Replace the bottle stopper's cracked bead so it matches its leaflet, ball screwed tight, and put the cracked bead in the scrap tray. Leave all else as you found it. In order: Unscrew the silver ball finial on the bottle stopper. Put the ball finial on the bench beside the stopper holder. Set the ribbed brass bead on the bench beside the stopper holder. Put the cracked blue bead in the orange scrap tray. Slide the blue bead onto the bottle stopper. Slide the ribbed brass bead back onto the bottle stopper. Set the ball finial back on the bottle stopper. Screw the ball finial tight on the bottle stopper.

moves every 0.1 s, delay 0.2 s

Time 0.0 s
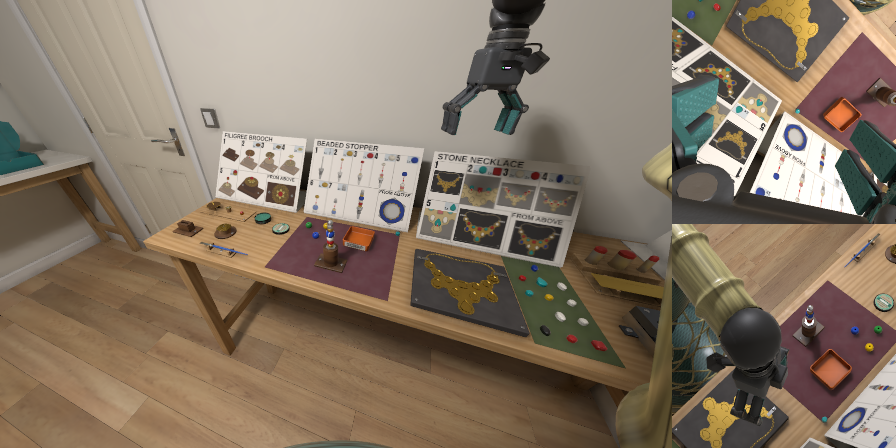C534 R573528381499600500400499497112e520459274

hold
R500500500
R498504501499501500500
R496510502498502500500e504500503
R493516503496502500500e509499504
R491522503495503499500e512500507
R488528504494504499500e513500509
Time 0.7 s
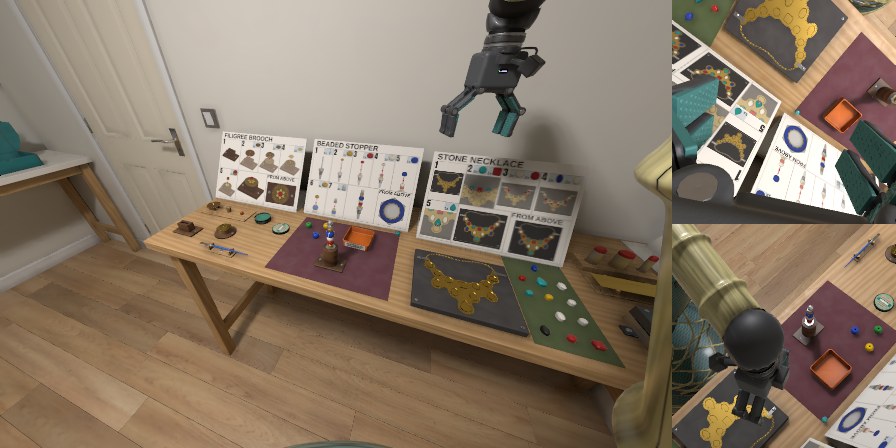C534 R571532382499600497400499499112e522459275

R484532505493505499500e516501511
R481535504493505498500e518501513
R478538503493505497500e521501513
R474539502493505497500e523502515
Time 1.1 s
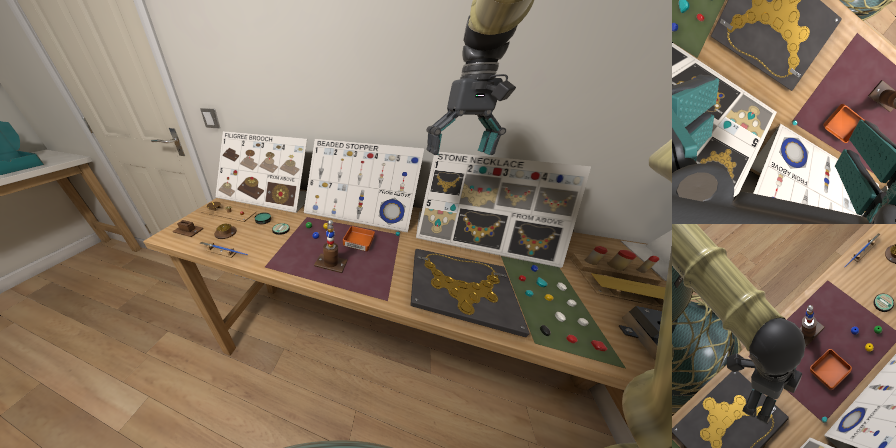C534 R566543383501599488400502506112e528459280

R471540501493506497500e525503516
R468539501494505496500e527504517
R465537499496505495500e529505517
R463534497498505495500e530505516
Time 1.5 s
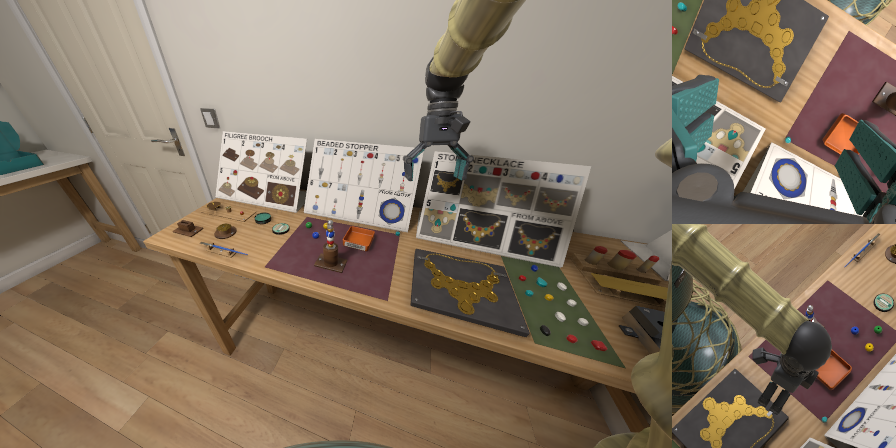C534 R552563384506597475401509514112e538461287

R461530496499504496500e531506516
R459526496501504497500e532508516
R458521495503504498500e533508515
R458516494504504498500e533509515
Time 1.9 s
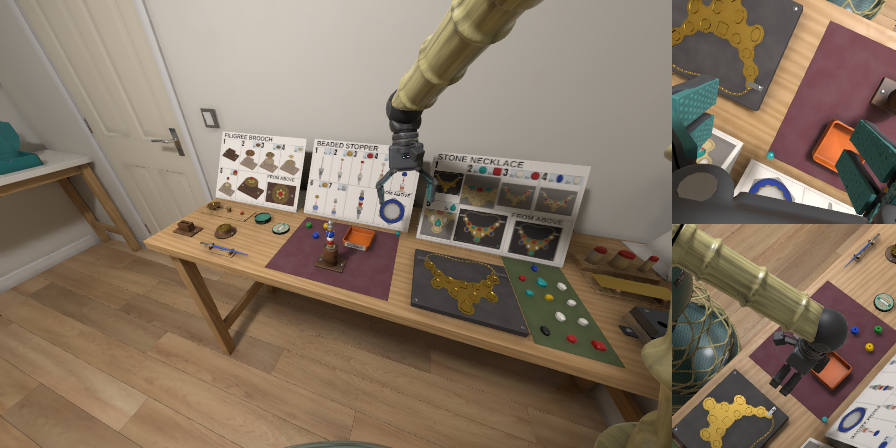C534 R535576382512596473404518520112e551464294

R459510494505504499500e532510514
R460506495506505501500e531510513
R461501494507505502500e531510511
R463498494508505503500e529510510
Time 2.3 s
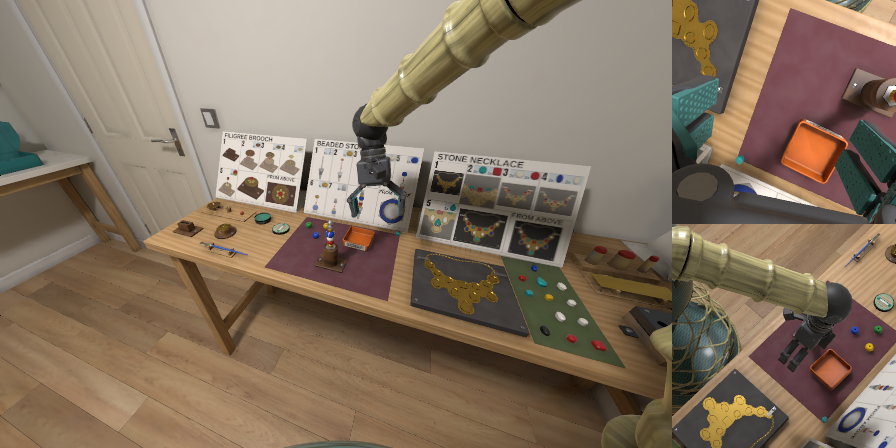C534 R520581380513597478405519526112e563468300

R466494495508505504500e527510508
R470492495508505504500e525510507
R474490495507504504500e523510507
R477489496506504505500e520508506
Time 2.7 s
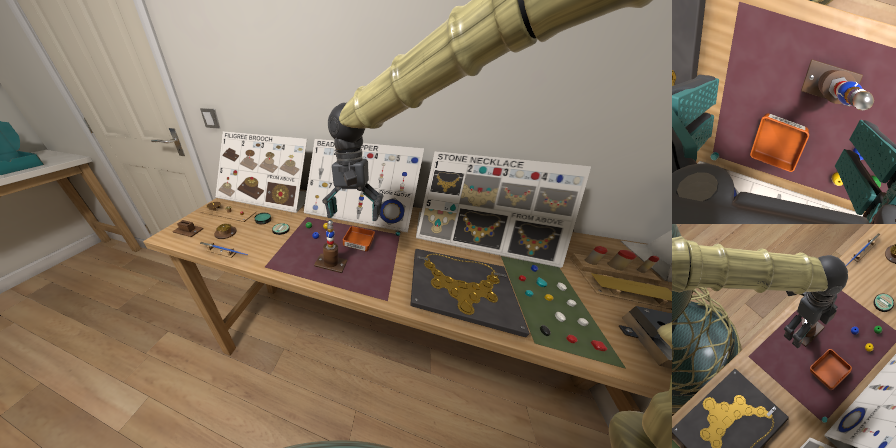C534 R503579377508599490408511536112e574472304

R481490497505504505500e517507505
R485492497504503504500e514507503
R489493497503502503500e510505502
R492495498502502502500e507503502
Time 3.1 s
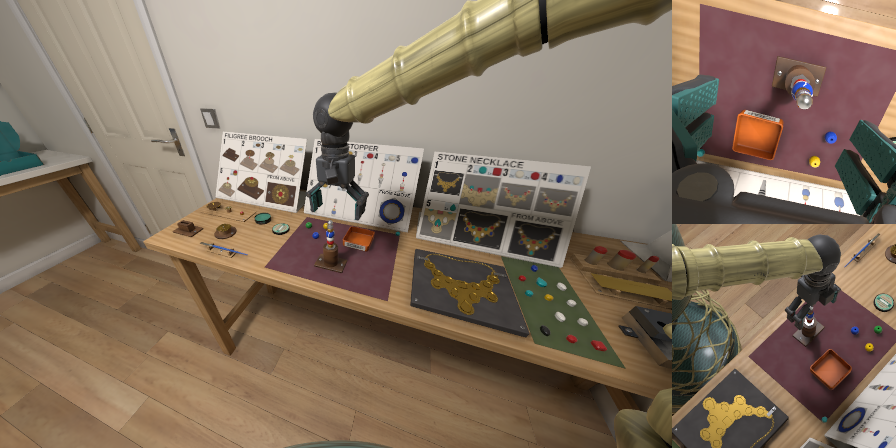C534 R495576376503600497409504542112e581475306

R496497499
hold
hold
R499501496500500501460
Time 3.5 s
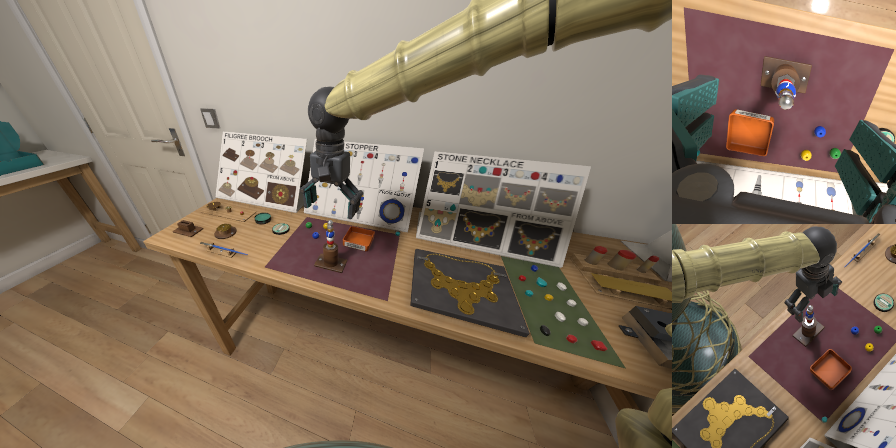C534 R492574375500600500410501544112e582476306

R497503492500500500460
R498509494500500500460
R498515498500499500460
R500518500500500500464
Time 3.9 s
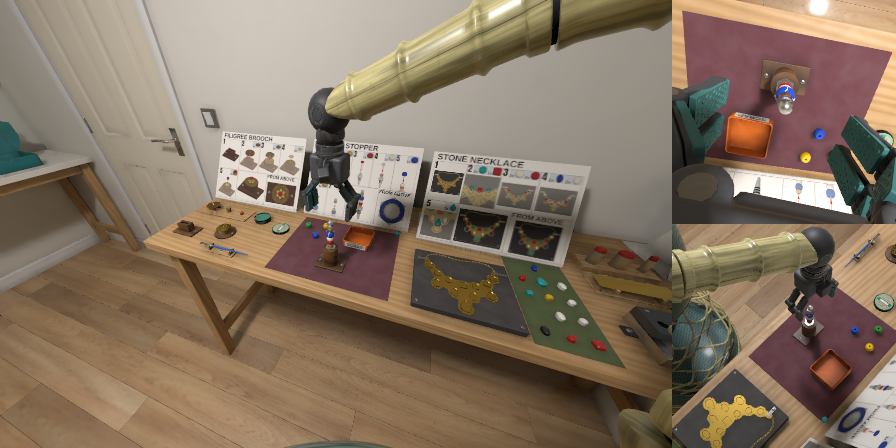C534 R491576374500600500410500544068e582475306

R500515500e500505506
R500508499e502504505
R500503500e501501502
hold
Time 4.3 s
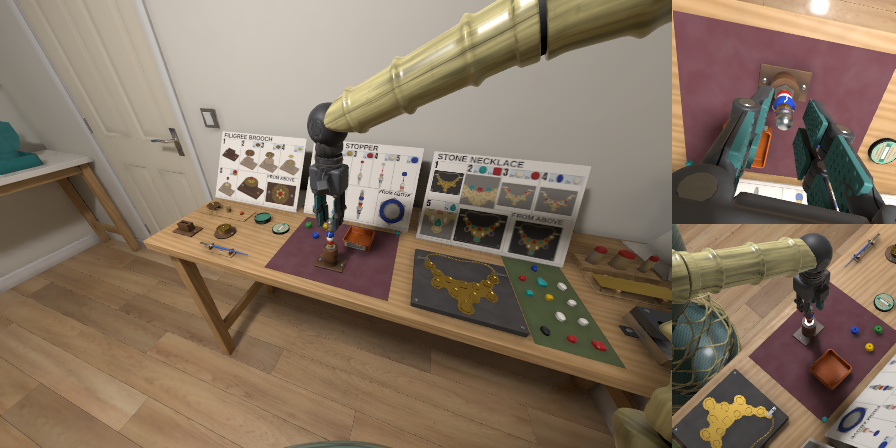C534 R491581373500600500410500544032e582477308

hold
R500499500500499500468
hold
R500500500500500500500
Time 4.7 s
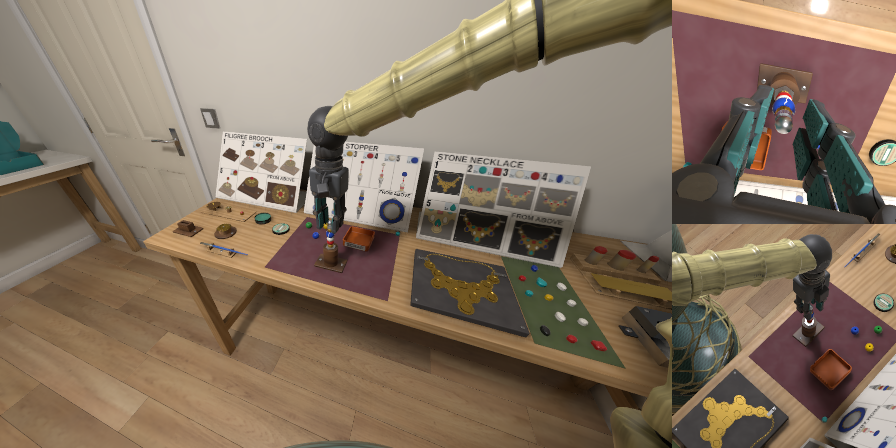C534 R491582373500600500410500543031e581477309

hold
R500500500500497500500
R500501500500477500500
R500501500500456500500e522522518
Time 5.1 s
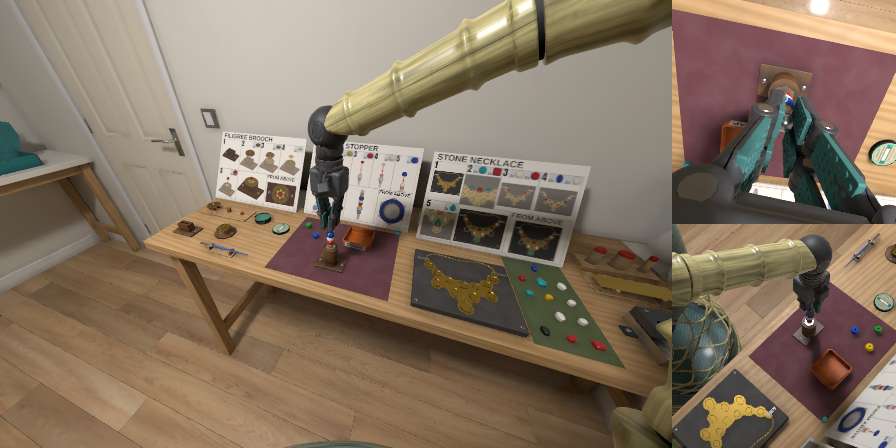C534 R492582373500600500409500542010e582477309

R500501500500446500500e526528522
R500501500500444500500e525530522
R499501500500445500500e523530521
R499501500500445500500
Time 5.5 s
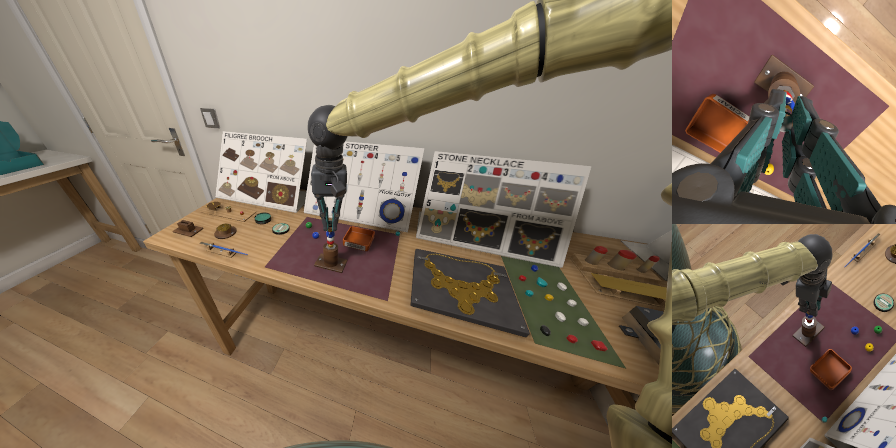C534 R491581373500600500402500480010e591487317

R500501500500444500500e518528519
R500501500500444500500
R500501500499445500500e514528517
R499501499499445500500e512529517
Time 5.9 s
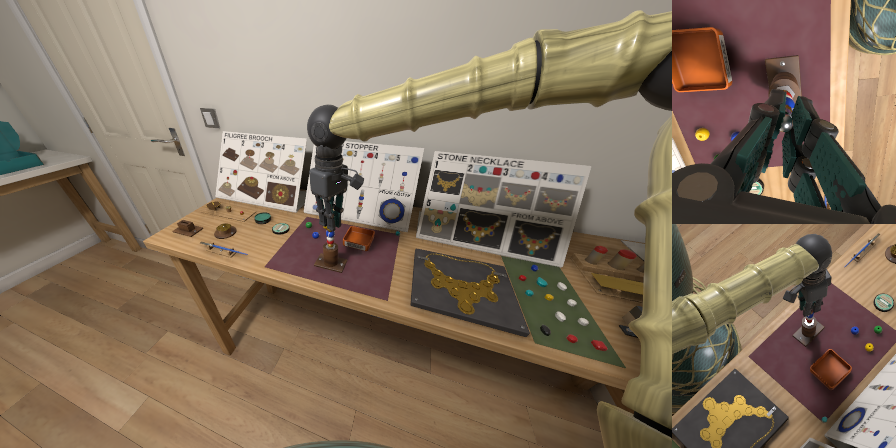C534 R491582373500600500459500409010e599499324

R499501499500445499500
R500501499500445500500e509525514
R500502500499446500500
R500502500499447500500e506524513
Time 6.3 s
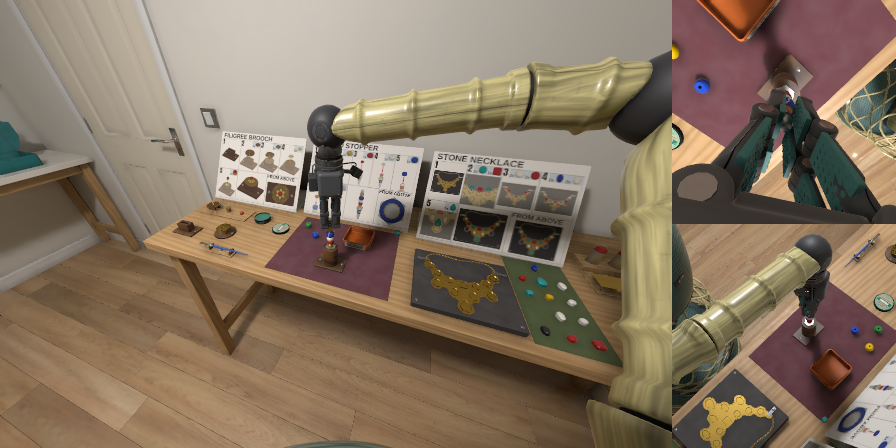C534 R492581373500600501540501408010e604510331

R499502499500447499500e506524512
R499502499500447499500
R500502500499447499500e504521510
R500502500499448499500
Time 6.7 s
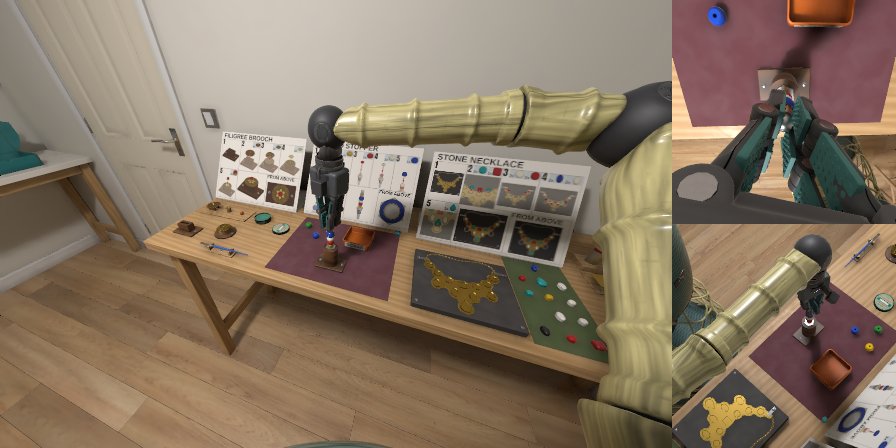C534 R491581373500600501594500465010e606519335

R500502500499448500500e503521510
R500502499500447499500e503522510
R500502499500447499500
R500502500499447499500e501518508
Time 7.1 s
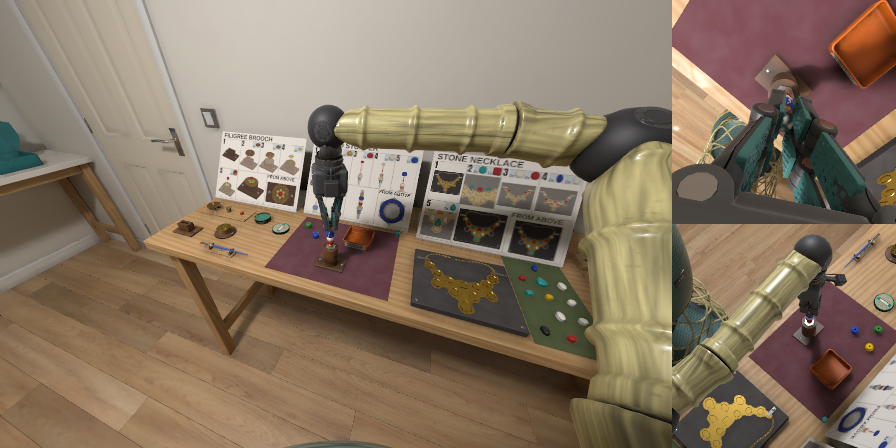C534 R492581373500600500594500534010e607528339

R500502500499459499500
R500502500500481500500
R500502499500495500500
hold
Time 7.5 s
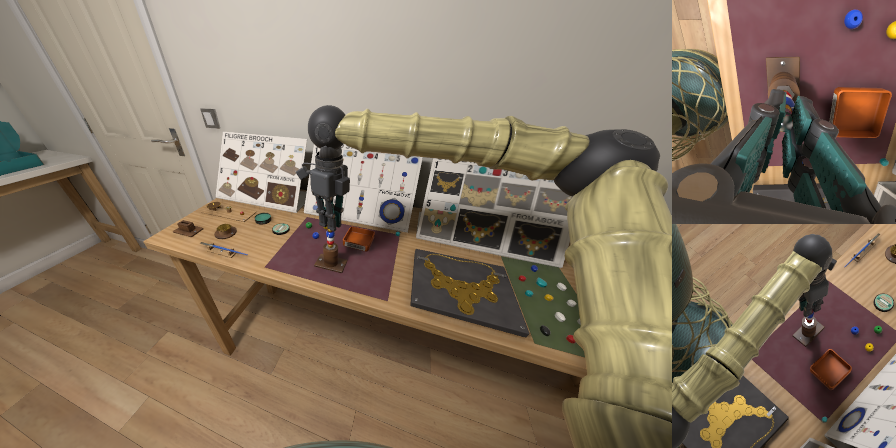C534 R492581373500600500553500585010e608533342

hold
R500502500500501500518
hold
hold
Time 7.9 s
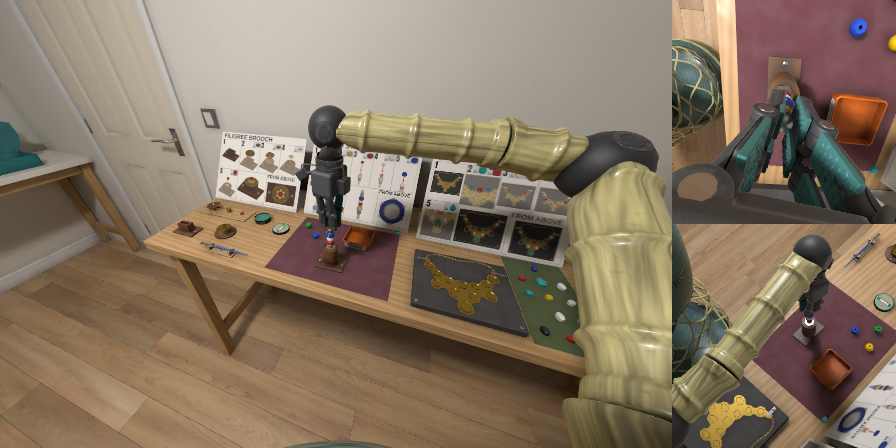C534 R492581374500600501552500585012e608533342

R499501499
R499499499500512500500e498498500
R499499500500533500500
R499500500500548500500e498484494
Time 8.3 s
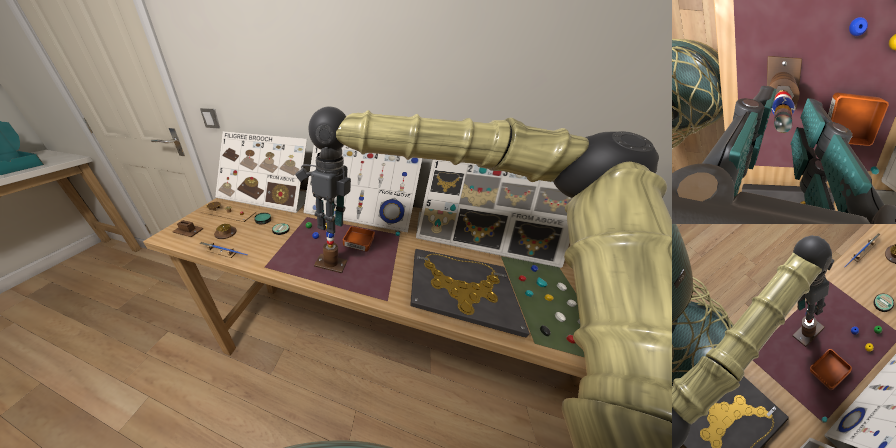C534 R492582373500600500558500581028e608533342

R500499499500552500500
R500500500500553501500e499483492
R500499500500553501500
R500499500500553500500e497482491
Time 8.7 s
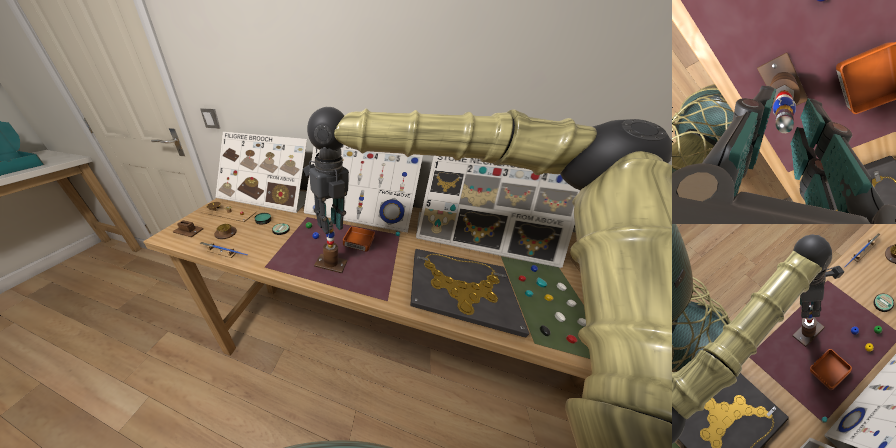C534 R492582373500600500598500519028e607525338

R499499499500552500500
R499500500500552501500e496481491
R500499500500553501500
R500500500500553500500e495480490
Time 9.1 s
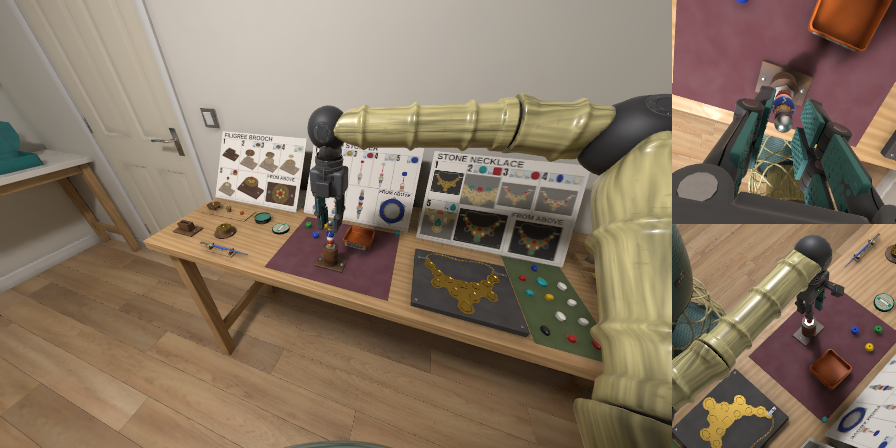C534 R491582373500600500582500443028e605517334

R500499499500554500500
R500499500500554500500e493478488
R500499500500555501500
R499500500500555500500e490476486
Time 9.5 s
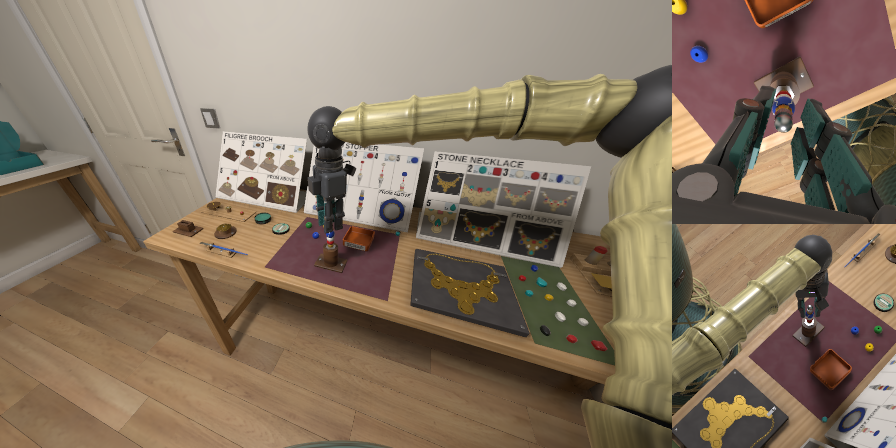C534 R492582373500600500515500401028e603507329

R500499499500555500500
R500499499500555500500e488475484
R500499500501555500500
R500500501500555500500e484474483
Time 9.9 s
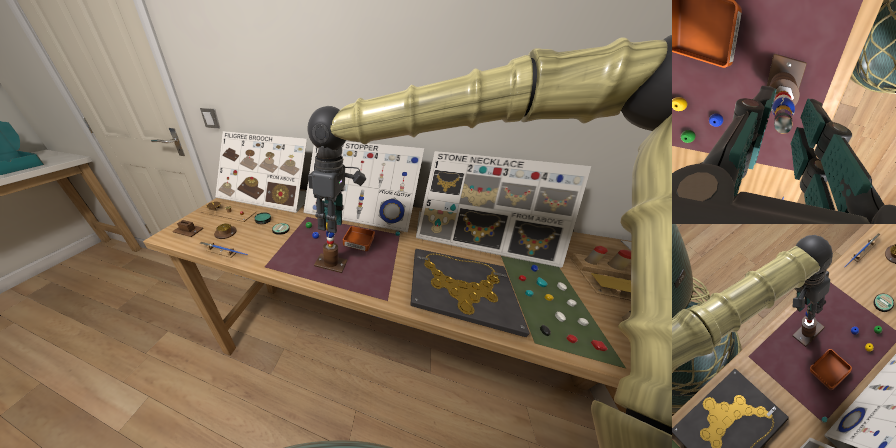C534 R492582373500600500437500422028e597496323

R499499500500555501500e482475482
R499499499500555501500e480474481
R500499499500556500500e476473479
R500499500500555500500
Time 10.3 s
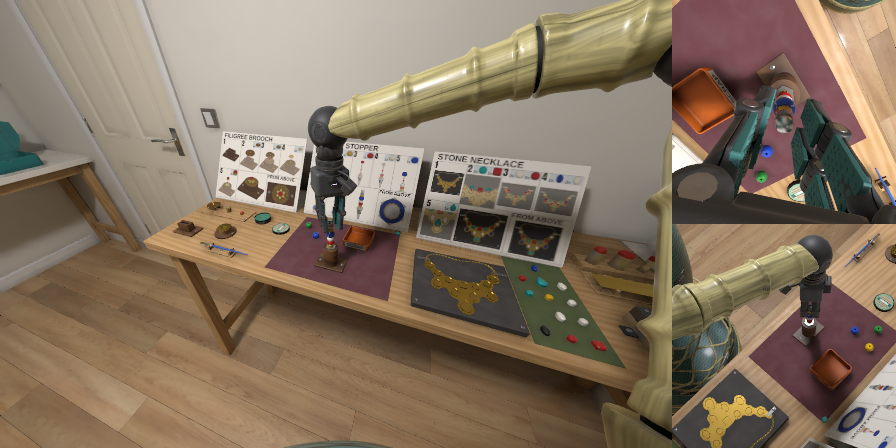C534 R492582373500600500401500485028e589484315

R500499500500555500500e471473477
R500499500501555500500e469475477
R500500500501555500500
R499499499500551500500e465479476
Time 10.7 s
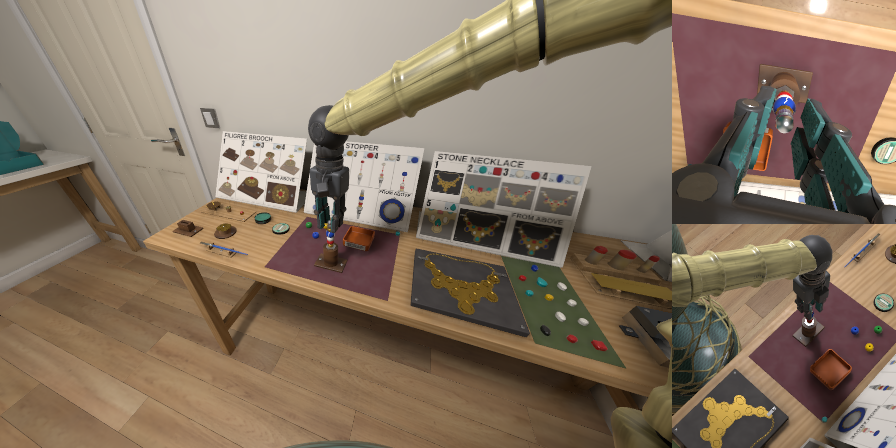C534 R492582373500600500423500563028e577473305

R499498499500532500500
R501500500500511500500
R501501501
hold
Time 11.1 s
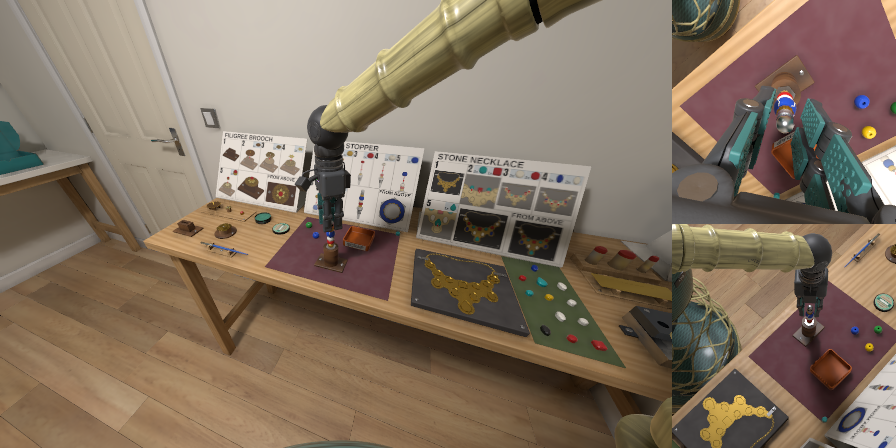C534 R492581373500600500472500596028e567467298

hold
hold
R500500500500500500472
hold
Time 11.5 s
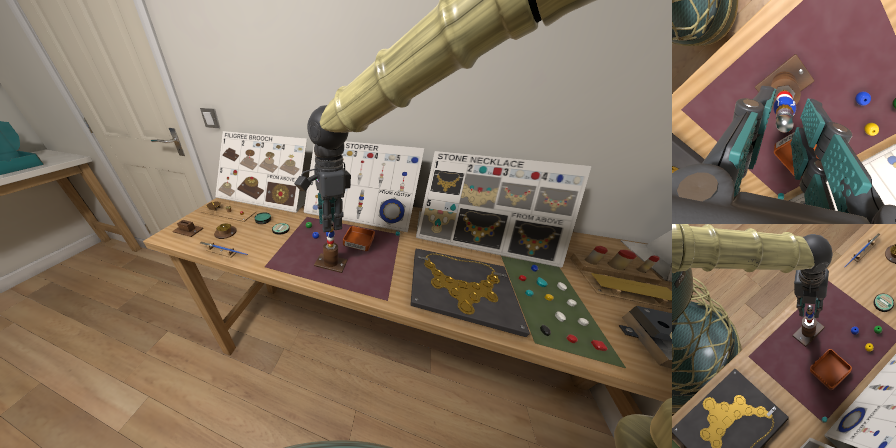C534 R492582373500600500472500596028e567467298

hold
hold
hold
hold
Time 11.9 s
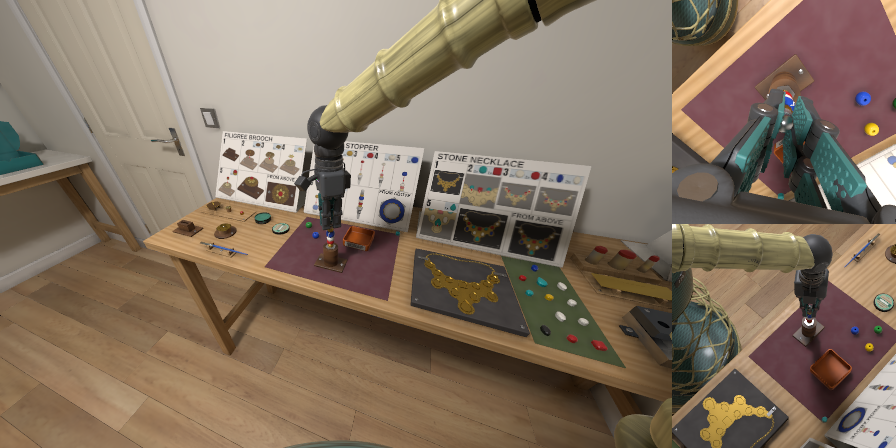C534 R491582373500600500472500596011e567467298

R500500500500488500500
R500500500500465500500e526514516
R500500500500450500500e537522524
R500500500500445500500
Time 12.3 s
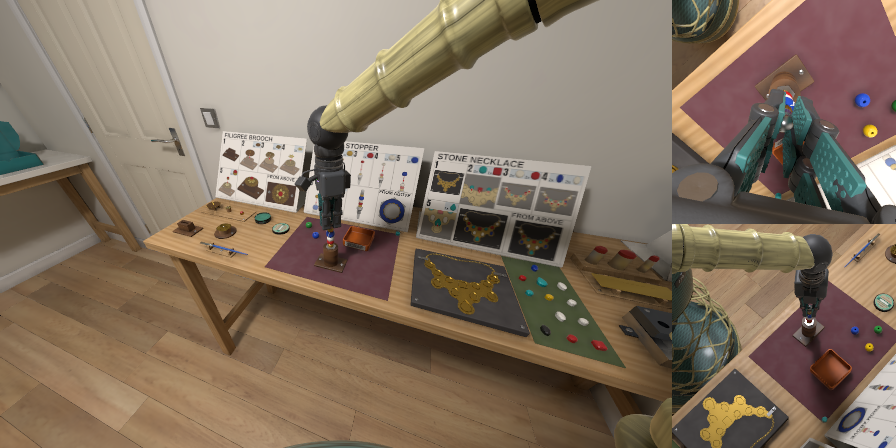C534 R492582374501600500458500591010e571470301

R500500499500445500500e534527525
R499500499499445500500
R500500500499445500500e528529524
R500500500499445500500e526530523
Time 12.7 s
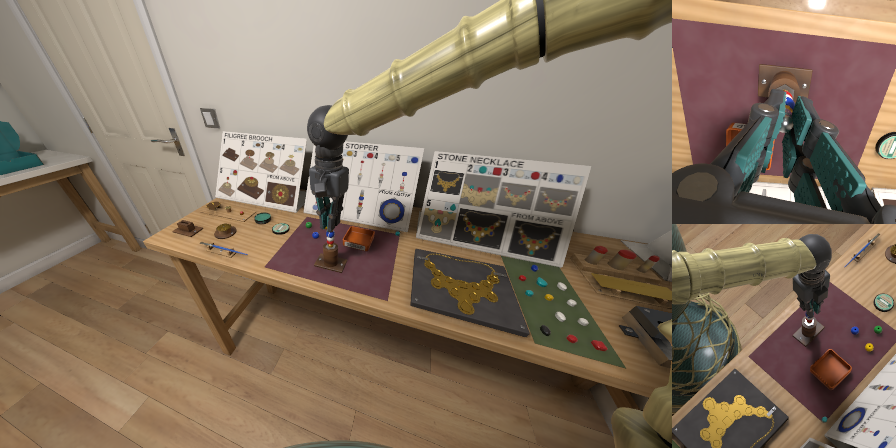C534 R492582373501600501405500531010e586481312

R500500499499445500500e523530521
R500500499500445499500e519528520
R499500499500445499500
R499500500499445499500e515527517
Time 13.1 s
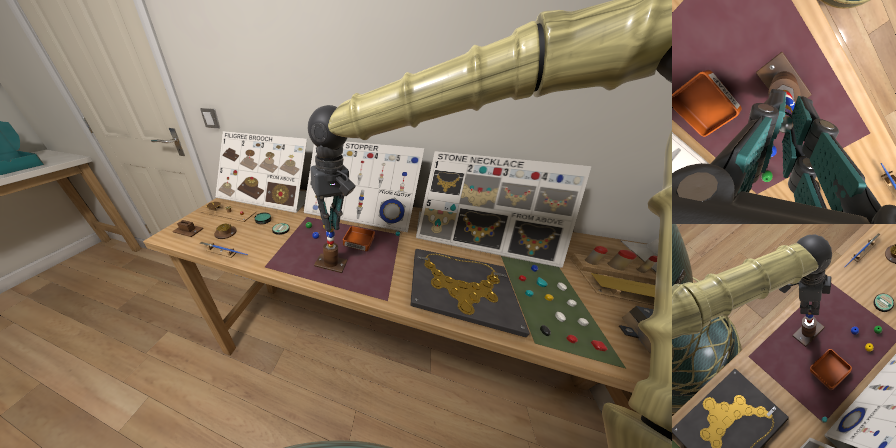C534 R492581373500600500413500450010e596493321

R500500500499445500500
R500501500499444500500e513527515
R500501499500444500500e511526515
R499501499500445499500e509525514
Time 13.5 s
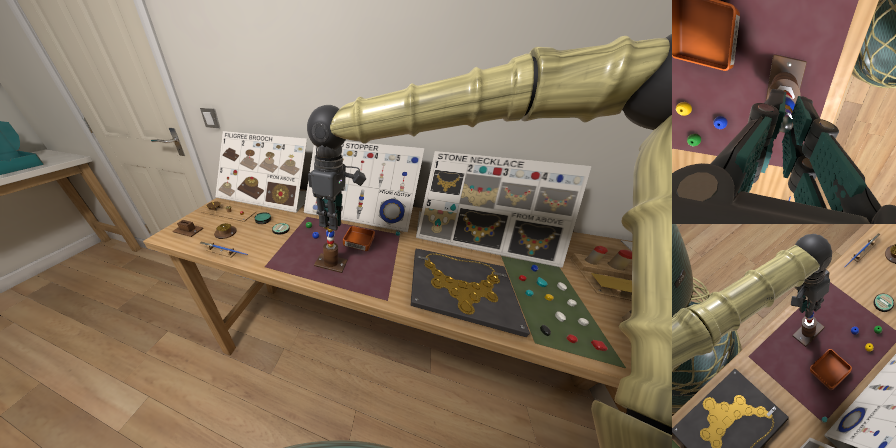C534 R492581373500600500479500402010e602504327

R500501499500446499500
R500501500499446499500e506522512
R500501500499447499500
R500501500499448499500e504522512
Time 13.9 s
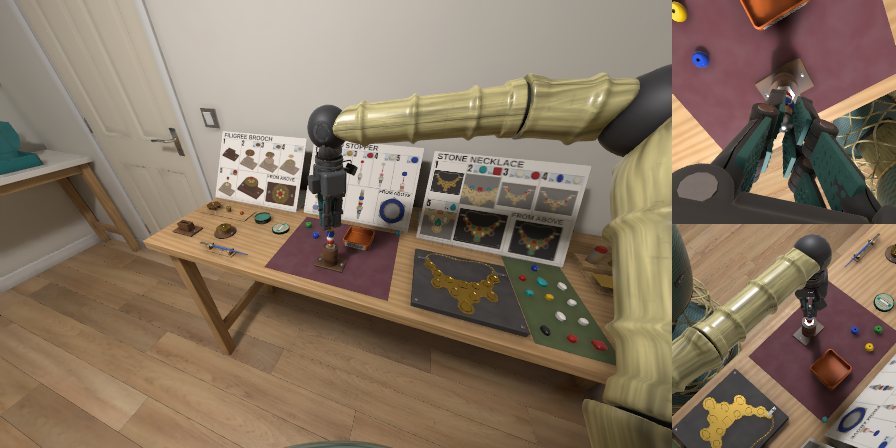C534 R492581373500600501558501419010e605514333

R500501499500448499500
R500501499500447499500e503520510
R499501499500447499500
R499501500499447499500e501520509
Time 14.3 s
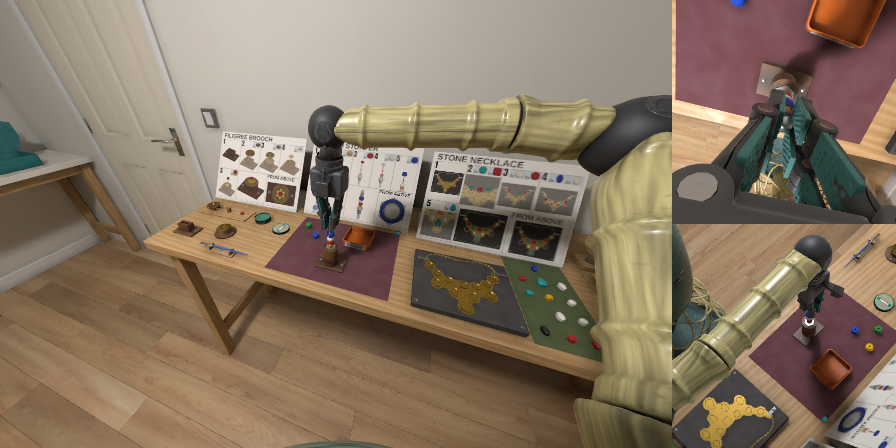C534 R492581373500600501599500484010e607523337

R500501500499447499500
R500501499499447500500e502519508
R500501499500451500500
R500501499500470499500e500511505
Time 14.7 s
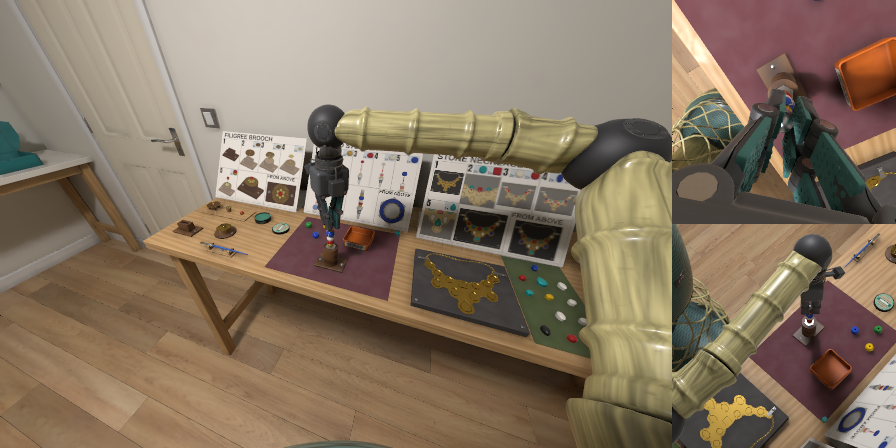C534 R492581373500600500580500560010e608531341

R499501500499490499500
hold
R500501499500500500500
R500501499
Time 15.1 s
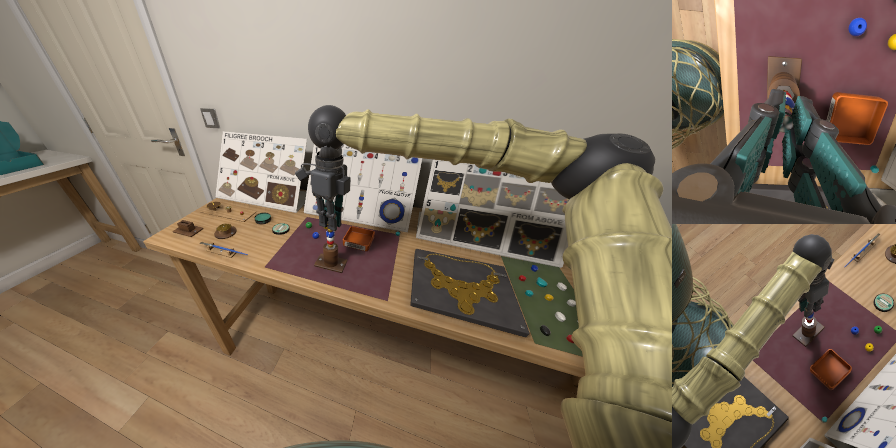C534 R491581374500600500552500585010e607534342

hold
R499501500499501500518
hold
R500501499
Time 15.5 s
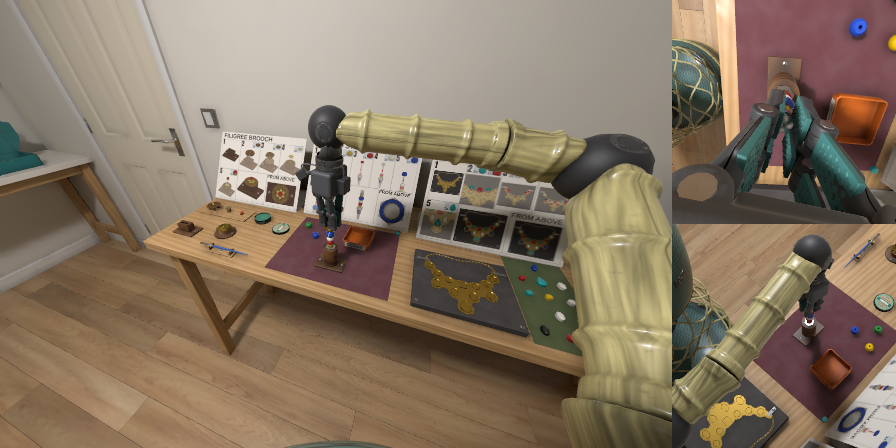C534 R492581373500600500552500585010e608534342

hold
R500499500500505500500
R499500500500524500500
R499500500500543500500e499485494
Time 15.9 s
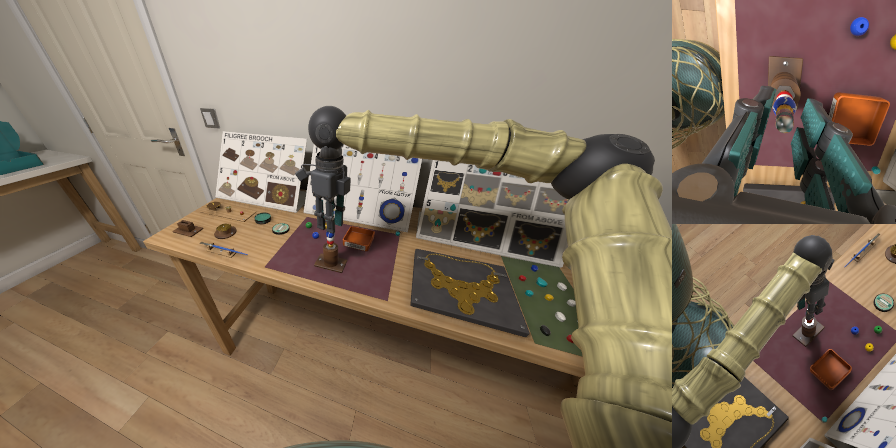C534 R492582373500600500553501584028e608534342

R499499499500551500500e498485494
R500499500500553500500
R500500500500553500500e498482492
R500499500501552500500
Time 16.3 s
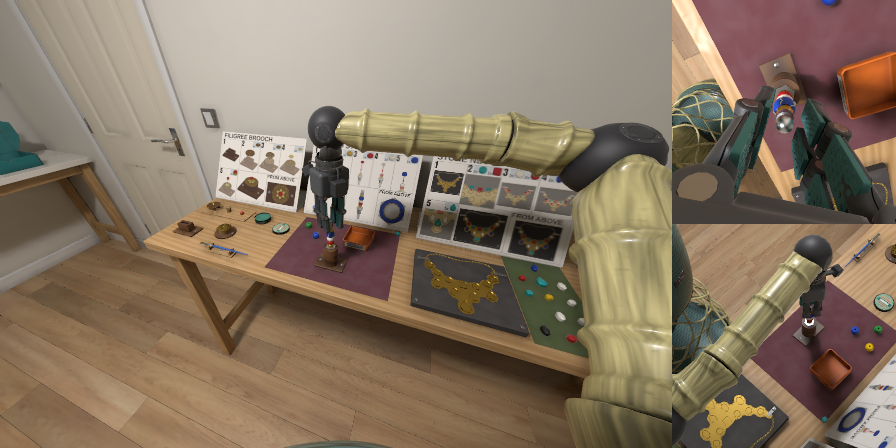C534 R491582373500600499593500537028e607526339

R499500500501552501500e498482491
R499499499500553501500
R500500499500553500500e496481491
R500499500500553500500
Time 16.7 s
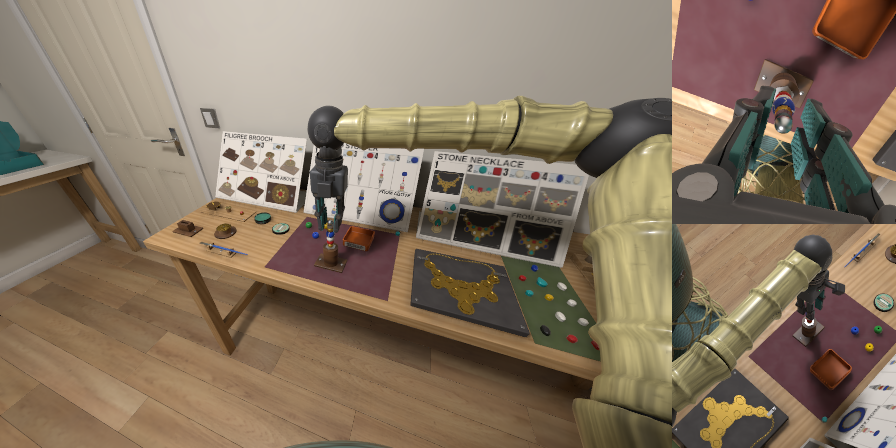C534 R491582373500600500591500459028e606518335

R500500500500553501500e495480489
R500499500500554501500
R500500500500555500500e492478488
R499499500500555500500
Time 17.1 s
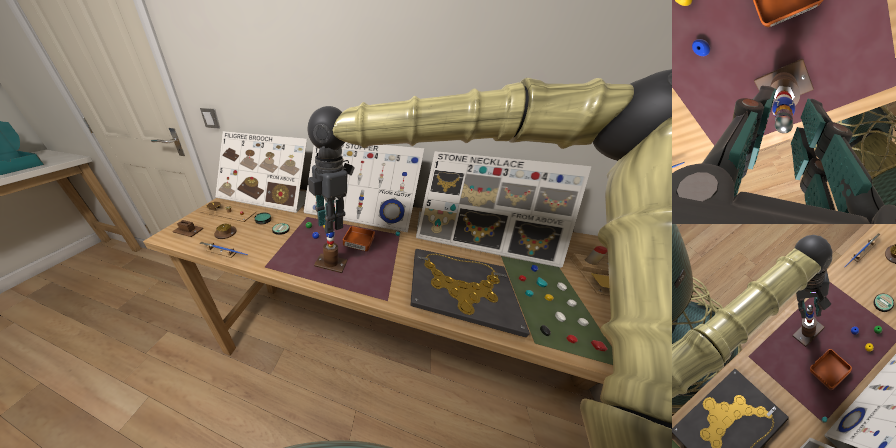C534 R492582373500600500523500403028e603509330

R499500500500555500500e490476487
R500499500500555500500
R500499499500555501500e487475484
R500499499500555501500
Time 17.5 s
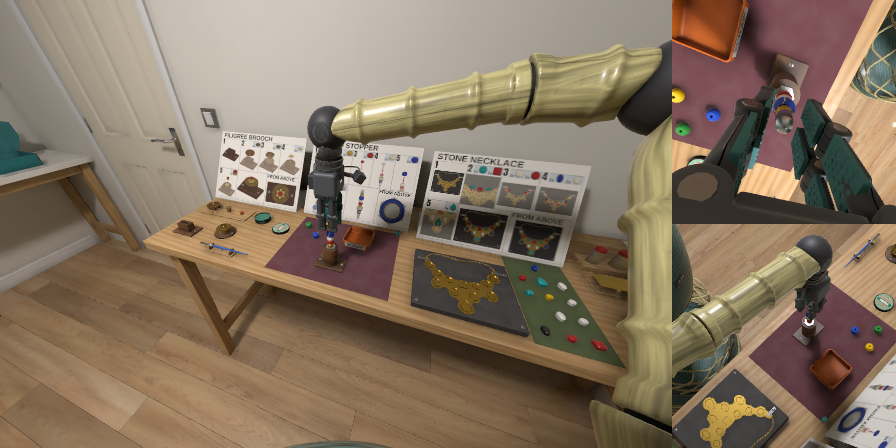C534 R491582373500600500452500412028e598498324

R500500500500555500500e483474482
R499500500500555500500e480474482
R499500500500555500500e478473481
R500499500500555500500e476473479
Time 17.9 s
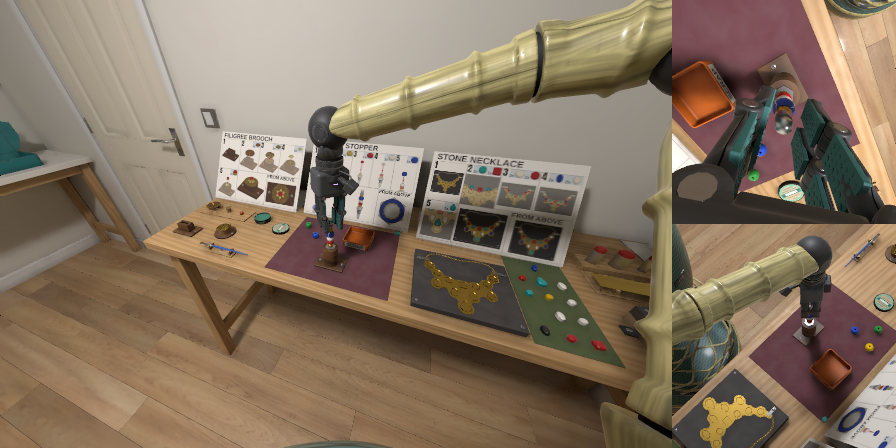C534 R491582373500600500403500476028e591487317

R500499499500556500500e473473477
R500499500501556500500
R500499500501555500500e468474476
R499499499500554501500
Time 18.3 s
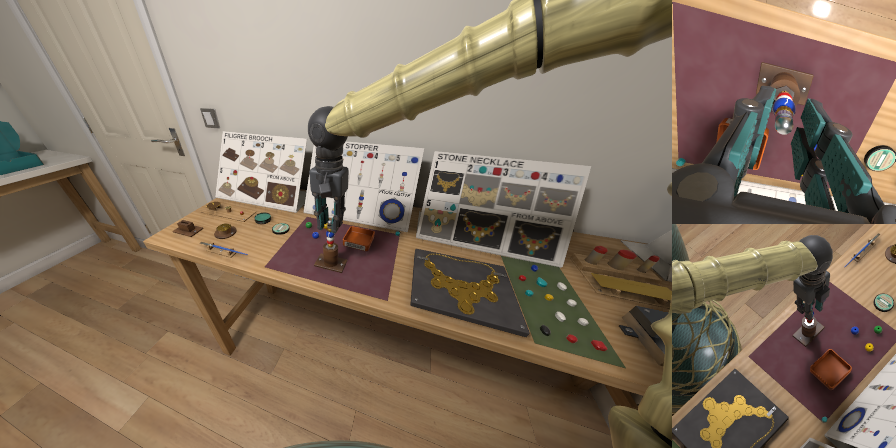C534 R491582373500600500424500565028e578475306

R500500500500540501500
R500499500500518500500
hold
R500501500500500500500
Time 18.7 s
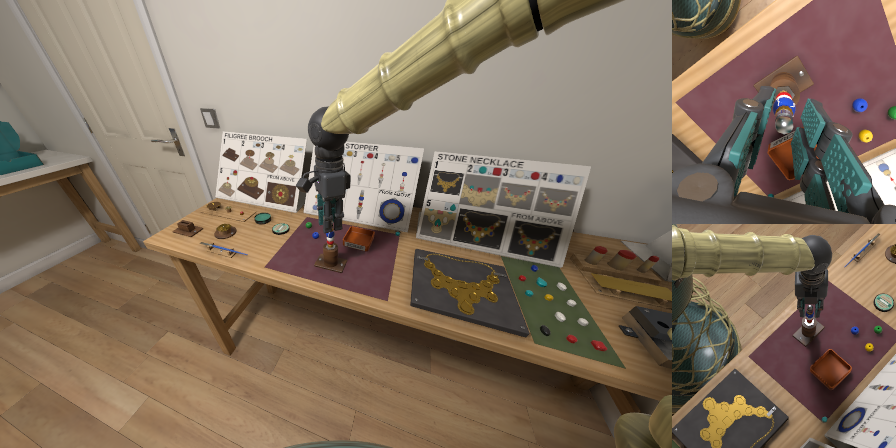C534 R492582373500600500472500596028e568468299

R500501500500500500472
Re502502502
hold
hold
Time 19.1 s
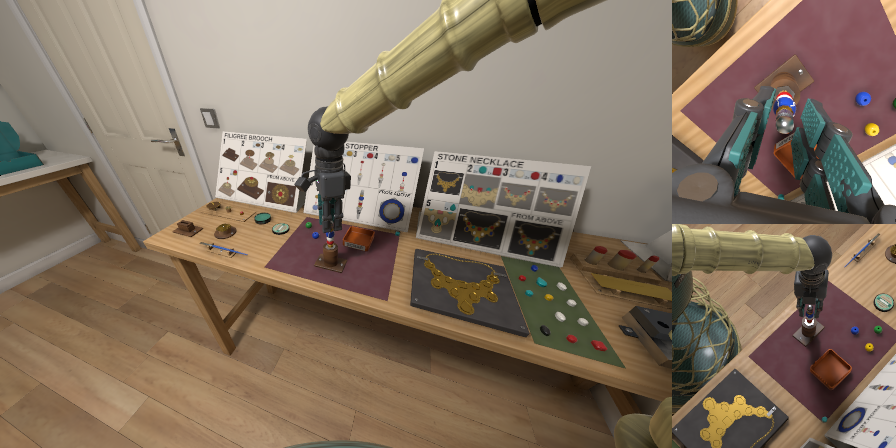C534 R492582373500600500472500596012e568468299

hold
R499500499500485500500
R499500500500463499500e526515517
R500500500500449499500
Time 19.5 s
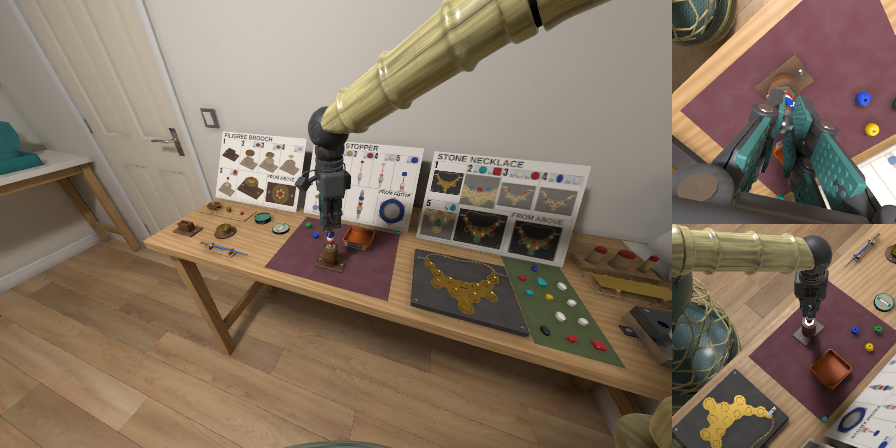C534 R492582373500600500470500595010e570469300

R500500500500445500500e536527525
R500500500500444500500
R500500500499444500500e531529524
R500500500499445500500e529530524
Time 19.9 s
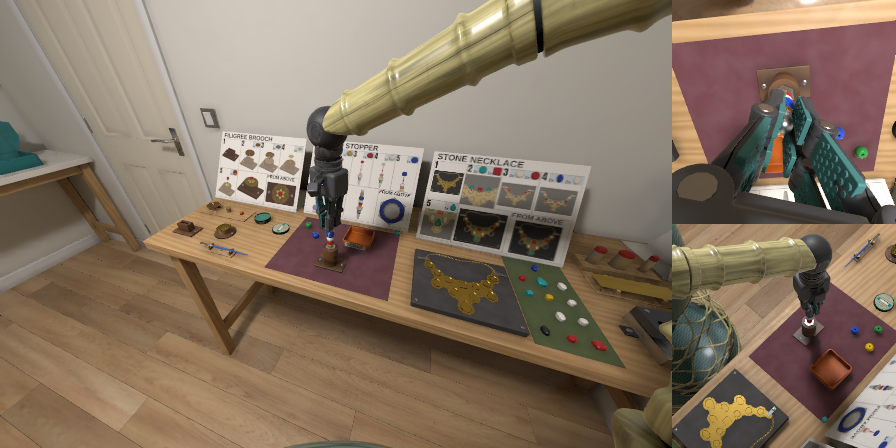C534 R491582373501600501413500549010e584479310

R500500500499445500500
R500500499499445500500e521529521
R500500499500445500500
R500500500500445500500e516528518
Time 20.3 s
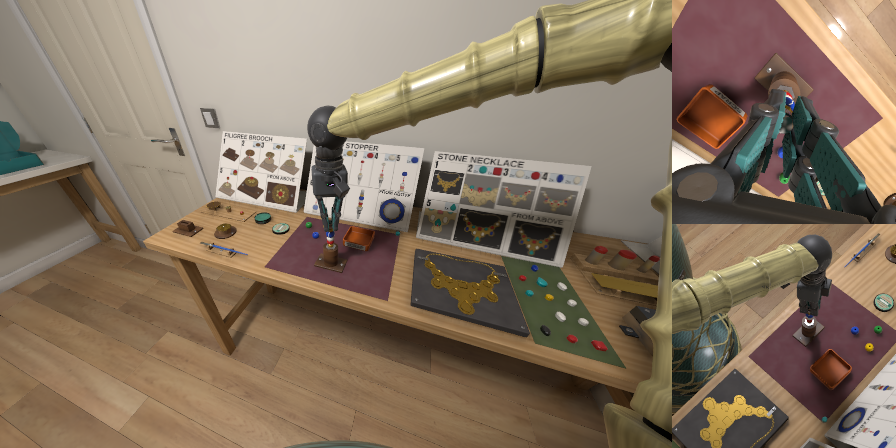C534 R492582373500600500409500458010e594491320

R499500500500445499500e514529519
R499500500500444499500
R500500500500445499500e511525514
R500500499500445500500
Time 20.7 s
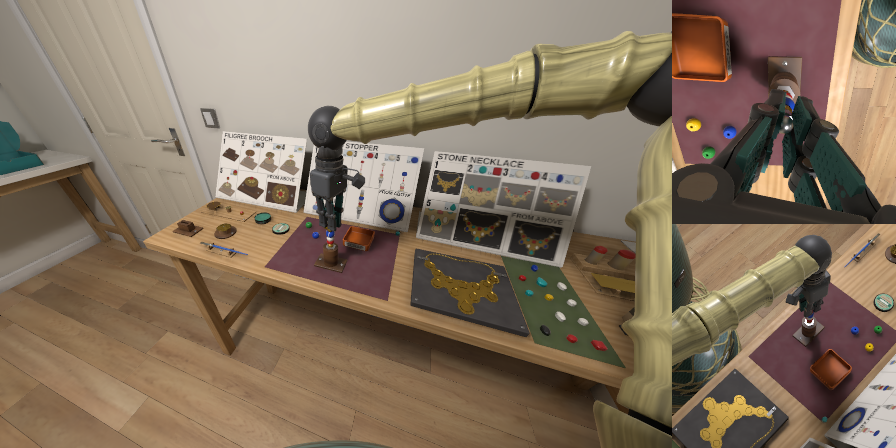C534 R491582373500600500471500404010e601503327

R500500500499445500500e509524513
R500500500500445499500e507523513
R499500499500446499500
R500500499500447499500e505521511
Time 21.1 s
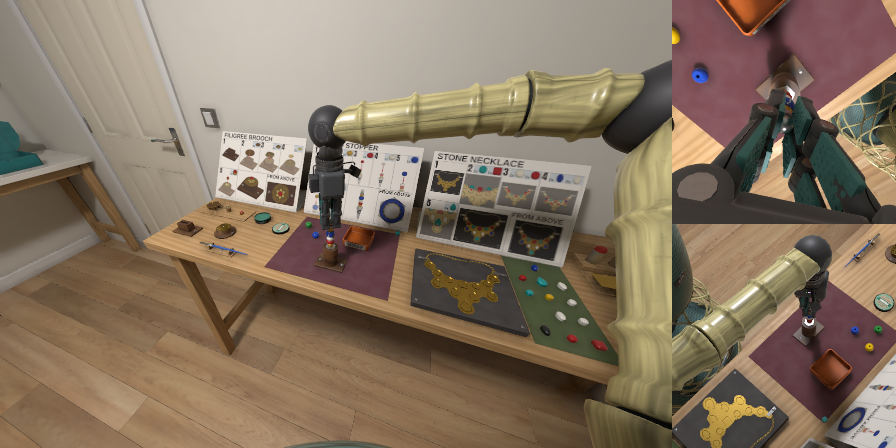C534 R491582373500600500542500409010e605513333

R500500499500448499500
R500500500499448500500e504521510
R500499500500447499500e503521510
R500500500500447499500
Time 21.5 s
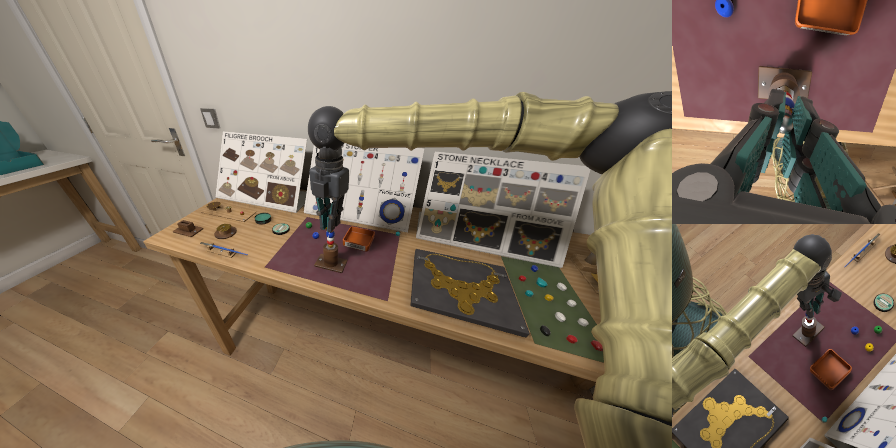C534 R491582373500600500594500467010e607522337

R500500499500448499500e501518508
R500499499500447499500
R500500500499447499500e501518508
R500500500499453499500
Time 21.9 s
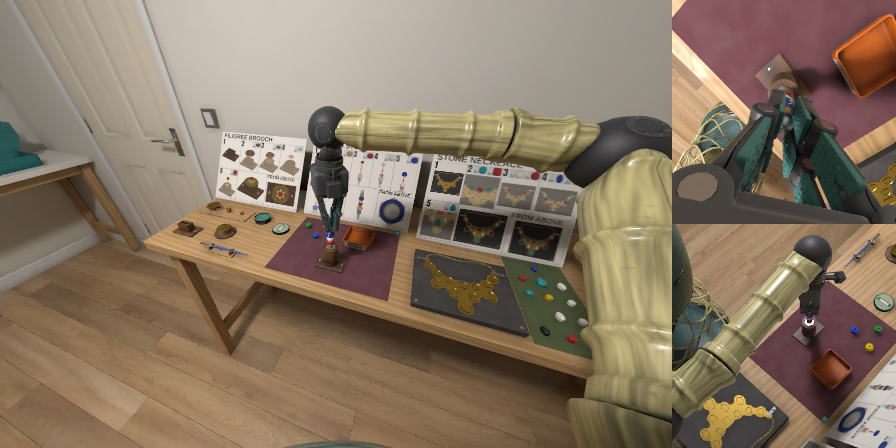C534 R492582373500600501590500545010e608530340

R500500500500472500500
R500499499500490500500
hold
hold
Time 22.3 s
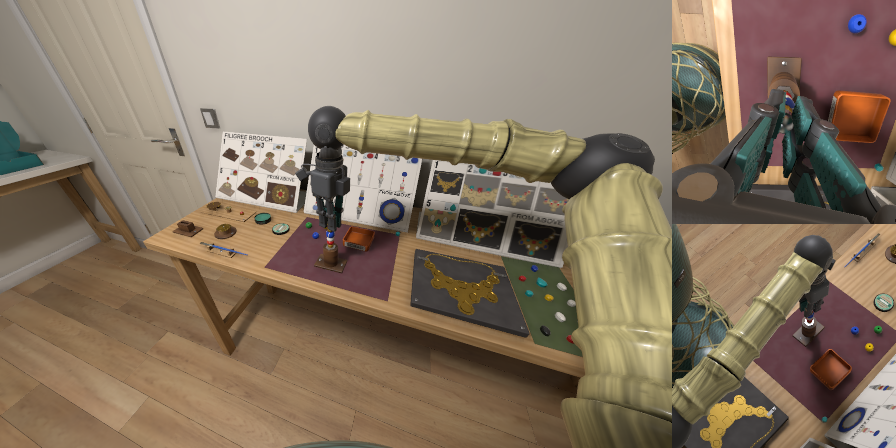C534 R492582373499600500552500585010e608534342

R500499499500500499518
hold
hold
R499500500
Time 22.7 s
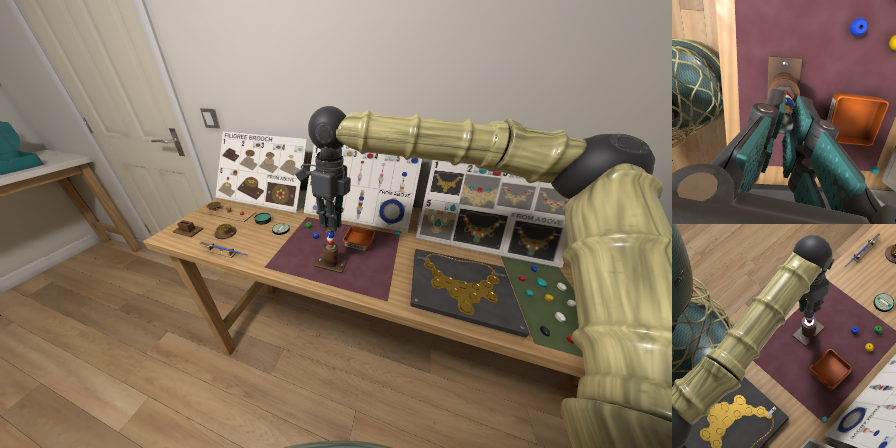C534 R492582373500600500552500585028e608534342

R499501500500506500500e500503501
R500500500500525501500
R500500500500543501500e500487494
R500499500500551500500
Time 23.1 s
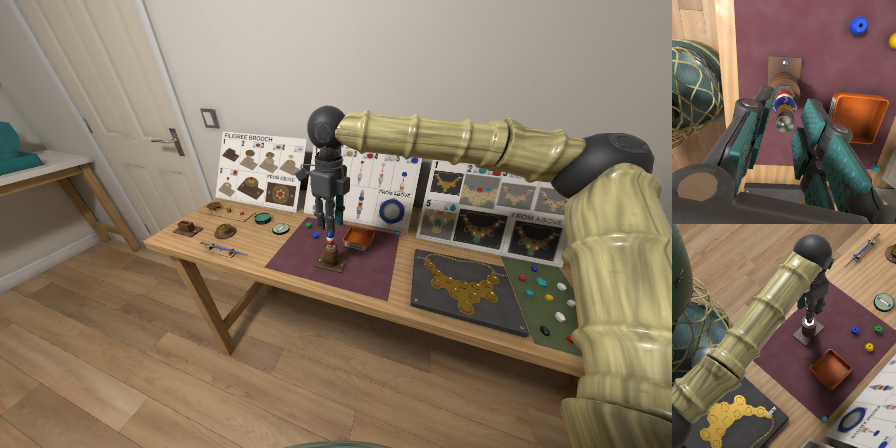C534 R491582373500600500559500581028e608533342

R499500500500552500500e498483493
R499499500500553501500
R500500500500553501500e498483492
R500499500500552500500
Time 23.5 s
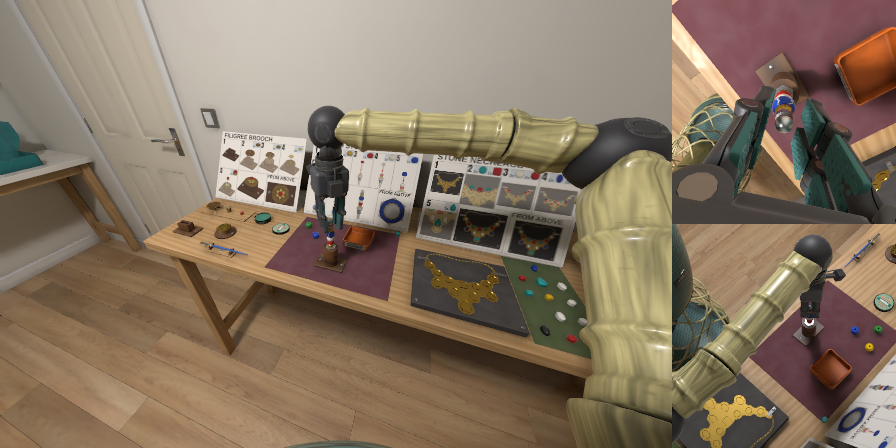C534 R491582373500600500600500507028e607525338

R499500500500552500500e496482492
R499499500500553500500
R500500499500553500500e496481490
R500499500501553501500
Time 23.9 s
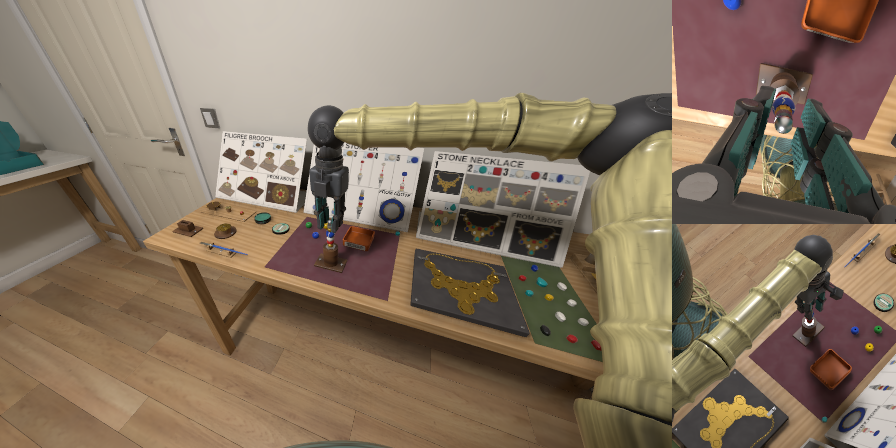C534 R491582373500600499575499434028e605517334

R500499500500552501500e495480489
R500499500500553500500
R499500500500554500500e491477488
R499499499500555500500
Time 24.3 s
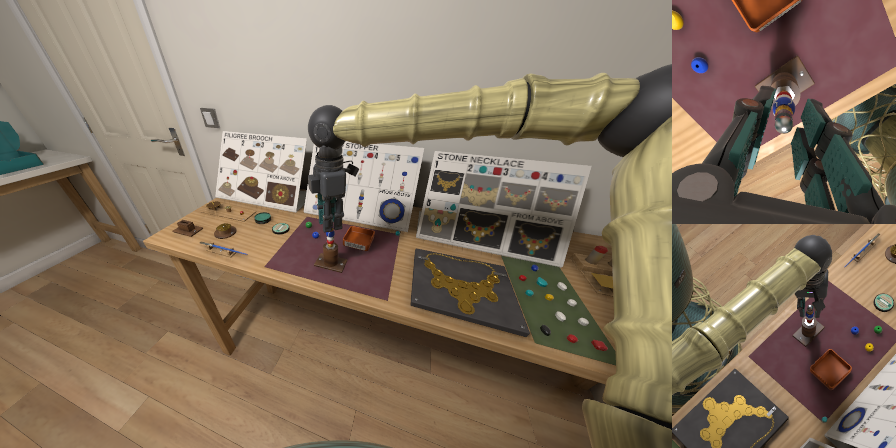C534 R491582373500600500515500401028e602507329

R500499499500555501500e490476486
R500499500500555501500e489477485
R500500500500555500500e486475484
R500500500500555500500
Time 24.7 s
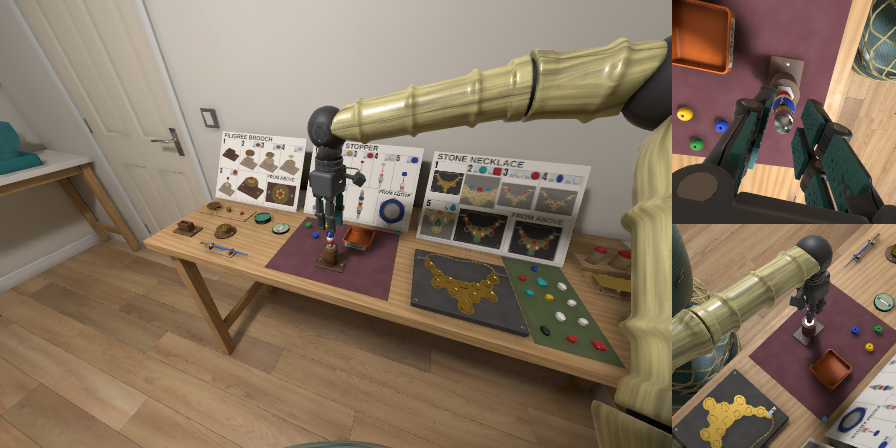C534 R491582373500600500429499430028e598497323

R499499500500555500500e481473482
R500499500500555500500
R500500500500555500500e477473479
R500499499501555500500e475474479
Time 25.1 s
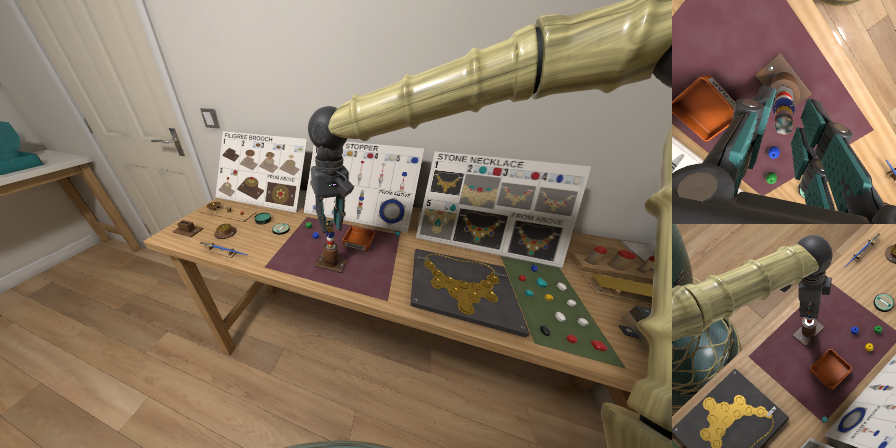C534 R491582374500600500400500495028e589485315

R499499500501555500500
R499499500500555501500e469474476
R499499500500555501500e468477476
R501500500500543500500
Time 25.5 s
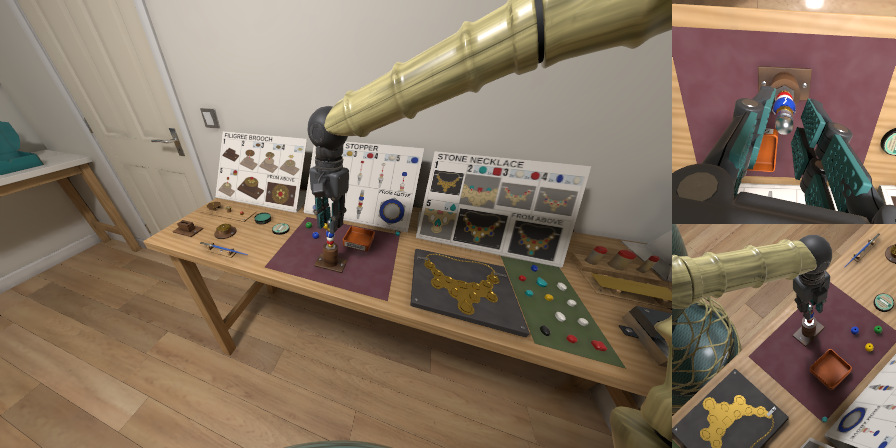C534 R491582374500600500430500571028e577473305

R500500500500521500500
hold
R501500500
hold
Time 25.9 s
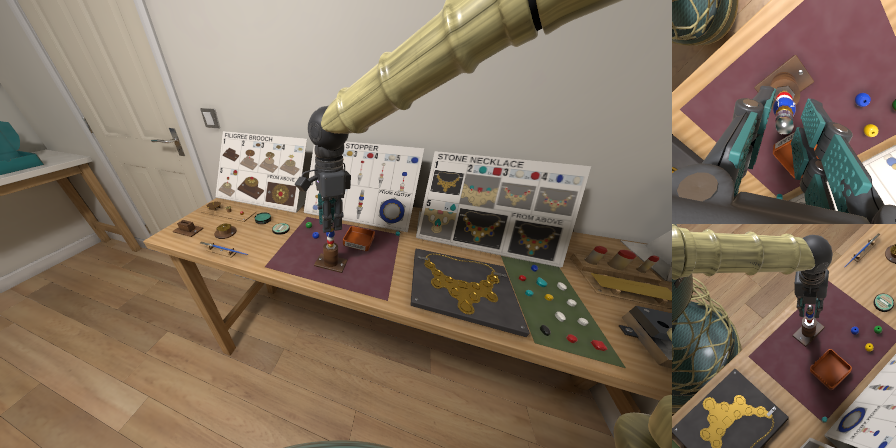C534 R491582374500600500473500596028e570469300

hold
hold
hold
R499499499
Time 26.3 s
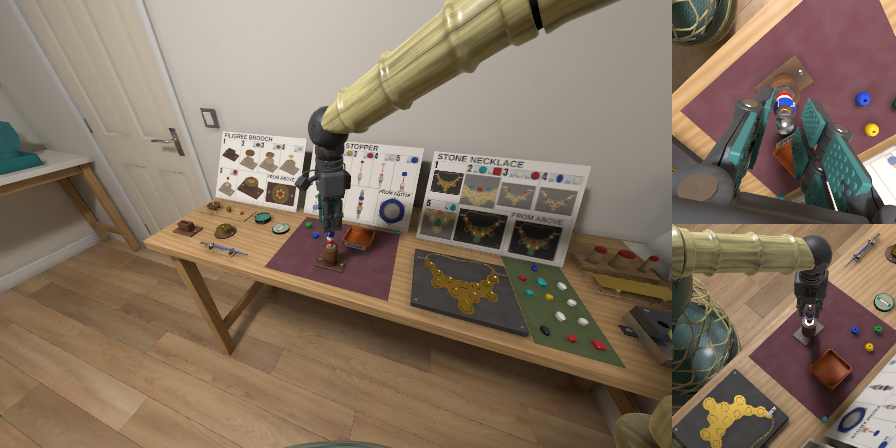C534 R491582373500600500472500596028e570469300

hold
hold
hold
R500500500500500500472
R500500500
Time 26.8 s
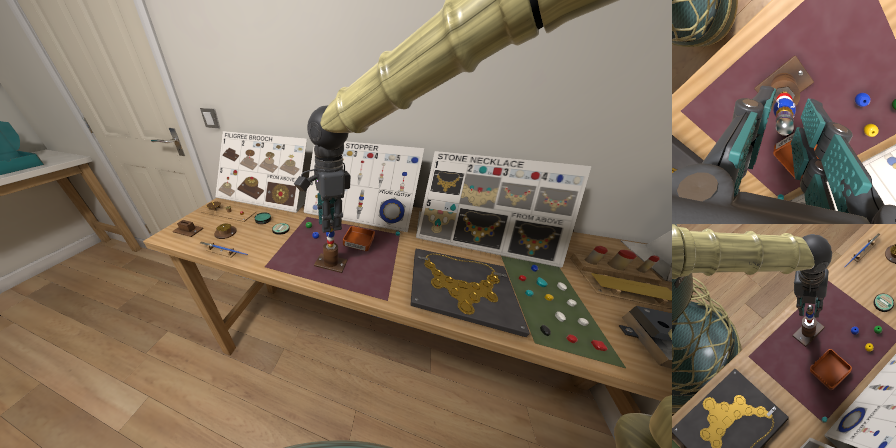C534 R491582373500600500472500596028e569468300

hold
hold
R500500500500496500500
R500500500500477499500e517510512
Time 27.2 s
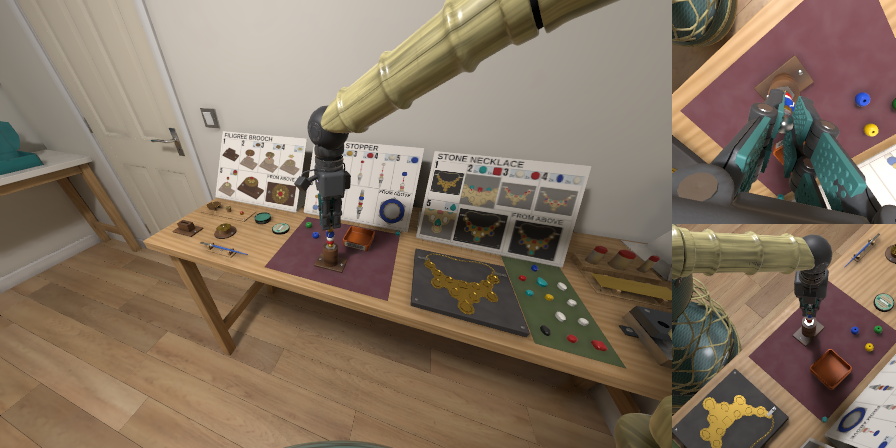C534 R491582373500600500472500596011e569468300

R500500500500456499500
R500500500500446500500e534525525
R499500500500445500500e534528525
R499500500500445500500
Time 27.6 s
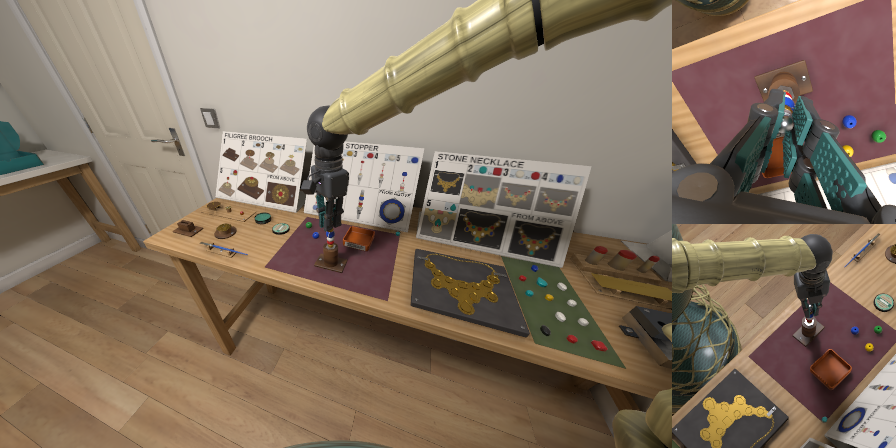C534 R491582373500600500426500567011e580475307

R499500500500445500500e528529523
R499500499500445500500
R500500500499445500500e523529521
R499500499499445500500
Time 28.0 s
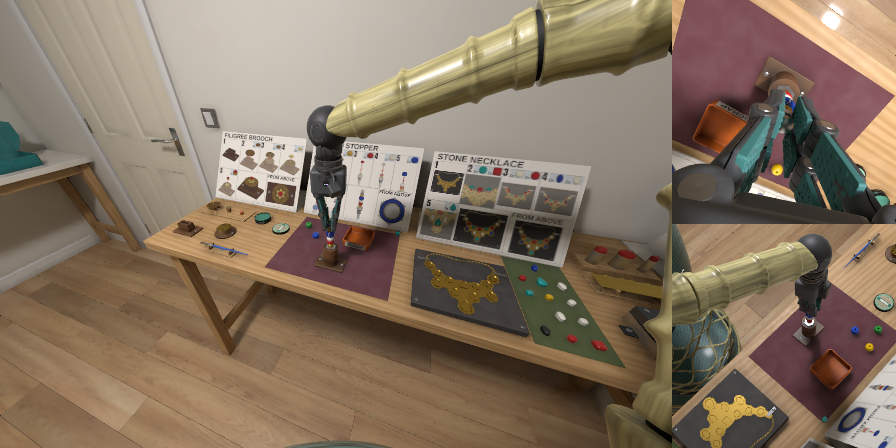C534 R491582373500600501402500479011e591487317

R499500499499445500500e518528519
R499500499500445500500e516529518
R500500499499445500500
R500500500499445500500e512526515
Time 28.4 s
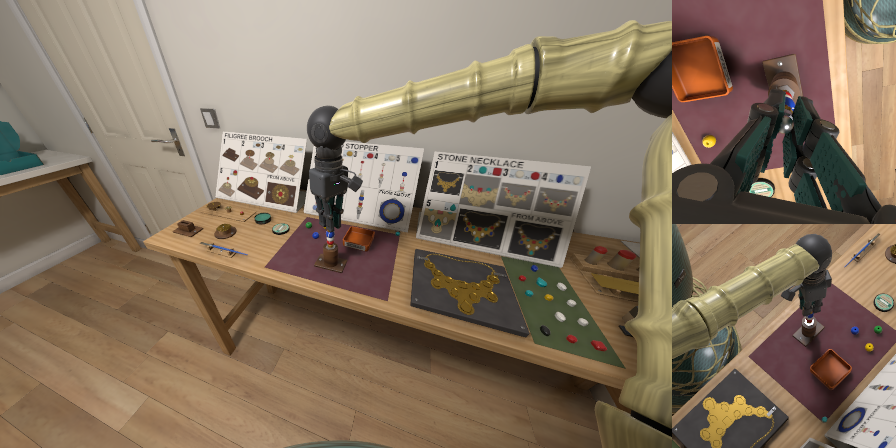C534 R491582373500600500450500414011e599499325

R499500499500445499500e510526515
R499500499500446499500
R499500499500446500500e507523512
R499500499500447500500
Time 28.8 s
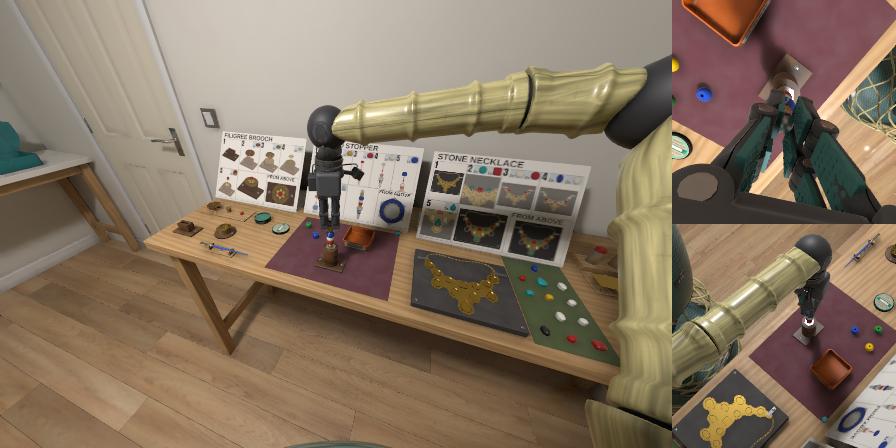C534 R491581373500600500520500402011e603509331

R500500500499447500500e506523512
R500500500499448499500
R500500500500448500500e504521510
R499500499500447500500e504522510
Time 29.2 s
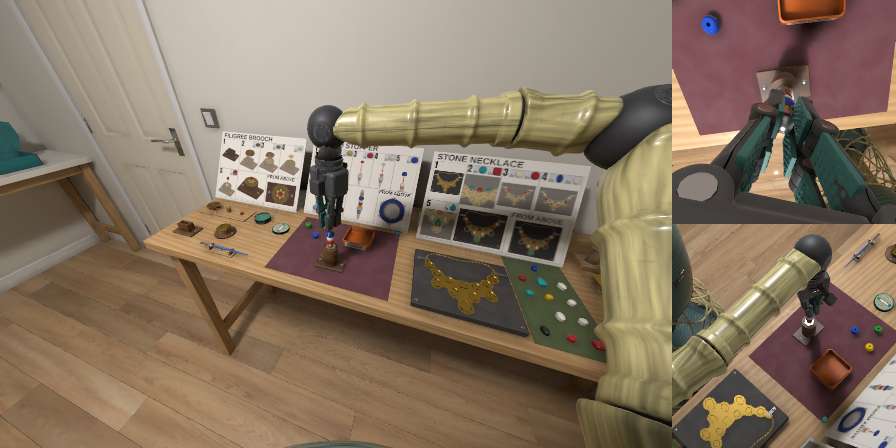C534 R491581373500600500589500454011e606519335

R499499499500447500500
R499500499500447499500e502518508
R499499499500447499500
R500499500500448500500e502519508
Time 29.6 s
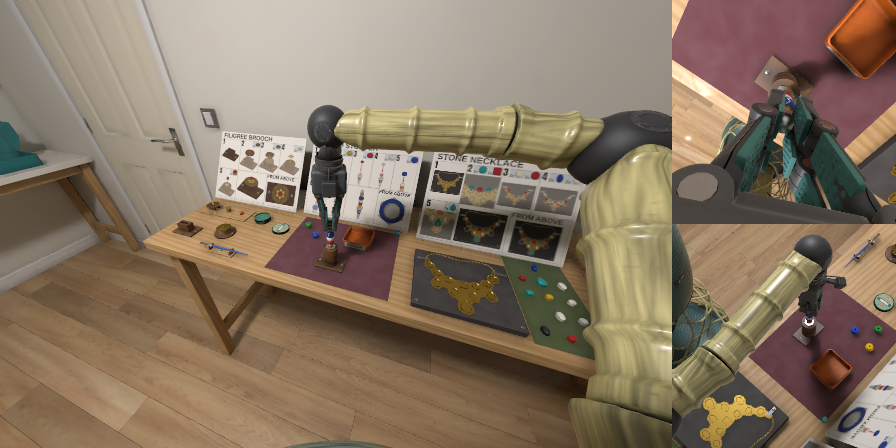C534 R491581373500600500595500532011e607527339

R499500499500448500500
R499500499500457500500e501515506
R499500499500478500500
hold
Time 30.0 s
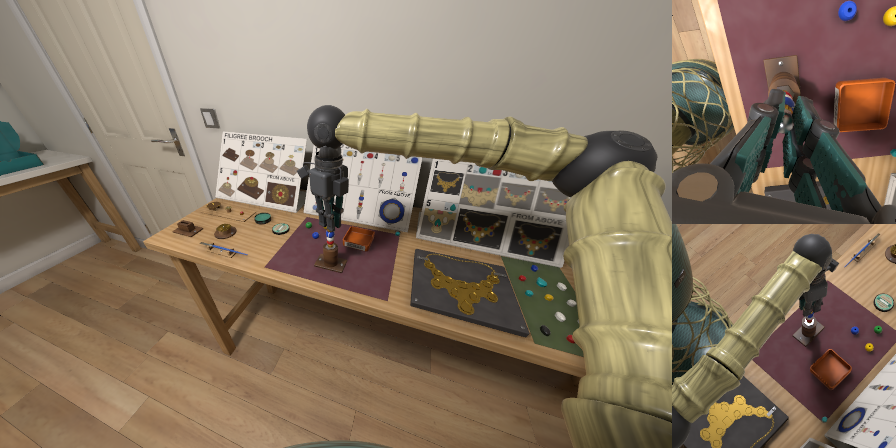C534 R491581373500600500557499582011e607534342

hold
R500499500499500500517
hold
hold
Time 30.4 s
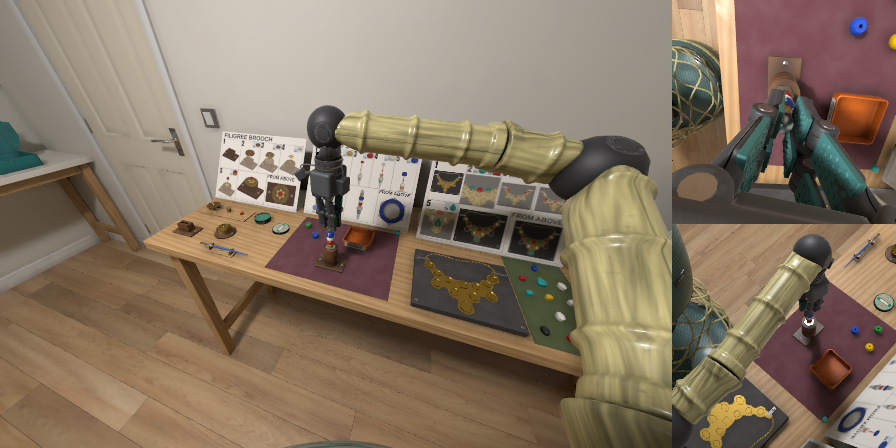C534 R491581373500600500553500585021e607535343

hold
R499500500500502500500
R499500500500520500500
R500500500500541501500e500489495
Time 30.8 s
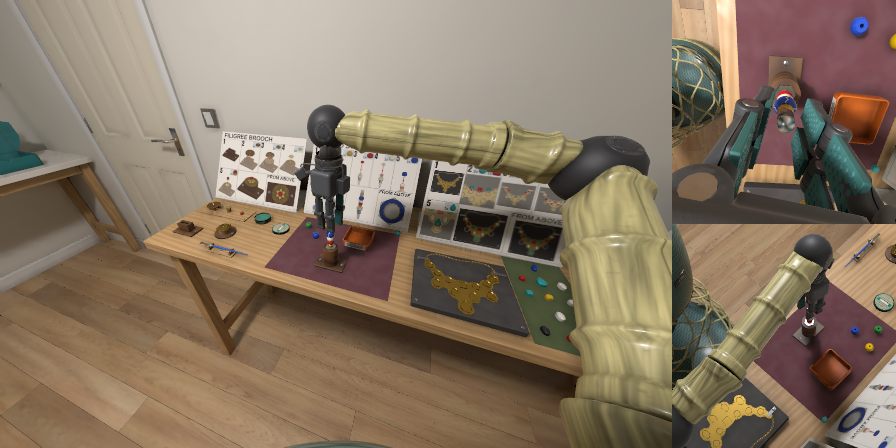C534 R491581373500600500554500584028e607535343

R500500499501551501500
R500500500501552500500e499483493
R500499500500552500500
R499500500500553501500e498483492
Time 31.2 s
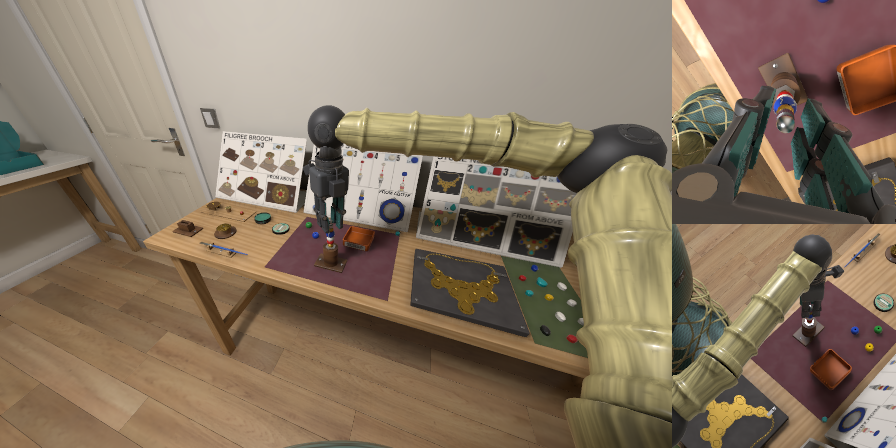C534 R491581373500600500595500531028e607528340

R500500499500553501500
R500499499500552500500e497481491
R499499500500552500500
R499500500500553501500e496481491
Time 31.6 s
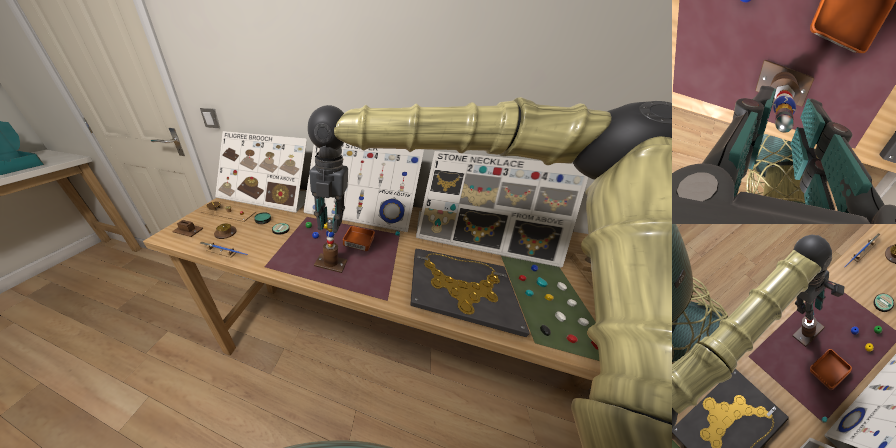C534 R491581373500600500584500445028e606520336

R500499500500553501500
R501499500500553500500e495481490
R500500500500553500500
R500500500500554500500e492478488
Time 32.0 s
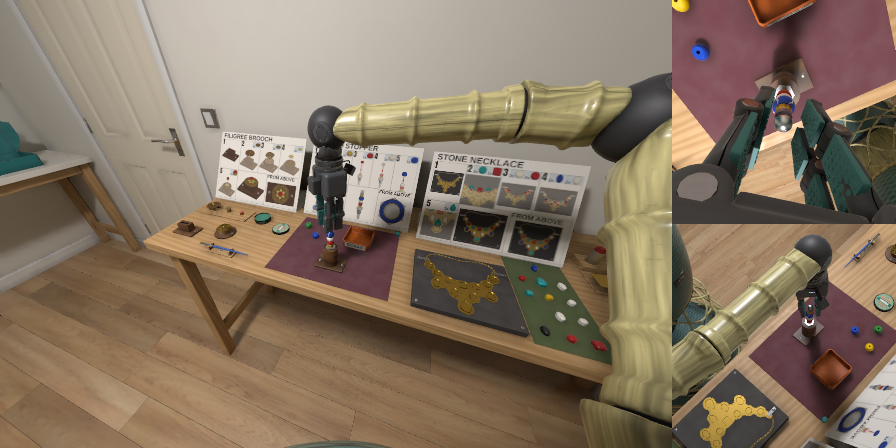C534 R491581373500600500528500404028e604511332

R499499500500554500500
R499499500500555501500e490476486
R500499500501555501500
R501500499500555500500e487475484
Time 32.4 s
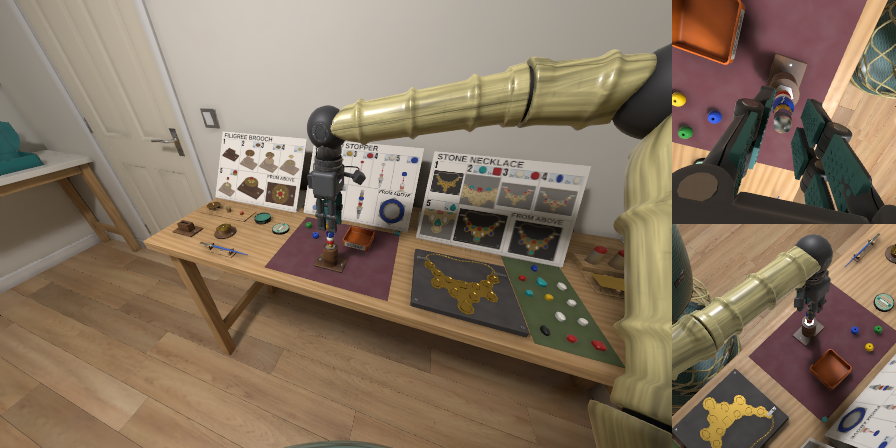C534 R491582373500600500440500420028e600501326

R500499499500555500500
R499500500500555500500e483474483
R499499500500555501500
R500500500500555501500e479474480
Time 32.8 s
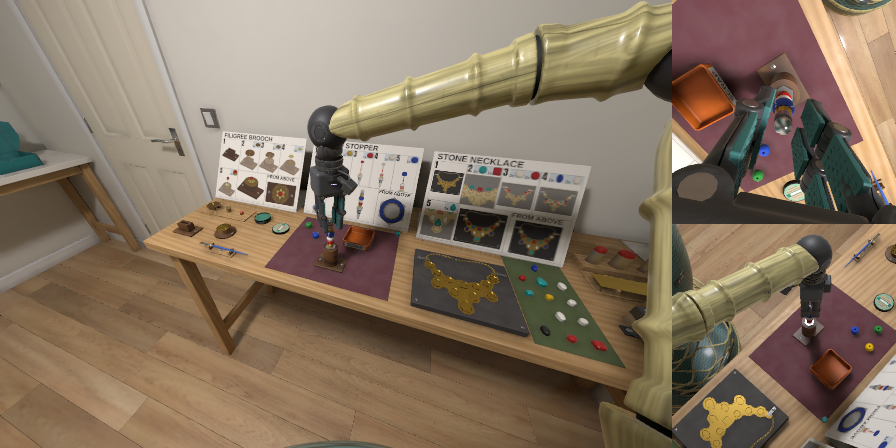C534 R491582373500600500402500481028e593489318

R500499500500555500500e476474479
R499499499500555500500
R499499500500555500500e470473477
R500500500500556500500e469476477
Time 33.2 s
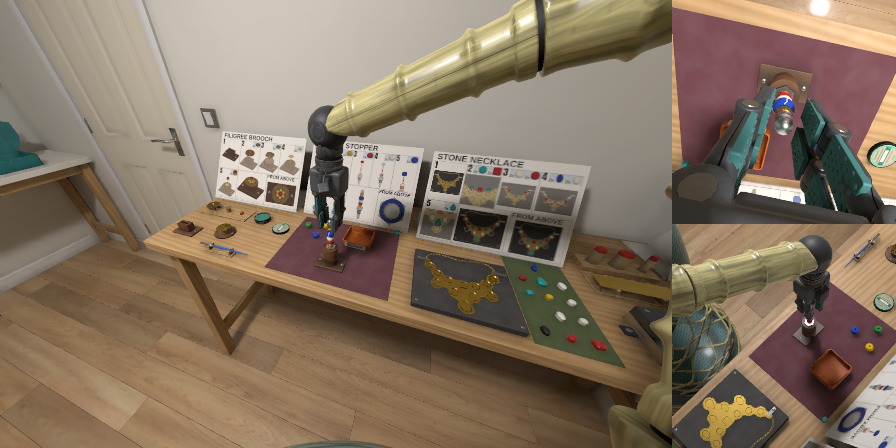C534 R491582373500600500427500568028e582478309

R501500500500547500500
R500499500501525500500
hold
R500500500500500500500
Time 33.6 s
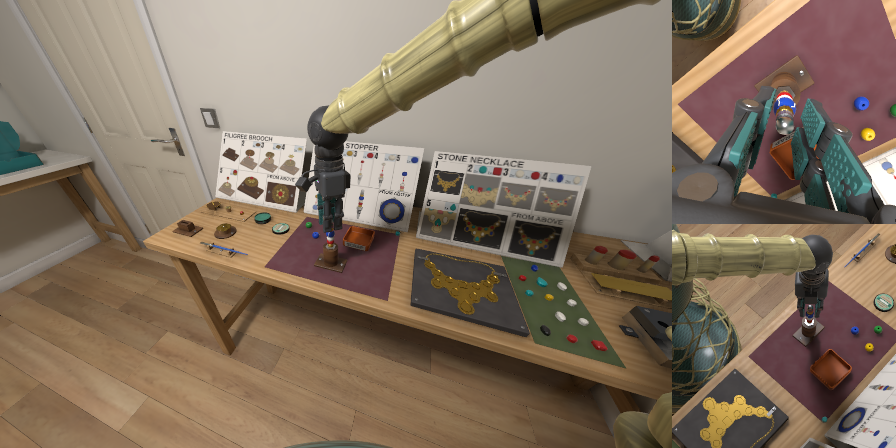C534 R491581374500600500472500596028e571469301

hold
R499500499500500500472
hold
R500500500
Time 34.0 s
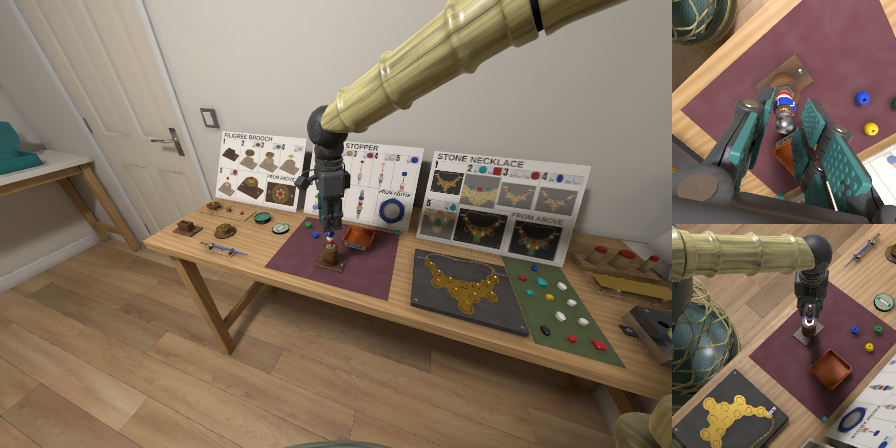C534 R491582373500600500472500596027e571469301

hold
R500500500500491500500e509505506
R500500500500470500500
R500500500500452500500e532522522
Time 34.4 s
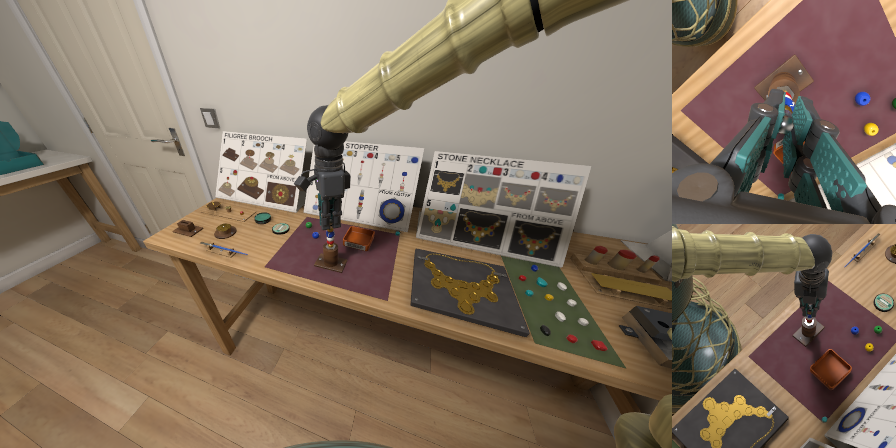C534 R491582373500600500467500595011e572470302

R500500500500445500500e534527525
R500500500500445500500e532528525
R499500500500445500500
R499500500500445500500e525529522
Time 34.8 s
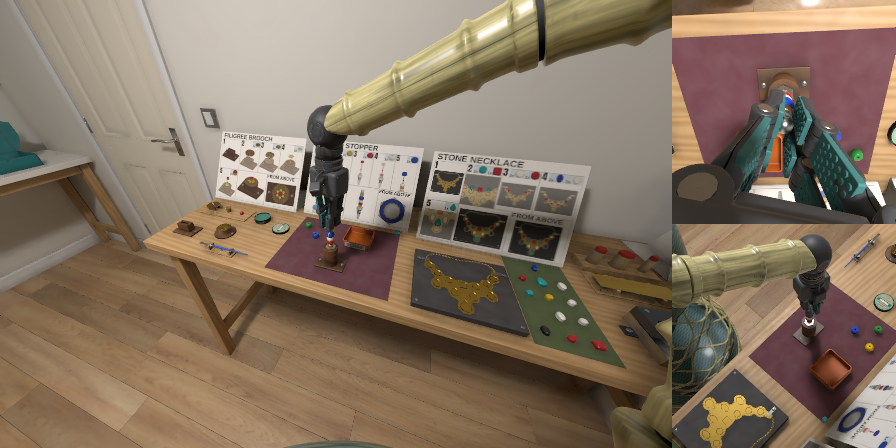C534 R491582373500600500406500535011e585480311

R499500500500445500500
R500500500499445500500e521529520
R500500499500445500500e520529519
R500500499500445500500e517528518
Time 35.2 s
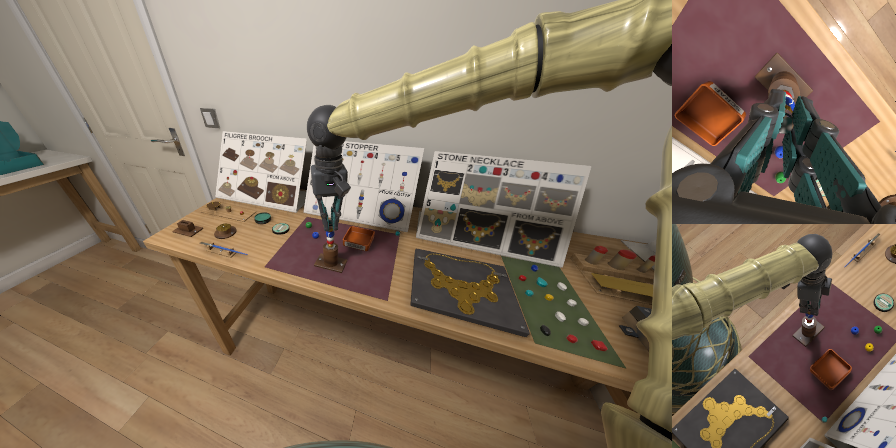C534 R491582373500600500411500454010e595492320

R499500499500444500500
R499500500499445499500e511526516
R499500500499445499500
R500500500499445500500e510526514
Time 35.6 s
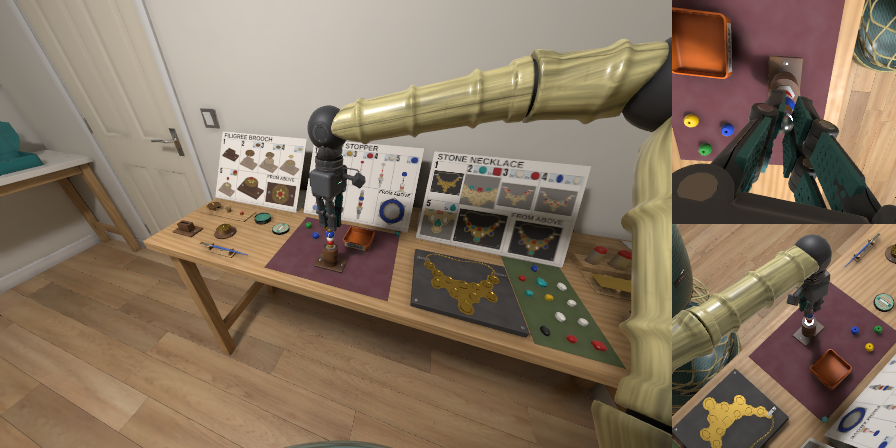C534 R491581373501600500475500403010e601503327

R500500499500446500500
R500500499500447500500e507523512
R499499499500447499500
R499500499500447500500e505522511
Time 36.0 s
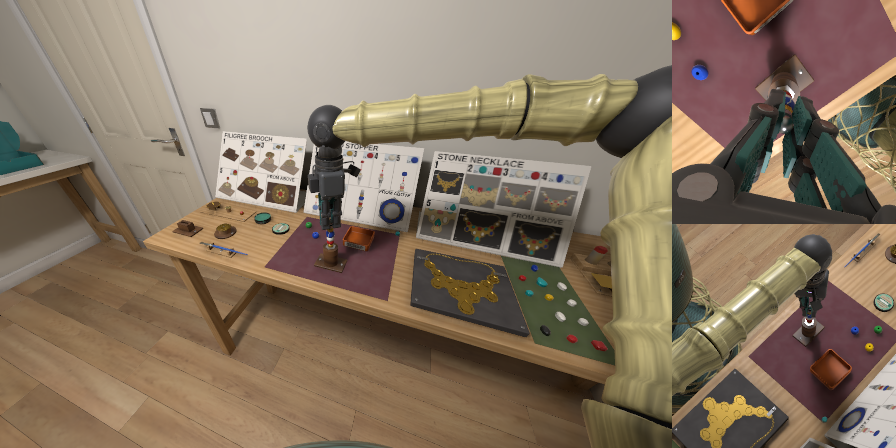C534 R491581373500600500544500410010e605514333

R500500499500448500500e505523511
R500500500499448500500
R499499500499447499500e501520510
R499499499500447499500
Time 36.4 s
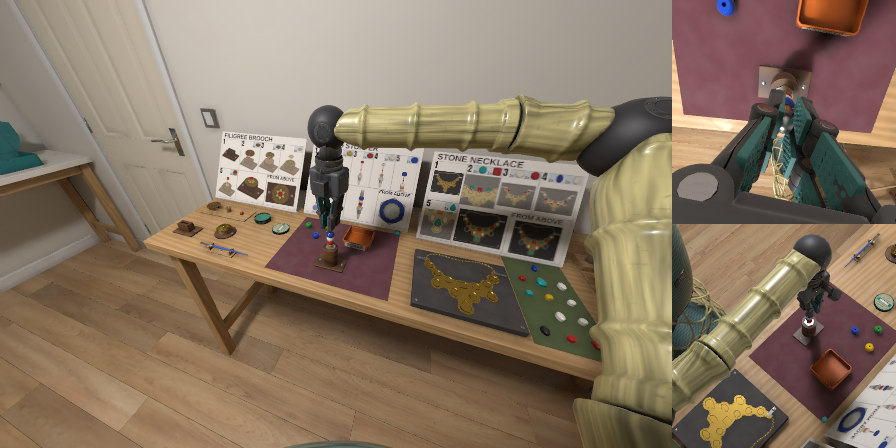C534 R491581373500600500595500469010e607522337

R499500499500447500500e502519508
R500500499500448500500
R500500500500448499500e501518508
R499499500500448499500
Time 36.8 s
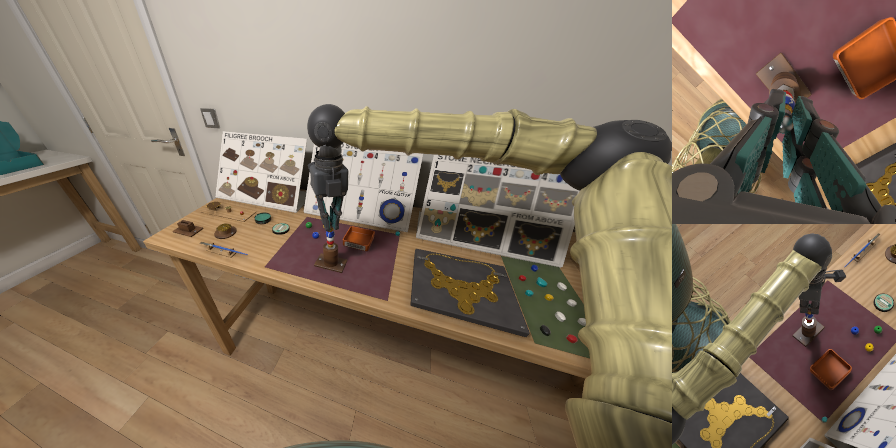C534 R491581373500600500584500555010e607530340

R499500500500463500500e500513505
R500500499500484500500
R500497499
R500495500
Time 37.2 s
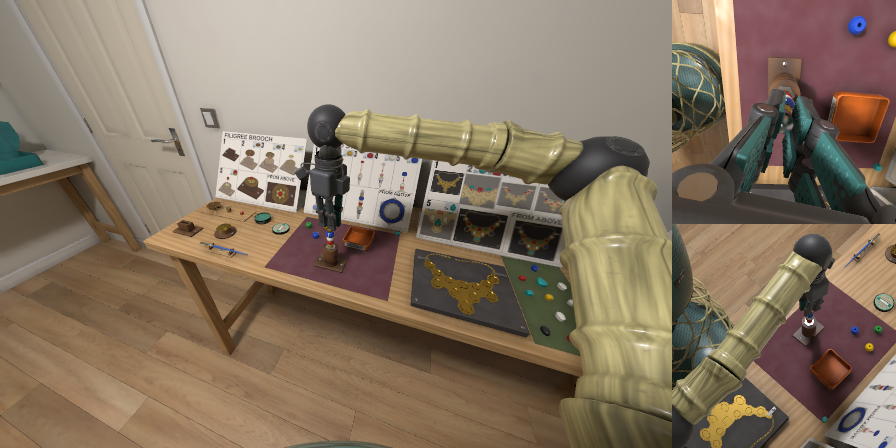C534 R491581373500600500552500585010e607535343

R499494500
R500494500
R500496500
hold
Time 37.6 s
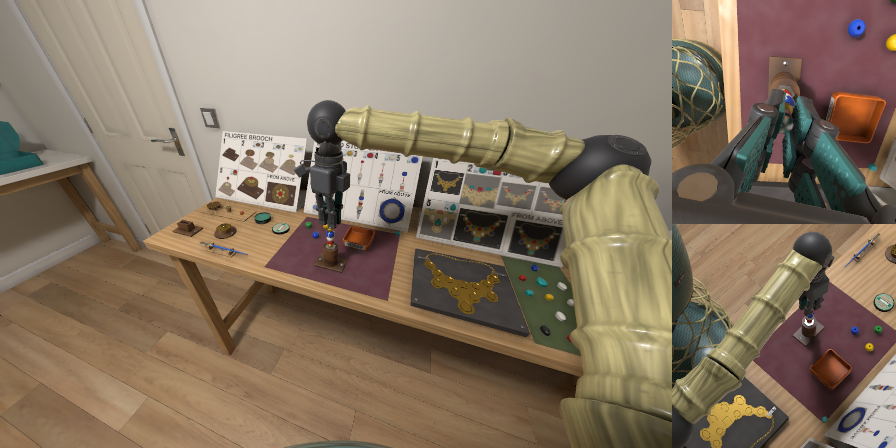C534 R491578373500600500552500585012e607534342

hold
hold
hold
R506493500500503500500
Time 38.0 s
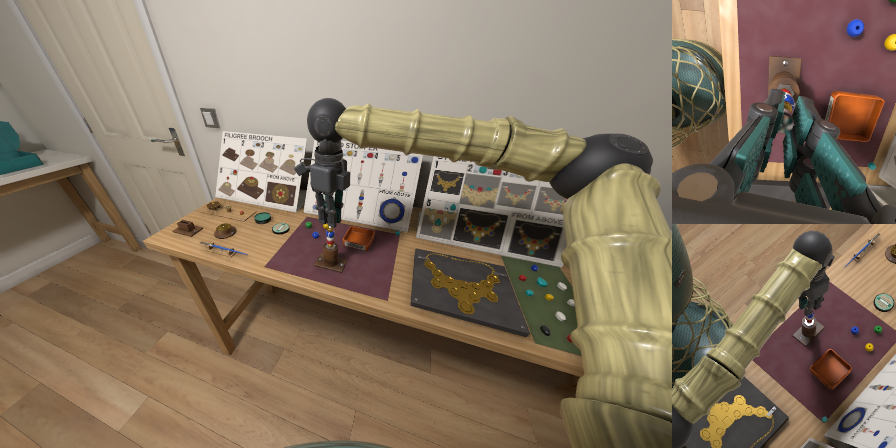C534 R491578373500600500552500585011e607534342

R514488500500507500500
R524490499500510500500e519498489
R530498500500512500500e524504488
R531511501499514500500
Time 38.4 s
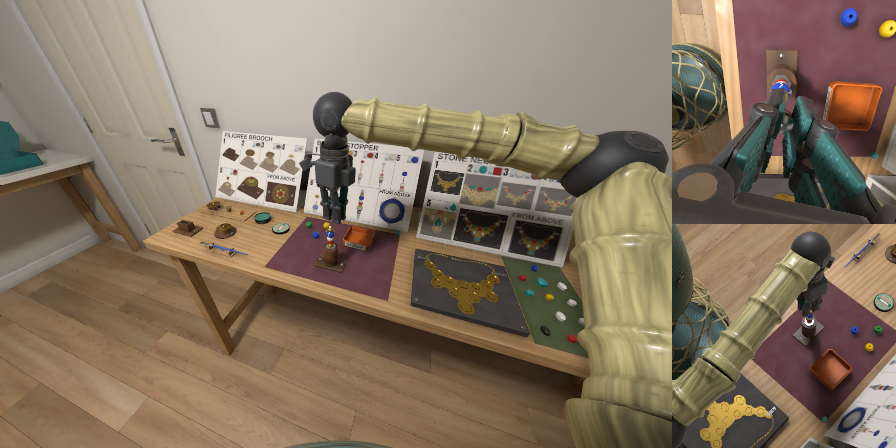C534 R497575373500600500560500580010e612533339

R529524501499515500500
R523534501500515500500
R517540500500516500500e517518495
R511543500500517500500e513519498
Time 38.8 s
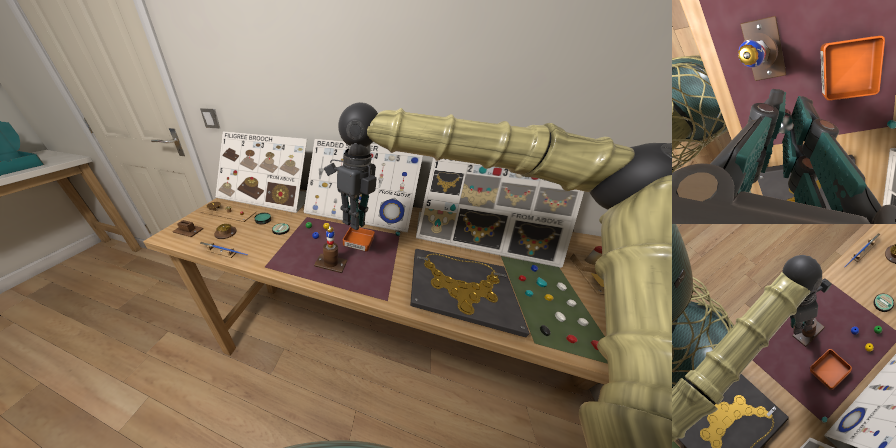C534 R510587374500600500578500562010e623537334

R508545500500517500500e509518500
R505544499500516499500e507516501
R503541500501515500500e504515502
R501533500500512500500e501513503
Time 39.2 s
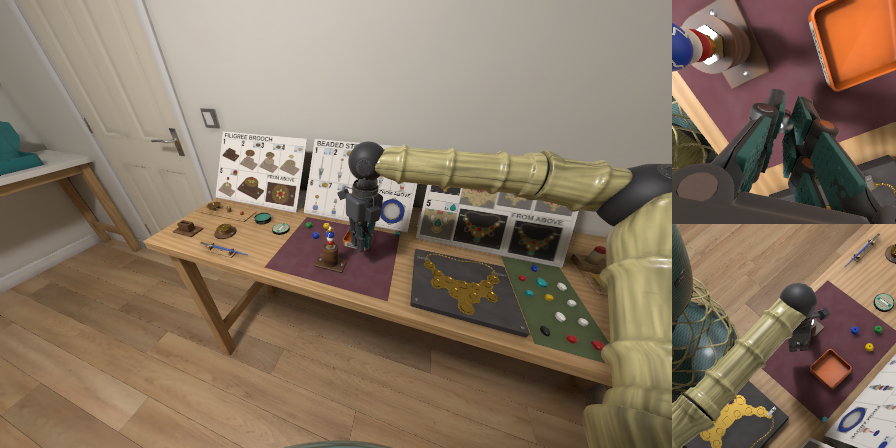C534 R514606374500600500591500541010e627545334

R500522500500508500500e501509502
R499513499
R500507499
R500503500
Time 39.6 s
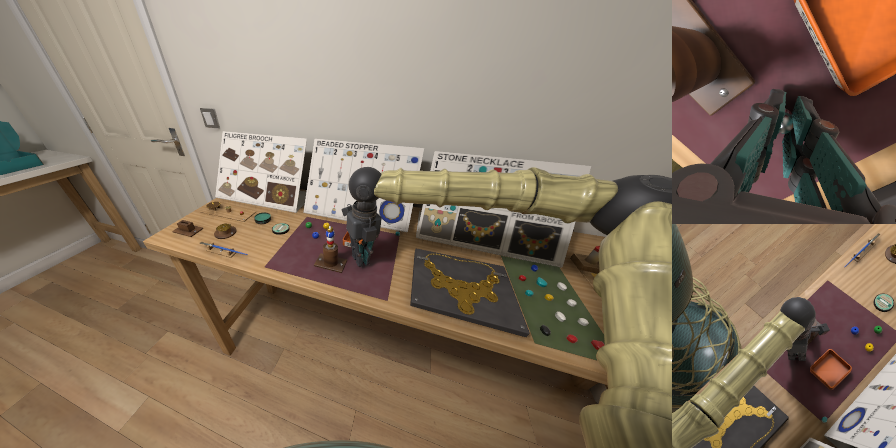C534 R514615374500600500595500532010e628549335

hold
hold
R500501500500501500522
hold
hold
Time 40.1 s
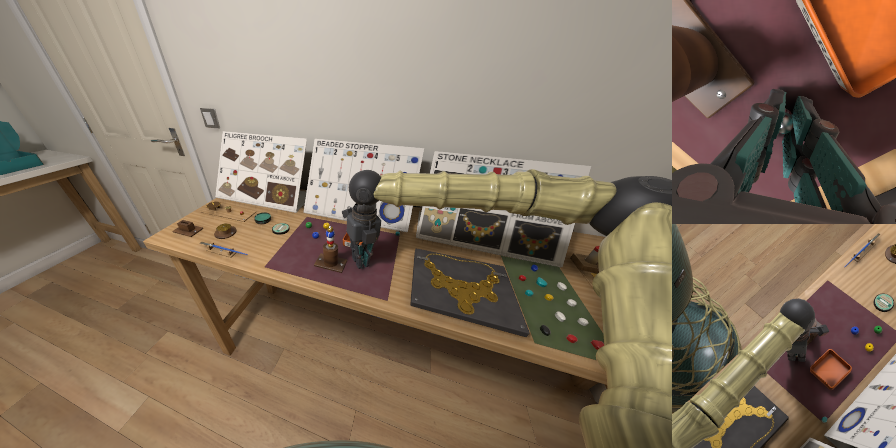C534 R514615374500600500595500531011e628549335

hold
R499495500
R499487500
R499479500
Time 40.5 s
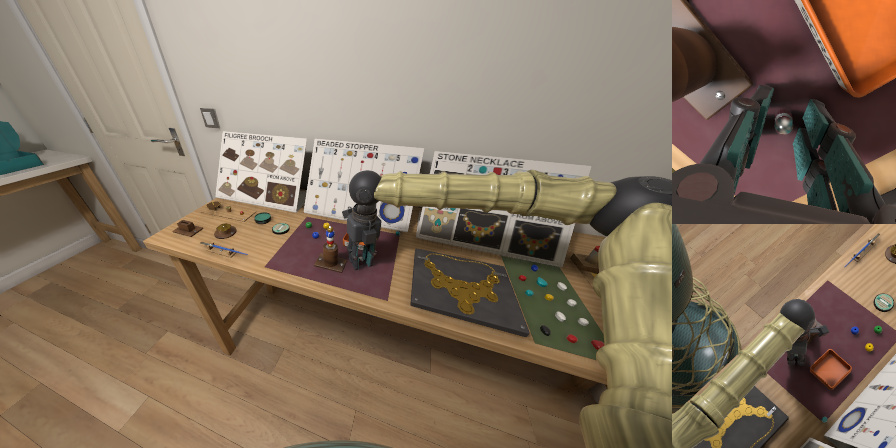C534 R514615374500600500595500531032e628549335

R499473499e500490497
R498466500e498489498
R495458500e495482498
R490453500e490477499
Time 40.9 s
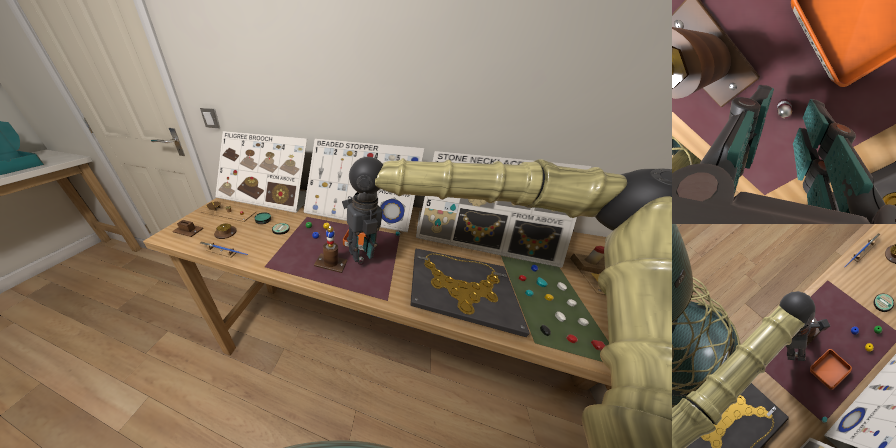C534 R514604374500600500595500531032e627545333

R485453499e485476501
R479459499e480478505
R472466500e475480509
R467478500e471485512
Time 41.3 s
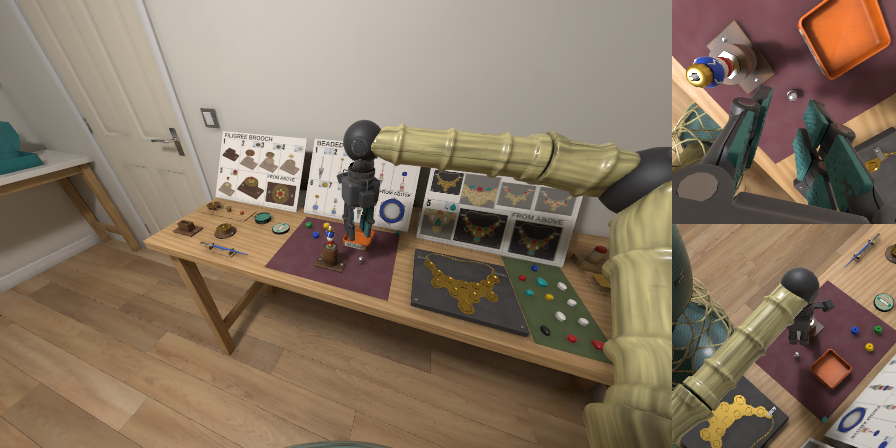C534 R506582373500600500595500531032e621535334

R465491500e470490514
R471502500e476496512
R481509499
R491514499
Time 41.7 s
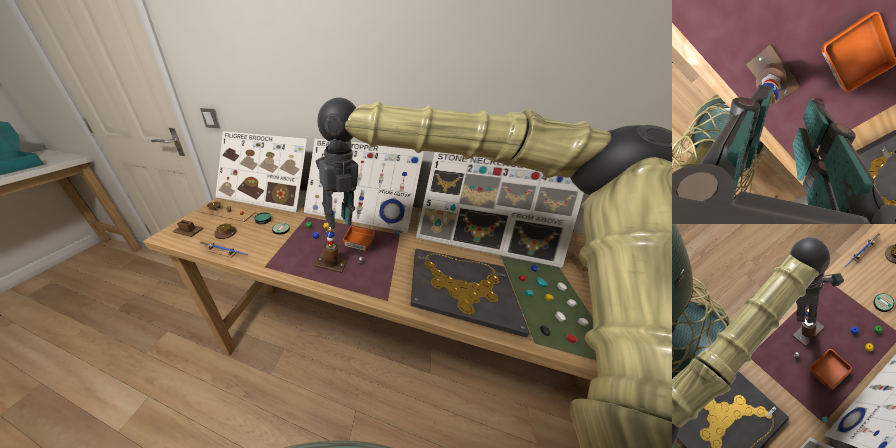C534 R493579373501600500595500531032e609530339

R497516500
R499513500
R500506500
hold
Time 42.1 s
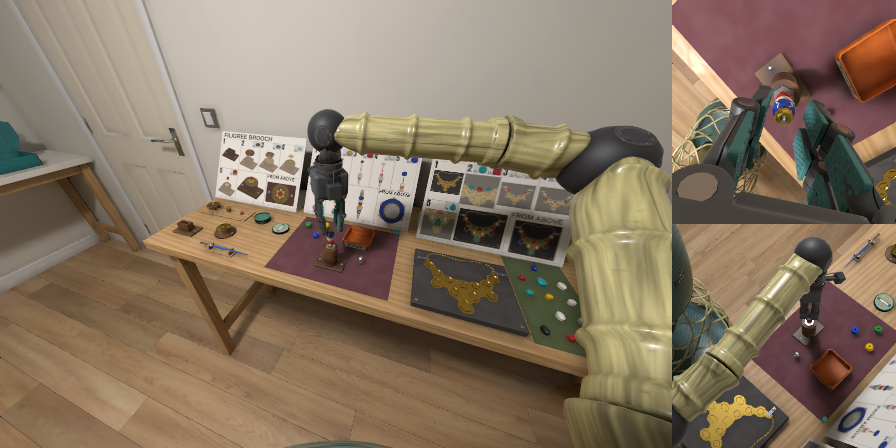C534 R491585373500600500595500531032e607531341

hold
R500500500
hold
R501500500
hold
R500500500
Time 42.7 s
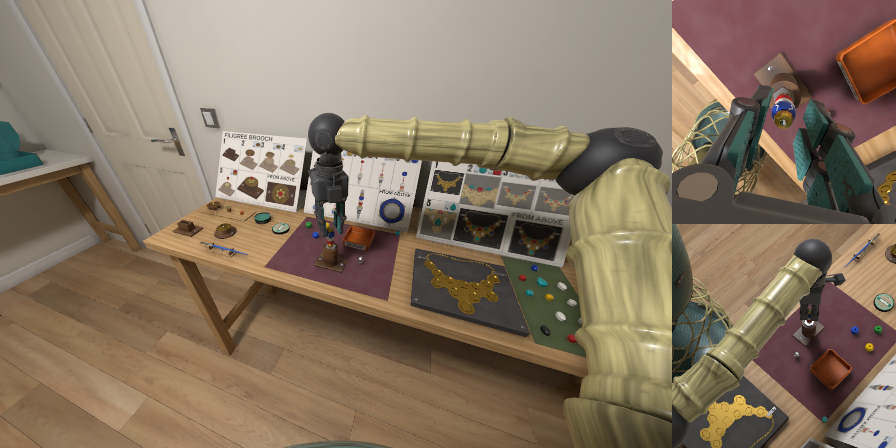C534 R492585373500600500595500531032e608531341

hold
hold
R500500500500500500468
hold
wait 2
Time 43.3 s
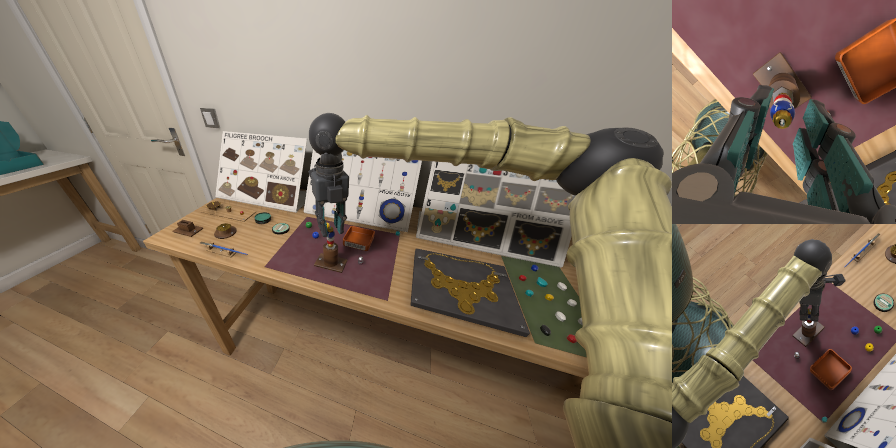C534 R492585373500600500595500531014e608532341

hold
hold
R499496500
R499488500e500497499
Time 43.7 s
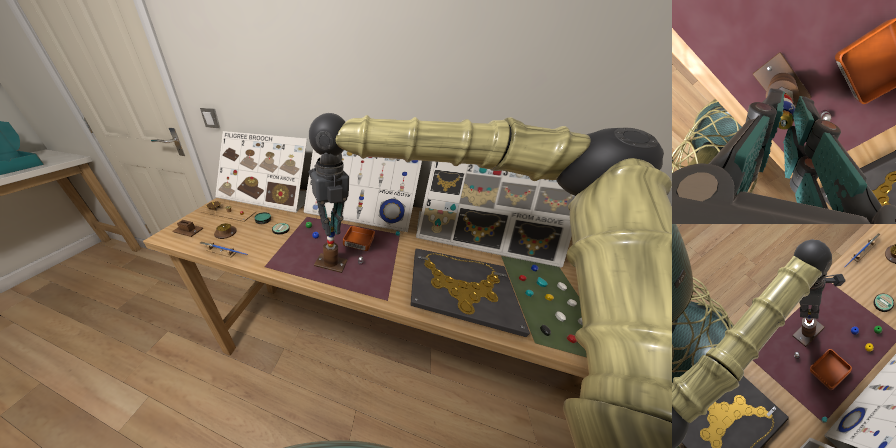C534 R492585373500600500595500531013e608532341

R498482499e498495499
R496482499
R487488499
R474497499
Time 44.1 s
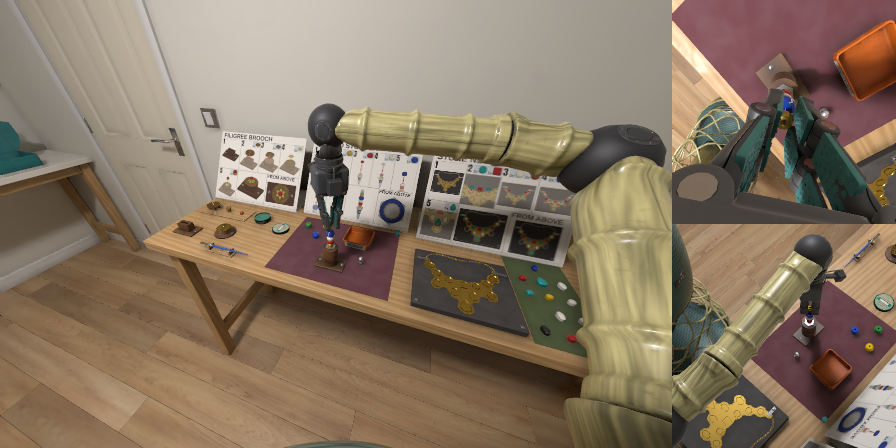C534 R491579373500600500595500531013e607529340

R465511499e471500514
R462525499e469508517
R467538499e473514517
R474546498e480519515
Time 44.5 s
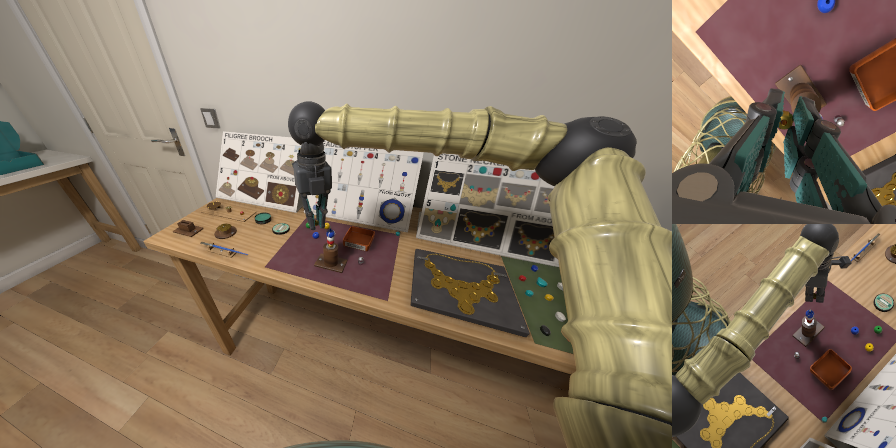C534 R478583373501600499595499531013e595529346

R482550498e487522513
R489552499e492523511
R494546500e496521509
R497535499e499516506
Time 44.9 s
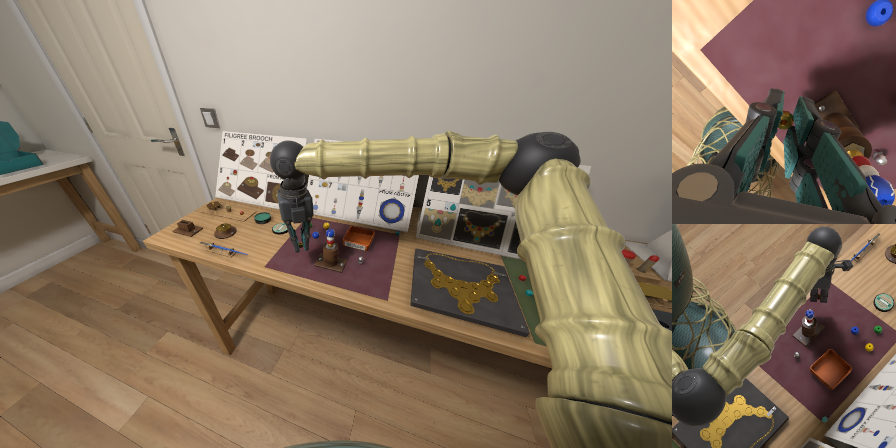C534 R469607372501600499595500531013e587538352

R499523499e500512504
R500514500
R500507500
hold
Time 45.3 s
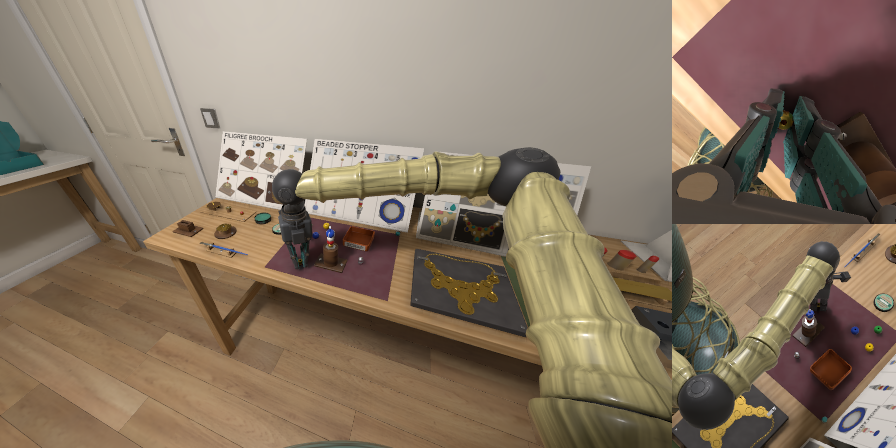C534 R468616372500600500595500531013e587544354

hold
R500501500500499500521
hold
hold
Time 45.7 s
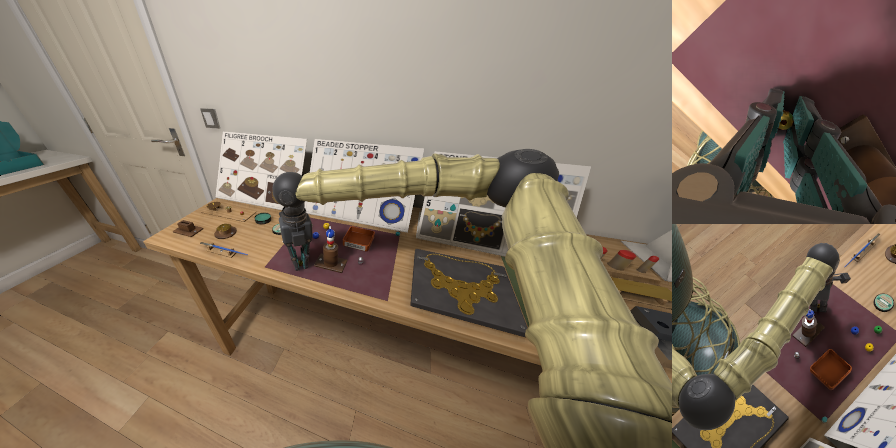C534 R468616372500600500595500531015e587544354

hold
R500495500
R500486500
R500476500e502489496
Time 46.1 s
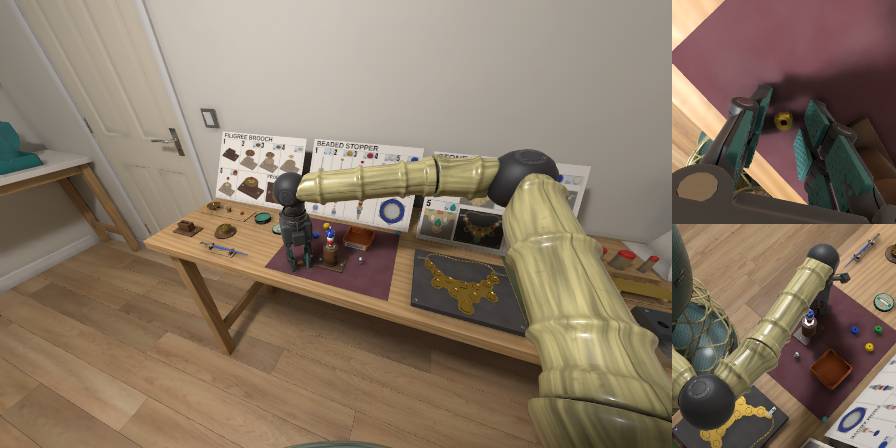C534 R468615372500600500595500532034e587543354

R501468500e502487495
R503460500e504483493
R507451500e506478490
R513449500e512477487
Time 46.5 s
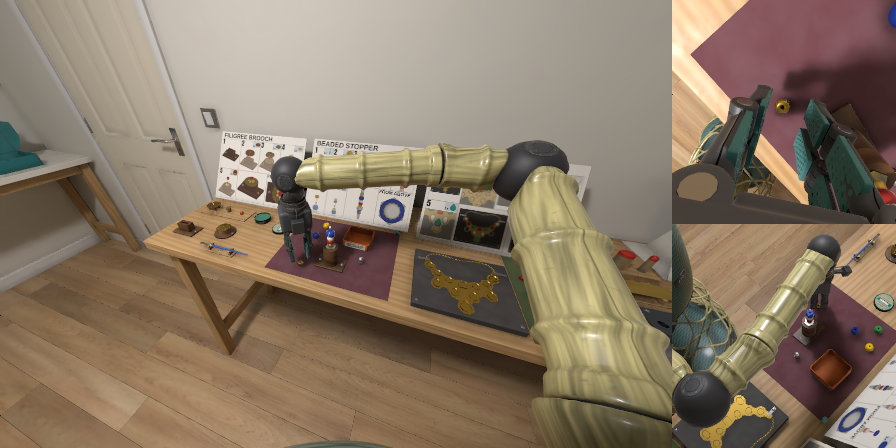C534 R469602372500600500595500532034e588537351

R521451501500501500500e518481486
R530461501
R536473501
R536487502e531500486
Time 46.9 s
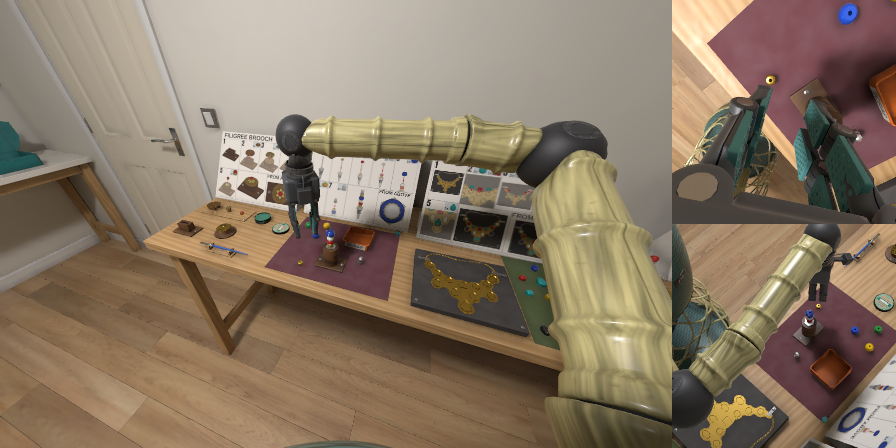C534 R480580373500600500595500531034e596529345

R531501502e526507491
R520512501e518509495
R508518500e508509500
R501521500
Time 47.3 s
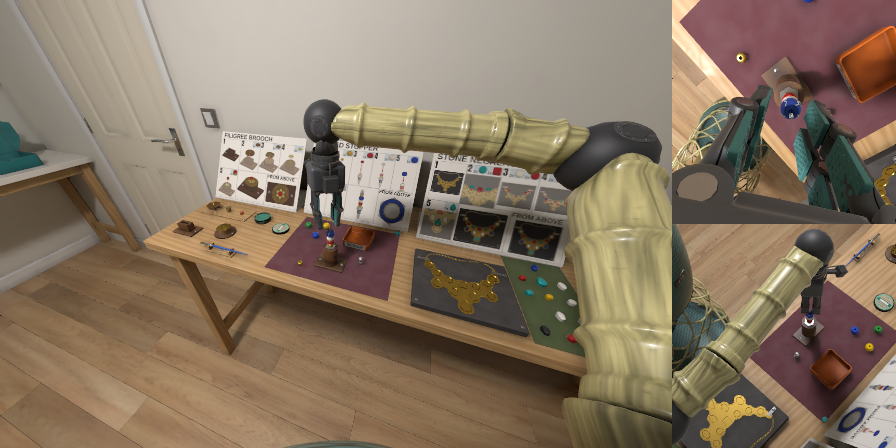C534 R491580373499600500595501531034e607530341

R500520500
R500515500
R500507500
hold
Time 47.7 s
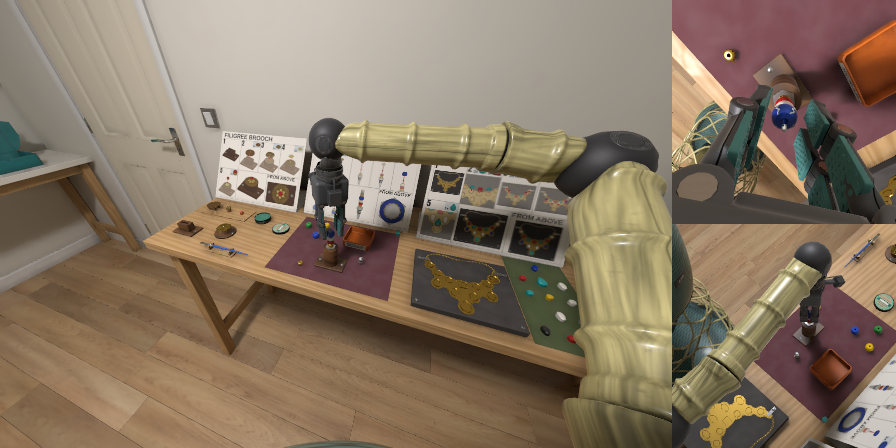C534 R492589373500600500595500531034e608533342

hold
R500499500500500500466
hold
hold
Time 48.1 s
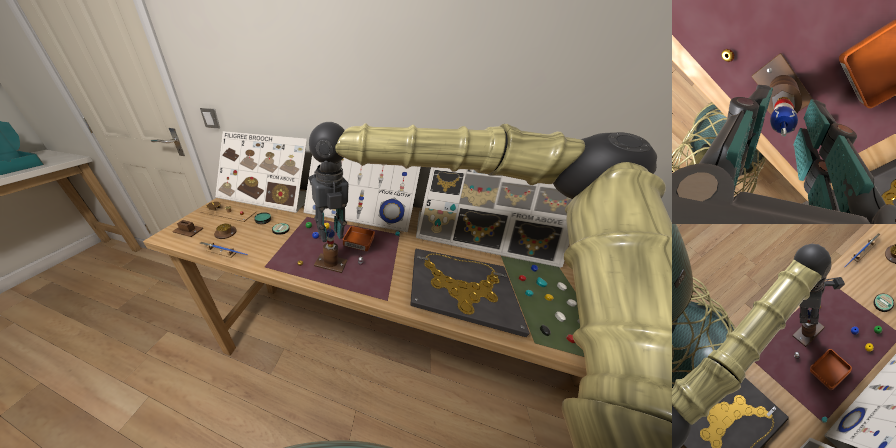C534 R492589373500600500595500531029e608533342

hold
R500499499
R500492499
R499484500e499496499
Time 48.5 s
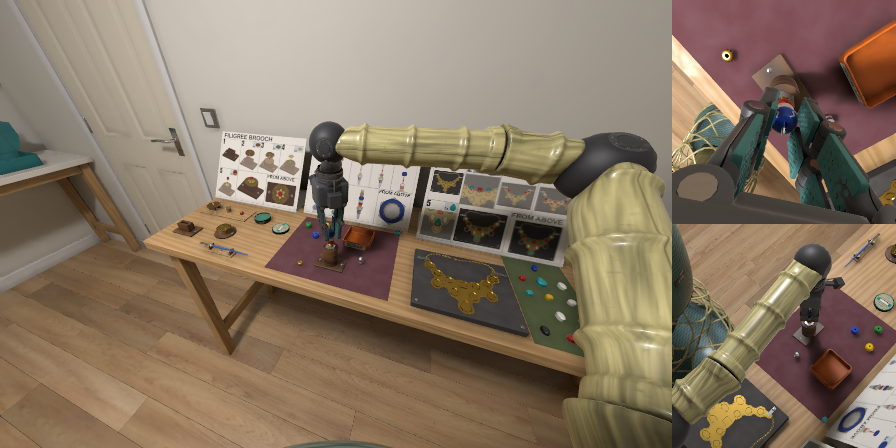C534 R492589373500600500595500531021e608533342

R499480500
R500481500
R501481501
R504483505
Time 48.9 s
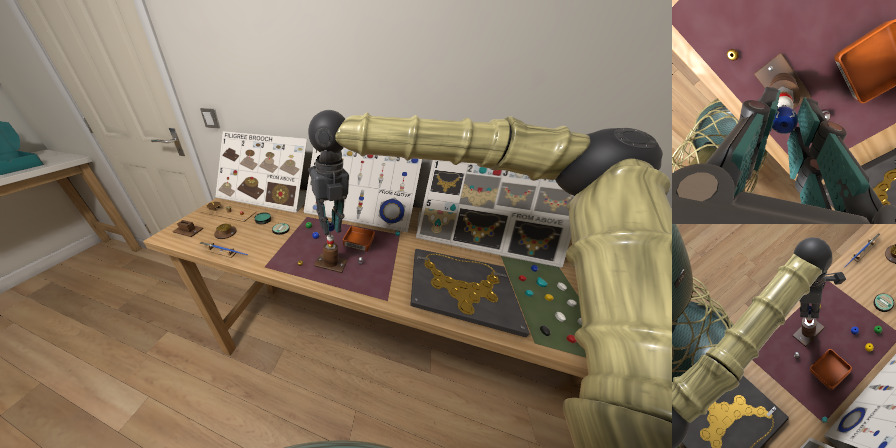C534 R492581373500600500595500531021e608530340

R513492516e507502497
R523501526e512510498
R530512533e516515498
R531520536e516517498
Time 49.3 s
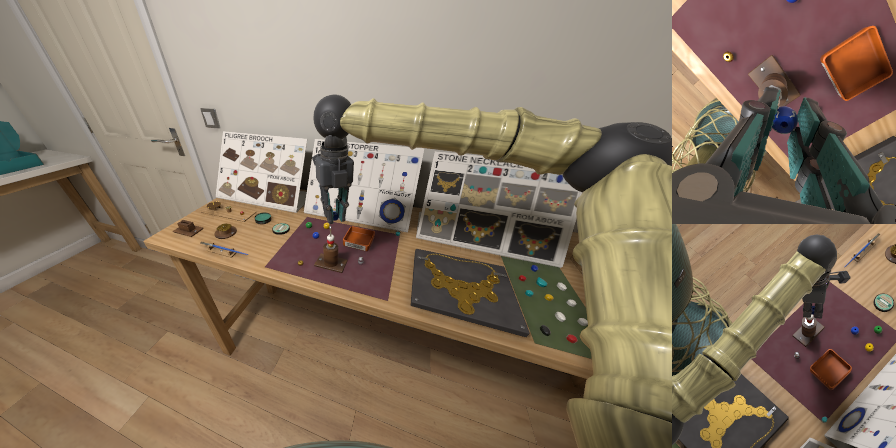C534 R497577380500600500595500531021e610531339

R529528535e515520499
R527535531e512521501
R523541525e511523502
R517543519e509522502
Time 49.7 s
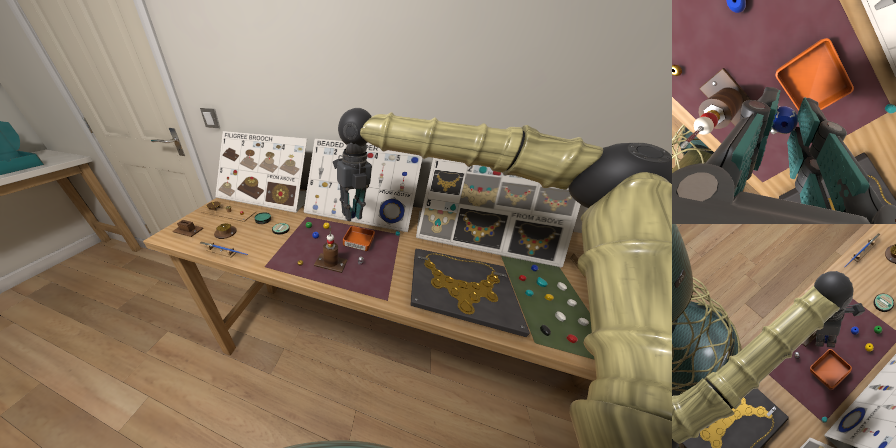C534 R511591396500600499595501531021e617539339

R509538511e506517502
R504527504e503512502
R501513501
hold
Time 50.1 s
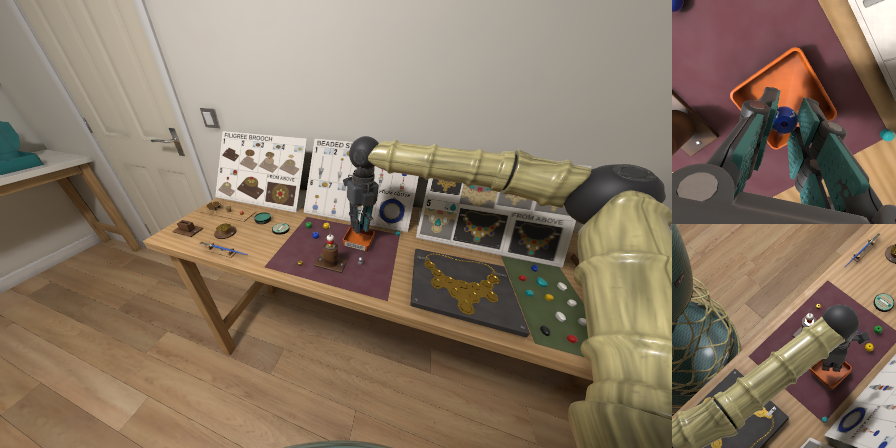C534 R515605400500600500595500531021e619547340

R499500500
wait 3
R499499499
hold
hold
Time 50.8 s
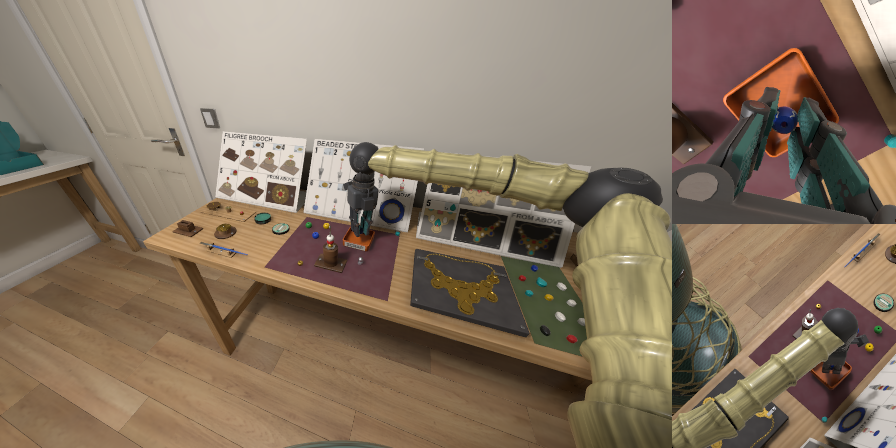C534 R515606400500600500595500531021e619548340

hold
R499507500
R499515500
R499518500
R499515500e499509503
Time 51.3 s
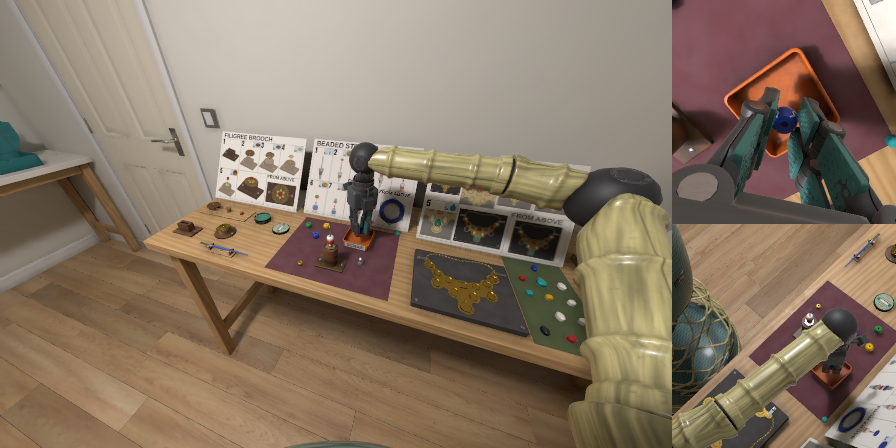C534 R515609400500600500595500531021e619549340

R499511500
R499508500
hold
hold
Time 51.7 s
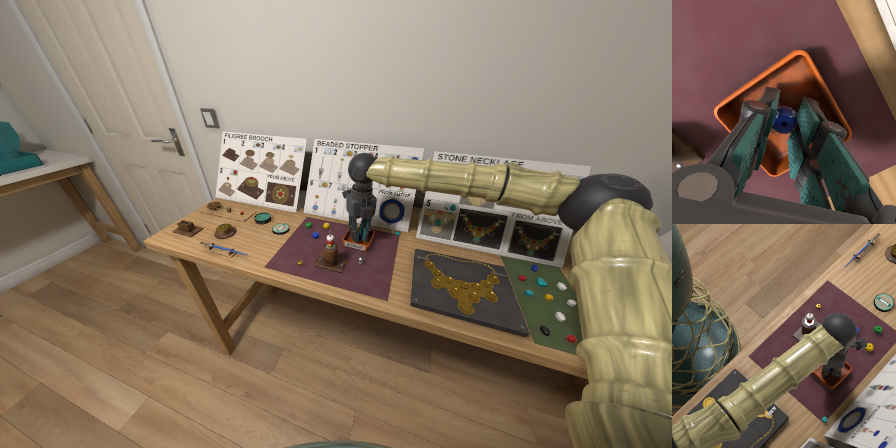C534 R515614401500600500595500531021e619551341

R500501500500500500513
hold
R500501500
hold
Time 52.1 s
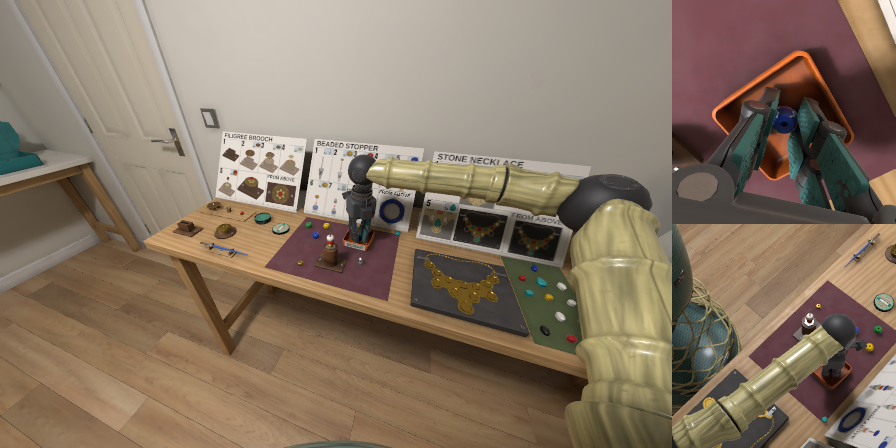C534 R514614401500600500595500531029e619551341

R500494500
R500484500
R497480500
R492483500e493495503
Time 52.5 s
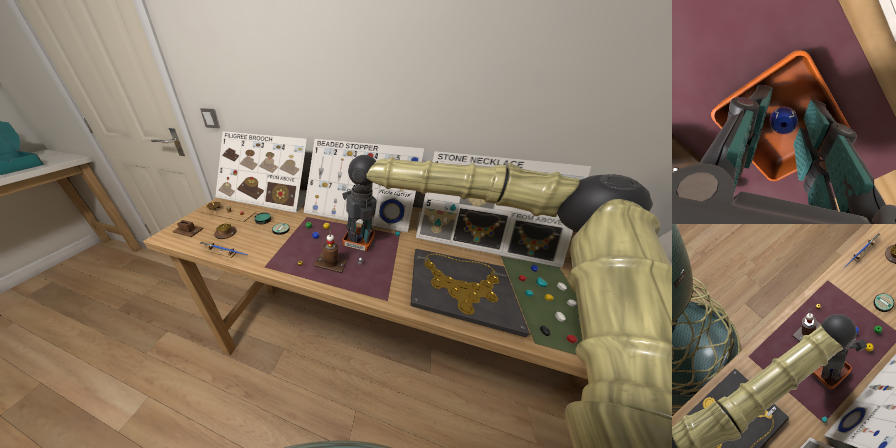C534 R515613401500600500595500531034e619550341

R481489503
R467492506
R454494507e462494519
R448496507e456497521
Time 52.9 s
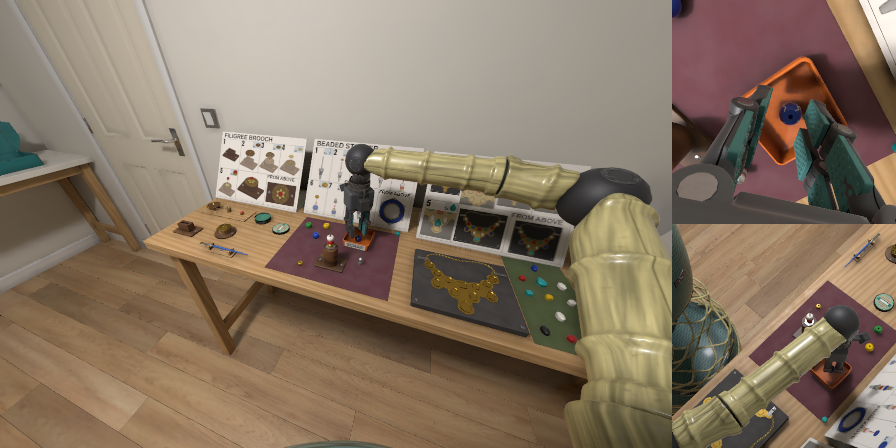C534 R506606402500600500595501531034e612547344

R448499507e455497519
R451501507e456499517
R461503506e465501513
R476506504e479503508
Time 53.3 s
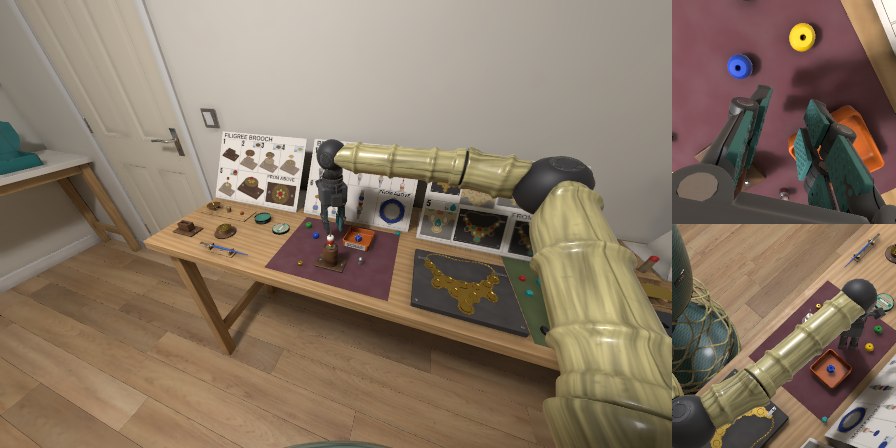C534 R485605405500600499595500531034e593545352

R489506502
hold
hold
hold
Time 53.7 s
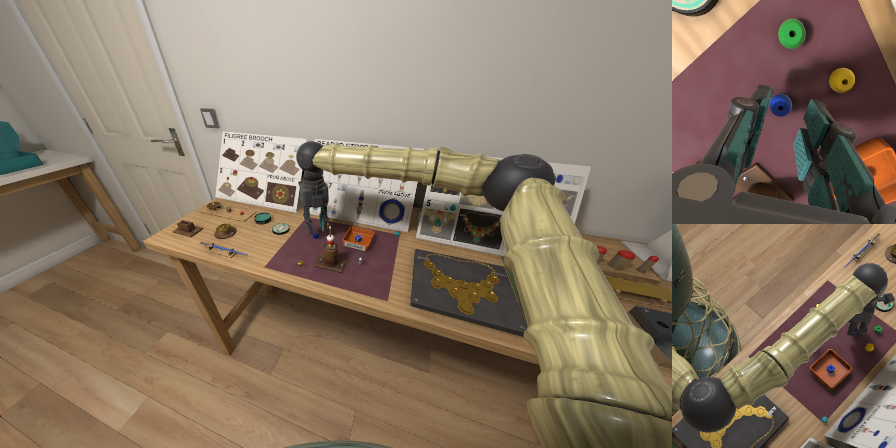C534 R478607406500600500595500531034e587546355

R499508499
R498516499
R498519499
R499516499e500509502
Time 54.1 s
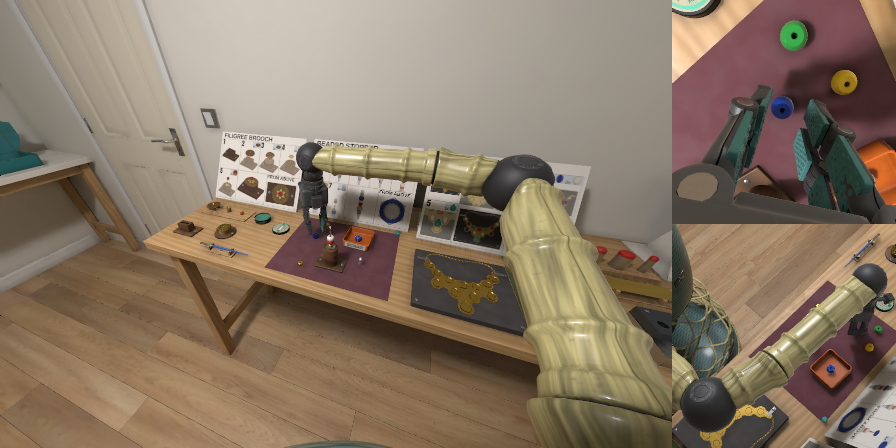C534 R477611406500600500595500531034e587548355

R500509499e502507501
hold
hold
hold
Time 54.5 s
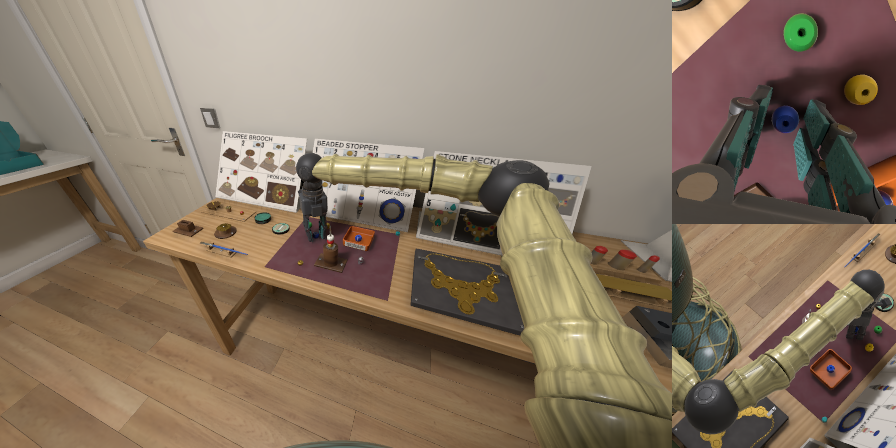C534 R477615406500600500595500531034e587550355

R500500500500500500466
hold
hold
hold
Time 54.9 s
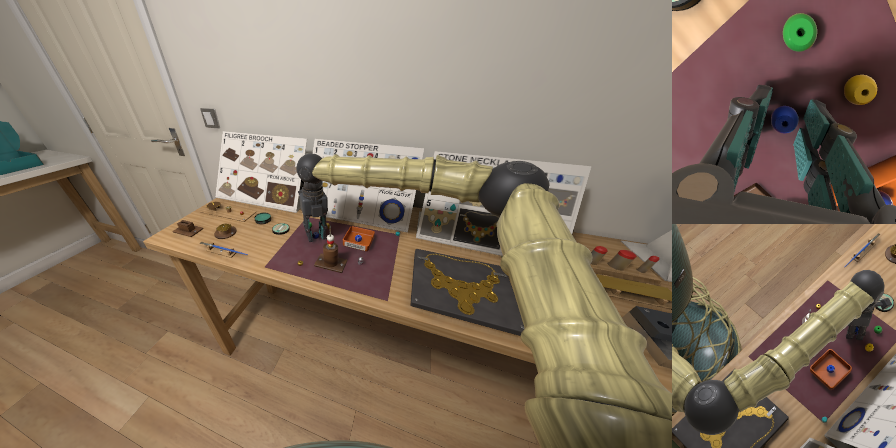C534 R477615406500600500595500531029e587550356

R500498500
R500489500
R500478499
R501464497e500484496
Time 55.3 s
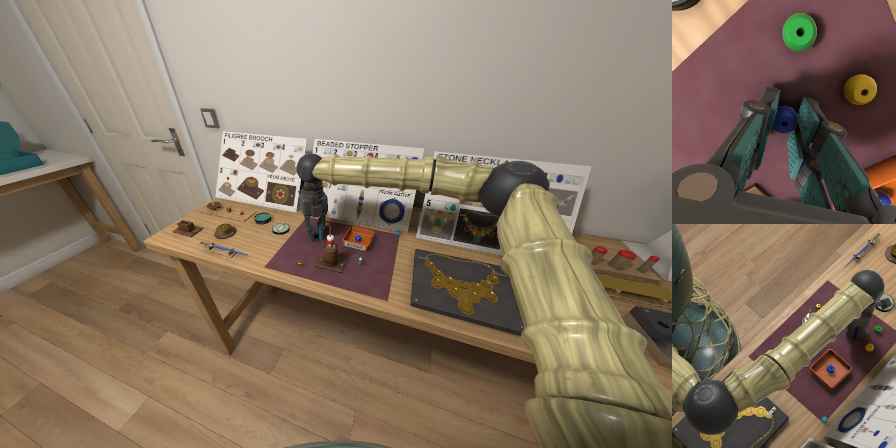C534 R477613406500600500595500531021e587549355

R502455494e502481494
R505452488e505479492
R507453482e510477489
R511457474e514477487
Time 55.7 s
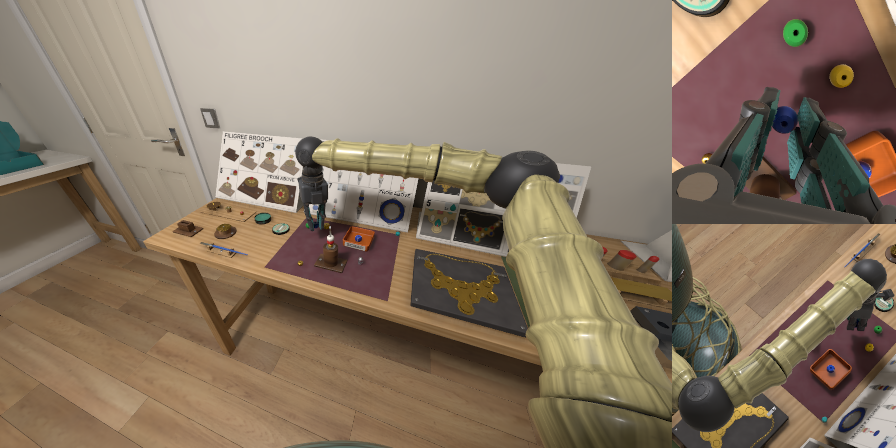C534 R479596403500600500595500531021e589541352

R513462468e519480486
R516471462e523484485
R518480458e526488484
R518490458e526493485
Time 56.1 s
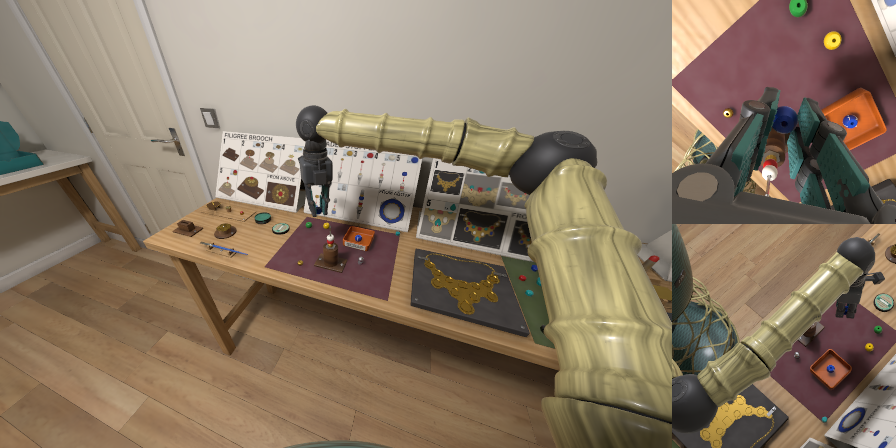C534 R483581392500600501595500531021e597532346

R516497463e522497488
R510503476
R505507487
R501507495
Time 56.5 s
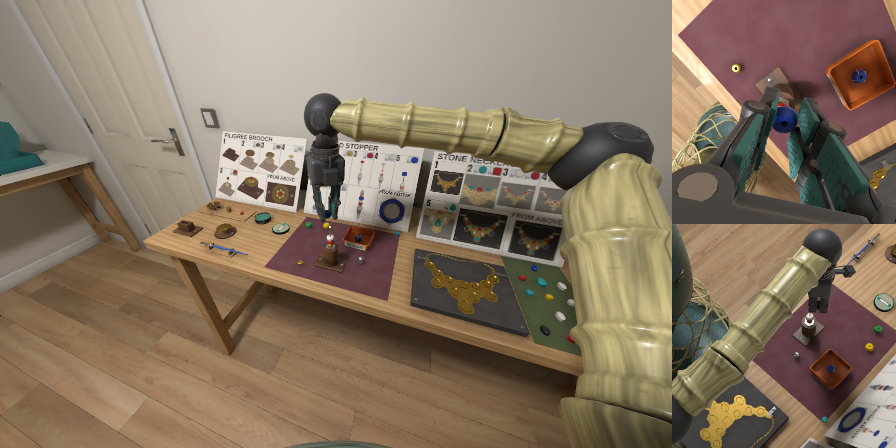C534 R491576376500600501595500531021e606530341

hold
R500500500
hold
hold
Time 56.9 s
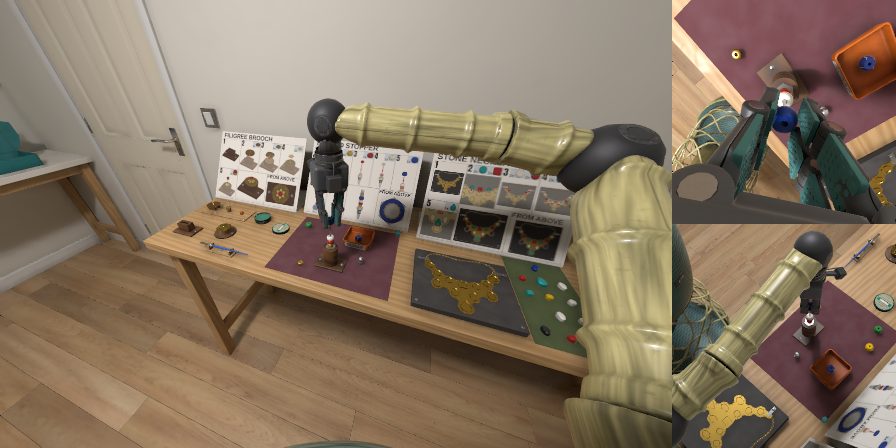C534 R491578373500600500595500531021e607530341

R500502500
R500503500
R500504500
R500504500
R500504499
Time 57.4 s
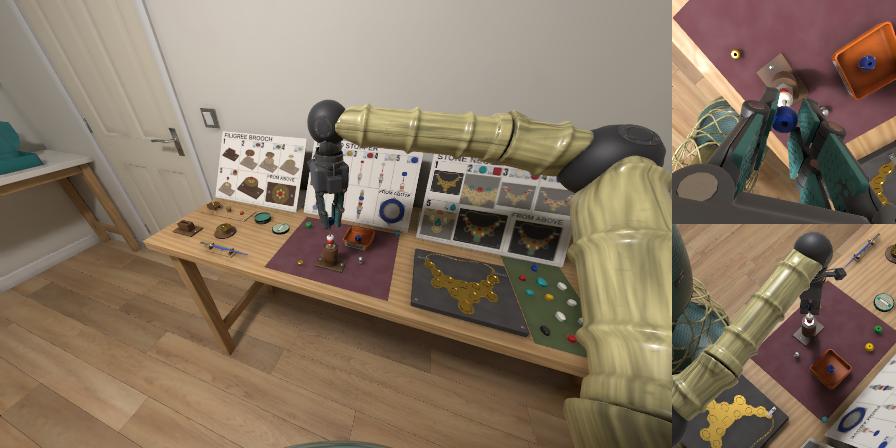C534 R492579373500600500595500531021e607530341

R500504499
hold
hold
hold
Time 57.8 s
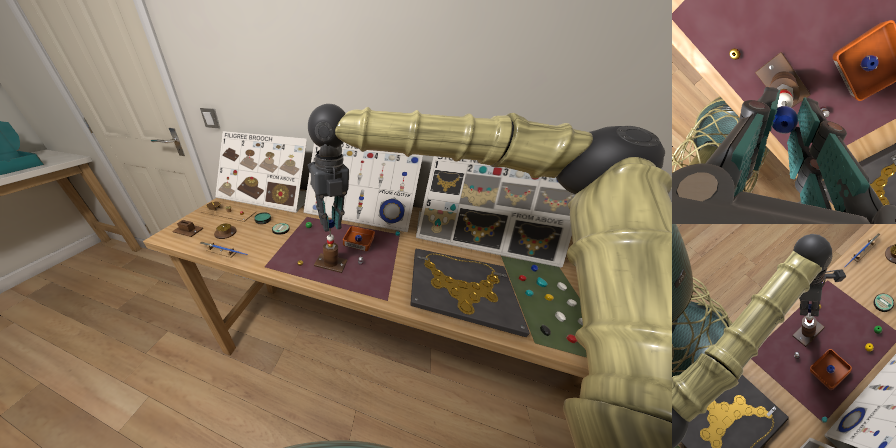C534 R492581373500600500595500531021e608531341

R500505500
R500512500
R500515500e501510504
R499514500
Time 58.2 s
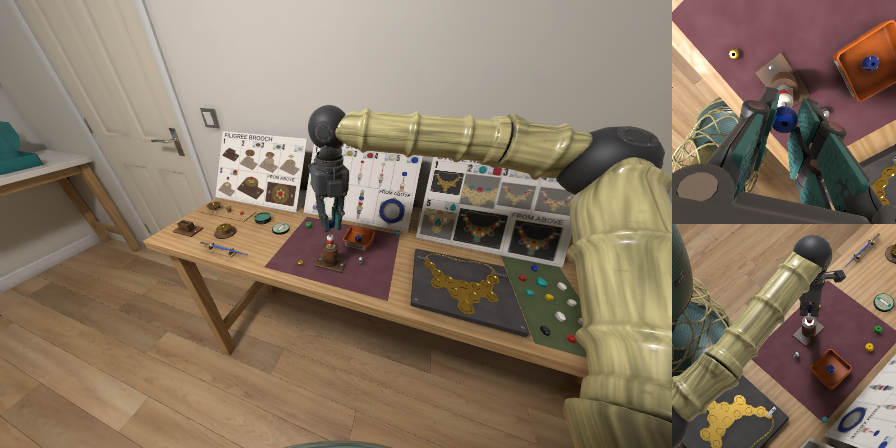C534 R492583373500600500595500531021e608532341

R499511500
R500507500
R500503500
hold
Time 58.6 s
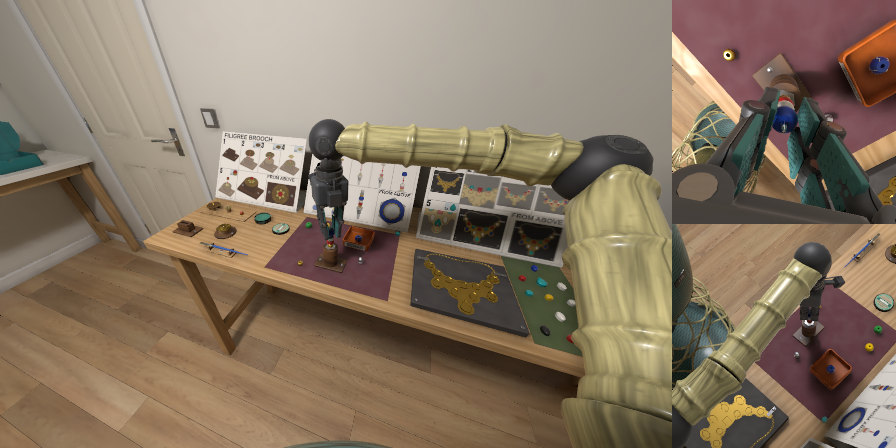C534 R492589373500600500595500531021e608535342

hold
R499500500500500500511
hold
hold
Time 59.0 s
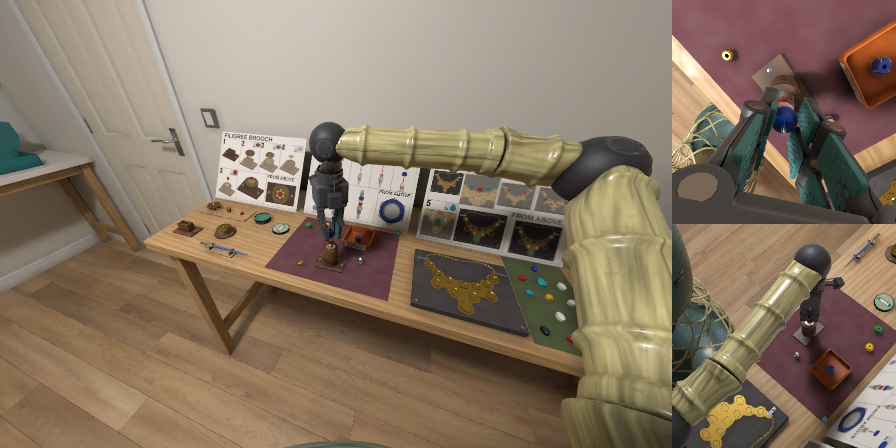C534 R492589373500600500595500531021e608535342

hold
R500498499
R500489499
R500480500
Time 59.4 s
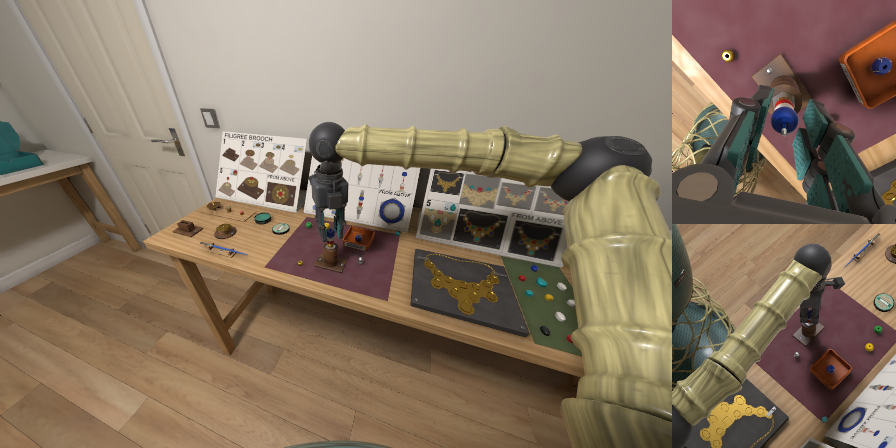C534 R492589373500600500595500531032e608535342

R499475500e497490497
R496476499e495492499
R488482499
R478491499
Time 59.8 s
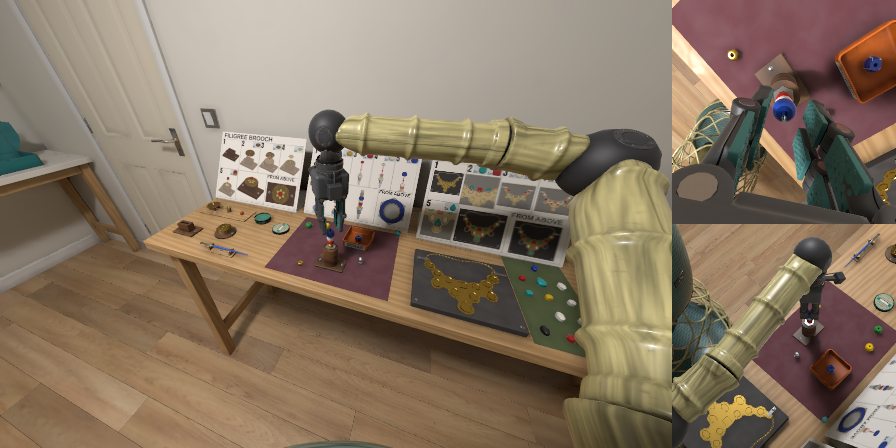C534 R491579373500600500595500531032e607531341

R467507499
R462521498e467505516
R464534499e470513518
R471542499e476517516
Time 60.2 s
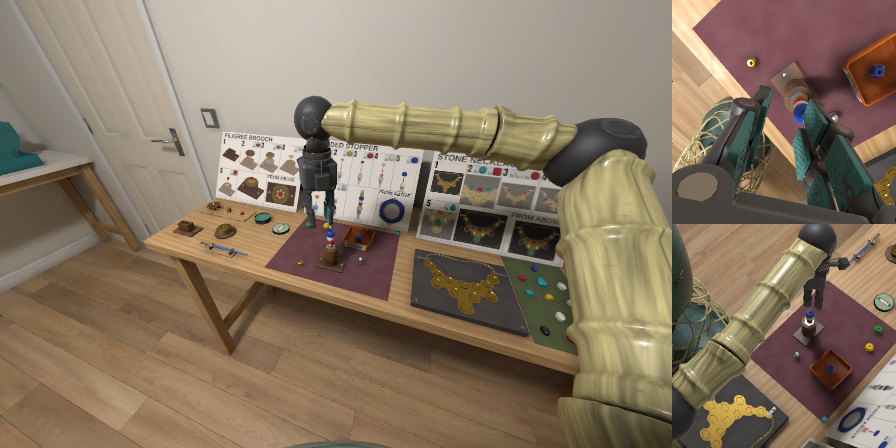C534 R481580373500600500595500531032e596529346

R480546499e484519513
R488546499e491522511
R495538499
R498526499
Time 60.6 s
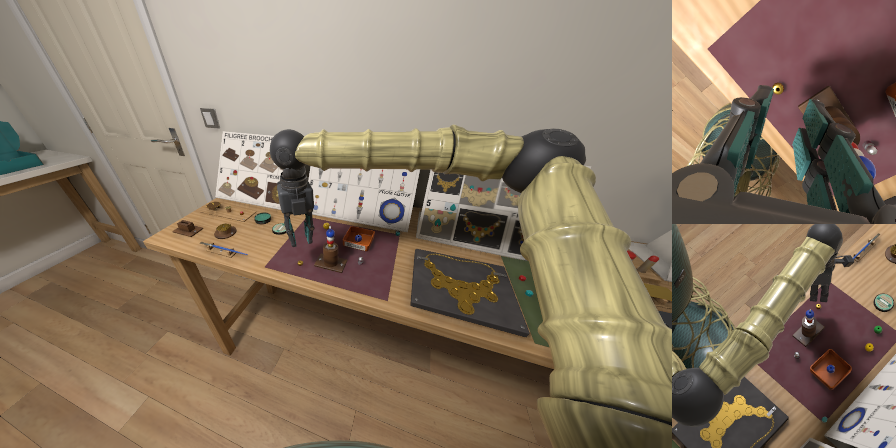C534 R469598372500600500595500531032e587537352

R499512499
hold
R500500500
hold
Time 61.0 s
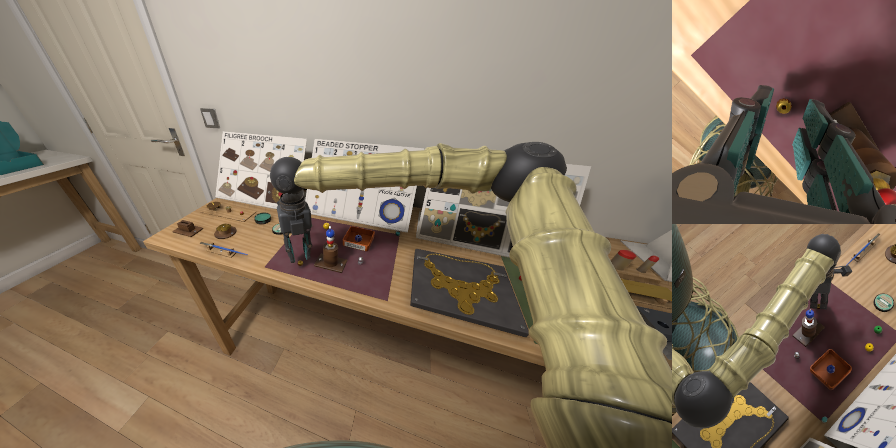C534 R468607372500600500595500531032e587540353

hold
hold
R500508499
R501517499e500510503
R500521500e500513504
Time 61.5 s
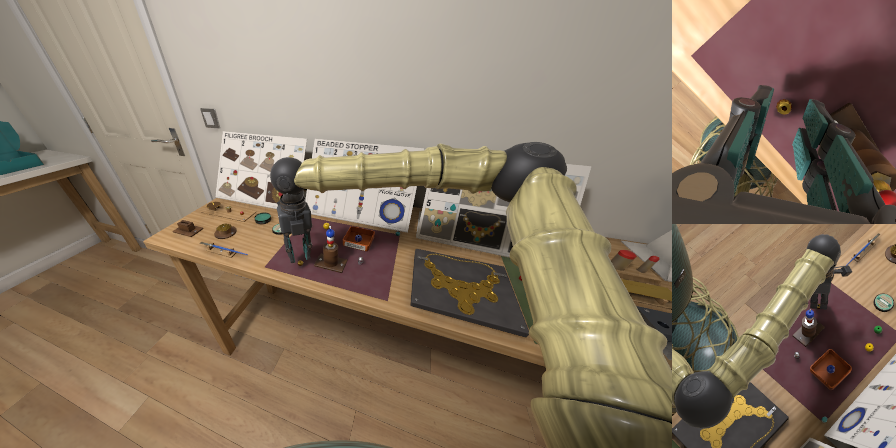C534 R468609372500600500595500531032e587540353

R500518501
R500510500
R500503499
hold
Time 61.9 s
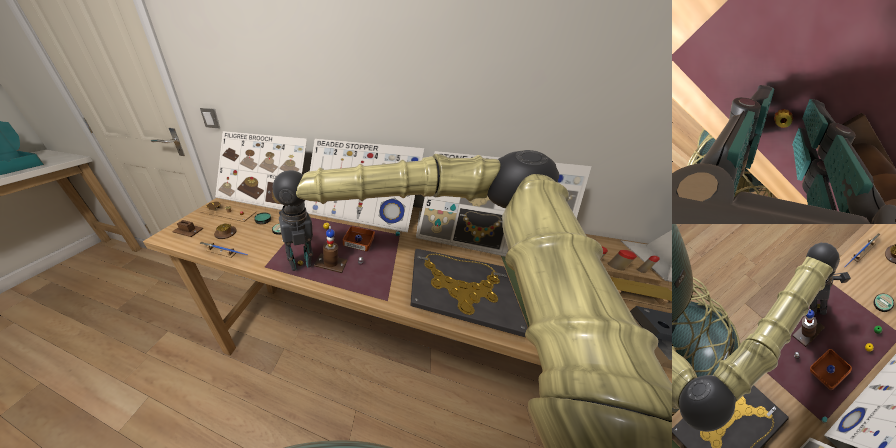C534 R469616372500600500595500531032e587544354

hold
R500500500500500500468
hold
hold
hold
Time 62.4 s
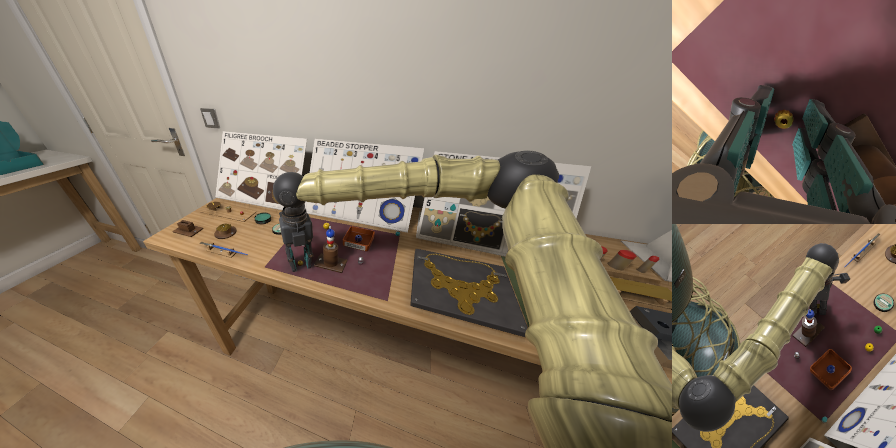C534 R469616372500600500595500531014e587544354

R500497500
R500488500
R500476500e501491497
R502462500e502484494
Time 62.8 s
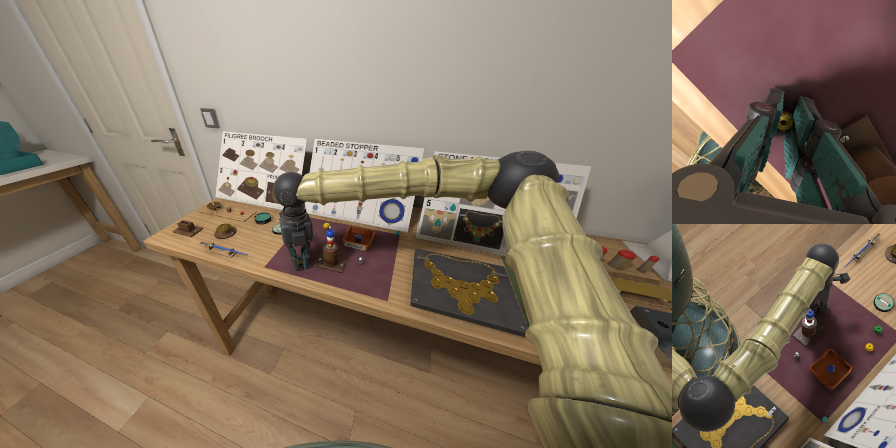C534 R469614372500600500595500531014e587543354

R505453500e504478491
R510449500e508477489
R515450500e512479488
R524454501e519482486
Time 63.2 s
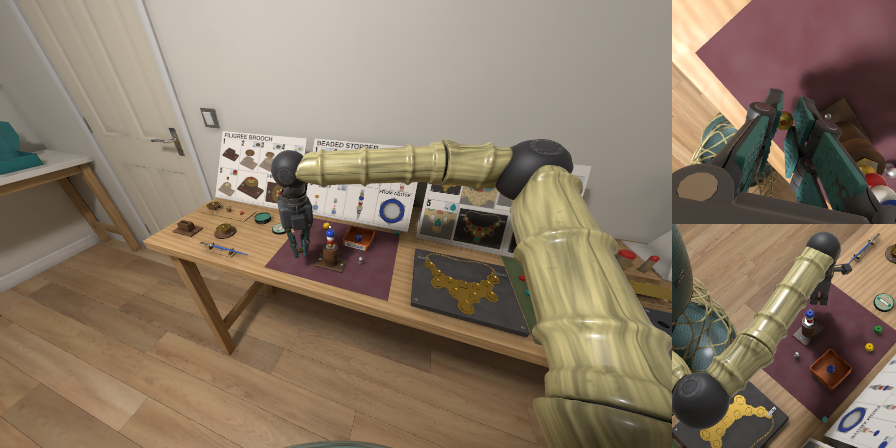C534 R471595372500600500595500531014e590535350

R531461501e525486484
R536474502e530493484
R536488502e530500486
R527500502e522504491
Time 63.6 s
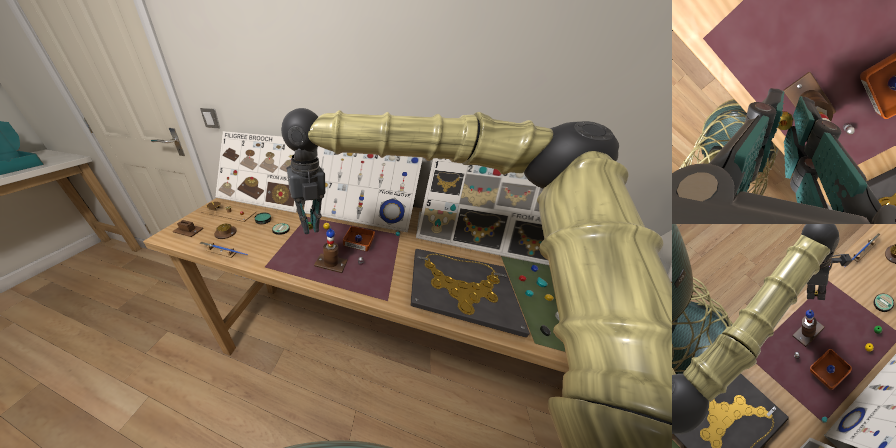C534 R484578373499600500595501531014e601529343

R514506501e512504496
R504505500e504503500
R501502500
hold
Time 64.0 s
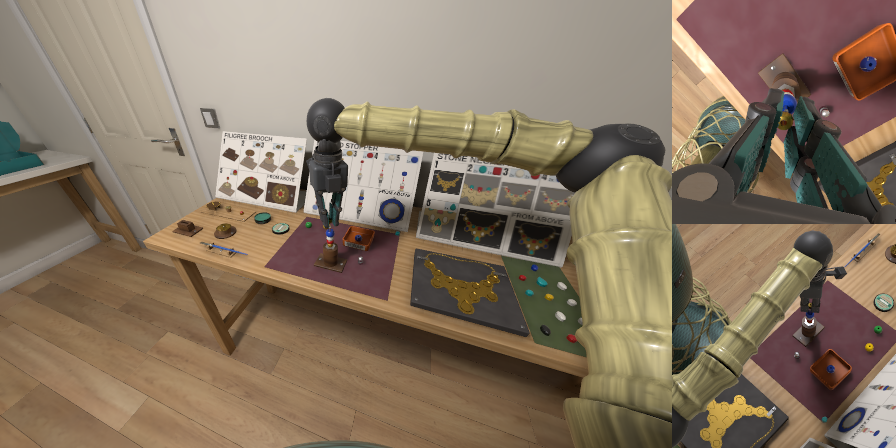C534 R491579373500600500595500531013e607531341

hold
R499501500
R499503500
R500504500
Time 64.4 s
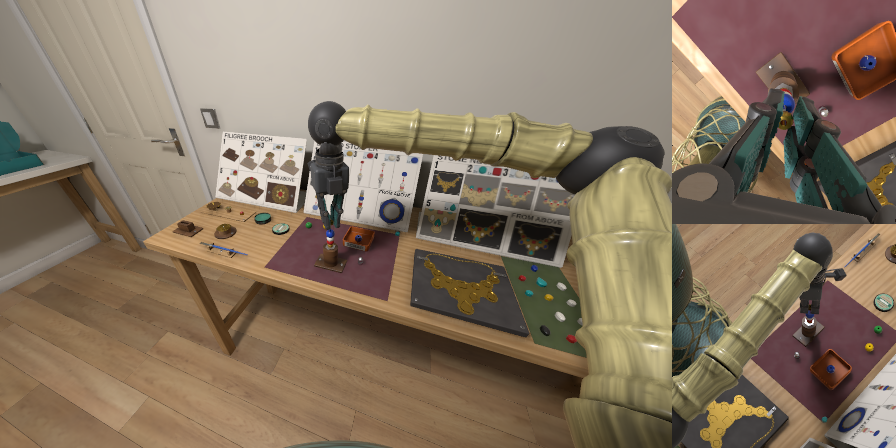C534 R492580373500600500595500531013e607531341

R500504500
R500504500
R499504500
hold
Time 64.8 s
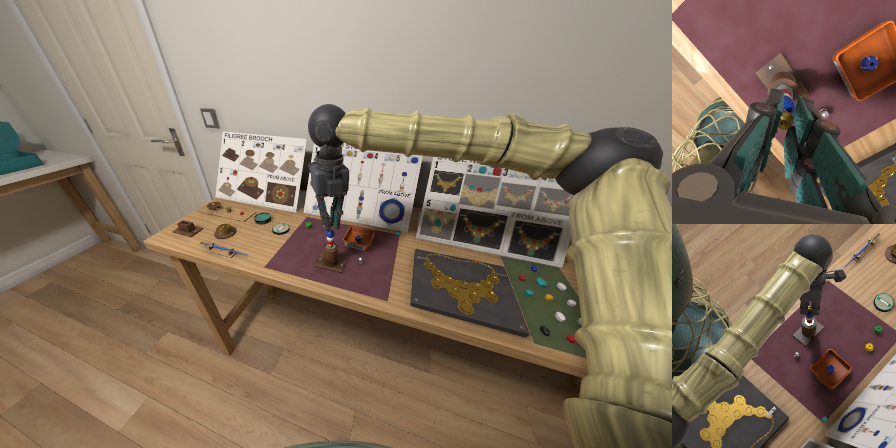C534 R492582374500600500595500531013e608532341

hold
hold
R500504500
R500508500
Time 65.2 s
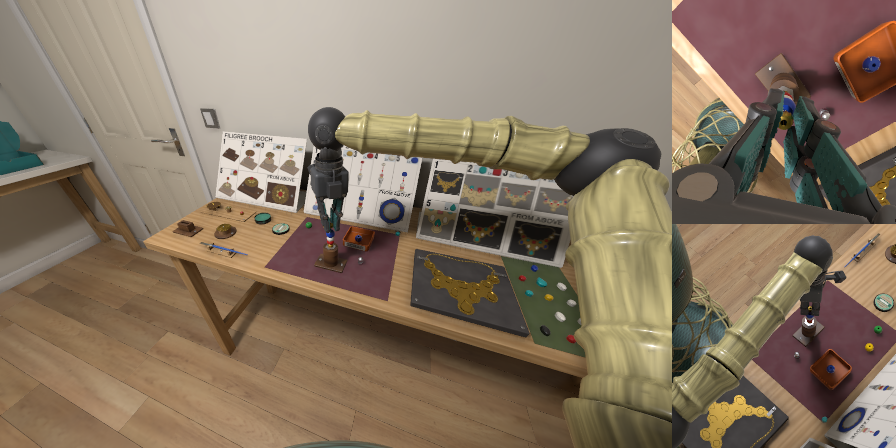C534 R491582374500600500595500531013e607532341

R500508500
R500505499
hold
hold
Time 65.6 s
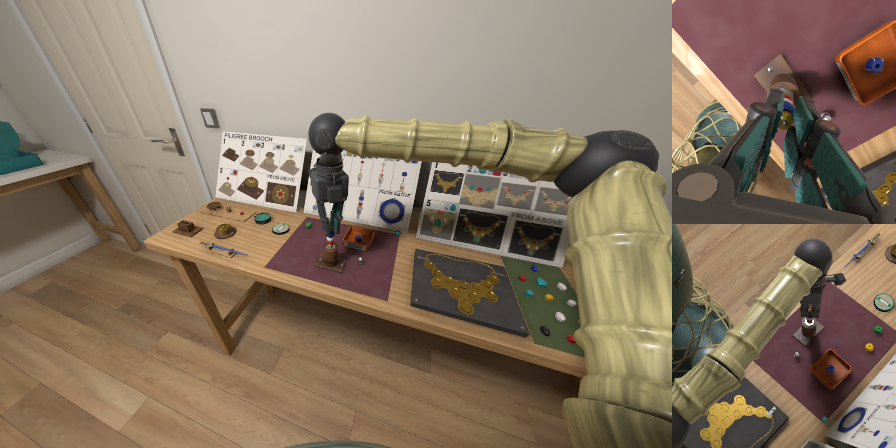C534 R492585373500600500595500531013e608533341

hold
R500500500500500500519
hold
hold
hold
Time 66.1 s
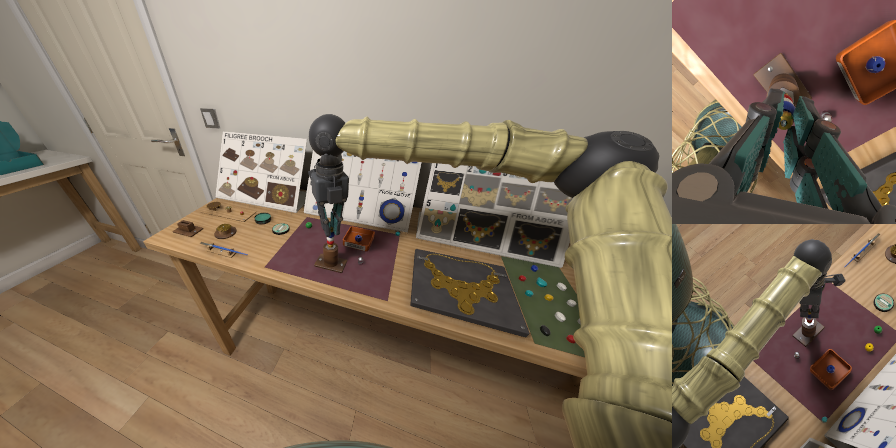C534 R492585373500600500595500531025e608533341

hold
hold
R499494500
R499483500e498495499
R503478500e501493496
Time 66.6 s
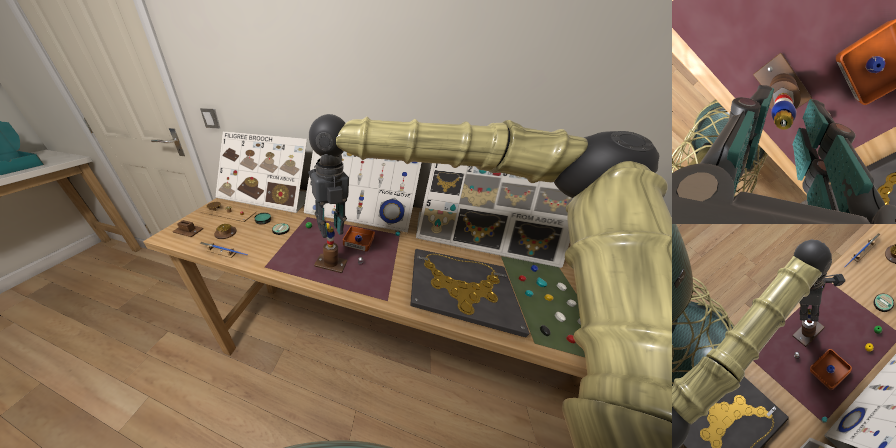C534 R492584373500600500595500531032e608532341

R510481499e507494493
R521492500e518500490
R533506500e528509488
R538522500e533517487
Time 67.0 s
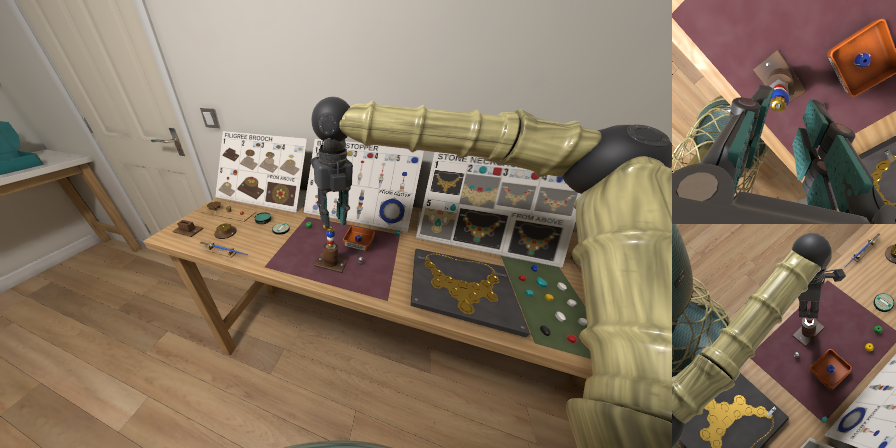C534 R498578374500600500595500531032e612531339

R536536500e532523488
R527545499e526525492
R518550500e518526497
R510545500e511521500
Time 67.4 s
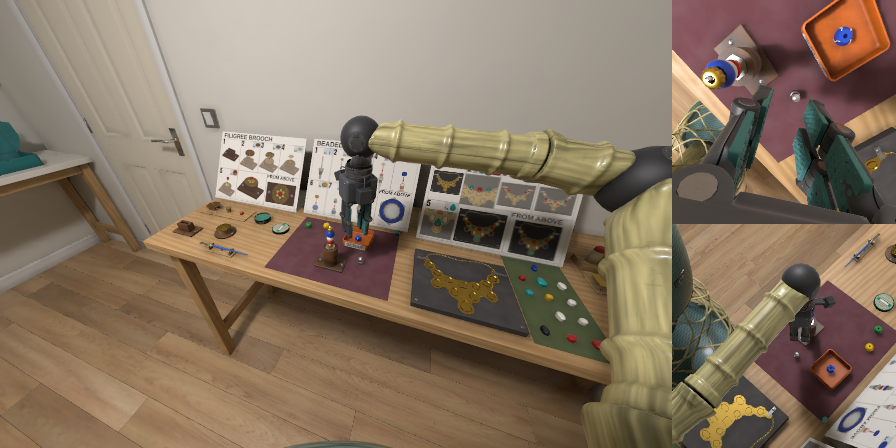C534 R511591373499600500595501531032e625540334

R504535500e505514501
R501520499e501510502
R500508499e501506501
hold
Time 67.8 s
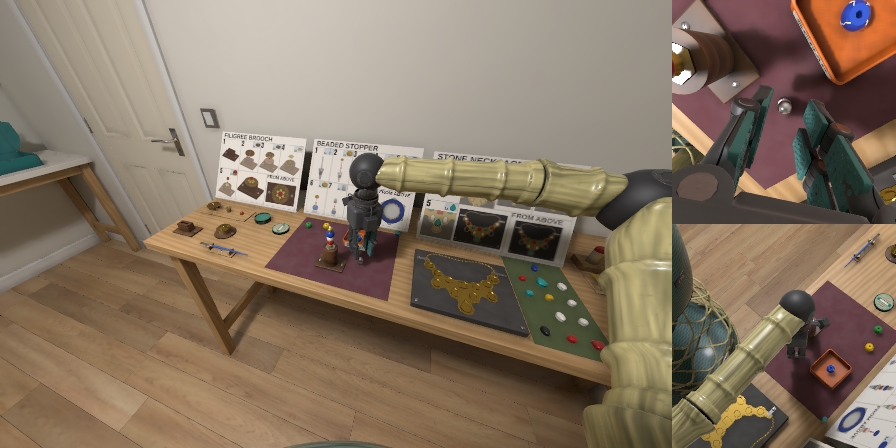C534 R514607373500600500595500531032e628547334

hold
hold
R500508500
R500517500
R500520500
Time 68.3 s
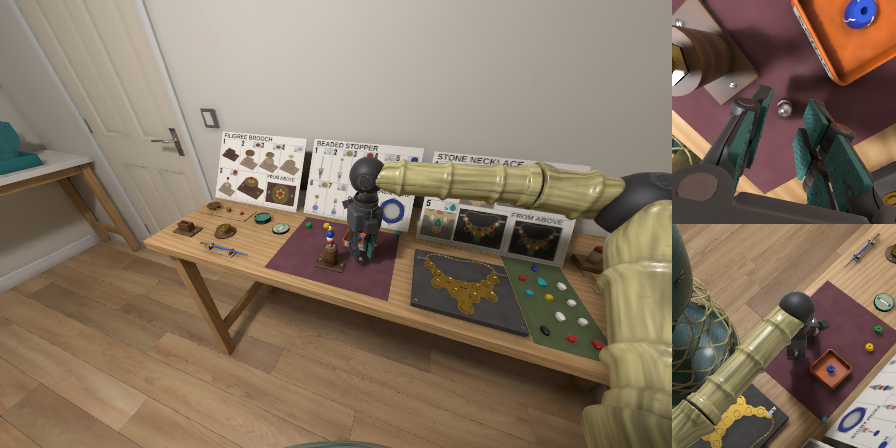C534 R514608373500600500595500531032e628548334

R500517500
R500510500
hold
hold
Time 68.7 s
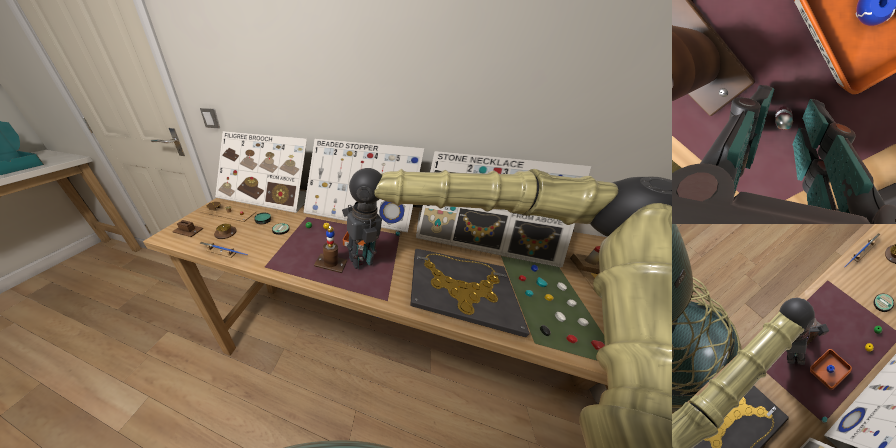C534 R514615373500600500595500531032e628550335

hold
R499499499500500500468
hold
hold
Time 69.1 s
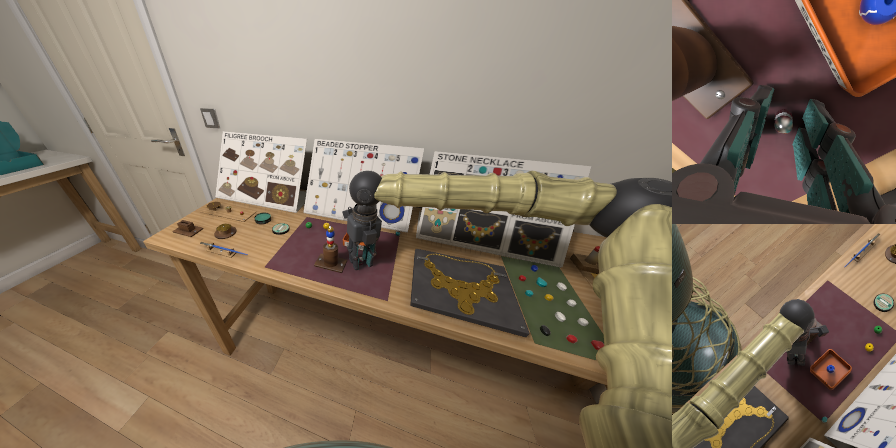C534 R514616373500600500595500531016e628550335

R500500500
R500494500500499500500
R500484500500497500500e499496499
R499471500500493500500e499492498
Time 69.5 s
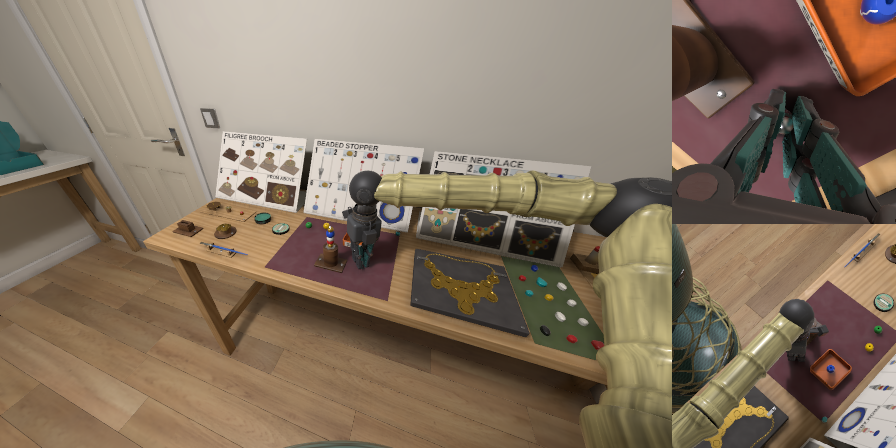C534 R514615373500600500595500532010e628550334

R497462500500487499500e496487499
R494457500500483499500e493483500
R491455500500482500500e492482500
R487456499500482500500e487482503
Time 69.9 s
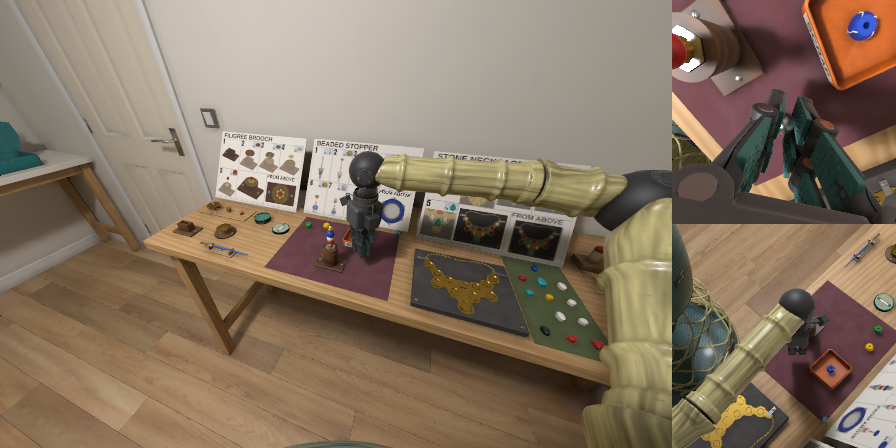C534 R513599374500600500588500548010e627544334

R483458500500483499500e483483506
R476463500500483499500e476484510
R470468500500483500500e472485512
R468478500500484500500e471489513
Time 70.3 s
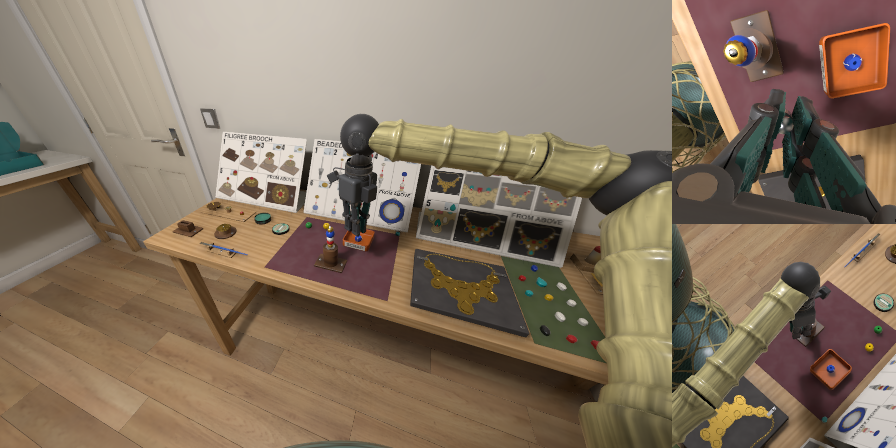C534 R504580373500600500570500572010e619537336

R469491500500486500500e473495514
R476504500500489500500
R486511500500493500500
R494511500500496501500
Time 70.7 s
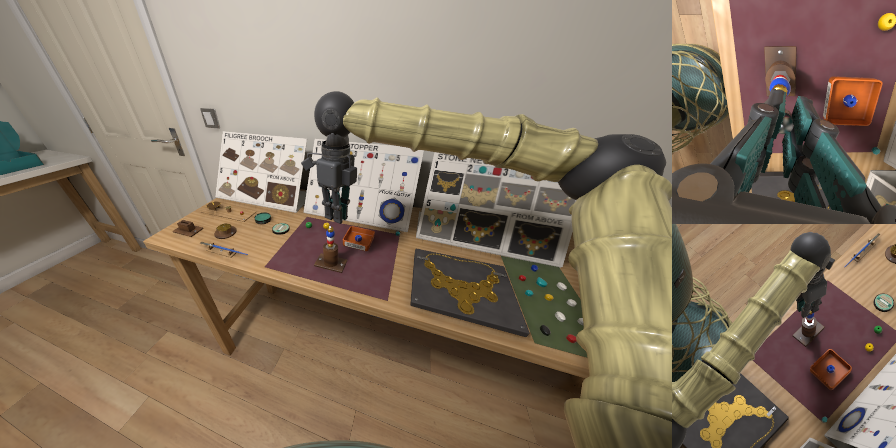C534 R493577373501600500556500583010e608534342

R498505500
hold
hold
R500501500
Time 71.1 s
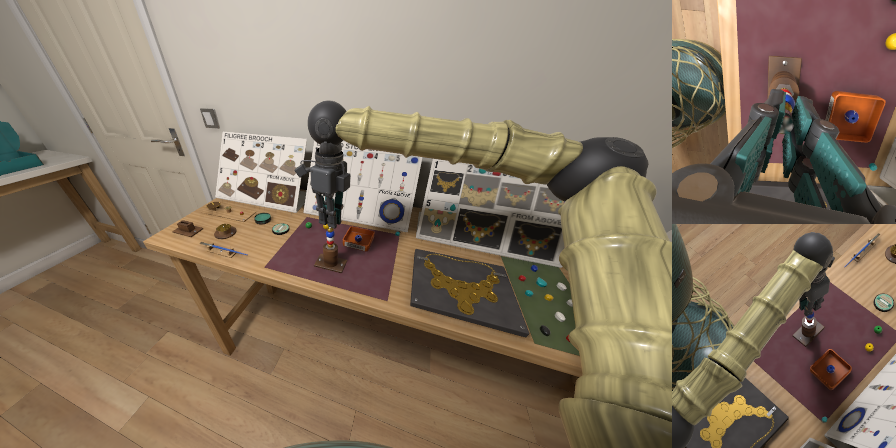C534 R492579373500600500553500585010e608535343

R500503500
R500504500
R500504500
R500504500
R500504500
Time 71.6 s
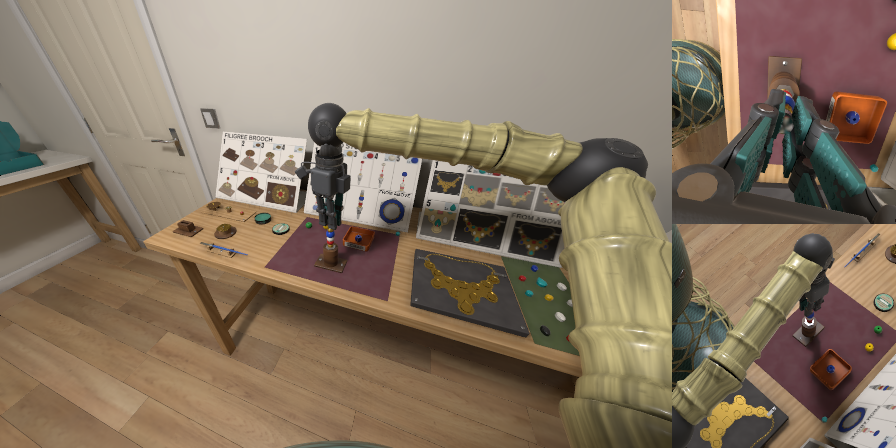C534 R492581374500600500553500585010e608536343

hold
hold
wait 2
R499501500500522500500e499497499
R499501500500544500500
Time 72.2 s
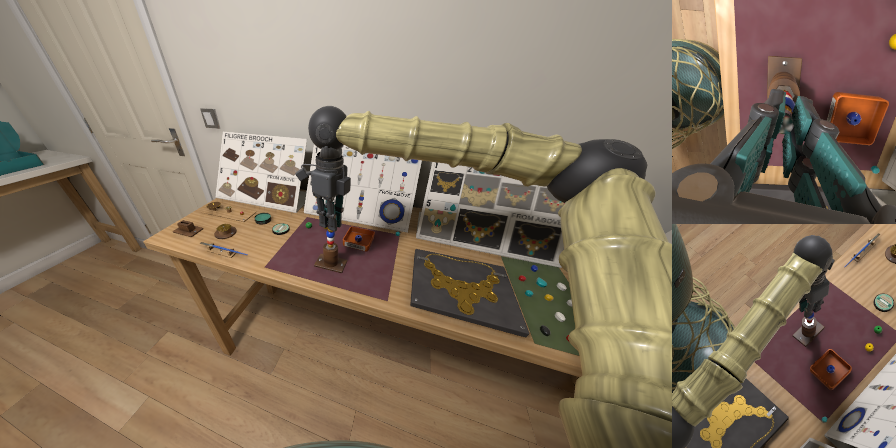C534 R492582374500600500553500585010e608536343

R499501499500552500500e498484494
R500501499500553500500
R500501500500553501500e500483492
R500501500500553501500e499484493
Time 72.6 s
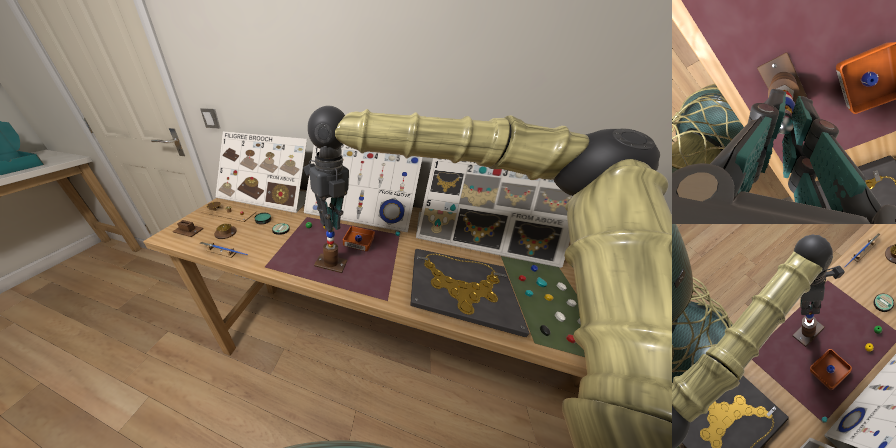C534 R492582373500600500596500529010e607530340

R500501500500552500500e498484493
R499501500500552500500
R499501500500553500500e496480491
R500501500500553500500
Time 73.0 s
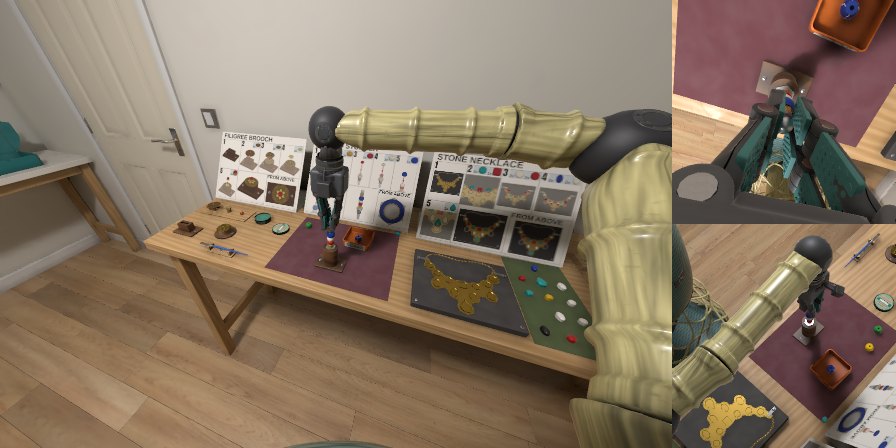C534 R492582374500600500582500443010e607522337

R500501500500553500500e495481491
R500501500500553500500
R499501500500553500500e493479489
R499501500500554500500e492478489
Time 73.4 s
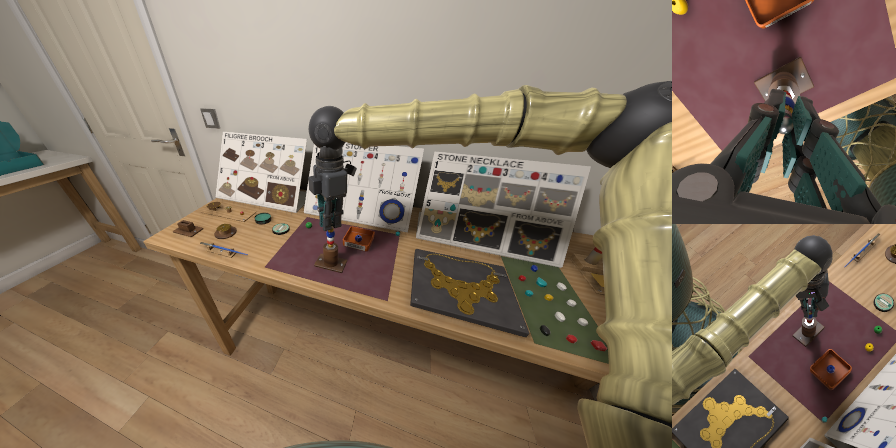C534 R492582374499600500526500403010e605513333

R500501500500555500500e491477488
R500501500500555500500e490476487
R500501499500555500500e488475486
R499501499500555500500e487475485
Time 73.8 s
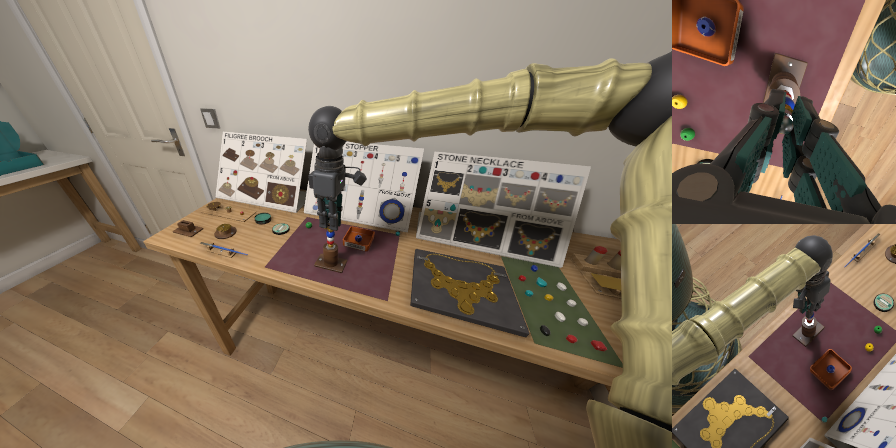C534 R492582374499600500447499415010e601503327

R499501500500555500500
R500501500500555500500e483474483
R500501500500555500500
R500500500500555500500e479473481
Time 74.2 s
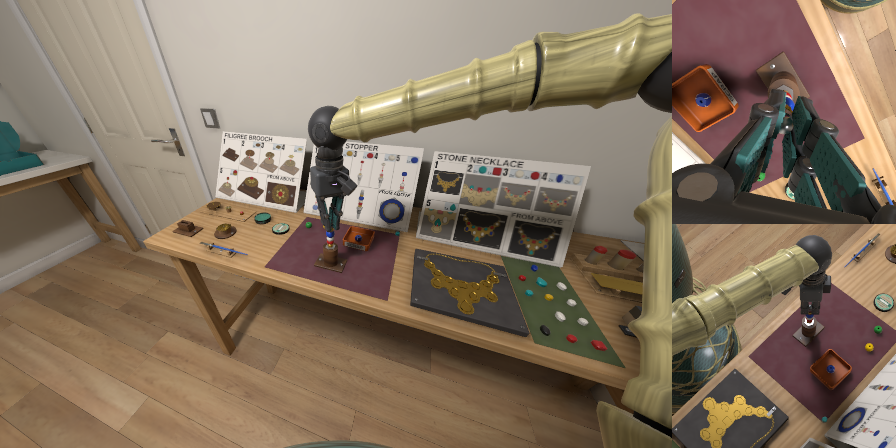C534 R492582374499600500400499493010e595492320

R499500499500555500500
R499500499500555500500e474473479
R500500499500556500500
R500500500500556500500e469474478
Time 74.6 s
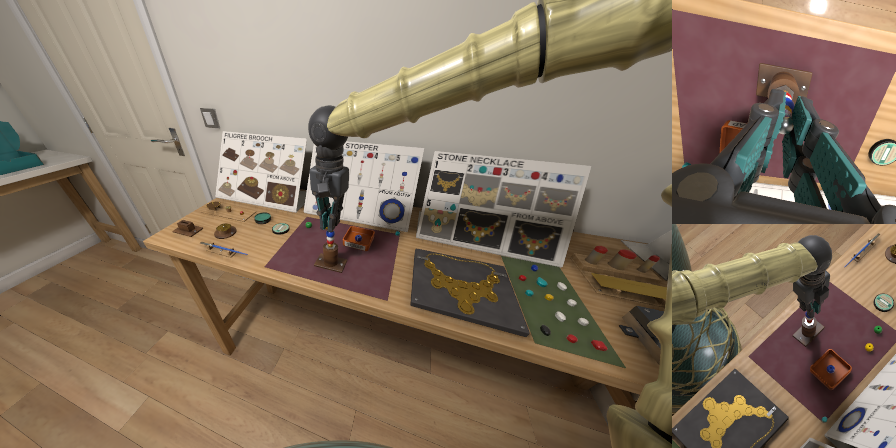C534 R491582373499600500428499570010e585480311

R500500500500544500500
R500500500500522499500
R500500500500506499500
hold
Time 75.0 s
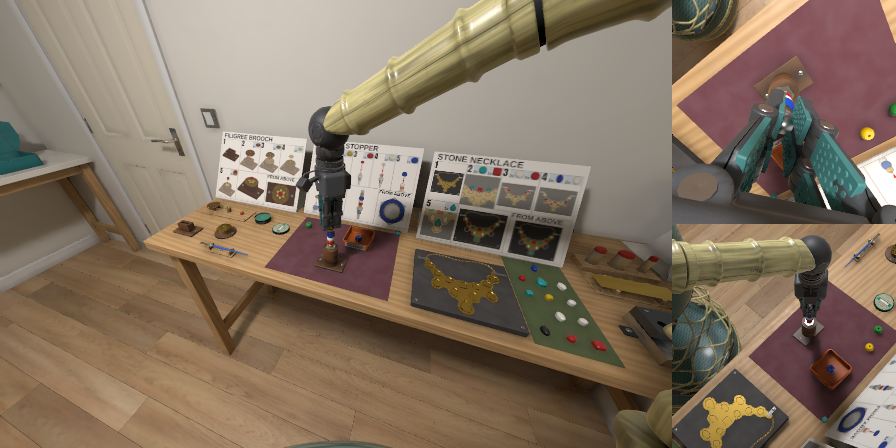C534 R492582374500600500471500596010e575472304

hold
R500500500500500500516
hold
hold
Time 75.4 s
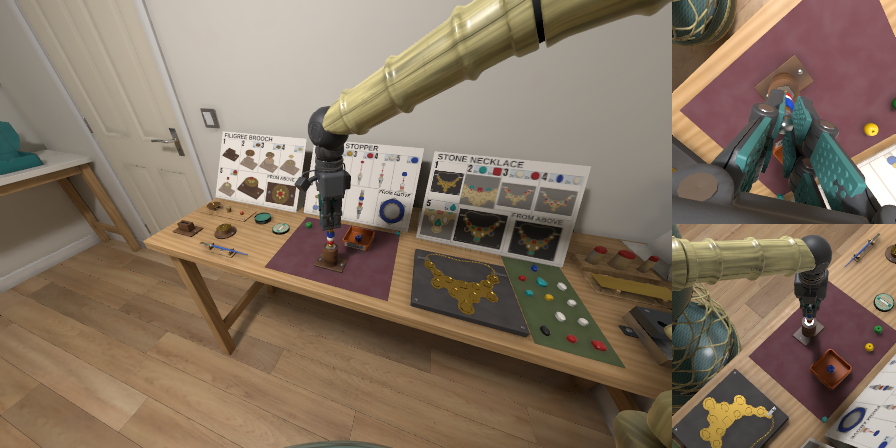C534 R492582374500600500472500596014e575472304

hold
R499500499500489499500
R499500499500467499500e520515515
R500500500500451500500
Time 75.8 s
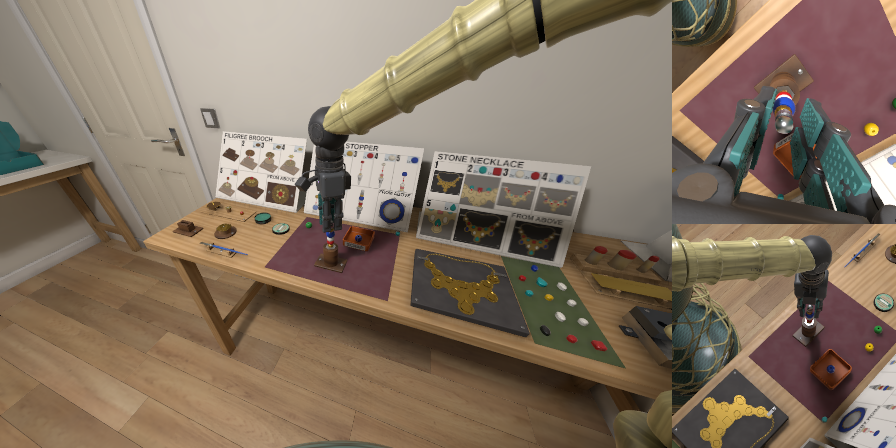C534 R491582373500600500466500594026e576472304

R501501501500446500500e532528524
R500500500500445499500
R499500500500445499500e525529522
R500500500500445500500
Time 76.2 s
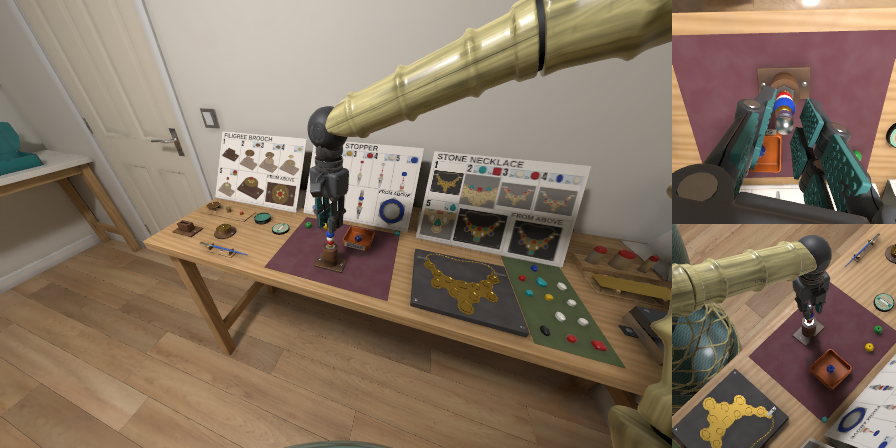C534 R491582373500600500410500543026e588483314

R501501500499445500500e520529520
R500500500499445499500e517528520
R499500500500445499500
R499501500500445500500e513526516
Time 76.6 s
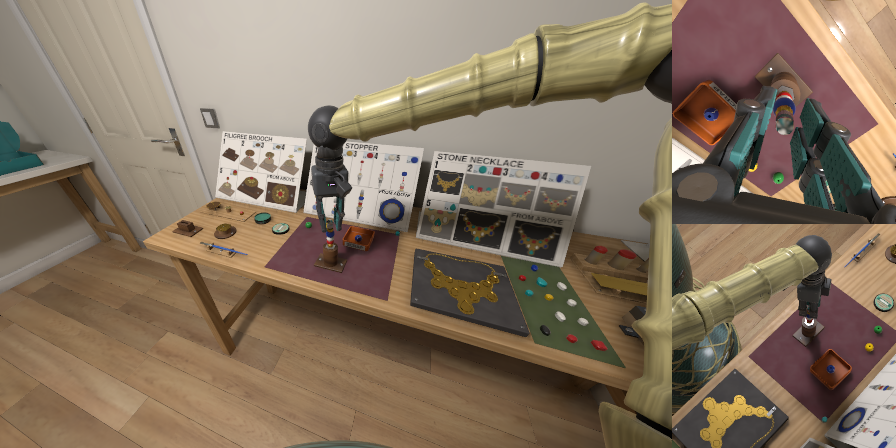C534 R492582373500600500408500461026e597496323

R500500499500445500500e513528516
R500500500500445499500
R499500500500445499500e508524514
R499500499500445500500
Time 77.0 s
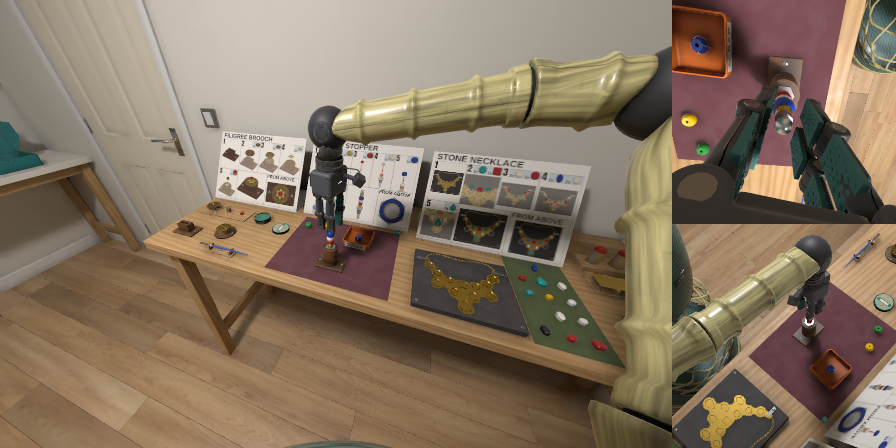C534 R491581373500600500477500403026e602506329

R500501500500446500500e507523512
R500500500500447499500e505522512
R499500500500448499500
R499500500500448500500e504521510
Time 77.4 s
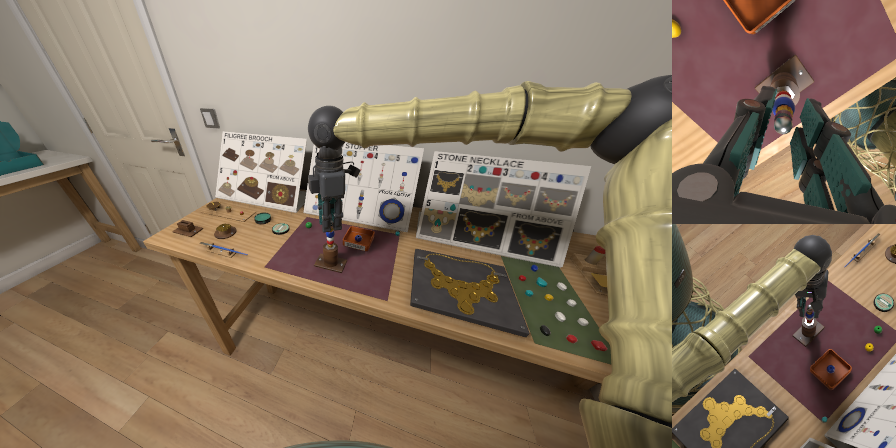C534 R491582373500600500546500411026e605516334

R500500499500447500500
R500501500500447499500e503520509
R499500500500447499500
R499500500500448499500e502520509
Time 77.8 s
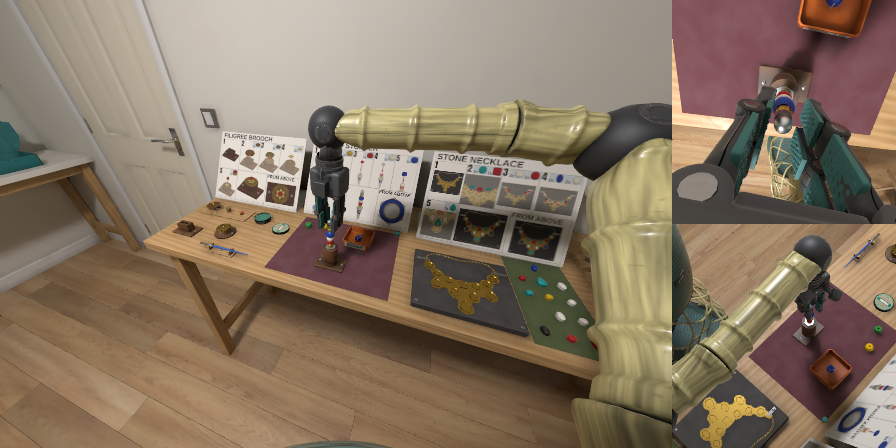C534 R491582373500600500598500481026e607525338

R500500500500448500500
R500501500500447500500e501518507
R500500500500447499500e500517507
R499499499500449499500
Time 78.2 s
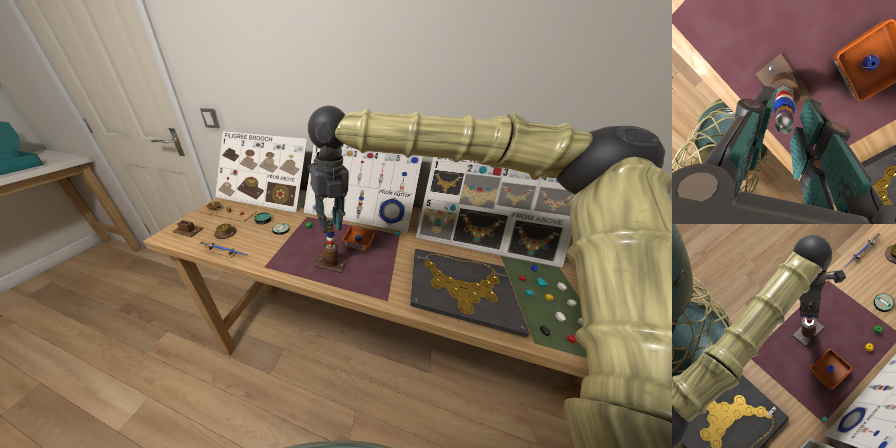C534 R492581373500600500582500557026e608532341

R500500500500466499500e500511505
R500500500500486500500
hold
hold
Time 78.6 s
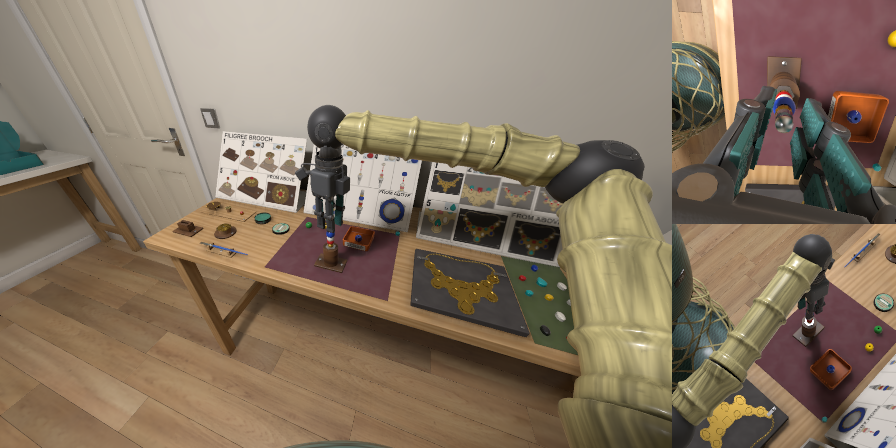C534 R492582373500600500552500585026e608538344

R499499499500501500474
hold
hold
hold
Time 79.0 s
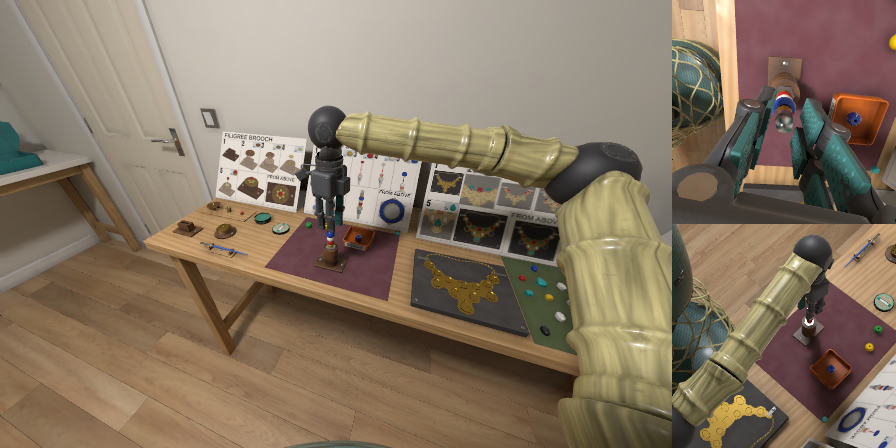C534 R491582373500600500553500585012e608538344

R500500500500501500500
R500500500500518500500
R500500500500539500500e500487495
R500500500500550500500
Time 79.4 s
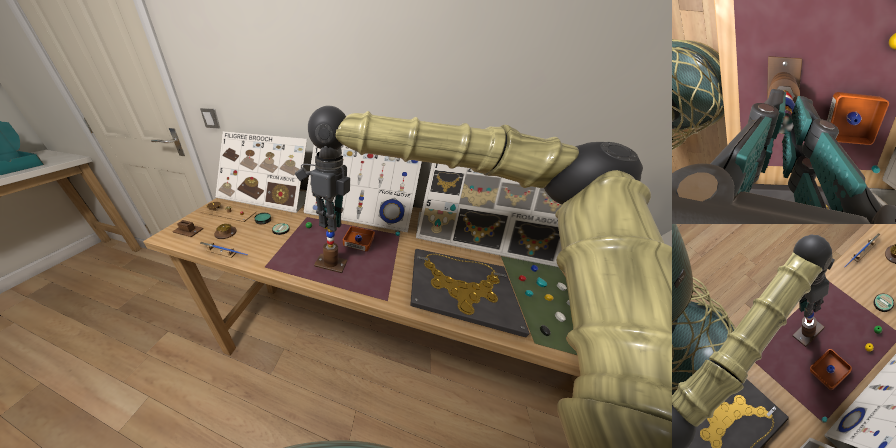C534 R491582373500600500562500579010e608536343

R500500500500552500500e499484493
R500500500500552500500
R500500500500553500500e498483493
R500500499500553500500
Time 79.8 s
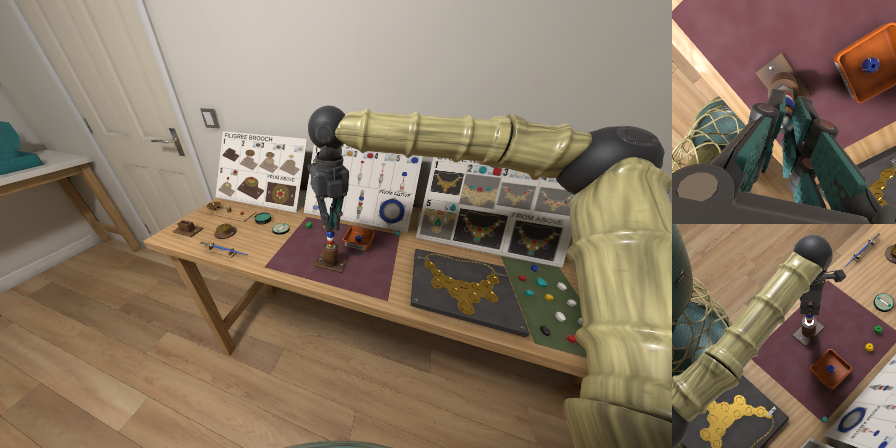C534 R492581374500600500600500504010e607529340

R499500499500552500500e497481492
R499500500500552500500e497483492
R500500500500553500500
R500500500500553500500e496480491
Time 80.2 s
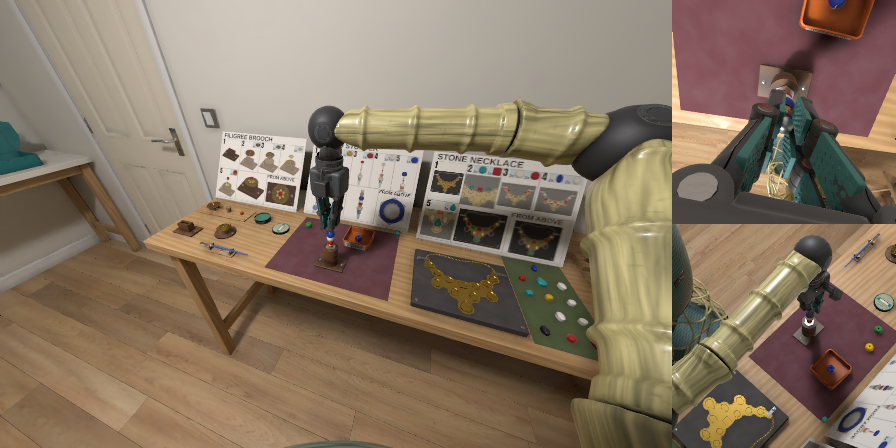C534 R491581373500600500572500431010e606521336

R500500499500553500500
R499500500500553500500e494480490
R499500500500554500500
R500500500500555500500e493478488
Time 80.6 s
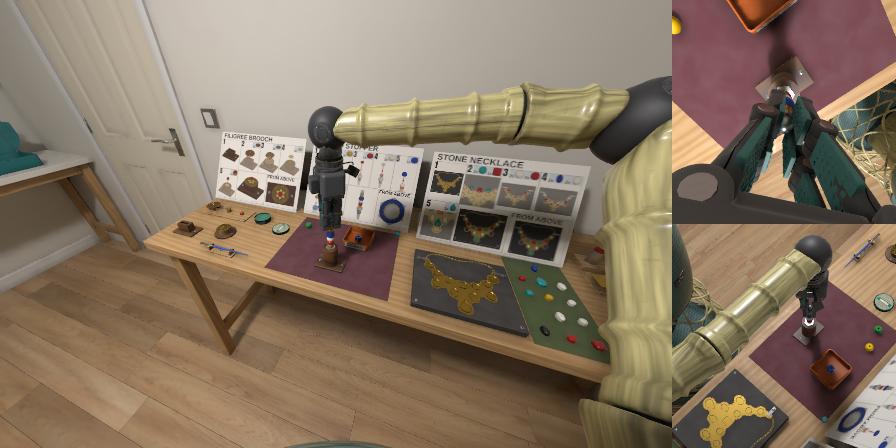C534 R491582373500600500500500400010e604512332

R500500500500555500500
R500500500500555500500e490476486
R500500499500555500500e489476486
R500500499500555500500e487475485
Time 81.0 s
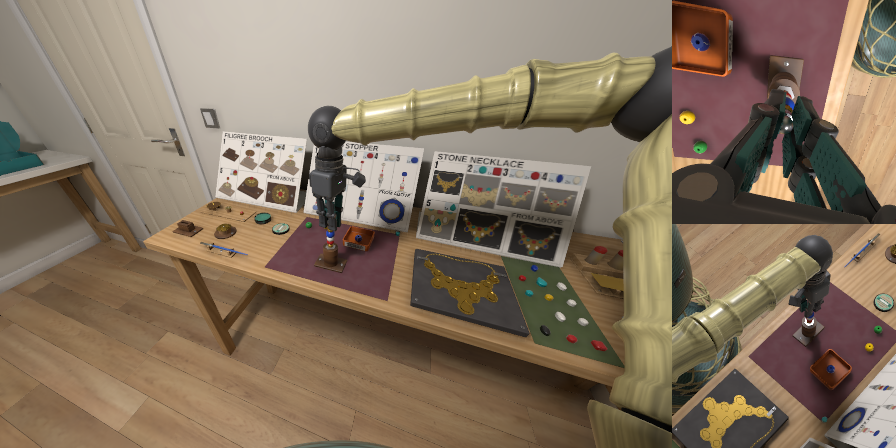C534 R491582374500600500433500425010e600502326

R499500500500555500500e485474484
R499500500500555500500
R500500500500555500500e480472481
R500500499500555500500e480474480
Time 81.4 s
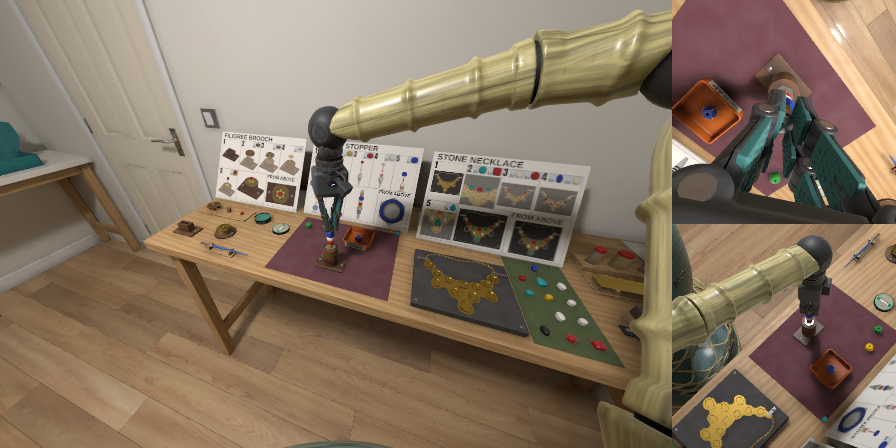C534 R491582373500600500400500499010e594490319

R500500499500555500500e476473479
R500500499500555500500e473473478
R499500499500555500500e470473477
R500499500500549499500e471477479
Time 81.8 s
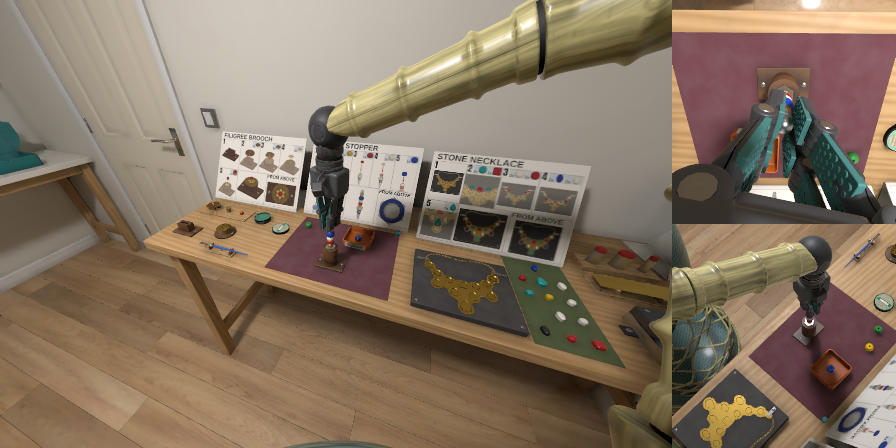C534 R491582373499600500432500574010e584479310

R500499500500528499500
hold
hold
hold
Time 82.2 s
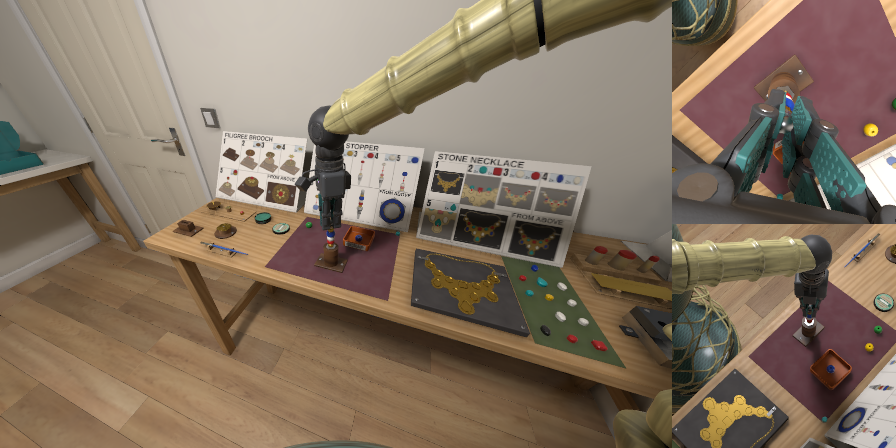C534 R491582373500600500472500596010e576473305

R500499499500500499516
hold
hold
hold
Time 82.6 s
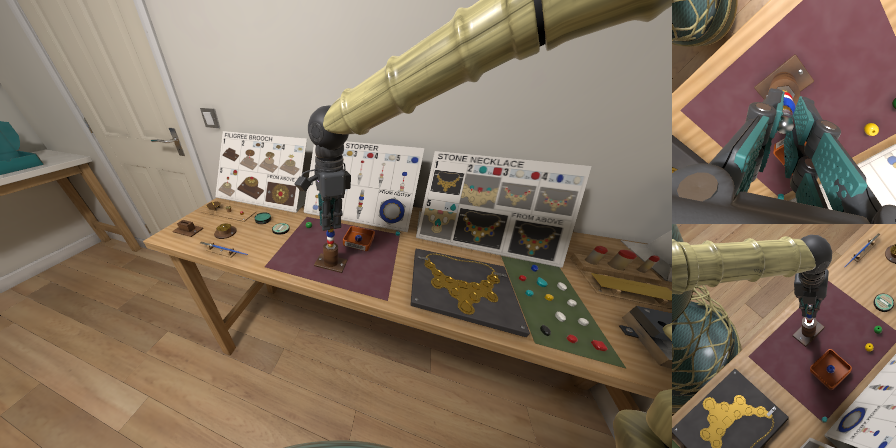C534 R492582373500600500472500596026e576473305

R499501501500497500500
R499500500500479500500
R500500500500458500500e526520519
R501500500500447500500
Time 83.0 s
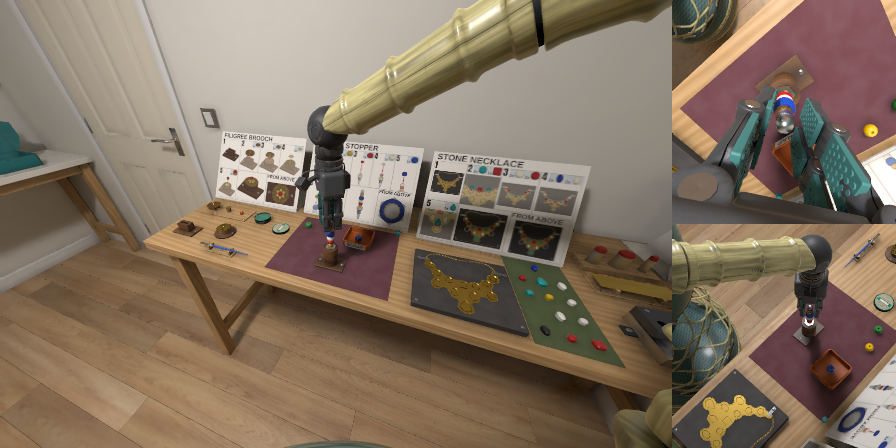C534 R491582373500600500452500588026e578474306

R501501501500445500500e529529524
R499500499500445499500
R499500500500445499500e522529522
R499501500500445499500
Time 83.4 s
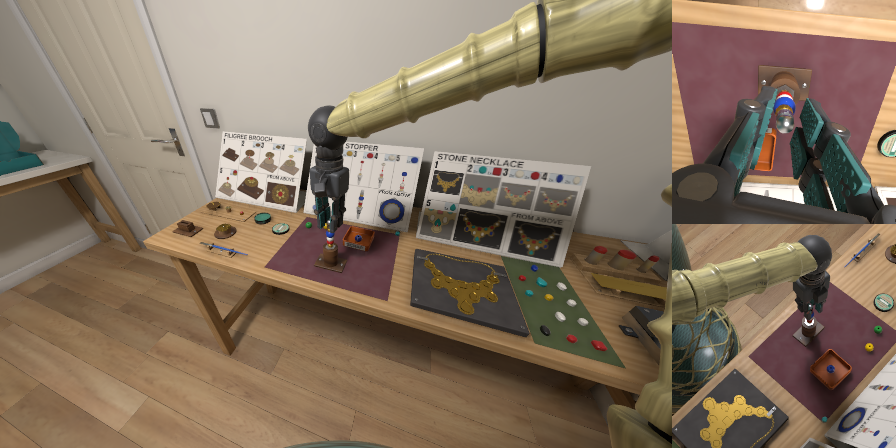C534 R492582373500600500403500523026e590486315

R500501500499445500500e519529519
R500500499499445500500e517529518
R500500500500445500500e514527517
R500501500500445499500e512525516
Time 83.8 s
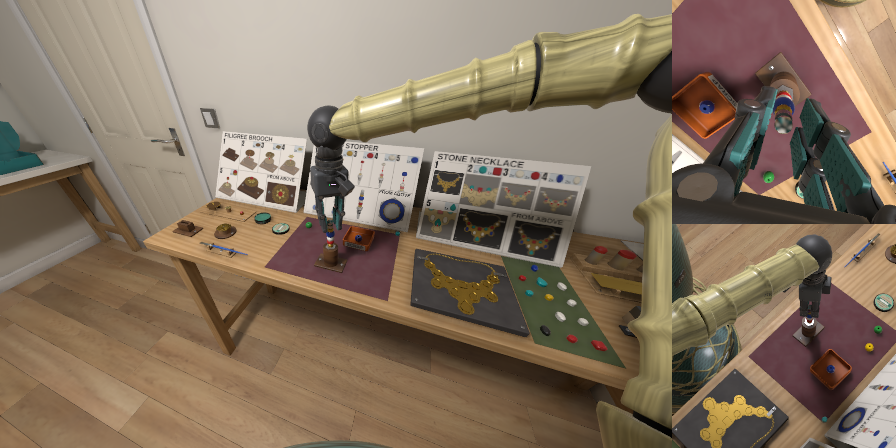C534 R492582373500600500418500443026e598498324

R499501500500445499500
R499500500500444500500e509525513
R500500499500445500500e509526513
R500500500500446499500
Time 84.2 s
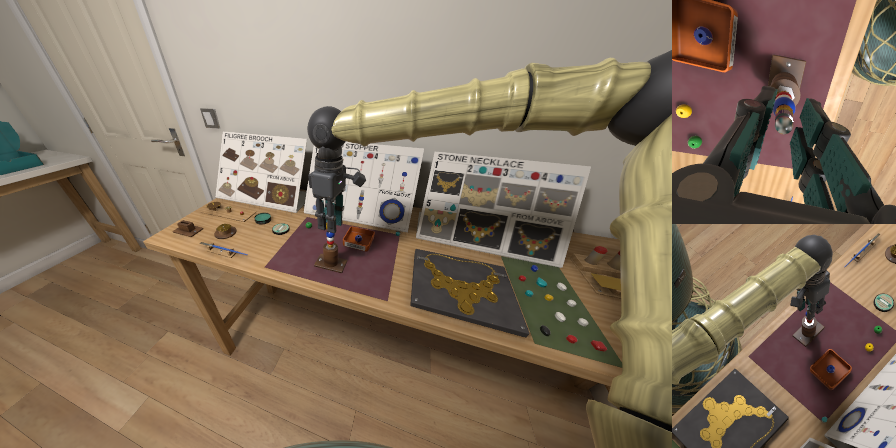C534 R492581373500600500487500401026e603508330

R499500500500447499500e505521512
R499500499500447500500
R500501500500447500500e505522510
R500500500500448500500
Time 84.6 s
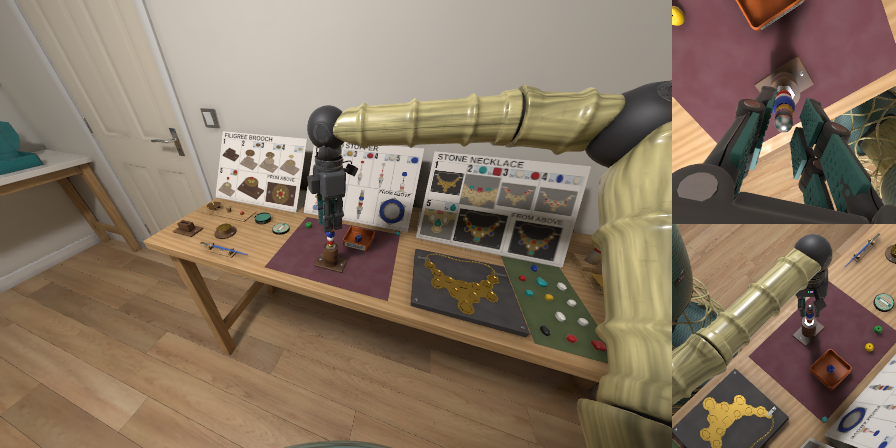C534 R492582373500600500563500422026e606518335

R499500500500448499500e503519509
R499500500500447499500e502520510
R500501500500447499500
R500500500500448499500e502519508
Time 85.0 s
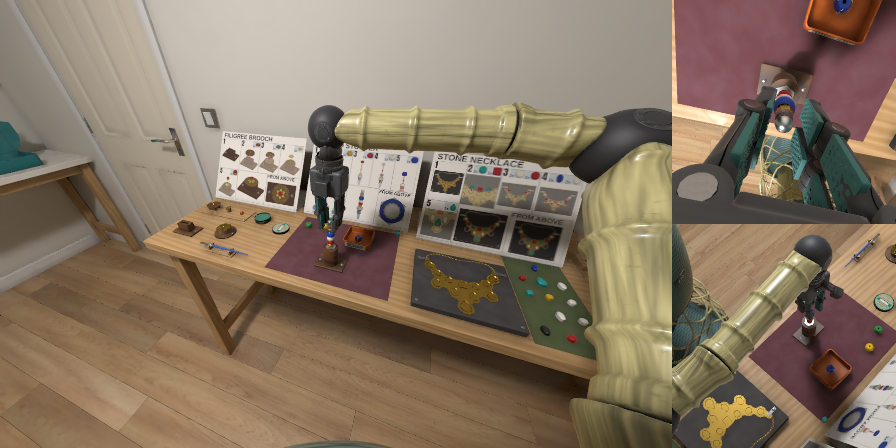C534 R491582373500600500600500491026e607527339

R499499499500447500500
R500501500500447500500e501518507
R500500500500448499500
R500500499500456499500e499514506
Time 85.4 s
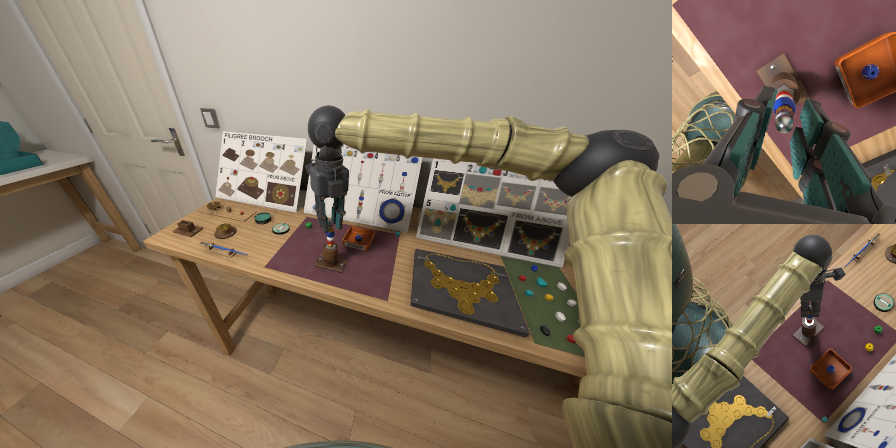C534 R491582373500600500582500557026e608534342

R499500500500476500500
R500501500
R500499500500499500500
hold
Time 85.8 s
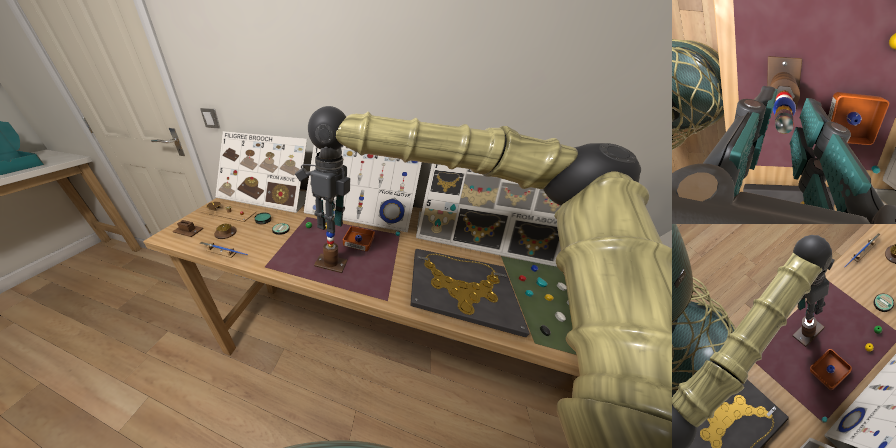C534 R492582373500600500553500585026e608538344

hold
R500500500500501500474
hold
hold
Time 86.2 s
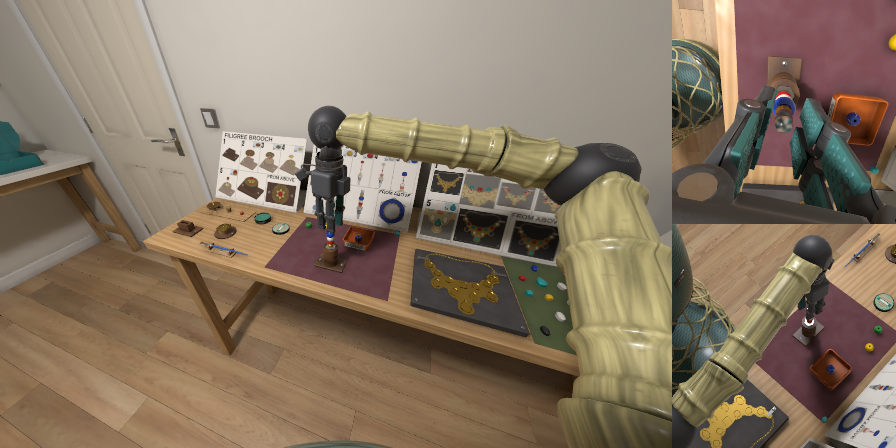C534 R492582373500600500553500585021e608538344

hold
R499500500500508500500
R499500499500528500500e500492497
R499500499500545500500
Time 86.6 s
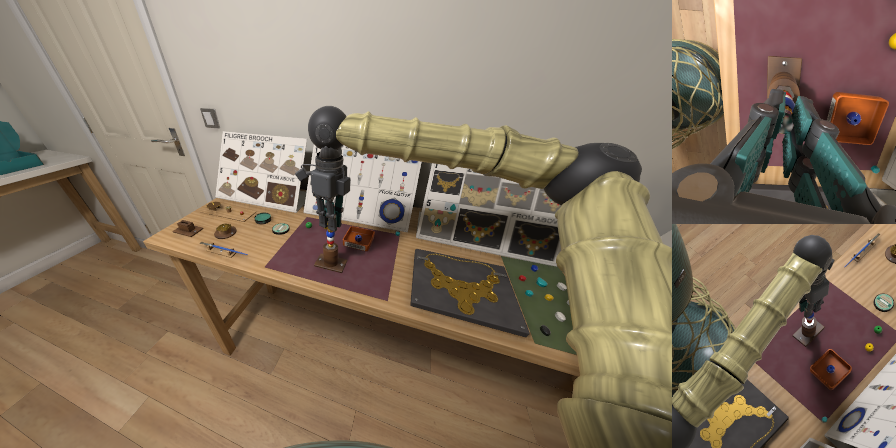C534 R491582373500600500562500579010e607537343

R500500500500552501500e500484493
R500500500500553501500
R500500500500553500500e499484493
R499500500500552500500
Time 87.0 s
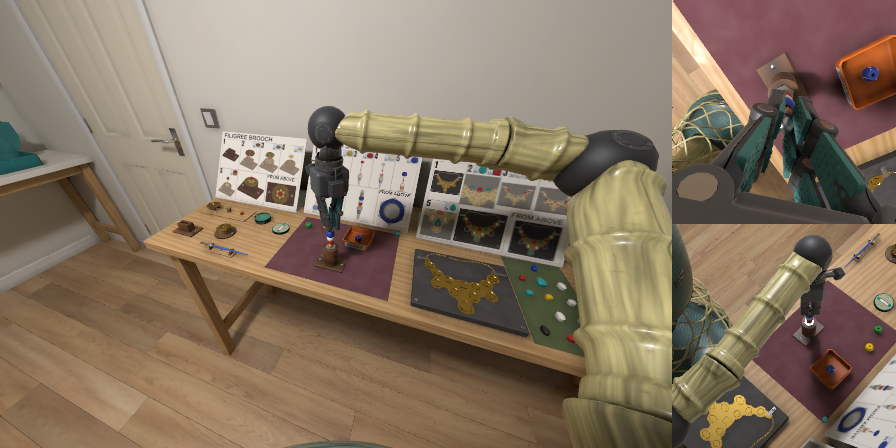C534 R492582373500600500597500523010e607530341

R500500500500552500500e498483493
R500500500500553500500
R500500500500553500500e497481491
R500500499500553500500e496482491
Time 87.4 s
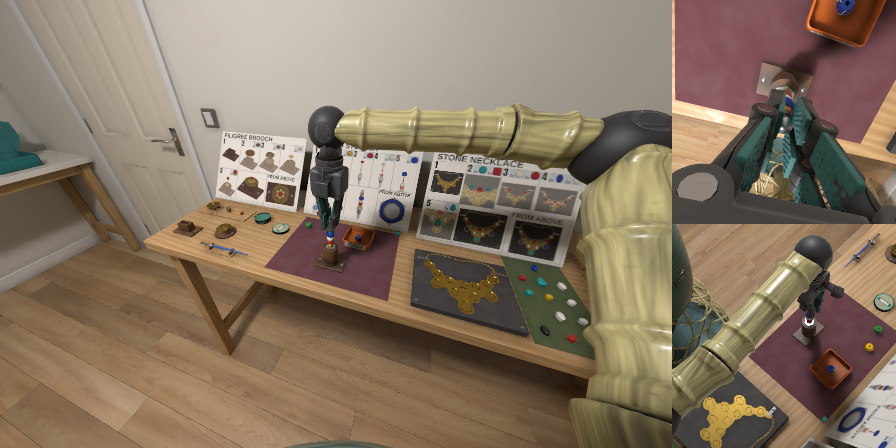C534 R492582374500600499579500438010e607523337

R499500500500552500500
R499500500500552500500e494479490
R500500500500553500500e494480491
R500500500500553500500e494479489
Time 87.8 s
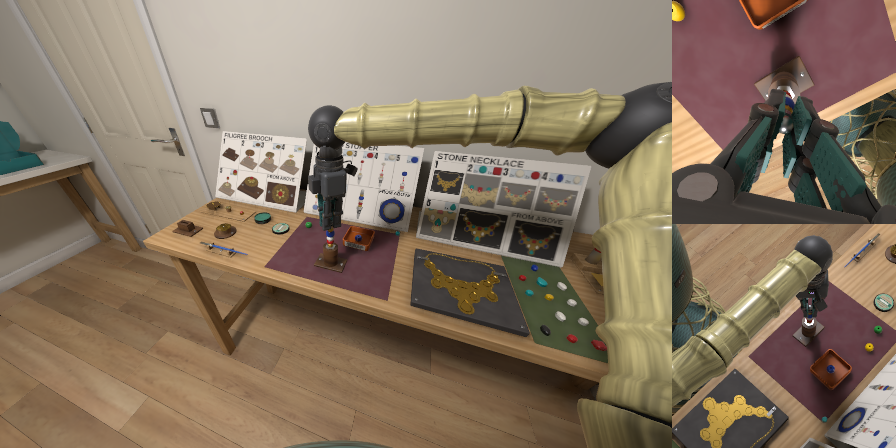C534 R491582374500600500511500401010e605514333

R500500500500553500500e492478488
R500500499500554500500e491477487
R500500499500555500500e489475486
R500500499500555500500e487474485
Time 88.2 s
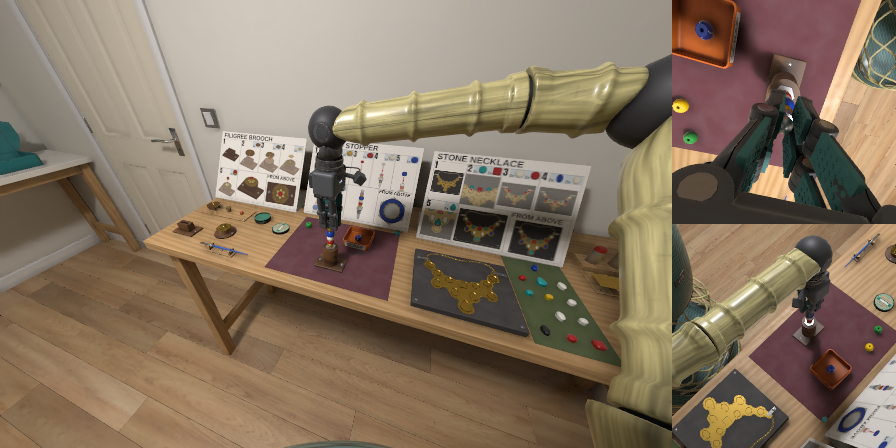C534 R492582373499600500443499418010e602505328

R500500500500555500500e486474485
R499500500500555500500e484474484
R499500500500556500500
R499500499500556500500e480473481
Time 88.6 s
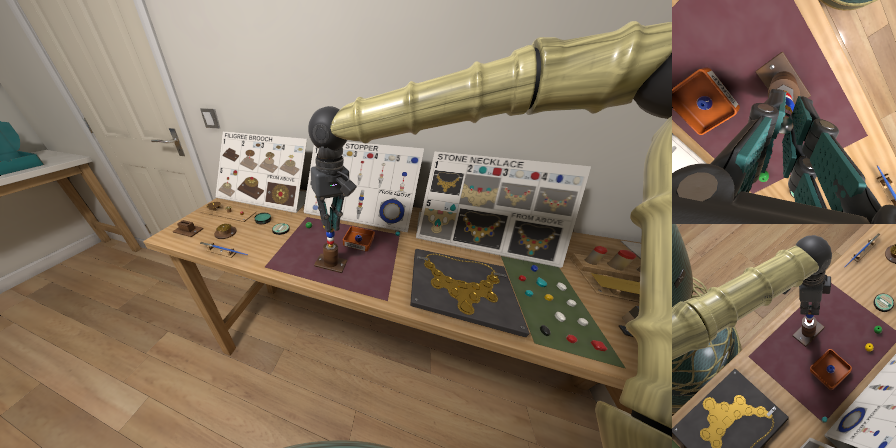C534 R491582373500600500401500487010e596494321

R500500499500555500500
R500500500500555500500e477473480
R500500500500555500500
R500500499500555500500e471474477
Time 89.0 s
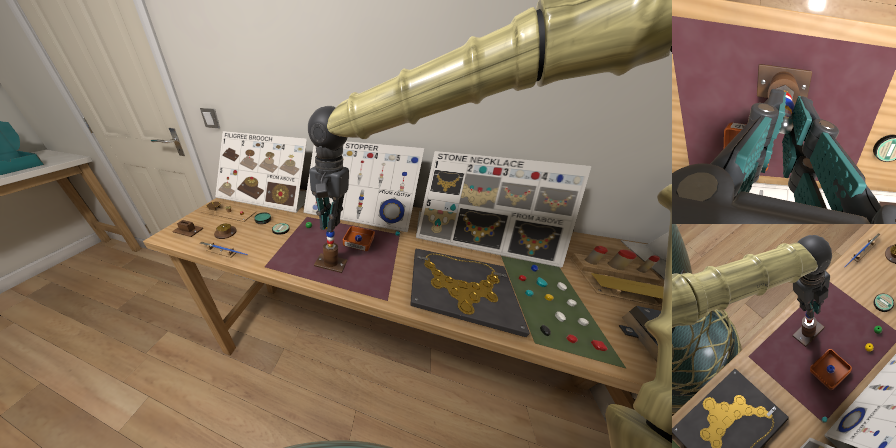C534 R491582374500600500424500565010e586482313

R500499499500541500500
R500499500500518500500
hold
hold
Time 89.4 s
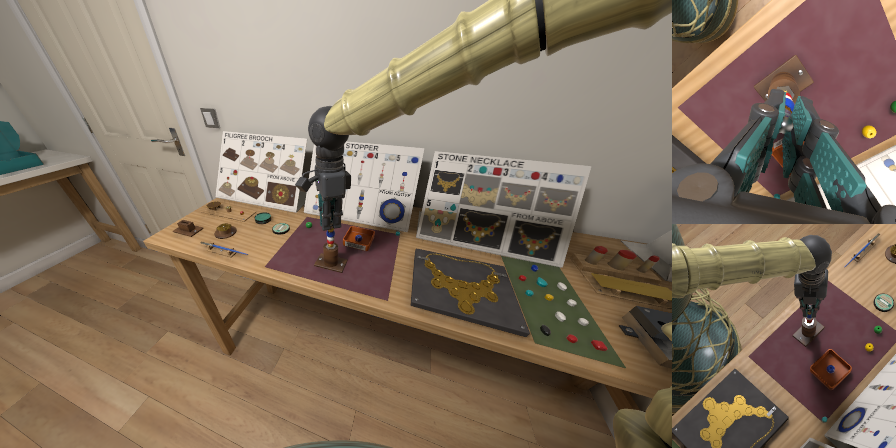C534 R492582374500600500472500596010e578474305

R500499499500500499516
hold
R499500500
hold
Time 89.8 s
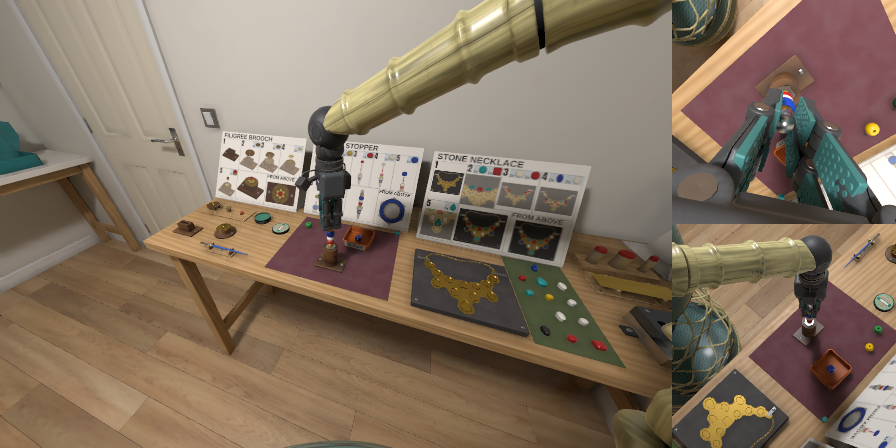C534 R492582373500600500473500596026e577473305

R500500500500499500500
R500499499500485500500
R500500499500463500500e523518517
R500501501500449500500e530527524
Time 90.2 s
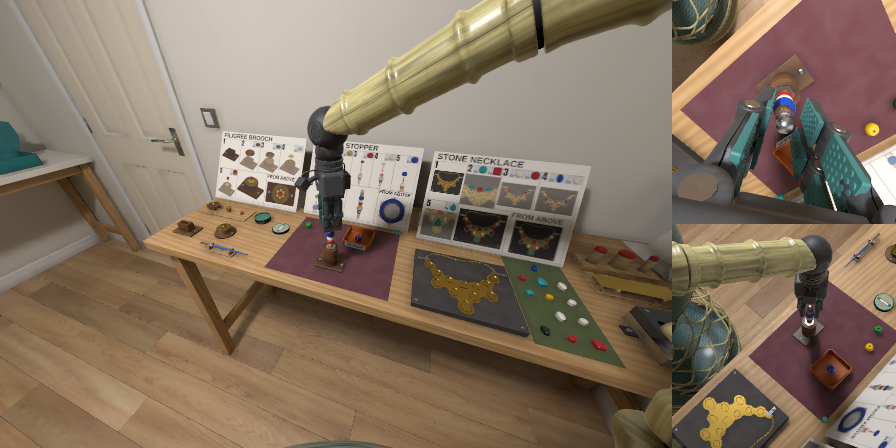C534 R491582373500600500464500593026e579474306

R500501502500445500500e529529524
R500500500500445499500
R499500499500445499500e522528521
R499501499500445500500
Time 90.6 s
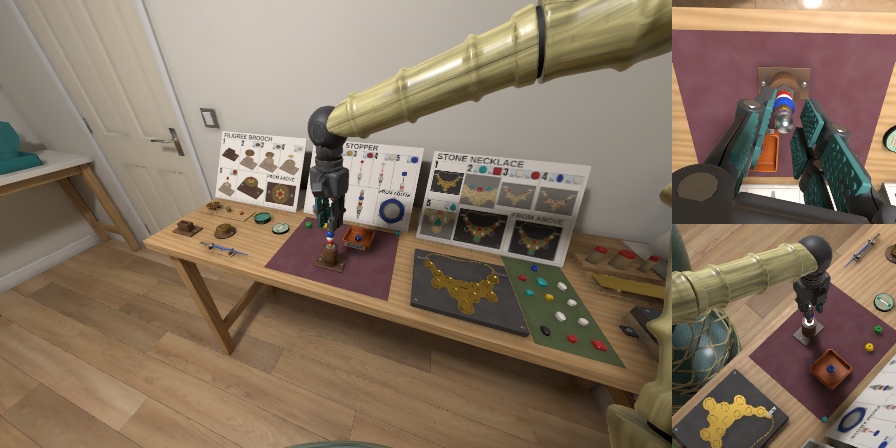C534 R492582373500600500404500529026e590486316

R501501501499445500500e519528519
R500500500500445499500e516528518
R499500500500445499500
R500501500500445499500e512526515
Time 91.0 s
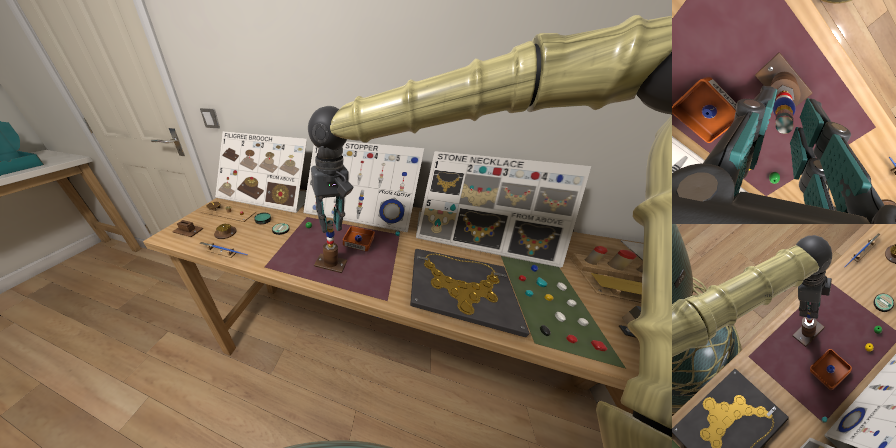C534 R491582373500600500409500458026e598498324

R500500499500445500500
R500501499500445500500e510525514
R499500500500446499500
R499500500500447499500e505523513
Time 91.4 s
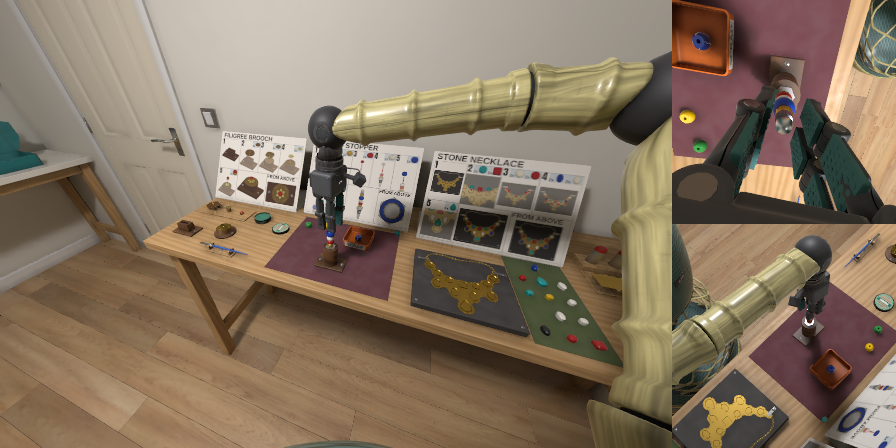C534 R492582373500600500471500404026e603509330

R499500500500448499500
R500501500500448500500e505522511
R500500500500448500500e505522511
R500500499500447499500
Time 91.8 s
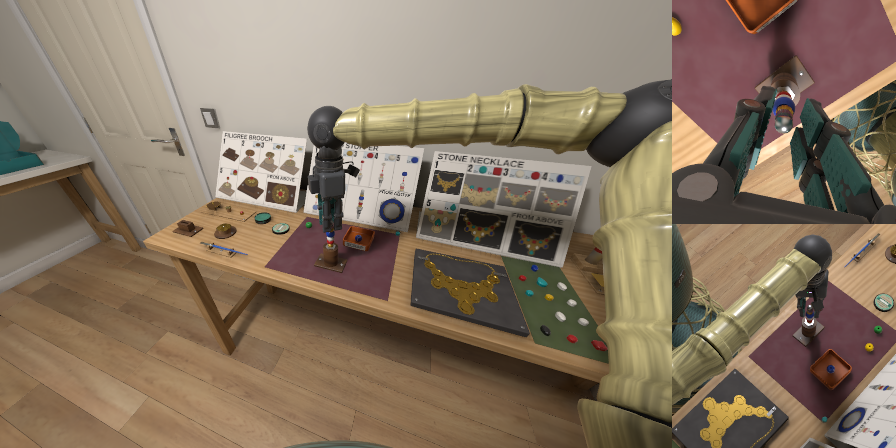C534 R492582374500600500556500417026e606518335

R499500499500447499500e502519509
R499500499500448499500
R500501501500448499500e502520509
R500500500500447500500
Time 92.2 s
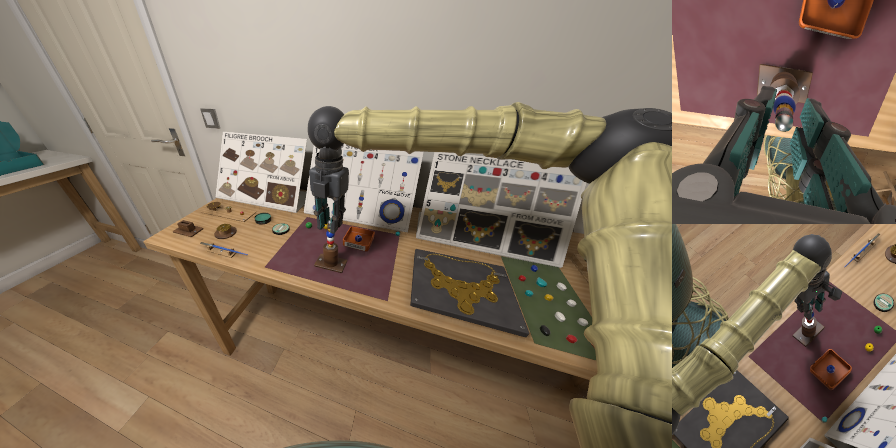C534 R492582373500600500596500473026e607526339

R499501500499447500500e501519508
R500500500500447499500e500519508
R500500500500448499500
R500500499500450499500e500515506
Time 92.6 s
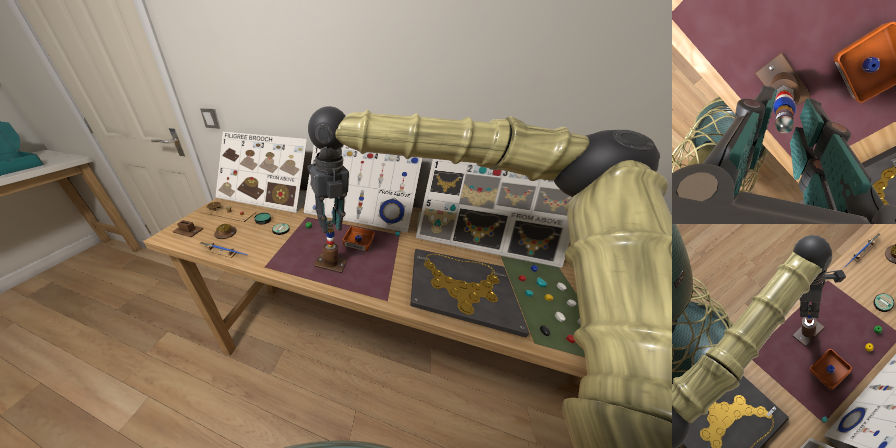C534 R492582373500600500581500559026e608534342

R499499499500467500500
hold
R500500500
R500500500500500500500
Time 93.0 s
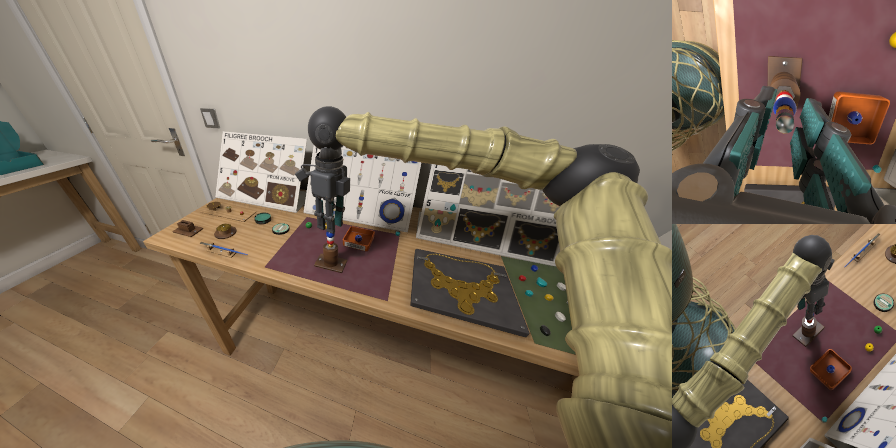C534 R492582373500600500553500585026e608539344

hold
hold
R499500499500500500474
hold
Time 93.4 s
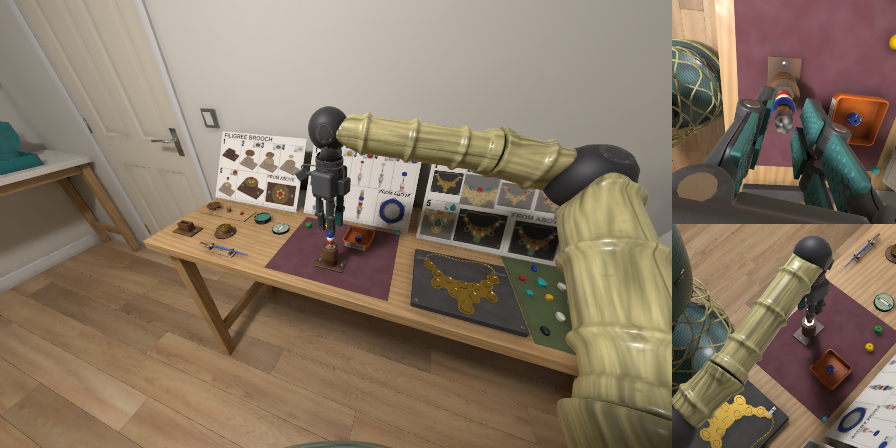C534 R492582373500600500552500585026e608539344

hold
hold
R500500500500503500500
R500500500500520500500
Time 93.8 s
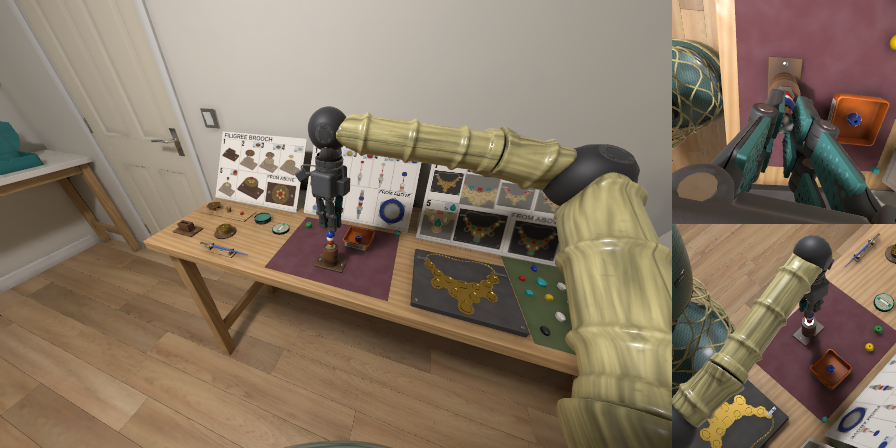C534 R491582373500600500552500585010e608539344

R500500500500540500500e499489496
R500500500500551500500
R500500500500553500500e499484494
R500500500500552500500
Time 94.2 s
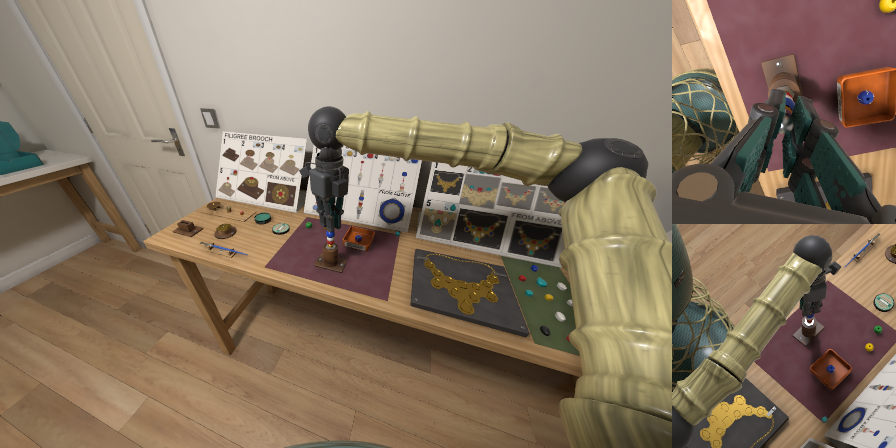C534 R492582373500600500587500549010e608534342

R500500500500552500500e498483493
R500500500500553500500
R500500500500553500500e497482492
R500500499500553500500
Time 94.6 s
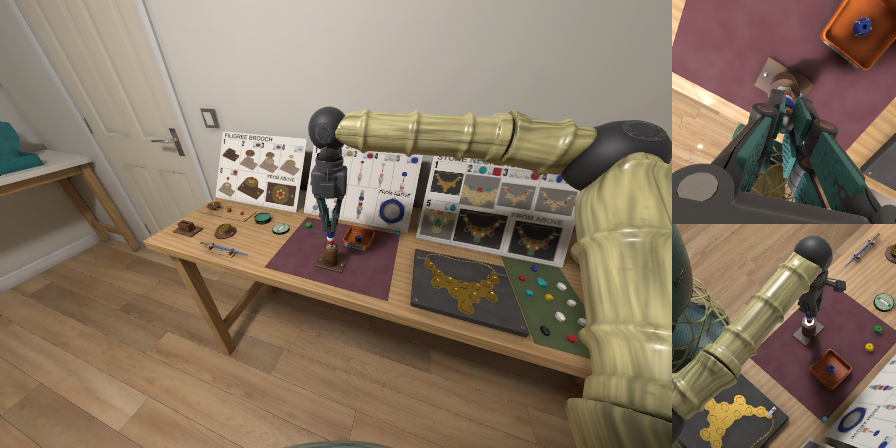C534 R492582373500600500596500472010e607526339

R499500500500552500500e496481492
R499500500500552500500e496482492
R499500500500553500500e495481491
R500500499500553500500
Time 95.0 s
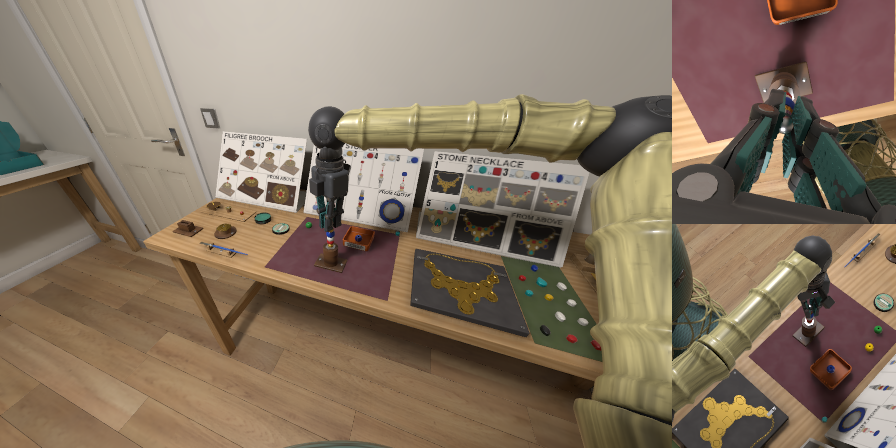C534 R491582373500600500538500407010e606518335

R500500500500552500500e494479489
R500500500500553500500e494480490
R500500500500554500500
R500500499500555500500e490476487
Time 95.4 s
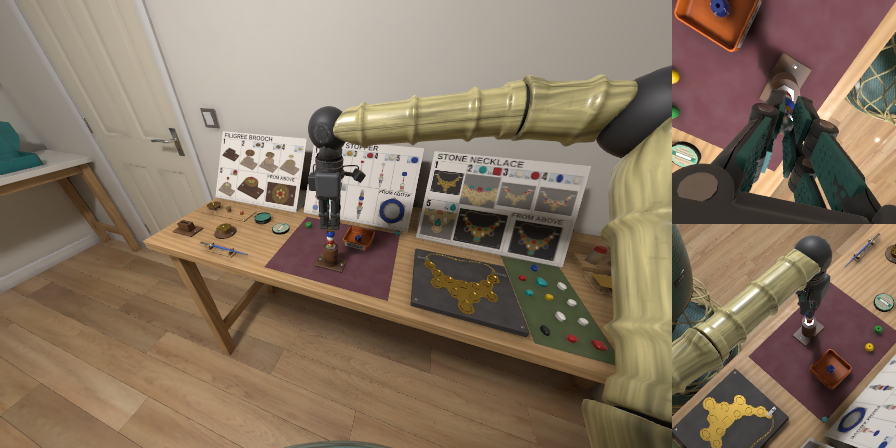C534 R491582373500600500460500409010e603509330

R499500499500555500500
R500500500500555500500e487475485
R500500500500555500500e486476485
R500499500500555500500
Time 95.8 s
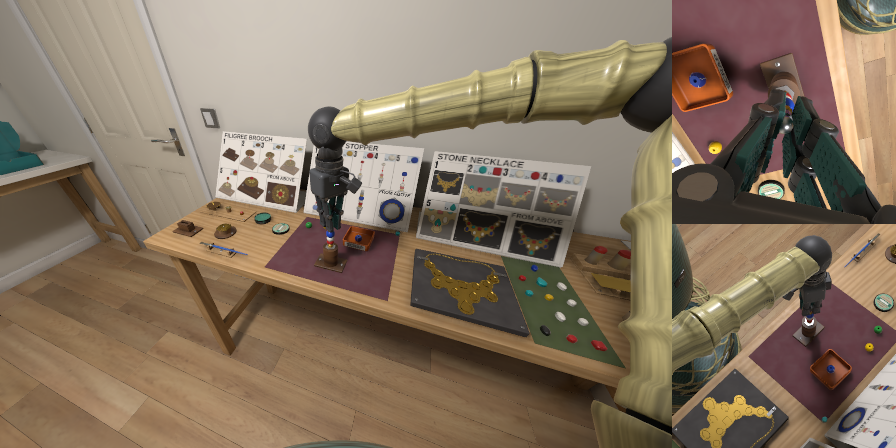C534 R491582373500600500405500468010e599498324

R500499500500555500500e482473482
R499500499500556500500
R500499499500555500500e477472480
R500499499500555500500e476474480
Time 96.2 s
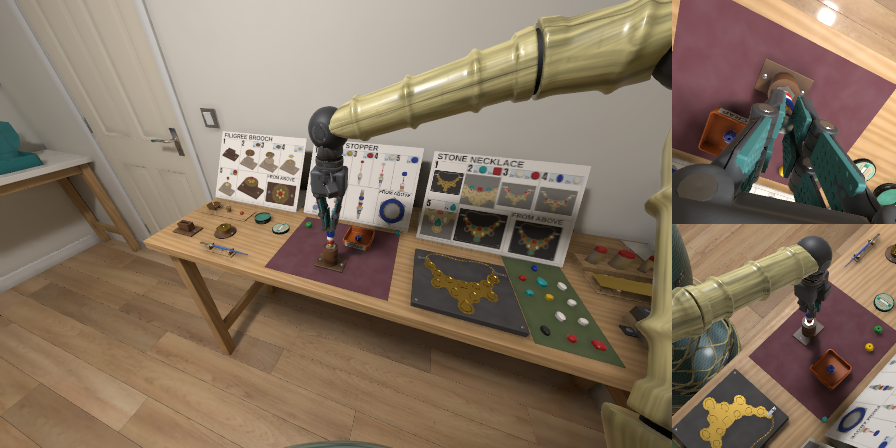C534 R491582373500600500409500540010e591486316

R500499500500555500500
R500499500500548500500e473477480
R499499500500528499500
R500499500
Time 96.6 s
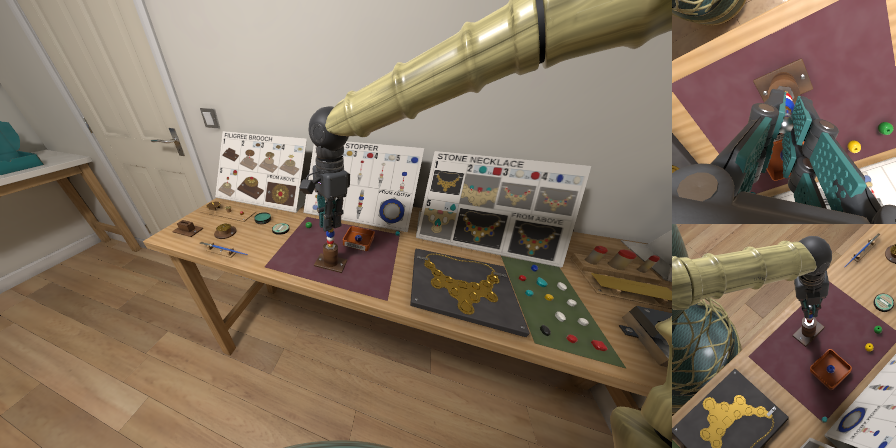C534 R492582374499600500465500594010e580476307

hold
hold
R500499499500500500516
hold
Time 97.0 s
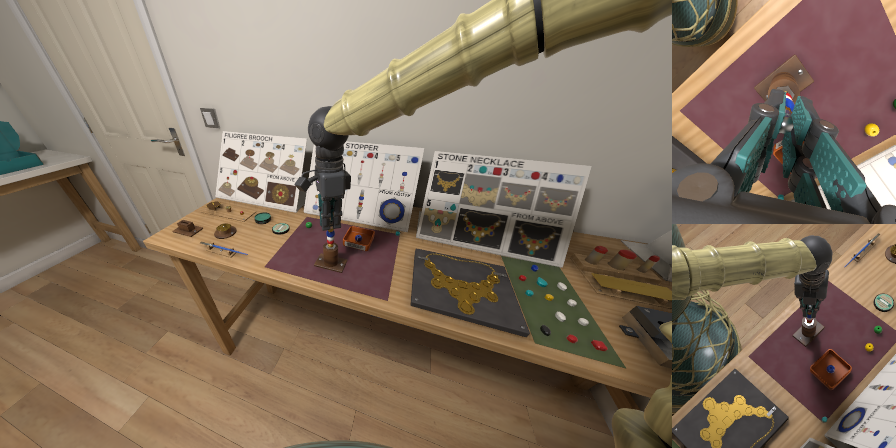C534 R491582373500600500472500596010e579475306

hold
hold
R499500500500493499500
R500500500500472499500e516514513
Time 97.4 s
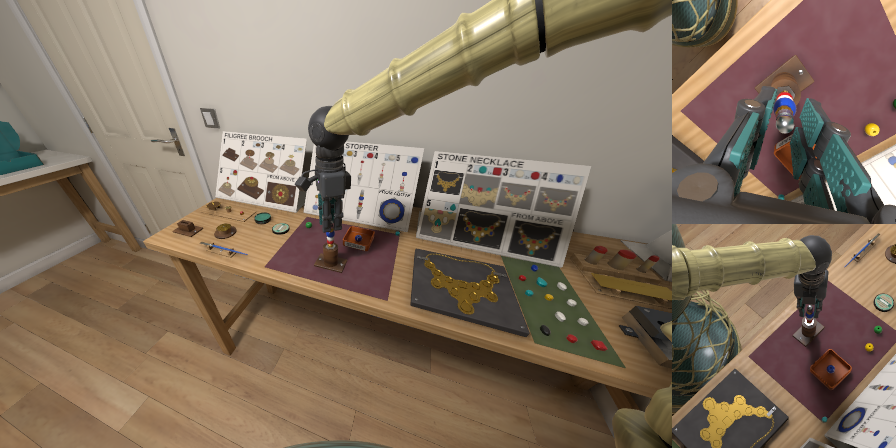C534 R492582373500600500472500596026e579474306

R500501500500453500500
R501501501500446500500e529528523
R500500500500445500500
R499500500500445500500e523528521
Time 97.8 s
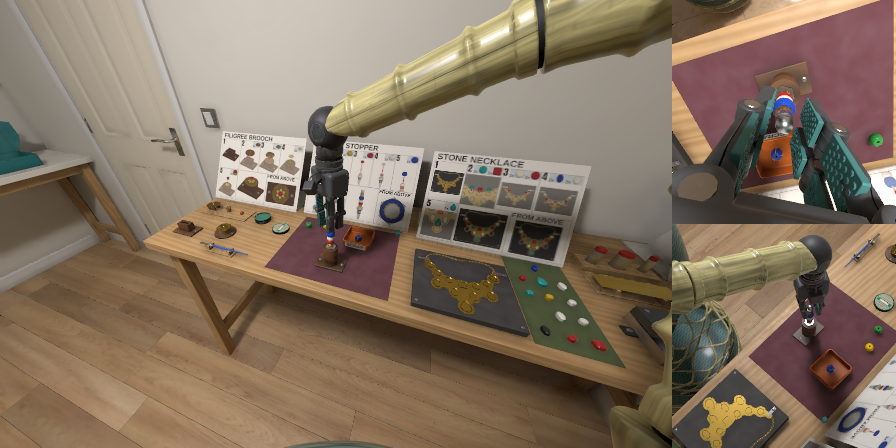C534 R491582373500600500423500564026e587483313

R499501500500445499500e520529521
R500501500500445499500
R500500500500445499500e516527518
R499500499500445500500
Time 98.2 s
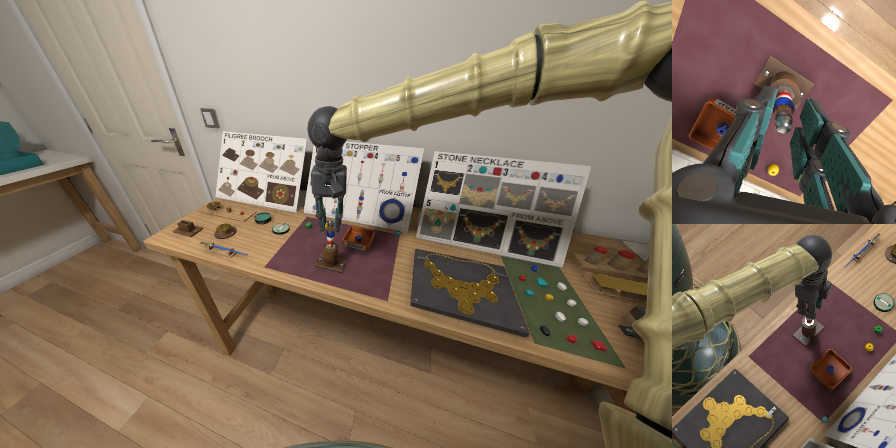C534 R491582373500600500403500476026e596495322

R500501500499445500500e513527516
R500501500500445499500
R499500500500445499500e509525514
R499499499500446499500
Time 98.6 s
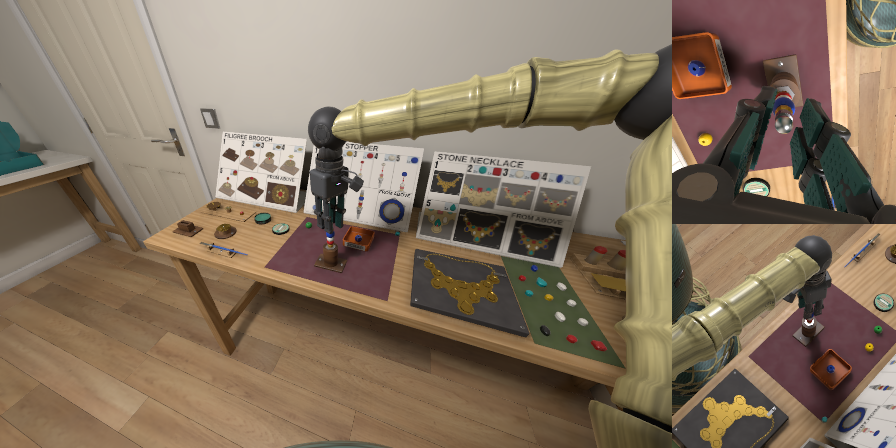C534 R492582373500600500453500412026e602506328

R500501500500447500500e507523512
R500500500500447500500e507524512
R500501500500447499500
R499500500500447499500e503520510
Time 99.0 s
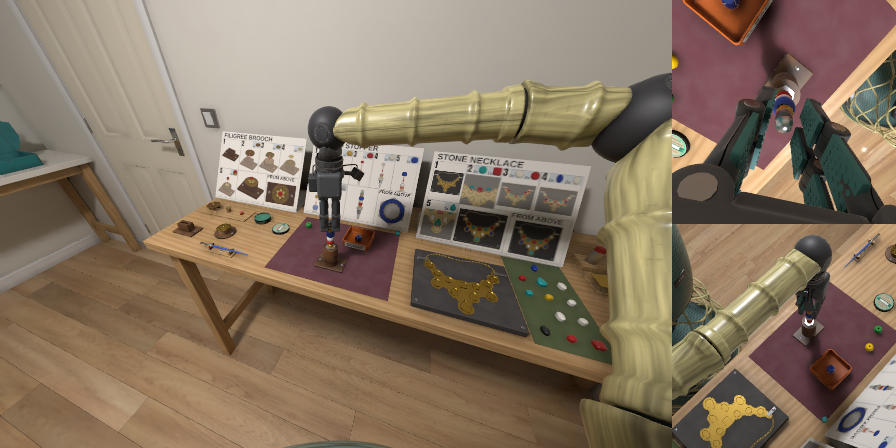C534 R492582373500600500532500405026e605516334

R499500499500448499500
R500501500500448500500e503520509
R500500500500447500500e503520509
R500500500500447499500e502519509
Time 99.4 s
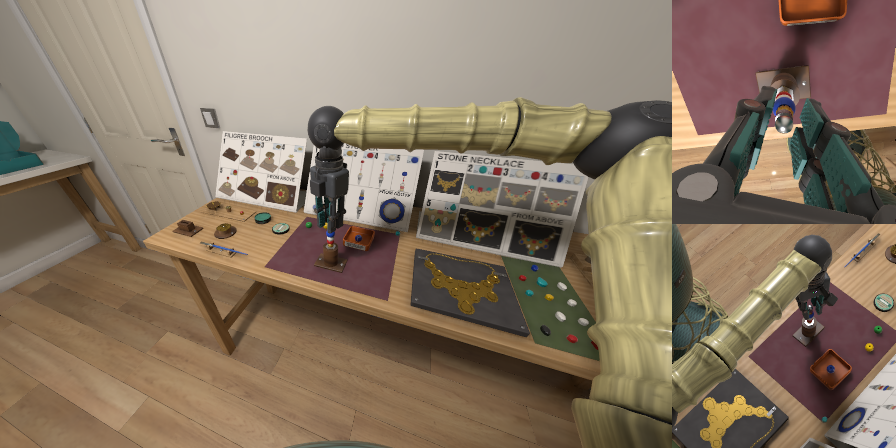C534 R492582373500600500585500447026e607524338

R499500499500448499500
R499500499500448499500e501519508
R500500500500447500500
R500501501499447500500e501516506
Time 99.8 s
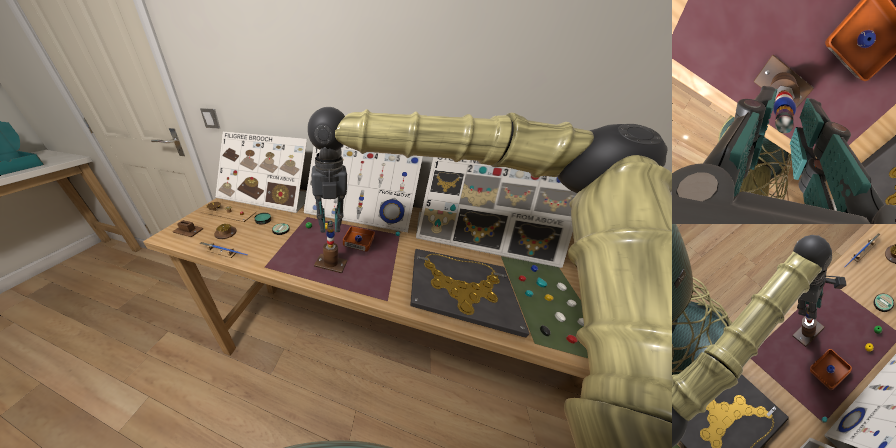C534 R492582373500600501597500524026e608532342

R500500500500448499500e499516507
R499500499500460499500
R500500500500480500500
hold
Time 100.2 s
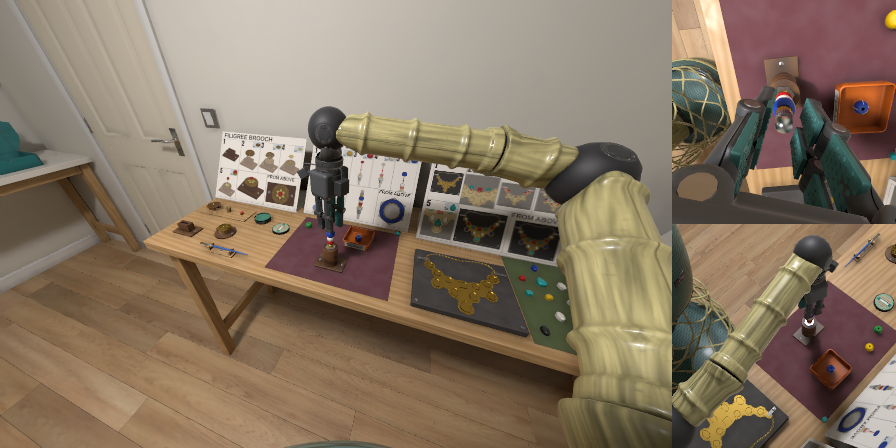C534 R492582373500600500554500584026e608539344

hold
hold
R499500499500500500474
hold
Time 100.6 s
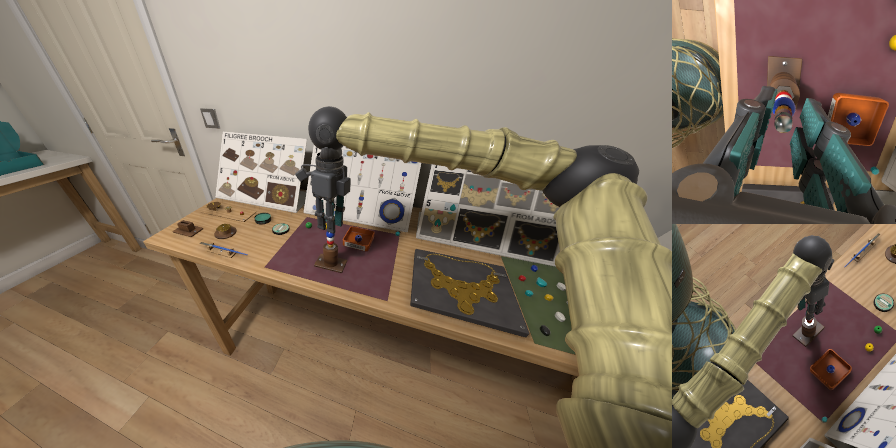C534 R492582373500600500552500585026e608539344

R500500500
R500500500
R500500500500512500500e499497499
R500500500500534500500e499492497
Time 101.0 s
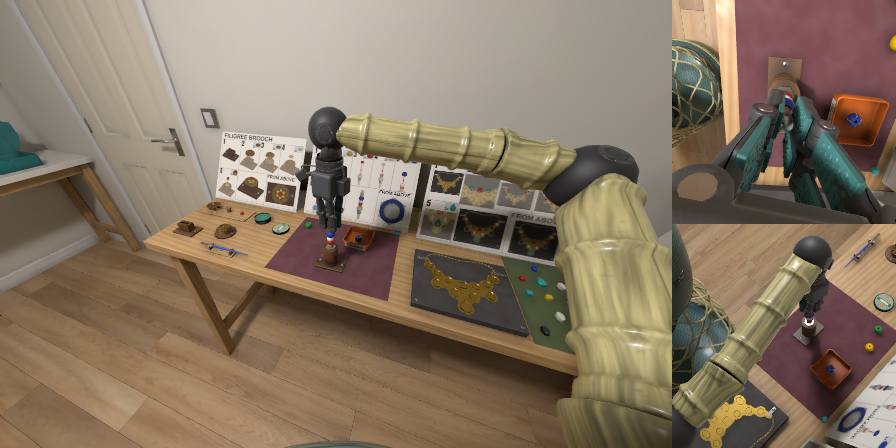C534 R492582373499600500552500585011e608539344

R500500500500548500500
R500500500500552500500e499484494
R500500500500552500500
R500500500500553500500e499483493
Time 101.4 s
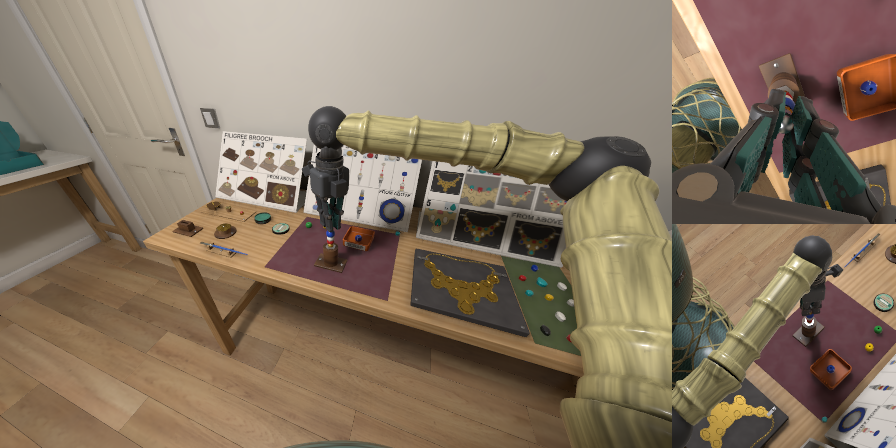C534 R492582374500600500592500538010e608534342

R500500499500553500500
R499500500500553500500e498483493
R499500500500553500500
R500500500500552500500e497482492
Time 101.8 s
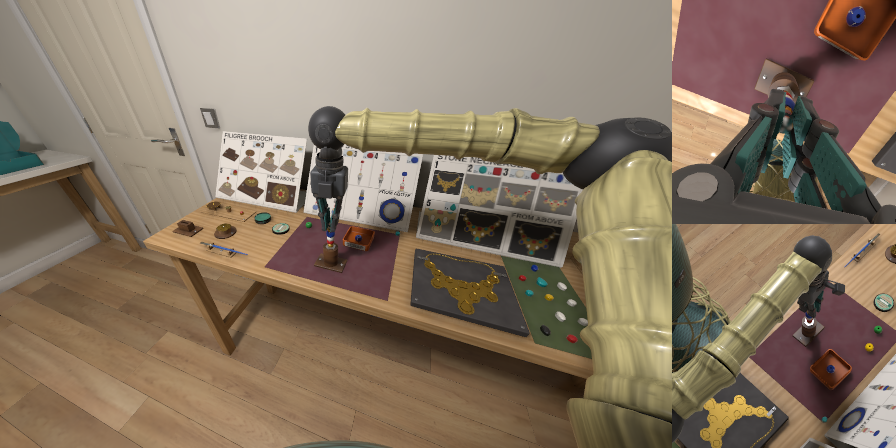C534 R491582374500600500587500451010e607526339

R500500499500552500500
R500500500500553500500e496481491
R500500500500553500500
R500500500500552500500e494480490
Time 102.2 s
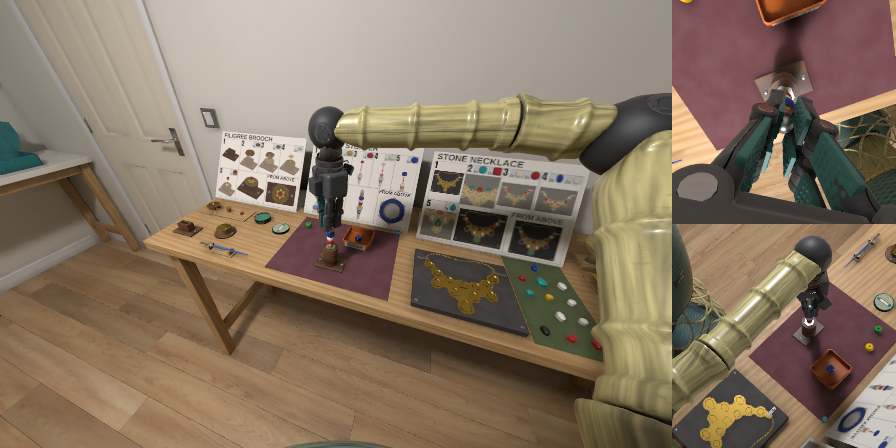C534 R492582373500600500536500407010e606518335

R500500500500552500500
R500500500500554500500e493478489
R499500500500555500500
R499500500500555500500e490476487
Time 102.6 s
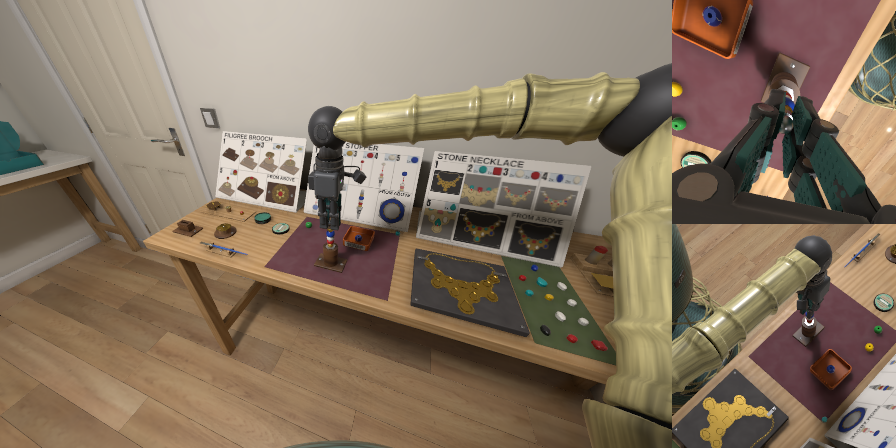C534 R492582374500600500458500409010e603508330

R500500499500555500500e489477486
R500500499500555500500e488476485
R500500499500556500500
R500500500500556500500e483473483
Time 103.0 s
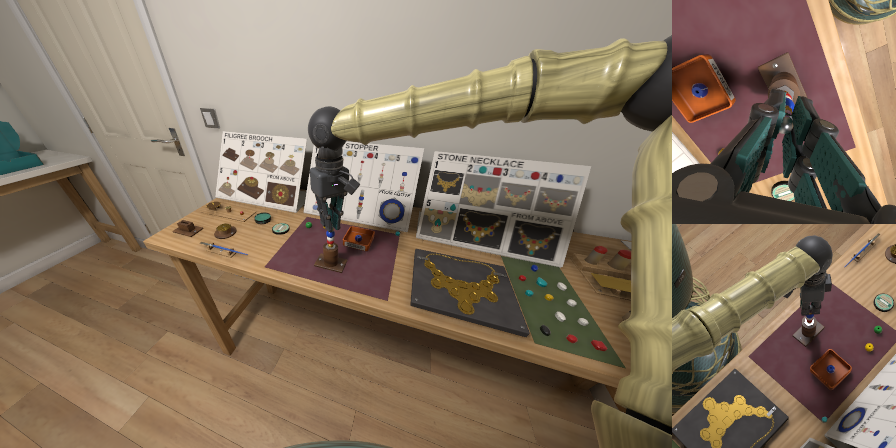C534 R491582373500600500405500470010e598498324

R500500500500555500500e482474483
R500500500500550500500e482476483
R500500499500544500500
R500500499500539500500e482480485
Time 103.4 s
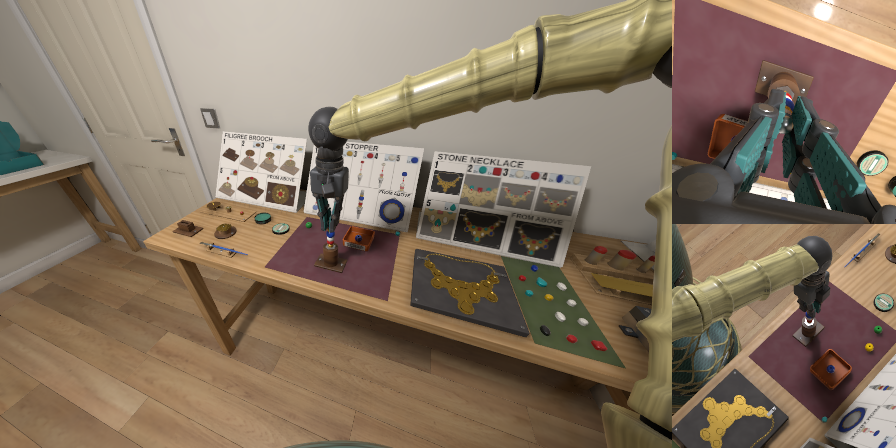C534 R492582374499600500416500554010e591487317

R500500499500537499500
R500500500500535499500e482483486
R500500499500533500500
R500499499500529500500
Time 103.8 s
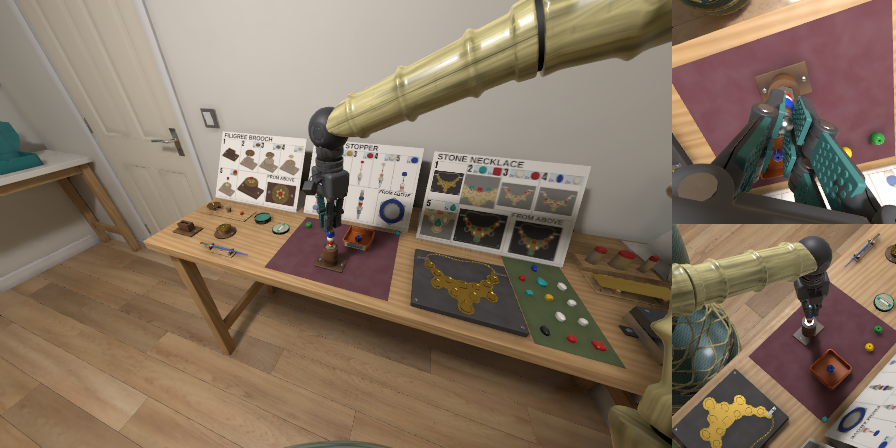C534 R492582374500600500450500587010e584479310

R500499499500526500500e485487489
R500499499500522500500
R500499500500518500500
R500499500500512499500
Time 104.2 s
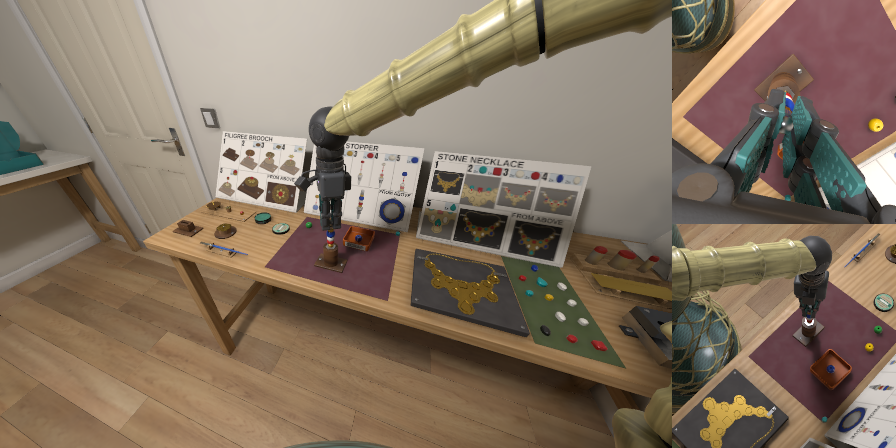C534 R492582373499600500485500599010e578474306

R500499500500506499500
hold
hold
R500499499500502500540
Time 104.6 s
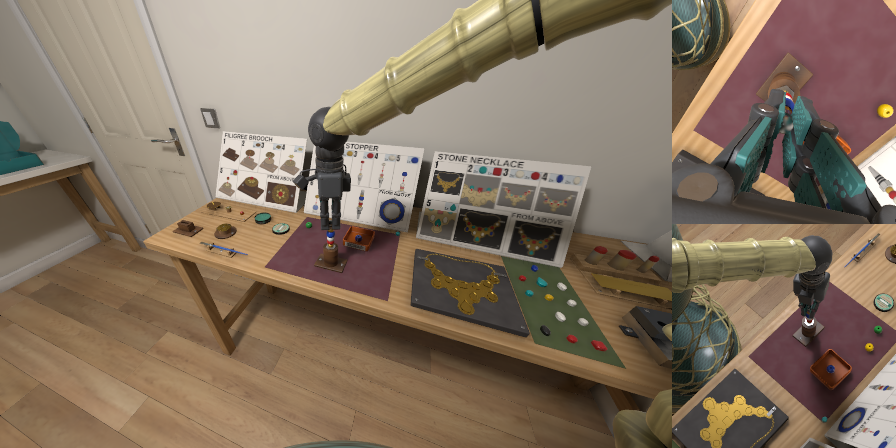C534 R492582373500600500494500600010e575472304

R500499499500502500540
R500499499500502500540
R499500500500501499540
R499501500500500499540e500501501
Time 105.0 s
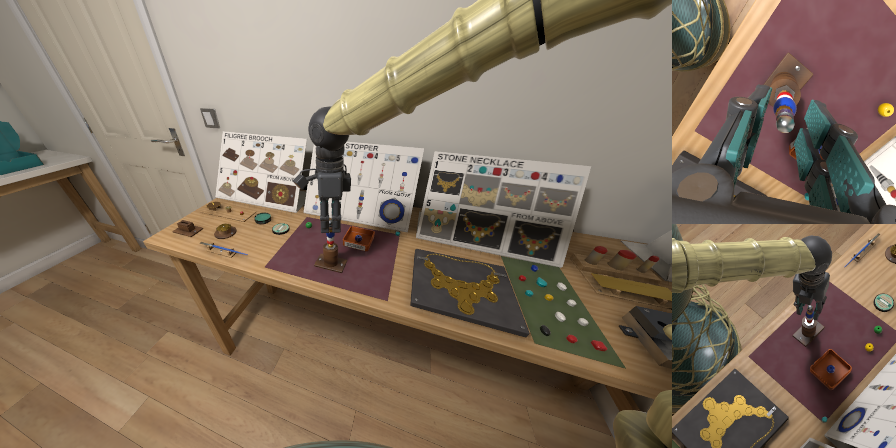C534 R492582373500600500496500600056e575472304

R499500500500500500540
R500500500500500500523
hold
hold
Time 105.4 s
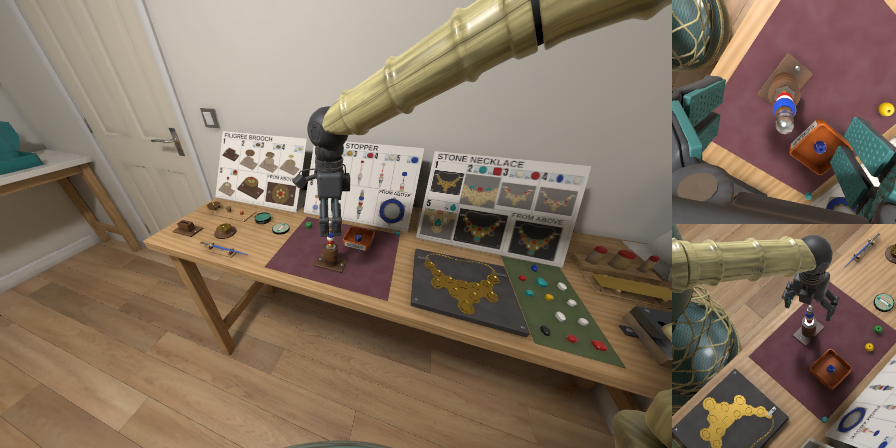C534 R491582373500600500496500600111e575472304

R500500500
R501496500
R500486500
R499475499e505495491
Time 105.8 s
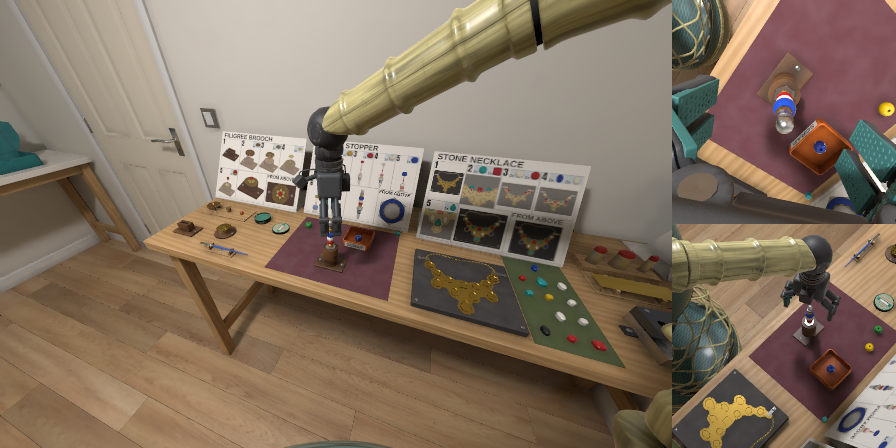C534 R492581373500600500496500600111e575472304

R499466499e507494488
R500464500e506494488
R500471500e504495490
R500480500e502496493
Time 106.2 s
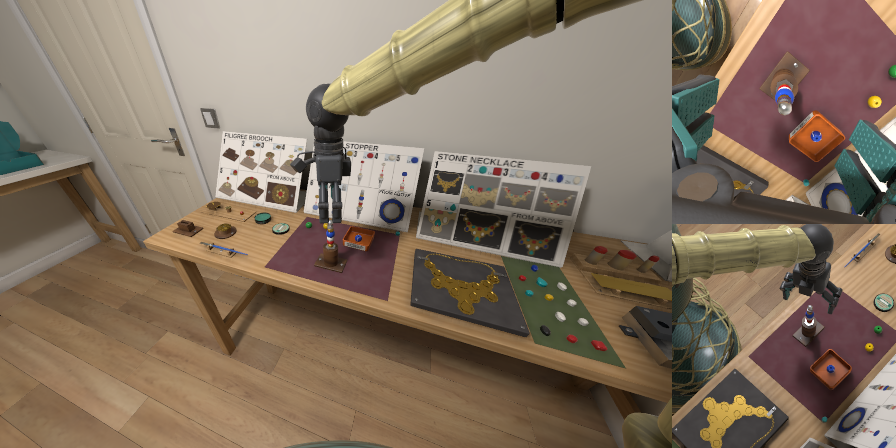C534 R491567373500600500496500600112e578470300

R500491500500500500500e501498497
hold
hold
hold
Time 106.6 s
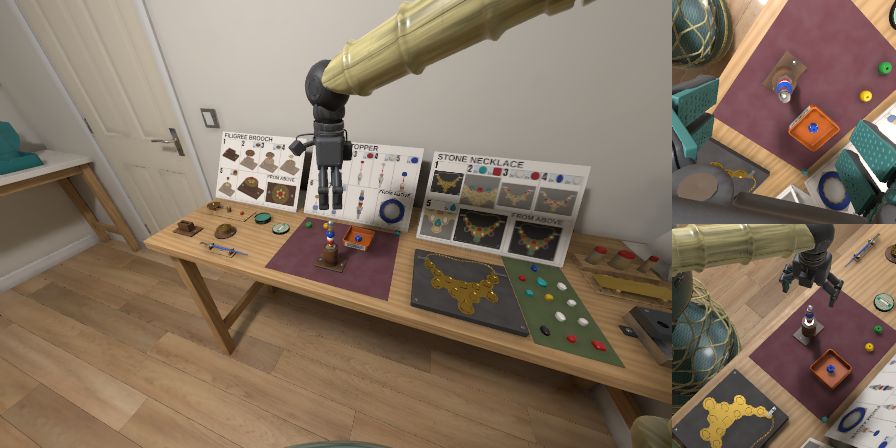C534 R492563373500600500496500600111e578469298

hold
hold
hold
hold
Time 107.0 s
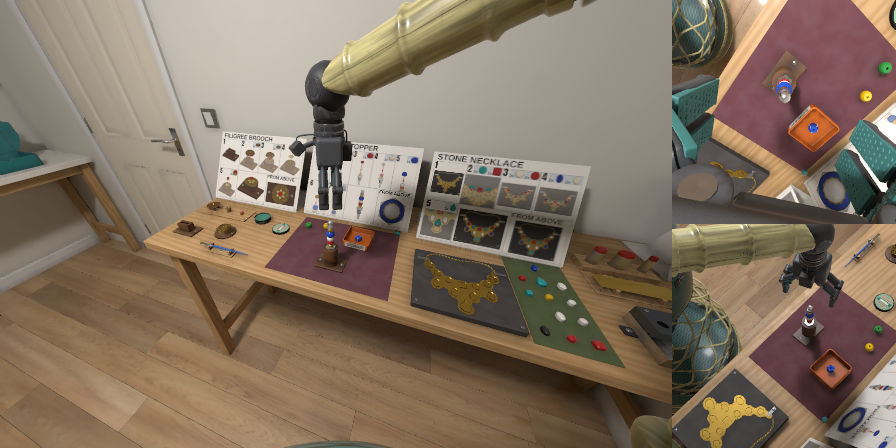C534 R492564373500600500496500600112e578469298

hold
hold
hold
hold
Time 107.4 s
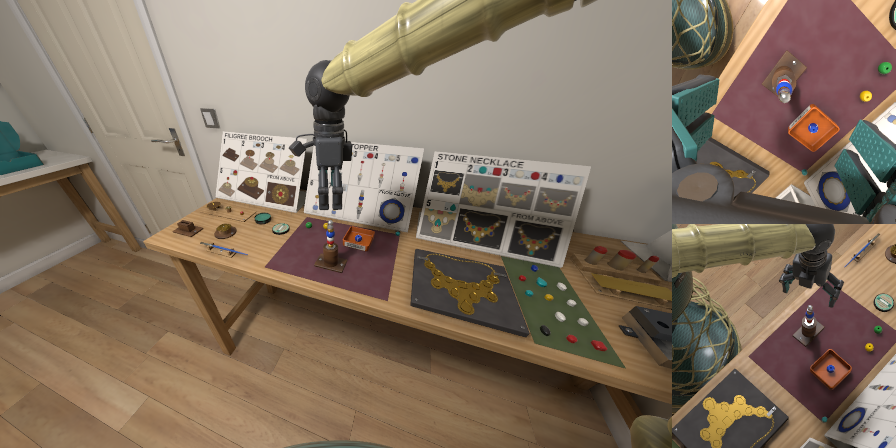C534 R492564373500600500496500600112e578469298

hold
hold
hold
hold
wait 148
done
